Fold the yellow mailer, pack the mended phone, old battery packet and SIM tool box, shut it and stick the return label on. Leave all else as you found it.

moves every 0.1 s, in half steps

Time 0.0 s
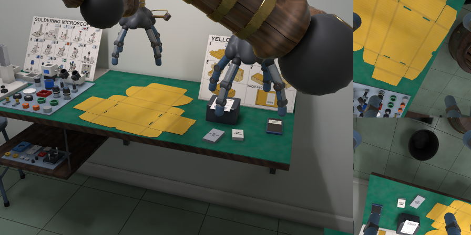C527 R549596475500600500428500570195t500390679i609500679m500609679r391500679e549535371 L468604590500600500572500430195t500610679i610500679m500390679r390500679e455541486

R496498500 L496498498
B501500504
R498498499 L497500501 B502502516
B503504531
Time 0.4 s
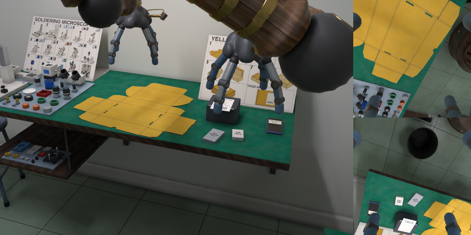C527 R547596481500600500426499567195t500390679i609500679m500609679r391500679e549535375 L462604592499600500574501433195t500610679i610500679m500390679r390500679e453541488

B505505545
B507507556
B508508564
B508508568
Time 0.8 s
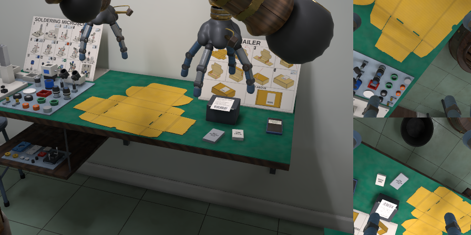C527 R530596512500600500415500553195t500390679i609500679m500609679r391500679e552535405 L427604606500600500585500447195t500610679i610500679m500390679r390500679e438541501

B507508569
B507508565
L498496495 B506507558
B505506548
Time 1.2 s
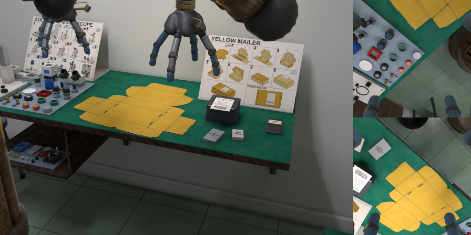C527 R507596539500600500407500536195t500390679i609500679m500609679r391500679e548535440 L387604612500600500593500464195t500610679i610500679m500390679r390500679e418541511

B504504535
B503502520
hold
hold
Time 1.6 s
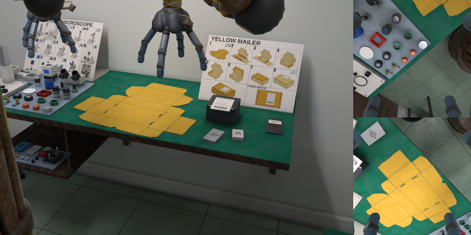C527 R500596546500600500405500531195t500390679i609500679m500609679r391500679e545535452 L377604613500600500595500469195t500610679i610500679m500390679r390500679e411541514

hold
hold
hold
hold
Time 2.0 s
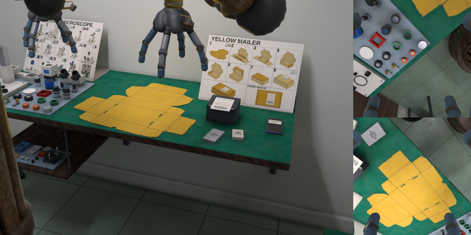C527 R500596546500600500405500531195t500390679i609500679m500609679r391500679e546535452 L377604613500600500595500469195t500610679i610500679m500390679r390500679e411541514

hold
hold
hold
Lt500495503i497500501m500503501r503500501
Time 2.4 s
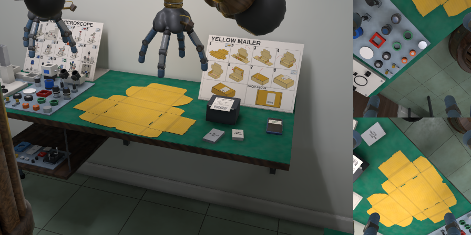C527 R500596546500600500405500531195t500390679i609500679m500609679r391500679e546535452 L377604613500600500595500469195t500610679i610500679m500390679r390500679e411541514

Lt500463511i482499507m500518507r518499507
Lt500425510i454497512m499546512r546498512
Lt500397492i430495508m499570508r570497508
Lt500403471i436496502m499564502r564497502
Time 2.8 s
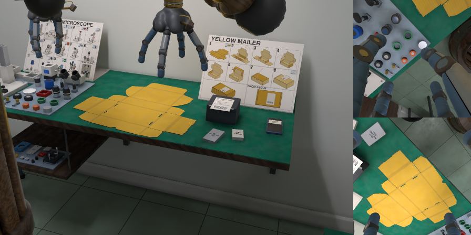C527 R500596546500600500405500531195t500390679i609500679m500609679r391500679e546535452 L377604613500600500595500469051t500515685i555496691m499445691r445497691e411541514

Lt500442474i464498499m500536499r536498499
Li485499499m500515499r515500499
Lt500493495i501500500m500501500r500501500
Lt500501501i493501492m500506493r506501492
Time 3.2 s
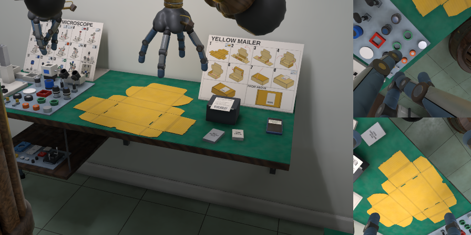C527 R500596546500600500405500531195t500390679i609500679m500609679r391500679e546535452 L377604613500600500595500469000t500476664i532495689m499467689r468497689e411541514

Lt500508506i496504473m501510473r505502475
Lt500522515i502505452m501499451r503503453
Lt500525516i507503453m501497451r492502456
Lt500524514i511501472m501500462r488501471
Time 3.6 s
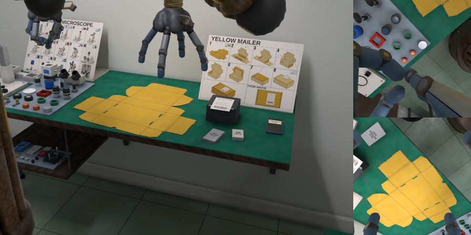C527 R500596546500600500405500531195t500390679i609500679m500609679r391500679e546535452 L377604613500600500595500469006t500496677i528500637m500470640r473500639e411541514

Lt500509504m500496490
Lt500503500i504500498m500496496r495500497
Lt500501501r498500498
Rt500505502i497500501m500497501r503500501
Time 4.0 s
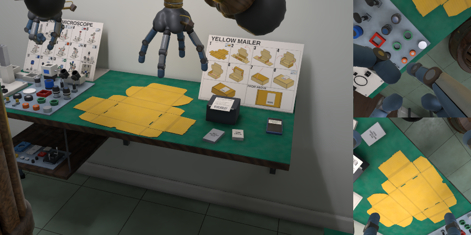C527 R500596546500600500405500531195t500391679i609500679m500609679r391500679e546535452 L377604613500600500595500469015t500500679i534500633m500466632r466500632e411541514

Rt500537511i487501506m500487506r513501506 Lm500500499
Rt500576510i460503512m499460512r540502512
Rt500603493i436505510m499436510r564503510
Rt500597471i438504504m499438504r562503504
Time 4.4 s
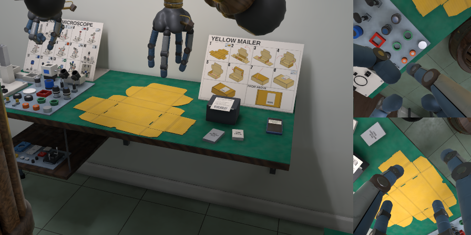C527 R500596546500600500405500531057t500485685i561504692m499561692r439503692e546535452 L377604613500600500595500469014t500500679i534500633m500466632r466500632e411541514

Rt500558474i461502500m500461500r539502500
Rt500523485m500484499
Rt500507495i499500499m500499500r501500499
Rt500497502i495499493m500496493r505499493
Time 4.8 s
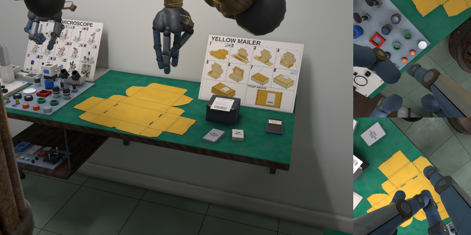C527 R500596546500600500405500531000t500525663i535505690m499537690r465504690e546535452 L377604613500600500595500469014t500500679i534500633m500466632r466500632e411541514

Rt500489507i493497474m501492474r507497474
Rt500483512i494496452m501495452r506497452
Rt500480512i505496452m501505452r495498452
Ri511498471m501499463r489499471
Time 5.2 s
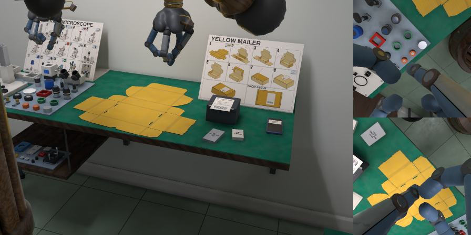C527 R500596546500600500405500531005t500505676i528500638m500530640r472501638e546535452 L377604613500600500595500469014t500500679i534500633m500466632r466500632e411541514

Rt500489505m500505490
Rt500499500i504500497m500503496r496499497
Rt500499500
hold
L496498500
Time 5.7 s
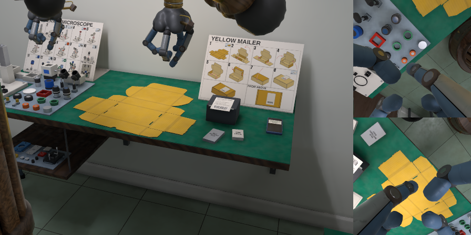C527 R500596546500600500405500531014t500501678i534500632m500534632r466500632e546535452 L377604613500600500595500469014t500500679i534500633m500466632r466500632e411541514

L494494504502500501500
L493492506
L491488509504502502500e490502507
L488484512505502502500e488506508
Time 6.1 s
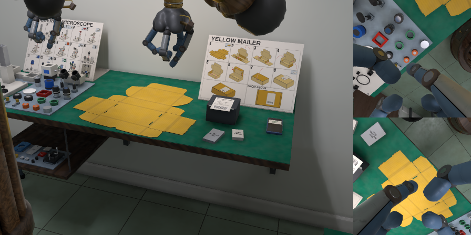C527 R500596546500600500405500531014t500500678i534500632m500534632r466500632e546535452 L376602615499600501595502468014t500500679i534500633m500466632r466500632e410541515

L486482516507502503500e488506508
L485480518507504503500e487506509
L484476521507504503500e484506510
L483474523509504504500e482506511
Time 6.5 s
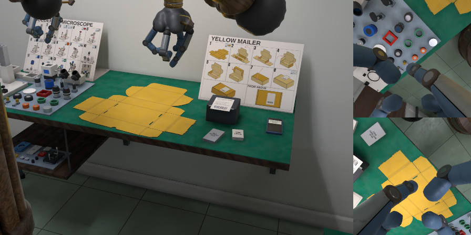C527 R500596546500600500405500531014t500500678i534500632m500534632r466500632e546535452 L373598619496600507594506466014t500500679i534500633m500466632r466500632e407543516

L483470523511506505500e482506510
L484468526511506505500e482508510
L483466527511506505500e479508512
L485464528513508506500e478510510
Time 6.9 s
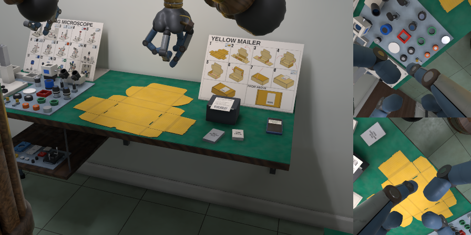C527 R500596546500600500405500531014t500500678i534500632m500534632r466500632e546535452 L370591626492599514592513463014t500500679i534500633m500466632r466500632e404545517

L488460527515508507500e476512509
L489460528515508507500e474514508
L492460527514510508500e473512510
L493460525514512508500e472514509
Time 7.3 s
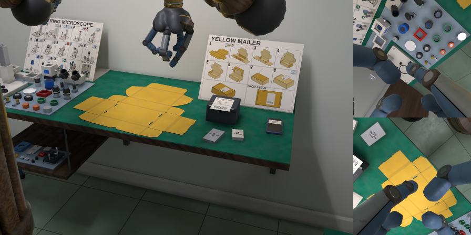C527 R500596546500600500405500531014t500500678i534500632m500534632r466500632e546535452 L368582633488596525588522458014t500500679i534500633m500466632r466500632e398548518

L498460523514514508500e473514507
L503460523514514508500e471514506
L508462521514516508500e471516506
L511466518514516508500e470518504
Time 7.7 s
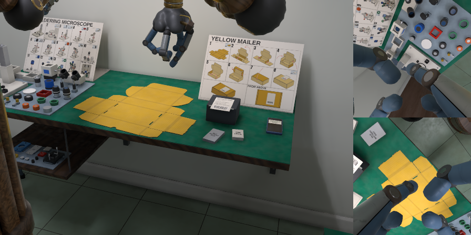C527 R500596546500600500405500531014t500500678i534500632m500534632r466500632e546535452 L369573638484592536581533451014t500500679i534500633m500466632r466500632e392552519

L518466515513518510500e468518503
L524470511511520509500e469518501
L528476506511520509500e470518499
L534480502511520509500e469518497
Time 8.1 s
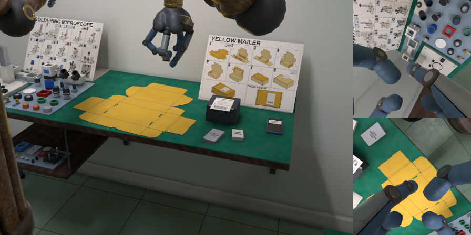C527 R500596546500600500405500531014t500500678i534500632m500534632r466500632e546535452 L375567642482587546570544444014t500500679i534500633m500466632r466500632e386557518

L540486499508522510500e467518496
L545494494507524510500e467520496
L550502488507526510500e468522492
L555506481505528509500e468522488
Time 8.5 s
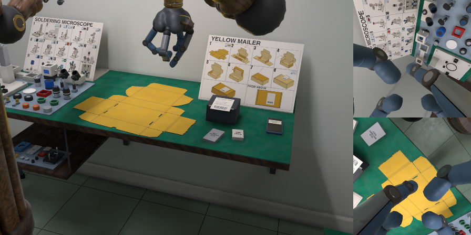C527 R500596546500600500405500531014t500500678i534500632m500534632r466500632e546535452 L386565641484583553555553435014t500500679i534500633m500466632r466500632e378562516

L560512475503528508500e468520488
L562520471503528508500e470520489
L565522468503528508500e472518489
L569520470502526505500e474512495
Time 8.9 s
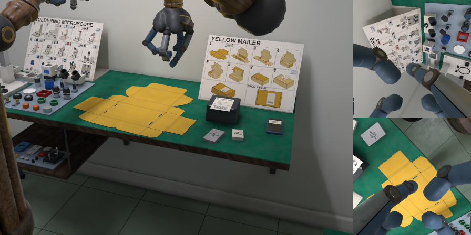C527 R500596546500600500405500531014t500500678i534500632m500534632r466500632e546535452 L401569635489581558536558427014t500500679i534500633m500466632r466500632e371567513

L573514476501526503500e476504504
L572506482503526499500e476498513
L571494493503524497500e478490523
L568484505504522495500e480482535
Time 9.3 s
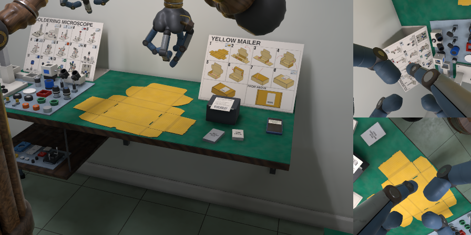C527 R500596546500600500405500531014t500500678i534500632m500534632r466500632e546535452 L418571632499579561521560423014t500500679i534500633m500466632r466500632e366567514

L567478513507520494500e478476543
L564472518508520493500e476470548
L560474519505524494500e475464550
L558478518505528498500e474460552
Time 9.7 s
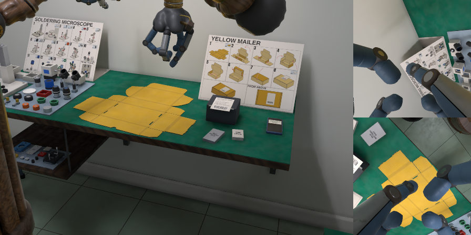C527 R500596546500600500405500531014t500500678i534500632m500534632r466500632e546535452 L434566635511576564510563423014t500500679i534500633m500466632r466500632e361561523

L559486511505532502500e474460552
L559494505504536506500e475458550
L557502500502538510500e476456548
L552510493501542512500e475456546
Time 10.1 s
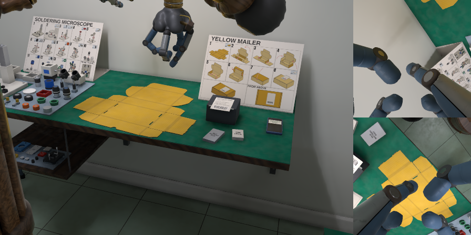C527 R500596546500600500405500531014t500500678i534500632m500534632r466500632e546535452 L448566637522576562486565425014t500500679i534500633m500466632r466500632e356553534

L544518490500544513500e475458541
L534524489500542513500e475456539
L524528491500540513500e476456538
L512534492498538514500e477456536
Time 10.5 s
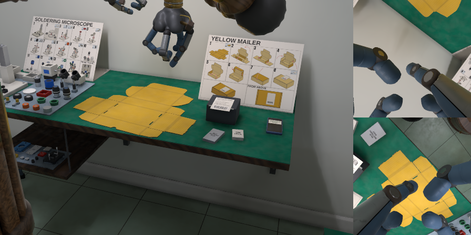C527 R500596546500600500405500531014t500500678i534500632m500534632r466500632e546535452 L457573634531578554456562435014t500500679i534500633m500466632r466500632e350544541

L502538492498534514500e478456534
L491538496498532514500e477456531
L480538500496528514500e478458529
L475538502496526514500e479458528
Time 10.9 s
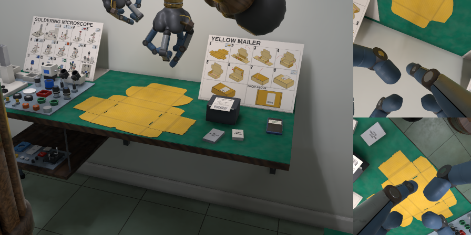C527 R500596546500600500405500531014t500500678i534500632m500534632r466500632e546535452 L457583632533583545435554447014t500500679i534500633m500466632r466500632e343536547

L467538505497522512500e480460524
L462536507497520512500e480462519
L457536507497518512500e483464518
L455534508495516511500e484468517
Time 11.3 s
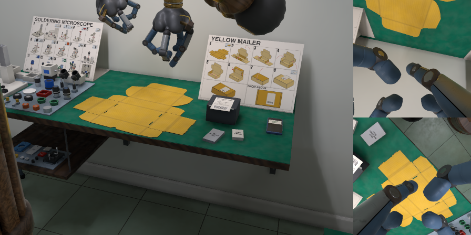C527 R500596546500600500405500531014t500500678i534500632m500534632r466500632e546535452 L449592633531587538423547457014t500500679i534500633m500466632r466500632e337529552

L452532509496514509500e484470515
L452530509496512509500e487470514
L451526511496508509500e491474511
L454524510497508507500e491476509
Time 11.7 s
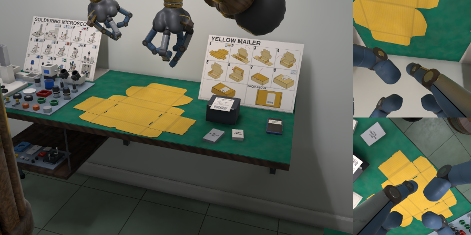C527 R500596546500600500405500531014t500500678i534500632m500534632r466500632e546535452 L439600636528590533416540463014t500500679i534500633m500466632r466500632e332523554

L455522508498508505500e491478509
L456516509498506505500e494480508
L462514507498504505500e496486505
L466512507498504505500e500488504
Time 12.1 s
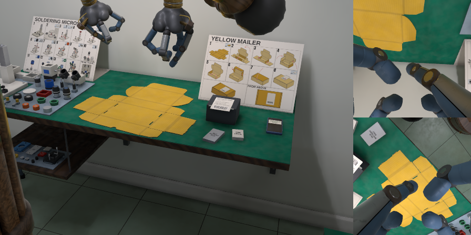C527 R500596546500600500405500531014t500500678i534500632m500534632r466500632e546535452 L430605638525592531413535467014t500500679i534500633m500466632r466500632e328518556

L469510506e501486507
L474506504498502504500
L481504502
L488502501
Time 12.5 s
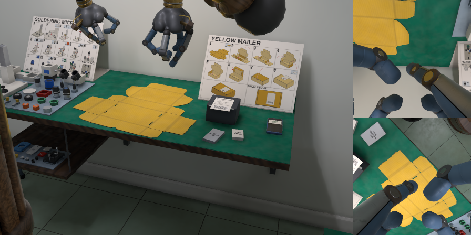C527 R500596546500600500405500531014t500500678i534500632m500534632r466500632e546535452 L424607639524593529411533468014t500500679i534500633m500466632r466500632e326516556

L494500499
hold
hold
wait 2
L497498497
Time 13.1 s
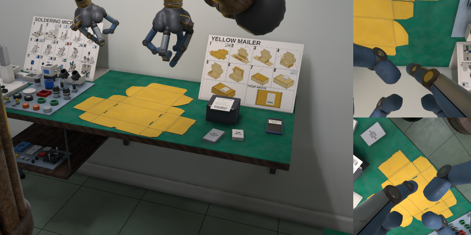C527 R500596546500600500405500531014t500500678i534500632m500534632r466500632e546535452 L423607639524593529411533468014t500500679i534500633m500466632r466500632e326517556

L495496496
hold
hold
hold
R499500502500502500500
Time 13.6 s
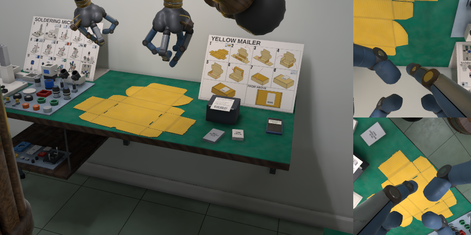C527 R500596546500600500405500531014t500500678i534500632m500534632r466500632e546535452 L423607639524593529411533468014t500500679i534500633m500466632r466500632e326517556

R501506516504508502500e496496514
R505512537508516502500e498492519
R510520560514526504500e496488527
R517526578517534506500e495488531
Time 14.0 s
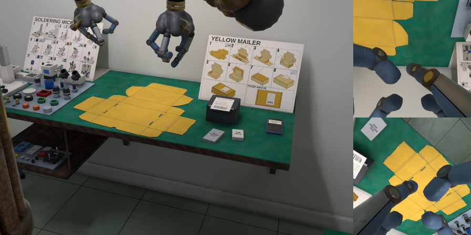C527 R502600556498600507411495546014t500500678i534500632m500534632r466500632e545533455 L423607639524593529411533468014t500500679i534500633m500466632r466500632e326517556

R526526593521540507500e493486534
R530524602525544507500e490486535
R537520603527544508500e490484535
R539516597527542508500e491486533
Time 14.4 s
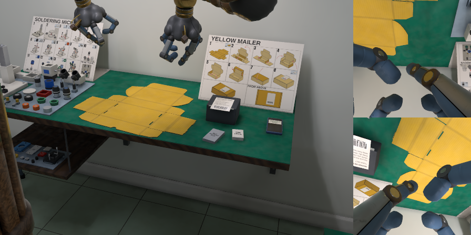C527 R509606580497597523431481570014t500500678i534500632m500534632r466500632e544529463 L423607639524593529411533468014t500500679i534500633m500466632r466500632e326516556

R538510585525536507500e491488529
R533502568522530506500e491490524
R526498549518522504500e492494518
R514498528512512503500e494498513
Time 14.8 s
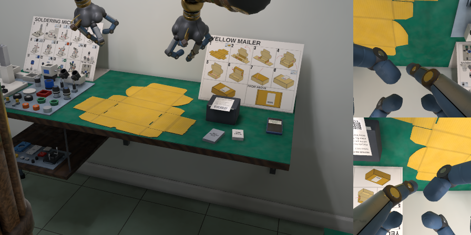C527 R516607594499593536447469579014t500500678i534500632m500534632r466500632e542527468 L423607639524593529411533468014t500500679i534500633m500466632r466500632e325516556

R505498509
hold
hold
hold
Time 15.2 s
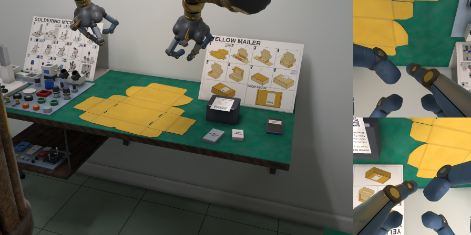C527 R516607595499593537448468579014t500500678i534500632m500534632r466500632e543527468 L423607639524593529411533468014t500500679i534500633m500466632r466500632e325517556

hold
R497496497
hold
hold
R497498497
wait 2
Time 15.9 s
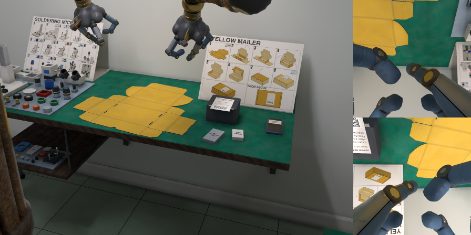C527 R516607594499593537448468579014t500500678i534500632m500534632r466500632e543527467 L423607639524593529411533468014t500500679i534500633m500466632r466500632e325517556

R498504499 L499504497
R498514499e494516508 L499514497e514510504
R499524497e495530506 L499524497e511522505
R499534497e497538507 L499534497e510538502
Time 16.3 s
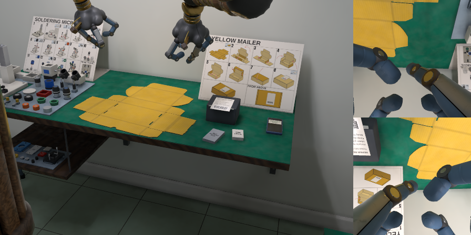C527 R516610594499593537448468579014t500500678i534500632m500534632r466500632e543530467 L423610639524593529411533468014t500500679i534500633m500466632r466500632e326519556

R499542497e494542508 L499542497e513546501
R499550497e491548509 L499550497e516550499
R498546499e492544507 L498544499e513546500
R498542499e494542508 L497542497e513544500
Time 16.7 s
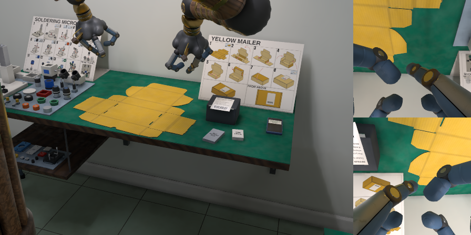C527 R516621595499593537448468579014t500500678i534500632m500534632r466500632e542540467 L423621639524593529411533468014t500500679i534500633m500466632r466500632e326529556

R499536497e494540508 L497536497e511542501
R497536497e495540506 L499536497e513542501
R499534497e497538507 L498534499e513540501
R499538497e496538509 L499538497e513542501
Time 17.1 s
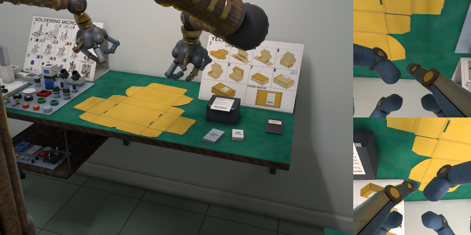C527 R516630594499593537448468579014t500500678i534500632m500534632r466500632e542549467 L423630639524593529411533468014t500500679i534500633m500466632r466500632e326538556

R499536497e496540509 L499536497e511542501
R498538499e494542508 L499538497e511542501
R498538499e494540508 L498538499e511542501
R499538497e494540508 L498538499e513544501
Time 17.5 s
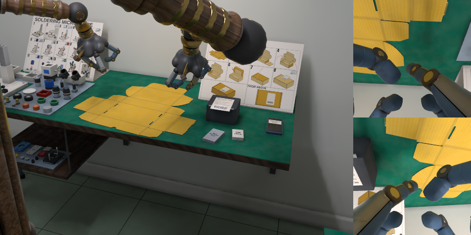C527 R516639594499593537448468579014t500500678i534500632m500534632r466500632e542558467 L423639639524593529411533468014t500500679i534500633m500466632r466500632e326547556

R499536497e495540506 L499538497e511542501
R499536497e497540507 L499536497e511540501
R498536499e496540509 L499536497e511542501
R498538499e496540509 L499538497e511544501
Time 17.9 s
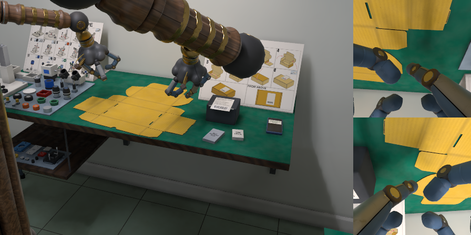C527 R516647594499593537448468579014t500500678i534500632m500534632r466500632e542567467 L423647639524593529411533468014t500500679i534500633m500466632r466500632e326556556

R499540497e495542506 L497538497e511544501
R499536497e495540506 L498536499e511540501
R499528497e497536507 L498530499e510536502
R498520499e498528508 L499520497e507530503
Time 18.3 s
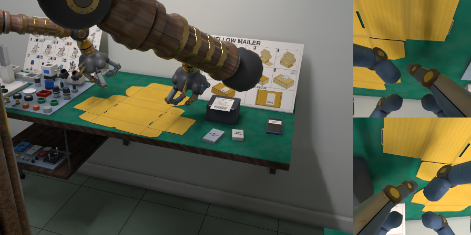C527 R516656594499593537448468579014t500500678i534500632m500534632r466500632e542575467 L423656639524593529411533468014t500500679i534500633m500466632r466500632e326564556

L499508497e508518502
R499500497
hold
hold
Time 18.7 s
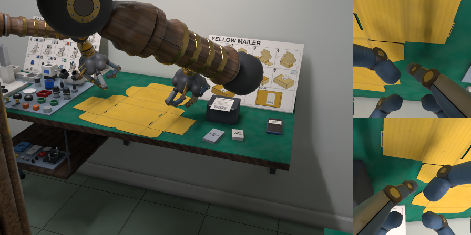C527 R516657594499593537448468579014t500500678i534500632m500534632r466500632e543577467 L423657639524593529411533468014t500500679i534500633m500466632r466500632e326566556

hold
R497520503 L497520501502502501500
R496540505 L496540505
R497544503 L497544503
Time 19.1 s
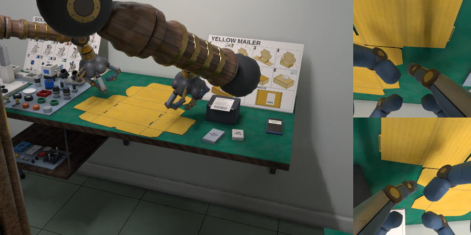C527 R516662595499593537448468579014t500500678i534500632m500534632r466500632e541579468 L423661640523593529411532469014t500500679i534500633m500466632r466500632e327568556

R499534502 L500534500
R498526499 L499524497
R499518497 L496518498
R499510497
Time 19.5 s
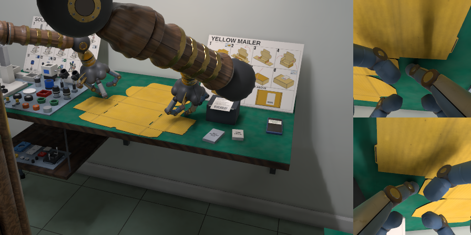C527 R516667595499593537448468579011t500503677i534500632m500534632r466500632e539582469 L423667640523593530411533469012t500497677i534500633m500466632r466500632e329571554

R498506499501502498500t500497502 L501508498t500504502
hold
R498506499500500500500t500495503 Lt500506503
Rt500493504 Lt500507504
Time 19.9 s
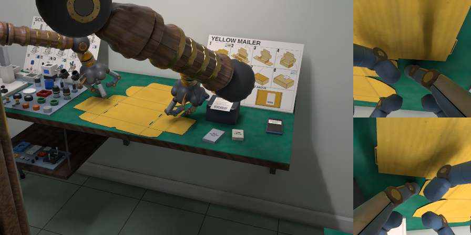C527 R516668595499593538448467579010t500505676i534500632m500534632r466500632e538582468 L422668640524593530411533469011t500496676i534500633m500466632r466500632e329572554

Rt500492505 Lt500508504
R496504498t500491505 L500504496t500509505
R492502490t500490505 L495502487t500509505
R488500479t500491505e505500494 L490500478e487498500
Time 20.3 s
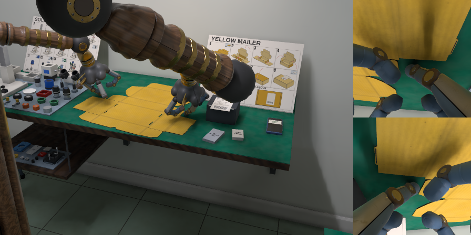C527 R516668595499592538448467579010t500504676i534500632m500534632r466500632e539583468 L422667639524592530411533469012t500497677i534500633m500466632r466500632e328572554

R486500474t500489506e507500490 L485500471t500510505
R485500475t500489506 L484502468t500510505
R484502473 L479502464t500510505
R480504471t500490505 L473504457
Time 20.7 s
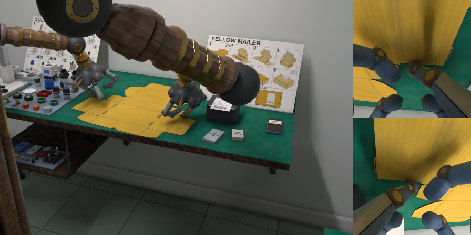C527 R513667590499592538448467579013t500502678i534500632m500534632r466500632e541583464 L419667633524592530411533469014t500500678i534500633m500466632r466500632e321572553

R476506467t500493503 L467506447
R472506461 L463506441e452506485
R469504457t500492504 L461506436t500509505
R468504459t500489505 L461506436
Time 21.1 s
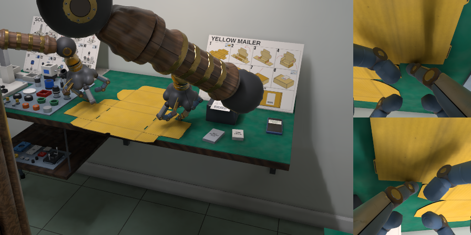C527 R508667583500592538448467579013t500502678i534500632m500534632r466500632e542586458 L412667622524592531411533469014t500500678i534500633m500466632r466500632e309573549

R468504459e503508484 L461506436
R470506460t500488505 L462506439t500511505
R473506463t500489505 L468506446t500511505
R477506469t500490505 L472506454t500511505e474500486
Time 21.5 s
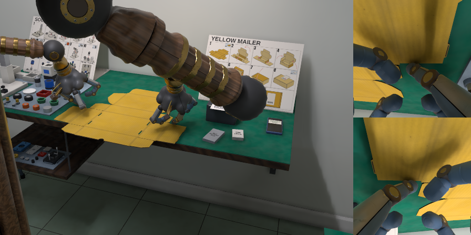C527 R502667575500592539448467579015t500499678i534500632m500534632r466500632e543588453 L405667610524592531411534469014t500500679i534500633m500466632r466500632e297576543

R482508476t500491504 L480506467t500510505
R488508483t500492504 L485506475
R492506488 Lt500511505
Rt500492505 L497506492
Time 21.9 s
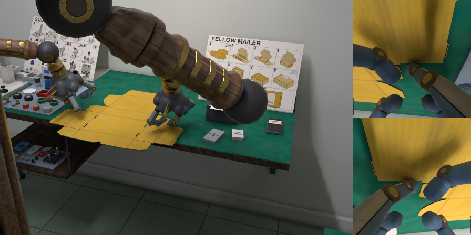C527 R500667572500592538448467579014t500500678i534500632m500534632r466500632e543589451 L402667605524592530411533469014t500499679i534500633m500466632r466500632e293575541

hold
Rt500491505 L498506495t500511505
Rt500490505
R498506499t500489505 L499506497
R500506500 L501506498499500502500
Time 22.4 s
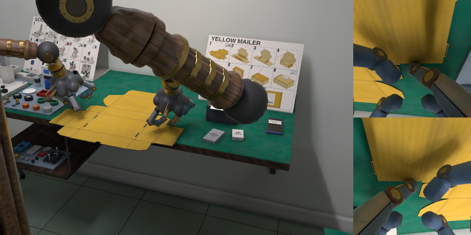C527 R500667572499593538448467579014t500501678i534500632m500534632r466500632e543589451 L402667605524592530411533469015t500500679i534500633m500466632r466500632e293575541

hold
R499506497 L500508496
R498506495
L499506493
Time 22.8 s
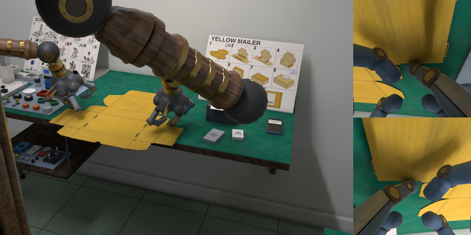C527 R500667572499592538448467579014t500500678i534500632m500534632r466500632e543589451 L402667605523592530411533469015t500500679i534500633m500466632r466500632e294575541

R498506495t500489506
hold
hold
R500490500t500487506 L501490498
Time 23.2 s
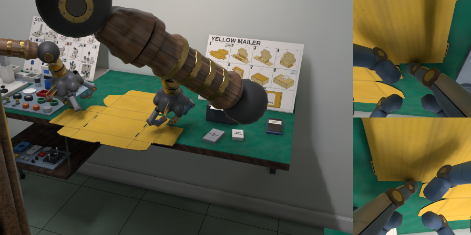C527 R500667572499592538448467579014t500500679i534500632m500534632r466500632e543589451 L402666605523592530411533469016t500501679i534500633m500466632r466500632e294575541

R502472510502498501500 L506474496497500501500
R512462541515484505500t500489505 L522466471490498498500
R519458568530468511500t500503498e513484495 L539466439480496495500t500496498
R523470574535466516500t500508496e511488496 L541472431480494495500t500491496
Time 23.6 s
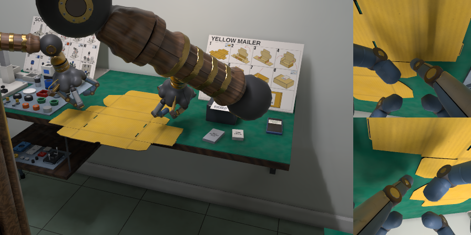C527 R502659583488586549439454565023t500492683i534500632m500534632r466500632e545586450 L408660596525594522412531464022t500507682i534500633m500466632r466500632e295574542

R523482570532468517500t500509496 L537476438482494496500
R521490565529470518500t500506497 L533482442484496497500t500495498e522500510
R520496557524472520500t500504498 L531490446485496500500t500498499e525500512
R519500550519476520500 L531498446487496500500e528506511
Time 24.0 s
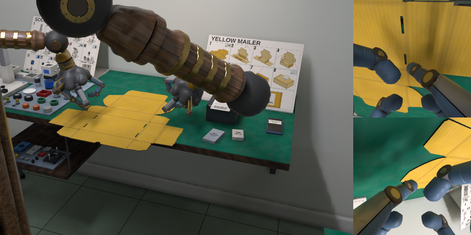C527 R506658597464573558435436541015t500499679i534500632m500534632r466500632e545585453 L415657584525596512414528457015t500500679i534500633m500466632r466500632e298574544

R517502545518480519500 L532502444487496500500e530512507
R509500528512486512500 L536510435485496504500
L545518421482496505500
L547522416481494507500
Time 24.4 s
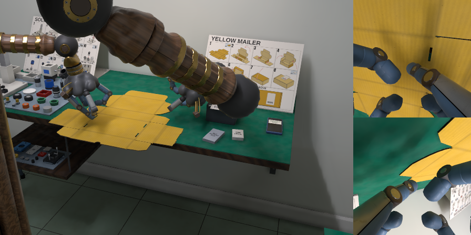C527 R507658602454566559437429531015t500500679i534500632m500534632r466500632e540588458 L424660568522597501415520451015t500500679i534500633m500466632r466500632e306578545

R499498497502502501500 L544520419484494506500
L529514447489496504500e537512506
Le517500506
hold
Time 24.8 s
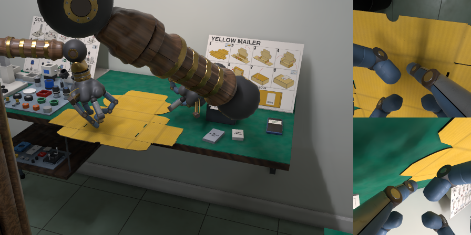C527 R507658602454565560438428531015t500500679i534500632m500534632r466500632e540589458 L430663559520598495416514448015t500500679i534500633m500466632r466500632e313581546

hold
hold
hold
hold
L500500500
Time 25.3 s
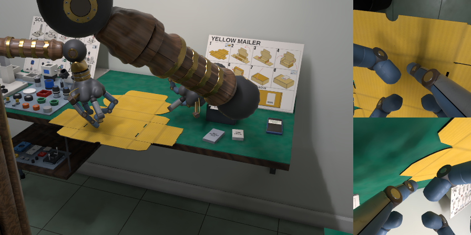C527 R507658602454566560438428531015t500500679i534500632m500534632r466500632e540589458 L429663559520598495416514448015t500500679i534500633m500466632r466500632e313581546

hold
hold
R496496494 L499508493
R497496492 L501518489
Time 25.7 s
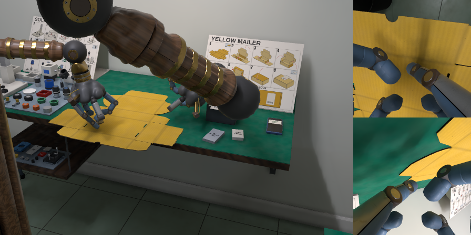C527 R507658602454566560438428531015t500500679i534500632m500534632r466500632e540589457 L430664559520598495416514448015t500500679i534500633m500466632r466500632e313582546

L500518491
R499498497 L499512497
L498508499
L498508499
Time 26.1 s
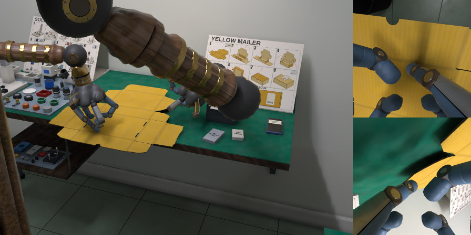C527 R507658602454566560438428531015t500500679i534500632m500534632r466500632e540589457 L430667558520598495416514448014t500499678i534500633m500466632r466500632e314584545

L500508500
L500506500
L498504499
Lt500501500
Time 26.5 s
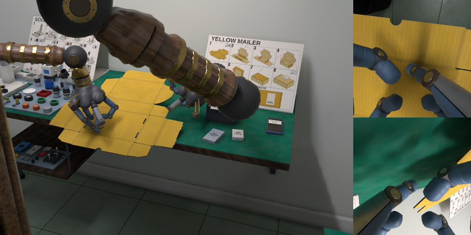C527 R507658602454566560438428531015t500500679i534500632m500534632r466500632e540589457 L430668558520598495416514448014t500499678i534500633m500466632r466500632e314584544

Lt500502501
Lt500502501
hold
R497498501500504500500
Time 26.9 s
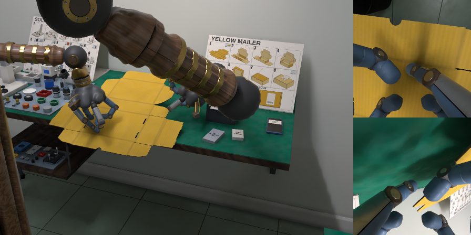C527 R507658602455566560438428531015t500500679i534500632m500534632r466500632e540589457 L430668558520598495416514448014t500499678i534500633m500466632r466500632e314584544

R495498506502520501500 Lt500503501
R490498513502534505500e490526484
R479498512501520512500e475534497
R470498513503496517500e469526519 Lt500501501
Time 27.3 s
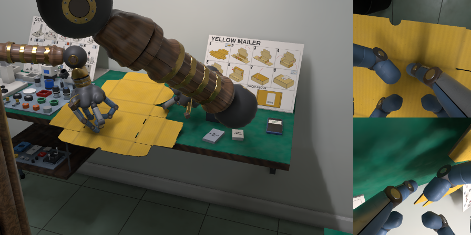C527 R504658605459562567448424539015t500500679i534500632m500534632r466500632e538593454 L430668558520598495416514448014t500500678i534500633m500466632r466500632e314584544

R466498513503482521500 Lt500500501
R466496513505478522500 Lt500501501
R477494507504484515500 L500494500t500503502
R491496500 L500484500
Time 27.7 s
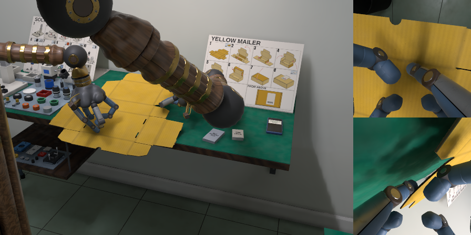C527 R498657607444555562453417531015t500500679i534500632m500534632r466500632e532597461 L430667558520598495416514448016t500501679i534500633m500466632r466500632e314584544

L498474504
L496468509501500498500t500499499
L492480523508504488500t500498499
L489496534513508477500e451506478
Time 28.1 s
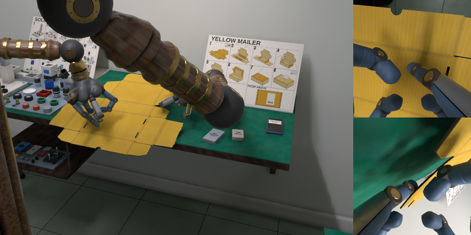C527 R498657607444555562453417531015t500500679i534500632m500534632r466500632e532597461 L429662562526597498416521450015t500501679i534500633m500466632r466500632e311583544

L486502540515510472500e438514467
L486502540519510469500e438522458
Rt500501499 L486502540519510469500e442526454
L487504538516508470500e450524455
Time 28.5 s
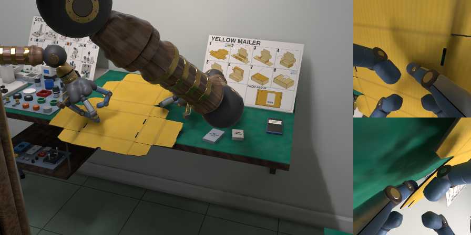C527 R498657607444555562453417531014t500500678i534500632m500534632r466500632e532597461 L427663572546588507420545461015t500500679i534500633m500466632r466500632e297586536

L493512525511504481500
L497522507
L500524500t500501500
Rt500501500 L501522498501500498500t500502501
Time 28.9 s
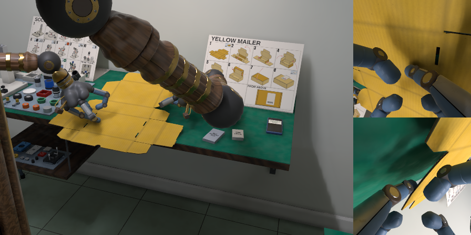C527 R498657607444555562453417531015t500499679i534500632m500534632r466500632e532597461 L427666574552585510422551464010t500495676i534500633m500466632r466500632e294590531

L501520498
L501518498t500508504
Rt500503498 Lt500508505
Rt500504498 Lt500511506
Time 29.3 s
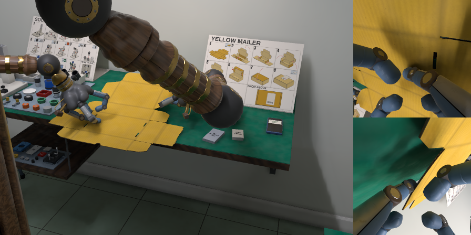C527 R498657607444555562453417531016t500498680i534500632m500534632r466500632e531597461 L427668574552585510423552464006t500491674i534500633m500466632r466500632e293591530

Rt500504498 Lt500512507
Rt500504498 Lt500513507
R501498498502498501500t500504498 Lt500515508
R502500496513492506500 Lt500516509
R503502493524484509500t500504498
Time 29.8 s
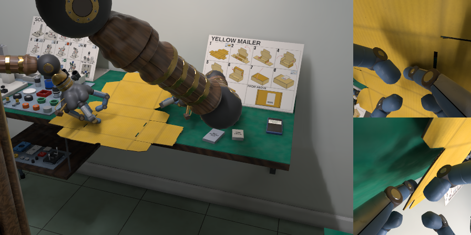C527 R498657607441551562454415526015t500499679i534500632m500534632r466500632e530599461 L427668574553584510423552464008t500493674i534500633m500466632r466500632e294591530

R501492487529484504500 L501510498t500516509
R498476486528488497500 Lt500519510
R495464482522490490500e505506480 Lt500520510
R494458480516490485500t500504497 Lt500521511
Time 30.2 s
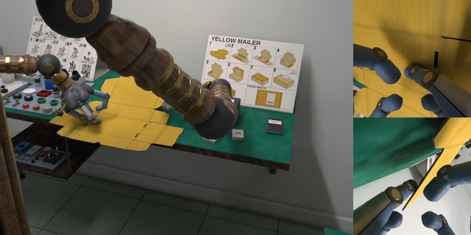C527 R498653604435540565451413504015t500499679i534500632m500534632r466500632e527604457 L427668574553584510423553464009t500495675i534500633m500466632r466500632e294591530

R493456477512484483500 Lt500522511
R490458473509478484500t500504497 Lt500523511
R489456471507476485500
R487454466507476485500t500504498 Lt500522510
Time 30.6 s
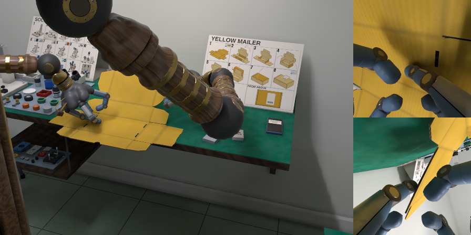C527 R496644598431543559441420490015t500500678i534500632m500534632r466500632e532601454 L427667574553584510423553464010t500495676i534500633m500466632r466500632e294591530

R484456458508476482500t500505498e530478487 Lt500523510
R482460452512478479500e531482477
R480464447515480482500t500504498e518496464 Lt500525511
R479470444517484486500e509508456 Lt500526512
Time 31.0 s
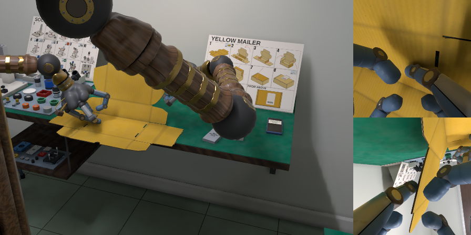C527 R492636588430549552433431473013t500501678i534500632m500534632r466500632e537598447 L427668574553584510423553464011t500496676i534500633m500466632r466500632e294591530

R478478442514490489500e505514445
R477484439506496492500e505512445 Lt500527511
R478488442481494502500t500502498 Lt500528511
R481492445456490515500
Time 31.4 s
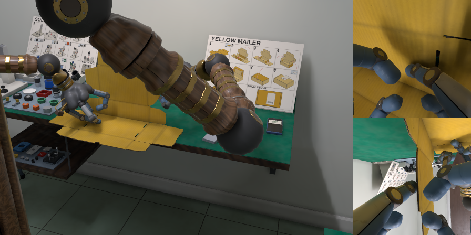C527 R488632575430552549430435469013t500502678i534500632m500534632r466500632e540599436 L427667574553584511423553464013t500498676i534500633m500466632r466500632e294591530

R481500450459492517500t500501499 Lt500525512
R483506455479494512500e505498494 Lt500526512
R493502481499498513500t500502499e494512495
R507496519511502514500t500502499 Lt500527512
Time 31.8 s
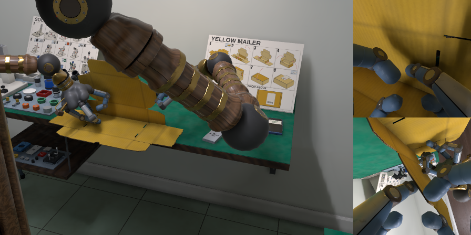C527 R485633566423551538439424479013t500502677i534500632m500534632r466500632e541598435 L427667574553584511423553464013t500498677i534500633m500466632r466500632e294591530

R516498551527504512500
R523506570541508512500t500500501
R528516579527508512500t500499501e460524550 Lt500528512
R528526583507508514500t500498501e478492576
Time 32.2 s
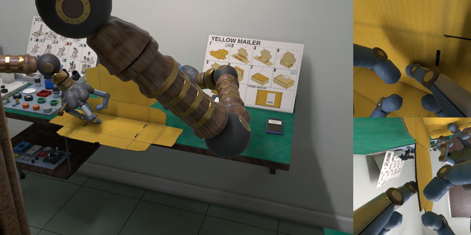C527 R490633580420534550446424465012t500502678i534500632m500534632r466500632e533605442 L427667574553584511423553464012t500497677i534500633m500466632r466500632e294591530

R526536582490518513500t500499500e485486570
R523546574480530511500t500498501e485492548 Lt500529512
R524546557473538505500e493496519
R528544539469542501500e507494499
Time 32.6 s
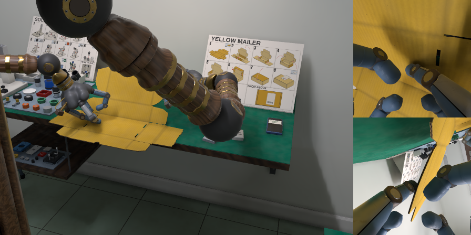C527 R496643597427535559448416485015t500500679i534500632m500534632r466500632e530602453 L427667574553584511423553464012t500498677i534500633m500466632r466500632e294591530

R538536522463538494500 Lt500530512
R547524508462528491500
R535510501475516493500
hold
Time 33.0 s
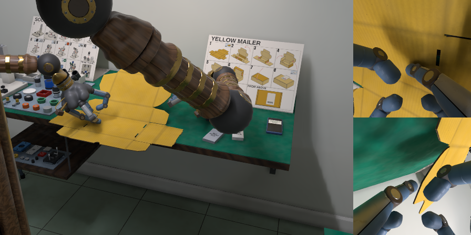C527 R505649600441552562445418517015t500500679i534500632m500534632r466500632e536596453 L427667574553584511423553464013t500498677i534500633m500466632r466500632e294591530

hold
hold
R500500500 Lt500530512
hold
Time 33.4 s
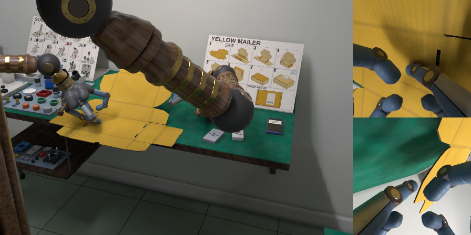C527 R505649600442553562445418517015t500500679i534500632m500534632r466500632e536596453 L427667574553584511423553464013t500498677i534500633m500466632r466500632e294591530

R494494484489494499500 L495512496
R488482450470482497500e536444518 L495500496
R479470425459482494500 L495490496t500530512
R465466414456500491500 L495484496
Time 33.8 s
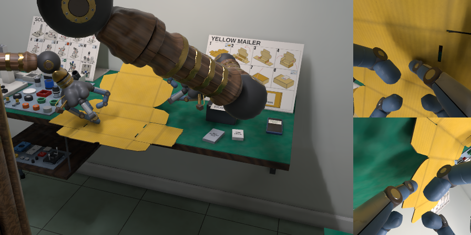C527 R502646588439566544441425531015t500500679i534500632m500534632r466500632e543587454 L428664574553584510423553464023t500508683i534500633m500466632r466500632e293590531

R451470410458516490500e552440469 L497484497497500503500
R441476407464522488500e547444464 L514490502490498507500t500521506
R434486404469524486500e533462467 L532498508482496510500t500515504
R427496401472526485500e501518459 L545504512479494512500t500509503
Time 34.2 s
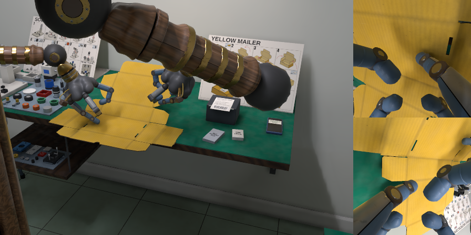C527 R489643567454582535443443558015t500500679i534500632m500534632r466500632e553576444 L431662575549587504421546458037t500523687i534500633m500466632r466500632e298587536

R425504400474530486500e481552460 L553506513477494512500t500502501
R420510402477534483500e482542476 L556506512477494512500t500498500
R416514404480536482500e486524498 L551504513478494510500t500497499
R413520405480536482500 L536512508486496507500t500496499
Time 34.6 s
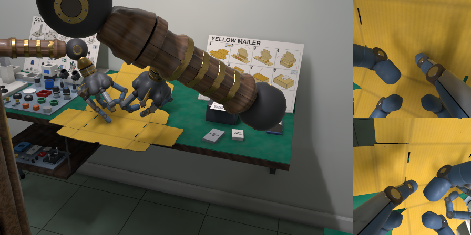C527 R473646546474591531456460580015t500500679i534500632m500534632r466500632e550585437 L442662578541591491420531448034t500519687i534500633m500466632r466500632e316583545

R408530407482536483500 L514522502t500494498
R408544412483534484500 L501528498500500500500t500493498
R411558420487530485500 L499534497t500492497
R423572432492528488500 L502536501t500494497
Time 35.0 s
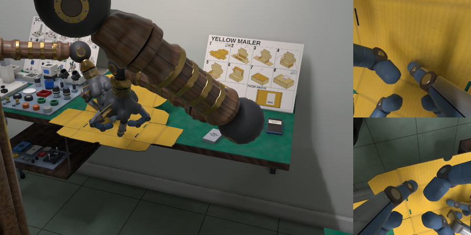C527 R454657527492596527474472592015t500500679i534500632m500534632r466500632e540597441 L442666578540591489420529448014t500499679i534500633m500466632r466500632e319584546

R435580444496528489500 L504534502t500496498
R458576467502524490500 L504528500t500501500
R483566490509518489500e469532497
R498552505515516487500e477522498 Lt500510506
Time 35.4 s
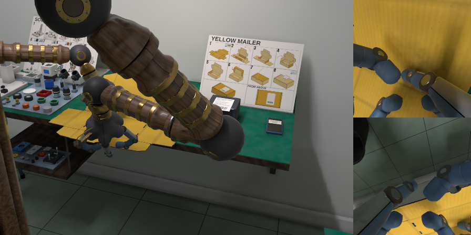C527 R448673522504595531488470595015t500500679i534500632m500534632r466500632e530608440 L443669578541591490420530448003t500488671i534500633m500466632r466500632e320586545

R503536512520518485500e473524501 Lt500512508
R505520522527520479500 Lt500514508e509498504
R507508532530518474500 Lt500516509
R507500534529516476500 Lt500518509
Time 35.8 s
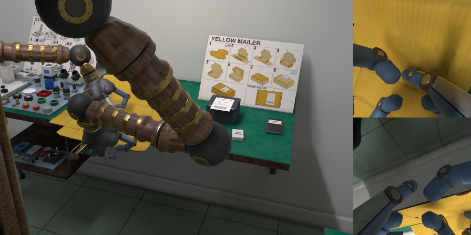C527 R449676528524585546494453588015t500500679i534500632m500534632r466500632e523613442 L443668578541591490420531448004t500489672i534500633m500466632r466500632e319586545

R506494529525514483500 L501512498t500518510
R506484516526510492500 Lt500520511
R503472503529504498500 Lt500522512
R506464501515488511500 Lt500523513
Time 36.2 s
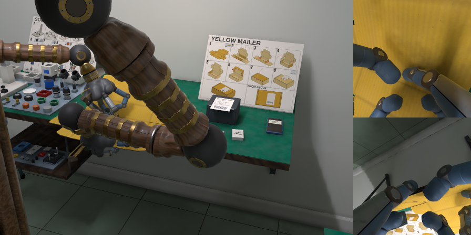C527 R450672532530574560497438578015t500499679i534500632m500534632r466500632e521615443 L443668579542590490420531448006t500491673i534500633m500466632r466500632e320586545

R508458502491470524500 Lt500525513
R512454508475458526500 Lt500527513
R516454514468454523500t500503498 Lt500528513
R516454523469464521500e550442510 Lt500528514
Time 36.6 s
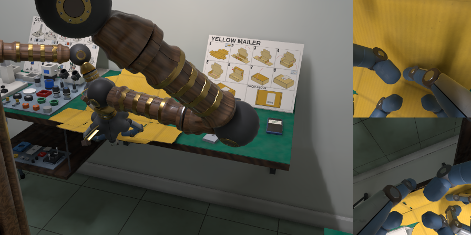C527 R452663533500587549482451586018t500497680i534500632m500534632r466500632e538599443 L443667579542590491421532448007t500492672i534500633m500466632r466500632e319585545

R516456532469476519500t500505497e526464516
R516462538473488516500t500506497e516466538 Lt500529515
R517468545474496513500 Lt500530515
R516476547480502511500t500507497 Lt500531515
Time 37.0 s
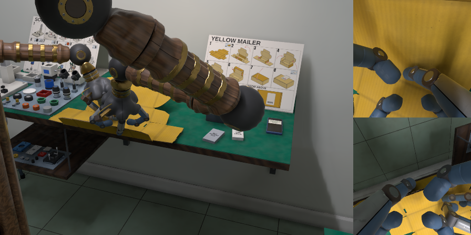C527 R454657540487594531480467592019t500495681i534500632m500534632r466500632e542592449 L443668579542590491421532448007t500492673i534500633m500466632r466500632e319586545

R514480546487508509500t500509495 Lt500532515
R515488544491512509500t500511494 L496518494t500532515
R515496544491512509500 Lt500532515
R516506542492510507500t500511494 Lt500532515
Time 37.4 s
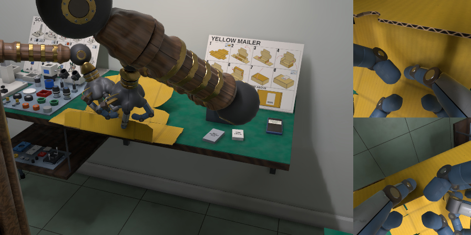C527 R458656549483596524490474596017t500497680i534500632m500534632r466500632e540591455 L444668579542590491421532448009t500495674i534500633m500466632r466500632e319586545

R514510542494510504500t500511494 Lt500532515
R510484516495506502500t500510494e500486520
R507444479496502500500 Lt500531515
R533418462495498498500 Lt500530514
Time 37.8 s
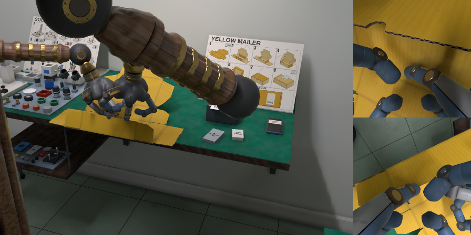C527 R460650549483597520494479598008t500507675i534500632m500534632r466500632e540589458 L444667579542590491421532448009t500494675i534500633m500466632r466500632e319585545

R565412464490496498500t500501499
R575418479490496498500t500495503e543440489 Lt500532514
R567430493488494497500t500493504
R544454500t500494504
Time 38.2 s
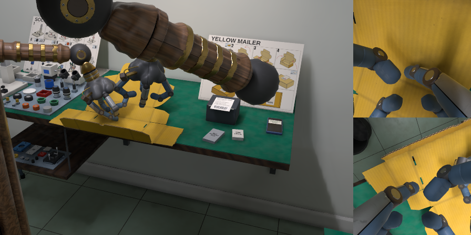C527 R476634545485598513490485598012t500502677i534500632m500534632r466500632e549577455 L444667579542590491421532448010t500495675i534500633m500466632r466500632e319585545

R514480502496498500500 Lt500531514
R500494500 Lt500530514
hold
hold
Rt500503498i498500507m500498507r502501507
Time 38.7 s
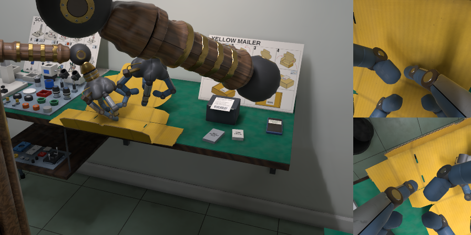C527 R476633545485598512490487599014t500500679i534500632m500534632r466500632e550575455 L444667579542590491421532448009t500494675i534500633m500466632r466500632e319585545

Rt500512493i493501528m500493528r507501528 Lt500532514
Rt500517490i494503546m499496546r506503546
Rt500519488i499505544m499499545r501503544 Lt500533514
Rt500518486i502504526m499501526r498503526
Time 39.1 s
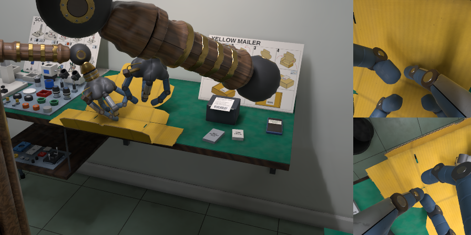C527 R476633545485598512490487599000t500517669i533503681m500534681r467502681e550575455 L444667579542590491421532448009t500494675i534500633m500466632r466500632e319585545

Rt500513490i498502508r502501508 Lt500534514
Ri492501500r507500500 Lt500532514
R498498499i498500500m500498500r502500500
R497498501t500501500 L494518493t500529514
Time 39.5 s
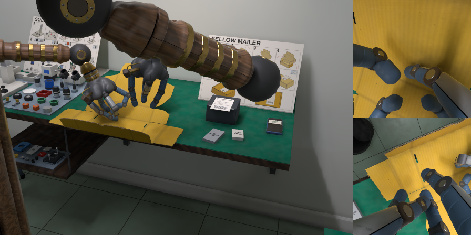C527 R476632545485598512490487599000t500528661i530505689m499536690r470503689e550575455 L444667579542590491421532448010t500495674i534500633m500466632r466500632e319585545

R482504520495496496500t500502498 L488482497492496503500t500528514
R459510547489494491500t500501499 L479432503484490501500t500527513e485474513
R435528565488496488500t500503497 L456410524467480496500t500522508e470474508
R417550570491500487500 L432410544448468489500t500492497e463490494
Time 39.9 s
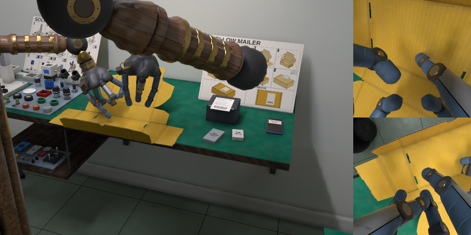C527 R469636554490599505486494599000t500527661i531505689m499536690r468503689e542573471 L439656581544588483426525438037t500522688i534500633m500466632r466500632e315582546

R419570562495506487500 L420420549438460487500t500485494e465502486
R432584548497508488500 L418428548436458486500t500484494e472508485
R458580529498512490500 L420432549436458486500t500487494e478508486
R482568511501516494500 L420434549434456485500e482508487
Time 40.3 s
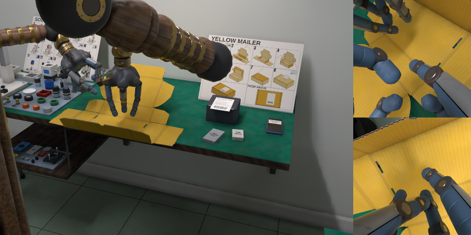C527 R454653566499600499492501600000t500528661i532505689m499536690r468503689e526577488 L422639592561570463452496413019t500505681i534500633m500466632r466500632e306583543

R497552501502512496500 L421434547434456485500e482508487
R502540496 L422434546437458484500e483506490
R503528499502502501500 L446452532457472489500e493504492
R501520498 L477480512480488495500e504502500
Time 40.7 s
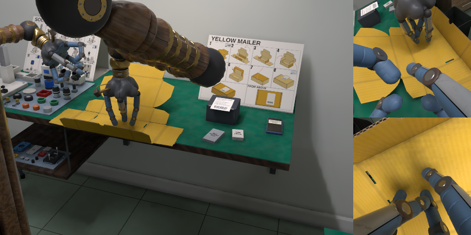C527 R454662566500600500497500600000t500528661i532505689m499536690r468503689e522581488 L407626602579545459476462411015t500500679i534500633m500466632r466500632e301584539

R502514496
R502510496t500502498
R502512496m500497499
Rt500502498m500496499
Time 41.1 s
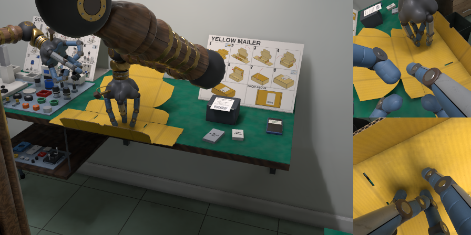C527 R454663566500600501498499600000t500527661i531505689m499535690r468503689e522582488 L407625602580544459477459412015t500500679i534500633m500466632r466500632e301585539

Rt500501498
Rt500501499
Rt500500499i501501500
Rt500505495m500495499
Rt500505495 L502498496
Rt500503498m500494499r500501500 L504498495
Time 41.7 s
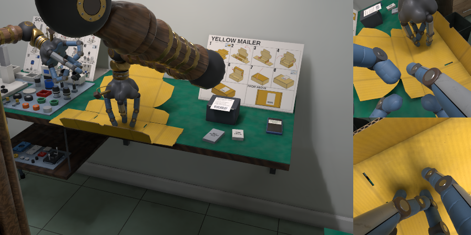C527 R454663566500600501498499600000t500528660i532504689m499535690r468503689e522582488 L407625602580544459477459412015t500500679i534500633m500466632r466500632e301585539

Ri500502500
Rt500502498
Rt500500499m500493498
hold
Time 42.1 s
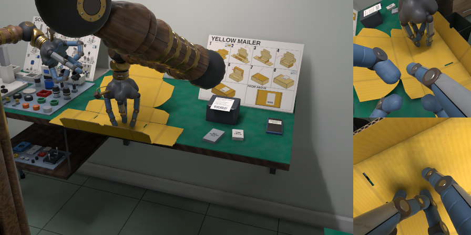C527 R454663566500600501498499600000t500526661i532505689m499534690r468503689e522582488 L407625602580544459477459412015t500500679i534500633m500466632r466500632e301585539

Rt500504496i500502501r500502501 L501498498t500502501i501500501m500500502r499500502
Rt500503497m499493498 Lt500522508i507500517m500494518r493500518
Ri501502500m500498499 Lt500560512i531500540m500470540r469500540
Rt500502498i504502501m500499499r497501501 Lt500585505i560500543m500440543r440500543
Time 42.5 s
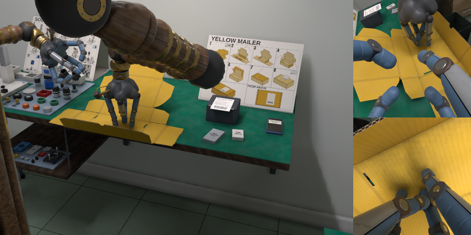C527 R454663566500600500498500600000t500527660i529506689m499532689r470504690e522582488 L407625602580544459477459412075t500543690i552499664m500448665r448500664e301585539

Ri503501501m500502500r497501500 Lt500579493i565500525m500435525r435500525
Ri506499501m499504501
Ri503498501m500505501r496501501 Lt500523491i520501498m500481498r481500498
Ri504498501r497501500 Lt500510496
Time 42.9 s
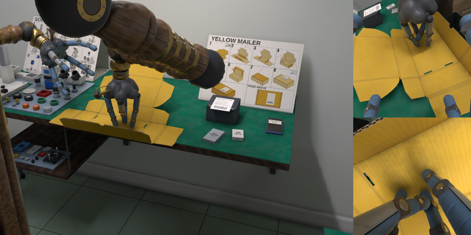C527 R454663566500600500498500600000t500527660i529507689m499535689r469504690e522581488 L407625602580544459477459412195t500607680i609500679m500392679r392500679e301585539

Rm500503501
Rr498501500
Rt500502498i505497501m500502501r497501501 Lt500507497i498500500m500501499r502500500
Rm500500501 Lt500519489i486500504m500505501r516500504
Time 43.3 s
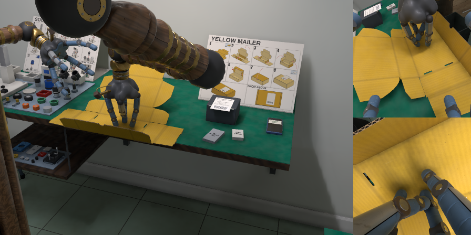C527 R454663566500600501498499600000t500528660i530507689m499535690r469504689e522582488 L407625602580544459477459412195t500615677i608500679m500392679r393500679e301585539

Ri506497501m499499500 Lt500518489i484500504m500506501
Ri506497500m499495499 Lt500516489i484500504m500507502r516500504
Rt500502498i506497500r496501500 Lt500512491i484500503m500506501r516500503
Rm500495499 Li484500502m500506500r516500502
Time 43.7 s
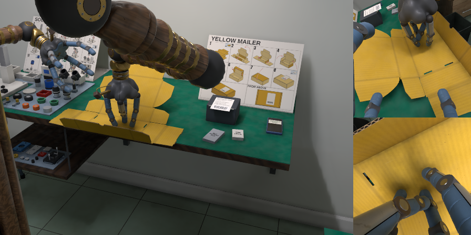C527 R454663567500600501498499600000t500527660i532504689m499534690r469503689e522582488 L407625602580544459477459412195t500637663i587500684m500400680r414500684e301585539

Ri502498500m500494499 Li484500501m500505500r516500501
Ri501499500r498502501 Li484500501m500505500r516500501
Rt500501498i501500500r499502500 Li484500500m500506500r516500500
Rr499502501 Li484500499r516500499
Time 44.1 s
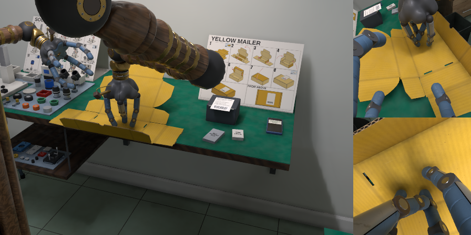C527 R454663567500600501498499600000t500526660i533503689m499534690r468503689e522582488 L407625602580544459477459412195t500639661i567500685m500407680r434500685e301585539

Ri499501500m500494498r497501501 Li484500499m500505500r516500499
Ri498502500r497502501 Li484500498m500505500r516500498
Rt500501499i497502500 Li485500497m500505499r515500497
Rt500502498i496502500m500494498 L503502499i485500496m500505499r515500496
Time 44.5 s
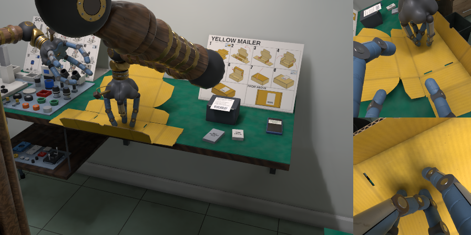C527 R454663566501600500498500600000t500526660i532505689m499532689r468504690e522581488 L407625602580544459477459412195t500639661i548500682m500414680r454500682e301585539

Rt500501499i498502500m500499499r496501501 L507530503496498500500i486500496m500505499r514500496
Rt500502498i498501500m500501499 L513562510488496501500i489500498
Rt500500499i500501501m500502499 L518578513484496501500
Rt500496504r496500500 L521580512486496502500
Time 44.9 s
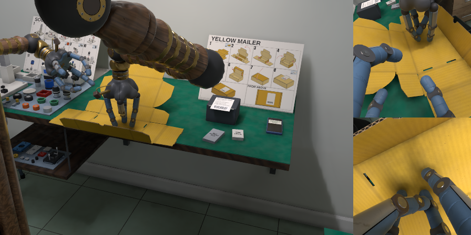C527 R454663566500600500498500600000t500527659i531505690m499533688r468504690e522581488 L409639604581540456478451415195t500639661i535500679m500417679r465500679e310587541

Rt500500501m500501500 L523578502490496502500e563508516
Rt500502499i496502499m500499500r495500501 L527572495495496502500
Ri494502498 L531548486
Rt500500501i503502500m500498500r496499501 L539520478
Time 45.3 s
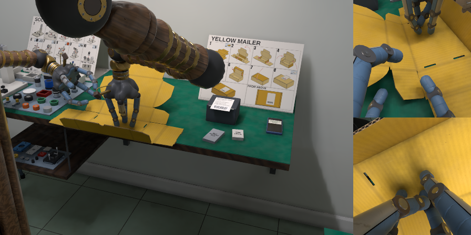C527 R454663566501600500498500600000t500527660i524506688m499533688r469504689e522581488 L416652603581538456480447417195t500639661i535500679m500417679r465500679e321591542

Rt500502499i500500499m500501501r494500501 L540504474
Ri509499502m500500501 L540502474
Rm500499500 L540504474
Rr494499501 L538504474502500501500e508506497
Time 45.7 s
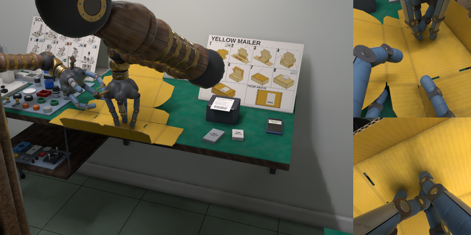C527 R454664566501600500498500600000t500528660i525506688m499533689r469504689e522581488 L425653597581539456480448417195t500639661i535500679m500417679r465500679e321594540

Rm500496500 L520496470509502500500
Rr495499501 L501488470516506499500
Rm500496500r497500501 L491488472519506498500
Rm500497500 L490494473521506498500m500501500
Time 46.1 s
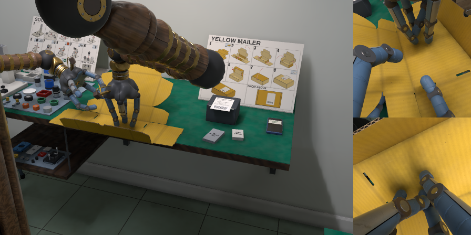C527 R454663566501600501498499600000t500527661i526505689m499532689r468503689e522582488 L425652592580544459477458412195t500639661i535500679m500417679r465500679e315596536

Rt500502498m501498500 L491500476521508498500m500502500
Rt500502498m501499500r496500501 L490500478521508498500m500503500
Rt500502498m501500500 L490500478521506498500m499505500e475504487
Rt500501498 L491502476520506500500m499506500
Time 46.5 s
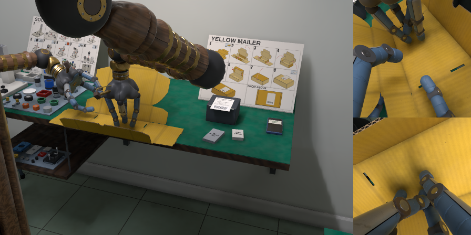C527 R454663566501600501498499600000t500526661i526505689m499532689r469504689e522582488 L423652587578550462472474408195t500639661i535500679m500417679r465500679e308598531

L491504476519506502500m499507500
L491506476519506502500m498507501
Rt500502497m501500499 L493508477521504503500m498507501
Rt500501498 L495510478521502503500
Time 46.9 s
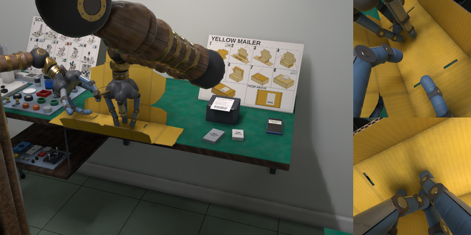C527 R454663566501600501498499600000t500526660i526505689m499533689r469504689e522581488 L421654583576556469470488405195t500639661i535500679m500419679r465500679e302600526

Rt500502498 L495510478521502503500m498506501
Rt500501499m501504501 L495510478521502503500m498505501e477506483
Rt500502498m501504502r496499502 L498508486513500501500m498504501
Rt500501499 L499502493504500502500m498504500
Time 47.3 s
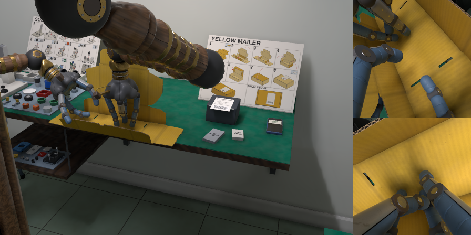C527 R454663566501600501498499600000t500526660i526505689m499533689r469504690e522582488 L420656580576561476469500405195t500639661i535500679m500417679r465500679e296602521

Rt500502498m501501501r495499502
Rt500502499m501497500r493499501 Lm498506499
Rt500502498r491499502 Lt500495504m499502499r492500500
Rt500502498r496499501 L501500498t500483512m500499500r493500500
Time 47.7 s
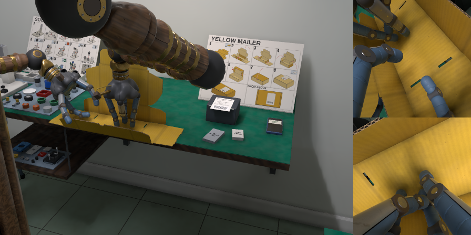C527 R454663566500600501498499600000t500525661i526505689m499532690r468503690e522582488 L420656580575561475469500405195t500636664i535500679m500416678r462500679e296602521

Rm501499499r496500501 Lt500478514m500502501r492500500
Rt500501498 Lt500475512m501505501r491500500
Rt500502498r496500501 Lt500479507m501510501r491500500
Rt500501499m501496498 Lt500478506m500514501r490500500
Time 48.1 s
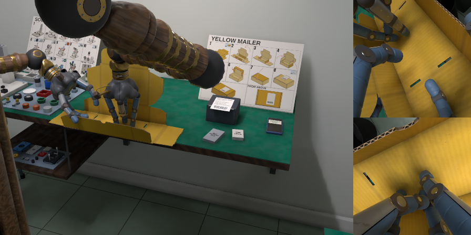C527 R454663566501600501498499600000t500526660i526505689m499532689r468503690e522582488 L420656580575561475469499405173t500608678i535500679m501415679r451500679e296602522

Rt500502498r495500500 Lt500478504m500515501r490500500
Rt500501499 Lt500478502m499514500r489501500
Rt500501499m500503500r494500500 Lt500481501r488501501
Rm500502500r497500500 Lt500490499m499506500r486501502
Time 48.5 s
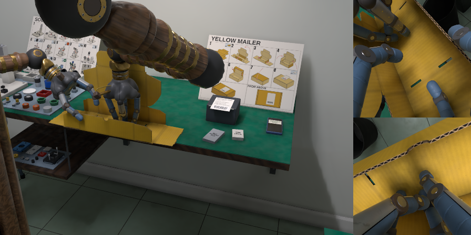C527 R454664566502600500498500600000t500526660i526505689m499532688r467504689e522581489 L420656580575561475469499405142t500585680i535500679m499423679r448500678e296602522

Rt500501499m500503500r499500500 Lt500503498m500500499r485501502
Rm500503500r495500501
Rt500496504i507500501m500498500
Rt500501500i508500501m500499500 Lt500507500m502496500r494500500
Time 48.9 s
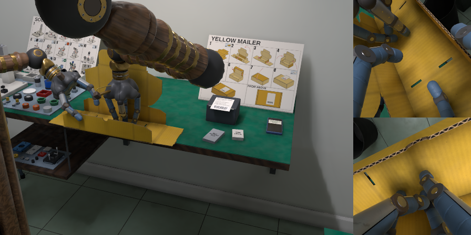C527 R454664566502600500498500600000t500525661i526505689m499534688r467504689e522581489 L421656580575562475469500405152t500590678i535500679m499419678r446500679e296601522

Rt500497503 Lt500505501m503495501r491499500
R500504496t500504498i507500501m500499500 L498506499m504496501r488499500
R499490497t500500501i506500501m500494500r495500502 L499512497t500502502m504501502r486499502
R501464498501508507500t500501500 L499514497t500502502m504508501r485499502
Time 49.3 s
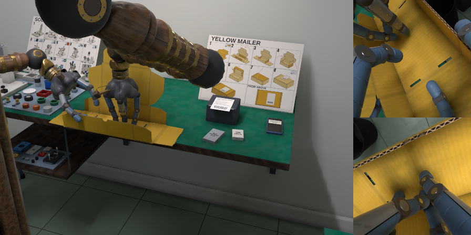C527 R454662566500600500498500600000t500526662i525505688m499533689r462504691e522581489 L420656580575562475469499405167t500598680i535500679m502411679r450500678e296602522

R502430496503522512500t500501499m500499500r504500500e525488485 L499514497t500503501m502513501r485499502
R513412491504536520500t500501500m500498500r507500499e536494468
R530408483503548528500t500501499e546510442
R549420474500558533500m500498500e551528418
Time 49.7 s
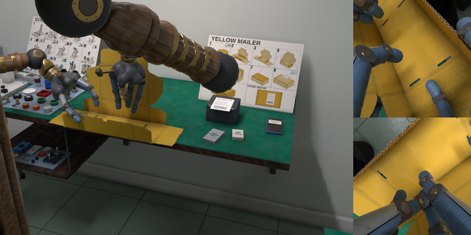C527 R458643564485599505529499596000t500526662i524505688m499534690r468504690e530581480 L420657580574562476469499405164t500600680i535500679m503417680r451500678e296601522

R568440467497566536500t500503497m500498500e547544398
R585460464494572537500t500501499m500499500e535556384 L502510496
R598478463490574537500t500502498e521560378
R604492466486576540500t500501499e506562382
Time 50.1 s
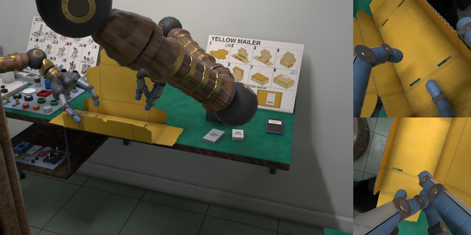C527 R476635557463592515573518566000t500526662i524505688m499535690r468504690e539592455 L420657580574563476470500405164t500600680i535500679m503417680r451500678e296601522

R602502470485576542500t500502498e492560393
R602506474483572543500t500501499e482556406
R600504480482570544500e474550422
R594504482480568544500t500502499m500497499e470544436
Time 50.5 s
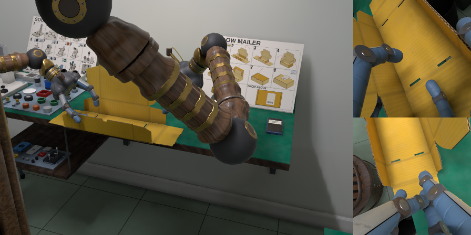C527 R498636552446579530584551515000t500525662i524505688m499535690r468504690e535605433 L420657580574563476470500405164t500600680i535500679m503417680r451500678e296601522

R592504483477568545500e471536447
R572504487481554537500t500501499e479524464
R536502494490526517500t500503497m500498500
Rt500504497
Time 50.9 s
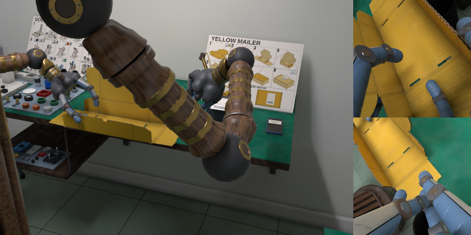C527 R511636551441570539571569484000t500527662i524505688m499535690r468504690e530611424 L420657580574563476470500405164t500600680i535500679m503417680r451500678e296601522

R496498500501500498500t500502498
Rt500503497
Rt500501499
Rt500500499m500499499r501500499
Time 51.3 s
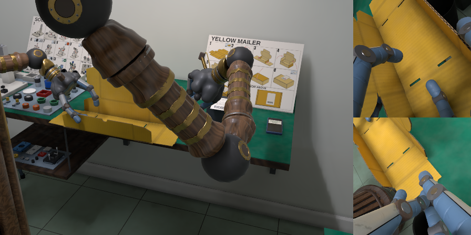C527 R511636550441571539571568484000t500527662i524505688m499536690r468504690e530611424 L420657580574563476470500405164t500600680i535500679m503417680r451501678e296601522

Rt500496503i502498495m500489491r505499492
Rt500488509i501496476m501491472r505498474
Rt500483512i502495453m501498453r499497454
Rt500477515i512497455m501506452r489497454
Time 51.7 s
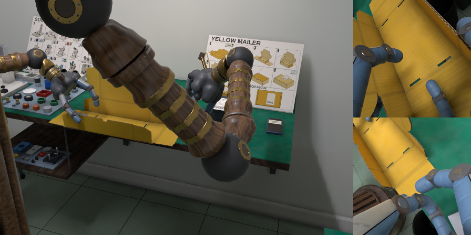C527 R511636551441571539571568484000t500519667i520501652m500534661r477501652e530611424 L420657580574563476470500405164t500600680i535500679m503417680r451501678e296601522

Rt500476515i514499473
Rt500487507m500504489
Rt500495502i506500497m500503496r496500497
Rt500499501i503500496m500501497
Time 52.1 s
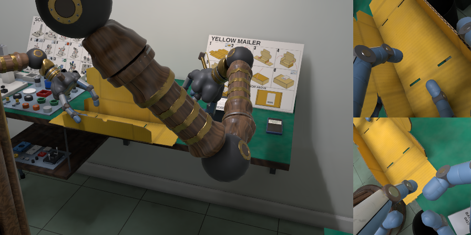C527 R511636551441571539571568484016t500499678i533500635m500535634r466500633e530611424 L420657580574563476470500405164t500600680i535500679m503417680r451501678e296601522

R489514519495510506500m500500497
R473542560484532521500
R464564589477546531500 Lt500493499m496501499r490500502
R471570597474548532500e470512561 Lt500494497m493501498r485499502
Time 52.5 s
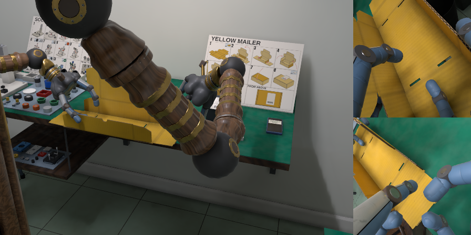C527 R505646565439566544552575459015t500500679i534500632m500535632r466500633e526614431 L420657580574563476470500405161t500597679i535500679m502416679r451501678e296601522

R476564586476544529500e477506555 Lt500496497m491501498
R468552565478538523500e472510542 Lt500497497m491504498
R452536546482532520500e468516527 Lt500499500m495507500r485497502
R440518530484528515500e467518514 Lt500500502m500510501r485496502
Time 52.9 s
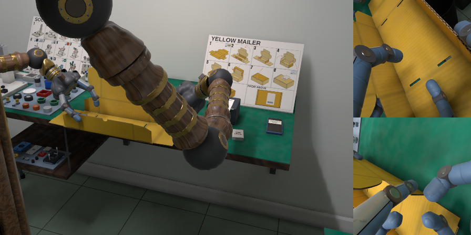C527 R497656579440563549524573436015t500500679i534500632m500535632r466500633e520615441 L420657580574563476469500405160t500595677i535500679m495415677r451501678e296601522

R443506505486524511500e468524494
R457500469489518510500e465532466
R465498447493512510500e457538450
R462500443499508511500e442544445
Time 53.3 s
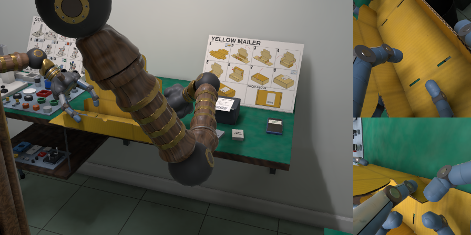C527 R487656572441562552510569429016t500499679i534500632m500535632r466500632e512622435 L420657580574563476469499405156t500596678i535500679m496420678r451500678e296601522

R452502456503506512500e437540456
R446502473503502512500 Lt500499501m505497501r489501502
R447500491501498512500t500502499 Lt500500502m508495501r485501502
R447502506499498513500 Lt500501502m511495501r485502502
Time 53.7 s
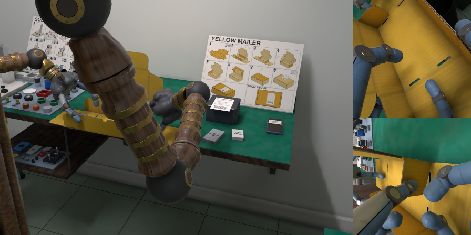C527 R476656567437555555502571430014t500501678i534500632m500535632r466500632e499630427 L420657580574563476469499405163t500597679i535500679m501414679r452500678e296601522

R450502517499500513500 Lt500501502m510498501
R462502526499504513500 Lt500501501m506504500
R471500531499508511500t500499501 Lm499509500
R481498533503512503500t500498501e497500512
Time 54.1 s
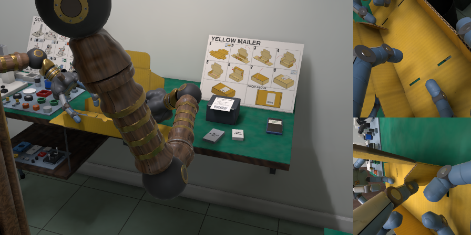C527 R468657574435550556493570429013t500502678i534500632m500535632r466500633e497630431 L420657580574563475469499405167t500600680i535500679m506413679r452501678e296601522

R491490511505502494500
R504472467506480483500
R521458426505462474500t500498501
R529456399503454469500e560476479
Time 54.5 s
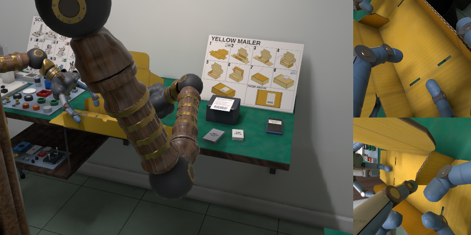C527 R470650564434558547516573433015t500499679i534500632m500535632r466500633e501629430 L420657580574563475469499405166t500600680i535500679m505414679r452501678e296601523

R530466386503456469500t500500501e553480467
R528482385506462477500t500501500e516496455
R520496395507468484500e480512451
R509508414507476490500
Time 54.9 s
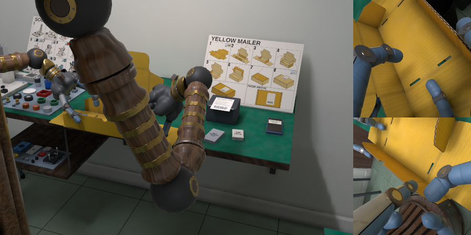C527 R475647540435567536544572446015t500500679i534500632m500535632r466500633e502629419 L420657580574563475469500405166t500600680i535500679m505415679r452501678e296601522

R500516432507484494500
R498528451506488496500
R499544473504490500500
R505546504507492499500
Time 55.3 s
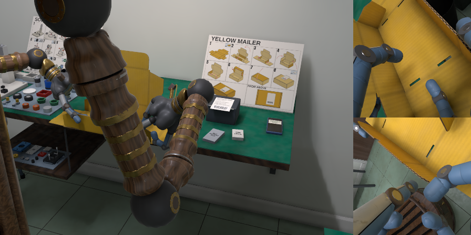C527 R475655533433565535548574454014t500500679i534500632m500535632r466500633e492633412 L420657580574563476469500405165t500600680i535500679m505415679r452501678e297601522

R513526539512494497500e528490520
R516506562513496495500e562478533
R505498571507498494500t500499500e583466540
R492494567501500494500e572468549 Lt500495499m491505500r485498502
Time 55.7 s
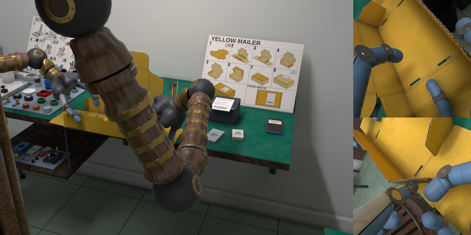C527 R477657546434566536553575460013t500501678i534500632m500535632r466500632e504628418 L420657580574563476469500405164t500599680i535500679m505415679r452502678e297601523

R477494555495502496500e541478550 Lm489507500r485496503
R461494542490508493500e520486547 Lm490508499r485495502
R451494530480514486500t500498501 Lt500500498m492509499r485494502
R444496516482510481500t500497501 Lt500503498m495510500r485493502
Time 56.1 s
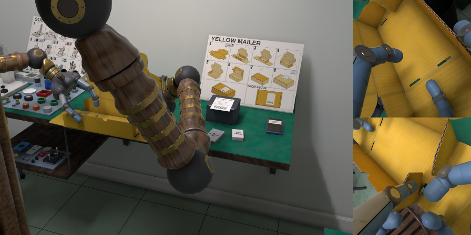C527 R469656555441575531556565449014t500501678i534500632m500535632r466500632e511624429 L420657580574563476469500405158t500595678i535500679m495418678r451500678e296601522

R446496504500490476500 Lt500505499m500510501r485493502
R453498492518470475500t500498501e516488514
R462498483527458479500t500500501e519488498
R477490478531454481500t500500501e534482489
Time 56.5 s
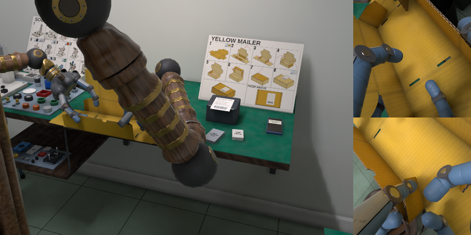C527 R459656553448580529576559473016t500499679i534500632m500535632r466500633e514621432 L420657580574563476470499405161t500601678i535500679m497420679r451499678e296601522

R502472481535456481500e545474483
R534462478537460477500t500499500e547472469
R561468464537462473500t500498501e546474446
R576486449534464469500t500499500e543474425
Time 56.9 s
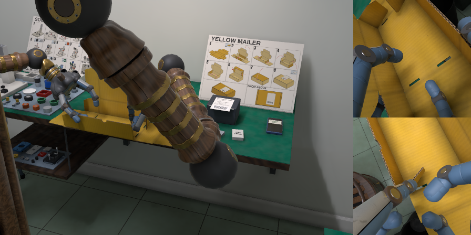C527 R469649546454581537589544514017t500498680i534500632m500535632r466500632e524616424 L420657580574563476470499405161t500601678i535500679m497420679r451499678e296601522

R581512438530470468500t500501500e535476408
R573526441523476473500t500502499
R540518466511486485500
hold
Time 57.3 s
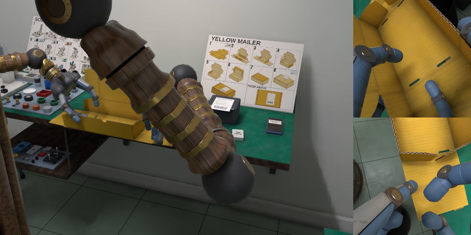C527 R481653537462582543591525533015t500500679i534500632m500535632r466500632e529612406 L420657580574563476470499405161t500601678i535500679m496420679r451499678e296601522

R497500501
hold
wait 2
R502500501
hold
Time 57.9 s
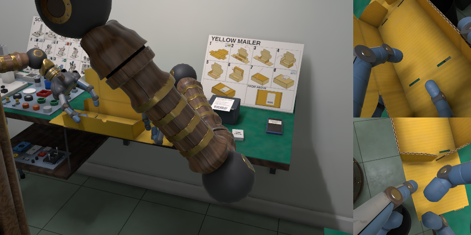C527 R481653537462582542591526533015t500500679i534500632m500535632r466500632e530612407 L420657580574563476470499405161t500601678i535500679m497421679r451499678e296601522

hold
R532536473504492482500
R563572449510484465500
R564584452509480460500e520474447
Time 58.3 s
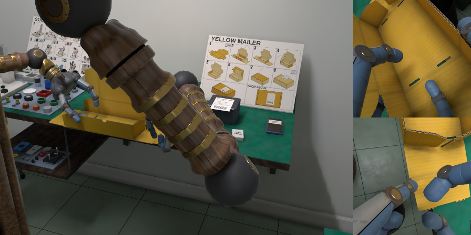C527 R488661532470585543591512539015t500500679i534500632m500535632r466500632e531609400 L420657580574563476470499405160t500601678i535500679m497421679r451499678e296601522

R547580469507480461500e520478476
R524558491509478467500e510488492
R503530508518476471500e506492496
R495512520528472473500e509490491
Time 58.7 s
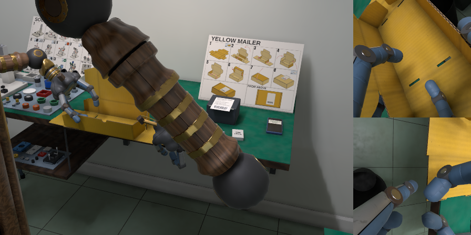C527 R495674530484587548583485554015t500500679i534500632m500535632r466500632e534606396 L420657580574563476470499405160t500601678i535500679m497421679r451499678e296601522

R495502526536466475500e510486483
R496500527544466481500e494494464
R496500527552468488500e490496458
R499492522553470494500e512478468
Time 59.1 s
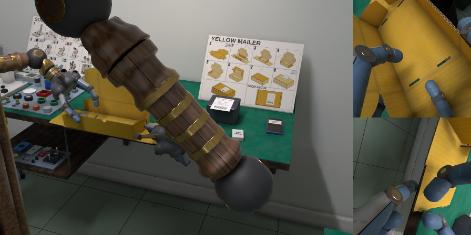C527 R494675537482570569563455563015t500500679i534500632m500535632r466500632e534604390 L420657580574563476470499405160t500601678i535500679m497421679r451499678e296601522

R500480509551472495500e541452488
R502468501543474498500e556438503
R498458499528480497500e554440516
R495448502515488507500e551442523
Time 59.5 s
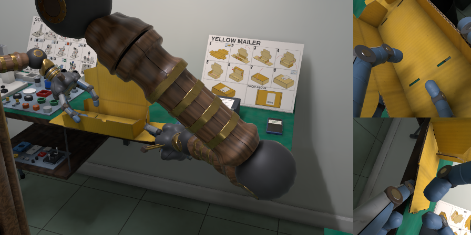C527 R494668538470548582550434557015t500500679i534500632m500535632r466500632e544593389 L420657580574563476470499405160t500601678i535500679m496421679r451499678e296601522

R484442506512496532500
R477438512513502548500
R467436515511504543500t500501499
R457440518501504536500 Lt500492502m505498500r490501501
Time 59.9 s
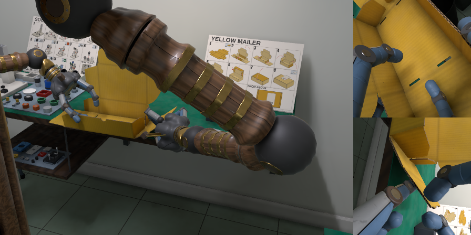C527 R489654540459532585566446552016t500499679i534500632m500535632r466500632e551584394 L420657580574563476470499405163t500601678i535500679m496419679r451499678e296601522

R453454520483500543500 Lt500489503m509498500r487502501
R457466522468494551500 Lt500487504m511497500r486503502
R453472527454496543500 Lm510501500r485503503
R445474530443502524500e519466575 Lt500498501m505506500r485503502
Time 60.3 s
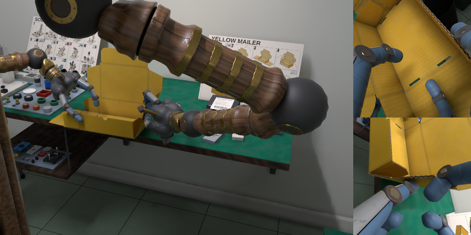C527 R479646545447535577578484560013t500501678i534500632m500535632r466500632e560570412 L420657580574563476469499405157t500590681i535500679m505413679r452501678e296601523

R443478524443506514500t500499501e490524537 Lt500507499m499510500
R455482517449512510500t500498501e478548525
R459488512453516507500e472554531 Lt500503498m493504501r489498501
R460498515458524501500t500497502e459574536 Lt500501497m489505501r487497501
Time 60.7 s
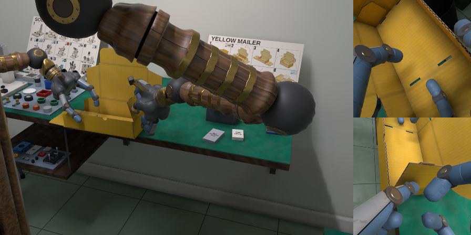C527 R468643549449559562583516553011t500504676i534500632m500535632r466500632e557578418 L420657580574563476469500405161t500596680i535500679m504416679r451502678e296601523

R459504517460532495500e448584547 Lt500499499m489506501r486495502
R460514519459538494500t500492505e444574569 Lt500498500m491509500r485494502
R462524520455542493500t500491505e447554597 Lm496510500r485494502
R471528515457536493500t500491505 Lm501511500r485494502
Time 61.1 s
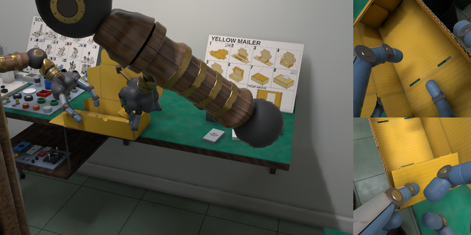C527 R461646552467579551594526522011t500503677i534500632m500535632r466500632e546593432 L420657580574563476469500405158t500594679i535500679m495417679r451500678e296601522

R484526510463526494500t500491505
R493500506478502494500
R496464500497478492500t500495502
R502434495509456489500t500495502e541430525
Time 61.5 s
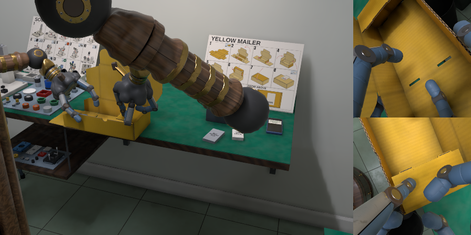C527 R459646553472588538596524515019t500495681i534500632m500535632r466500632e544590446 L420657580574563476469499405156t500594679i535500679m497419679r451500678e296601522

R510418487518442489500t500497501e553412509
R533424480523436488500t500501499
R560440470525438489500t500504498
R575452466526442492500t500506497
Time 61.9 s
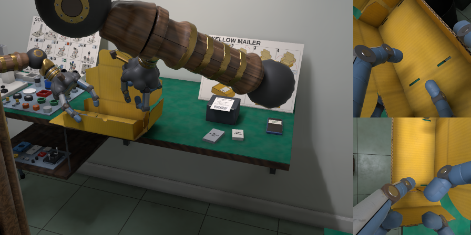C527 R466630549464585537581509559020t500495681i534500632m500535632r466500632e556572441 L420657580574563476469499405155t500594679i535500679m497419679r451499678e296601522

R579468466525448494500t500505498
R579482468525452494500e527462422
R578490470525454494500e519470425
R576492469523456493500
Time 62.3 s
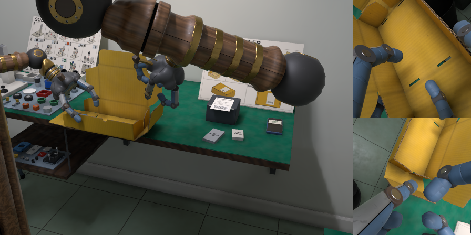C527 R483625542454580538553491584015t500500679i534500632m500535632r466500632e563564423 L420657580574563476469499405155t500594679i535500679m497419679r451499678e296601522

R576494469524456491500
R574496468526456492500
R550498477518468495500
R519498491
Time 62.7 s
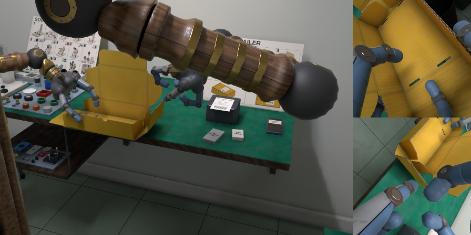C527 R498624535447576537525473593015t500500679i534500632m500535632r466500632e563564409 L420657580574563476470499405155t500594679i535500679m497419679r451499678e296601522

R500500500501498498500
hold
Lt500500501m504498500r490501501
Rt500491504i502500508m500502508r498500508 Lt500503501m507496500r487502502
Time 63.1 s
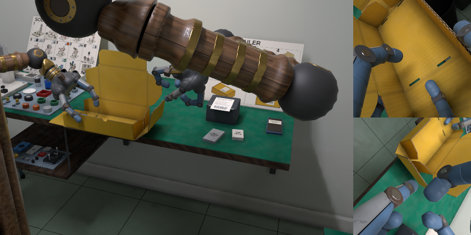C527 R498624535447576537524472593015t500500679i534500632m500535632r466500632e563564409 L420657580574563476470499405156t500595679i535500679m497419679r451499678e296601522

Rt500460512i516500531m500516530r484500530 Lt500505501m509495499r485503502
Rt500422509i546500545m500546545r454500545 Lt500506500m509500499
Rt500412497i566500535m500566535r434500535 Lm506505499
Rt500433488 Lt500500499m501511500r485500502
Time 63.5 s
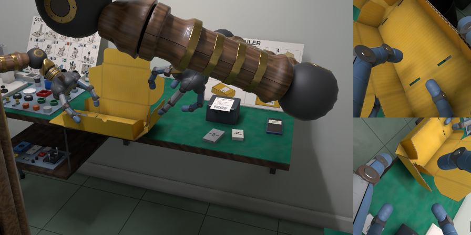C527 R498624535447576537524472593134t500424690i578501679m500579679r422500679e563564409 L420657580574563476469499405170t500602679i535500679m505412678r452501678e296601522

hold
Ri513499498m500512498r488500498
hold
Rt500498499
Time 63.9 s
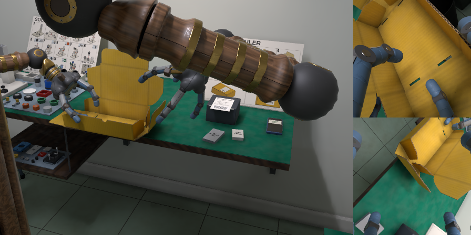C527 R498624535447576537524472593195t500391679i608500679m500608679r392500679e563564409 L420657580574563476469499405166t500602678i535500679m504416678r452501678e296601522

hold
Rt500504500i494500501m500495501r505500501
Rt500524508i484500505m500484505r516500505
Rt500524507i484500504m500484504r516500504
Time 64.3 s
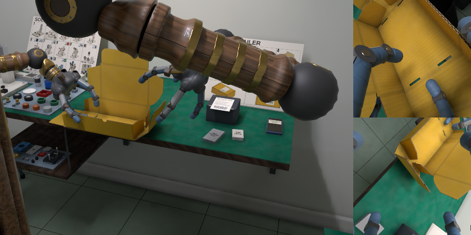C527 R498624535447576537524472593186t500398681i603500680m500603681r397500681e563564409 L420657580574563476469499405166t500602678i535500679m504416678r452501678e296601522

Rt500525506i484500504m500484504r516500504
Rt500524503i484500503m500484503r516500503
Rt500520502i484500502m500484502r516500502
Rt500514500i484500502m500484502r516500502
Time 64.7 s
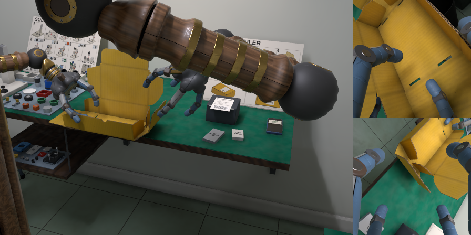C527 R498624535447576537524472593132t500431688i582500685m500582685r418500685e563564409 L420657580574563476469499405166t500602678i535500679m504416678r452501678e296601522

Rt500509499i484500501m500484501r516500501
Rt500507498i484500500m500484500r516500500
Rt500508497i484500499m500484499r516500499
Rt500509497i485500499m500485499r514500499
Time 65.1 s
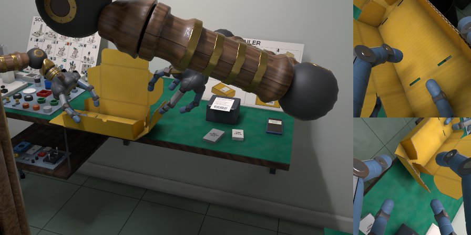C527 R498624535447576537524472593100t500442686i563500685m500563686r438500686e563564409 L420657580574563476469499405166t500602678i535500679m504416678r452501678e296601522

Rt500510496i488500498m500488498r511500498
Rt500510496i491500498m500492498r508500498
R502510510504490500500t500509495i494500498m500494498r506500498
R507534527517472501500i495500498m500495498r505500498
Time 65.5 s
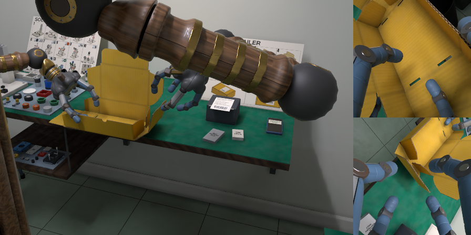C527 R498625536446576536521471593075t500455680i550500683m500550683r449500684e562565410 L420657580574563476469500405166t500602678i535500679m504416678r452501678e296601522

R510554542524458505500i496500498m500495498r505500498e477560546
R511560547527452504500i496500498m500496498r504500498e474562563
R512560550530452503500i496500497m500496497r504500497e469560574
R510564546531454505500i496500497m500496497r504500497e463558576
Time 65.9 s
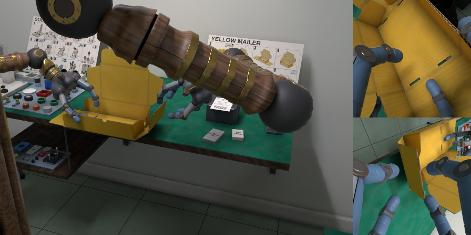C527 R500637546432567529490453588067t500458679i544500680m500544681r455500681e556579422 L420657580573563476469499405165t500602678i535500679m504417678r452501678e296601522

R502576529523472513500e454568552
R488582512514492522500e447576524
R467558509508502521500e455562512
R449526514505502513500e467540515
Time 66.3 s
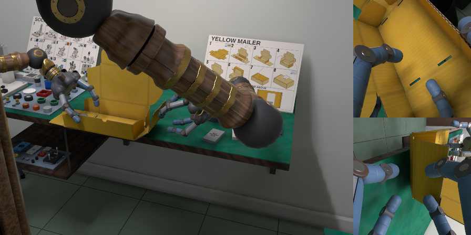C527 R498652551419553527488440579064t500458679i542500678m500542679r458500679e546593430 L420657580573563476469500405165t500602678i535500679m504417678r452501678e296601522

R437504522e480522519
R432494524e488510521
R428492522500502496500m500501501e495500524
R430492523499502493500m500502501e500492529
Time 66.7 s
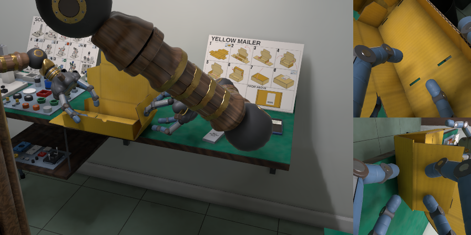C527 R483652556419551528489439579064t500458679i542500678m500542678r458500679e543596434 L420657580574563476469500405165t500602678i535500679m504417678r452501678e296601522

R438494520496500485500m500503502
R450498517491500476500m499502502
R464504512489500466500
R473510507486500458500m499500500
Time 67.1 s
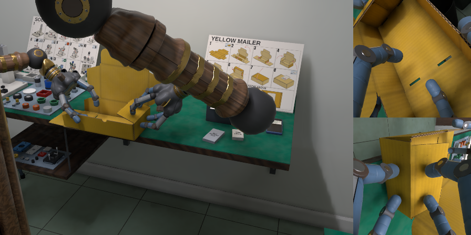C527 R473653560429566525479447582066t500458679i542500678m500544680r458500679e547588442 L420657580574563476469500405165t500602678i535500679m504417678r452501678e296601522

R478514505484500453500m499499499e524410586
R480516504481500450500i501500501m499497497e513406602 Lt500491501m494501501r489499501
R482520505480500447500r500501500e492412613 Lt500488502m490501502r485498502
R483522503482500448500i500499502m500496497e473424617 Lt500486501m489502502r485497502
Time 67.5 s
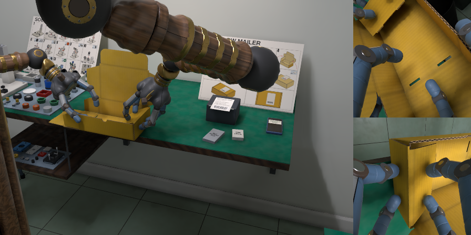C527 R469657561458590514463469588065t500458679i543500679m500542678r457499679e549569463 L420657580574563476469499405159t500595679i535500679m499416679r452500678e296601522

R488522503483500450500m500497499r501502500e459438613 Lt500491501m491504501r485497502
R490522502483500455500i498498501m499498501r501502501e447454606 Lt500500501m498504501
R492518503485500460500t500500501i497498499m499498502e442464594 Lt500507500m505505499r485498502
R493516501487500466500
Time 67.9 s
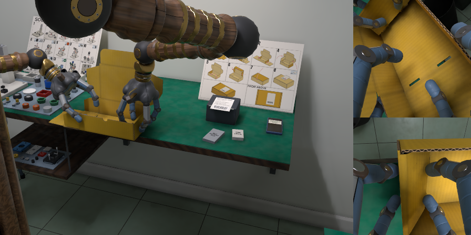C527 R468662561490599503457493590063t500458679i543499680m500540678r457501680e540557484 L420657580574563476469499405155t500592680i535500679m494417680r452500678e296601522

R496510500493500477500
Rt500501499i501501498m500504500r501499498
Ri503503498m500507500
Rt500501498i503503498m500508501r501498498
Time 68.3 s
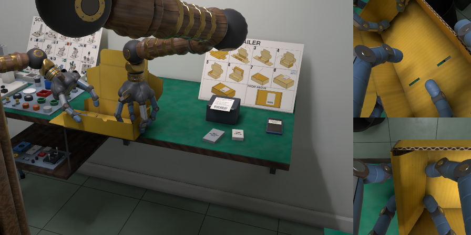C527 R468663561501600500457500590065t500458679i543500678m500543679r458500678e535556490 L420657580574563476469499405159t500596679i535500679m496418679r452500678e296601522

Rr501499498
Ri500500501m499501501r501500500
Rt500501500i497497502m499496500r500501501
Lt500494500m504503500r490500501
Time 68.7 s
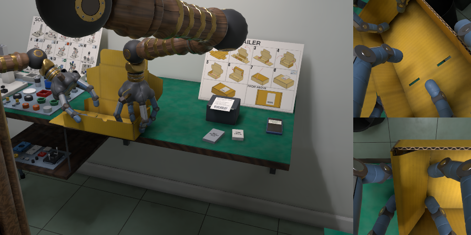C527 R468663561500600500456500590069t500458678i544502678m500547680r458499678e535556490 L420657580574563476469499405159t500596679i535500679m496418679r452500678e296601522

Lt500484499m507505500r485501502
Lt500483499m509507500
Lt500482498m510510500
Lt500483499m508512500
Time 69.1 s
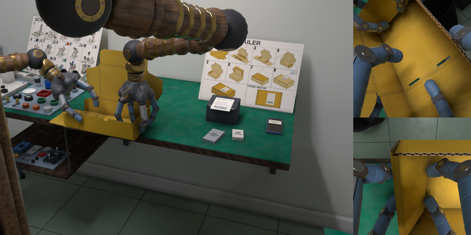C527 R468663561500600500457500590066t500458678i543501680m500544680r458499678e535556490 L420657580574563476469499405148t500586678i535500679m503418679r453499677e296601522

Lt500485501m504513500
Lt500487503m498512500r485504503
hold
hold
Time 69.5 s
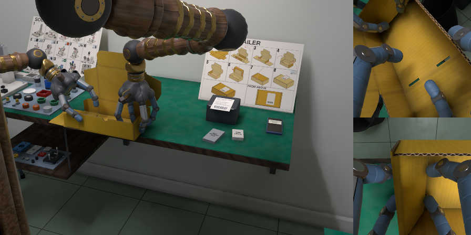C527 R468663561500600500457500590066t500458678i543501680m500544680r458499678e535556490 L420657580574563476469500405144t500585679i535500679m504422679r452499678e296601522

hold
hold
R503500497t500498500i498499499m500495499r502501500
R506502496m500493499r504501500
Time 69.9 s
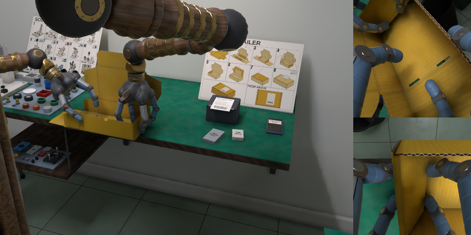C527 R468663561500600500457500590065t500457678i542500679m500542679r459500678e535556490 L420657580574563475468500405144t500585680i535500679m503422679r452499678e296601522

R508504497m500498499
R508504497t500499501r504500501
R508502497499500502500t500499500r504500500
R508500497500500504500t500499500r505500500
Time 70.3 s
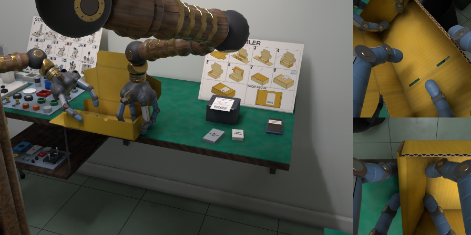C527 R470664561499600500456500590066t500455678i542501679m500542679r464500679e536556489 L420657580574563475468500405144t500585680i535500679m503422679r452499678e296601522

R508498497502500505500t500499500i500499500r505500500
R507498494503500503500r505500500
R506500496503500503500r505500500
R506500496500500504500m499500500r505500500
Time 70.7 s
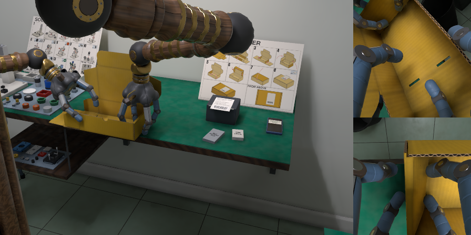C527 R471664560496600502456497590067t500455679i542501679m501542679r469500679e538557486 L420657580574563475468500405144t500585680i535500679m503422679r452499678e296601522

R506498496500500504500r505500500
R505498498503500503500i499499500r505500500
R503498497r506500500
R503500497r506500500
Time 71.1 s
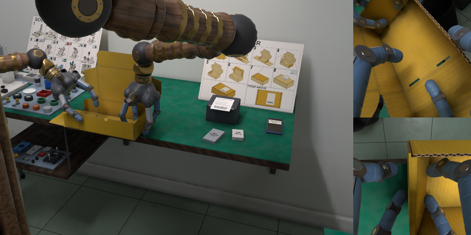C527 R472663560494600503456495590069t500455679i543501679m501543679r476500679e540558484 L420657580574563475468500405144t500585680i535500679m503422679r452499678e296601522

Rr506500500
Rr506500499
Rr503500499
Rt500509497i485499494m499485495r514500492
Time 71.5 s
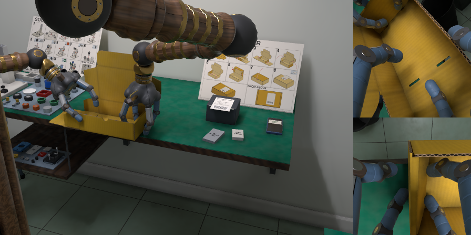C527 R472664560494600503457495590068t500455679i543501679m501543679r480500679e540558484 L420657580574563475468500405144t500585680i535500679m503422679r452499678e296601522

Rt500519493i471499487m499472488r526500483
Rt500525489i463499481m500463481r535500475
Rt500516492i469498483m498469483r532502476
Rt500506497i476496487m496477487r530505478
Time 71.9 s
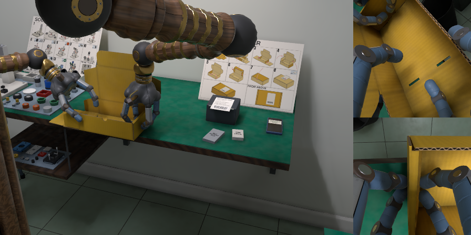C527 R472664561494600503457494590023t500479669i522505671m504522671r488493674e540558484 L420657580574563474467499405144t500586680i535500679m504422679r453499678e296601522

Ri484495491m496484491
Rt500499501r526507481
Rm497489494
hold
R498496495500500504500
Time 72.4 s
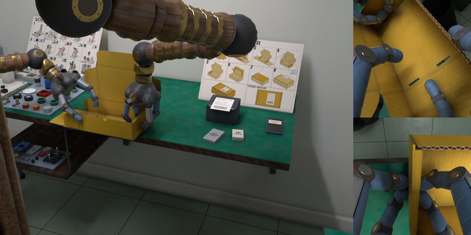C527 R472664560494600503457495590020t500479669i519503669m503519670r490493674e540558484 L420657580574562474467499406144t500586680i535500679m504422679r453499678e297601522

R500494496501500507500
hold
R498496495m497489493r524507482
hold
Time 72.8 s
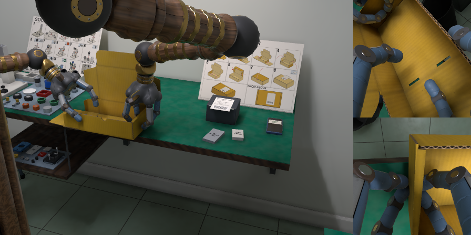C527 R472663560492600504457493590020t500478669i519503669m503518670r490493673e541558482 L420657580574562474467499406144t500586680i535500679m504422679r453499678e297601522

hold
Rm497490494
hold
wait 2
R498496495501500507500
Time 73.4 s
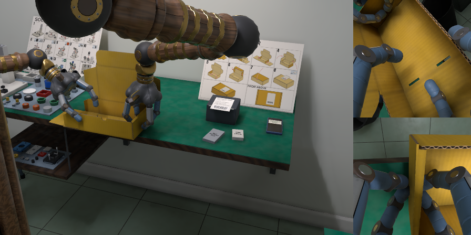C527 R472663560492600504457493590020t500478669i519503669m503518669r490493673e541558482 L420657580574562474467499406144t500586680i535500679m504422679r453499678e297601522

R498494495502500510500
hold
R497496497500498504500i490497494
hold
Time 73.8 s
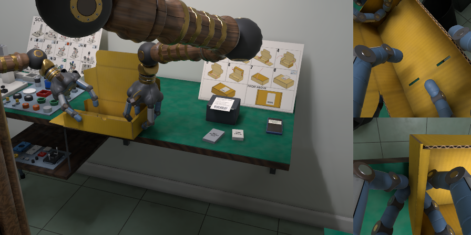C527 R473663560488599505457490590019t500478669i518503669m503517669r491493673e543559480 L420657580574562474467499406144t500586680i535500679m504422679r453499678e297601522

hold
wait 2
R497494497501500507500
R497492497502500510500
hold
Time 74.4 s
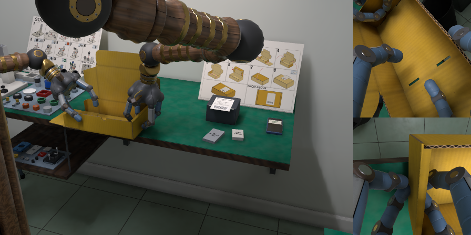C527 R473663560486599506457489590019t500478669i518503669m503517669r491493673e544560478 L420657580574562474467499406144t500586679i535500679m504422679r453499678e297601522

hold
hold
hold
R493502497495500491500e481490531
R490508498492500479500e465478557
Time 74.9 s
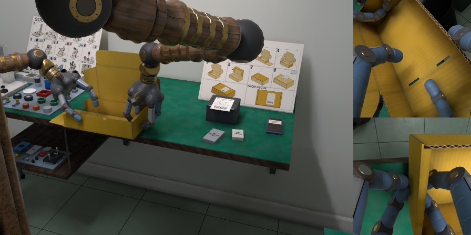C527 R473663560489599505457491590019t500478669i518503669m503517669r492493673e542559480 L420657580574562474467499406144t500586680i535500679m504422679r453499678e297601522

R489510499492498479500
R489510499493500486500t500498501i493497496m497495496r519507486
R492506498496500494500t500493503i501498501m498503501r512507492
Rt500488506i510498506m498511506r504508498
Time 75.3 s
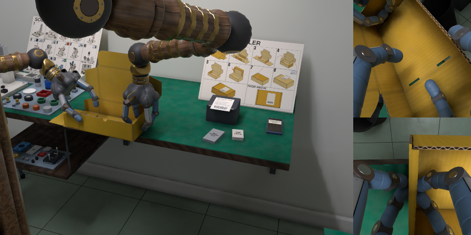C527 R472665560500600500457500590021t500476670i517502668m502516668r492493673e537556488 L420657579573563474467499406144t500586680i535500679m504423679r452499678e297601523

Rt500498501i499498500m498500500r514507490
Rt500509496i488498493m499488493r522507483
Rt500511494i485499491
Rt500510496i483499491m499484492r526506483
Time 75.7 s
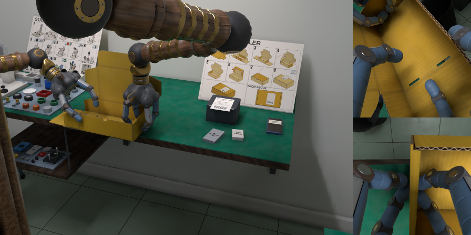C527 R473665560501600500457500590020t500478670i518501670m501517669r492493671e537556488 L420657580573563474467499406144t500586680i535500679m504423679r452499678e297601523

Rt500504499i487499493m499488494r524507485
Rt500498503i495498499m499496499r517507492
R490500498t500493504i503498502m498504502r509508496
Rt500488506i511498505m498512506r501508501
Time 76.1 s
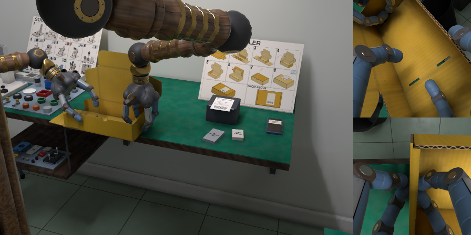C527 R473665560501600500457500590022t500476673i517502671m502518671r493492674e537556488 L420657579573563474467499406144t500586680i535500679m504423679r452499678e297601523

Rt500489505i512498506m498513506r499508502
Rt500502499i496498498m499496498r513507493
Rt500516491i478499487m500478487r525507481
Rt500518490i475500484m500475484r528507478
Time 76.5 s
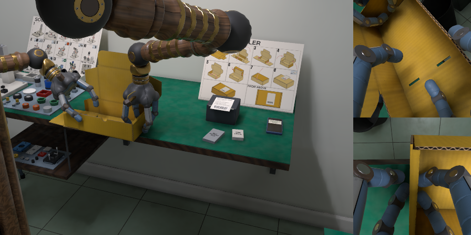C527 R473665560501600500457500590025t500474673i519501672m500519671r493493674e537556488 L420657580573563474467499406144t500586680i535500679m504423679r452499678e297601523

Rt500513494i480499488m500481489r530507479
Rt500504499i489498494m499489495r523508485
Rt500497502i497497500m498498500r516509492
Rt500492504i505497503m498506503r507509497
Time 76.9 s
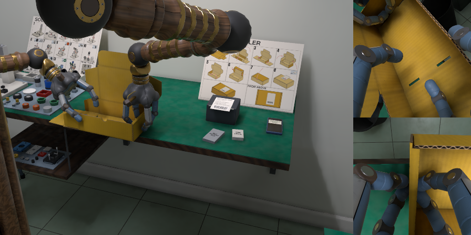C527 R472665560501600500457500590018t500478672i516502671m502516671r493492675e537556488 L420657579573563474467499406144t500586680i535500679m504423679r452499678e297601523

Rt500487506i513498507m498514507r499509502
Rt500491504i510498505m498510505r502509500
Rt500506497i492498496m499492496r516508490
Rt500519490i475499484m500475484r529507478
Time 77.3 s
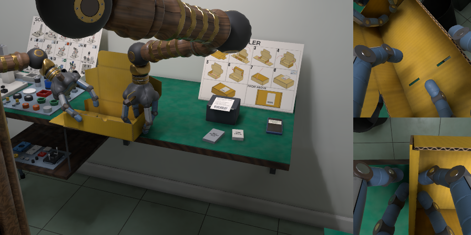C527 R472665560501600500457500590035t500469676i523500675m500524675r492493676e537556488 L420657579573563474467499406144t500586680i535500679m504423679r452499678e297601523

Rt500519490i474500483m500474484r531507476
Rt500511494i480499487m499482488
Rt500502499i490498494m498491495r522509484
Rt500496502i498497499m498499500r515509491
Rt500491504i506497503m498506504r506509497
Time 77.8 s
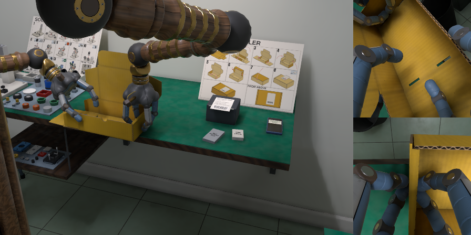C527 R472665560501600500457500590018t500478672i516503671m502516671r493492675e537556488 L420657580573563474467499406144t500586680i535500679m504423679r452499678e296601523

Rt500487505i513497506m498514506r498509501
Rt500493503i507497504m498507504r504509498
Rt500508496i490499494m499490494r519508488
Rt500520490i474500484m500473484r531508477
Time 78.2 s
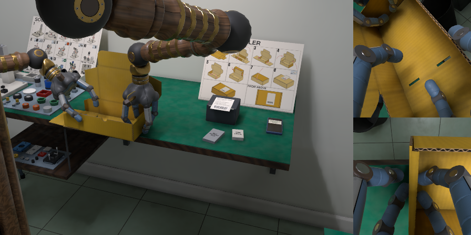C527 R472665560501600500457500590032t500470675i522500674m500522674r492493676e537556488 L420657580573563474467500406144t500586680i535500679m504423679r452499678e297601523

Rt500518491i476500484m500476484r531507476
Rt500509495i482498488m499482488r530508477
Rt500502499i490498494m498491494r522509484
Rt500496502i498497499m498498499r515509491
Rt500490504i506497503m498506503r506509497
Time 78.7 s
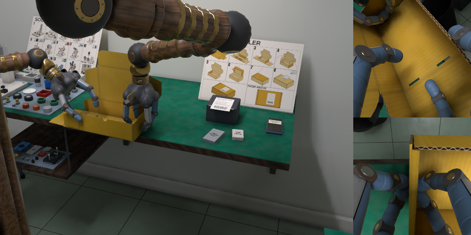C527 R472665560501600500457500590018t500478672i516503671m502516671r493492675e537556488 L420657580573563474467499406144t500586680i535500679m504423679r452499678e296601523

Rt500486506i513497506m498514506r498509502
Rt500493503i507497503m498507503r504509498
Rt500508496i489499494m499490494r519508488
Rt500520489i473500483m500473483r531508476
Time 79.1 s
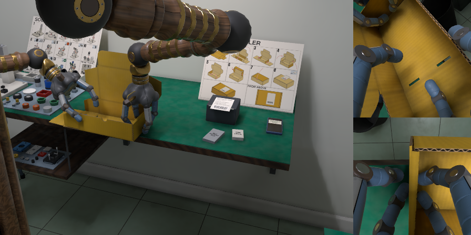C527 R472665560501600500457500590032t500470675i522500674m500522674r492493676e537556488 L420657580573563474467500406144t500586680i535500679m504423679r452499678e297601523

Rt500518491i476500485r531508476
Rt500509495i482498488m499483489r529508477
Rt500502499i490497494m498491494r522509484
Rt500496502i498497499m498499500r515509491
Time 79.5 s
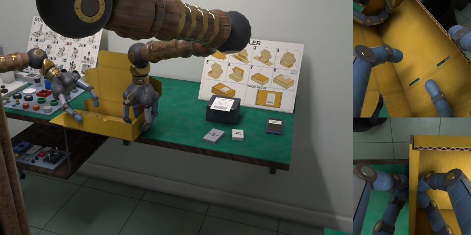C527 R472665560501600500457500590017t500479671i515503671m502516671r493492675e537557488 L420657580573563474467499406144t500586680i535500679m504423679r452499678e296601523

Rt500490505i506497504m498506504r506509497
Rt500486506i513497507m498514507r498510502
Rt500493503i507497503m498507503r504509498
Rt500508496i489499494m499490494r519508488
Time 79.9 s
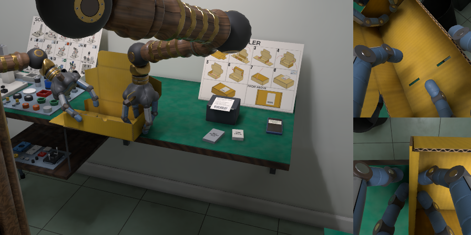C527 R472665560501600500457500590037t500468676i524500675m500525675r491493676e537556488 L420657580573563474467500406144t500586680i535500679m504423679r452499678e297601523

Rt500520489i473500482m500473483r531508476
Rt500518491i476500485r531508476
Rt500508496i483498489m499484490r528508479
Rt500500501i492498496m498493496r520509486
Rt500494503i500497501m498501501r512509493
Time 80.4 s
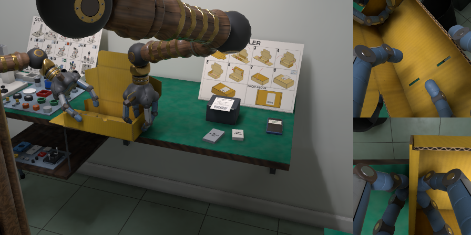C527 R472665560501600500457500590017t500479671i515503671m502516671r493492675e537557488 L420657580573563474467499406144t500586680i535500679m504423679r452499678e296601523

Rt500489504i508497504m498509504r504510498
Rt500487505i513497506m498513506r498510502
Rt500498501i502498501m499502501r509509495
Rt500512494i484499490m500484491r523508484
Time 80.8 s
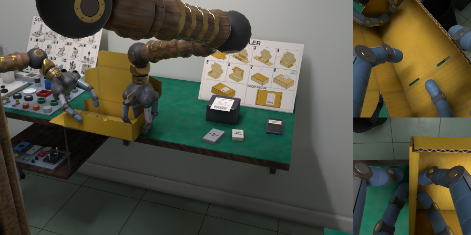C527 R472665560501600500457500590038t500467676i524500676m500525676r491493677e537556488 L420657580573563474467500406144t500586680i535500679m504423679r452499678e297601523

Rt500520489i473500482m500473482r532508475
Rt500515492i478499485m500479486
Rt500506498i484498491m498486491r527508480
Rt500499501i493498496m498494497r519509487
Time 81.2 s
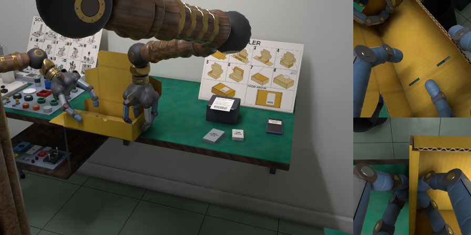C527 R472665560501600500457500590016t500480671i515503671m502515670r493492675e537557488 L420657580573563474467499406144t500586680i535500679m504423679r452499678e296601523

Rt500493503i501497500m498502501r511509493
Rt500488505i509497504m498510505r503509499
Rt500487505i513497506m498513506r498509501
Rt500499501i500498501m498501501r510509495
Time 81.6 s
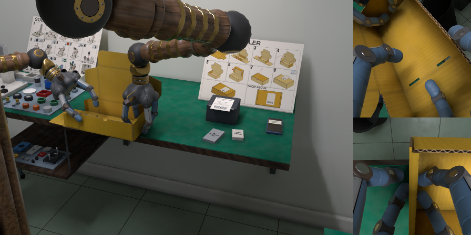C527 R472665560501600500457500590039t500467676i525500676m500525676r490493677e537556488 L420657580573563474467500406144t500586680i535500679m504423679r452499678e296601523

Rt500514494i482499490m499482490r524508483
Rt500521490i473500483m500473483r532507476
Rt500514492m500479486
Rt500506497i484498490m499485491r527508480
Rt500499500i493498496m498494496r519509487
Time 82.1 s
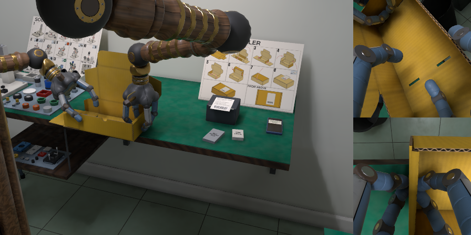C527 R472665560501600500457500590016t500480671i515502671m502515671r493492675e537557488 L420657580573563474467500405144t500586680i535500679m504423679r452499678e296601523

Rt500493503i501498500m498502501r511509493
Rt500488505i509498504m498510504r503509499
Rt500487506i513497506m498513506r499509502
Rt500499500i500498500m498500500r510509494
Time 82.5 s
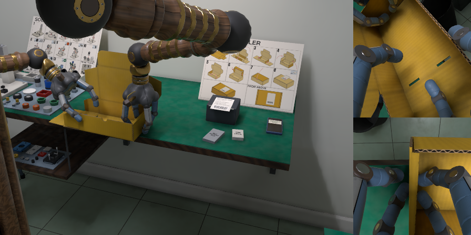C527 R472665560501600500457500590039t500466677i525500676m500525676r491493677e537556488 L420657580573563474467500406144t500586680i535500679m504423679r452499678e296601523

Rt500514493i482499490m500482490r524508483
Rt500521489i473500483m500473483r532507475
Rt500514492i479499486m500480487
Rt500506497i484498490m498485490r528508479
Rt500499500i492498495m498493496r520509486
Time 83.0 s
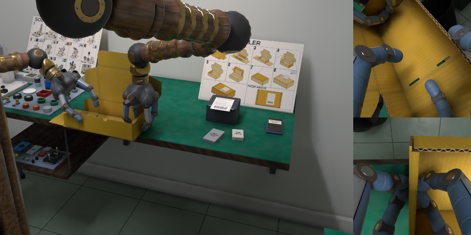C527 R472665560501600500457500590016t500480671i515503671m502515671r493492675e537557488 L420657580573563474467500405144t500586680i535500679m504423679r452499678e296601523

Rt500494503i500498500m498501500r512509492
Rt500489505i508497504m498509504r504509498
Rt500487506i513497506m498513506r498509501
Rt500497501i502498501m498502501r509509495
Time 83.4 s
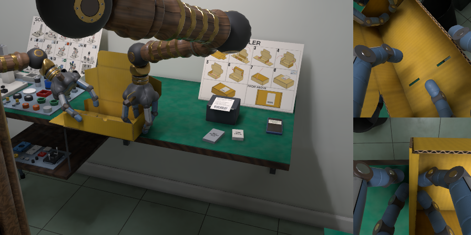C527 R472665560501600500457500590038t500467676i524500675m500525675r490494677e537556488 L420657580573563474467500405144t500586680i535500679m503422679r452499678e296601523

Rt500512494i484499491m499484491r523508484
Rt500521489i473500482m500473483r532507475
Rt500515493i478500486m500479487r531507477
Rt500507497i483498489m499483489r528508478
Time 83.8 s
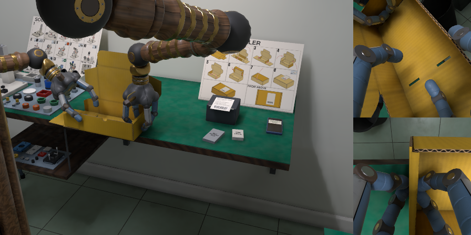C527 R472665560501600500457500590015t500480671i515503671m502516671r493492675e537557488 L420657580573563474467500405144t500586680i535500679m504423679r452499678e296601523

Rt500500501i492497496m498492496r521509486
Rt500494502i500497500m498500500r513509492
Rt500489505i507497504m498508504r505509498
Rt500486506i513497506m498513506r499509502
Rt500494503i506497503m498506503r505509498
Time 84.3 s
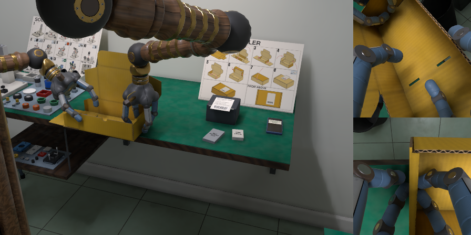C527 R472665560501600500457500590034t500469676i522501674m501523675r491493677e537556488 L420657580573563474467500405144t500586680i535500679m504422679r452499678e296601523

Rt500509495i489499493m499488493r519508487
Rt500521489i473500483m500473483r531507475
Rr531507476
Rt500509495i481498488m499482488
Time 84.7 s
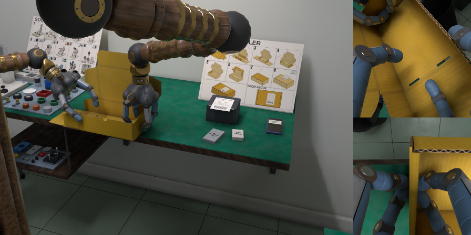C527 R472665560501600500457500590016t500480670i515503671m502516671r493492675e537557488 L420657580573563474467500405144t500586680i535500679m504423679r452499678e296601523

Rt500503498i487497492m498488492r525509481
Rt500498501i495497497m498495497r518509488
Rt500492504i503497502m498503502r510509495
Rt500487505i511497505m498511505r501509500
Rt500488505i513497506m498513506r499509501
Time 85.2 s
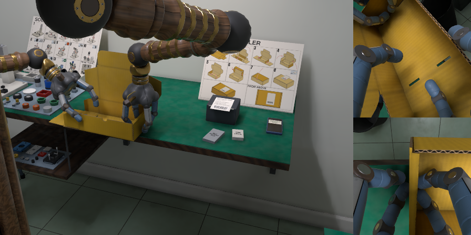C527 R472665560501600500457500590033t500469675i522501674m501522674r491493677e537556488 L420657580573563475467500405144t500586680i535500679m503422679r452499678e296601523

Rt500501500i498498499m499498499r512508493
Rt500515493i480500489m500480489r526507482 Lt500499499m495497500r488501501
Rt500521490i472500483m500472483r532507475 Lt500500498m492495499r487502501
Rt500514493i479499486m499480487 Lt500500498m490493499r486502502
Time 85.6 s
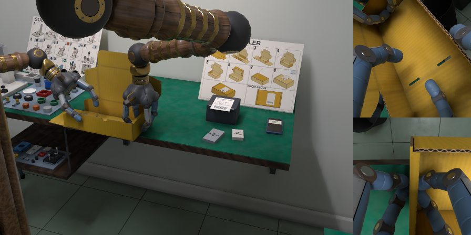C527 R472665560501600500457500590016t500480671i516502671m502516671r494492675e537557488 L420657580573563475468500405149t500588678i535500679m497419679r453500677e296601523

Rt500504498i487498492m498487492r524509482 Lm496497500
Rt500498501i495498497m498496497r516509489 Lt500497501m503501500
Rt500492503i503498501m498504501r508509495 Lt500495503m505503500r485501502
Rt500487505i511498505m498511505r500510500
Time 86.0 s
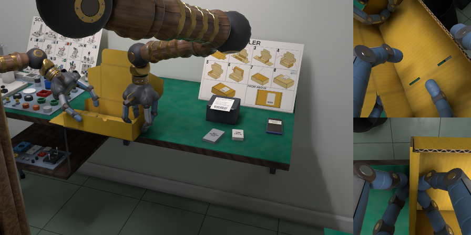C527 R472665560501600500457500590025t500474673i518503672m502518672r493492676e537557488 L420657580574563476469500405152t500589679i535500679m497417678r452500678e296601522

Rt500488505i512497506m498512506r498509502
Rt500502499i496498498m499496498r513509492 Lt500494500m504505501r487500502
Rt500517492i478499487m500478487r526508481 Lt500493499m506508501r485500502
Rt500521489i472499482m500473482r532508475 Lt500493498m508512501
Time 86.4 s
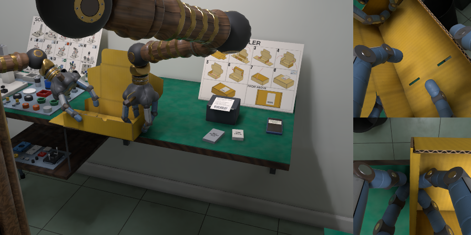C527 R472665560501600500457500590020t500478671i518502672m502517671r494492675e537557488 L420657580574563475469499405151t500588678i535500679m499417679r453500678e296601522

Rt500514494i477499486m499478487r531508477 Lt500492499m509514500
Rt500506498i484498491m498486492r526509482 Lt500491501m508515500
Rt500499500i493497496m498494497r518509488 Lt500491503r485501503
Rt500494502i501497500m498502501r510510494
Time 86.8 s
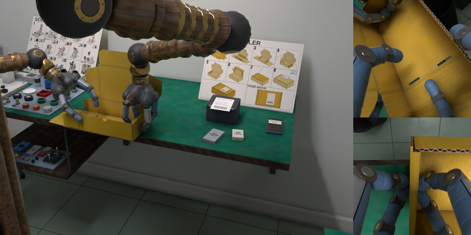C527 R472665560501600500457500590019t500478672i516503672m502516672r494492675e537557488 L420657580574563476469499405146t500588679i535500679m503422679r453499678e296601522

Rt500488505i509497505m498510505r501510500
Rt500489505i511497505m498512505r499510501
Rt500498501i502498501m498503501r506509497
Rt500512494i484499491m499485491r521508486
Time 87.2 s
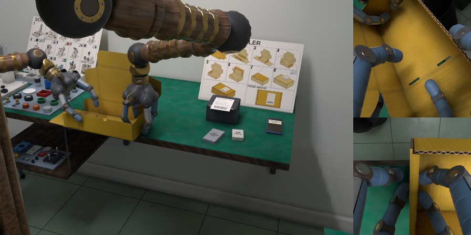C527 R472665560501600500457500590035t500469676i523500675m500524675r492493677e537557488 L420657580574563475469499405144t500587679i535500679m504424679r452499678e296601522

Rt500521489i471500482m500471482r532507475
Ri476500484m500477485
Rt500509496i480498487m499481489
Rt500502499i489497493m498490494r522509484
Rt500496502i497497498m498498499r514510491
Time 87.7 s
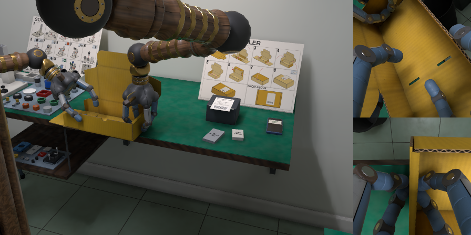C527 R472665560501600500457500590017t500479672i516503672m502516671r494492676e537557488 L420657580574563475469499405144t500588679i535500679m504424679r453499678e296601522

Rt500490504i505497503m498506503r506510497
Rt500487505i512497505m498513506r499510501
Rm498511505
Rt500505498i494498497m499494497r514509492
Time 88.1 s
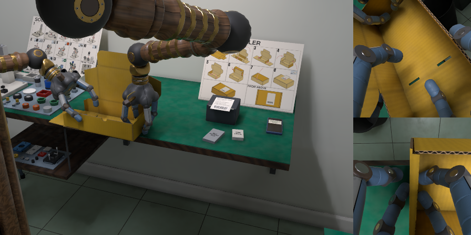C527 R472665560501600500457500590040t500466677i526500676m500526676r491493677e537557488 L420657580574563475469499405144t500588679i535500679m504424679r452499678e296601522

Rt500518491i476500486m499476486r527508480
Rt500521490i472500483m500472483r532507475
Rt500513493i478499485m499479486
Rt500503499i488498493m498488493r523509484
Rt500497501i496498498m498497498r515509490
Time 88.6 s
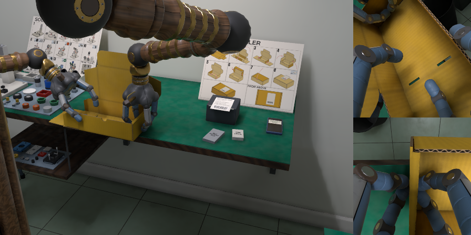C527 R472666560501600500457500590017t500479671i516503672m502516672r494492675e537557488 L420657580574563475469499405144t500588679i535500679m504424679r453499678e296601522

Rt500491504i504497502m498505502r507510496
Rt500487505i512497505m498512505r498510501
Rm498511505r499510501
Rt500505498i494498497m499494497r514509492
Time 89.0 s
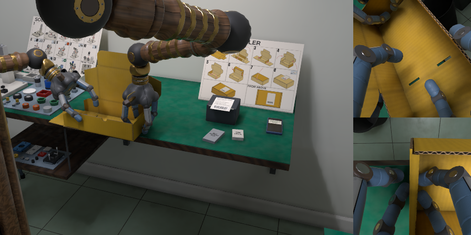C527 R472665560501600500457500590039t500467676i525500676m500525676r491494677e537557488 L420657580574563475469499405144t500587679i535500679m504424679r452499678e296601522

Rt500518491i476500486m500477486r528507480
Rt500521490i472500483m500472483r532507475
Rt500512494i478499486m499479487
Rt500504499i487498492m498488493r524509483
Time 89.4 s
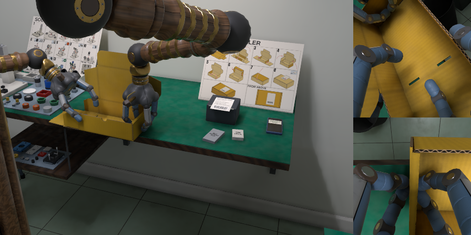C527 R472666560501600500457500590016t500480671i516503672m502515671r494492675e537557488 L420657580574563475469499405144t500588679i535500679m504424679r453499678e296601522

Rt500497501i495498497m498496498r516509489
Rt500492504i503497502m498504503r508510496
Rt500487505i511497505m498512505r499510501
Ri511497505
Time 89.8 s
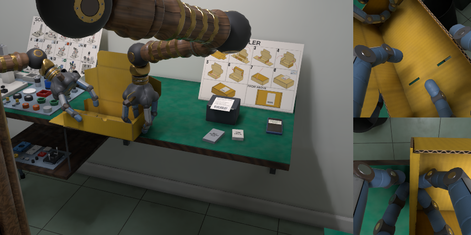C527 R472665560501600500457500590034t500469676i522501675m501523675r492493677e537557488 L420657580574563475469499405144t500587679i535500679m504424679r452499678e296601522

Rt500502499i497498498m498497498r511509493
Rt500516493i479500488m499480489r525508482
Rt500521489i472500482m500472483r532507475
Rt500514492i477499485m500478486
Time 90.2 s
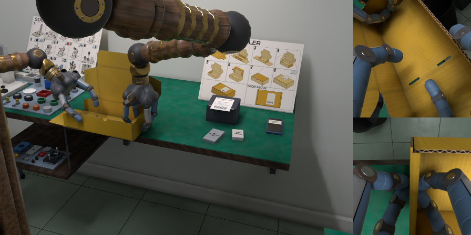C527 R472666560501600500457500590017t500479671i516502672m502516672r494492675e537557488 L420657580574563475469499405144t500588679i535500679m504424679r453499678e296601522

Rt500505497i485498491m499486491r525509481
Rt500499501i494498497m498494497r518509489
Rt500493503i502497501m498502501r509510495 Lt500496499m500496500r488501501
Rt500488505i510497505m498510505r501510500 Lt500495499m500494500r488502501
Rt500489505i511497505m498512505r499510501 Lt500495499m500493500r487503501
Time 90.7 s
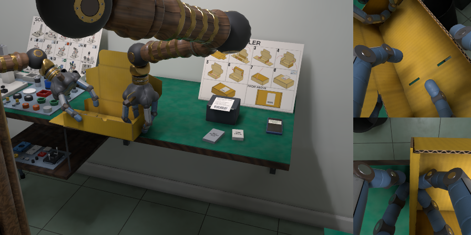C527 R472665560501600500457500590032t500470676i522501675m501522675r492493677e537557488 L420657580574563476469500405151t500588678i535500679m504417679r453499678e296601522

Rt500503499i495498498m498496498r513509492 Lm500495500r485503502
Rt500517491i478499486m499478486r527508480 Lt500494501m501503500r485504502
Rt500520489i472500482m500473482r532507474 Lt500494502m502509500
Rt500512493i478499485m499479486r530508476
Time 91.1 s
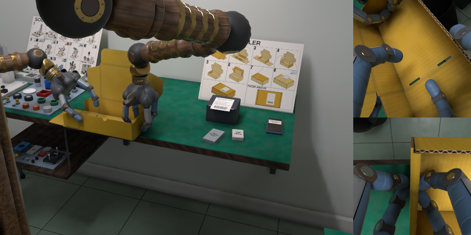C527 R472665560501600500457500590017t500480671i516503672m502516671r494492675e537557488 L420657580574563476469500405152t500588679i535500679m504417679r452500678e296601522

Rt500505498i484498490m498485491r525509481 Lt500497500m500505500r490500501
Rt500499500i492497495m498493496r518509488 Lt500494500m500508500r485499502
Rt500493503i500497500m498501501r510509495 Lm500512500
Rt500488505i509497504m498509504r501510500 Lt500492501m500515500
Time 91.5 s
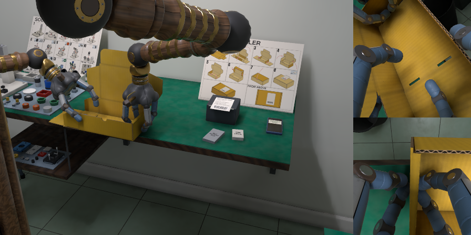C527 R472665560501600500457500590023t500475673i518503673m502518673r493492676e537557488 L420657580573563476469500405149t500588678i535500679m504419679r452500678e296601522

Rt500489505i511497505m498511505r498510501 Lt500492502m500515500
Rt500503499i496498498m498496498r513509492 Lt500492503m500514500
Rt500516492i478499487m499479487r527507480 Lm500511500r485501502
Rt500520490i473500483m500473483r532507475
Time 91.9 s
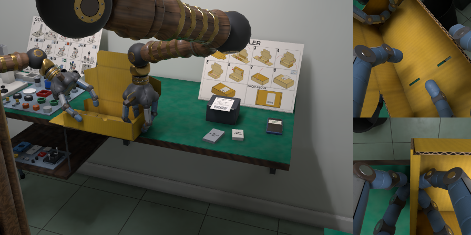C527 R472665560501600500457500590019t500478671i518502672m501518672r494493675e537557488 L420657580574563475468499405144t500588680i535500679m504423679r452499678e296601522

R494500495500502500500t500512494m499479486
R494502489500504500500t500504498i485498491m498486491r525509481
R494504489501502498500t500498501i493497497m498494497r518509489
R494504493498502495500t500492503i501497501m498502501r509509495
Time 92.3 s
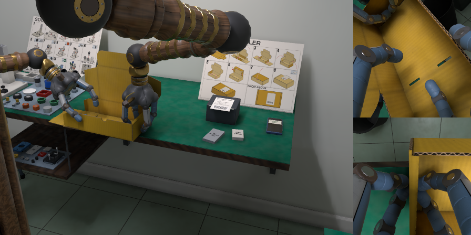C527 R472666559502600500459501591019t500478672i516503672m502517672r493493676e537557488 L420657580574563475468499405144t500588680i535500679m504424679r452499678e296601523

Rt500487505i510497504m498510504r501509500
R494506495t500489505i510497504m498509504r501508500
Rt500504499i495497497m498494497r515507491
Rt500518492i477498487m499477487r528506480
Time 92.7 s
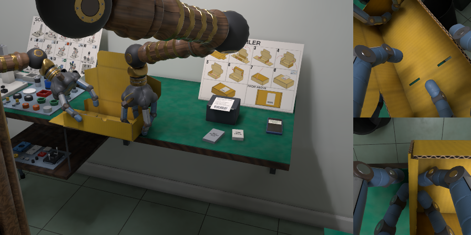C527 R472666559504600499459502591029t500472675i521501674m501522674r493495676e536557489 L420657580574563475468499405144t500588680i535500679m504424679r452499678e296601523

Rt500520489i473499483m499473483r532505475
Rt500511493i477499485m499478485r530506476
Rt500504498i483498489m498484490r526507480
Rt500498501i492497495m497493495r518508487
Rt500492504i500497500m497501501r510508494
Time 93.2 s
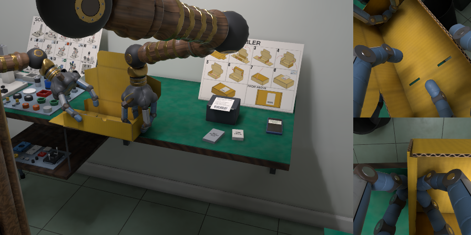C527 R472666559504600499459502591017t500480671i517503672m503517672r494493676e536557489 L420657580574563475468499405144t500588680i535500679m504424679r452500678e296601523

Rt500487505i508497504m497509504r502508499
Rt500488505i511497505m497511505r499508501
Rt500499501i501497501m498501501r508507496
Rt500511495i486498492m499486492r520505487
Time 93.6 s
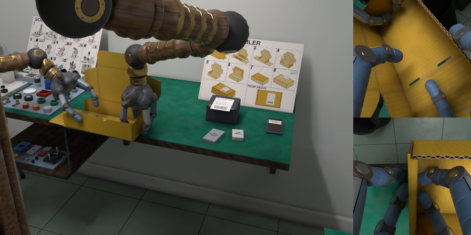C527 R472666558504600499459503591038t500468676i525501676m500525676r492495677e536557489 L420657580574563475468499405144t500588680i535500679m504424679r452499678e296601523

R496498500501498503500t500508496i489499494m500489494r512505491
R494494499502498505500t500495501i505499500m499506500r489505499
R495490498502500505500t500483506i519499504m499520505r468504504
R496490498t500483506i523499506m499523506r473504503
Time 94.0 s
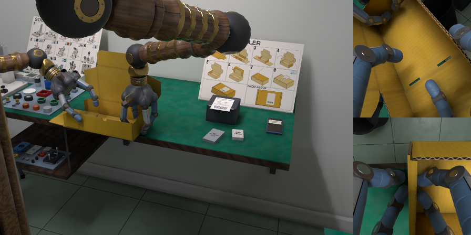C527 R471665559501600500459501591040t500467676i526500675m500527675r482497676e537557488 L420657580574563475468499405144t500588680i535500679m504424679r452500678e296601523

R498492499501500503500t500490503i517500504r472503503
Rm500507502r486502501
R501496498i502500500m500502500r493501500
R501494498
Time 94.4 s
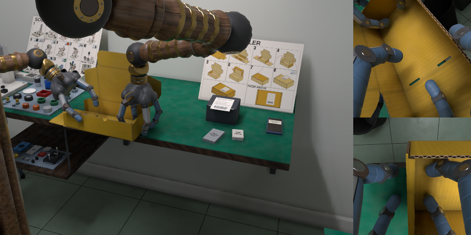C527 R471664559500600500459500591065t500458679i543500679m500543679r457500679e538557487 L420657580574563475468499405144t500588680i535500679m504424679r452499678e296601522

hold
hold
R501462498e505476504
R499424497e512456503
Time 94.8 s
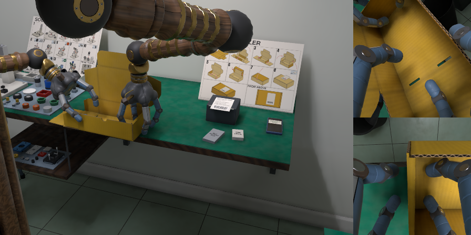C527 R471661559500600500459500591065t500458679i543500679m500543679r457500678e538554487 L420657580574563475468499405144t500588680i535500679m504424679r452500678e296601522

R503414497e513454501
R509428495e512462497
R522454490
R533484486
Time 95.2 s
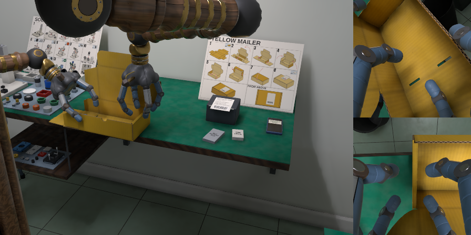C527 R473646558500600501459500591065t500458679i543500679m500543679r457500678e543545485 L420657580574563475468499405144t500588680i535500679m504424679r452499678e296601522

R530504487
R519514493
R508522497
R501526498
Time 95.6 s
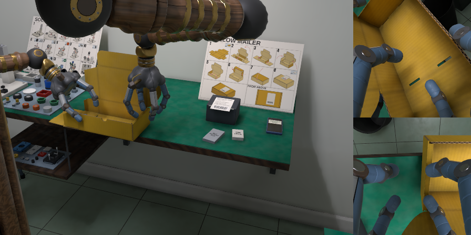C527 R478648556500600500459500591065t500458679i542500679m500543679r457500678e545547482 L420657580574563475468499405144t500588680i535500679m504424679r452499678e296601522

R499524497
R502526496m501501501
R503526497i502502502m502502502
Ri503502503
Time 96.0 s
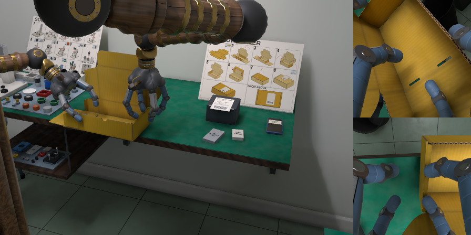C527 R477649556498600501459498591064t500458679i541498677m498541677r457500678e545548481 L420657580574563475468500405144t500587680i535500679m504423680r452499678e297601523

Ri503503503m503503503
Ri504504504
Rm504504504
hold
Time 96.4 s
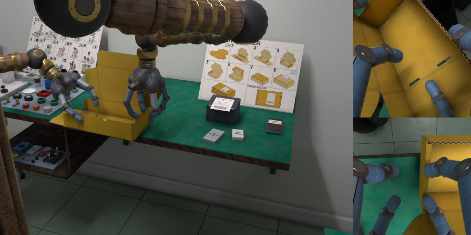C527 R477649556497600501459498591063t500458679i541498677m498541677r457500678e545549481 L420657580574563475468500405144t500587680i535500679m504423680r452499678e297601523

R502526495i505505504m504505504 L503508497
Ri505505504 L503500497
Ri505506504m504506503 L498490499
Rm505506503 L466476511t500498498m501498500r491501501
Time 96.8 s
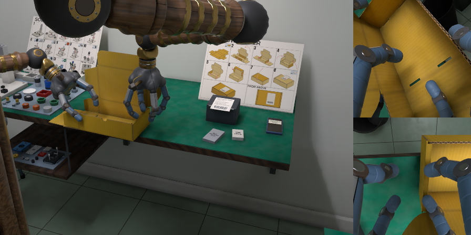C527 R478649556497600502459497591063t500458679i541498678m499541678r457500678e546549480 L420656580574562475468500405144t500587681i535500679m503423680r448499678e297601522

Ri506506505m505507504 L430462527t500497497m502497500r488502501
Ri506506504 L408456537t500498495m502496499r494501500e455474497
Ri506506504m504507504e484502521 L409458535496496500500t500499497r499500500e456470500
L420464531480480506500t500500501m498500500r504499500e461476493
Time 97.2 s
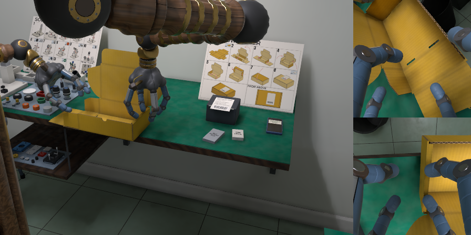C527 R478648556497600501459497591064t500458679i542499679m499541679r457500678e546548481 L402648586575562476470499405146t500584676i535500679m506419679r438501679e287597520

Rm505507503 L436468526465462510500m496501500e463480490
Ri507507504m505508503 L451474520456450515500m495502500e464480488
L465480515450446517500t500500501e467480489
Rm505508503 L473482512450444517500e471480491
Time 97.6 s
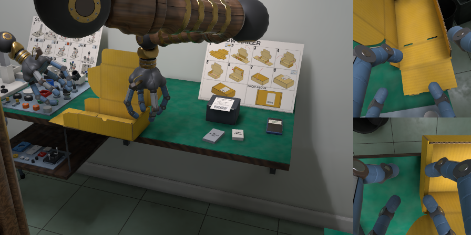C527 R478648556497600501459498591064t500458679i542499679m500542679r457500678e546547481 L391642591576563483507466406145t500584678i535500679m501420679r442500679e279592517

Rm505508503 L475482511450444517500e472478494
Ri508507503 L476482509450444517500e472474498
L475482511450442517500e474468504
Rm505509503 L475482511450442517500e478466505
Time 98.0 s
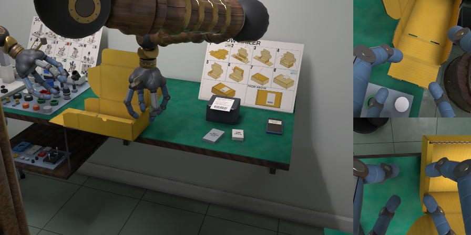C527 R478648556497600501459498591065t500458679i542500679m500542679r457500678e546547481 L385638594573568491549439438145t500585679i535500679m500420679r442500679e272586516

L478482510453448516500e482466510
L487490505472468509500e490478508
L497496501
hold
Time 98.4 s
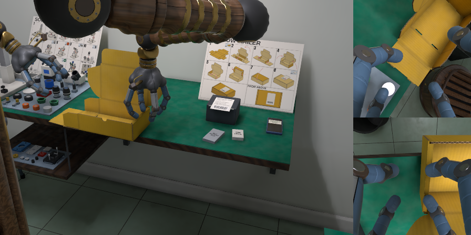C527 R478648556497600501459498591065t500458679i543500679m500542679r457500678e546547481 L382636595570571494566432467145t500585679i535500679m500420679r442500679e269581517

Rm504509503 L502500501500500500500
hold
Ri508507504m504510503
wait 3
L500500500
hold
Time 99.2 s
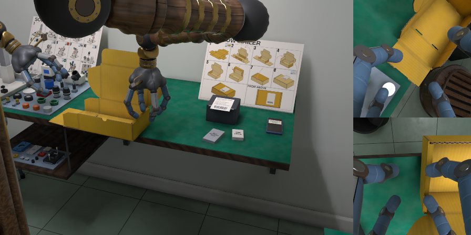C527 R478648556497600501459498591065t500458679i542500679m500543678r457500678e546547481 L381636596570571494566432467145t500585679i535500679m500420679r442500679e269581517

Ri509507504
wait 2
Lt500494502i500499501m500502501r502500501
Lt500469508i498498504m499512506r506499505
Rm504510504 Lt500440506i498496508m499528510r514498508
Lt500419492i497496508m499537509r520497508
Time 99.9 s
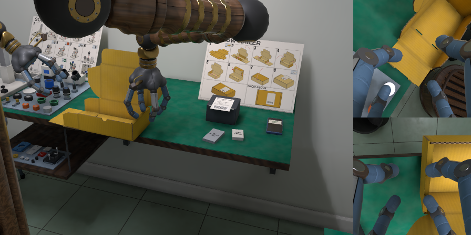C527 R478648556497600501459498591065t500458679i543500679m500543678r457500678e546547481 L381636596570571494566432467103t500553687i535498684m500430685r447499685e269581517

Lt500421475i497497505m499534504r518498505
Lt500447474i501498502m500524501
Lt500476484i497499500
Ri510507504 Lt500495495i497500499m500507498r504500499
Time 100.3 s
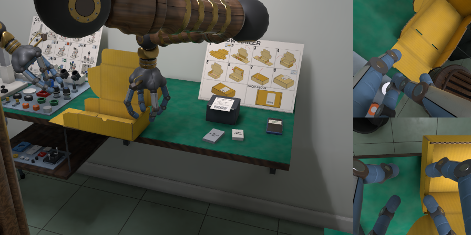C527 R478648556497600501459498591065t500458679i543500679m500543679r457500678e546547481 L381636596570571494566432467000t500474662i534495689m499463691r464497690e269581517

Lt500505504i486502489m500509490r510501490
Lt500517512i494504471m501508471r508502470
Lt500522514i505504452m501501452r503503452
Lt500518511i513503460m501495452r491502455
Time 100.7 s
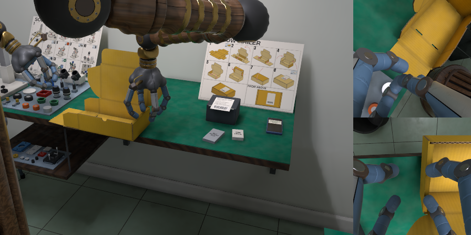C527 R478648556497600501459498591065t500458679i543500679m500543679r457500678e546547481 L381636596570571494566432467000t500484669i521499658m500468667r478499659e269581517

Rm504511504 Lm500499466r489501478
Lt500507504i507501494m500495492
Li504500496m500497497r496500497
Lt500503502i502500495
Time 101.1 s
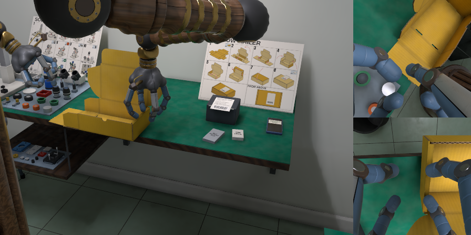C527 R478648556497600501459498591065t500458679i543500679m500543679r457500678e546547481 L381636596570571494566432467013t500499678i533500636m500467634r467500635e269581517

R497516497t500506500i497502502m501498502r505500501
R497496497t500511500i490500501m500490501r510500501 Lr499500499
R496494498t500512500i487500500m500487500r512500500
R497496497t500502499i495499498m500495498r503500499
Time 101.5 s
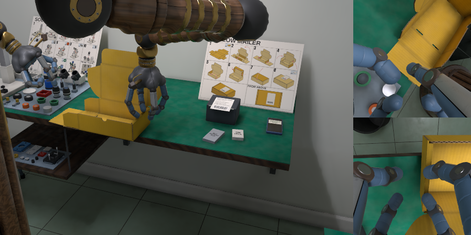C527 R478648557499600500459499591048t500468679i535501680m500535680r465500679e545547482 L381637596570571493566432468015t500500679i534500632m500466632r466500632e269581517

Rt500509496i485499494m500486494r514500494
Rt500504500i495500500m500495500r504500500
Rt500502501i498500501m500498501
R503500499t500497501i502500501m500502501r497500501
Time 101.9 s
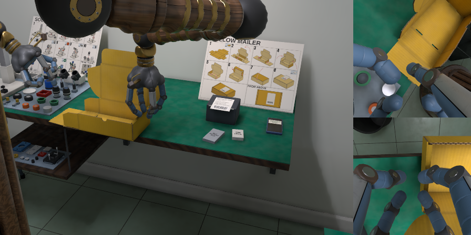C527 R477647556500600500459500591035t500473678i527500678m500528678r472500678e545546482 L381636596570571494566432467015t500500679i534500632m500466632r466500632e269581517

R501498498t500499501i501500501m500501501r499500501 L501498498
R502494496t500503499i495500498m500495498r505500498 L502498496
R493488501t500510496i486500494m500486494r514500494
R462484516t500514493i480500490m500479490r520500490
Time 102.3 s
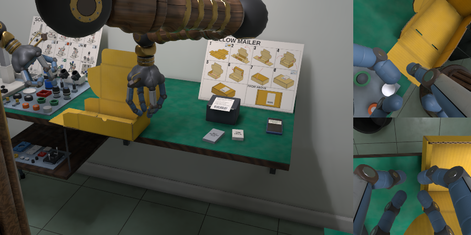C527 R477646556500600500459500591028t500475677i522500676m500523676r476500676e545545482 L382636596570571494566432467015t500500679i534500632m500466632r466500632e269581517

R430484527500498500500t500497502i505500503m500505503r496500503
R418496531e442506564 L500500500498500499500
R421512528m500513506e439512560
R429532525e443528549
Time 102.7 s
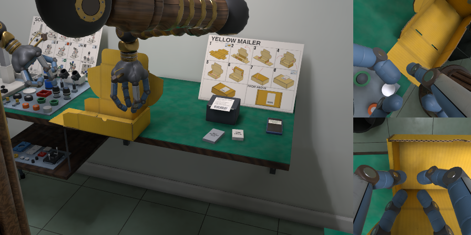C527 R460645563500600500458501591033t500473679i526500679m500526679r474500679e534547494 L381636596570571493566432468015t500500679i534500632m500466632r466500632e269581517

R446552517i502500500e448540536
R473572507e463546518
R494578499e476548504 L502498496
R502562496e486538498
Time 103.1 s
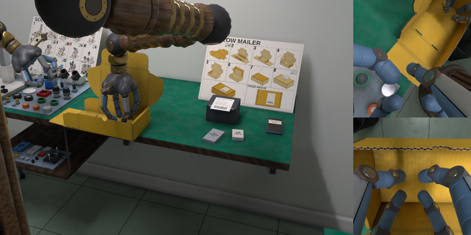C527 R453660566500600499458501591035t500472679i527500679m500527679r473500679e525556499 L382636596570571493566432468015t500500679i534500632m500466632r466500632e269581517

R503540497e490526498
R501526498e491518500
R500518496
R502514496
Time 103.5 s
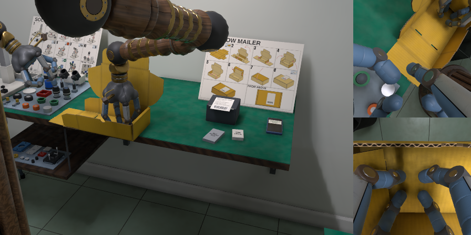C527 R453666566500600500458500591035t500473679i527500679m500527679r473500679e524559499 L381636596570571493565432468015t500500679i534500632m500466632r466500632e269581517

R502516496
hold
Rr499501500
Rr498501500
Ri501500501m500501501
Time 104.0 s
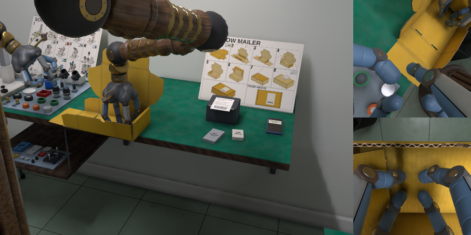C527 R453666566500600500458500591035t500473678i527500678m500527678r473500678e524559499 L381636596570571493565432468015t500500679i534500632m500466632r466500632e269581517

R502516496 Lt500502501i501500502m500500502r500500502
Rt500499501 Lt500522508i507500518m500493518r493500518
Lt500560512i530500541m500470541r470500540
Rr499499501 Lt500585504i560500543m500440543r440500542
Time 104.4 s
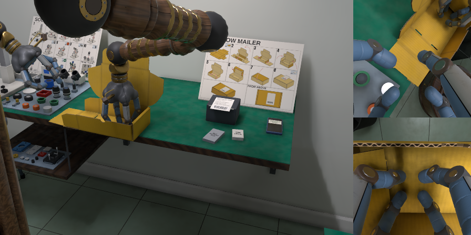C527 R453666566500600500458500591035t500472679i527500678m500527678r472501678e524559499 L381636596570571493565432468075t500542690i552500665m500448665r448500664e269581517

Lt500579492i565500525m500435525r435500525
Rm499502501 Lt500547490
Rr498499501 Lt500523492i520500498m500480498r481500498
Lt500509496i506500499m500494499r494500499
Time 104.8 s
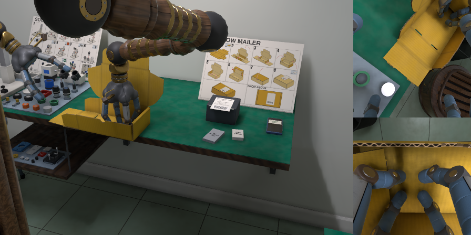C527 R453666566500600500458500591035t500472679i527500678m500527678r472501679e524559499 L381636596570571493565432468195t500607680i609500679m500391679r392500679e269581517

Lt500505498
Ri502500501 Lt500503499
Rr498498501 Lt500504498i499500499m500501499r501500499
Lt500502499i486500504r513500504
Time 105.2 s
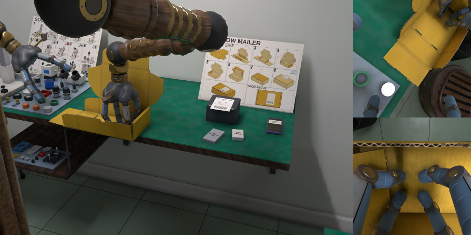C527 R453666566500600500458500591035t500472679i527500678m500527678r472501679e524559499 L381636596570571493565432468195t500612678i608500679m500391679r392500679e269581517

Ri502500502m499503502 Li484500504m500501499r516500504
Li484500504m500504500r516500504
Rr498498502 Li484500503m500505501r516500503
Li484500503m500505501r516500503
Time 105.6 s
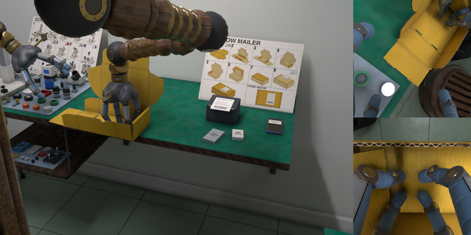C527 R453666566500600500458500591035t500472679i527500679m500527679r472500679e524559499 L381636596570571493565432468195t500613678i587500684m500396679r412500684e269581517

Rt500499501 Li484500502r516500502
Ri503500501 Li484500501r516500501
Li484500501r516500501
Rm500504501 Lt500501500i484500500r516500500
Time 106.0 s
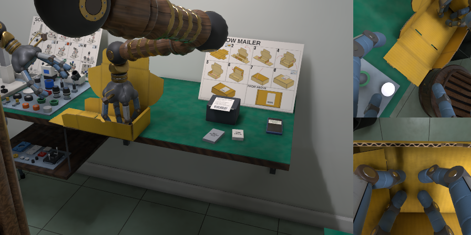C527 R453666566500600500458500591035t500472679i527500679m500527679r473500679e524559499 L381636596570571493565432468195t500613678i568500686m500398679r432500686e269581517

Li484500499r516500499
Rr497498501 Lt500502499i484500498r516500498
Lt500503499i484500498r516500498
Ri503501502 L503500497503502499500i485500497r515500497
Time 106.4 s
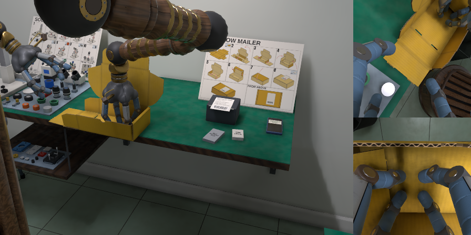C527 R453666566501600500458500591036t500472679i527500679m500528679r473500679e524559499 L382636596570571493565432468195t500616677i548500684m500398679r452500684e269581517

Rr497497501 L510504493520522494500t500503500i487500497r514500497
Rm500503502 L518510490539544487500t500502500i491500497r510500497
Ri504500502 L525514489547554484500t500502499i494500497r507500497
L526514487550556483500i496500498e529530504
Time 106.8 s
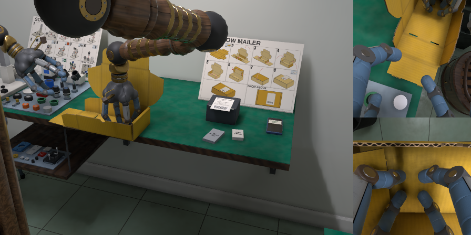C527 R453666566500600500458500591036t500472679i527500679m500528679r472500679e524559499 L386638594574566489542441431195t500619676i536500680m500398679r464500680e273587516

L526514487550556483500e529524509
Ri504501502 L525512489548556482500e532522512
L526514487548558482500e535518516
L527516488550556483500e536514518
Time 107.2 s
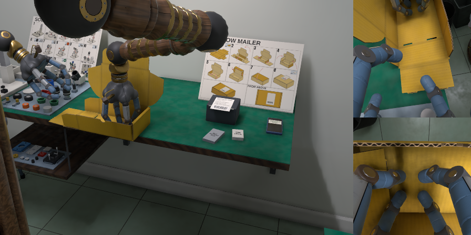C527 R453666566500600500458500591036t500472679i527500679m500528679r472500679e524559499 L391641591576561480498471404195t500619676i535500679m500398679r465500679e279592518

Ri505501502 L538518484547554484500
L551524479544552485500
L570532473529534489500
L586538467511512496500e543524511
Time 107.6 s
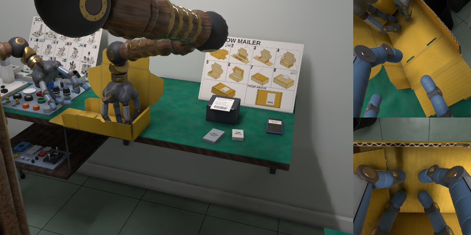C527 R453666566500600500458500591036t500472679i527500679m500528679r472500679e524559499 L404648586575560472466499406195t500619676i535500679m500398679r465500679e288596521

L591542465e542522510
L586540465e543522507
L563532474
L533520486502498501500
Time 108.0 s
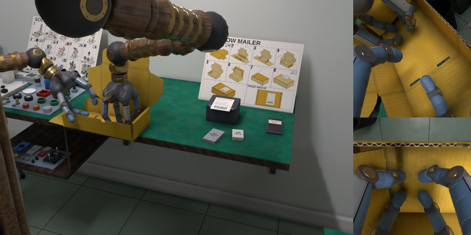C527 R453666566500600500458500591036t500472679i527500679m500528679r472500679e524559499 L420656580574561472466499406195t500619676i535500679m500398679r465500679e297601523

Rm500504502r497499502 L511510496
Ri506501502
hold
Rr497499501 L501498498
Lt500493502m500504500r494500499
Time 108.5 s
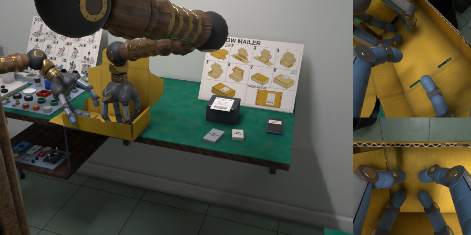C527 R453666566500600500458500591036t500472679i528500679m500528679r472500679e524559499 L420657580575561473466499406195t500619676i535500679m500398679r465500679e298602522

Lt500491502m500508501
Lt500491502m500508501r493500499
Lt500489501m500508500r491500500
Rr496499501 Lt500488501m500507500r490500500
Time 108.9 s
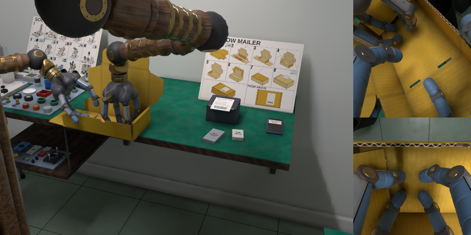C527 R453666566500600500458500591036t500472679i528500679m500528679r472500679e524559499 L420657580575561473466499406176t500604679i535500679m500408680r455500678e297602522

Ri505501502 Lt500487501m500506500r490500501
Lt500486500m500506500r489500501
Lt500485499m500506499r488500501
Lt500486498m500505499r487500501
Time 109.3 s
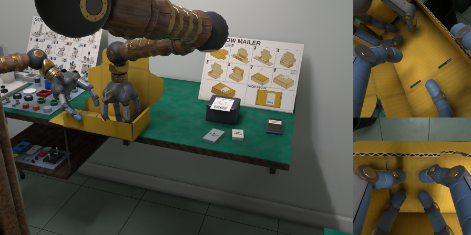C527 R453666566500600500458500591036t500473679i528500679m500528679r471500679e524559499 L420656579574561473467499406155t500588678i535500679m500413679r451500678e297602522

Lt500493500m501506500r486500502
Rt500498501i504500502r498499502 Lt500503501m501509499r485500502
Lt500502502m502511500r485501502
Rm500503502
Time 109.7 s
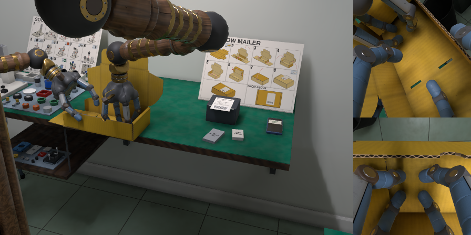C527 R453666566500600500458500591036t500472679i528500679m500528679r472500679e524559499 L421656580574561473466499406154t500589679i535500679m500416679r449501679e298601523

Rr498500501
hold
hold
hold
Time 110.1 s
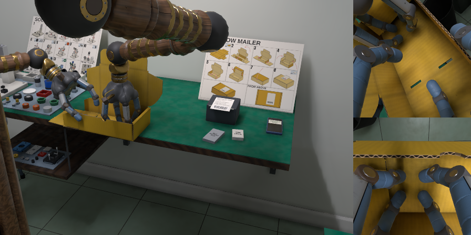C527 R453666566500600500458500591036t500472679i528500679m500528679r472499679e524559499 L421656580574561473466499406152t500589679i535500679m500417679r449501679e298601523

Lt500507500m500501500r493499500
Ri503500502 Lt500510499r489499500
Rm500504501r499500501 Lt500512498m501502500r488498500
Lt500511498m501504501r486498502
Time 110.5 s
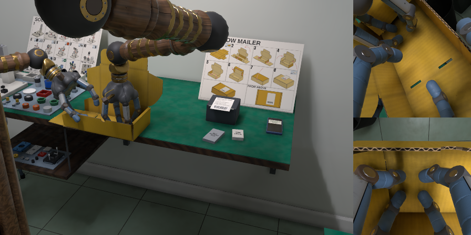C527 R453666566500600500458500591036t500472679i528500679m500528679r472499679e524559499 L421656580574561473466499406165t500601678i535500679m500416679r449500678e298601523

Rr499501501 Lt500502500m501505501r485497502
Lt500495501m501507500
Lm502509500r485498502
hold
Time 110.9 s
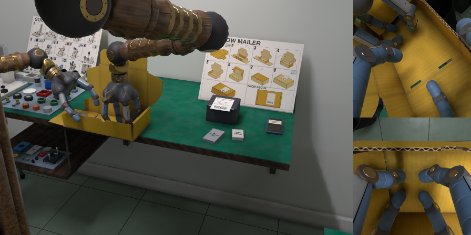C527 R453666566500600500458500591036t500472679i528500679m500529679r472500679e524559499 L421656580574561473467499406161t500599678i535500679m500418679r448500679e297601523

Rt500498501m500502502
hold
Rm500502501
R502518496r500501501
Rt500495501i505500501m500505501r497501501 Lt500498500m500499499r493500500
Rt500488501i512500501m500511501r490502501 L498510499r489501500
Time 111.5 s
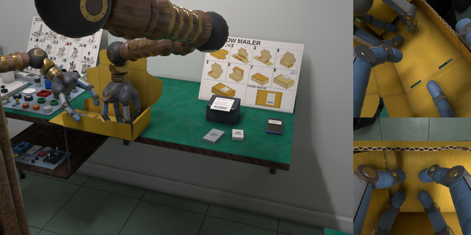C527 R453666566500600500458500591037t500472679i528500679m500528679r472499679e524559499 L421656580574561473467499406160t500598679i535500679m500418679r448500679e298601523

R502516496t500481500i519500500m499519500r482502500 L498514499m500499499r488501500
R500504496t500479501i521500501m499521501r480502501 Lt500500501m500502500r485500502
R500490496t500482501i519500501m500519501r481501501 Lt500503501m500504501r485499502
R499466497500502500500t500490501i512500501m500512501r487500501 Lt500503501m499506501
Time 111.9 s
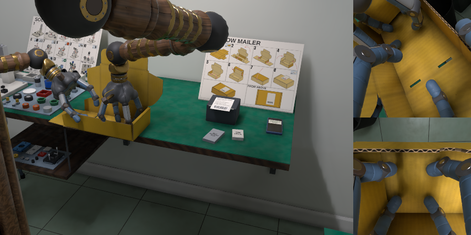C527 R452666566500600500458500591076t500451679i547500679m500547679r455502679e524559499 L420657580574562473467499406163t500599679i535500679m501416678r451501677e297601523

R496442500t500506499i492500498m500491498r508498498e506470505
R493428501t500520495i472500492m500472492r527498492e507460508 Lt500495499m499501500r487498502
R496424498t500528490i460500484m500460484r540499484e507458508 Lt500494499m499502500r485497502
R503422499t500523490i467500484m500468484r532500484e512456503 Lt500494498r485496502
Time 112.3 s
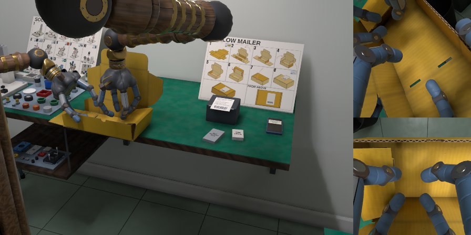C527 R451651566500600501459499591037t500469674i526500671m500525671r476500671e527551500 L420657580574562473467499406161t500597678i535500679m500416679r452501677e297601523

R509422495t500490505i516500507m500517507r482500507 Lt500498499m498505500r485496502
R520430489m500527513 Lt500503500m498507501r485495502
R532442488 Lt500500502m498509501
R524466491t500495502m500510503
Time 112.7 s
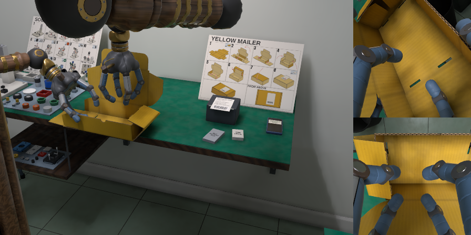C527 R456635564500600501459499591059t500460678i538500678m500538678r462500678e532543497 L420657580574562473467499406162t500598678i535500679m500416679r452500677e297601523

R507490494r497500501
hold
R500500500 Lt500501500m500501499r485500502
Lt500503500
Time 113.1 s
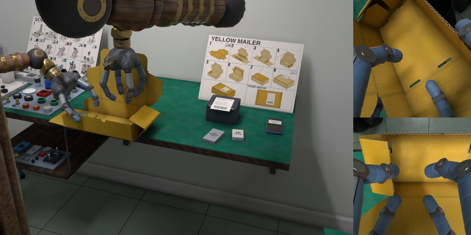C527 R457634564500600500459500591063t500458679i541500678m500542678r459500678e533542496 L420657580574562473467499406161t500598679i535500679m500417679r452500677e297601523

R506500496501500503500e507494494 Lt500504500m500502499
R538498484505500513500e548490454 Lt500504500m499505500
R572494473510500527500e586508403 Lt500502501m499508501
R586500467512500536500e597536370 Lt500498501m499510501r485497502
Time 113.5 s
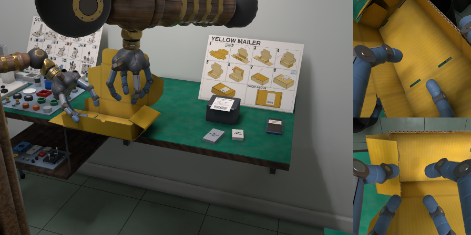C527 R464634561490599504459492591064t500458679i541500678m500542678r459500678e543541486 L420657580574562473466499406169t500604678i535500679m500416678r452501677e298601523

R584514466515500540500e582564359
R579524468516500542500e565578354
R572534472516500547500
R569544474518500552500
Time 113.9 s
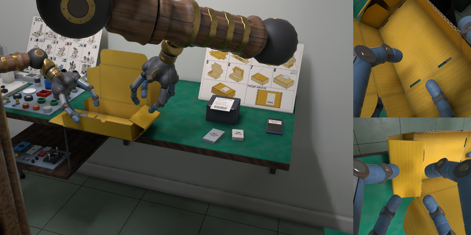C527 R481638555459590515465470589064t500458679i541500678m500542678r459500678e558557454 L420657580574562473467499406165t500602679i535500679m500418679r452501677e297601523

R561550477520500553500
R545554483522500554500
R530556487521500551500e443626432
R499546497516500542500e442598469
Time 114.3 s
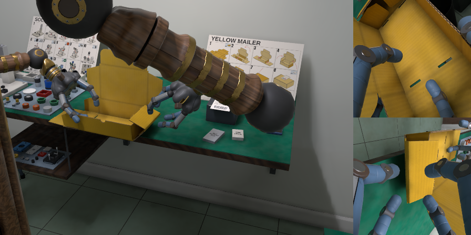C527 R490649552427563527483445582064t500458679i541500678m500542678r459500678e551586430 L420657580574562473467499406165t500602679i535500679m500418679r451501677e297601523

R467530509513500530500e450572499
R442512522e469538519
R429496525499502497500e490504531
R433492522495502487500e509478539
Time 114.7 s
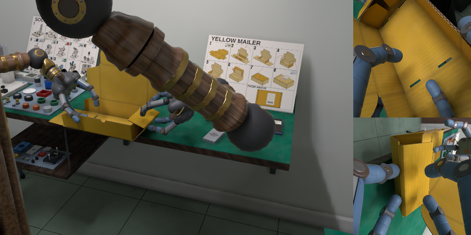C527 R480652556420552530490440579064t500458679i541500678m500542678r458500678e544595432 L420657580574562473467499406165t500602679i535500679m500418679r451501677e297601523

R445496519493500477500
R461502513488500468500
R470508508484500462500
R475512506483500455500r500501501
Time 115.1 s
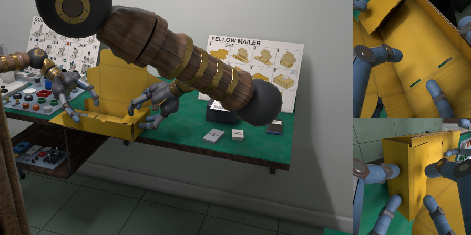C527 R471653558434571524478451584064t500458679i541500678m500542678r458499678e550583444 L420657580574562473467499406164t500602679i535500679m500418679r451501677e297601523

R480514506483500450500e513404605
R482516505481498450500e495406617
R483518503479498449500e473420622
R485520504481500450500i500500501e458436617
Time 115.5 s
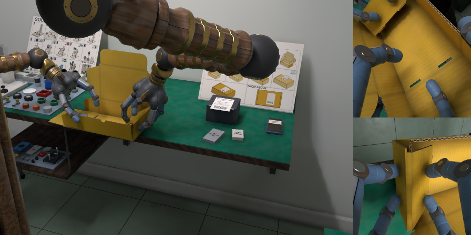C527 R469658559465593512463474589064t500458679i541500678m500542678r458500679e549563468 L420657580574562473467499406164t500602679i535500679m500418679r451501677e297601523

R488520503484500453500e448448608
R489518504485500460500r501501499e440466598
R492516503486500463500e439474584
R496510500491500476500
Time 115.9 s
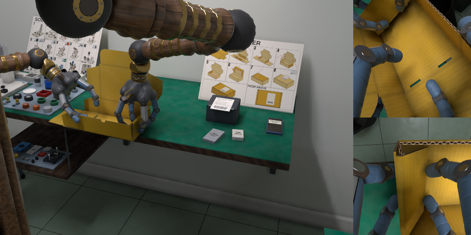C527 R468662560496600502459497591064t500458679i542500679m500542678r458500679e538554488 L420657580574562473467499406164t500602679i535500679m500418679r451501677e297601523

hold
R501502498499500497500
Rr501502500
Ri500499499 Lt500491500m500499500r489499502
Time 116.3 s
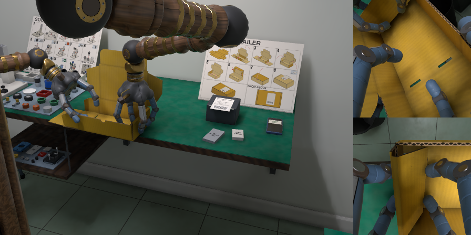C527 R467663560500600500458500591064t500458679i542500679m500542678r458500679e535554491 L420657580574562473467499406164t500602679i535500679m500419679r451501677e297601523

Lt500488499m500498500r485498502
Rm500500501 Lt500488499m499498500
Lt500492499m499501500r485497502
Lt500499500m499503500
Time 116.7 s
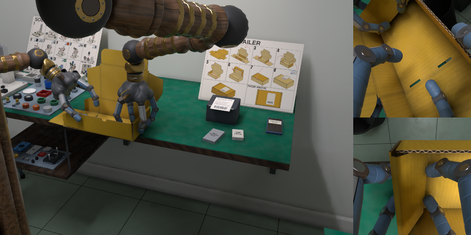C527 R468663560500600500459500591064t500458679i542500679m500542679r458500679e535554491 L420657580574562474467499406155t500590678i535500679m500415679r452500677e297601523

Lt500503502m499506501
hold
Ri499500500
Rm500499499
Ri499500501
hold
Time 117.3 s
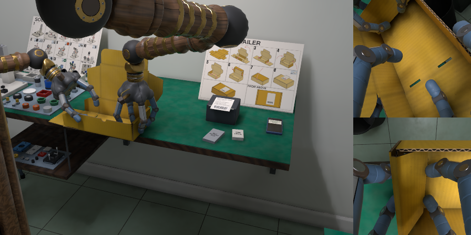C527 R468663560500600500458500591064t500458679i542500679m500542679r458500679e535554491 L420657580574562473467499406158t500594679i535500679m500416679r452500677e297601523

Rt500501500
hold
Lt500501500m500502500r489500502
Lt500504498m500503499r485499502
Ri500500499 Lt500507498m500504499
Lt500508498m500506499r485498502
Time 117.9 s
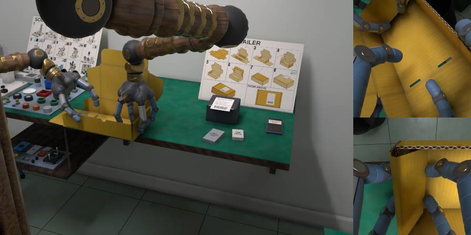C527 R468663560500600500458500591064t500458679i542500679m500542679r458500679e535554491 L420657580574562473467499406162t500599678i535500679m500416678r452501677e297601523

Lt500506500m499507500r485497503
Lt500497501m499508500r485496502
Rm499500500
Ri500499500
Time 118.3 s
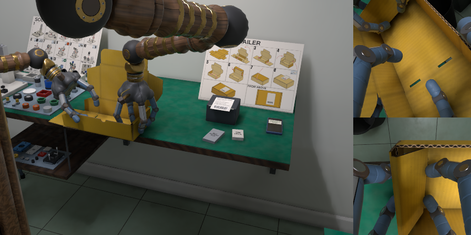C527 R468663560500600500458500591064t500458679i542500679m500542679r458500679e535554491 L420657580573562473467499406162t500600678i535500679m500418678r452501678e297601523

hold
hold
Lt500488501m500500501r485499502
Lt500484501m500500502r485498502
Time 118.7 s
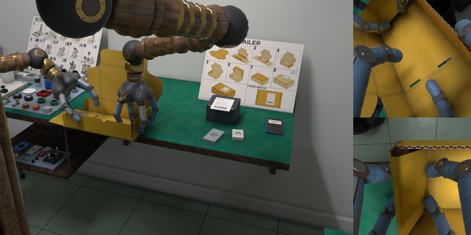C527 R468663560500600500458500591064t500458679i542500679m500542679r458500679e535554491 L420657580573562473467499406157t500593679i535500679m500416679r452501678e297601523

Lt500483501m499501502
Lt500490501m499503502r485497502
Lt500499501m499505501
Lt500506501m500508500
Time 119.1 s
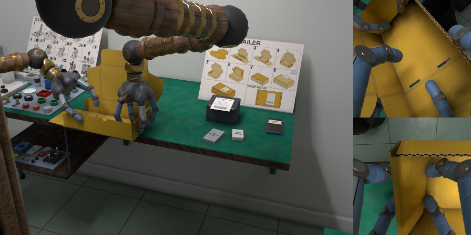C527 R468663560500600500458500591064t500458679i542500679m500542679r458500679e535554491 L420657580574562474467499406152t500587680i535500679m500416680r452500678e297601523

Rm500499500r501501500
Ri499500500 Lt500507499m501502498r485500502
Lt500507498m500500498
Rt500501499 Lt500507497m500500498r485499502
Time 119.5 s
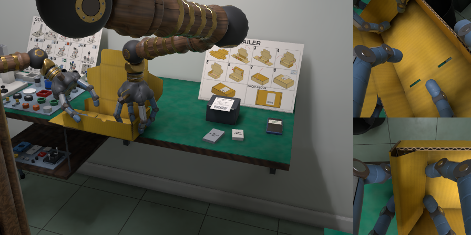C527 R468663560500600500458500591064t500458679i542500679m500542679r458500679e535554491 L420657580574562473467499406162t500597678i535500679m500416678r452501678e297601523

Lt500504498m500502499
Lt500498500m500504500r485497503
Lt500493501m500506501r485497502
Lt500488502m500503502r487499502
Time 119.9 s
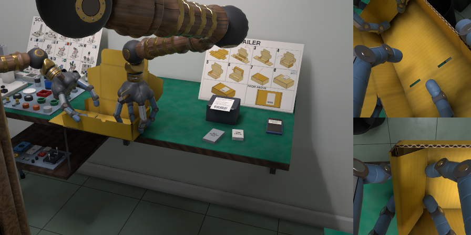C527 R468663560500600500458500591063t500458678i542500679m500542679r458500679e535554491 L420657580573562473467499406160t500596678i535500679m500416678r451501678e297601523

Lt500484502m500504503r485498502
Lt500484502m500506503
Lt500488502m500508502r485497502
Lt500493502m500509500
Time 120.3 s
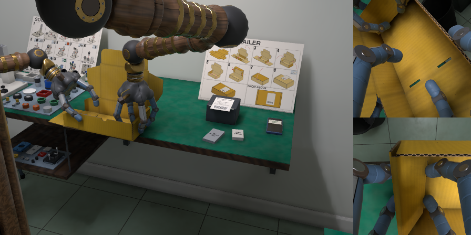C527 R468663560500600500458500591064t500458678i542500679m500542679r458500679e535554491 L420657580574562473467499406150t500586680i535500679m500416680r451499678e297601523

Lt500498502m500508499
Rt500500501
hold
Lt500501497m500499499r488500501
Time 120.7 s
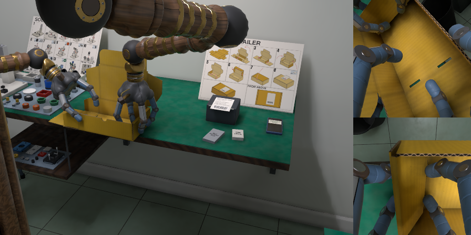C527 R468663560500600500458500591064t500458679i542500679m500542679r458500679e535554491 L420657580574562473466499406150t500587681i535500679m500418679r451500678e297601523

Rm500500501 Lt500504496r486500502
Rm500500501 Lt500507495m500499498r485500502
Rt500501499i500499500m500501500 Lt500507497m499502499
Rm500500499 Lt500504501m499504500
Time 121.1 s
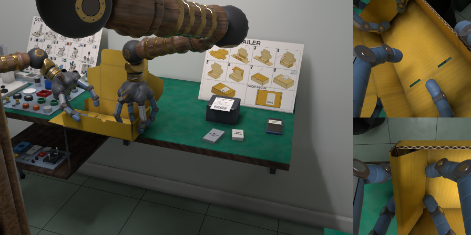C527 R468663560500600500458500591064t500458679i542500679m500542679r458500679e535554491 L420657580573562473467499406160t500596675i535500679m500416678r452501678e297601523

Lt500494504m499506501r485498502
Lt500489504m500502501r489499501
Lt500484504m501503502r485498502
Lt500486503m501505502r485497502
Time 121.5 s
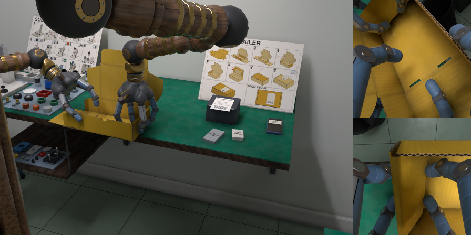C527 R468663560500600500459500591064t500458679i542500679m500542679r458500679e535554491 L420657580574562473467499406152t500587680i535500679m500416679r452500678e297601523

Lt500491502m501507502
Lt500496501m501509501
Lt500501500m501511500
hold
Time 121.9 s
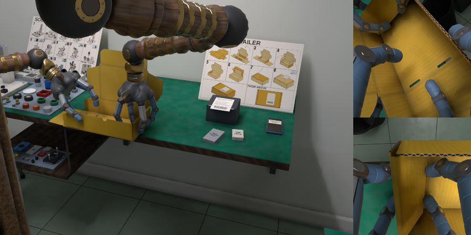C527 R468663560500600500458500591064t500458679i542500679m500542679r458500679e535554491 L420657580574562473467499406150t500588680i535500679m500418679r452500678e297601523

hold
Lt500500498m499499500r486500502
Ri500500501 Lt500502497m499497499r485499503
Lt500504496m498496498r485499502
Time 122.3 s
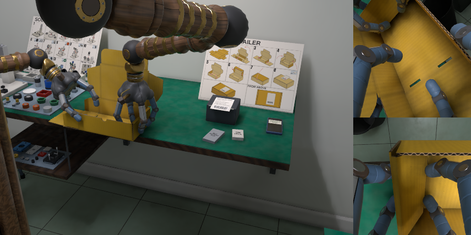C527 R468663560500600500459500591064t500458679i542500679m500542679r458500679e535554491 L420657580574562473467499406155t500590678i535500679m500416679r452501678e297601523

Rr502501500 Lt500505497m499500498r485498502
Rt500501500 Lt500504500m499502499r485497502
Ri500500499 Lt500498503m500505501
hold
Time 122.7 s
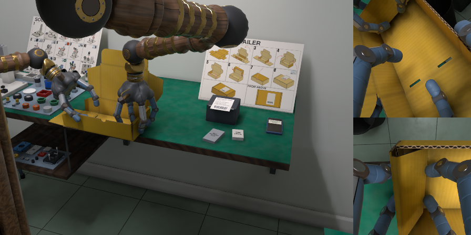C527 R468663560500600500458500591064t500458679i542500679m500542679r458500679e535554491 L420657580573562473467499406159t500594678i535500679m499416678r451500678e297601523

hold
Rr501501499 Lt500492501m501503501r490500501
Lt500491501m502504502r486499502
Lt500490501m503506502r485499502
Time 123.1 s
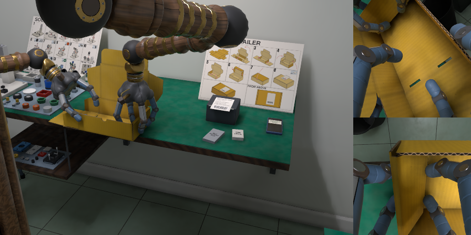C527 R468663560500600500458500591064t500458679i542500679m500542679r458500679e535554491 L420657580574562473467499406152t500588679i535500679m500416679r452501678e297601523

Lt500494501m503508502
Ri497500500m500498500 Lt500498501m502509501r485498502
R503500497i495500500m500496500r500500501 Lt500501501m501511500
R506502496i500499500m500496500
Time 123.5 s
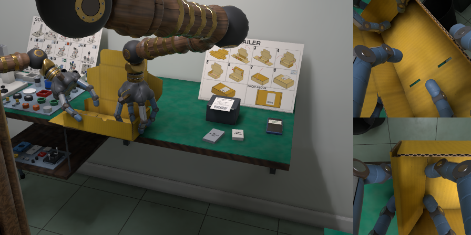C527 R468663560500600500458500591062t500459679i541500679m500541679r458500679e536554491 L420657580574562473467499406150t500589680i535500679m501419680r452501678e297601523

R506504496i501500500m500495500 Lt500499499m499500499r489499501
R507502494m500494500r500500499 Lt500500499m499497499r486499502
R507500494501500503500t500504498i493500497m500493497r508500497 Lt500502498m498496498r485498502
R508500497t500506498i491500497m500492496r510500497 Lt500503498r485497502
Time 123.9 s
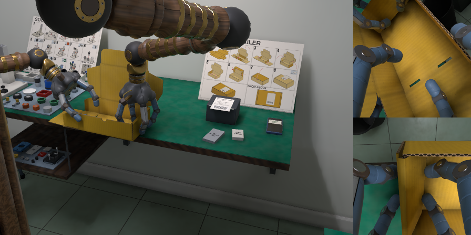C527 R469664559499600501458499591055t500461678i538500678m501536678r462500678e537554489 L420657580574562473467499406155t500591678i535500679m499415678r452501678e297601523

R508500497500500504500i492500498 Lt500504499m498501499
R506498496502500505500i495500499 Lt500503501m500504500r485497502
R506498496502500505500t500503500i495500499m499495499r504500499
R506500496503500503500t500503499i494500498m499494498r505500498
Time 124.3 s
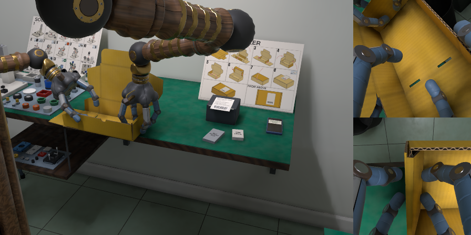C527 R470664559495600501458497591045t500466677i532500676m501531676r469500676e539555486 L420657580574562473467499406160t500595678i535500679m499416678r452500678e297601523

R506498496503500503500t500504499i493500498m499493498r506500498
R503496497500500504500t500505499i493500498m500493498r506500498
R503498497501500503500t500505499i493500498m500493498r505500499
Rt500505498i493499497m500492497r506500498
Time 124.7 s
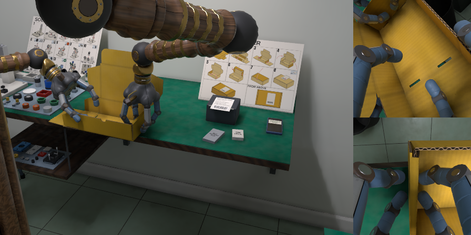C527 R471663559493600503458495591034t500472675i525501675m501525675r476500674e541556484 L420657580574562473467499406160t500595678i535500679m499416678r452500678e297601523

Rt500505498i492499497m499492497r506500498
Rt500505499i492499497m499491497r506500498
Rt500504499i491500496m499491496r506500498 Lt500489501m501504502r486500502
Rt500504499i490500496m499489496r507500497 Lt500485501m502506503r485500502
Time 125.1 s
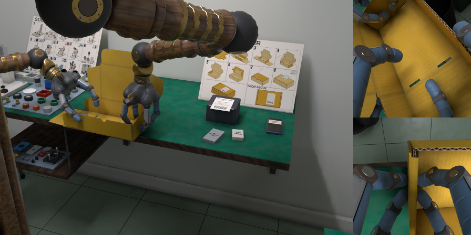C527 R471663559493600503458495591024t500477674i522501674m501522674r480499673e541556484 L420657580574562473467499406156t500591679i535500679m499416678r452500678e297601523

Rt500504499i489499496m499488495r509500497 Lt500484500m503506503
Rt500505499i489499495m499488494r510501496 Lt500488501m503507503
Rt500505498i488499494m499487493r511501495 Lt500494501m503509501r485499502
Rt500505498i488499494r511501494 Lt500498503m502510500
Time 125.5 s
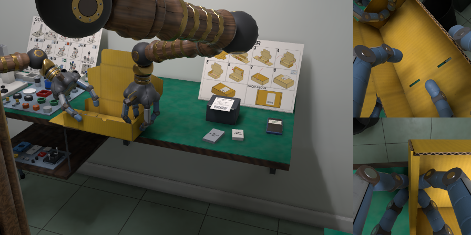C527 R471664559493600503458495591016t500481673i517501673m501517673r483499673e541556484 L420657580574562473467499406150t500587679i535500679m501417681r452500678e297601523

Rt500506497i487499493m499486493r513501493
Rt500506497i488499494r514501493
Rt500507497i487499493m498487493r514502492 Lt500500498m498499498r486499502
R503502497497500497500t500507496i486498492m498486492r515502491 Lt500502496m498497497r485499502
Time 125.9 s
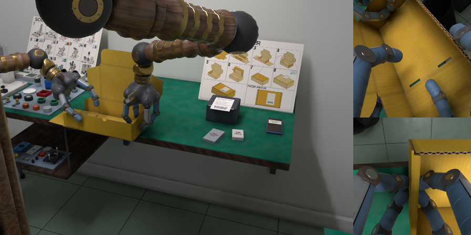C527 R471664559494600503459495591013t500483673i516502673m501515673r485498673e541556484 L420657580574562473467499406152t500589679i535500679m500417679r452500678e297601523

R504508495496500494500t500508496i486498491m498485491r516503490 Lt500504495m497495497
R504512495497500492500i485497491m498484491 Lt500504496m498499497r485498502
R503516497496500489500t500508495i484497490m497483490r516503489 Lt500499501m500502500
R503516497496500489500t500508495i483497490m496483489r517503489 Lt500496503m501503502
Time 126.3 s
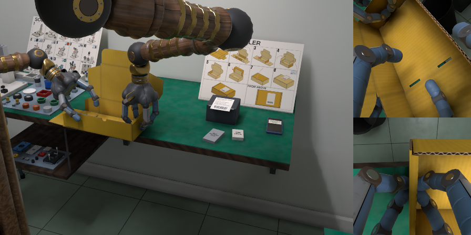C527 R471664559500600500458500591010t500484672i515502672m502514672r486498672e538555488 L420657580574562473467499406157t500591677i535500679m498415677r452500678e297601523

R502516496497500492500t500509494i482496489m496483489e482498520 Lm503505503
R502516495498500495500i481498488m497481487r518502488 Lm504506503
R504516495t500510494i480498487m497480487 Lm504506503
Rr519503488 Lt500500501m504508502
Rm497480487r519503488 Lt500502501m502509501
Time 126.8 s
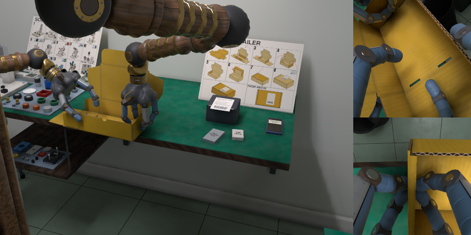C527 R471664559503600500458501591010t500484672i514503672m503514672r487497671e536553490 L420657580574562474467499406153t500590679i535500679m502417680r452500678e297601523

Lt500503502m501508500
L502500496
L494490499
L457472513
L418456526t500495499m499499498r490501501e460476497
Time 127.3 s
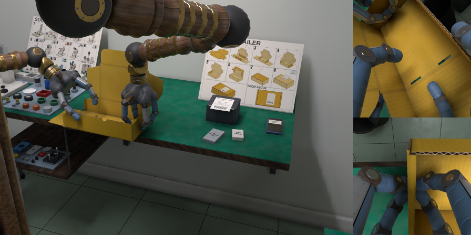C527 R471664559502600500458501591009t500484672i515503672m504513671r487497671e536553490 L417654581574562473467499406153t500592681i535500679m502419680r441499679e295601522

L399450533503502497500t500494498m497495497r498501500e450470495
L402452526510502498500t500496498m497495497r503501500e449476486
L429454492530506496500m499499499r504500499e442496454
L456454456552512493500t500501500m501502501e432510423
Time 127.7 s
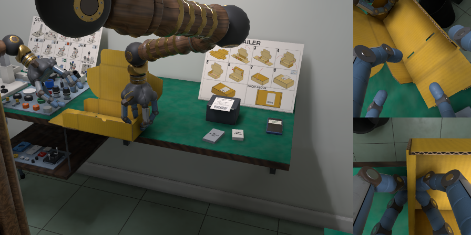C527 R471664559503600500458501591009t500484672i515503672m504513671r487497671e536553490 L396644585575563479465510407151t500586679i535500679m499416677r441500679e282596516

L474452437563514492500e418494414
L481454430570514492500r501500500e402462420
L483458431566514491500e405446428
L490474454540510494500e445464457
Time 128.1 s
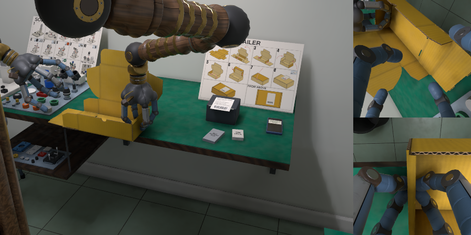C527 R471664559503600500458501591009t500484672i514503672m504514671r487497671e536554490 L392634572578563504459556428150t500587679i535500679m500418679r442500679e262590497

Le484486491
hold
hold
hold
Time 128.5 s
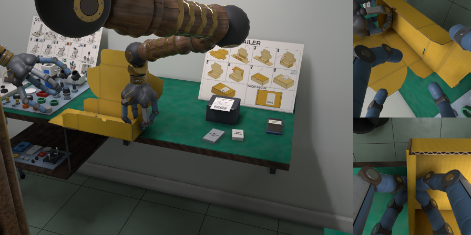C527 R471664559502600500458501591009t500484672i515503672m504513671r487497671e536553490 L391633570578562506458560432150t500587679i535500679m500418679r443500679e259589495

L502498496t500479505i499499502m500505504r505500503
Lt500453509i496498504m499523509r511499508
Lt500427501i498496509m499537510r518497509
Lt500414481i503496509m499539507r523497506
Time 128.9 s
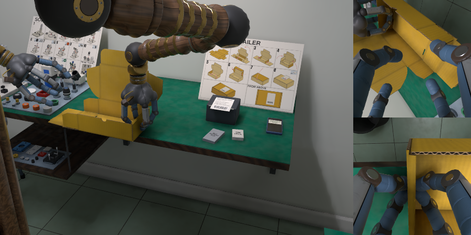C527 R471664559503600500458501591009t500484672i515503672m504513671r487497671e536554490 L391633570578562506458560432085t500540688i534498685m499436688r450499687e259589495

Lt500434475i496497503r515498503
Lt500461477i494499500m500514500
Lt500487490i496499499m500509499r505500500
Ri481497487m496481487 Li496501497m500508496r507500496
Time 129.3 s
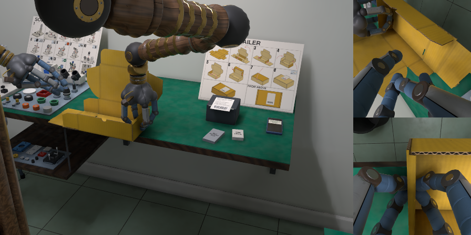C527 R471664559503600500458501591009t500484672i515503672m504513671r487497671e536554490 L391633570578562506458560432000t500473661i532495689m499462690r465497690e259589495

Ri482496487m495482487 Lt500509507i494503483m500511482r509502482
Ri481496487m495481487 Lt500519514i498504461m501506460r503503460
Lt500524516i506504454m501496450r496503451
Rt500510494 Li512502467m501502459r489501467
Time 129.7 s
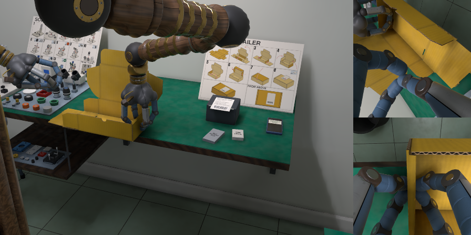C527 R471665559503600500458501591009t500484672i515503671m504514671r487497671e536554490 L391633570578562506458560432000t500488672i524499651m500470655r477500650e259589495

Lm500499481
Rm495482487 Lt500504502i506500496m500495496r494500497
Ri482495487 Li503500496m500496497r496500496
Ri481496487 L504500495504502500500i501500495
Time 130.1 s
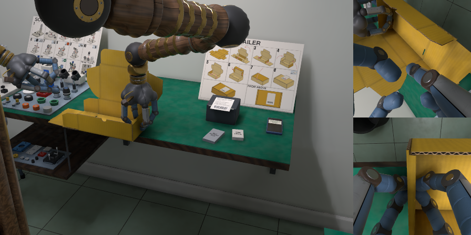C527 R471665559503600500458501591009t500484672i515503671m504514671r488497671e536554490 L391633570578562506458560432013t500499679i534500635m500467634r467500635e259589495

Rm495481487 L515502481529516504500
L520502470541524506500
L514500480525516503500
Rm496481487
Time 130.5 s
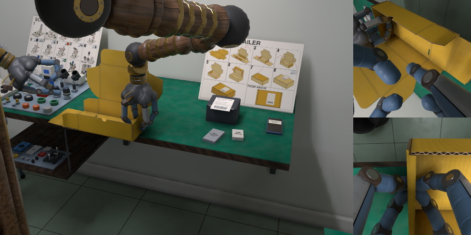C527 R471665559503600500458501591009t500484672i515503671m504514671r488497671e536554490 L394633566578562509449571451014t500500679i534500632m500466633r466500632e259589493

Ri480497487m496480487
R501500498500500500500 L501498498500500500500
hold
hold
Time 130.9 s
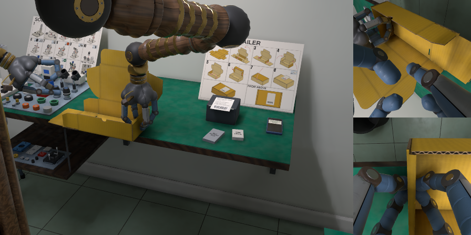C527 R471664559502600500458501591009t500484672i515503672m504513671r488496671e537554490 L394634566578562509449571451014t500500679i534500632m500466633r466500632e259589493

hold
hold
R502510495 L505502494506504501500
R503516493499502497500 L508502486516508503500
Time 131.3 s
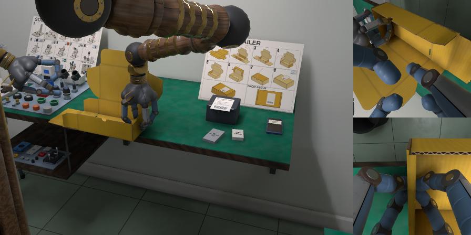C527 R471664559502600500458501591009t500484672i514503671m504513671r488497671e537554490 L395634566578562510448572455014t500500679i534500632m500466633r466500632e259589493

R503518493 L519504473537520506500
L529506461556534508500
L534508454564538509500
L532506453566538510500
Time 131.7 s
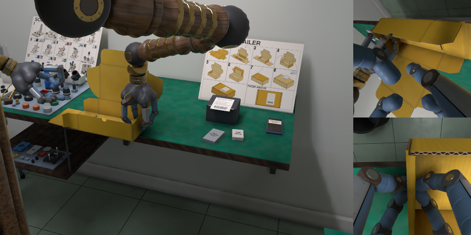C527 R471665559503600500458501591009t500484672i514503671m504513671r488497671e536554490 L400635558577561517437578502014t500500679i534500632m500466633r466500632e258590491

L532506453566540510500
L533506456563540511500
L537508458563540511500
L538510460564538514500
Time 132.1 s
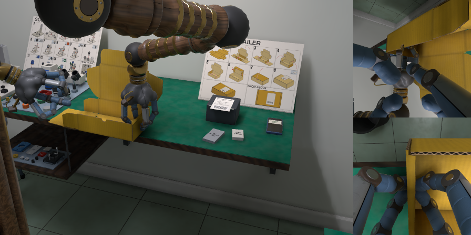C527 R471665559503600500458501591009t500484672i514503671m504513671r488496671e536554490 L408637549578558523441557557014t500500679i534500632m500466633r466500632e258588491

L543510465565538517500
L547510469564538518500
L550510472563536520500e532526521
L552512473563534520500
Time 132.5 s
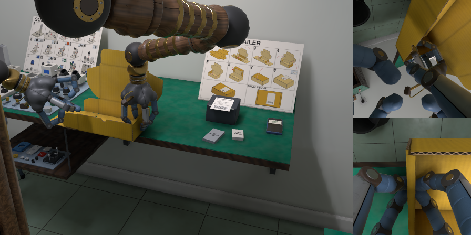C527 R471665559503600500458501591009t500484672i514503671m504513671r488496671e536554490 L418639543577557529458511590014t500500679i534500632m500466633r466500632e263592496

L554512474565534521500
L553514476564534523500
L555514477564534523500
L558514478564534523500e553522544
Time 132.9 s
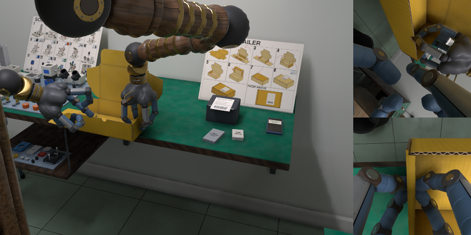C527 R471665559503600500458501591009t500484672i514503671m504513671r488497671e536554490 L430643538576554536486459590014t500500679i534500632m500466633r466500632e272596504

L567514482564534525500e566522552
L577514489563532526500e583524560
L590516500561530526500e595542541
L600516508555526525500e603560514
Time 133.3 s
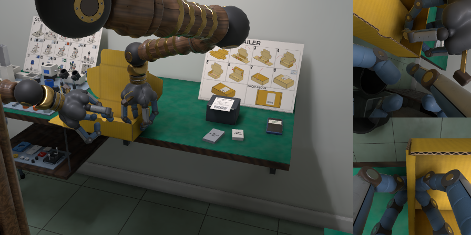C527 R471665559503600500458501591009t500484672i514503671m504513671r488496671e536554490 L449646537575551542518423561014t500500679i534500632m500466633r466500632e289603515

L599512523536516517500e602548513
L591508533515506507500e591528522
L555504525504502502500e554514516
Le516506503
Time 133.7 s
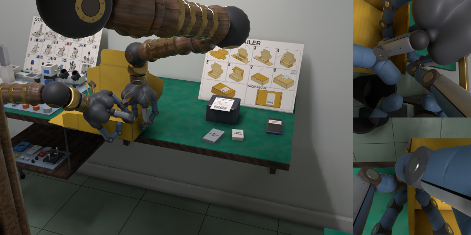C527 R471665559503600500458501591009t500484672i514503671m504513671r488497671e536554490 L464648543575550543526417550014t500500679i534500632m500466633r466500632e308610519

hold
L498498499
hold
L503506503
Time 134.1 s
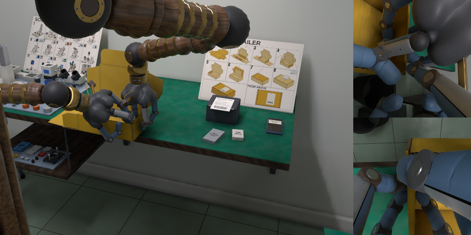C527 R471665559503600500458501591009t500484672i514503671m504513671r488497671e536554490 L464648543575550544526417550014t500500679i534500632m500466633r466500632e307610519

L506512505
L505514504
L500516500
L498516499
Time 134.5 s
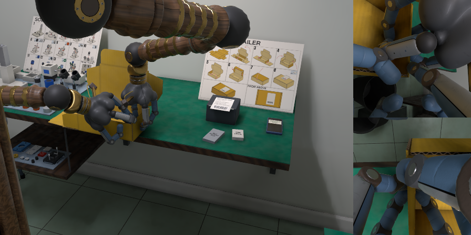C527 R471665559503600500458501591009t500484672i514503671m504513671r488497671e536554490 L465651543575549543525417550017t500502680i534500632m500466633r466500632e308611518

L500518500t500499499
hold
Lt500495497
Lt500494497
hold
Rt500508495i483497489m496483489r515503490 Lt500493496
Rt500503499i490497495m496490495r508503496 Lt500491495
Rt500500501i494497498m496494498r503503499
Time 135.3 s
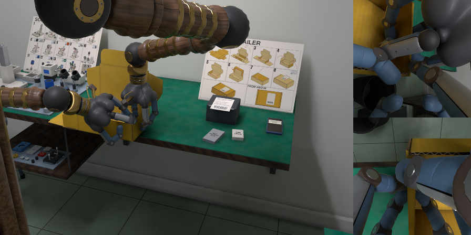C527 R471665559503600500458501591010t500484672i515503671m504514671r487497671e536554490 L465651543576549544525417550019t500504681i534500632m500466633r466500632e308611518

Rt500498502i498497500m496498500r500503500
Rt500496502i500497501m496500501r498503501 Lt500491495
Rt500496502i502497501m497501501r497504502 Lt500490495
Ri503497502m497502502r496503503 Lt500490495
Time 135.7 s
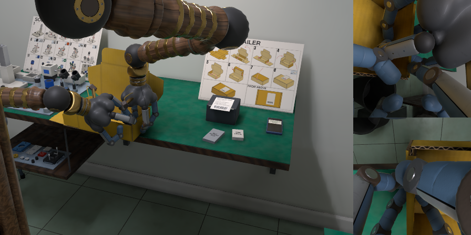C527 R471666558503600499459502591015t500480674i516502673m503515673r485497673e536555490 L465651543576549543525417550015t500501679i534500632m500466633r466500632e308611518

R503504497t500497502m497503502 Lt500491496
Ri502498501r497502501 Lt500494497
Rt500498501i502498501m498503502r498502501 Lt500494496
Rt500501500i500498501m498502502r500501501
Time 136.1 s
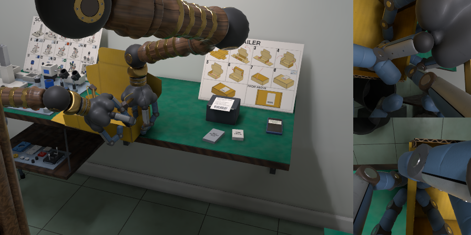C527 R472666558503600499459502591019t500477676i519502674m502516673r481499675e536555490 L465651543576549543525417550010t500496677i534500632m500466633r466500632e308611518

Rt500501500
Ri500499501 Lt500498498
Lt500499499
Lt500499499
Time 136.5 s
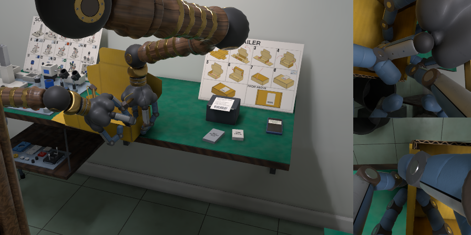C527 R472666558503600499459502591018t500478676i519501675m502516674r481499676e536555490 L465651543576549543525417550012t500498677i534500632m500466633r466500632e308611518

Lt500498499
Lt500498499
Lt500498499
Lt500498499
Ri499499500m498501501
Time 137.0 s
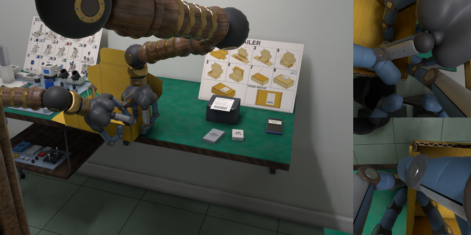C527 R472666558503600499459502591018t500478676i519501675m502516674r481499676e536555490 L465651543575549543525417550014t500499678i534500632m500466633r466500632e308611518

hold
Lt500498499
hold
hold
hold
Lt500498499
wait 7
Lt500498500
hold
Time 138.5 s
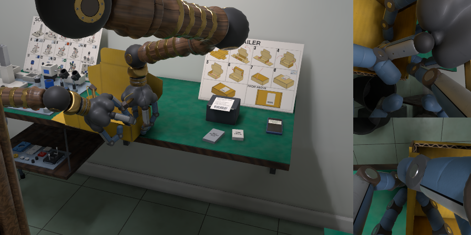C527 R472666558503600499459502591018t500478676i518502675m502516674r481499676e536555490 L465651543575549543525417550015t500500679i534500632m500466633r466500632e308611518

Rm498501501
Lt500494497
Lt500493496
Lt500498499
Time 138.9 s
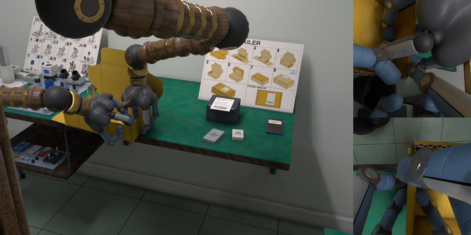C527 R472666558503600499459502591018t500478676i518502675m502516674r481499676e536555490 L464651543575549543525417550014t500499679i534500632m500466633r466500632e308611518

Lt500494496
Lt500496497
Lt500497497
Lt500501500
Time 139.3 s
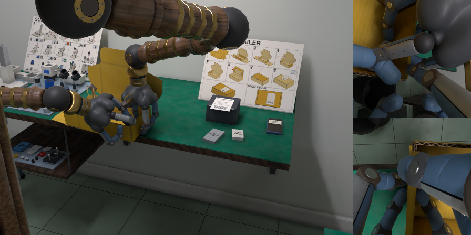C527 R472666558503600499459502591018t500478676i518502675m502516674r481499676e536555490 L465651543575549543525417550014t500499678i534500632m500466633r466500632e308611518

hold
hold
hold
Ri500498500
Lt500497499
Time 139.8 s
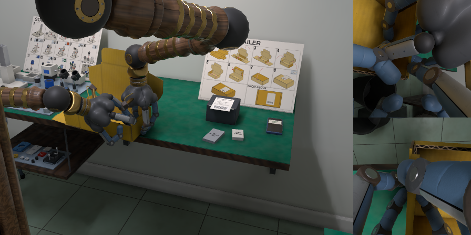C527 R472666558503600499459502591018t500478676i518502675m502516675r481499676e536555490 L465651543575549543525417550016t500502679i534500632m500466633r466500632e308611518

hold
hold
Lt500496498
hold
hold
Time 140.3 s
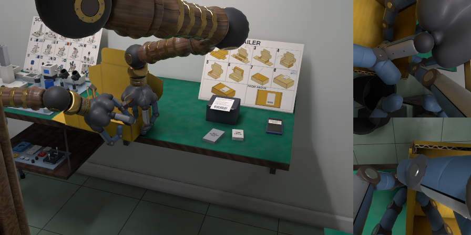C527 R472666558503600499459502591018t500478676i518502675m502516675r481499676e536555490 L465651543575549543525417550015t500501679i534500632m500466633r466500632e308611518

Lt500496498
hold
Lt500496497
hold
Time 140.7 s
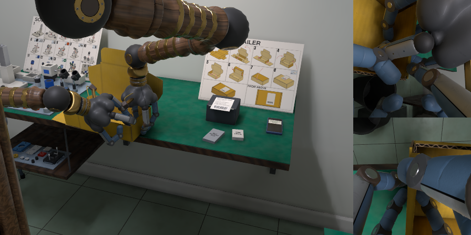C527 R472666558503600499459502591018t500478676i518501675m502516674r481499676e536555490 L465651543575549543525417550015t500500679i534500632m500466633r466500632e308611518

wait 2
Lt500496498
Lt500495498
hold
Lt500496498
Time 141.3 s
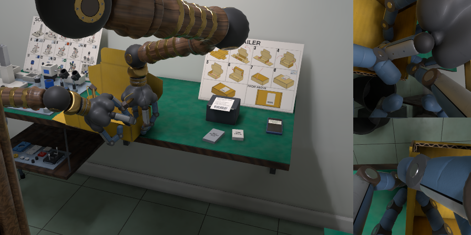C527 R472666558503600499459502591018t500478676i518501675m502516674r481499676e536555490 L465651543575549543525417550014t500499678i534500632m500466633r466500632e308611518

Lt500497498
hold
hold
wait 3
Lt500497499
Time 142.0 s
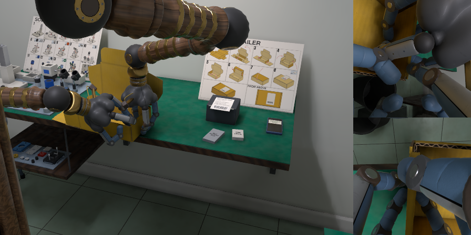C527 R472666558503600499459502591018t500478676i518501675m502516674r481499676e536555490 L465651543575549543525417550014t500500678i534500632m500466633r466500632e308611518

hold
hold
hold
Lt500498499
hold
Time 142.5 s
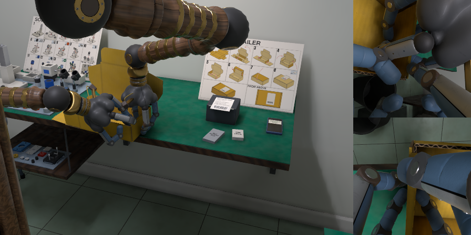C527 R472666558503600499459502591018t500478676i518501675m502516674r481499676e536555490 L465651543575549543525417550015t500500679i534500632m500466633r466500632e308611518

hold
Lt500498499
Lt500499499
hold
Lt500498498
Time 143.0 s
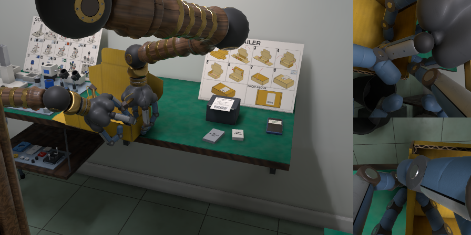C527 R472666558503600499459502591018t500478676i518501675m502516675r481499676e536555490 L464651543575549543525417550016t500502680i534500632m500466633r466500632e308611518

Lt500496497
hold
hold
Lt500496498
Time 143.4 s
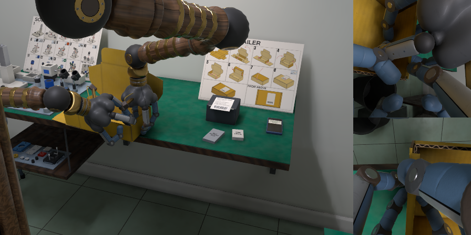C527 R472666558503600499459502591018t500478676i518501675m502516674r481499676e536555490 L465651543575549543525417550015t500501678i534500632m500466633r466500632e308611518

Lt500495498
hold
hold
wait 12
Lt500497499
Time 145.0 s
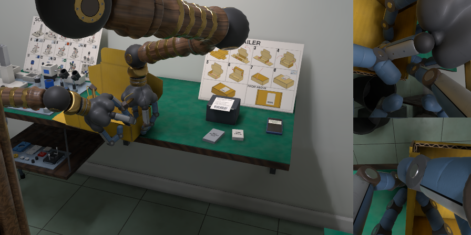C527 R472666558503600499459502591018t500478676i518501675m502516674r481499676e536555490 L465651543575549543525417550014t500500679i534500632m500466633r466500632e308611518

hold
hold
Lt500498499
hold
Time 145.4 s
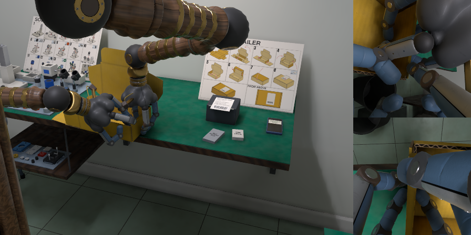C527 R472666558503600499459502591018t500478676i518501675m502516674r481499676e536555490 L465651543575549543525417550015t500501679i534500632m500466633r466500632e308611518

hold
Lt500498499
hold
hold
hold
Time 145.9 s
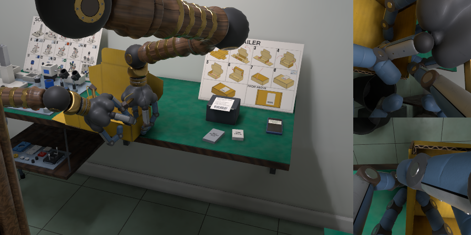C527 R472666558503600499459502591018t500478676i518501675m502516675r481499676e536555490 L464651543575549543525417550016t500501680i534500632m500466633r466500632e308611518

Lt500498498
hold
Lt500496497
Lt500495497
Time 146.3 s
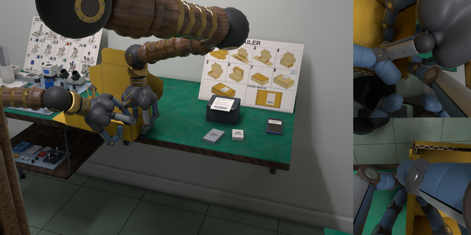C527 R472666558503600499459502591018t500478676i518501675m501516675r481499676e536555490 L465651543575549543525417550016t500502679i534500632m500466633r466500632e308611518

Lt500495497
Lt500495497
Lt500495497
Lt500494497
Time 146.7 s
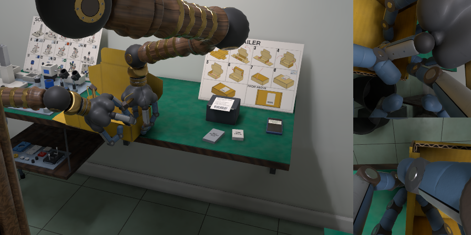C527 R472666558503600499459502591018t500478676i518501675m502516674r481499676e536555490 L465651543575549543525417550015t500500678i534500632m500466633r466500632e308611518

Lt500494497
Lt500494497
hold
Lt500496498
hold
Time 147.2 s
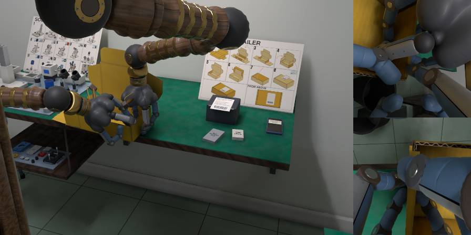C527 R472666558503600500459502591018t500478676i518501675m502516674r481499676e536555490 L465651543575549543525417550014t500499678i534500632m500466633r466500632e308611518

hold
hold
Lt500496498
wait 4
Lt500497498
hold
hold
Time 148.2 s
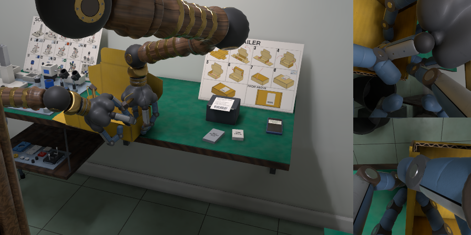C527 R472666558503600499459502591018t500478676i518501675m502516674r481499676e536555490 L465651543575549543525417550014t500500679i534500632m500466633r466500632e308611518

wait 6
Lt500496499
hold
hold
Lt500492495
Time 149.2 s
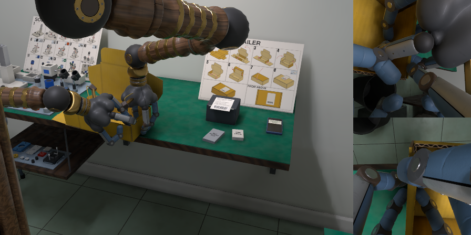C527 R472666558503600499459502591018t500478676i518501675m501516674r481499676e536555490 L465651543575549543525417550014t500500679i534500632m500466633r466500632e308611518

L500508504t500498498
L500500504t500493496
L500498504t500498499
hold
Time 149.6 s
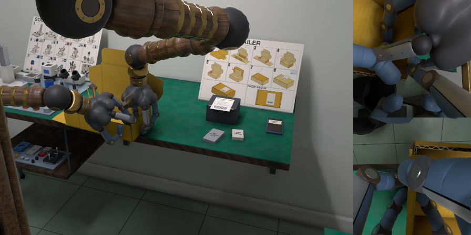C527 R472666558503600499459502591018t500478676i518501675m502516674r481499676e536555490 L465651544575550543525417550013t500498678i534500632m500466633r466500632e308611518

hold
R499498497 L499498497500500500500t500499499
hold
hold
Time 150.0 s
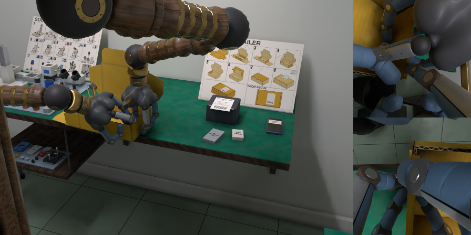C527 R472666558503600499459502591019t500478676i518501675m501517675r481499676e536555490 L465650544575550543525417550013t500499678i534500632m500466633r466500632e308611519

hold
Lt500500499
hold
hold
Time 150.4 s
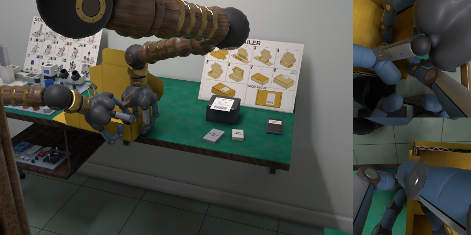C527 R472666558503600499459502591019t500478676i518501675m501517675r481499676e536555490 L465650543575550543525417550014t500500678i534500632m500466633r466500632e308611518

Lt500498499
L496498500
L493492501
R498498499500498500500 L492486503t500498499
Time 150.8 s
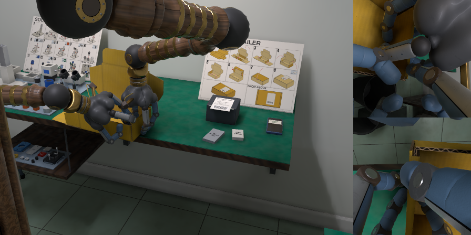C527 R472666558503600499459502591019t500478676i518501675m501517675r481499676e536555490 L464650544575550543525417550013t500498677i534500632m500466633r466500632e307610519

L495488502t500501501
hold
hold
Lt500501501
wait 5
L498498499
hold
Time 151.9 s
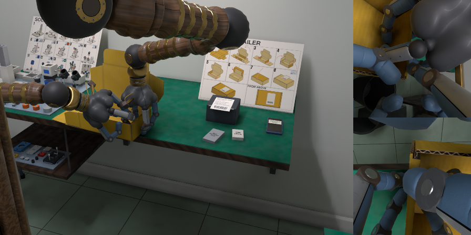C527 R472666558503600499458502591019t500478676i518501675m500517675r481498676e536555490 L463648544575550543525417550015t500500679i534500632m500466633r466500632e307609520

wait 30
R501500498
R501504498 L500500496
R499510497
R499514497 L499502497
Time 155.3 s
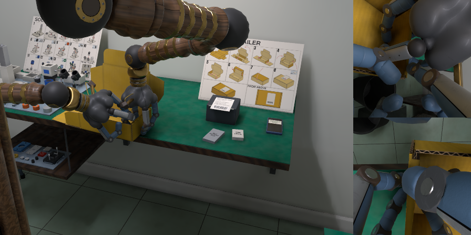C527 R472667559503600499458502591019t500478676i518500675m500517675r480498676e536555490 L464648544575550543525417550015t500500679i534500632m500466633r466500632e307609519

R499518497 L501504498
R502518496 L500510500
R502516496498500499500 L500514500
L500514500
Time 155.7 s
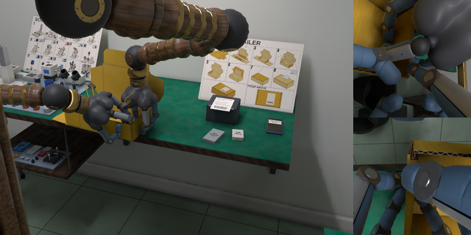C527 R471667559503600500458502591018t500478676i517499674m499516674r480497676e536556490 L464650544575549543525417550015t500501679i534500632m500466633r466500632e307610519

L500512500
L500512500
L501510503t500496498
hold
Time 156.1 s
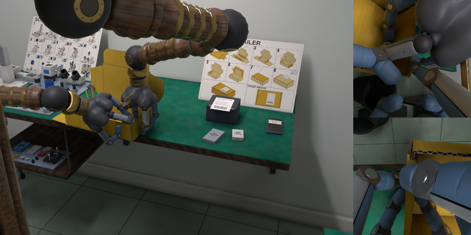C527 R471667559503600500458501591018t500478676i517499674m499516674r480497676e536556490 L463651543576549543525417550018t500504681i534500632m500466633r466500632e307610518

Lt500495497
Lt500494497
Rt500502500i499501501m501499501r504503498 L501508503t500493496
Rt500507497i493501497m501493497r511503494 L499496502
Rt500510495i488501494m501488494r516503491 L494486499t500493495
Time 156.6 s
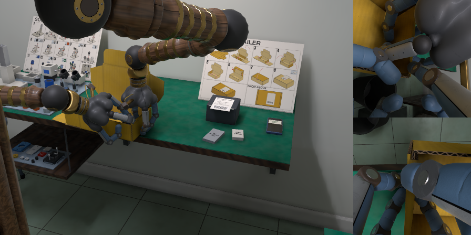C527 R471667559502600499458502591015t500480676i516500673m500514673r481497676e536556490 L463650544575549544525417550016t500502680i534500632m500466633r466500632e307610519

L475484487t500494496e479492497
L452484476496498500500e456486491
R500506496 L424482478477492492500t500503502e424468489
R499498497 L402480488456486480500t500504503
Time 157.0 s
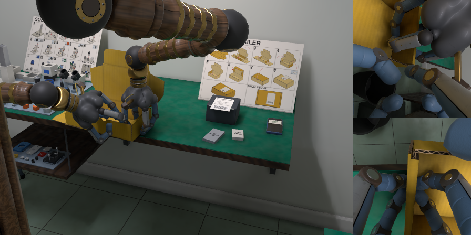C527 R472668559503600499458502591012t500481675i515501673m501513673r482497675e535556490 L453647540575551542522421557011t500497676i534500632m500466633r466500632e296606517

R496496498i490499495 L391478494441480475500
Rt500506497i491499496m499492496r512503494 L388476499431474473500e384446451
Rt500503498i495499498m499496498r507503496 L401478510424466474500e404450454
R501498498 L420480521419460476500e431454468
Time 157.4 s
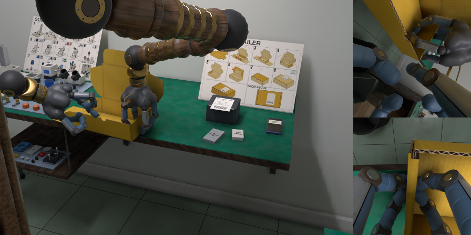C527 R471667559503600499458502591012t500481675i515501673m501513673r482497675e535556490 L430643540578553532493457590014t500500679i534500632m500466633r466500632e272597505

R503498499r508503496 L432480528416458477500e447454480
R501496498 L437482533416458477500e454456485
R501496498t500503499 L440484534417456480500e462462487
R503496499 L443484533419454480500e468462494
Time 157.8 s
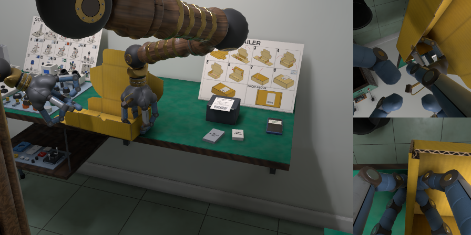C527 R471667559503600499458502591013t500481675i515501673m501513673r482497675e535555490 L416639547579557523459521589014t500500679i534500632m500466633r466500632e261588499

R505498498500498500500 L450484532422452482500e477472494
R507500499500496500500t500503498 L458488534423448485500e491500481
R509500500500494500500 L466492535423446487500e505524474
R509498500500494500500 L472492533424446489500e515536476
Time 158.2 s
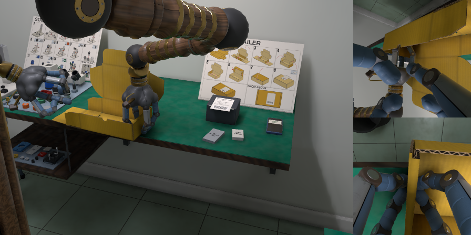C527 R472667559503600499456503590013t500481676i515501674m501514673r482497675e536555490 L406637555578559519439569538014t500500679i534500632m500466633r466500632e258588493

R509498500500494500500 L474492532425446492500
R511498501500494500500 L476494533425444492500
R510500498500494500500i494498497 L477496536426442493500
R507500499500494500500 L477496536426444495500
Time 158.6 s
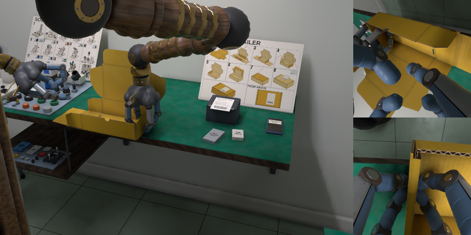C527 R474667560503600499452503588013t500481675i515501674m501514673r482497675e537554489 L400636562575564516443575467014t500500679i534500632m500466633r466500632e263596490

R507498499 L478494534424444494500
R505498498500498500500t500504498i492498496m499493496r510504495 L478494534425442492500
Rt500506497i490498494m499491494r512504493 L478496534426442493500e521510521
Rt500504498i492498496m499493496r510504495 L479496537426442495500e518504528
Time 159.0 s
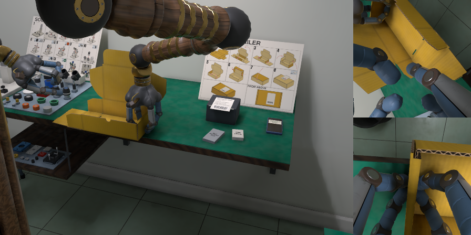C527 R475667560503600499450503587012t500481675i515501674m501513673r482497675e537554489 L394635570574567509475540412014t500500679i534500632m500466633r466500632e267600492

Rt500505497i490498494m499491494r512504493 L479496537426442495500e520502529
Rt500506496i488498493m499489493r514504492 L481498537427442495500e518500528
L482500540428440500500e517496534
Rt500506497 L484502541427438502500e517492539
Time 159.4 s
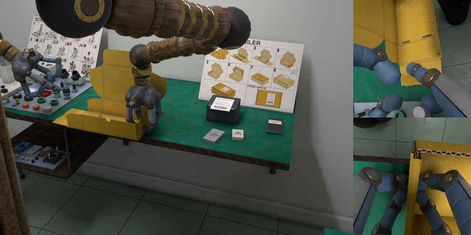C527 R475667560503600499450503587011t500482675i514501673m501513673r483497675e537554489 L390635579573569503519484403014t500500679i534500632m500466633r466500632e271600498

L485502542428438502500e518492541
L485504543430440503500e527502537
R501498498i488497493 L485504543428438504500
L486504540429440505500
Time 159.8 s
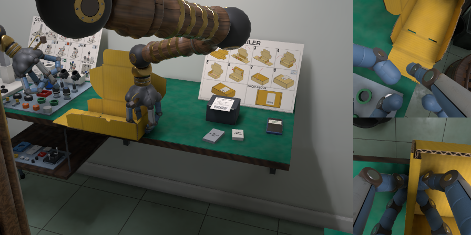C527 R475667560503600499450503587011t500482675i514501673m501513673r483497675e537554489 L386636589571570497558440445014t500500679i534500632m500466633r466500632e275599506

Rm498489494 L492502527454460503500
L498500510484484501500
hold
Rt500504498i490497495m498491495r511504494
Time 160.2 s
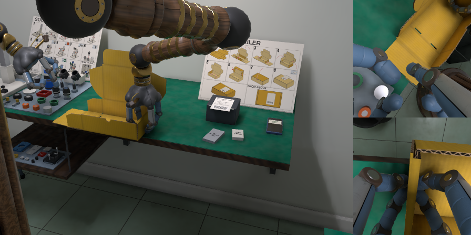C527 R475667560503600499450503587011t500482675i514501673m501513673r483497675e537554489 L384637593571571495567431471014t500500679i534500632m500466633r466500632e277598509

Rt500506497i488497493m498489493r513504492
L502498496
hold
R502500496t500505497i490497493m498491494r512505493
Rt500501499i494497496m498495497r507505496
Ri494497497
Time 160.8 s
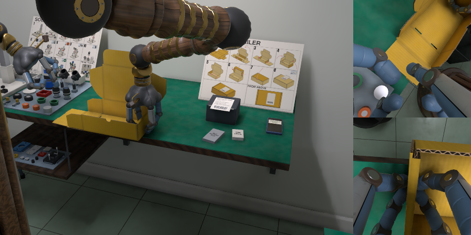C527 R475667560503600499450503587012t500481676i515501673m501513673r482497675e537554489 L385636592571571495567432470014t500500679i534500632m500466633r466500632e277598509

R501498498t500503498i492497496m498493496r509505495 L501498498
Rt500505497i490497494m498491494r512505493
Rt500503498i494498496m499495497r507503496
Rt500501500i499500500m500499500r501500500
Rt500499500i501500500m500501500r499500500
Rt500498500i502500500m500502500r498500500
Rt500497500i502500500m499502500r498501500
Rt500497500i503499500m499503500r497501500
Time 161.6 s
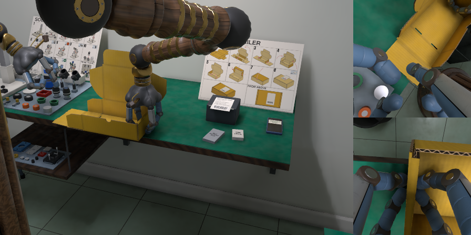C527 R475667560503600499450503587017t500478676i517501674m501515674r480496676e537554489 L385636592571571496567432470014t500500679i534500632m500466633r466500632e277598509

Rt500491501i510499502m499512502r490502501
Rt500485502i518499504m500520504r482503502
Rt500483502i521499504m500522504r481502502
Rt500488502i517499503m500517503r487502502
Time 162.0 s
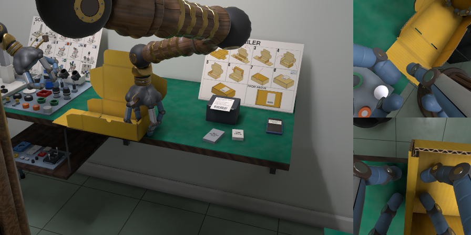C527 R476666560503600499450503587052t500461678i534500676m501534676r462499678e537554489 L384636592571571496567432470014t500500679i534500632m500466633r466500632e277598509

Ri514499503m499515503r493501501
Ri512500503m499512503
Ri511500503m499511503
Ri510500503m499510503
Rm499509503
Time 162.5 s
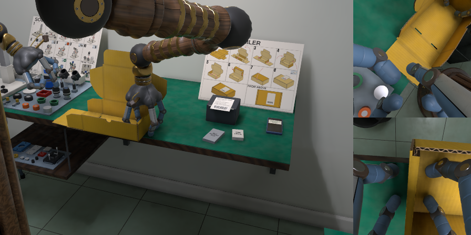C527 R476666560503600499450502587065t500458679i543500678m500542678r458500678e537554489 L385636592571571496567432470014t500500679i534500632m500466633r466500632e277598509

hold
Rm499508503
hold
R500502496500502500500
R501496489503510503500i506500503
R500490487502516505500e509502489
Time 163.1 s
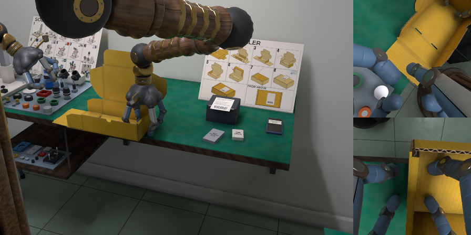C527 R476665559501600500453501588070t500458679i548500680m500548680r458500678e539554487 L384637593571571495566432470014t500500679i534500632m500466633r466500632e277598509

R500486491i501500501m500501501e507492494
R499486497i495500499m500495499
Ri494500498m501493498
Ri495500498
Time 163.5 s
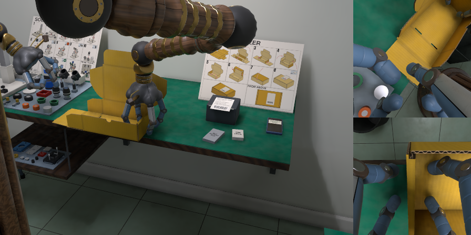C527 R475663558500600500457500590068t500458679i546500680m500546680r458500678e540553486 L384636592571571496567432470014t500500679i534500632m500466633r466500632e277598509

Ri497500499
hold
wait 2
L502496496
hold
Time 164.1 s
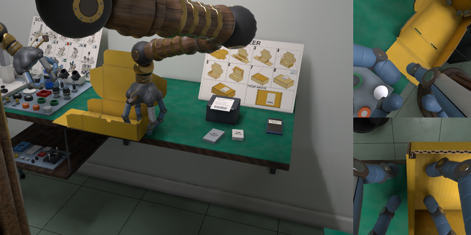C527 R475663558500600500457500590066t500458679i543500679m500543679r458500678e540553486 L385636592571571495567432470014t500500679i534500632m500466633r466500632e277598509

hold
R501462498t500502500i498500500m500498500r501500501
R501428498t500507500i492500500m500492500r506500501
R501416498t500512500i487500500m500488500r511500500e514452498
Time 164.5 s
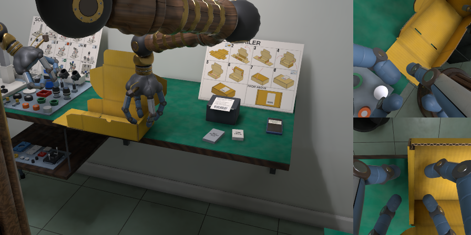C527 R475653558500600500457500590057t500462679i539500679m500539679r461500679e542549486 L385636592571571495566432470014t500500679i534500632m500466633r466500632e277598509

R494422499t500512500i487500500m500487500r513500500e506456505
R464446512t500504499i494500498m500494498r507500498e484474526
R430478523t500511495i482500492m500482492r518500492e454498552
R419516527t500501500i498500500m500499500r501500500e440522558
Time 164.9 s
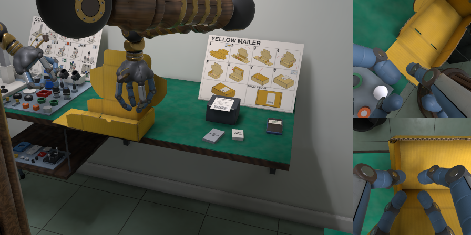C527 R465644562500600500457500590028t500475676i522500675m500523675r477500675e538543491 L385636592571571496567432470014t500500679i534500632m500466633r466500632e277598509

R430548523t500507497i490500496m500490496r509500496e443540547
R457576511t500512494i484500491m500484491r516500491e456550528
R486586502t500499501i501500501m500502501r499500501e471552511
R502570496t500499501i499500501m500499501r501500501e485544500
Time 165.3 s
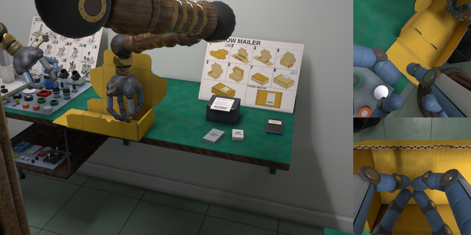C527 R457661565500600499457501590018t500479675i516500673m500517673r483500673e528552498 L385636592571571495567432470014t500500679i534500632m500466633r466500632e277598509

R503546497t500490506i514500508m500514508r487500508e490530498 L502498496
R501528498t500494503i510500504e491520500
R499518497
R502512496m500503501r497500501
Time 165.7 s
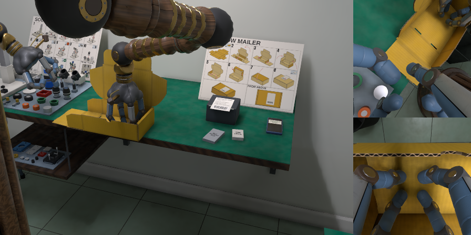C527 R457666565500600500457500590033t500473678i526500678m500526678r475500678e527556498 L385636592571571496566432470014t500500679i534500632m500466633r466500632e277598509

R502514496r497500501
Ri502500501m500503501
Rr496500501
Ri503500502m500504502
Rt500498502r495500502
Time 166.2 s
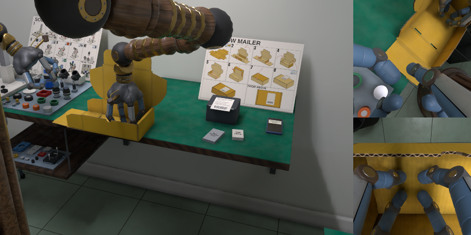C527 R457666565500600500457500590033t500473678i526500678m500526678r474500678e527557498 L385636592571571496566432470014t500500679i534500632m500466633r466500632e277598509

L508502502498496499500
Rt500497502i504500502m500505502r495500502 L546528525482478496500e534512522
L583554549465460490500e566524539
Ri505499502m500505502 L589568560460454491500e578526542
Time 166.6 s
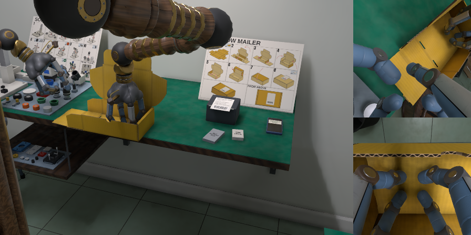C527 R457666565500600499457501590033t500474678i526500678m500526678r473500678e527557498 L396644600575567497567425496014t500500679i534500632m500466633r465500632e284600514

Rt500496502r495500502 L579566558462456491500e575524534
Rm499506502 L570556539468460494500e564522523
Rt500496502i506499502m499506503 L568544514471466496500e550522512
Rr495501503 L567524493476470495500e537520501
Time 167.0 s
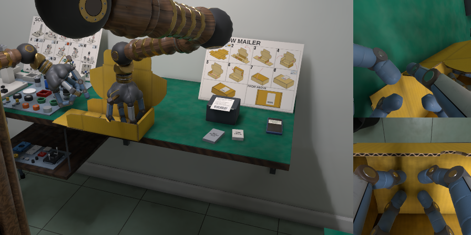C527 R457666565500600499457501590034t500473678i527500678m500527678r473500678e527557498 L412656607578563501559427533014t500500679i534500632m500466633r465500632e298605520

Rt500496502i506500503 L559510476479474497500e523518493
Rt500495502m500506503 L529500456485480500500
Rm500507503 L500498438487486499500
L491498432492490494500
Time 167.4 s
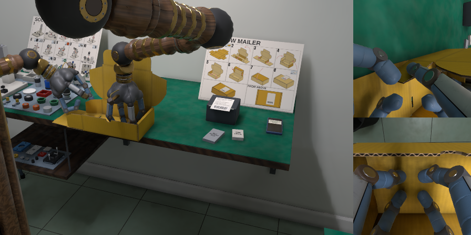C527 R457666565500600500457500590034t500473679i527499679m500527679r473499679e527557498 L416656597578562505552431549015t500501679i534500632m500466633r465500632e298610513

Ri506500503 L504500434494494489500e492538435
Rt500495503r494502503 L520500443494496489500e504530453
Ri506501503 L532500453493500490500e514522474
L544502465493502490500e524516491
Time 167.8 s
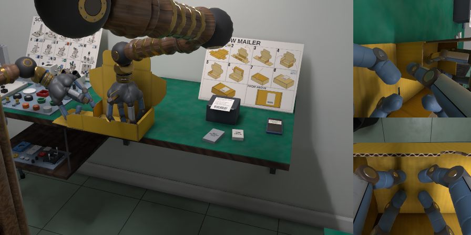C527 R457666565500600500457500590035t500473679i527500679m500528679r473500679e527557498 L422656586583556504545429554014t500500679i534500632m500466633r465500632e298618501

R502516496 L549502479491500491500
L551502490489498491500
Rt500494502 L548500502491494491500
L539500511498490495500
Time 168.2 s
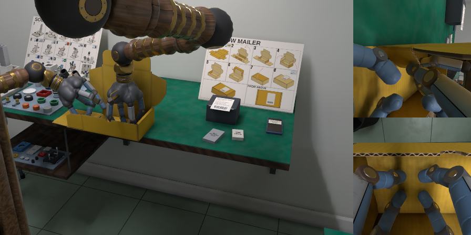C527 R457666565500600500457500590035t500473679i527500679m500528679r473500679e527557498 L432657585586551503539430560013t500499678i534500632m500466633r465500632e305620501

Ri506501502 L528494511507492499500
Rt500494502 L494478489512510508500e482486516
Ri507501502 L454462461518532515500t500502501e449464530
L422456445521544521500e429450529
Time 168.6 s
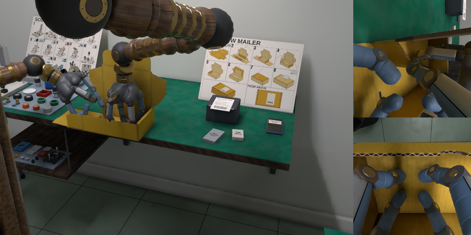C527 R457666565500600500457500590036t500472679i528500679m500528679r473499679e527557498 L428651580582556498551427546015t500500679i534500632m500466633r465500632e301618504

Ri506502502m499506503r493502502 L407460433522548523500e423446520
Rr493503502 L403474425522542519500e424460494
Ri505502503 L408492423522536510500t500499500e431478464
L426508426516528503500e445492446
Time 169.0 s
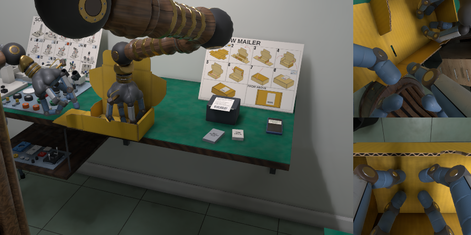C527 R457666565500600500457500590036t500472679i529500679m500528679r471500679e527557498 L407648564574566488568428516015t500500679i534500632m500466633r465500632e284610500

L447522434511518501500e462502443
L470540460508512497500
L489550491506510496500
Rr496501502 L510534527509508495500
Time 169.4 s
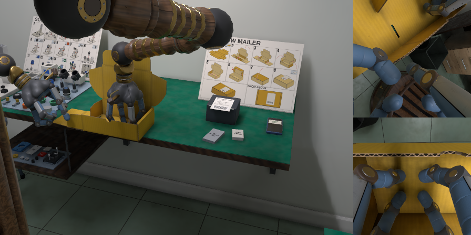C527 R457666565500600500457500590037t500471679i528500679m500528679r471501679e527557498 L402656558574565486566425505014t500500679i534500632m500466633r465500632e280612489

Rt500496502i505501502 L525512556513506495500
L538500561512504499500
Rr497501502 L548496553505500502500t500499499e535488567
L554496536501498507500t500499499
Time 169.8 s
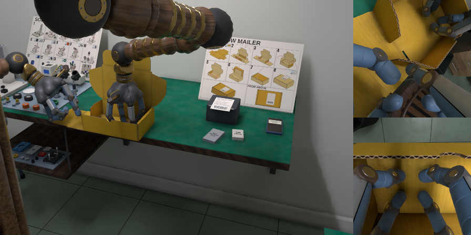C527 R457666565500600500457500590036t500471679i528500679m500528679r471501679e527557498 L411656571574566488566425499012t500497678i534500632m500466633r465500632e287612500

L554496516497496512500t500502500
Rt500497502i504502502m500507502 L557496495493488521500t500504502
Rr498500502 L557494482494486528500
L548496471510504522500e523476550
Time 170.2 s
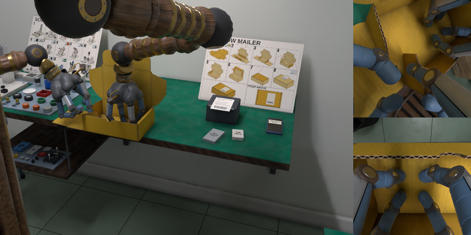C527 R457666565500600500457500590038t500472679i528500679m500529679r471501679e527557498 L423656570563577489577437506014t500500678i534500632m500466633r465500632e294608513

L538498465525526512500t500503501e511478538
L525498461534540502500e499484522
Rm500504503 L511494461537546497500t500502501e490486508
Rt500497501m500504502r498499501 L491478481538544493500t500501501e473478505
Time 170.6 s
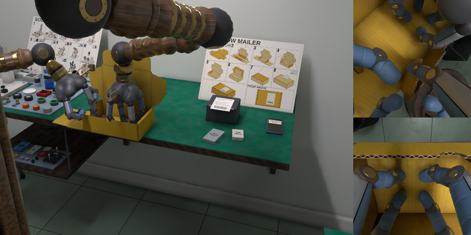C527 R457666565500600500457500590038t500471679i529500679m500529679r471501679e527557498 L427655562559580491574442466016t500502679i534500632m500466633r465500632e294604518

Rm500503502 L471464500540540494500
Rt500498501r499499501 L440466510545538498500
Ri503502501 L417478508548538502500t500499500e421460475
L397504504546534506500e413460456
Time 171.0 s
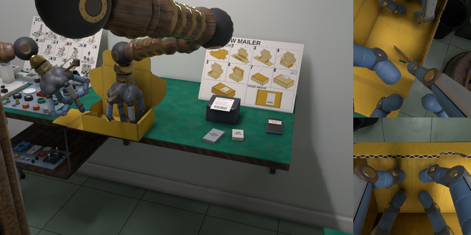C527 R457666565500600500457500590038t500471679i529500679m500529679r471500679e527557498 L412649564558581503558461428016t500502680i534500632m500466633r465500632e281596516

Rm500503501 L396524501541526508500t500498499e418468445
L437520498524514505500
Rt500499501i502501502m500502502 L481508498
Ri502501501m500502501
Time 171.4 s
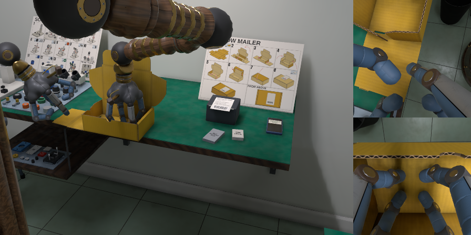C527 R457666565500600500457500590038t500471679i529500679m500529679r471500679e527557498 L400653564557582510552474418014t500500679i534500632m500466633r465500632e269592507

Rr500499500
Rt500499500m500501501
Ri501501501
L478518499508506506500
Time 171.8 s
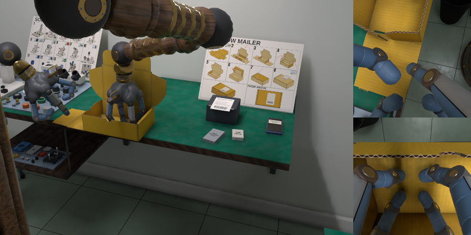C527 R457666565500600500457500590038t500471679i529500679m500529679r471500679e527557498 L400654565556582510551475418014t500500679i534500632m500466633r465500632e269592507

L439554499522514519500
Rt500501500r501499500 L423578500529518524500e471482478
L432584500530520527500e480486486
Rm501501500 L460570501529522522500
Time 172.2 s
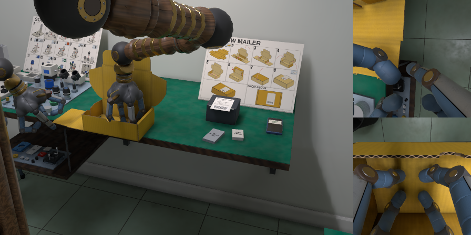C527 R457666565500600500457500590038t500471679i528500679m500529679r472500679e527557498 L384671565544587521541502409014t500500679i534500632m500466633r465500632e264589502

Ri500501500 L491542505530522516500
Rt500501500m501500500 L511520509533526509500
L521506516541532501500
Rt500501500 L523502522549536489500
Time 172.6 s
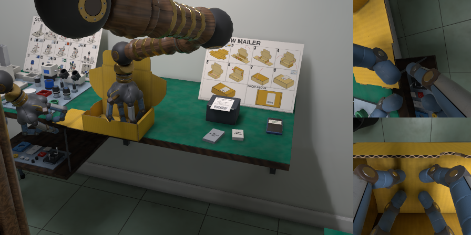C527 R457666565500600500457500590038t500472679i529500679m500529679r472500679e527557498 L387675569547581535519530406014t500500679i534500632m500466633r465500632e264590501

L523502522555536477500e488530435
Rm501499500 L518494517555534470500e487536422
L510478507549532470500e483508450
Rt500502500i499500500r501499500 L502464501538528475500e478478490
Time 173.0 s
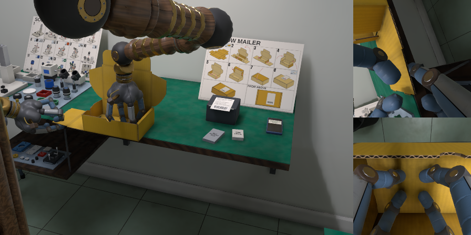C527 R457666565500600500457500590037t500472679i529501679m500529679r472500679e527557498 L391671572571553546505561421014t500500679i534500632m500466633r465500632e260594489

Rm501498500 L502456501522520486500
L508448502505512485500
L517442501487504466500
L527438499481496456500
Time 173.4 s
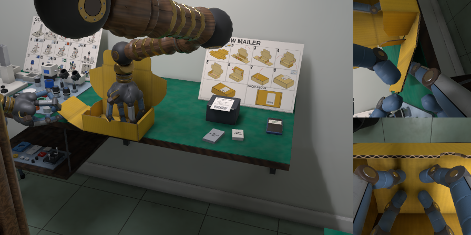C527 R457666565500600499457501590036t500472679i529501679m500528679r473500679e527557498 L394659572583538541512559420016t500501680i534500632m500466633r465500632e256585494

L540438494483494461500
Ri498499500r499500500 L549442489476496471500t500498499
Rm500499501 L552454488455500477500
L553464489438504482500
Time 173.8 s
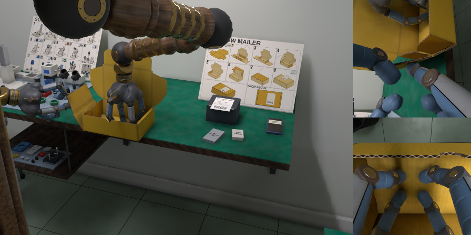C527 R457666565500600500457500590034t500473679i527501679m500527679r473500679e527557498 L404648570589531534524531408014t500499678i534500632m500466633r465500632e258582501

Rm500500501 L559472492436502501500
Ri500499500 L565476488441498519500
L561480482444492527500
Rm500502501 L552484482449484530500
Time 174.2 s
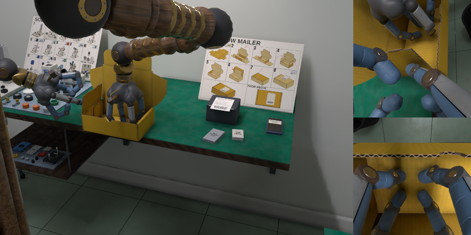C527 R457666565500600500457500590034t500472679i527500679m500526679r472500679e527557498 L416644567582554519528490405012t500498678i534500632m500466633r465500632e265568523

L544492485461476528500t500502500e543562507
L539500487470472526500t500504502e552580497
Rm500502501 L538508489475468526500t500507504e566576506
L540518490472462531500t500506504e586562528
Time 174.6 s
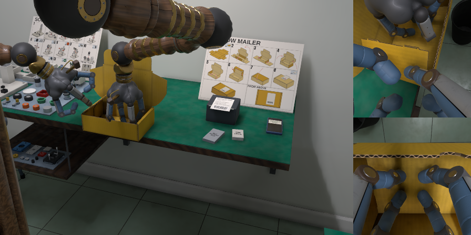C527 R457666565500600500457501590034t500473679i527500679m500527679r472500679e527557498 L424645565564574519552476418009t500495675i534500632m500466633r465500632e276582524

Rt500500499m500503501 L536526492469462534500t500508505e597540547
Ri501499500 L525528498473470530500t500509505e588518549
Ri501499501 L515516500481484522500t500509505e560496543
Ri501499501 L507482499496508514500e527468541
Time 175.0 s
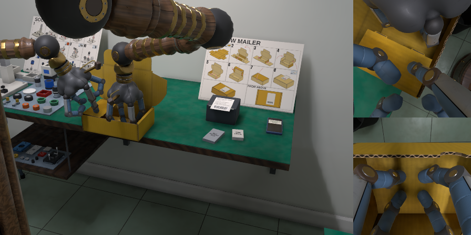C527 R457666565500600500457500590034t500472678i527500678m501526678r473499678e527557498 L428649564546588514570474433018t500503680i534500632m500466633r465500632e293586533

Ri499500500m499500500r501501500 L499446497508534506500e500442539
Rt500503499i495500498m499495498r505501498 L488424497518552499500t500501500e475420535
Rt500506498i490500496m499490496r510500496 L475420502524562496500e454410523
Rt500507497i489500495m500489495r511500495 L449432510525562494500t500499499
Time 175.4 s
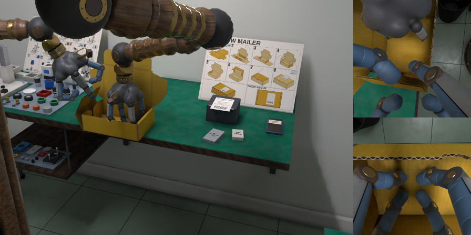C527 R457667564500600499457501590025t500476676i521500676m500520676r479500676e527557498 L424633564550586508537487408019t500505681i534500632m500466633r465500632e288570540

Rt500497502i505500502m500506502r495500502 L430446519524558491500t500497499
Ri509500504 L422462521524554491500t500496498
Rt500493505m500509504 L422476521522548490500e429458459
Rt500493504i507500503m500507503r494500503 L424486522522544490500e435470455
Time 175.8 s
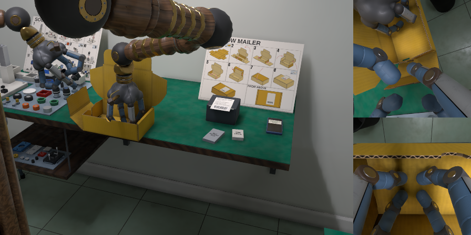C527 R457666565500600499457501590029t500476677i524500677m500524677r475500677e527557498 L407626568557582502499503400015t500500679i534500632m500466633r465500632e271558533

Rt500493504i507501503m500506503r494500503 L423490524523544488500
Rt500492504m500506503r495500503 L424494522522544490500
Ri507501503m500507503r494500503 L425494521524544491500
Rt500492504m500507503 L429496520524540491500
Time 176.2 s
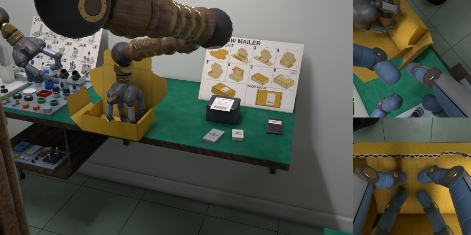C527 R457666565500600500457500590031t500475678i526500678m500526678r474499678e527557498 L390624573563577497468523408015t500500679i534500632m500466633r465500632e259557521

Rt500491504i506501503m500507503r494501503 L455498512516526494500e486530467
Ri506501503m500507503r494501503
Rt500491504i507501503m500507503r493501503
Rt500490504m500507503
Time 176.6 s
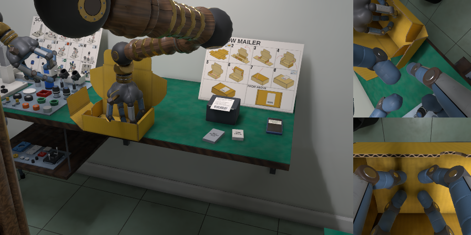C527 R457666565500600500457500590033t500474678i527500678m500527678r474499678e527557498 L387624574565576495461527412015t500500679i534500632m500466633r465500632e257561516

Ri507501503
Rr493502503
Rt500490504i506501503m500507503
Ri506501503r493502503 L500500500
Rm500506503
Rt500491504i506501503
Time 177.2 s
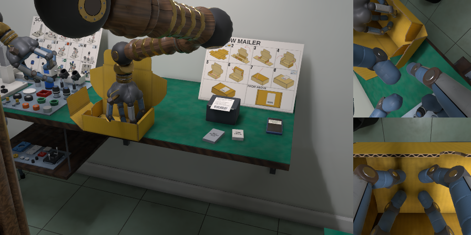C527 R457666565500600500457500590036t500472679i528500679m500528679r472500679e527557498 L386624574564576495461527412015t500500679i534500632m500466633r465500632e257561516

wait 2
Lt500504502i501500504m500499503r499500503
Lt500528510i510500523m500490522r491500522
Rm501505503 Lt500567512i537500544m500463543r464500543
Lt500590501i564500540m500436540r436500540
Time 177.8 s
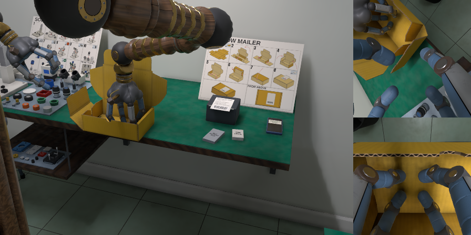C527 R457666565500600500457500590036t500472679i528500679m500528679r472500679e527557498 L386624574564576495461527412087t500549691i557500669m500443669r443500668e257561517

Lt500573491i562500521m500438521r438500521
Rr495501502
Lt500518493i516500498m500485498r484500498
Rt500492503
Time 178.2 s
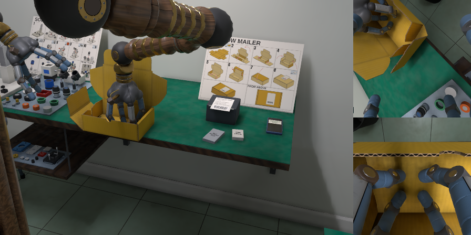C527 R457666565500600500457500590036t500472679i528500679m500528679r471500679e527557498 L386624574564576495461527412195t500608680i608500679m500392679r391500679e257561517

Rr496501502
Lm500499500
Rm501506502 Lt500497499i498500499m500502499r502500499
Ri506502502 Lt500481506i484500505m500516505r516500505
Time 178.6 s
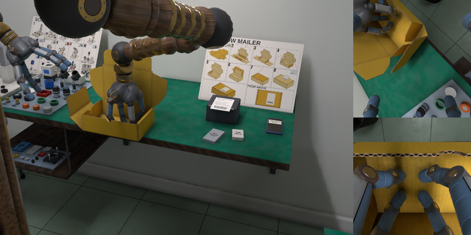C527 R457666565500600500457500590036t500472679i528500679m500528679r471500679e527557498 L386624574564576495461527412195t500607679i607500679m500393679r392500679e257561517

Rt500493503r497501502 Lt500476507
Lt500475506i484500504m500516504r516500504
Lt500475504i484500503m500516503r516500503
Rt500494502 Lt500478502i484500502m500516502r516500502
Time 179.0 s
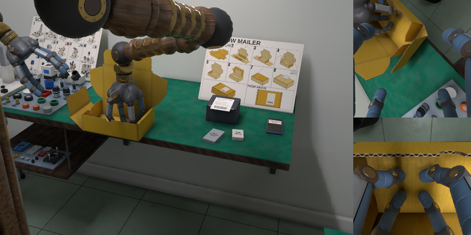C527 R457666565500600500457500590037t500471679i529500679m500529679r472501679e527557498 L386624574564576495461527412140t500574687i586500684m500414684r413500684e257561517

Ri504501502m500504502 Lt500483501i484500502m500516502r516500502
Rm500504501r497500501 Lt500490499i484500501m500516501r516500501
Rt500495502 Lt500493498i484500500m500516500r516500500
Lt500493497i484500499m500516499r516500499
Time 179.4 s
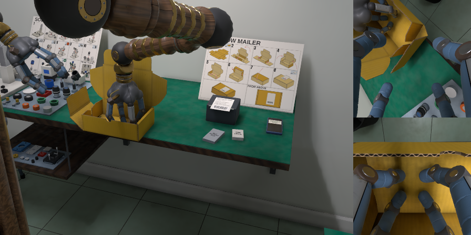C527 R457666565500600500457500590038t500471679i529501679m500529679r471501679e527557498 L386624574564576495461527412105t500558686i566500686m500434686r433500685e257561517

Rr498500501 Lt500491497i484500499m500516499r516500499
Rt500496501i503500501m500503501 Lt500490496i486500498m500514498r514500498
Lt500490496i490500498m500510498r511500498
Rt500497501m500502501 L504506502503506499500t500492496i493500498m500507498r507500498
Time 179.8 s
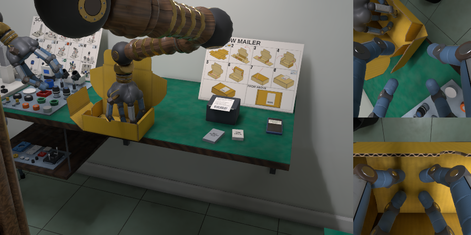C527 R457666565500600500457500590038t500471679i529500679m500529679r471500679e527557498 L386624574564576495461528412076t500546681i550500683m500450683r450500683e257561517

Rr498499501 L511526518509522491500t500495497i495500498m500505498r506500498
Ri502500502 L518548537516538483500i495500498m500504498r505500498
Rt500498502 L521558545520546481500i496500497m500504497r504500497
Rm500501502r499499501 L523560546521548479500i496500498m500504498r503500498
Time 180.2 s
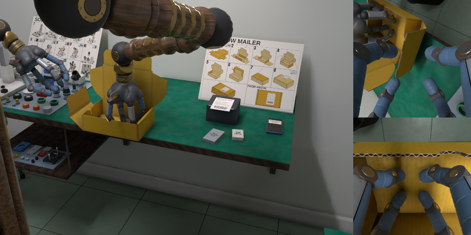C527 R457666565500600500457500590038t500471679i529500679m500529679r471500679e527557498 L390634582571569484442543431067t500542679i544500680m500456680r456500680e265573519

L526560545521548479500i497500498m500503498r502500498
Rt500499501i502500501 L522572530513534477500e572562524
Ri501500501 L516584507501514474500e558572494
Rm499501501 L524568491496502476500e546568481
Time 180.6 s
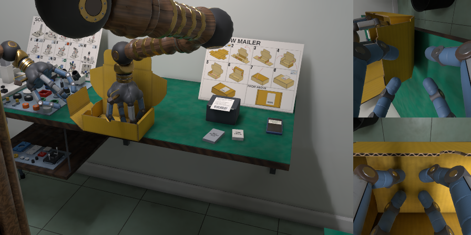C527 R457666565500600500457500590038t500471679i529500679m500528679r471500679e527557498 L394651587578555472439559447064t500542679i542500679m500458679r457500679e280588523

L543536482495498482500e536548488
Rr500499500 L561510477497498492500e529526498
Rt500500501i501500500m500501500 L569496474e523512506
Rt500501500 L569490474503498503500e520502514
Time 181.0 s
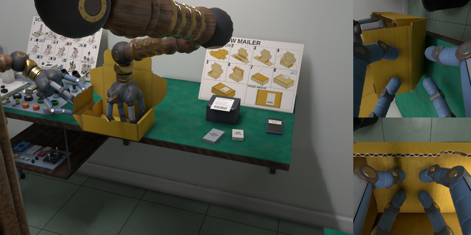C527 R457666565500600500456500590038t500472679i529501679m500529679r472500679e527557498 L408652582582550471443561445064t500542679i542500679m500458679r457500679e287595522

L569492474503498508500i500501500e519496520
Ri500499500m500499500r500499500 L564494476505500513500i501501500e517482530
L554498478508500521500i501502500e514466542
Ri500498500 L542502484511500529500e513444554
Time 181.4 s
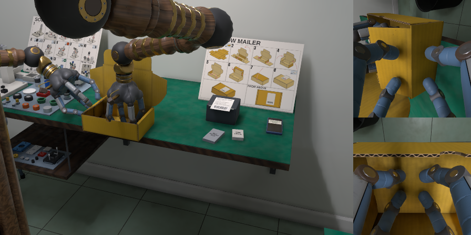C527 R457666565500600500457500590038t500472679i529501679m500529679r472500679e527557498 L420652578574561474436556448065t500542679i542501679m500458679r457500679e290591528

Rm499498500r501499500 L530506487513500539500m499500500
L522512490516500547500i501500501
Ri500499500 L519516491519500550500i501499501
Ri499499500 L519518493519500550500i501498501
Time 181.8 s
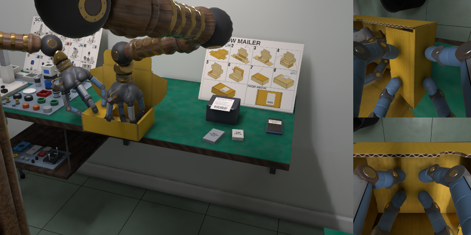C527 R457666565500600500457500590037t500472679i528500679m500528679r472500679e527557498 L424656576549586483419536453065t500542679i543500679m500457679r457500679e296573544

Rm500498500 L516520494518500552500i499497501e591416575
L513520495519500550500i498498500e602426564
L513520495518500548500i498500499e607446549
Rt500500499 L509520495514500542500i499502498m497502500e606462537
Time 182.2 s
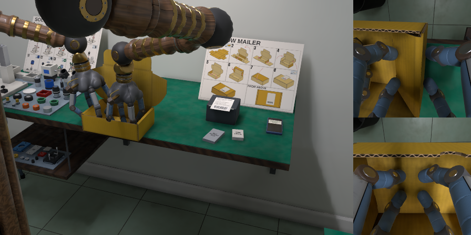C527 R457666565500600500457500590035t500472679i528500679m500527679r472500679e527557498 L426661576515599495411511457066t500542679i542498679m500457679r457500679e316558557

Ri500500501 L508516497514500537500i499504498m497503500
L505510498510500527500i500505498m497504500
Rt500500501 Li500502500
Rt500500501m500501501r500500501 Li501499501m499502500r501500500
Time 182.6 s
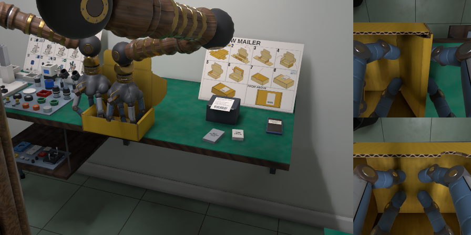C527 R457666565500600500457500590034t500472678i528499679m500527679r472500679e527557498 L426663576500600500410500457064t500542679i542502678m498459679r457500679e330553561

Ri500501501 Lm501500500
Lt500499500i501498501m502501500
L496502498t500495500i496499500r505500500
Rm500502500 L494504499
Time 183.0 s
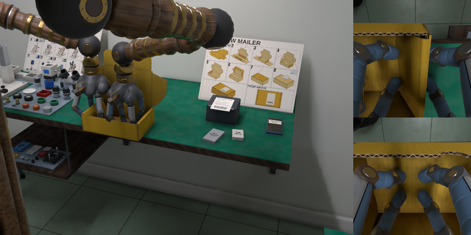C527 R457666565500600500457500590034t500473679i528499679m500527679r472500679e527557498 L426663576500600500410500457061t500539679i542500679m501459680r460500679e330553561

L493504501t500495500i500500501r505500500
Ri500501500 L494502504t500495500i501500500r505500500
L494502504t500495500r505500500
L493500501499498497500t500495500r505500500
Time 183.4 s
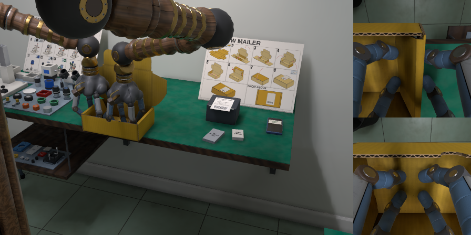C527 R457666565500600500457500590035t500473679i528500679m500528679r473500679e527557498 L424664577500600500410500457054t500533679i543500679m502459680r466500679e329554561

Rm500500501 L493500501500498496500t500495500r505500500
Rr499500500 L493500501500500496500t500495500r505500500
Rt500498500 L493500501498500495500t500495500m498502499r505500500
Rt500498501i500502501 L493498501t500495500r505500500
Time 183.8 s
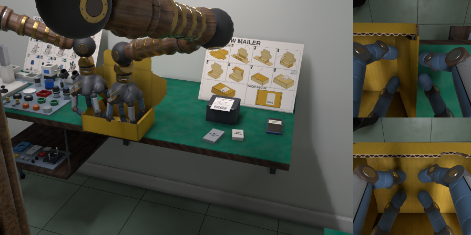C527 R457666565500600500457500590035t500472678i528499679m500527679r472500679e527557498 L423664577504600499410503456049t500527679i543499679m502458680r472500679e325555560

L495498502499500497500t500495500m498502499r506500500
L496498500498500495500t500495500r506500500
Rm500501500 L496498500t500495500r506500500
L496498500t500495500r506500500
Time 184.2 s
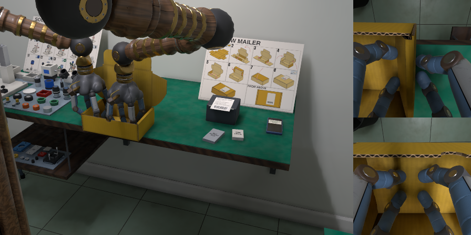C527 R457666565500600500456500590035t500473679i527500679m500528679r472500678e527557497 L422664577507600498410505456043t500521679i543499679m502458680r478500679e322555559

Lt500494500r506500500
Rr500500501 Lt500499499r506500499
Ri501502501 Lt500500499r507500499
Rm501500501 Lt500492496i489501496m498513496r511500494
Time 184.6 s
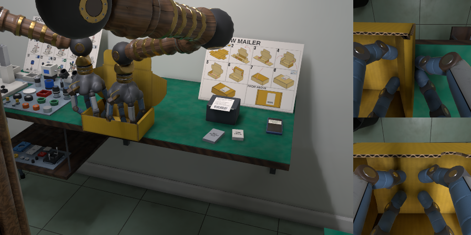C527 R457666565500600500456500590035t500473679i527500679m500528679r472500679e527557498 L422664577507600498410505456041t500519679i543499679m502458679r483500680e322555559

Lt500482490i475501489m498526488r524500484
Lt500475484i464501482m498538480r535500473
Lt500476484r532498475
Ri501503501 Li475506488m494527486r530496478
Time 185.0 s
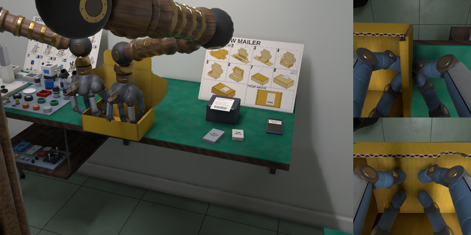C527 R457666565500600500456500590035t500472679i527499679m500527679r472500679e527557498 L421664578506600498410505456010t500510675i521497670m504480670r490500675e322556559

Lt500480487i489505495m494513494r529500478
Rt500498502 Li490506496
Rm501501501 Lm493512494r531500475
Ri502503501 Lr533500473
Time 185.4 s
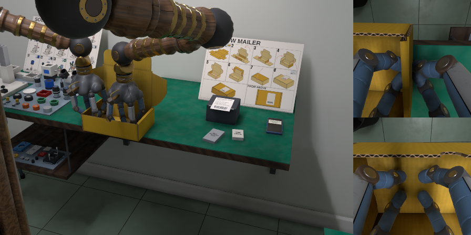C527 R457666565500600500457500590035t500473679i527501679m500528679r472500679e527557498 L421664578506600498410505456011t500510676i521497671m503480671r490500675e322555559

Rt500497501 L506498496500502500500t500480486m492512494
L508502497503500503500i491507495r532500474
L508506497503500508500t500481487
Rt500497501 L508512497503500508500i491507496m491511495
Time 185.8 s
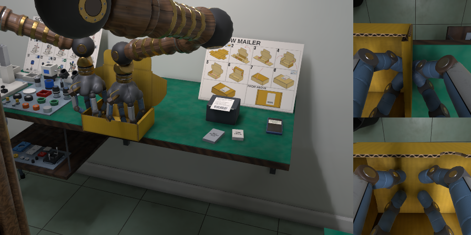C527 R457666565500600500457500590035t500473679i527501679m500527679r472500679e527557498 L421664578502600499410501456010t500510676i521498671m503480671r490500675e325555560

Ri502501501m501502501 L508514497503500508500t500480486i492507497m491510495r533500473e535500505
L508516497503500508500t500481487i486502492m497516491r528500479e533498504
Ri503501501r499501501 L506516496502500505500
L506516496
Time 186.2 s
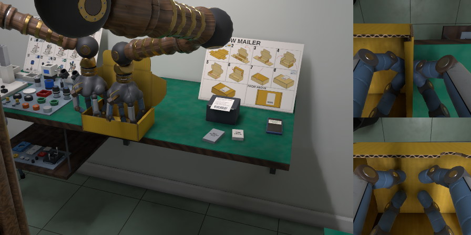C527 R457666565500600500457500590035t500472679i527501679m500527679r472500679e527557498 L421664578497600501410498456009t500510675i520497670m504481671r490500675e329553561

hold
Ri503500501
hold
Rr499501500 L506514496t500490494i493502497m498508496r515500491
L506510496498500495500t500499500i499500500m500501500r501500500
L506506496t500501500i501500500m500499500r499500500
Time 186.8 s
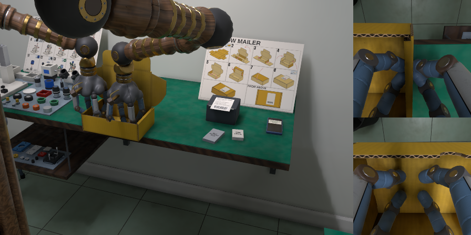C527 R457666565500600500457500590035t500472679i527501678m500527679r472500679e527557498 L422664578499600501410500456011t500512677i520496671m505481671r489501676e328553561

Rm501503501 L507504494t500501499i502500500m500498500r499499500
L507500494t500501499i503500500m499497500r499499499
Rt500497502 L507496494t500501499i503500500m499496500r498499499
Ri503499502r498501501 Lt500515501i514502504m498486504r484498501
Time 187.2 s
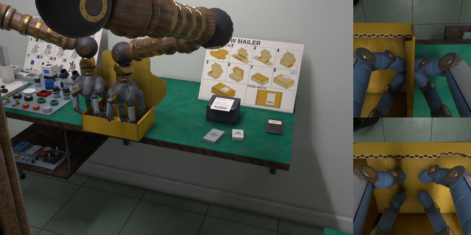C527 R457666565500600500457500590035t500473679i528501678m500528678r472500678e527557498 L422664578499600500410500456018t500515676i524496671m504477671r486502675e328553561

L504494495t500523501i523502506m497478506r472498502
Rt500496502 Lt500530500i527503506m497474506r465498501
Lt500517501i518502504m498482504r481500502
L500498500t500506501m499491502r494500501
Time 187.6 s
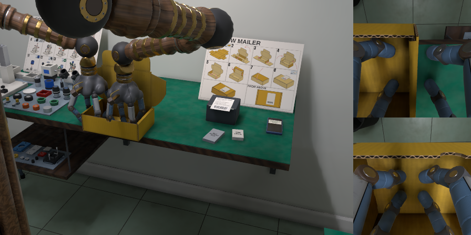C527 R457666565500600500457500590035t500473679i527501679m500528678r472500678e527557498 L422664577500600500410500456074t500545678i550500678m501451678r454500678e328553561

Li502500501m499498501r502500501
Ri504498502 Lt500498501i499500501m499502501r503500501
Rr498501502 Li497500501m499503501
Rt500495502 Li496500500m500504500
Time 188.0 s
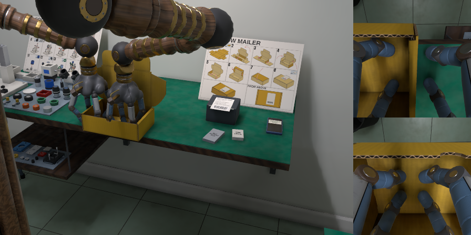C527 R457666565500600500457500590035t500473679i527501679m500528678r473500679e527557498 L422664577500600500410500456071t500543679i550500679m500452679r457500679e328553561

Ri504497502m501503502 Li495500500m500505500
R502510496 L501490498i495500500
R502498496 L500456500500502500500i495500500m500503500
R504476495 L498426499e488458508
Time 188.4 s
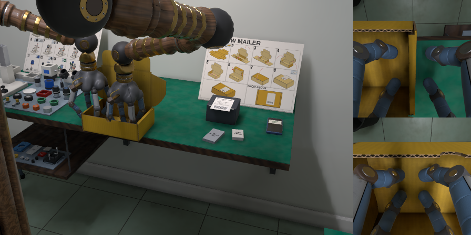C527 R457665565500600500457500590041t500469680i530499680m501529680r471501680e527556498 L422657578500600501410500457066t500542679i544500679m500457679r457500679e327551561

R510444493t500498501 L496418498e488452508
R518420490t500503499i498501499m499498499r501499499 L488430501e485462504
R528416486e533450485 L473460505498500499500e477478498
R542424484t500503499i497502499e538454475 L467488509
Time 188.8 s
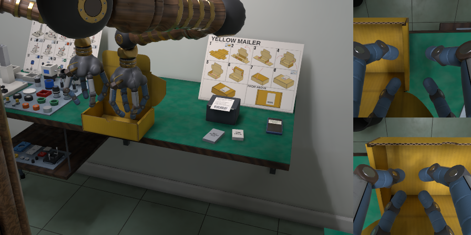C527 R463649563500600501457499590038t500471680i529499680m500529679r472500679e533547495 L418645579500600500410500457066t500542679i543500679m500457679r458500679e322542562

R565446477t500502499i498501499e547466460 L473506510
R580476470e549480450 L485516504
R574502472e538498456 L494524499
R556516479e527504466 L499526497
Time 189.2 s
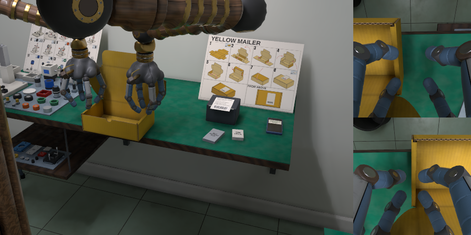C527 R478645558500600500457500590036t500472679i528500679m500528679r472500679e544542485 L416649580501600500410501457065t500542679i542500678m499458678r458500679e319543561

R528522486 L499524497
R506522496 L496526500i501499501
R497524501 Li502498502m502498502
R497524501
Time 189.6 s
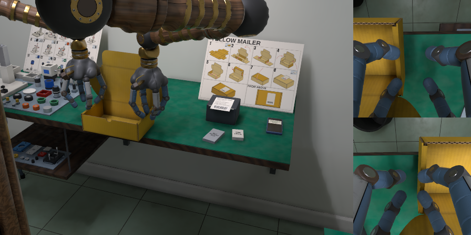C527 R480649557500600500457500590034t500472679i527499678m499526678r472500679e545544483 L416649580502600499410502457064t500542679i542502677m499459677r458500679e318545561

R500522500 Li502497503m503497503
R503524499 Li502497503m503497503
Ri502503502m502503502 Li502497503m503496503
R503522497 Li503496503
Ri503504503m503504503
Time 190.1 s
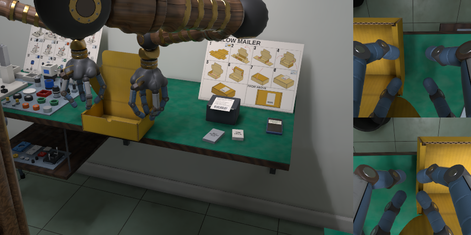C527 R479649557498600501456499590033t500472679i526498677m498525677r472500679e545545482 L416649580503600499410502457064t500542679i542501678m499459678r458500679e318545561

Rm503505503 Li503496503m503495503
Ri504505504m504505504
Rm504506504 Li503496504
Ri505506504 L496518498t500496500i499498502m502501502r504500500
Ri505506504m505507504 L494498499501500503500t500491500i493499501m501507501r510500500
Ri505507504 L486480502499500493500t500488500i488499500m501512500r512500500e469486495
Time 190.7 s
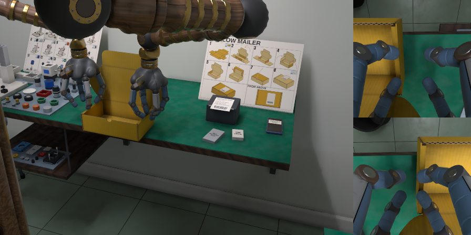C527 R480649557498600501456499590033t500472679i526498678m499525678r472500679e545545482 L416649580503600499410502457059t500538679i541500680m500459680r461500679e317545560

Ri506507504m505508504 L465470510494500475500t500492500i490500499m500510499r508500500e418490478
L444468516490500460500t500492497i487500495m500513495r512500495e370510454
Ri505507504m504508504 L443476529490500449500t500497500i496500500m500504500r504500500
Ri505507504m504508504 L453482549490500440500t500495498i493500497m500507497r508500497
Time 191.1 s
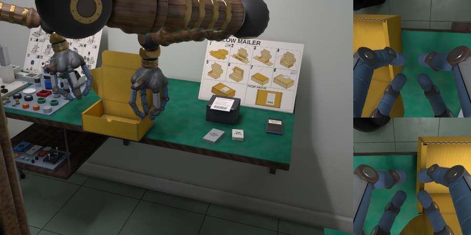C527 R480649557498600500456499590034t500472679i527499678m500526678r472500679e546545482 L407643583529595493413523456035t500528677i527500677m500473677r474500677e293547551

Ri506507504m504508504 L470490570492498437500t500488494i483500491m500517491r517500491
Ri506507504m504509504 L488498585496498437500t500499500i499500500m500501500r501500500
Rm505509504 L512502576499498445500t500496499i494500498m500506498r506500498e505612452
Ri507508504 L537502554499496458500t500508504i510500506m500489506r489500506
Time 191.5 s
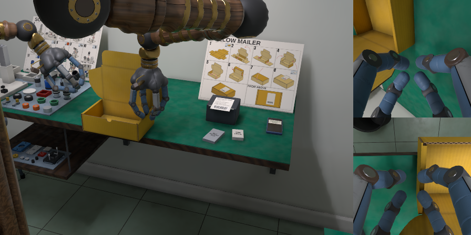C527 R480649557498600500457499590034t500472679i527499678m499527678r472500679e546545482 L405641599568573489432557454022t500522676i520500675m500480674r481500675e283572536

L550500525499496473500
Rm505510505 L546500495i508500504
Ri507508504 L531500477
L511502467503498499500t500500501e487504490
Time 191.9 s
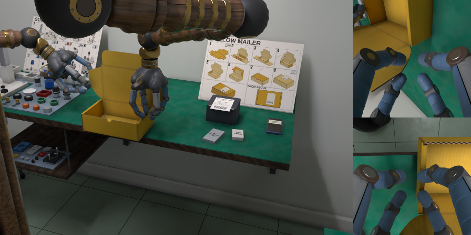C527 R480649557498600500456499590034t500472679i527499679m500527678r472500679e545545482 L414641600576565490439564453036t500528678i527500678m500472678r473500678e288579535

Ri507508504 L496502465505498498500e474506479
Rm505511505 L489502462506498496500e469512471
Ri508509504 L495504458506496496500
L501504459508496497500m501502500
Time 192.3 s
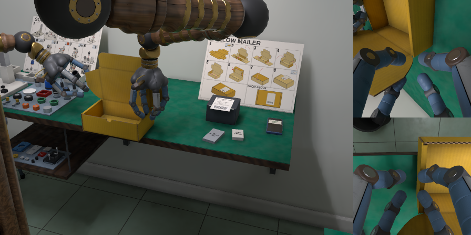C527 R480649557498600500456499590034t500472679i527499679m500527679r472500679e546545482 L413641593577563495442567454037t500528679i527500679m498471679r473500678e281581529

L508504458508498497500m503502500
Rm505512505 L515502458508498497500
L522504462508498497500m505501501
L528502467506498496500m506500501e498504495
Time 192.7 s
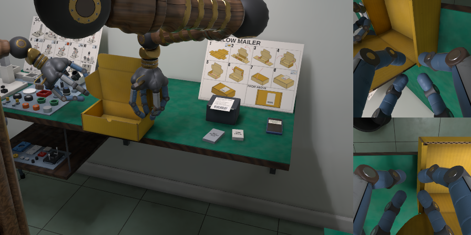C527 R480649557499600500456499590034t500472679i527500679m500527679r472500679e546545482 L415642585579562501445571457034t500528679i528500679m497474678r473500678e277584523

Ri508509504 L535502472505498498500e505502502
Rm504512505 L537502477507496499500m507498500e511506505
Rm504513505 L541502483510496498500
L542502490509498500500
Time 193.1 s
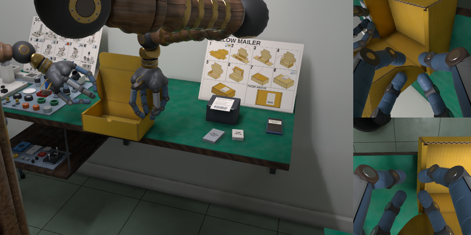C527 R480649557499600500456499590035t500472679i527500679m500527679r472500679e545545482 L423642580580560507447575460033t500528679i528500679m501475678r473500678e278585523

Ri509509504 L542502495507498499500m503497501
Ri509509504 L539502502507496499500m502496502
L531500505m501496502
L519500507503498499500m499496502
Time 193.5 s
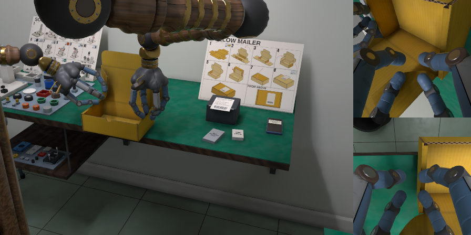C527 R480649557499600500456499590035t500472679i528500679m500527679r472500679e546545482 L430642580580559511448577462035t500528679i528500679m504473679r473500678e282587525

Rm504513505 L502500492
L482498468m498496501
L480496467m498497501e476498480
Rm503513505 L490498482
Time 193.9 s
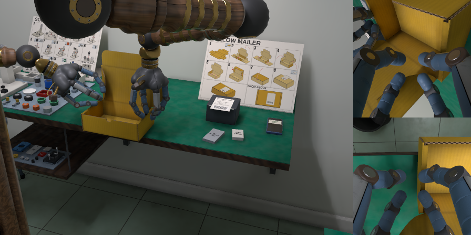C527 R480649557498600500456499590035t500472679i528500679m501528679r472500679e546545482 L428642576580558513449578463037t500528679i528500679m501471679r473500678e279588521

Rm503513505
Lm499499500
Lm499500500
hold
Lm499501499
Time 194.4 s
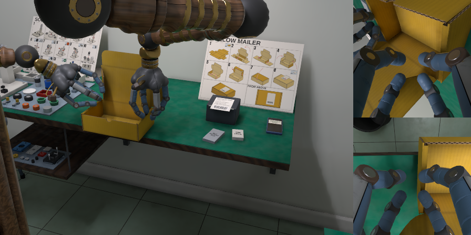C527 R480649557498600500456499590035t500472679i528500679m501528679r472500679e546545482 L428642575580558512449578463037t500528679i528500679m500471680r473500678e279588521

L501500503
Rm502513505
Lm499500500
Rm502514505
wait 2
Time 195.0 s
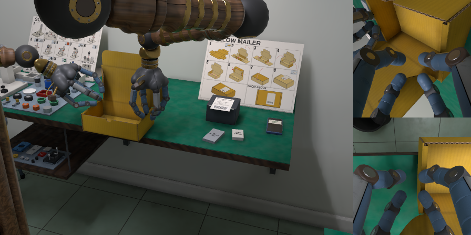C527 R480649557498600500456499590035t500472679i528500679m500528678r472500679e545545482 L428642576580558512449578463036t500528679i528500679m500472678r473500678e279588522

Ri509508504
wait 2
R500522500 L502500495501500507500m499500501
R500506500 L504492482502498525500
R499488502 L505484469503496541500
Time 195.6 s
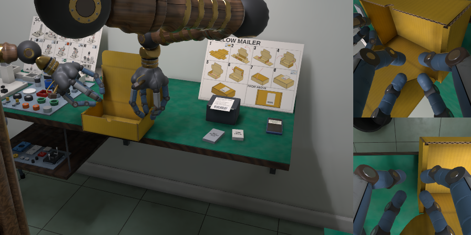C527 R480648557499600500456500590040t500472679i531505681m502533681r472500679e546545482 L428641573572568513440571463036t500528679i528500679m499472679r473500678e280586524

R510478498504500506500i508505503e516476485 L508482468503494547500
R536474484512500523500i499497500m499502501e549486430 L512488475499494550500
R561474473516500536500i493493497m498491497e570516380 L519492478499496550500m501500499e595450590
R566480480520500542500i492493497m498488496e562544365 L530502487495498548500e617478576
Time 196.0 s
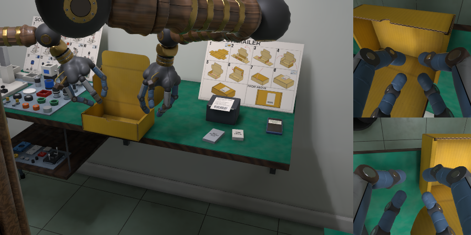C527 R488643555480598508458484589043t500472679i531503681m501535682r472500679e555543468 L430640569544589515420546460035t500528679i528500679m500473679r473500678e293577540

R562486495524500544500i495496497e541562376 L538518500489498548500r499500501e639506557
R559490511525502542500m499495498 L542530508485500548500e652518543
R557494530527502543500 L543542511484500545500e655516531
R554498551532502545500 L540554509484500545500e653502526
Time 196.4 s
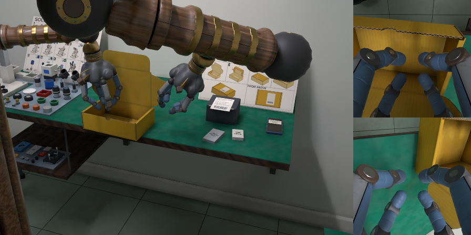C527 R500641560450583526468455583036t500472679i528500679m500528679r472500679e561558444 L438648571511599503411511456036t500528679i528500679m500472678r472500679e324579550

R533500561531502543500 L528564506489500533500e614498515
R505502562528504535500 L513572501498500514500
R474500547519504522500 L498566499501500503500
R456498524 L493550497
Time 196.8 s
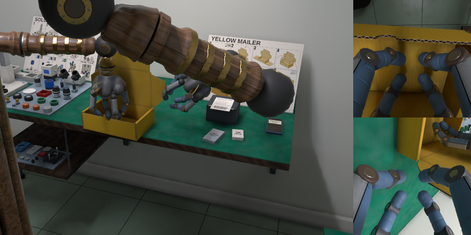C527 R500640572434564539482436575036t500472679i528500679m500528679r472500679e554578441 L441663571499600499410499456036t500528679i528500679m500472678r472500679e339582550

R464498508502500501500 L496532498
R483500499 L499522497
L499516497
L499518497
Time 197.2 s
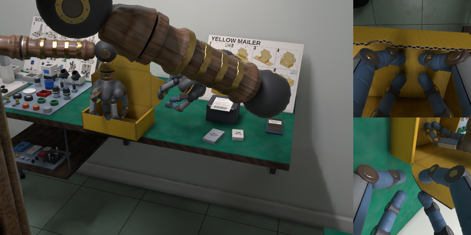C527 R497640572434564539482436574036t500472679i528500679m500528679r472500679e552579442 L440666571499600500410500456035t500527679i528500679m500472678r472500679e339584549

R494500493 L499520497
R487500481503502499500
R483502470e506506468 Lm500500501
R481502465505502498500e505506460 Lt500501500
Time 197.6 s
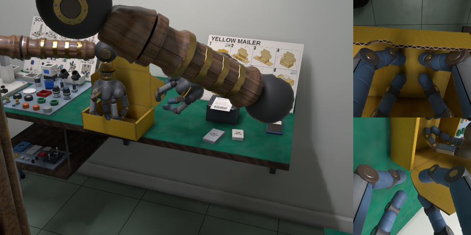C527 R494641567435564541482434573036t500472679i528500679m499528679r472500679e553580437 L441666571499600500410499456035t500528679i528500678m500473678r472500679e340584549

R478502466508504497500e502510457 Lr501500500
R473504468508504497500e499514460
R467504472507502499500m503499499e497514468
R462502478507502499500e498510475 Li500499501m500498501
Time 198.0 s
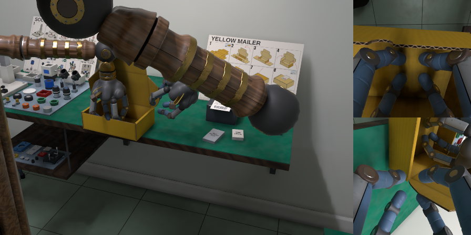C527 R489642561438562548484430570035t500472679i528500679m496528679r472500679e554583427 L441666571500600500410500456035t500528678i528501678m500473678r472501678e340584549

R458500485508502497500m506499500
R456500491508502497500 Lt500498499i497499499m500503499r503499499
R455500497508502497500m507500500 Lt500495498i493499497m500507497r508499497
R456500504508502497500m508501500 Lt500494497i491499496m500509496r509499496
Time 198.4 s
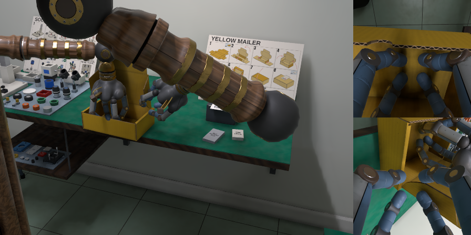C527 R480642560440560553484426566033t500473679i528500679m499526678r472500679e553585424 L440666571499600500410499456029t500526677i523500677m500477677r477500677e340584549

R459500512508504497500m507501501 Lt500494498i491500496m500509496r509500496
R461500517506504496500m505503501 L501514498
R463500523506502496500m503503502e494504528
R470500526506504496500m501503502 Lt500506505i510500505m500489505r489500505
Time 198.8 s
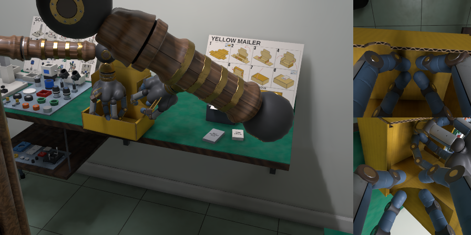C527 R473642564443559557483424562034t500473679i528500679m504526678r472500679e551587427 L440667571499600499410498456018t500521675i517500674m500484674r483500674e340584549

R481500522506504496500m499503501 Lt500509505
R488498517m498503501 Lt500510506i509500504
R492498494 Lt500510505i508500503m500492503r492500503
R491498463m498504501 Lt500510506i508500504m500491504r492500504
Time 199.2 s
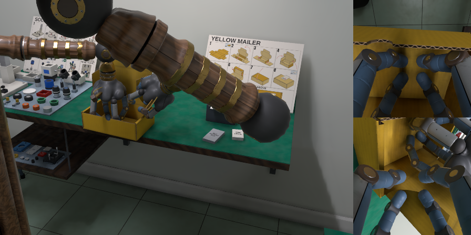C527 R471642565445558559483422561035t500473679i528500679m502527679r472500679e550588429 L441666571499600500410499456028t500524677i524500677m500476677r476500677e340584549

R492496459m498503501 Lt500511506i509499504m500491504r492500504
R496496480 Lt500512506m500491504r492499504
Li508499503
Lt500513505i508499503m500492503r492499503
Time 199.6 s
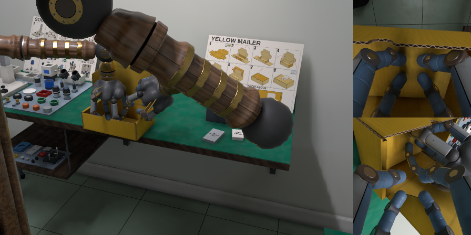C527 R470641561445558560484422561037t500473679i528500679m501529679r472500679e550589424 L441666571500600500410500456031t500524678i526500678m500473678r474500678e340584549

Lt500514505
Li508499503r492499503
Rm499500500 Lt500514505m500493503r492499503
R496500500 Lt500514505i507499503
Lm500494503
hold
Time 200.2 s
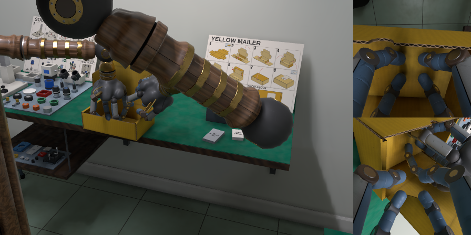C527 R470642561445558560484422561036t500473679i528500679m500529679r472500679e550589424 L441666572500600500410500456036t500528679i528500679m500472679r471500679e340584549

Rm499499500 Lt500513504
hold
R497494492495500498500 Li506500503
R502474461478506490500e513480500
R513456433463512481500e529454504
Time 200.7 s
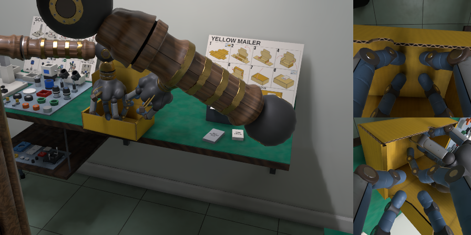C527 R471638555450567554482430569035t500473679i528500679m499528679r472500679e551587424 L441666572500600500410500456038t500530679i528500679m500472679r471500679e340584549

R530452426454516477500 Lt500510504m500495503r495499503
R546456433452518476500m501500500e536428532 L495518498i505500503
R567464449457518478500 L496506505500506500500t500509504
R585472464461516480500 L500494513505512498500t500508503r495499502
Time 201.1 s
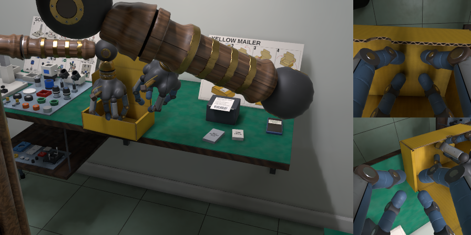C527 R484631541469588535484459590035t500473679i528500679m500528679r472500679e559572427 L441665572500600501409500459045t500534681i531500681m500469681r469500681e340584549

R592474472461514480500 L518488519527508490500t500505502e489490506
R586476476464514482500 L537486519551504479500t500500501i500499500m500502499r502500499e481500498
R551484484478510490500 L544488514563502474500t500496500i496500498m500504498r505501498e481516489
R516494494491504496500 L543492511561500473500t500494499m500504498e491514491
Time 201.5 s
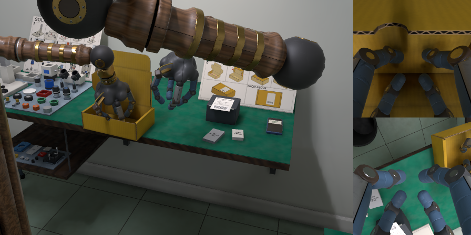C527 R499627536480596518489479597035t500473679i528500679m500528679r472500679e564558432 L449663578513592536410526466045t500534682i531500681m500470680r470500680e337584549

L532496512540500481500t500495498i496500498m500503498e501502498
R500498500 L518498519t500495498
L512498527t500496498
L511498529
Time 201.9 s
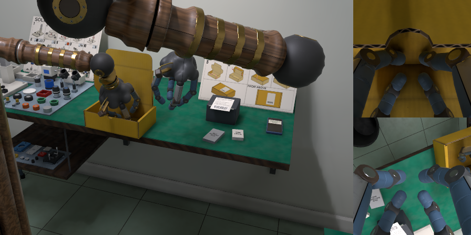C527 R500627537480597517489480597035t500473679i528500679m500528679r472500679e564557433 L454662583518587546411535470036t500528680i528500679m500473679r472500679e338583549

L513498534t500499499
L516498542
L517498550e526484510
R498500499 L520498549
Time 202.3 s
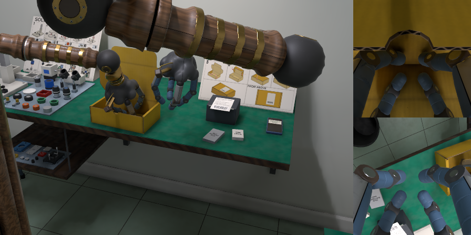C527 R500627536481597517489480597035t500473679i528500679m500528679r472500679e564557433 L458662594518587546411535470036t500528679i528500679m500473679r472500679e342581551

L518498548
L518498543
L513498539
L512496532
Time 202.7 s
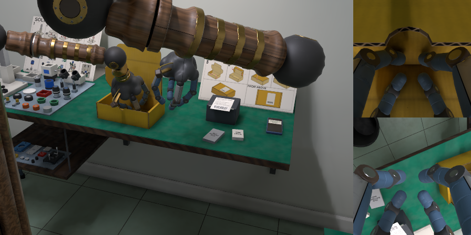C527 R500627537481597517489480597035t500473679i528500679m500528679r472500679e564557433 L462662603518587546411535470036t500528679i528500679m500473679r472500679e348579552

L507498523e518490504
L503496512
L494482493495500502500
L486462472487500505500
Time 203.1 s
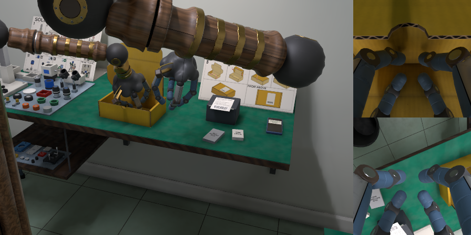C527 R500627537480597517489480597035t500473679i528500679m500528679r472500679e564557433 L462660604517588544411533469036t500528679i528500679m500473679r472500679e350577553

L476434461476500509500
L465414456470500513500e490452522
L445414462469498510500e469454521
L425426472473494505500e446470513
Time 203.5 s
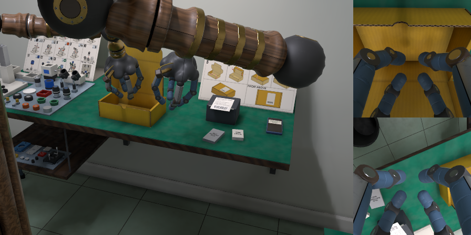C527 R500627536480597517489480597035t500473679i528500679m500528679r472500679e564557433 L453643595511596525410521463036t500528679i528500679m500473679r472500679e344568557

L405442483478490501500e421484504
L392456490479488497500
L388464495483486494500
L386468494485486495500e402504479
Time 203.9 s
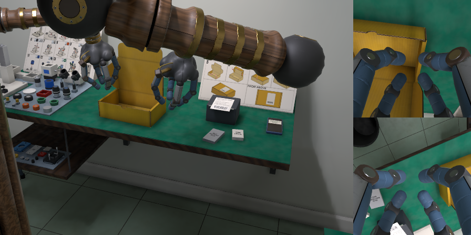C527 R500627537480597517489480597035t500473679i528500679m500528679r472500679e564557433 L430634592513598514414518452036t500528679i528500679m500473679r472500679e323568555

L386468494485486495500e405500476
L387466497485486495500e408502471
L387468497485486495500e410502466
L392470495485488495500e417500464
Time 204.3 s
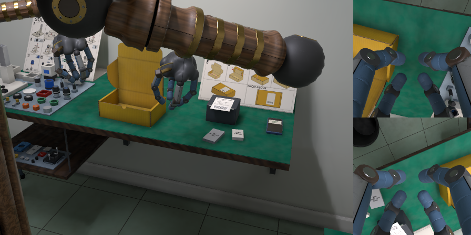C527 R500627537480597517489480597035t500473679i528500679m500528679r472500679e564557433 L406627591517598506421517442036t500528679i528500679m500473679r472500679e301568548

L429480496488492497500
L472492498
hold
hold
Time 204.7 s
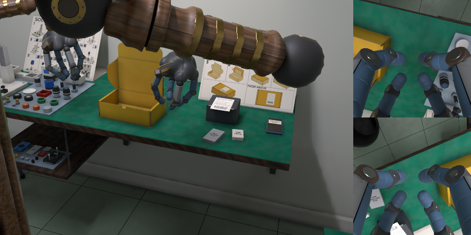C527 R500627537481597517489480597035t500473679i528500679m500528679r472500679e564557433 L400625591518598502422515439036t500528679i528500679m500473679r472500679e294568545

hold
hold
R497498497 L495498496
R497498497 L495496496
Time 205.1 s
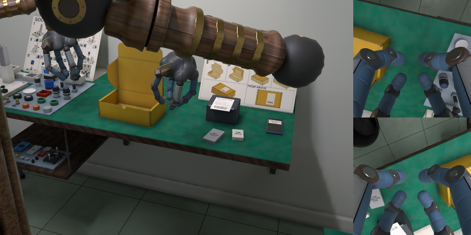C527 R500627536481597517489480597035t500473679i528500679m500528679r472500679e564557433 L400625591517598502422515439036t500528679i528500679m500473679r472500679e294568545

hold
hold
hold
B502500500
R499498497 B509500500
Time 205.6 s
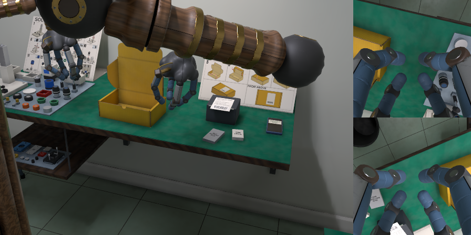C527 R500627537481597517489480597035t500473679i528500679m500528679r472500679e564557433 L400625591517598502422515439036t500528679i528500679m500473679r472500679e294568545

B520500500
B529500500
B535500500
B536500500
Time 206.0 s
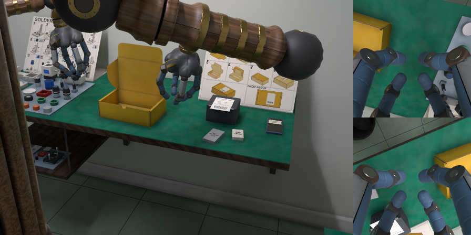C527 R504628550480597517489480597035t500473679i528500679m500528679r472500679e567557444 L404625604517598502422515439036t500528679i528500679m500473679r472500679e298568556

B531500500
B523500500
B512500500
hold
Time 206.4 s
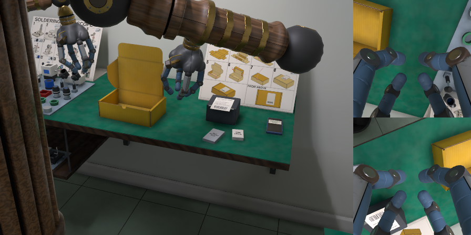C527 R507627558480597517489481597035t500473679i528500679m500528679r472500679e571557454 L407625612517599502422515439036t500528679i528500679m500473679r472500679e300568566

hold
hold
hold
hold
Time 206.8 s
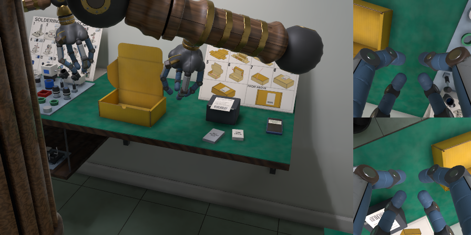C527 R506627557481597517489480597035t500473679i528500679m500528679r472500679e571557454 L407625612517598502422515439036t500528679i528500679m500473679r472500679e301568566

hold
hold
hold
R544504505502474496500t500496500i503500500m500503500r497500500
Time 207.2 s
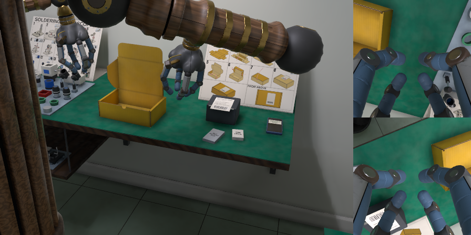C527 R507627557480597517486480597035t500472679i528500679m500528679r472500679e571557454 L407625612517598502422515439036t500528679i528500679m500473679r472500679e301568566

R591510513502448492500t500491500i509500500m500509500r491500500
R607512516502440490500t500486500i514500500m500514500r486500500
R604512517502440490500t500484500i517500500m500517500r483500500e505472513
R605512515502440490500t500483500i518500500m500518500r482500500e503470521
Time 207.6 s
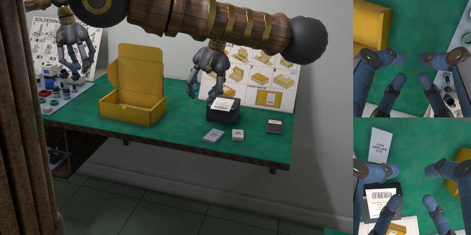C527 R531631561481598509443481580068t500455679i544500678m500543679r457500679e572552454 L407625612517598502422515439036t500528679i528500679m500473679r472500679e301568566

R606510513503438488500t500483500i518500500m500519500r482500500
R608510514503438488500t500483500i518500500m500519500r482500500
R607510516503438488500t500487500i514500500m500514500r486500500
R609512517503436488500t500493500e495486535
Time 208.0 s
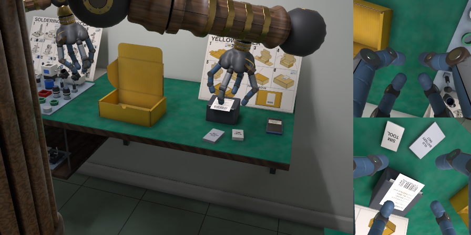C527 R556633565484599503411485544108t500435679i564500679m500564679r437500679e572548458 L407625612517598502422515439036t500528679i528500679m500473679r472500679e301568566

R612512516504436486500e494484541
R611512518504434486500e492486542
R613512517504434486500e489494548
R612514516504436486500e486500544
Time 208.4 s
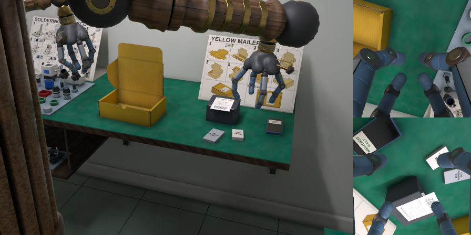C527 R581637568491600499401491494111t500434679i566500679m500565679r435500679e571545466 L407625612517598502422515439036t500528679i528500679m500473679r472500679e301568566

R610514515504438486500e485500548
R599524514504442486500
R578548512503452488500
R552556506502468490500
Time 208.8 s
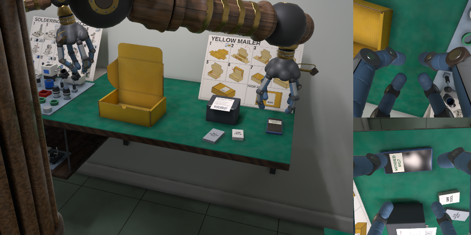C527 R602645571497600499410497456111t500434679i566500679m500565679r435500679e567548476 L407625612517599502422515439036t500528679i528500679m500473679r472500679e301568566

R525532503503484493500
hold
hold
hold
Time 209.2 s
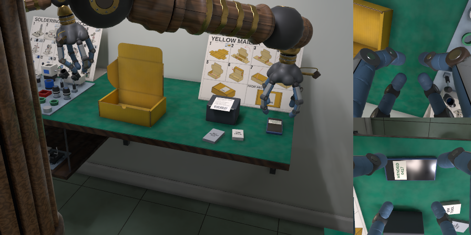C527 R604648572500600500412500452111t500434679i566500679m500565679r435500679e566550477 L407625612517598502422515439036t500528679i528500679m500473679r472500679e300568566

L498500499
hold
R497498503
hold
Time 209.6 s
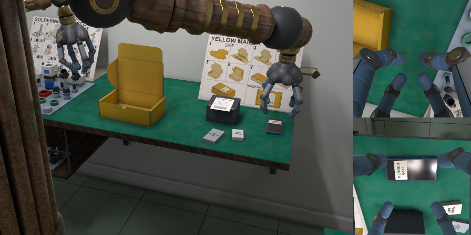C527 R604648572500600501412500452111t500434679i566500679m500565679r435500679e566551477 L407625612517598502422515439036t500528679i528500679m500473679r472500679e301568566

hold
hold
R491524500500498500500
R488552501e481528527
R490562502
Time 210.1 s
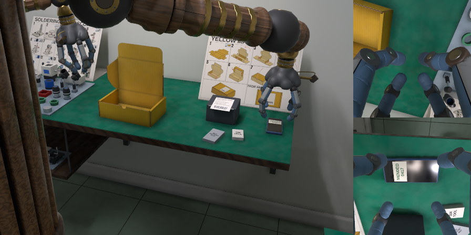C527 R603654573499600500413500451111t500434679i566500679m500565679r435500679e564553479 L407625612517598502422515439036t500528679i528500679m500473679r472500679e301568566

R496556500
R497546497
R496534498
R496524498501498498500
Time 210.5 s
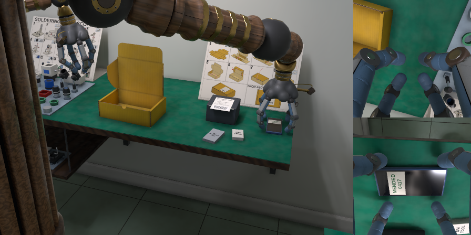C527 R603665573499600500413500451111t500434679i566500679m500565679r435500679e561560482 L407625612517598502422515439036t500528679i528500679m500473679r472500679e301568566

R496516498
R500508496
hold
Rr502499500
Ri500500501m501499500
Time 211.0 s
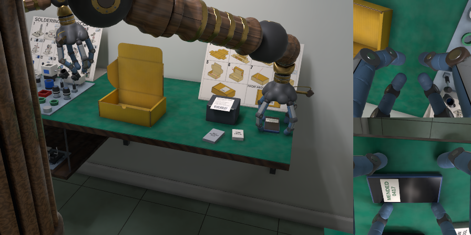C527 R602667573500600500413500450112t500434679i566500678m499566679r433501679e560561483 L407625612517598502422515439036t500528679i528500679m500473679r472500679e301568566

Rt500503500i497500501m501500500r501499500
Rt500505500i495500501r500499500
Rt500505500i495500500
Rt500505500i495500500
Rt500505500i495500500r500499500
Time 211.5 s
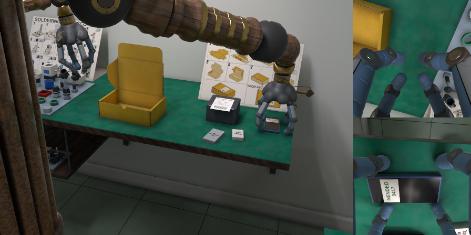C527 R602667573500600500413500450107t500440679i563500679m499567679r432501679e560561483 L407625612517598502422515439036t500528679i528500679m500473679r472500679e301568566

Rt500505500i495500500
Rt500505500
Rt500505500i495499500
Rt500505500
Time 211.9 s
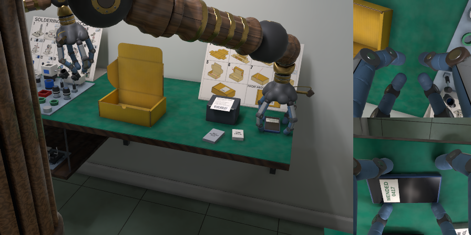C527 R602667573500600500413500450100t500446679i562500679m499567679r431501679e560561483 L407625612517598502422515439036t500528679i528500679m500473679r472500679e301568566

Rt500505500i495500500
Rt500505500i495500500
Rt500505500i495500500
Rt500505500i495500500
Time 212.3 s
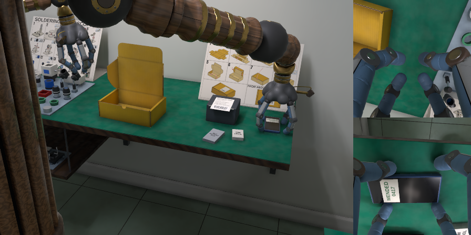C527 R602667573500600500413500450094t500453679i560500679m499567679r431501679e560561483 L407625612517598502422515439036t500528679i528500679m500473679r472500679e301568566

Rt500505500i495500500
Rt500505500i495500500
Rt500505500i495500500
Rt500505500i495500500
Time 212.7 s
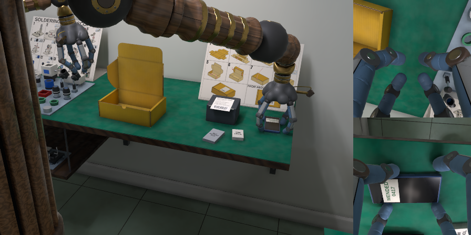C527 R602667573500600500413500450088t500459679i557500679m499567679r431501679e560561483 L407625612517598502422515439036t500528679i528500679m500473679r472500679e301568566

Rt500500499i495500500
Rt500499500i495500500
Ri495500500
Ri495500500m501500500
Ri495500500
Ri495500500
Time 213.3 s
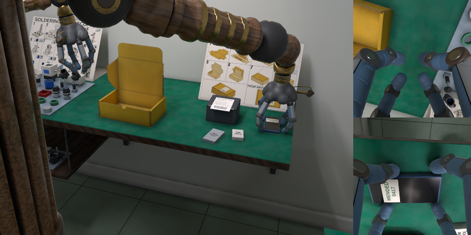C527 R603667573500600500413500450089t500459679i550500679m499567679r431501679e560561483 L407625612517598502422515439036t500528679i528500679m500473679r472500679e301568566

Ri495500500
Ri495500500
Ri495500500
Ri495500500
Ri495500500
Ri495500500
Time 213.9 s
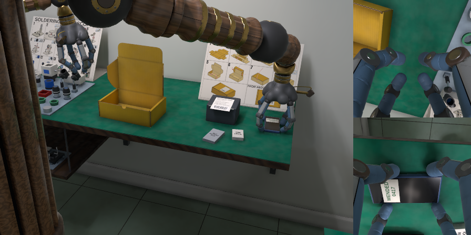C527 R603667573500600500413500450089t500459679i543500679m499567679r431501679e560561483 L407625612517598502422515439036t500528679i528500679m500473679r472500679e301568566

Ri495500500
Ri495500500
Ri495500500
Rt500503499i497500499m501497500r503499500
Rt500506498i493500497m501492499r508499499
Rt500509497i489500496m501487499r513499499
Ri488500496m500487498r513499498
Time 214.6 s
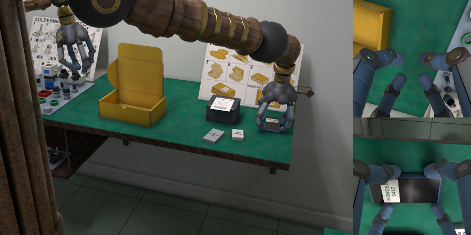C527 R602667573500600500413500450084t500461678i540499678m500565678r433501679e560561483 L407625612517598502422515439036t500528679i528500679m500473679r472500679e301568566

R496502498
Ri491502497
hold
Rr511498499
hold
R496500498
R496492498
R498476499
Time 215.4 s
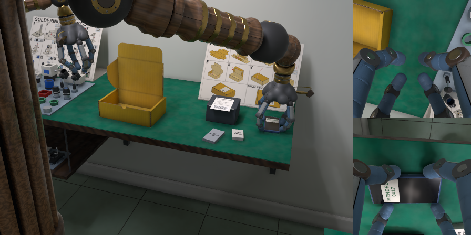C527 R602667573500600500413500450083t500461678i539499678m499565678r434501679e560561483 L407625612517598502422515439036t500528679i528500679m500473679r472500679e301568566

R499438497e515464496
R495404496500502500500i491504497m502489499
R480394495500508500500
R461408493499514502500
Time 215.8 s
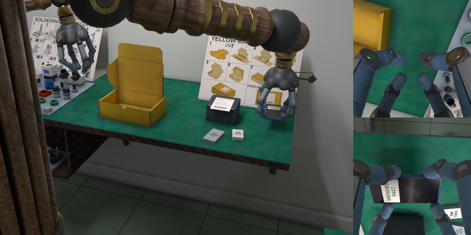C527 R601650572501600500412501453083t500461678i539500678m498564678r434501679e566551477 L407625612517598502422515439036t500528679i528500679m500473679r472500679e300568566

R432436491499526502500e517466473
R405464487499536502500e514476474
R392480486499542502500m503489498r512497498
R390488485499542502500
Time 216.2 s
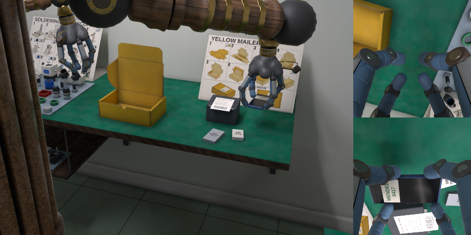C527 R583640570501600501403501476083t500462678i539500678m498565678r434502679e570545468 L407625612517598502422515439036t500528679i528500679m500473679r472500679e301568566

R391494483499542502500e502506492
R393496484498542504500e500506496
R390496485500542504500e498510499
R390496485501542503500e497514503
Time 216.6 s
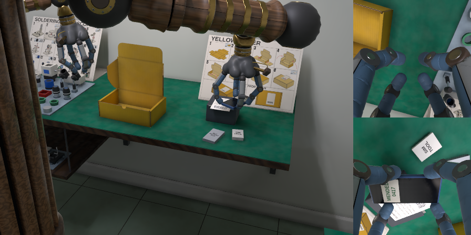C527 R559640567501600501400501509083t500462678i539500678m498564678r434501678e571546464 L407625612517598502422515439036t500528679i528500679m500473679r472500679e301568566

R392496486499542502500e493514515
R390498485499542502500
R392498486499542502500i492504497m504489498r511496498
R392496486499542502500
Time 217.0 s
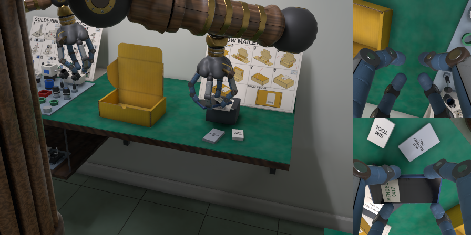C527 R536640564501600501409500541083t500462678i539500678m499564678r434501678e570550466 L407625612517598502422515439036t500528679i528500679m500473679r472500679e301568566

R392496486499542502500e486522531
R392498486499542502500e484522535
R393498488499540502500e479528541
R391496492499538502500e475530546
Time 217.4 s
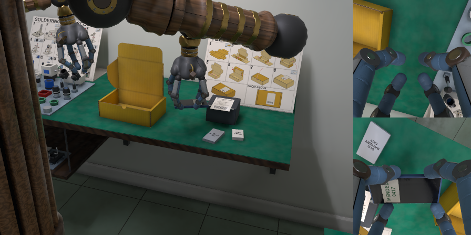C527 R512639561500600500426500568083t500462678i539500678m499564678r434501678e566555473 L407625612517598502422515439036t500528679i528500679m500473679r472500679e301568566

R393496497499536502500e469530554
R394498502499534502500e464532560
R395498513500530500500e458530569
R398496526500524500500e448526580
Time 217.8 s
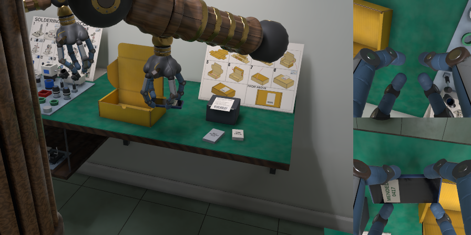C527 R489639562500600500447500585083t500462678i539500678m499564678r434501678e559561485 L407625612517598502422515439036t500528679i528500679m500473679r472500679e301568566

R402496537500518500500e445518582
R405498544502514501500e438516584
R406498552502512501500i492505497m505489498r511495498e435512580
R417502557502510501500e432510577
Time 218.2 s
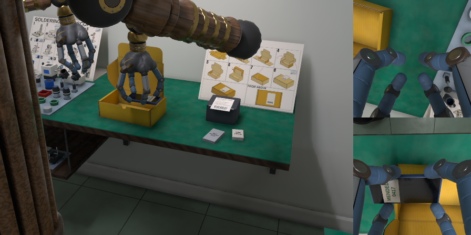C527 R467639572500600500458501591083t500461678i539500678m499564678r434501678e545565504 L407625612517598502422515439036t500528679i528500679m500473679r472500679e301568566

R443512571502508501500e437506566
R472524586e442504555
R497538589e450508543
R508552578e455516532
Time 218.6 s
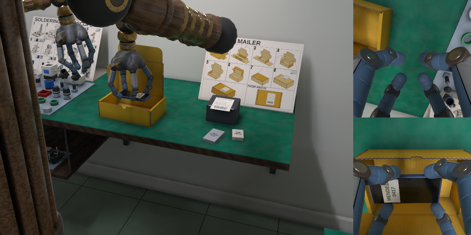C527 R459645590500600499461501592083t500461678i540500678m499564678r434501678e532566516 L406625612517598502422515439036t500528679i528500679m500473679r472500679e301568566

R511576549e465528515
R510590518e474540499
R506572501e484536493
R506544496e492522494
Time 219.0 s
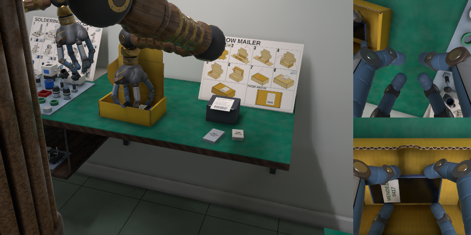C527 R460662597500600499461501592083t500461678i540500678m499564678r434501678e525573518 L406625612517598502422515439036t500528679i528500679m500473679r472500679e301568566

R506526496
R503516497
hold
R501500498
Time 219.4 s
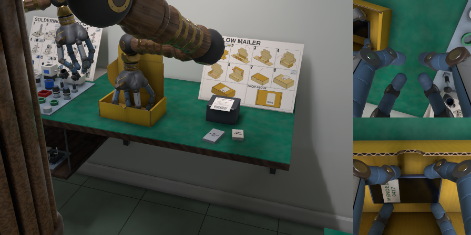C527 R460666597500600500461500592083t500461678i540500678m499564678r434501678e525575517 L406625612517598502422515439036t500528679i528500679m500473679r472500679e301568566

hold
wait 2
R502498496500502500500m505489498r511494499
R504498495
hold
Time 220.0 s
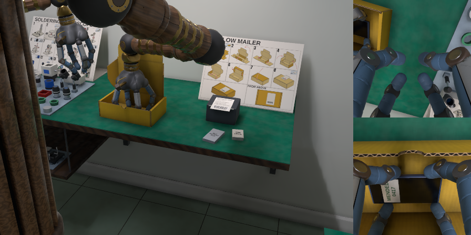C527 R460666596500600500462500592083t500461678i539500678m499564678r434501678e525575517 L406625612517598502422515439036t500528679i528500679m500473679r472500679e301568566

R503498497
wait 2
Rt500506498i493504498m504490499r509496499
Rt500502499i497502499m502496500r504498500
Rt500499500i501500500m500501500r499500500
Rt500499500i501500500m500501500
R501500498t500498500i502501500m500502500r498499500
Rt500498500i502501500m501502500r498499500
Rt500495500i506501500m501505500r495499500
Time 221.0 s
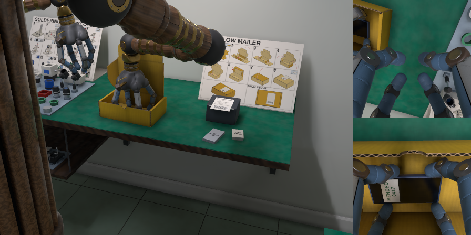C527 R461666596500600500462500592088t500459678i542499678m499566678r431502679e525575517 L406625612517598502422515439036t500528679i528500679m500473679r472500679e301568566

Rt500483500i518501500m501511500r490499500
Rt500477500i520501500m501513500r489498500
Rt500479499m501512500
Rt500489499i509500500m500503500r501499500
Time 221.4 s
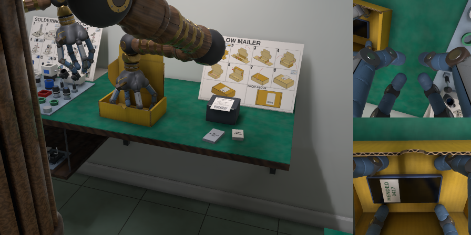C527 R461666596500600500461500592120t500436678i561500678m501576679r421500679e526575517 L406625612517598502422515439036t500528679i528500679m500473679r472500679e301568566

Rt500501500i501500500m500492500r509500500
Ri498500501m499488500r512500500
Rt500504501m499488500r512500500
Rt500503500m500489500r512500500
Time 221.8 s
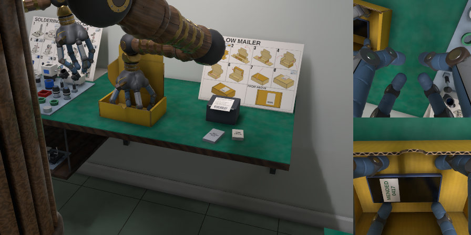C527 R461666596500600500462500592106t500438679i561500679m500565679r433500679e526575517 L406625612517598502422515439036t500528679i528500679m500473679r472500679e301568566

R502496496t500501500i497500500m500499500r502500500
R500456496t500504499i492500498m500497499r504500499
R499404493t500507499i488500498m500493499r507500499e518458508
R500386471t500510498i488500497m500489498r511500498e533450500
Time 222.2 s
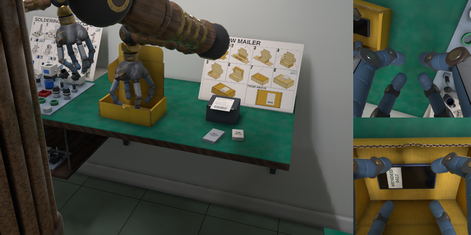C527 R460652595500600501462499592094t500445678i552500677m500558678r440500678e528570517 L406625612517598502422515439036t500528679i528500679m500473679r472500679e301568566

R499400440t500498501i505500501m500500501r500500501e542462484
R510426415498498499500m500502501r499500501e552480464
R527448398497496501500e563488445
R539474419497494501500m500501500
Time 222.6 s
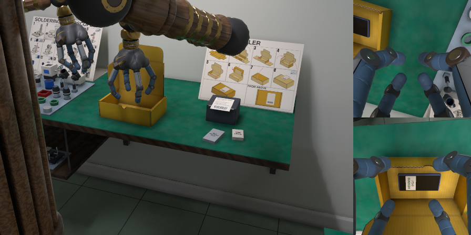C527 R464638577500600502460499592097t500441679i558500678m500558679r441500679e541565509 L406625612517598502422515439036t500528679i528500679m500473679r472500679e301568566

R528492462
hold
hold
hold
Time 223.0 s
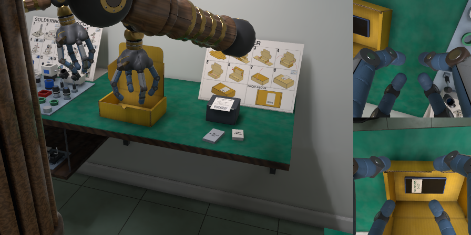C527 R466638575500600500459500591098t500441679i558500678m500559679r441500679e544564505 L406625612517598502422515439036t500528679i528500679m500473679r472500679e301568566

hold
R538498475500496500500 L502496496
R578500454500490500500 L503498497
R605502444500486500500e565488415
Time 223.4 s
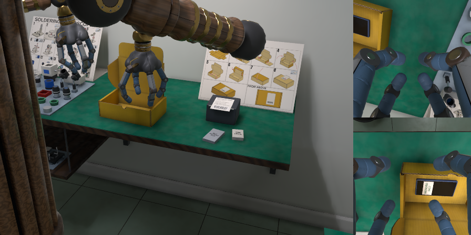C527 R477638569500600500454500589098t500441679i558500678m500559679r441500679e550564498 L407625612517598502422515439036t500528679i528500679m500473679r472500679e301568566

R612504443500480500500e563480410
R615504449500464500500e559474410
R613504455498446499500e552466416
R608502461498434499500e541460429
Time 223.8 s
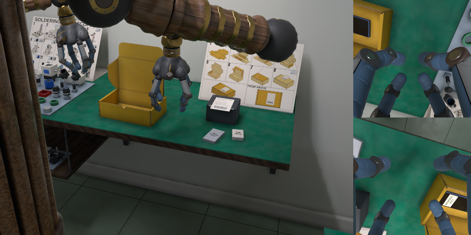C527 R502639558500600501428499569098t500441679i558500678m500559679r441500679e564558477 L407625612517598502422515439036t500528679i528500679m500473679r472500679e301568566

R598500468498430499500e535458439
R592498472498428499500e529458447 L499498497
R589498473498428499500e522464451
R589500475500430500500e519464454
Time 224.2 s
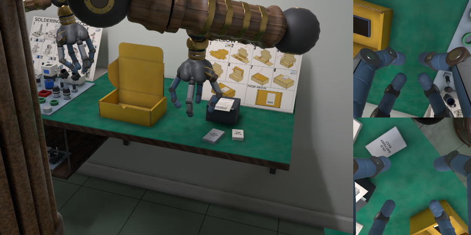C527 R523640552500600500402500521098t500441679i558500678m500559679r441500679e571549463 L407625612517598502422515439036t500528679i528500679m500473679r472500679e301568566

R587504474500432500500
R576524478501440498500
R558550483501452498500
R534542489501472498500
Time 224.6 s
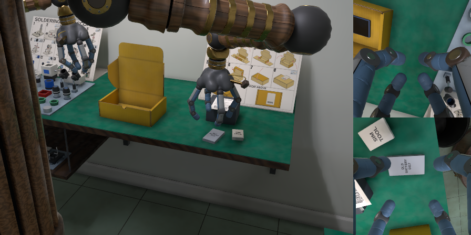C527 R539647548500600500402500479098t500441679i558500678m500559679r441500679e573546454 L407625612517598502422515439036t500528679i528500679m500473679r472500679e301568566

R511514494501490498500
hold
hold
hold
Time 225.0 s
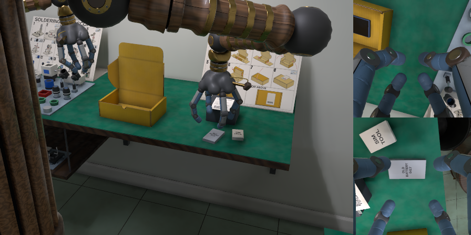C527 R539648548500600500403500477098t500441679i558500678m500559679r441500679e573547453 L407625612517598502422515439036t500528679i528500679m500473679r472500679e301568566

R498500499500500500500
hold
R498498499 L500500500
hold
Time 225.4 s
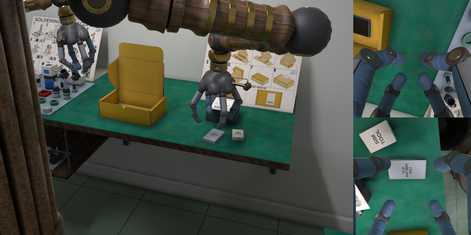C527 R539648548500600500403500477098t500441679i558500678m500559679r441500679e573547453 L407625612517598502422515439036t500528679i528500679m500473679r472500679e301568566

hold
R497524503
R493552506500498500500e490530522
R494562504e488536521
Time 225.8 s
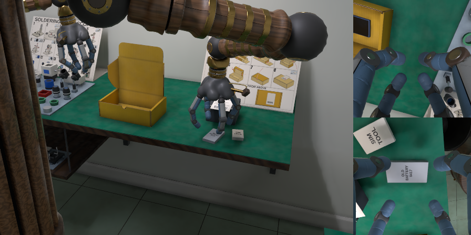C527 R539655549500600500403500476098t500441679i558500678m500559679r441500679e572550455 L407625612517598502422515439036t500528679i528500679m500473679r472500679e301568566

R498558499e490532513
R499548497
R499536497
R499526497
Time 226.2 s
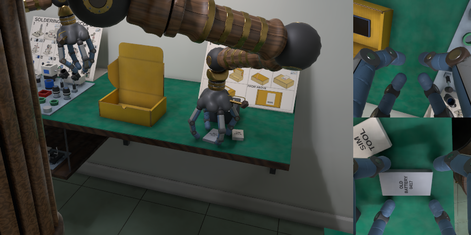C527 R539666549500600500403500476098t500441679i558500678m500559679r441500679e570556457 L407625612517598502422515439036t500528679i528500679m500473679r472500679e301568566

R498516499
R498506499
hold
Ri500500501
hold
Rt500503500i498500501m500498501r502501501
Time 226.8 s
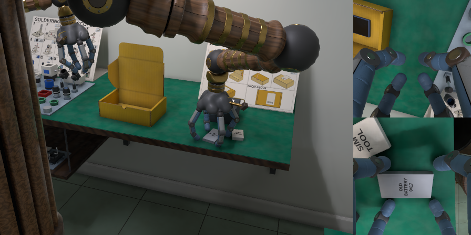C527 R539667549500600500403500476098t500441679i559500679m500559678r442500678e570558457 L407625612517598502422515439036t500528679i528500679m500473679r472500679e301568566

Rt500505500i495500500m500496500r504501500
Rt500505500i495500500m500495500
Rt500505500i495500500m500495500r505500500
Rt500505500i495500500m500495500r504500500
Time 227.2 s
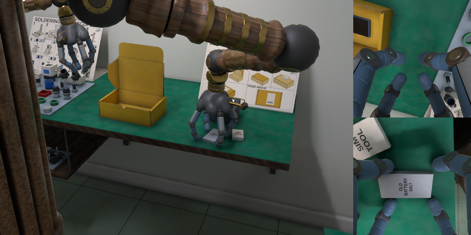C527 R539667549500600500403500476087t500448679i557500679m500555679r445500679e570558457 L407625612517598502422515439036t500528679i528500679m500473679r472500679e301568566

Rt500505500i495500500m500495500r504500500
Rt500505500i495500500m500495500r505500500
Rt500505500i495500500m500495500
Rt500505500i495500500m500495500r504500500
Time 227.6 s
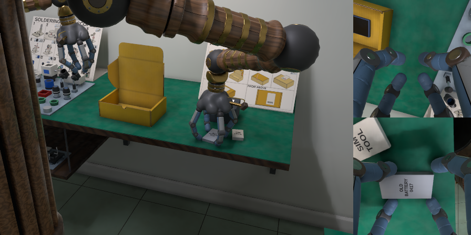C527 R539667549500600500403500476076t500454679i554500679m500550679r449500679e570557457 L407625612517598502422515439036t500528679i528500679m500473679r472500679e301568566

Rt500505500i495500500m500495500r504500500
Rt500499500i495500500r504500500
Ri495500500m499500500r499500500
Ri495500500m500501500
Ri495500500
Ri495500500
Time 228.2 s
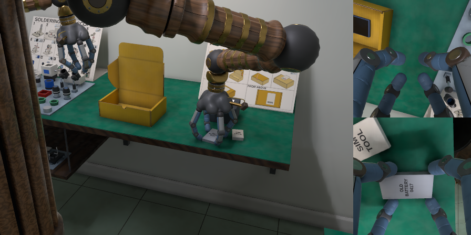C527 R539667549500600500403500476075t500454679i548500679m500549679r449500678e570557457 L407625612517598502422515439036t500528679i528500679m500473679r472500679e301568566

Rt500502500i498500500m500498500r502500500
Rt500505499i493500498m500493498r507500499
Rt500508498i489500497m500488497r511500498
Rt500508497i488500496m500488496r512499497
Ri491501497m501490497 L499498497
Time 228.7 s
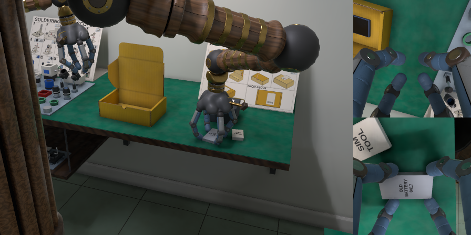C527 R539667549500600500403500476069t500457678i544499678m499546678r452501678e570558457 L407625612517598502422515439036t500528679i528500679m500473679r472500679e301568566

hold
Rt500506498i492502498
Rm502491497
hold
R499492497
R499478497
R498438499
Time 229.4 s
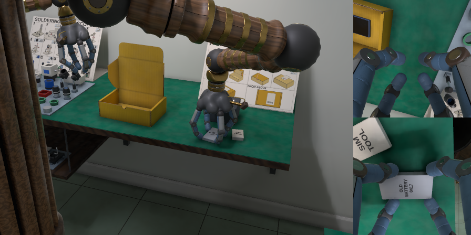C527 R539665549500600500403500476069t500457678i545499678m499546678r452501678e570557456 L407625612517598502422515439036t500528679i528500679m500473679r472500679e301568566

R496404498500502500500e513446500
R486394502500512500500i492503497r509497497
R468404507500522500500
R448436513497540501500
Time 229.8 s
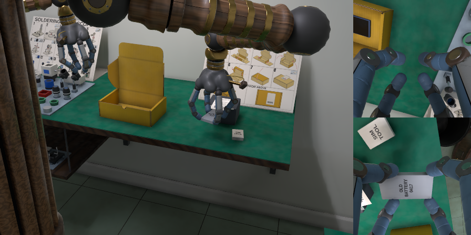C527 R536644550500600501401501485069t500457678i545499678m499546678r452501678e573546455 L407625612517598502422515439036t500528679i528500679m500473679r472500679e301568566

R431468521497556501500e489508548
R421488523500562500500e485520552
R420494521500560500500e480530553
R422494521499560502500e479534552
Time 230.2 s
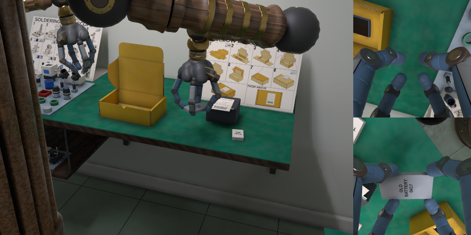C527 R520640555500600500404500529069t500457678i545499678m499546678r452501678e570550465 L407625612517598502422515439036t500528679i528500679m500473679r472500679e301568566

R423496520499562502500e475534555
R420496521500562500500i492503498m503491497r510497497e472536556
R418496526500560500500e468536560
R409498531500556500500e461534570
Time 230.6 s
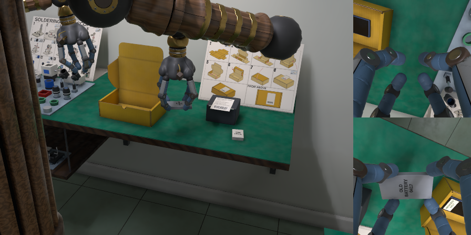C527 R502639560500600500429500570069t500457678i545499678m499546678r452501678e564557477 L407625612517598502422515439036t500528679i528500679m500473679r472500679e301568566

R402498537500550500500e453534578
R401496543502536501500e447526583
R401496547502524501500e441520585
R402496550502516501500e434518586
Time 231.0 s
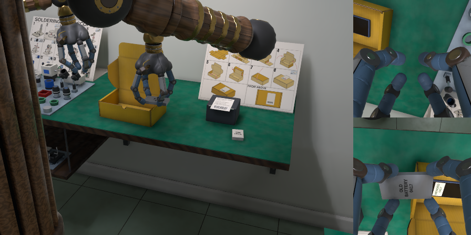C527 R481639569500600500452500588069t500457678i545499678m499546678r452501678e553563495 L407625612517598502422515439036t500528679i528500679m500473679r472500679e301568566

R406498552502512501500e430512585
R417506561502510501500e430506580
R432514572502508501500i492504498m503491498r509496498
R462528584
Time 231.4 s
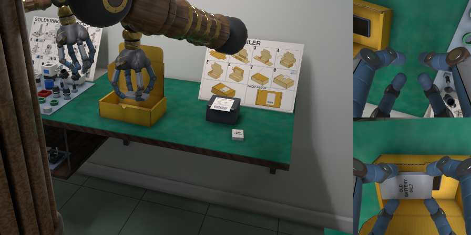C527 R462641584500600499460501592069t500457678i545499678m499546678r452501678e537565512 L407625612517598502422515439036t500528679i528500679m500473679r472500679e301568566

R491544586
R506572560e456524524
R507590527e468536507
R507572508e481532498
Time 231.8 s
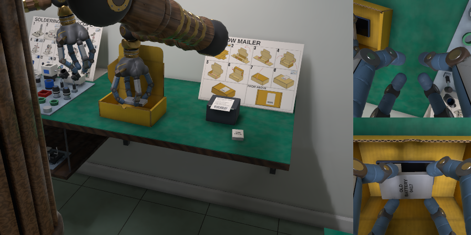C527 R460656597500600499460501592069t500457678i545500678m499546678r452501678e527569519 L407625612517598502422515439036t500528679i528500679m500473679r472500679e301568566

R505544498
R505524498m504490497r510495497
R503518497
hold
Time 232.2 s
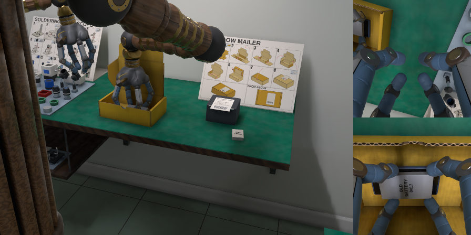C527 R461663598500600500460500592069t500457678i545500678m499546678r452500678e526573518 L407625612517598502422515439036t500528679i528500679m500473679r472500679e301568566

hold
hold
R502500496500502500500t500505498i494503498m503493498r507497498
Rt500502499i498501499m501498499r502499499
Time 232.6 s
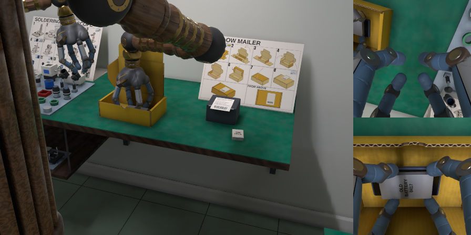C527 R461663597500600500461500592070t500456678i545500678m499546678r452501678e526573517 L407625612517598502422515439036t500528679i528500679m500473679r472500679e301568566

Rt500499500i501500500m500501500r499500500
Rt500499500i501500500m500501500
Rt500498500i502501500m500502500r498499500
Rt500497500i503501500m500503500r498499500
Rt500492500i507501500m501507500r494499500
R501498498t500492501i508501501m501508501r493499501
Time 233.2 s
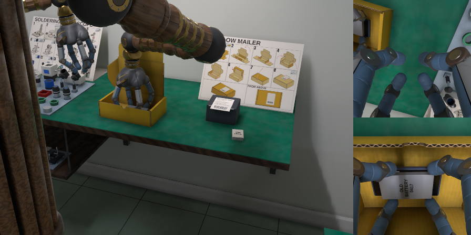C527 R461663597500600500461500592079t500451678i548499678m499550678r448500678e526573517 L407625612517598502422515439036t500528679i528500679m500473679r472500679e301568566

Ri508501501m501504501r496500501
Ri504500501r500500501
Ri501500500r502500500
Ri499500500
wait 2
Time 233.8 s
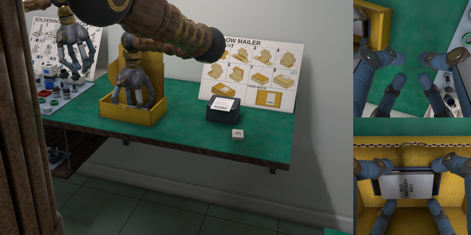C527 R461663597500600500461500592088t500446679i555500679m500554679r446500679e526573517 L407625612517598502422515439036t500528679i528500679m500473679r472500679e301568566

R498446495t500505500i495500500m500495500r505500500
R498396486e523456506
R497392453t500501500i499500500m500499500r501500500e538454493
R499416420t500504499i494500499m500494499r506500499e547472473
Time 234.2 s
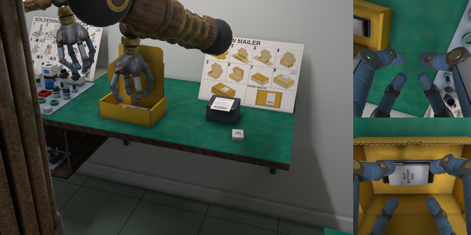C527 R460647593500600501461499592080t500450679i551500679m500550679r450500679e532566516 L407625612517598502422515439036t500528679i528500679m500473679r472500679e301568566

R517440405498498499500t500501500i498500500m500499500r502500500e558486454
R543462401498496499500m500499500r501500500e566494438
R574484415497494501500e570496424
R600498431497490501500e570494415
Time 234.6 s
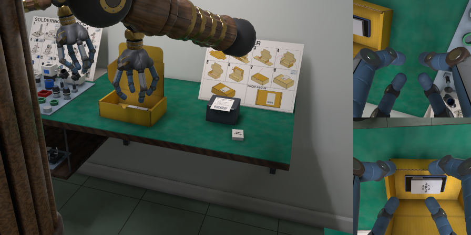C527 R469638574500600502458499591077t500451679i548500679m500548679r452500679e547564502 L407625612517598502422515439036t500528679i528500679m500473679r472500679e301568566

R613504442496488500500e565492411
R616504448496486500500e558488412
R617504457498478499500e551480418
R619504466498470499500e547472422
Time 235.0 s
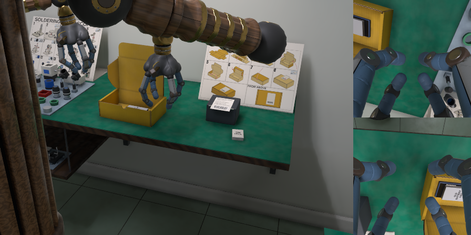C527 R495639563500600501447499585077t500451679i548500679m500548679r451500679e561561482 L407625612517598502422515439036t500528679i528500679m500473679r472500679e301568566

R622502474498464499500e539470430
R622500479500462500500e534466436
R623500481500458500500
R622498483499456497500
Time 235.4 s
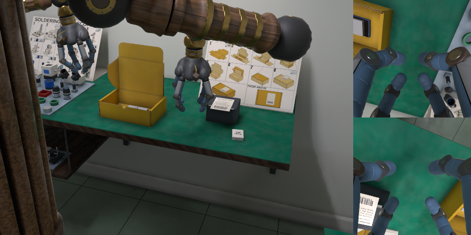C527 R522640558499600500424499565077t500451679i548500679m500548679r451500679e569554465 L407625612517598502422515439036t500528679i528500679m500473679r472500679e301568566

R621498485499456497500
R619500484500456500500e515474458
R621500485501456498500e512474464
R617506485501458498500e508482473
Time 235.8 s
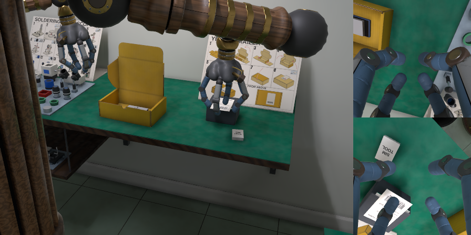C527 R549640555499600500407499536077t500451679i548500679m500548679r451500679e573548455 L407625612517598502422515439036t500528679i528500679m500473679r472500679e301568566

R596530487501464498500e502502486
R573550489501474498500e497518497
R536536494501486498500e496518505
R508510497
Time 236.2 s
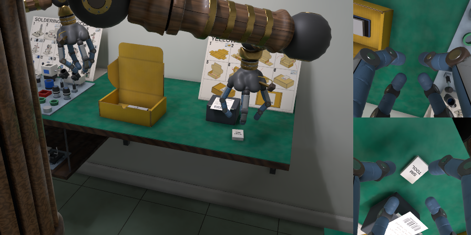C527 R566648553499600500401499516077t500451679i548500679m500548679r451500679e573550452 L407625612517599502422515439036t500528679i528500679m500473679r472500679e301568566

hold
hold
hold
hold
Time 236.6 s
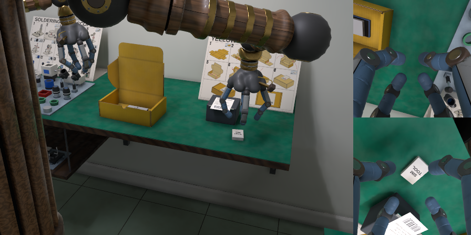C527 R566648553500600500401500516077t500451679i548500679m500548679r451500679e573550452 L407625612517598502422515439036t500528679i528500679m500473679r472500679e301568566

R496498500
R495498502
hold
hold
R496496498
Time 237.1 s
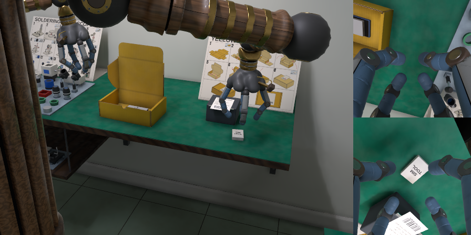C527 R565648554500600500401500516077t500451679i548500679m500548679r451500679e573550452 L407625612517598502422515439036t500528679i528500679m500473679r472500679e301568566

hold
R496508498
R494534499500498500500
R492554498500496500500
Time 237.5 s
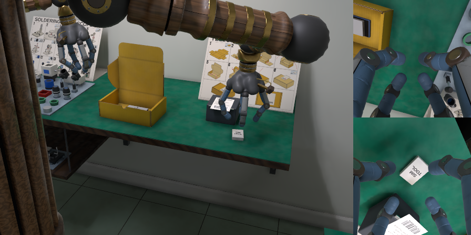C527 R565651554500600500401500515077t500451679i548500679m500548679r451500679e572552453 L407625612517598502422515439036t500528679i528500679m500473679r472500679e301568566

R495558498
R499554497e490528517
R498544499
R498532499
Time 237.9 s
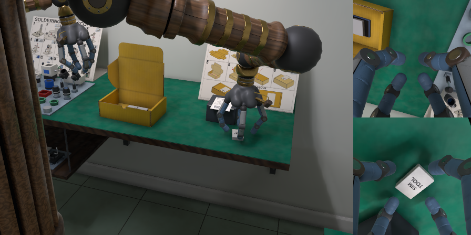C527 R564663554500600500401500514077t500451679i548500679m500548679r451500679e570558455 L407625612517598502422515439036t500528679i528500679m500473679r472500679e301568566

R496522498
R499514497
hold
hold
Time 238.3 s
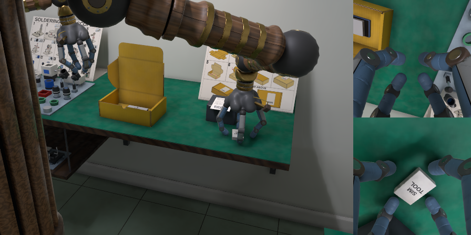C527 R564667553500600500401500514077t500451679i548500679m500548679r451500679e569560455 L407625612517598502422515439036t500528679i528500679m500473679r472500679e301568566

hold
Rt500502500i499500500m500499500r501500500
Rt500505500i496500500m500495500r504500500
hold
Rt500505500i496500500r504500500
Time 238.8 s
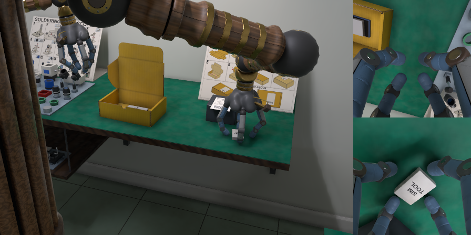C527 R564667553500600500401500514071t500455679i546500679m500546679r454500679e569560455 L407625612517598502422515439036t500528679i528500679m500473679r472500679e301568566

Rt500505500i496500500m500495500r504500500
Rt500505500i496500500r504500500
Rt500505500i496500500m500495500r504500500
Rt500506500i496500500m500495500r504500500
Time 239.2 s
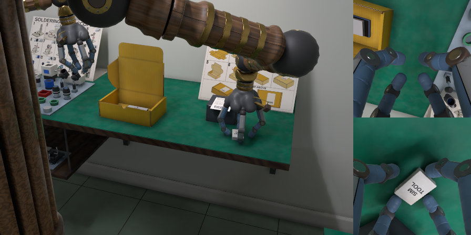C527 R565667553500600500401500514063t500459679i542500679m500542679r459500679e569560455 L407625612517598502422515439036t500528679i528500679m500473679r472500679e301568566

Ri496500500r504500500
Rt500506499i496500500m500496500r504500500
Rt500506500i501500500m500496500r500499500
Rt500505500i501500500m500496500
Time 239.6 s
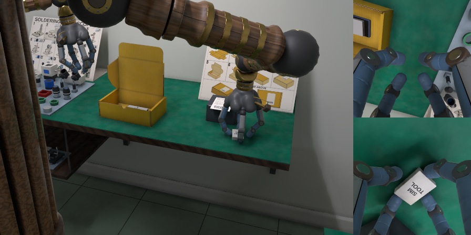C527 R565667553500600500401500514051t500466679i540500679m500537679r461500679e569560455 L407625612517598502422515439036t500528679i528500679m500473679r472500679e301568566

Rt500505500m500495500
Rt500505500m501500500
Rt500505500m500501500
Rt500505500r500501500
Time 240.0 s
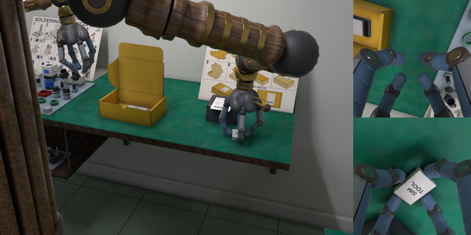C527 R565667554500600500401500514045t500471679i541500679m500536679r460499679e569560455 L407625612517598502422515439036t500528679i528500679m500473679r472500679e301568566

Rt500505500
Rt500505500
Rt500505500
Rt500505500
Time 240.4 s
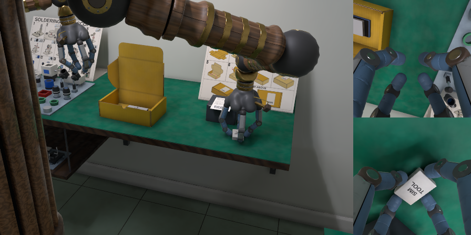C527 R565667553501600500401501514040t500477679i541500679m500537679r460500679e569560455 L407625612517598502422515439036t500528679i528500679m500473679r472500679e301568566

Rt500501499i499500499m500498499r502500499
Rt500503498i494500498m500493498r506500498
Rt500506496i490500496m500488495r511500496
Rt500508496i488500496m500488495r512500496
hold
Rm500489496
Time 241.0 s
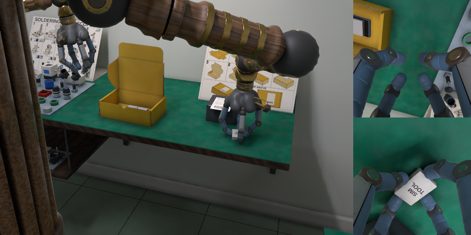C527 R565667554500600500401500514037t500478678i539500678m500535678r462500678e569560455 L407625612517598502422515439036t500528679i528500679m500473679r472500679e301568566

Ri490500497
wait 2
R496492498
R496476498
R498440499
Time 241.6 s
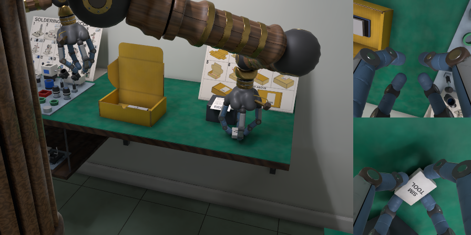C527 R564663553500600500401500514037t500478678i539500678m500535678r462500678e570559455 L407625612517599502422515439036t500528679i528500679m500473679r472500679e301568566

R496408498e515448496
R485398500500504500500
R468408503500512500500
R439436509499522502500
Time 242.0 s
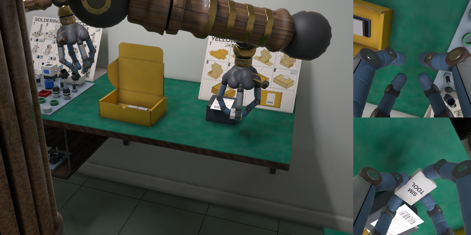C527 R560643554501600501402500521037t500478678i539500678m500535678r462500678e573549452 L407625612517598502422515439036t500528679i528500679m500473679r472500679e301568566

R410462514499532502500e496494533
R396482516497538501500e491506544
R394492515497538501500e486516549
R391496516500538500500e484524550
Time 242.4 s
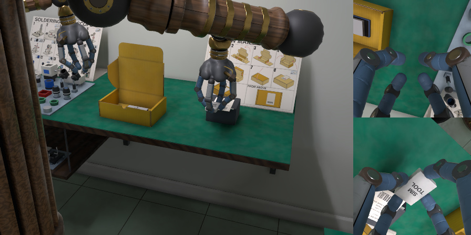C527 R537640558500600500412500548037t500478678i539500678m500535678r462500678e571549459 L407625612517598502422515439036t500528679i528500679m500473679r472500679e301568566

R394496515500538500500e482522553
R395496513499538502500
R397496514499538502500
R395498518502536501500
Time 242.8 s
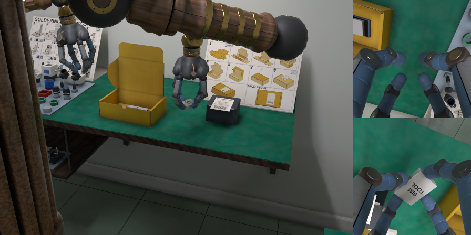C527 R514639561500600500430500571037t500478678i539500678m500535678r462500678e567555470 L407625612517598502422515439036t500528679i528500679m500473679r472500679e301568566

R395498518500536500500e467526566
R396498521499534502500t500506497i489501496r510501496e463522571
R398496526499528502500e458524573
R402496532502522501500e452522577
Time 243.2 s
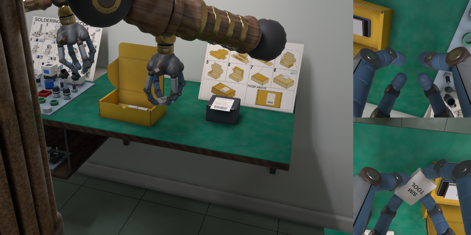C527 R491639567500600500449500586037t500478678i539500678m500535678r462500678e559560485 L407625612517598502422515439036t500528679i528500679m500473679r472500679e301568566

R404498537502518501500e446520579
R407498545502514501500e441514581
R409498551500510500500e436510583
R413500555500508500500e432506581
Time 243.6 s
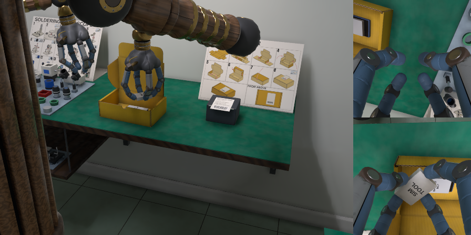C527 R471639578500600499458501591037t500478678i539500678m500535678r462500678e547563503 L407625612517598502422515439036t500528679i528500679m500473679r472500679e301568566

R420506560502506501500e431506574
R445520572
R473538578502502501500
R494562561
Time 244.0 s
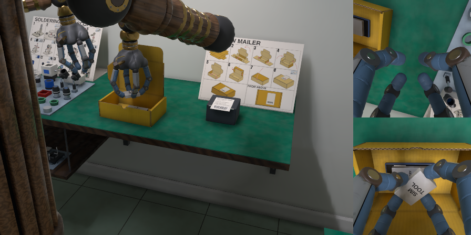C527 R460646594500600498461502592037t500478678i539500678m500535678r462500678e532565517 L407625612517598502422515439036t500528679i528500679m500473679r472500679e301568566

R503580537504500502500e466532513
R504568515
R504542502
R504524495
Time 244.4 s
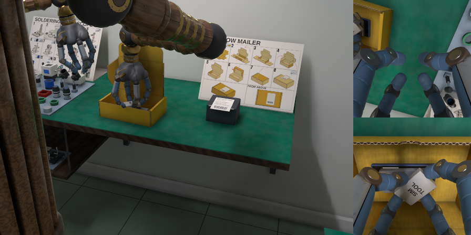C527 R460659597500600499460501592037t500478678i539500678m500535678r462500678e526571519 L407625612517598502422515439036t500528679i528500679m500473679r472500679e301568566

R505516498
R503508499
hold
hold
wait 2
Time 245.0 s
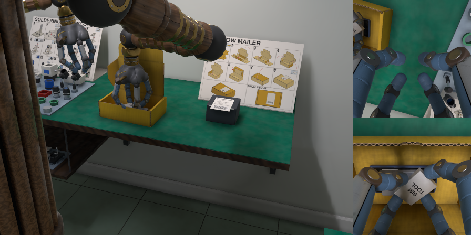C527 R460660597500600500460500592037t500478678i539500678m500535678r462500678e526572518 L407625612517598502422515439036t500528679i528500679m500473679r472500679e301568566

R502500496
R504500495
R506498496
hold
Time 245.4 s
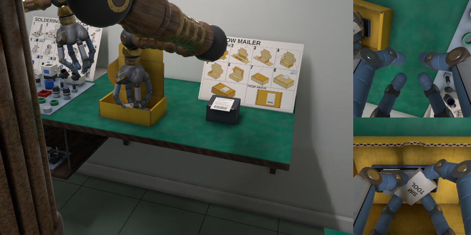C527 R461660597500600500460500592037t500478678i539500678m500535678r462500678e527572517 L407625612517598502422515439036t500528679i528500679m500473679r472500679e301568566

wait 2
Rt500503499i493501498m500493498r506501498
Rt500501500i499500500m500499500r501500500
Rt500499500i501500500m500501500r499500500
Rt500498500i501500500m500501500r499500500
Ri502500500m500502500r498500500
Rt500497500i503500500m500503500r498500500
Rt500488500i508500500m500508500r492500500
Rt500478500i512500500m500515500r486500500
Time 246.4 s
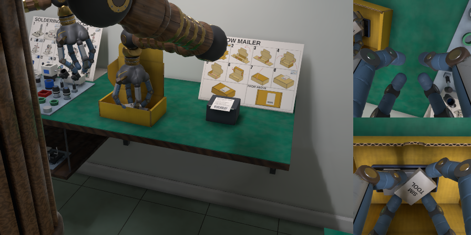C527 R461660597500600500460500592048t500472678i544500678m500540678r458500678e527572517 L407625612517598502422515439036t500528679i528500679m500473679r472500679e301568566

Rt500480500i509500500m500512500
Rt500486500i504500500r490500500
Rt500497500i499500500m500501500r498500500
Rt500501500i497500500m500498500r502500500
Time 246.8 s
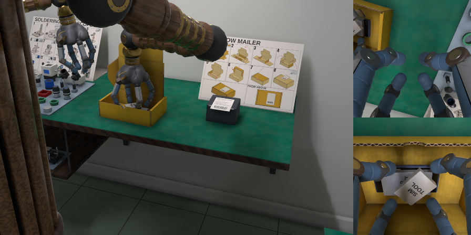C527 R461660597500600500460500592080t500452678i552500679m500551679r445500678e527572517 L407625612517598502422515439036t500528679i528500679m500473679r472500679e301568566

Ri496500500m500496500r505500500
Ri496500500m500495500r505500500
Ri496500500r505500500
Rr505500500
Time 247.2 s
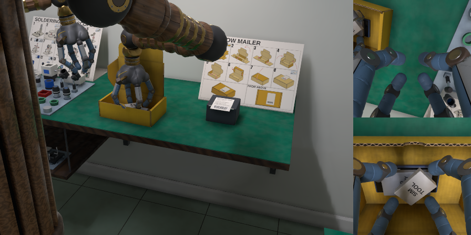C527 R461660597500600500460500592073t500454678i547500678m500546678r451500678e527572517 L407625612517598502422515439036t500528679i528500679m500473679r472500679e301568566

R500480496t500493500i506500500m500507500r496500500
R501436494t500492500i508500500m500509500r493500500e509470509
R499404484e521454507
R499398464501496498500i504500500e529456498
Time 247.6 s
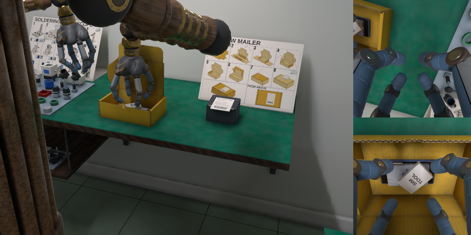C527 R461648596500600500460500592087t500446678i553500679m500553679r446500678e530566518 L407625612517598502422515439036t500528679i528500679m500473679r472500679e301568566

R500410452502482496500e533460491
R505428460504460495500e527458495
R509444471505442494500e523454497
R510452478506436492500e521454498
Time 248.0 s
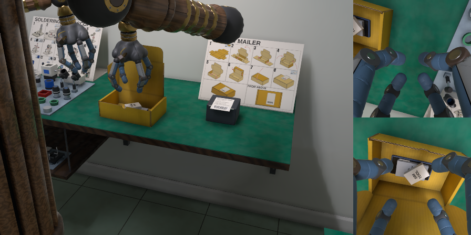C527 R461632588503600505437498577089t500446678i555500679m500555679r445500678e538557515 L407625612517598502422515439036t500528679i528500679m500473679r472500679e301568566

R511454481506436492500e523456493
R511454481508436493500e525456489
R510460483506446492500
R507478490502472495500
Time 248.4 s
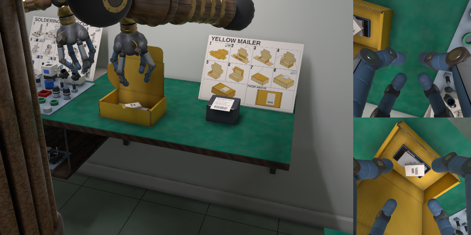C527 R464623584505599513408500540089t500446678i555500679m500555679r445500678e543547513 L407625612517598502422515439036t500528679i528500679m500473679r472500679e301568566

hold
hold
hold
hold
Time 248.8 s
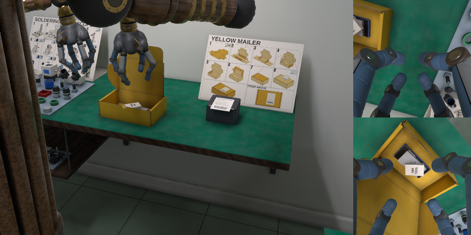C527 R464622584506599513407500537089t500446678i555500679m500555679r445500678e544546513 L407625612517598502422515439036t500528679i528500679m500473679r472500679e301568566

hold
B493500500
B478501500
B465503500
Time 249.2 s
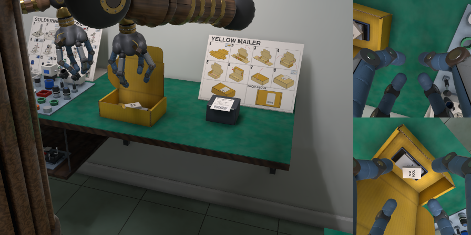C527 R462623580505599512407500537089t500446678i555500679m500555679r445500678e542546509 L405626607517599501422514439036t500528679i528500679m500473679r472500679e300568562

B459503499
B463502499
B477502500
R507508510499500502500
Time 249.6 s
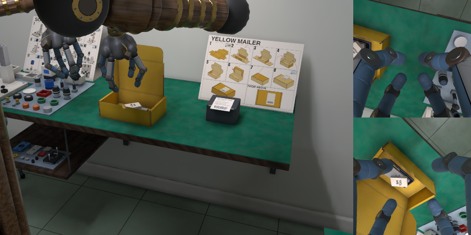C527 R456621564506599514407500538089t500446678i555500679m500555679r445500678e536546495 L399624592518598503422516439036t500528679i528500679m500473679r472500679e294568548

hold
hold
hold
hold
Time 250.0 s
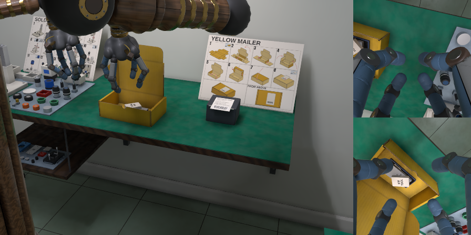C527 R457623568505599513407500537089t500446678i555500679m500555679r445500678e537546495 L401625595517598502422515439036t500528679i528500679m500473679r472500679e294568549

hold
hold
hold
hold
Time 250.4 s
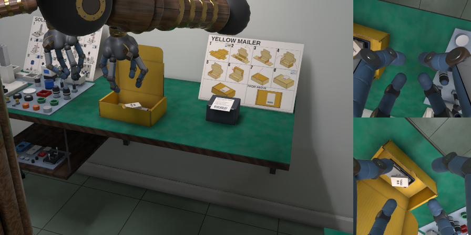C527 R457622567505599513407500537089t500446678i555500679m500555679r445500678e537546495 L400625594517598502422515439036t500528679i528500679m500473679r472500679e294568549

hold
R513466526514478484500
R524434553526458468500
R526422564529452461500
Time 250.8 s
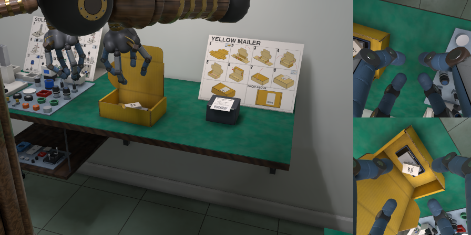C527 R461613575516595527402511518089t500446678i555500679m500555679r445500678e536539497 L400625594517598502422515439036t500528679i528500679m500473679r472500679e294568549

R527424565529450461500e490414517
R529424566531450461500
R533426568530452463500
R537432574527456466500
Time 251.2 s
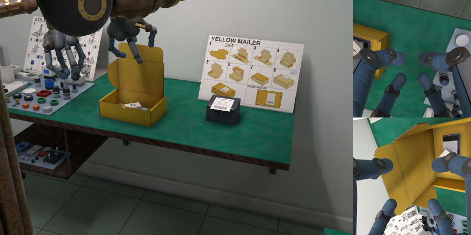C527 R468597592526580554409539487089t500446678i555500679m500555679r445500678e535521499 L400625594517598502422515439036t500528679i528500679m500473679r472500679e294568549

R540440582524464471500e503456493
R542456592516478485500e495476502
R541478593507492494500e488500512
R526518558e490522513
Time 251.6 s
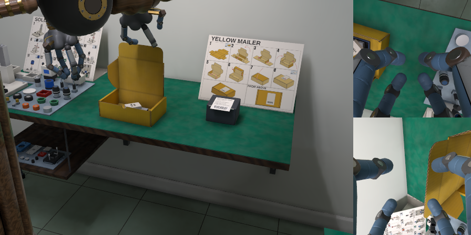C527 R476589612526572564416550479089t500446678i555500679m500555679r445500678e534515499 L400625594517598502422515439036t500528679i528500679m500473679r472500679e294568549

R509554515504500500500e497538507
R499568493510500498500
R499568488512500497500
R501562494519502493500
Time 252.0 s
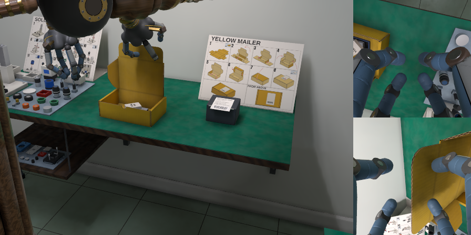C527 R476604612528567569417553482089t500446678i555500679m500555679r445500678e534524500 L400625594517598502422515439036t500528679i528500679m500473679r472500679e294568549

R503554499527502490500
R500544496537500486500
R497536488546500481500e487568505
R494528480551500479500e474562514
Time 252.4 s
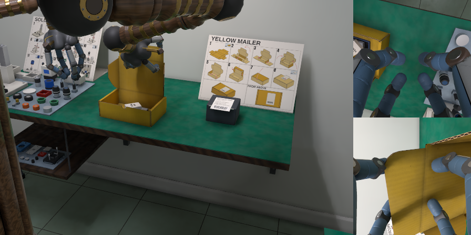C527 R476612612534540585424565500090t500444679i555500678m500555678r445500678e532538501 L400625594517598502422515439036t500528679i528500679m500473679r472500679e294568549

R491524476556500477500e469570514
R493526477554500478500t500503500i497500500m500497500r503500500e463582514
R495528482545500483500t500508499i492501499m500492499r508500499e459580512
R497528488539500487500t500512498i489501498m500488498r512500498e466580502
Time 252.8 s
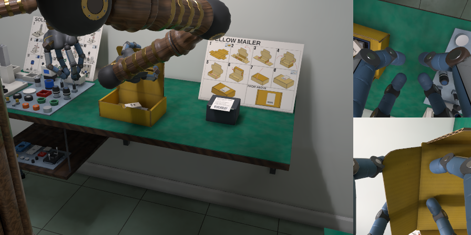C527 R474614608537503593435572524088t500441679i550500678m500550678r448499678e526552504 L400625594517598502422515439036t500528679i528500679m500473679r472500679e294568549

R497530488535500490500r510501498e471588491
R497532488533500491500t500510498i497500499m500497499r506501499e473594481
R499532488528500491500t500504499i502500501m500503500r498500500e473592477
R498534490524500491500t500501500i505500502m500506501r495500501e472586474
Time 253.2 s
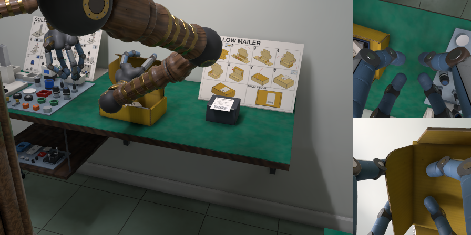C527 R474619606536479591440569540079t500447678i545500677m500546677r453500677e521570500 L400625594517598502422515439036t500528679i528500679m500473679r472500679e294568549

R498534490521500492500i506500501m500506501r494500501e472580474
R500534491515500496500t500501500i506500501m500505501e475564478
R499532493t500501500m500504501r497501501e482548481
R499526493497500501500t500499500i503500501m500503501e494528484
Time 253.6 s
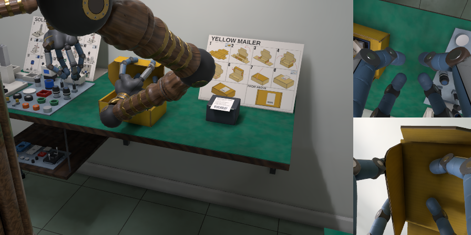C527 R472626604536471589442567546087t500445679i552500678m500551678r447498679e517583495 L400625594517598502422515439036t500528679i528500679m500473679r472500679e294568549

R499522488488500503500m500503501
R498496481484500506500i502500500r499503500
R493458473483500508500
R488430459478500510500r500503500
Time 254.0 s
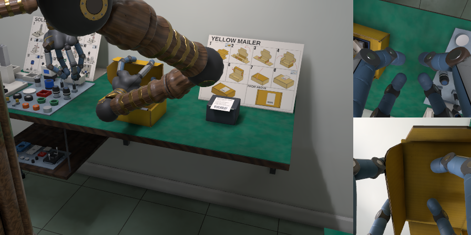C527 R471622599536483592439570537090t500444679i554500678m500554679r446500679e522581492 L400625595517598502422515439036t500528679i528500679m500473679r472500679e294568549

R480418443471500511500t500503499i498500499m500498499r502501499e555446486
R478418437471500511500t500501500i501500500m500501500r499500500
R486448458481500507500r499500500
R495480487i502500501
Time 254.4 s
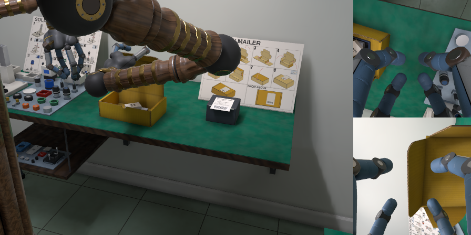C527 R467609589536502593434571524089t500445679i554500678m500554679r445500679e532572489 L400625594517598502422515439036t500528679i528500679m500473679r472500679e294568549

hold
R502500501
hold
hold
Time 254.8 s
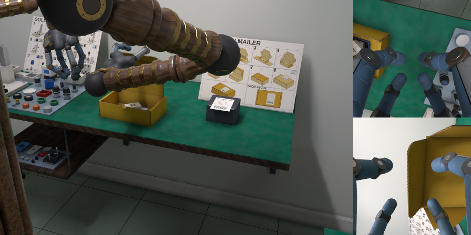C527 R467610590537502593434571525089t500445679i555500679m500554679r445500679e532572489 L400625594517598502422515439036t500528679i528500679m500473679r472500679e294568549

R525484483484510526500t500504500i495500500m500495500r505500500 L515474505498510495500t500505500i505500500m500494500r494500500
R549472470467518549500 L530450516494518489500t500511500i511500500m500489500r489500500
R556468464461518557500t500504500i495500500m500495500r505500500 L538440517492522488500t500515500i516500500m500484501r484500500
R555468466463518558500t500501500i499500500m500499500r500499500e539502443 L538442517492522488500t500515500i516500500m500485501r485500500
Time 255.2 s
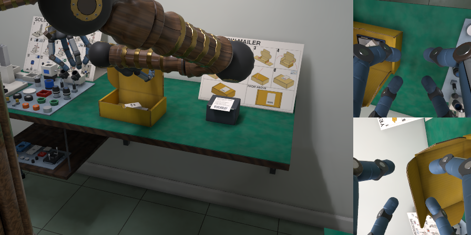C527 R477605584541537584415550520080t500449679i550500679m500549679r450500679e539573479 L407615598524597495416518450062t500541679i540500679m500460679r460500679e298565552

R556468469463520558500t500503500i495500499m500495499r505500499 L537444519495522487500t500509500
R555470470462518555500t500502500i498500500m500499500r502500500 L537446521495520487500i505500500m500495500
R555472472462518555500i497500500m500497500r503500500 L535452525493522486500e539474525
R555472477462520555500t500505499i493500499m500493499r507500499 L537456530493522486500
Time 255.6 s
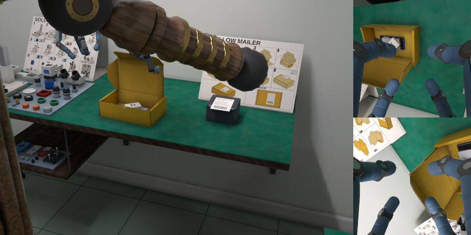C527 R489600577527573562404516523075t500452678i547500679m500547678r453500678e546574468 L415604603532593485410525463075t500547679i547500679m500453679r453500679e305559557

R552478491459520556500t500501500i499500500m500499500r501500500 L537462539493522486500
R547482508460518559500i502500501m500502501r498500501 L537474543493524486500
R539488531461518557500i504500501m500504501r496500501 L537482550493522486500
R531494547461518557500 L537488554493520486500
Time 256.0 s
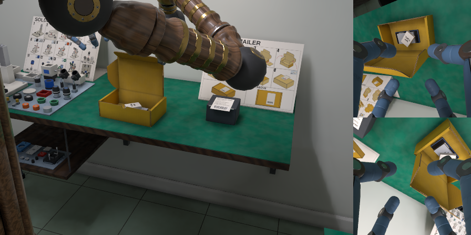C527 R497598580497594535409483537074t500453678i547500679m500547679r453500679e545574470 L424598613538588473408533478075t500547679i547500679m500453679r453500679e318555562

R525498556462518553500e474474563 L532496554495520487500
R521500556468516547500 L529502548497518488500
R518498552472514542500 L527504537498514490500
R514500546475514539500 L528508521500508496500
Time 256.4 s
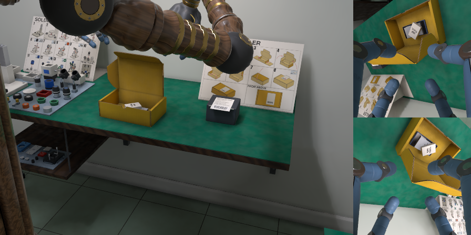C527 R501598591465593512424464554075t500453678i548500679m500547679r452500679e538569483 L431599624542583464409540488075t500547679i547500679m500453679r453500679e336551566

R511502543477514536500 L526512510501506498500
R502510543479512532500 L531516505502506496500
R474530547483510527500 L540524505500506496500
R456540544487508518500 L540526503499504497500
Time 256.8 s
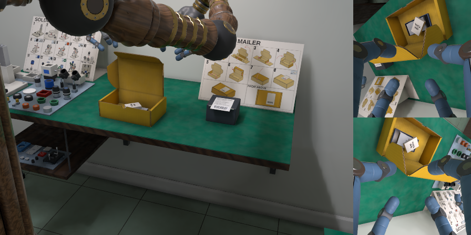C527 R498602601444583501438457566075t500453678i548500679m500547679r452500679e529564496 L439603625542582461410543493075t500547679i547500679m500453679r453500679e348550566

R469526523494504508500 L522514499501502498500
R489506504
L496496494
hold
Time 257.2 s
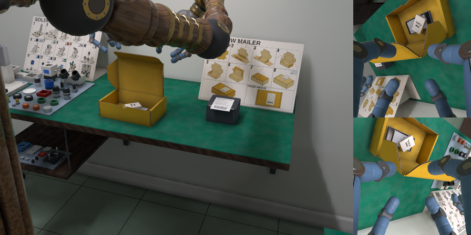C527 R495604603442582501440457567075t500453678i548500679m500547679r452500679e525564500 L441604625542582461410543493075t500547679i547500679m500453679r453500679e351550566

hold
hold
R497500501 L499500497
hold
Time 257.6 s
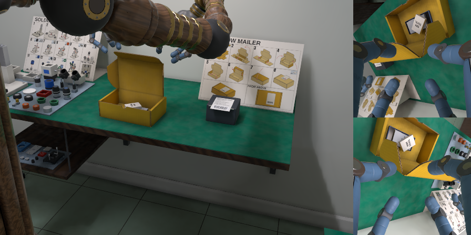C527 R495605604442582501440457567075t500453678i548500679m500547679r452500679e525564500 L441605626542582461410543493075t500547679i547500679m500453679r453500679e351550566

R496498498
R497498497
hold
L499500497
R487518499 L507520490
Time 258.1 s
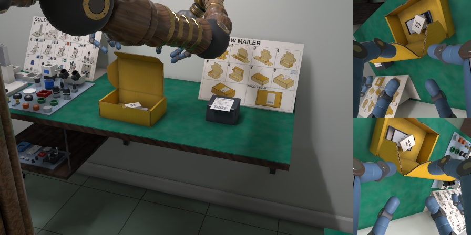C527 R495605604442582501440457567075t500453678i548500679m500547679r452500679e525564500 L441605626542582461410543493075t500547679i547500679m500453679r453500679e352550566

R474546499500502500500e487518505 L517548482e528514495
R470552489 L512554475
R479540473 L493540466500500500500
R484530462 L483530459
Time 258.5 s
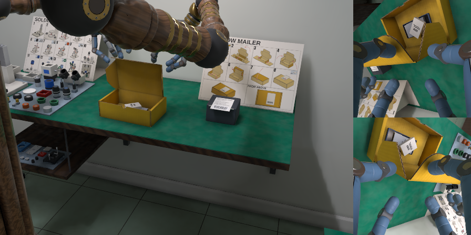C527 R490615602442582501441457568075t500453678i548500679m500547679r452500679e525571496 L443615621542582461410543493075t500547679i548499679m500453679r453500679e349556564

R482530459 L481528460i500501500
R484544462497498503500 L484544464496502498500
R489560466491498509500 L484562468487502499500i500502500
R486550483493498510500 L496550476487502499500
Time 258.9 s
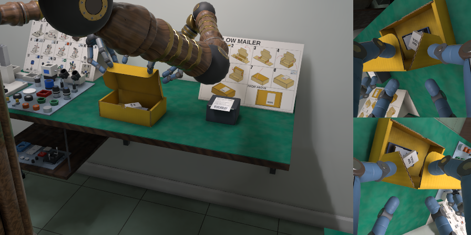C527 R487624593440580499441457569075t500453678i548500679m500547679r452500679e525580490 L439624613542580457410543492075t500548679i549499679m500453679r453500679e343565562

R478522499 L515522482e527502499
R473500505 L525502485
R471496506 L525498485i498500500
R475506497502502495500i498500499 L515506481506498501500
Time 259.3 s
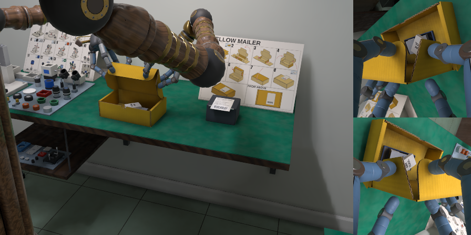C527 R482627594438579498442457569076t500452679i549500679m499547679r452500679e522582491 L443627610542579455410543492076t500548679i549502679m499453679r453500679e346566561

R482516483507502490500t500501500e506520478 L501516474513498501500
R484522473516502485500i498501499m501500500e516532459 L492522470522496501500i497498499m501500499
R485522471520504481500 L490522469529496500500m502500499
R486518474519508482500i498502500 L491518472527494499500
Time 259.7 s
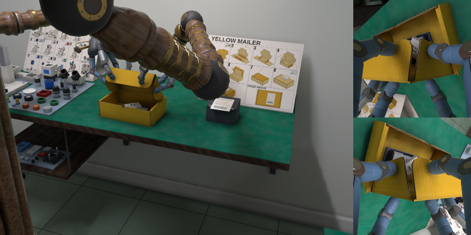C527 R479632590448585507439456566077t500452679i548499679m499549679r452500679e525589482 L443632605542585468410543496077t500548679i549502679m499452679r453500679e333573558

R489514480515508487500 L492516479520490500500i496497500
R494512484512510488500i498502500m502499499 L494514484517490501500
R493514486510510487500 L494514484517490501500i496496499
R495512482509516484500 L490514482518484504500t500499499m501502500e466512487
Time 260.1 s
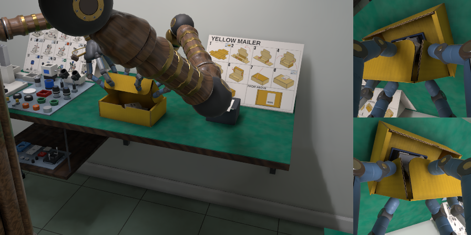C527 R477635587457588520439456566076t500452679i548500679m501548678r452501679e526597473 L441635602544589485410544496077t500548679i548502679m501451678r452499679e323578554

R497512479508524482500 L488512483519476507500e466508489
R497512477507526479500i498502500m500499500 L483512484518472508500i497496499m500502500
R499512478507528479500t500501500 L483514484518472508500m500502500r501503499
R501514478506528483500m499500501r503496499 L485514484518474508500m500502500r502505499
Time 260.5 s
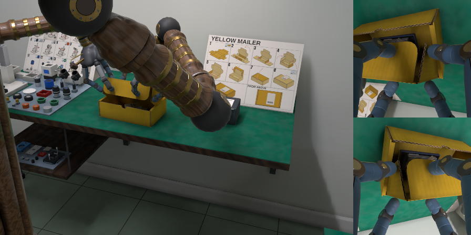C527 R478638583476592532446460574075t500452679i548501679m501548678r451502679e524603465 L438638599540591506410540485076t500547678i548499679m501452679r450497679e315581551

R501516478507526485500t500499500 L484516486517474506500t500501501m500502500r503505499
R502516481508524486500t500499500r501499500 L485518489515476505500m500503500
R500518480508522486500i497499499m500498500r500501500 L485518489514476504500i496500499r501499500
R500518485507514490500 L486518492510484502500i496501500m500504499r500498500
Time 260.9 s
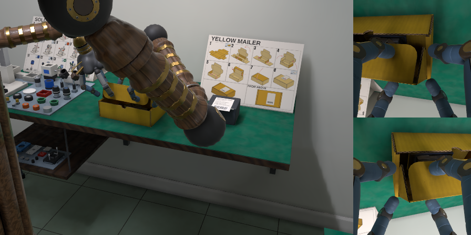C527 R479641579492591541456460581078t500452679i548501679m500549680r453499679e520610458 L435641597535591524413540473078t500548679i549498679m500451680r453502678e312586547

R502518490 L489520495m500504499e494508493
R505516494497498503500m500497499 L492518498495502502500i495501500
R503514497490492508500 L495514502488508503500m500505499
R499506493490492508500m500497499e512484512 L495508496488508501500i496500499
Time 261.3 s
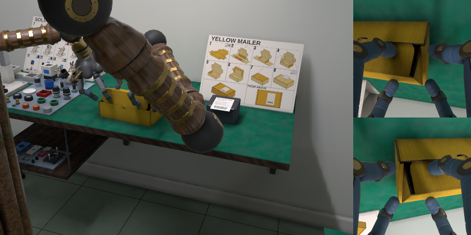C527 R479645577491591539457461581077t500452679i548500679m500549679r453500679e520612456 L433645596534592522412539473077t500548679i548500680m500451679r453500678e311587546

R494500484m500497499 L492502483
R489498475i499500500 L489498475
R486496472i501500500 L489496471499500502500i501500500
R489502475 L489504475i503500501m502504499
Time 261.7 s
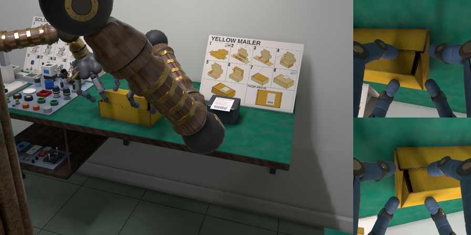C527 R478645573489592538456461581076t500452679i546500678m499547679r453500679e520613454 L431645592534592519412539473076t500548679i545500679m499452679r453500678e309587544

R493514481i502500500 L493516481
R495520487m501499500 L495522487i502500500
R495522487m501500500 L495522487m503503499
R495522487m500501500 L495522487
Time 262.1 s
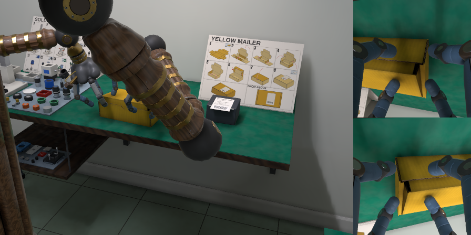C527 R476649570488592537456462581074t500452679i548500678m500546678r453500679e518615450 L430649589534592519412538472075t500548679i547500679m499453679r453500678e308590542

R496522489 L496522489
R497520492 L497520492
R498516495 L498518495e502502501
R499508497 L500510496m501501500
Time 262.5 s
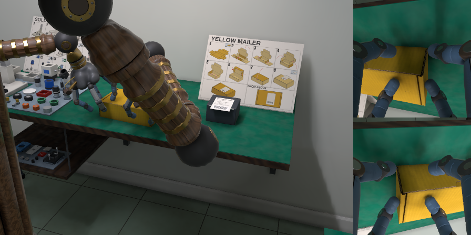C527 R476654568488592537456462581075t500452679i548500678m500547678r453500679e516618447 L430654587534592519412538473074t500548679i547500679m501454678r453500678e307592540

L499504497
Lm501500500
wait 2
Lm500499500
hold
R502498496 Lm500499501
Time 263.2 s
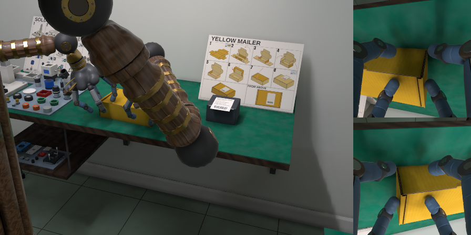C527 R476654569489592537456462581075t500452679i548500678m500547678r453500679e516618447 L430654587534592519412538473075t500548679i547500679m501453678r453500678e307592540

hold
Lm500499501
hold
Lm500498501
hold
R502484492 L495484498
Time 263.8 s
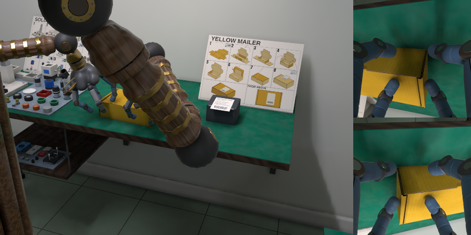C527 R476654568489592537456462581075t500452679i548500678m500547678r453500679e516618447 L429654587534592519412538473076t500548679i547500679m500453679r453500678e307592540

R505462485e516488503 L487464494m499498501
R518446471503494493500e527482493 L487448494
R534438454506486483500e538480475 L495442498499500502500m500500499
R541452457510474474500e545476468 L503450512497498507500
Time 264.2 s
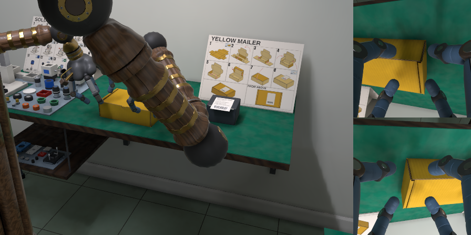C527 R481642561494591540447463576075t500452679i548500678m500547678r453500679e521615444 L427643587533593518411537472076t500548679i547500679m500452679r453500678e305588542

R544474472515464463500e550470468 L510462531491496516500
R543490482516460455500e553464465 L514470546486496520500
R543494487516458455500 L514474551486496522500
R542494486518458456500 L512476550487494523500
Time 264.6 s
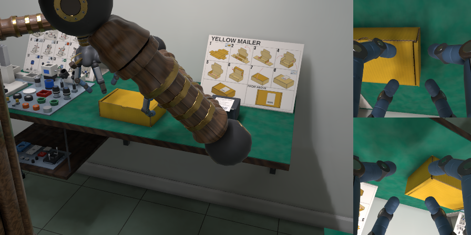C527 R492640558509585552416478550075t500452679i548500678m500547678r453500679e533608435 L430637597518598510408520466076t500548679i547500679m500452678r453500678e317577553

R540492485518458456500 L512476550487494523500m500500501
R540492485518458456500 L512474550487494523500
R542494486518458456500 L513476548488494521500
R543496487518458456500 L509484533493496515500
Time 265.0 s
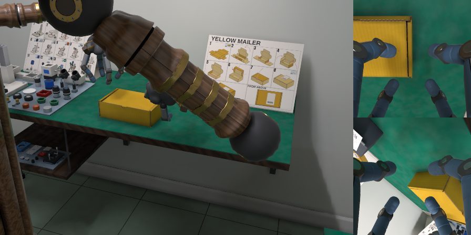C527 R501638556517571568402506519075t500452679i548500678m500547678r453500679e545596423 L432633607502600500408502461077t500548679i547500679m500452679r453500678e335566561

R545496488520458456500 L503492512
R547496489520460456500 L497496501502500501500
R550498488518460456500
R553502489518458456500
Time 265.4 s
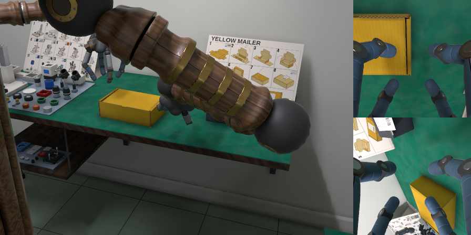C527 R512637554515555582408539491075t500452679i548500678m500547678r453500679e553583410 L432632608500600500408500461077t500548679i547500679m500452679r453500678e338564562

R559504492520456456500
R565508492520458456500
R570510492520458456500
R571512493520458456500
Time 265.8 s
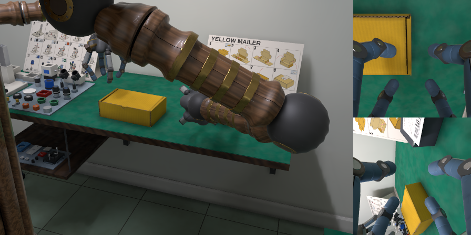C527 R527639553502539592434570472075t500452679i548500678m500547678r453500679e556575397 L432632608500600500408500461077t500548679i547500679m500452679r453500678e338564562

R575512495518458456500
R576514497518458456500
R576516497520458456500e445580475
R577516496520458456500e445582499 Le506494505
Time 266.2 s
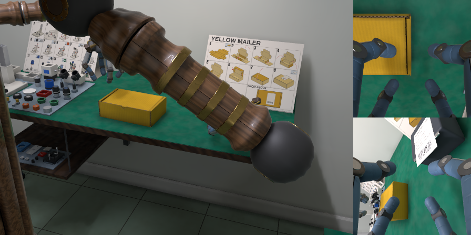C527 R543643553483528594473591468075t500452679i548500678m500547678r453500679e548585388 L432632608500600500408500461077t500548679i547500679m500452679r453500678e338564562

R578512498520460456500
R562516513516464461500
R542518533515468467500
R521512531510480478500
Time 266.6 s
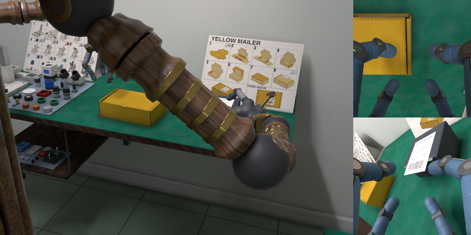C527 R555647557465524590507597477075t500452679i548500678m500547678r453500679e542596399 L432632608500600500408500461077t500548679i547500679m500452679r453500678e338563562

hold
hold
hold
R498498499500500500500
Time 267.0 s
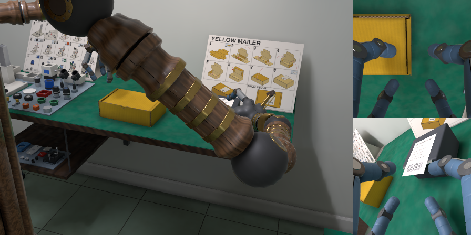C527 R555647557464524590509597478075t500452679i548500678m500547678r453500679e542597401 L432632608500600500408500461077t500548679i547500679m500452679r453500678e338563562

hold
hold
R496496498
L496498498
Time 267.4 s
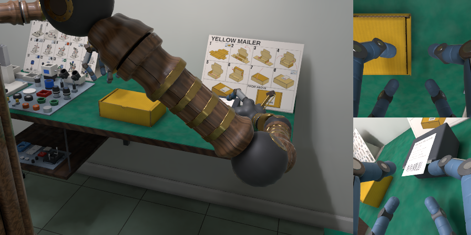C527 R555647558464524590509597478075t500452679i548500678m500547678r453500679e543597402 L432632608500600500408500461077t500548679i547500679m500452679r453500678e338563562

hold
hold
Rt500506500i507500500m500495500r493500500
Rt500508503i515500502m500494501r485500502
Rt500508503i515500502m500494501r485500502
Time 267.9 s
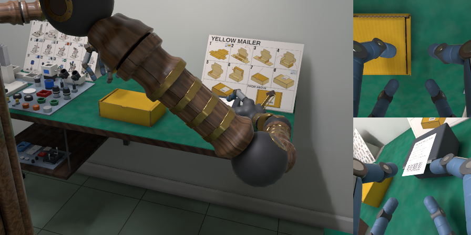C527 R555647558464524590509597478067t500457680i555500679m500544679r446500679e543597402 L432632608500600500408500461077t500548679i547500679m500452679r453500678e338563562

Rt500511501i515500502m500494501r485500502
Rt500515498i515500501m500494501r485500501
Rt500513497i516500500m500494501r484500500
Ri516500500m500493501r484500500
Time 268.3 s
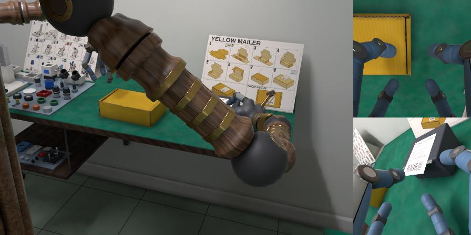C527 R555647557464524590509597478045t500473680i574500681m500537680r427500681e543597402 L432632608500600500408500461077t500548679i547500679m500452679r453500678e338563562

Ri516500499m500492500r484500499
Ri516500498m500491499r484500498
Ri516500497m500492498r484500497
Ri516500496r484500496
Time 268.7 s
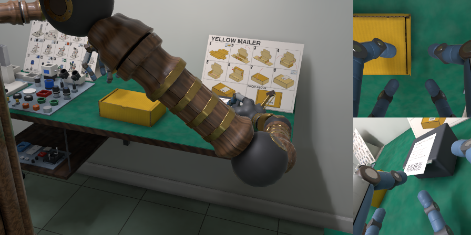C527 R555647557464524590509597478032t500475679i594500679m500527680r407500680e543597402 L432632608500600500408500461077t500548679i547500679m500452679r453500678e338563562

Ri515500496r485500496
Ri515500495r485500495
Ri515500495r485500495
Ri513500495r487500495
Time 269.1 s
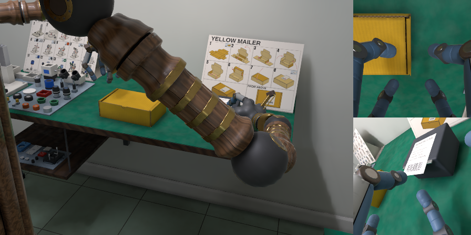C527 R555647557464524590509597478030t500475679i613500674m500525679r388500674e543597402 L432632608500600500408500461077t500548679i547500679m500452679r453500678e338563562

R496496500i510500496r490500496
Ri508500497r492500497
Ri506500498r494500498
Ri505500498r495500498
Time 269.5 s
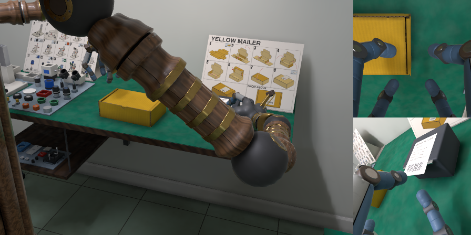C527 R554647558464524590509597478030t500475679i625500670m500525679r376500670e543597402 L432632608500600500408500461077t500548679i547500679m500452679r453500678e338563562

Ri505500498r495500498
R492502507i505500498r495500498 Lt500494500i494500500m500507500r505500501
R482512525500498500500r496500498 Lt500488500i489500500m500512500r510500501
R477516540 Lt500487500i488500500m500513500r512500500
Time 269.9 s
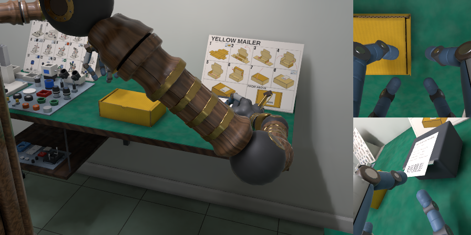C527 R552649561463524590509597478030t500475679i631500667m500525679r370500667e542598404 L432632608500600500408500461060t500539679i540500679m500460679r459500680e338563562

R477514546 Lt500487500i488500500m500513500r513500500
R478510543 Lt500487500i488500500m500514500r513500500
R482508536 Lt500487500i487500500m500514500r513500500
R488504527 Lt500494499i492500499m500507499r507500499
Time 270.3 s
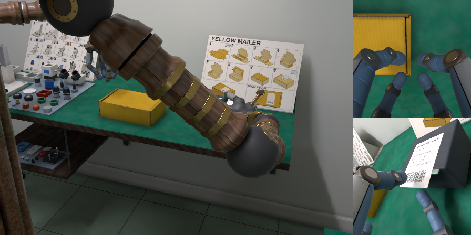C527 R548651571463524590509597478030t500475679i631500667m500525679r370500667e541600413 L432632608500600500408500461028t500523679i526500679m500476680r474500680e338563562

R489502519 Lt500496499i494500499m500506499r507500499
R493500510 Lt500497499i496500498m500505498r504500498
R496498505 Lt500493497i491500496m500511495r510500495
Lt500501500i499500500m500502499r501500499
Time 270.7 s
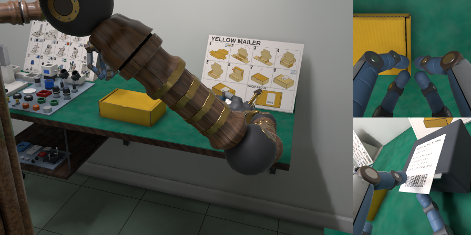C527 R548652573463524590509597478030t500475679i631500667m500525679r370500667e541601416 L432632608500600500408500461014t500518677i519500676m500484676r482500676e338563562

Lt500497499i495500498m500506498r506500498
Lt500503502i503500503m500495503r497500503
Lt500499500i499500500m500501500r500501500
Lt500502501i503500502m500495502r497500502
L496496498
hold
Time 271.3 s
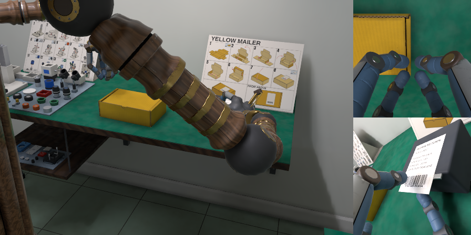C527 R548652573463524590509597478030t500475679i631500667m500525679r370500667e541601416 L432632608500600500408500461020t500520678i520500679m500480678r480500678e338563562

hold
hold
Rt500510500m500493500
hold
Rt500510500m500493500
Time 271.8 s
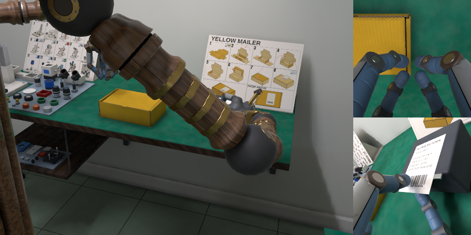C527 R548652573463524590509597478016t500484679i631500667m500520679r370500667e541601416 L432632608500600500408500461021t500520678i521500679m500480679r480500679e338563562

Rt500512497m500493499
Rm500493499
Rt500506498m500492498
Rt500504499m500491497
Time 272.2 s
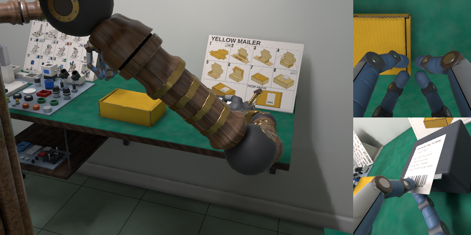C527 R548652573463524590509597478000t500493677i631500667m500511678r370500667e541601416 L432632608500600500408500461021t500520678i521500679m500480679r480500679e338563562

Rt500506498m500493497
Rt500507497m500492497
Rt500507496m501490495
Rm501489494
Rt500507495m501487492
Rt500507494m501486491
R498492499
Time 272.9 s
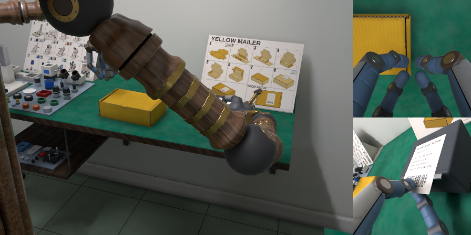C527 R548652573463524590509597478000t500493677i631500667m500509678r370500667e541601416 L432632608500600500408500461021t500520678i521500679m500480679r480500679e338563562

R497486497t500507493
R498478495
R497470492
R493462486
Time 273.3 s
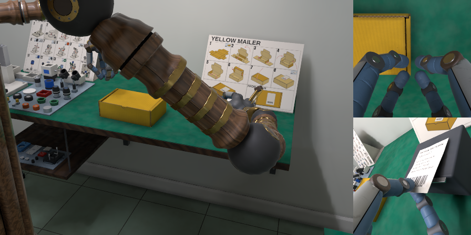C527 R548648572464524590509597478000t500492676i631500667m500507676r370500667e543599414 L432632608500600500408500461021t500520678i521500679m500480679r480500679e338563562

R489458480
R489450471
R481446465
R465452466500500500500
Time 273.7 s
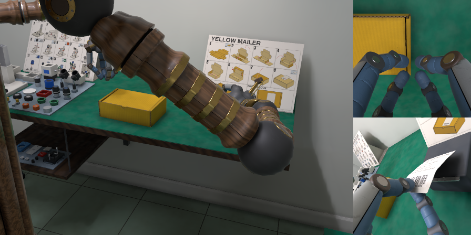C527 R545638567464524590509597477000t500492676i631500667m500507676r370500667e546593405 L432632608500600500408500461021t500520678i521500679m500480679r480500679e338563562

R443464476
R426478499497500501500
R415490518495502502500e523470522
R411498527e525472536 L498500499
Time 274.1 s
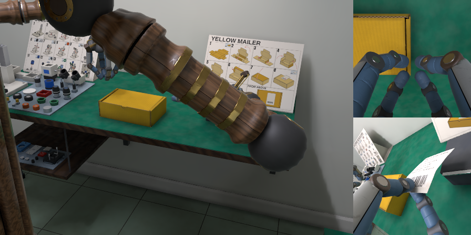C527 R530633566465526590508596475000t500492676i631500667m500507676r370500667e550586402 L432632608500600500408500461021t500520678i521500679m500480679r480500679e338563562

R412498528497502501500e525472547
R413498526495502502500e524470553
R411498525495502502500e524466564
R411498527497502501500e523462574
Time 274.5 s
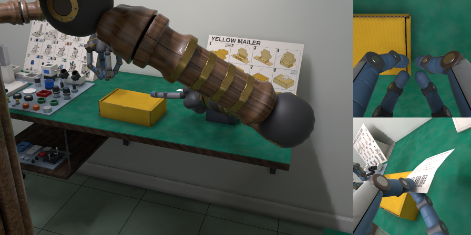C527 R511633572466529590506596472000t500492676i631500667m500507676r370500667e556579412 L432632608500600500408500461021t500520678i521500679m500480679r480500679e338563562

R412498528496502500500e522460582
R411498527495502502500e515464588
R407500530495502502500e511464597
R409498531496502500500e501470599
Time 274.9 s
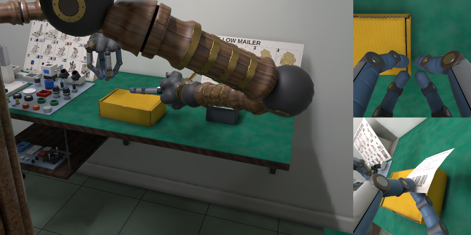C527 R492633579467531589504595469000t500492676i631500667m500507676r370500667e559571430 L432632608500600500408500461021t500520678i521500679m500480679r480500679e338563562

R411498527496502500500e493476596
R411498525496502500500
R413502526496502500500
R412504528497502501500
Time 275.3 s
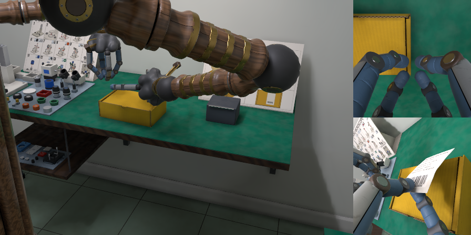C527 R473634585468534589503594465000t500492676i631500667m500507676r370500667e557566450 L432632608500600500408500461021t500520678i521500679m500480679r480500679e338563562

R419508529
R450506517
R483500503
hold
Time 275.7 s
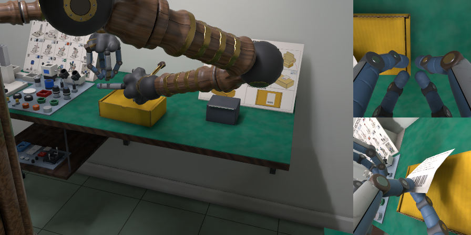C527 R462635589469534589502594465000t500492676i631500667m500507676r370500667e552568460 L432632608500600500408500461021t500520678i521500679m500480679r480500679e338563562

hold
hold
hold
R500500500
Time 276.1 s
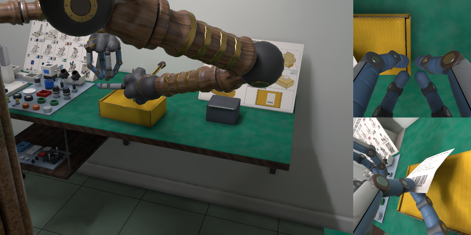C527 R462635589469534589502594465000t500492676i631500667m500507676r370500667e552568460 L432632608500600500408500461021t500520678i521500679m500480679r480500679e338563562

hold
hold
hold
R497506497 L538502493
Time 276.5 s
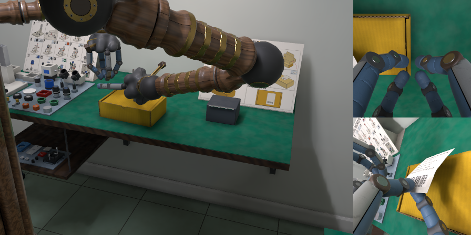C527 R462636589469534589502594465000t500492676i631500667m500507676r370500667e552569460 L433632608500600500408500461021t500520678i521500679m500480679r480500679e338563562

R497514497 L580506488
R500518496 L600508484e603486501
R500516496 L599506486
R496516494 L596506487
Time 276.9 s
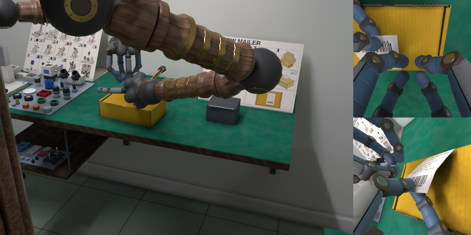C527 R462640589469534589502594465000t500492676i631500667m500507676r370500667e551572459 L455634606500600499408499461021t500520678i521500679m500480679r480500679e357561562

R495518491 L587512487
R495518491 L565536488
R494514493 L541556488
R495508496 L517552492
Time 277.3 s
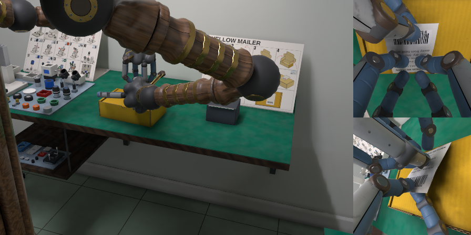C527 R462644587469534589502594465000t500492676i631500667m500507676r370500667e550576457 L468643603499600499408499461021t500520678i521500679m500480679r480500679e374563558

L502538496e515512491
Rm500498499 L495526498
Rm500496499 L496520498
Rm500495498 L496516498
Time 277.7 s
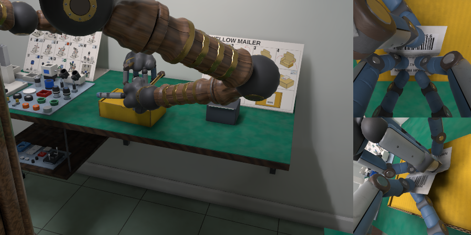C527 R462644587469534589502594465000t500493675i631500667m500508677r370500667e550576457 L468649604500600500408500461019t500519678i519499678m500480678r480500679e375565557

R497498501500500500500t500507496m500492497 L497514497t500502501
Rt500505497m500489494 Li502502501
Rt500505498m500488493 Lt500503501m500498501
R497500501 Lt500503502r499500501
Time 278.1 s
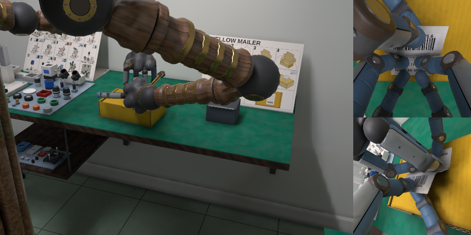C527 R462644587469534589502594465000t500492676i631500667m500507677r370500667e550576457 L468649604501600501408501461018t500519678i519499678m500481678r480500678e375565557

Lt500504502m499497502
Rt500493500m500506501 Li503503502r499499501
Rt500491500 Lm499496502r498499501
Rt500491500m500507501 Lt500505503
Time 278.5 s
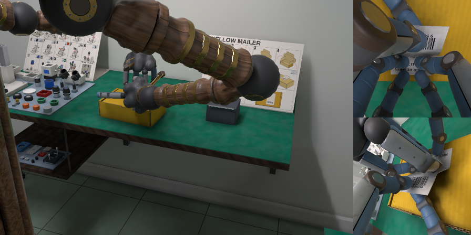C527 R462644587469534589502594465003t500485676i631500667m499508676r370500667e550576457 L468649604501600501408501461019t500519678i520500679m500481678r481500678e375565557

Rt500496500m501507501 Li503502501m499496502
Rt500502500
Rm502507501 Lt500506502m499496502
Rt500503500 Li503502501m499495502r497499501
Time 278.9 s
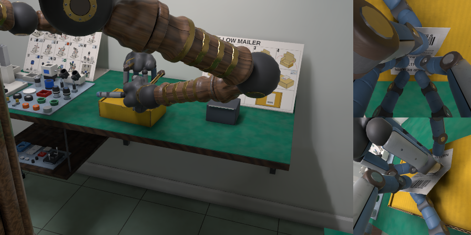C527 R461643587469535588503593464003t500486676i631500667m500508674r370500667e550574458 L468649604501600501408501461019t500519678i521501679m500480678r481500678e375565556

Rm502509502 Lm499495503r496499502
Rm502511504 Lt500506503
Rm501513506 Li503501502
Rm501514507 Lt500506503
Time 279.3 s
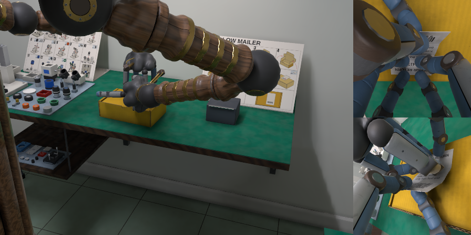C527 R461643587469535588503593464004t500486676i631500667m501510675r370500667e550573459 L468649604501600501408501461020t500520678i521501679m500481679r480500678e375566556

Rm500514507 Lm500494503r496499502
Rt500501500m499515507 Lt500507503i502500501
Rt500502501 Lr496499502
Rt500503500m500514506 Li502499501m500493503
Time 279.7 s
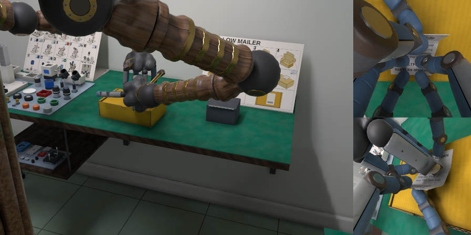C527 R462643587469535588503593464006t500487677i631500667m499513677r370500667e550573459 L468649604501600501408501461020t500520679i521501679m500480679r480500679e375565556

Rt500504499
Rt500504498
Rt500502497m502511504 Li502499501r495499502
Lt500509503i504498501m500490503r493499502
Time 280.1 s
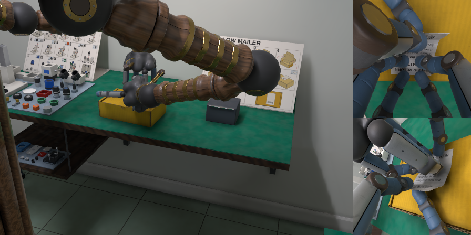C527 R461643587469535588503593464005t500489675i631500667m499514678r370500667e550573459 L468649604501600501408501461021t500520679i521501679m500480679r480500679e375565556

R496506494 Lt500514503i509498501m500485503r488500502
R494506489 Lt500515503i510498500m500484502r487500502
R491508481t500497502m500507501 Lt500515503i509499500m500486502
R487508470t500497502 Lt500513504m500489503r491500503
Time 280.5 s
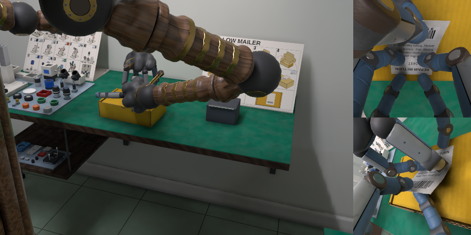C527 R460643585469535588503593464007t500488675i631500667m501515678r370500667e551574458 L468649604501600501408501461038t500527678i529499679m500469679r471500679e375565556

R483506459 Lt500509503i503501500m500494501r495500501
R483502450m497507501 Lt500493498i490501496m500509496r508500496
R512488455m498510503 Lt500483493i478501490m500522490r520500490
R545472459t500498501m500504502 Lt500475488i469501483m500533483r531500483
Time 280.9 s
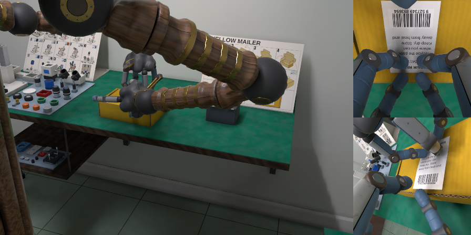C527 R461642575469534589502593465016t500487676i631500667m498522679r370500667e553575451 L468650603500600500408500461017t500519675i516500672m500482673r484500673e375566556

R560466459t500496502m501500501 L496506489t500481489i475500484m500526484r526500484
R563466458t500495502m501497500 L491500481t500512506i516500509m500486509r484500509
R560464459t500496502m501497499 L486496474
R560464459 L482498468t500513507
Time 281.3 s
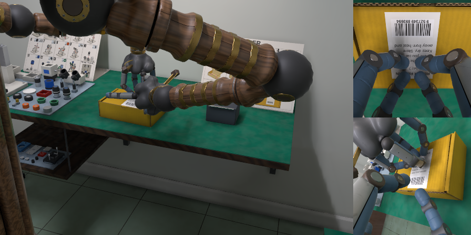C527 R476634566469534589502594465019t500482679i631500667m500521679r370500667e560566436 L466650599500600501408501461024t500523677i523500677m499479676r478500676e371567557

R562466460t500498501 L481504465t500509504m501491504
R561466462t500499500 L483508466t500506503i503500502m502493503r495501503
R561466462 L484508464i501500501r496501502e484508501
R559468463 L484508464m502495502r496501502
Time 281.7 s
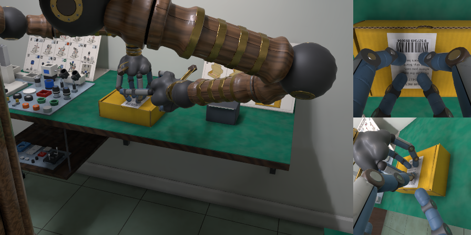C527 R490627557469534589502594465020t500480679i631500667m500520679r370500667e565558420 L463649592501600502408501461036t500528679i527500679m499473679r473499679e365570558

R538480475 L485510467r497502502
R510492492 L485508471
L487508481t500501501m503499501
L493510490
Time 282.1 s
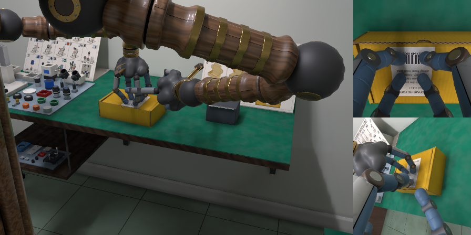C527 R493625556469534589502594465020t500480679i631500667m500520679r370500667e565556414 L462649588501600501408501461039t500529680i527500679m500471680r472499679e361571558

R498500499 Lt500499500r499503501
Lm502501501
Lm502501500r500503500
Lt500499499m502501500r500503500
Rt500488501i467500513m500514501r533500513 L495508496t500500499i501500500m502499500r499503500
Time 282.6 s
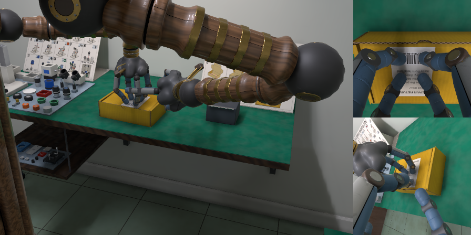C527 R493625555469534589502594465020t500480679i631500667m500520679r370500667e565556414 L462649588501600501408501461036t500528680i527500679m500472679r472500679e361571558

Rt500464500i430500514m500537500r568500514 L495494498t500507499i507500500m502493500r492503500
R498498499t500468500i440500510m500537500r560500510 L495472498t500512500i512500500m502485500r484503500
Rt500476499i462500499r539500500 L493436497t500515500i516500500m500482500r482500500
Rt500489499 L485408495t500516500i518500500m499483500r483498500e489458519
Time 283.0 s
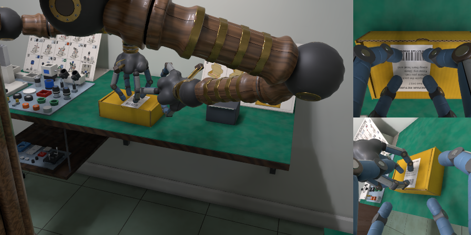C527 R493625556469534589502594465091t500446679i565500681m500556679r435500681e565556414 L461643587500600501408501461060t500540679i538500679m502460679r459503679e360569559

L454416499t500517500i519500500m498484500r484497500
Rt500498500 L422438502t500515500i516500500m499486500r486498500
L403456506
L397462508i505500500e416492506
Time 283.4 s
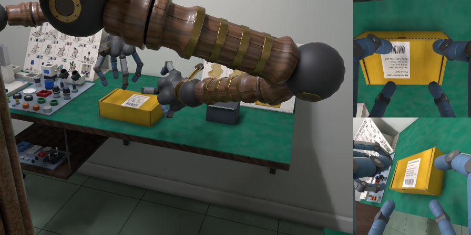C527 R493625556469534589502594465100t500440679i561500679m500560679r440500679e565556414 L447628588501600501408501461097t500559679i558500679m500442679r442500679e345565562

L397464508e416490501
L397466508e418490497
L397466508
L400468507
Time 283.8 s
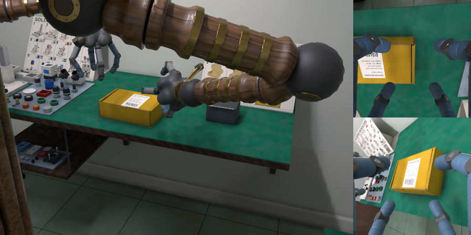C527 R493625556469534589502594465100t500440679i561500679m500560679r440500679e565556413 L425620590501600501408501461099t500560679i559500679m500441679r440500679e324563561

L435480503
L474492499
hold
L500500500
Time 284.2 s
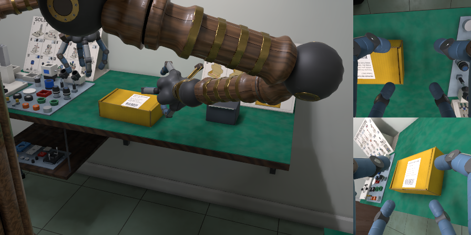C527 R493625556469534589502594465100t500440679i561500679m500560679r440500679e565556413 L417618590501600500408501461099t500560679i559500679m500441679r440500679e317563559

hold
hold
hold
R496496498
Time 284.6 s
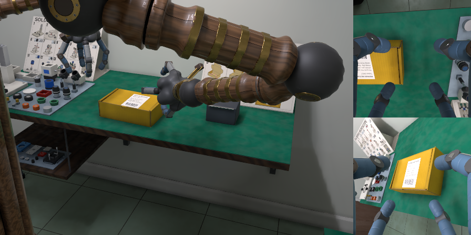C527 R493625556469534589502594465100t500440679i561500679m500560679r440500679e565556413 L417618590500600500408500461099t500560679i559500679m500441679r440500679e318563560

R496498498
R496498498
hold
hold
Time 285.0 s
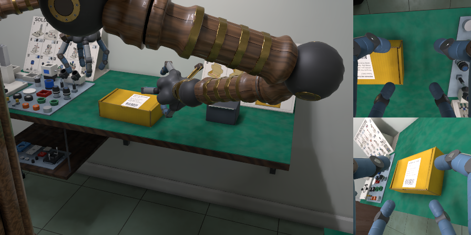C527 R493625556469534589502594465100t500440679i561500679m500560679r440500679e565556414 L417618590500600500408500461099t500560679i559500679m500441679r440500679e318563560

hold
hold
hold
hold
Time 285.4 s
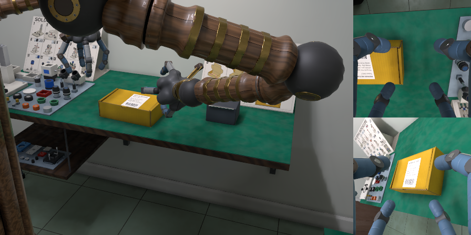C527 R493625556469534589502594465100t500440679i561500679m500560679r440500679e565556414 L417618590500600500408500461099t500560679i559500679m500441679r440500679e318563560

done
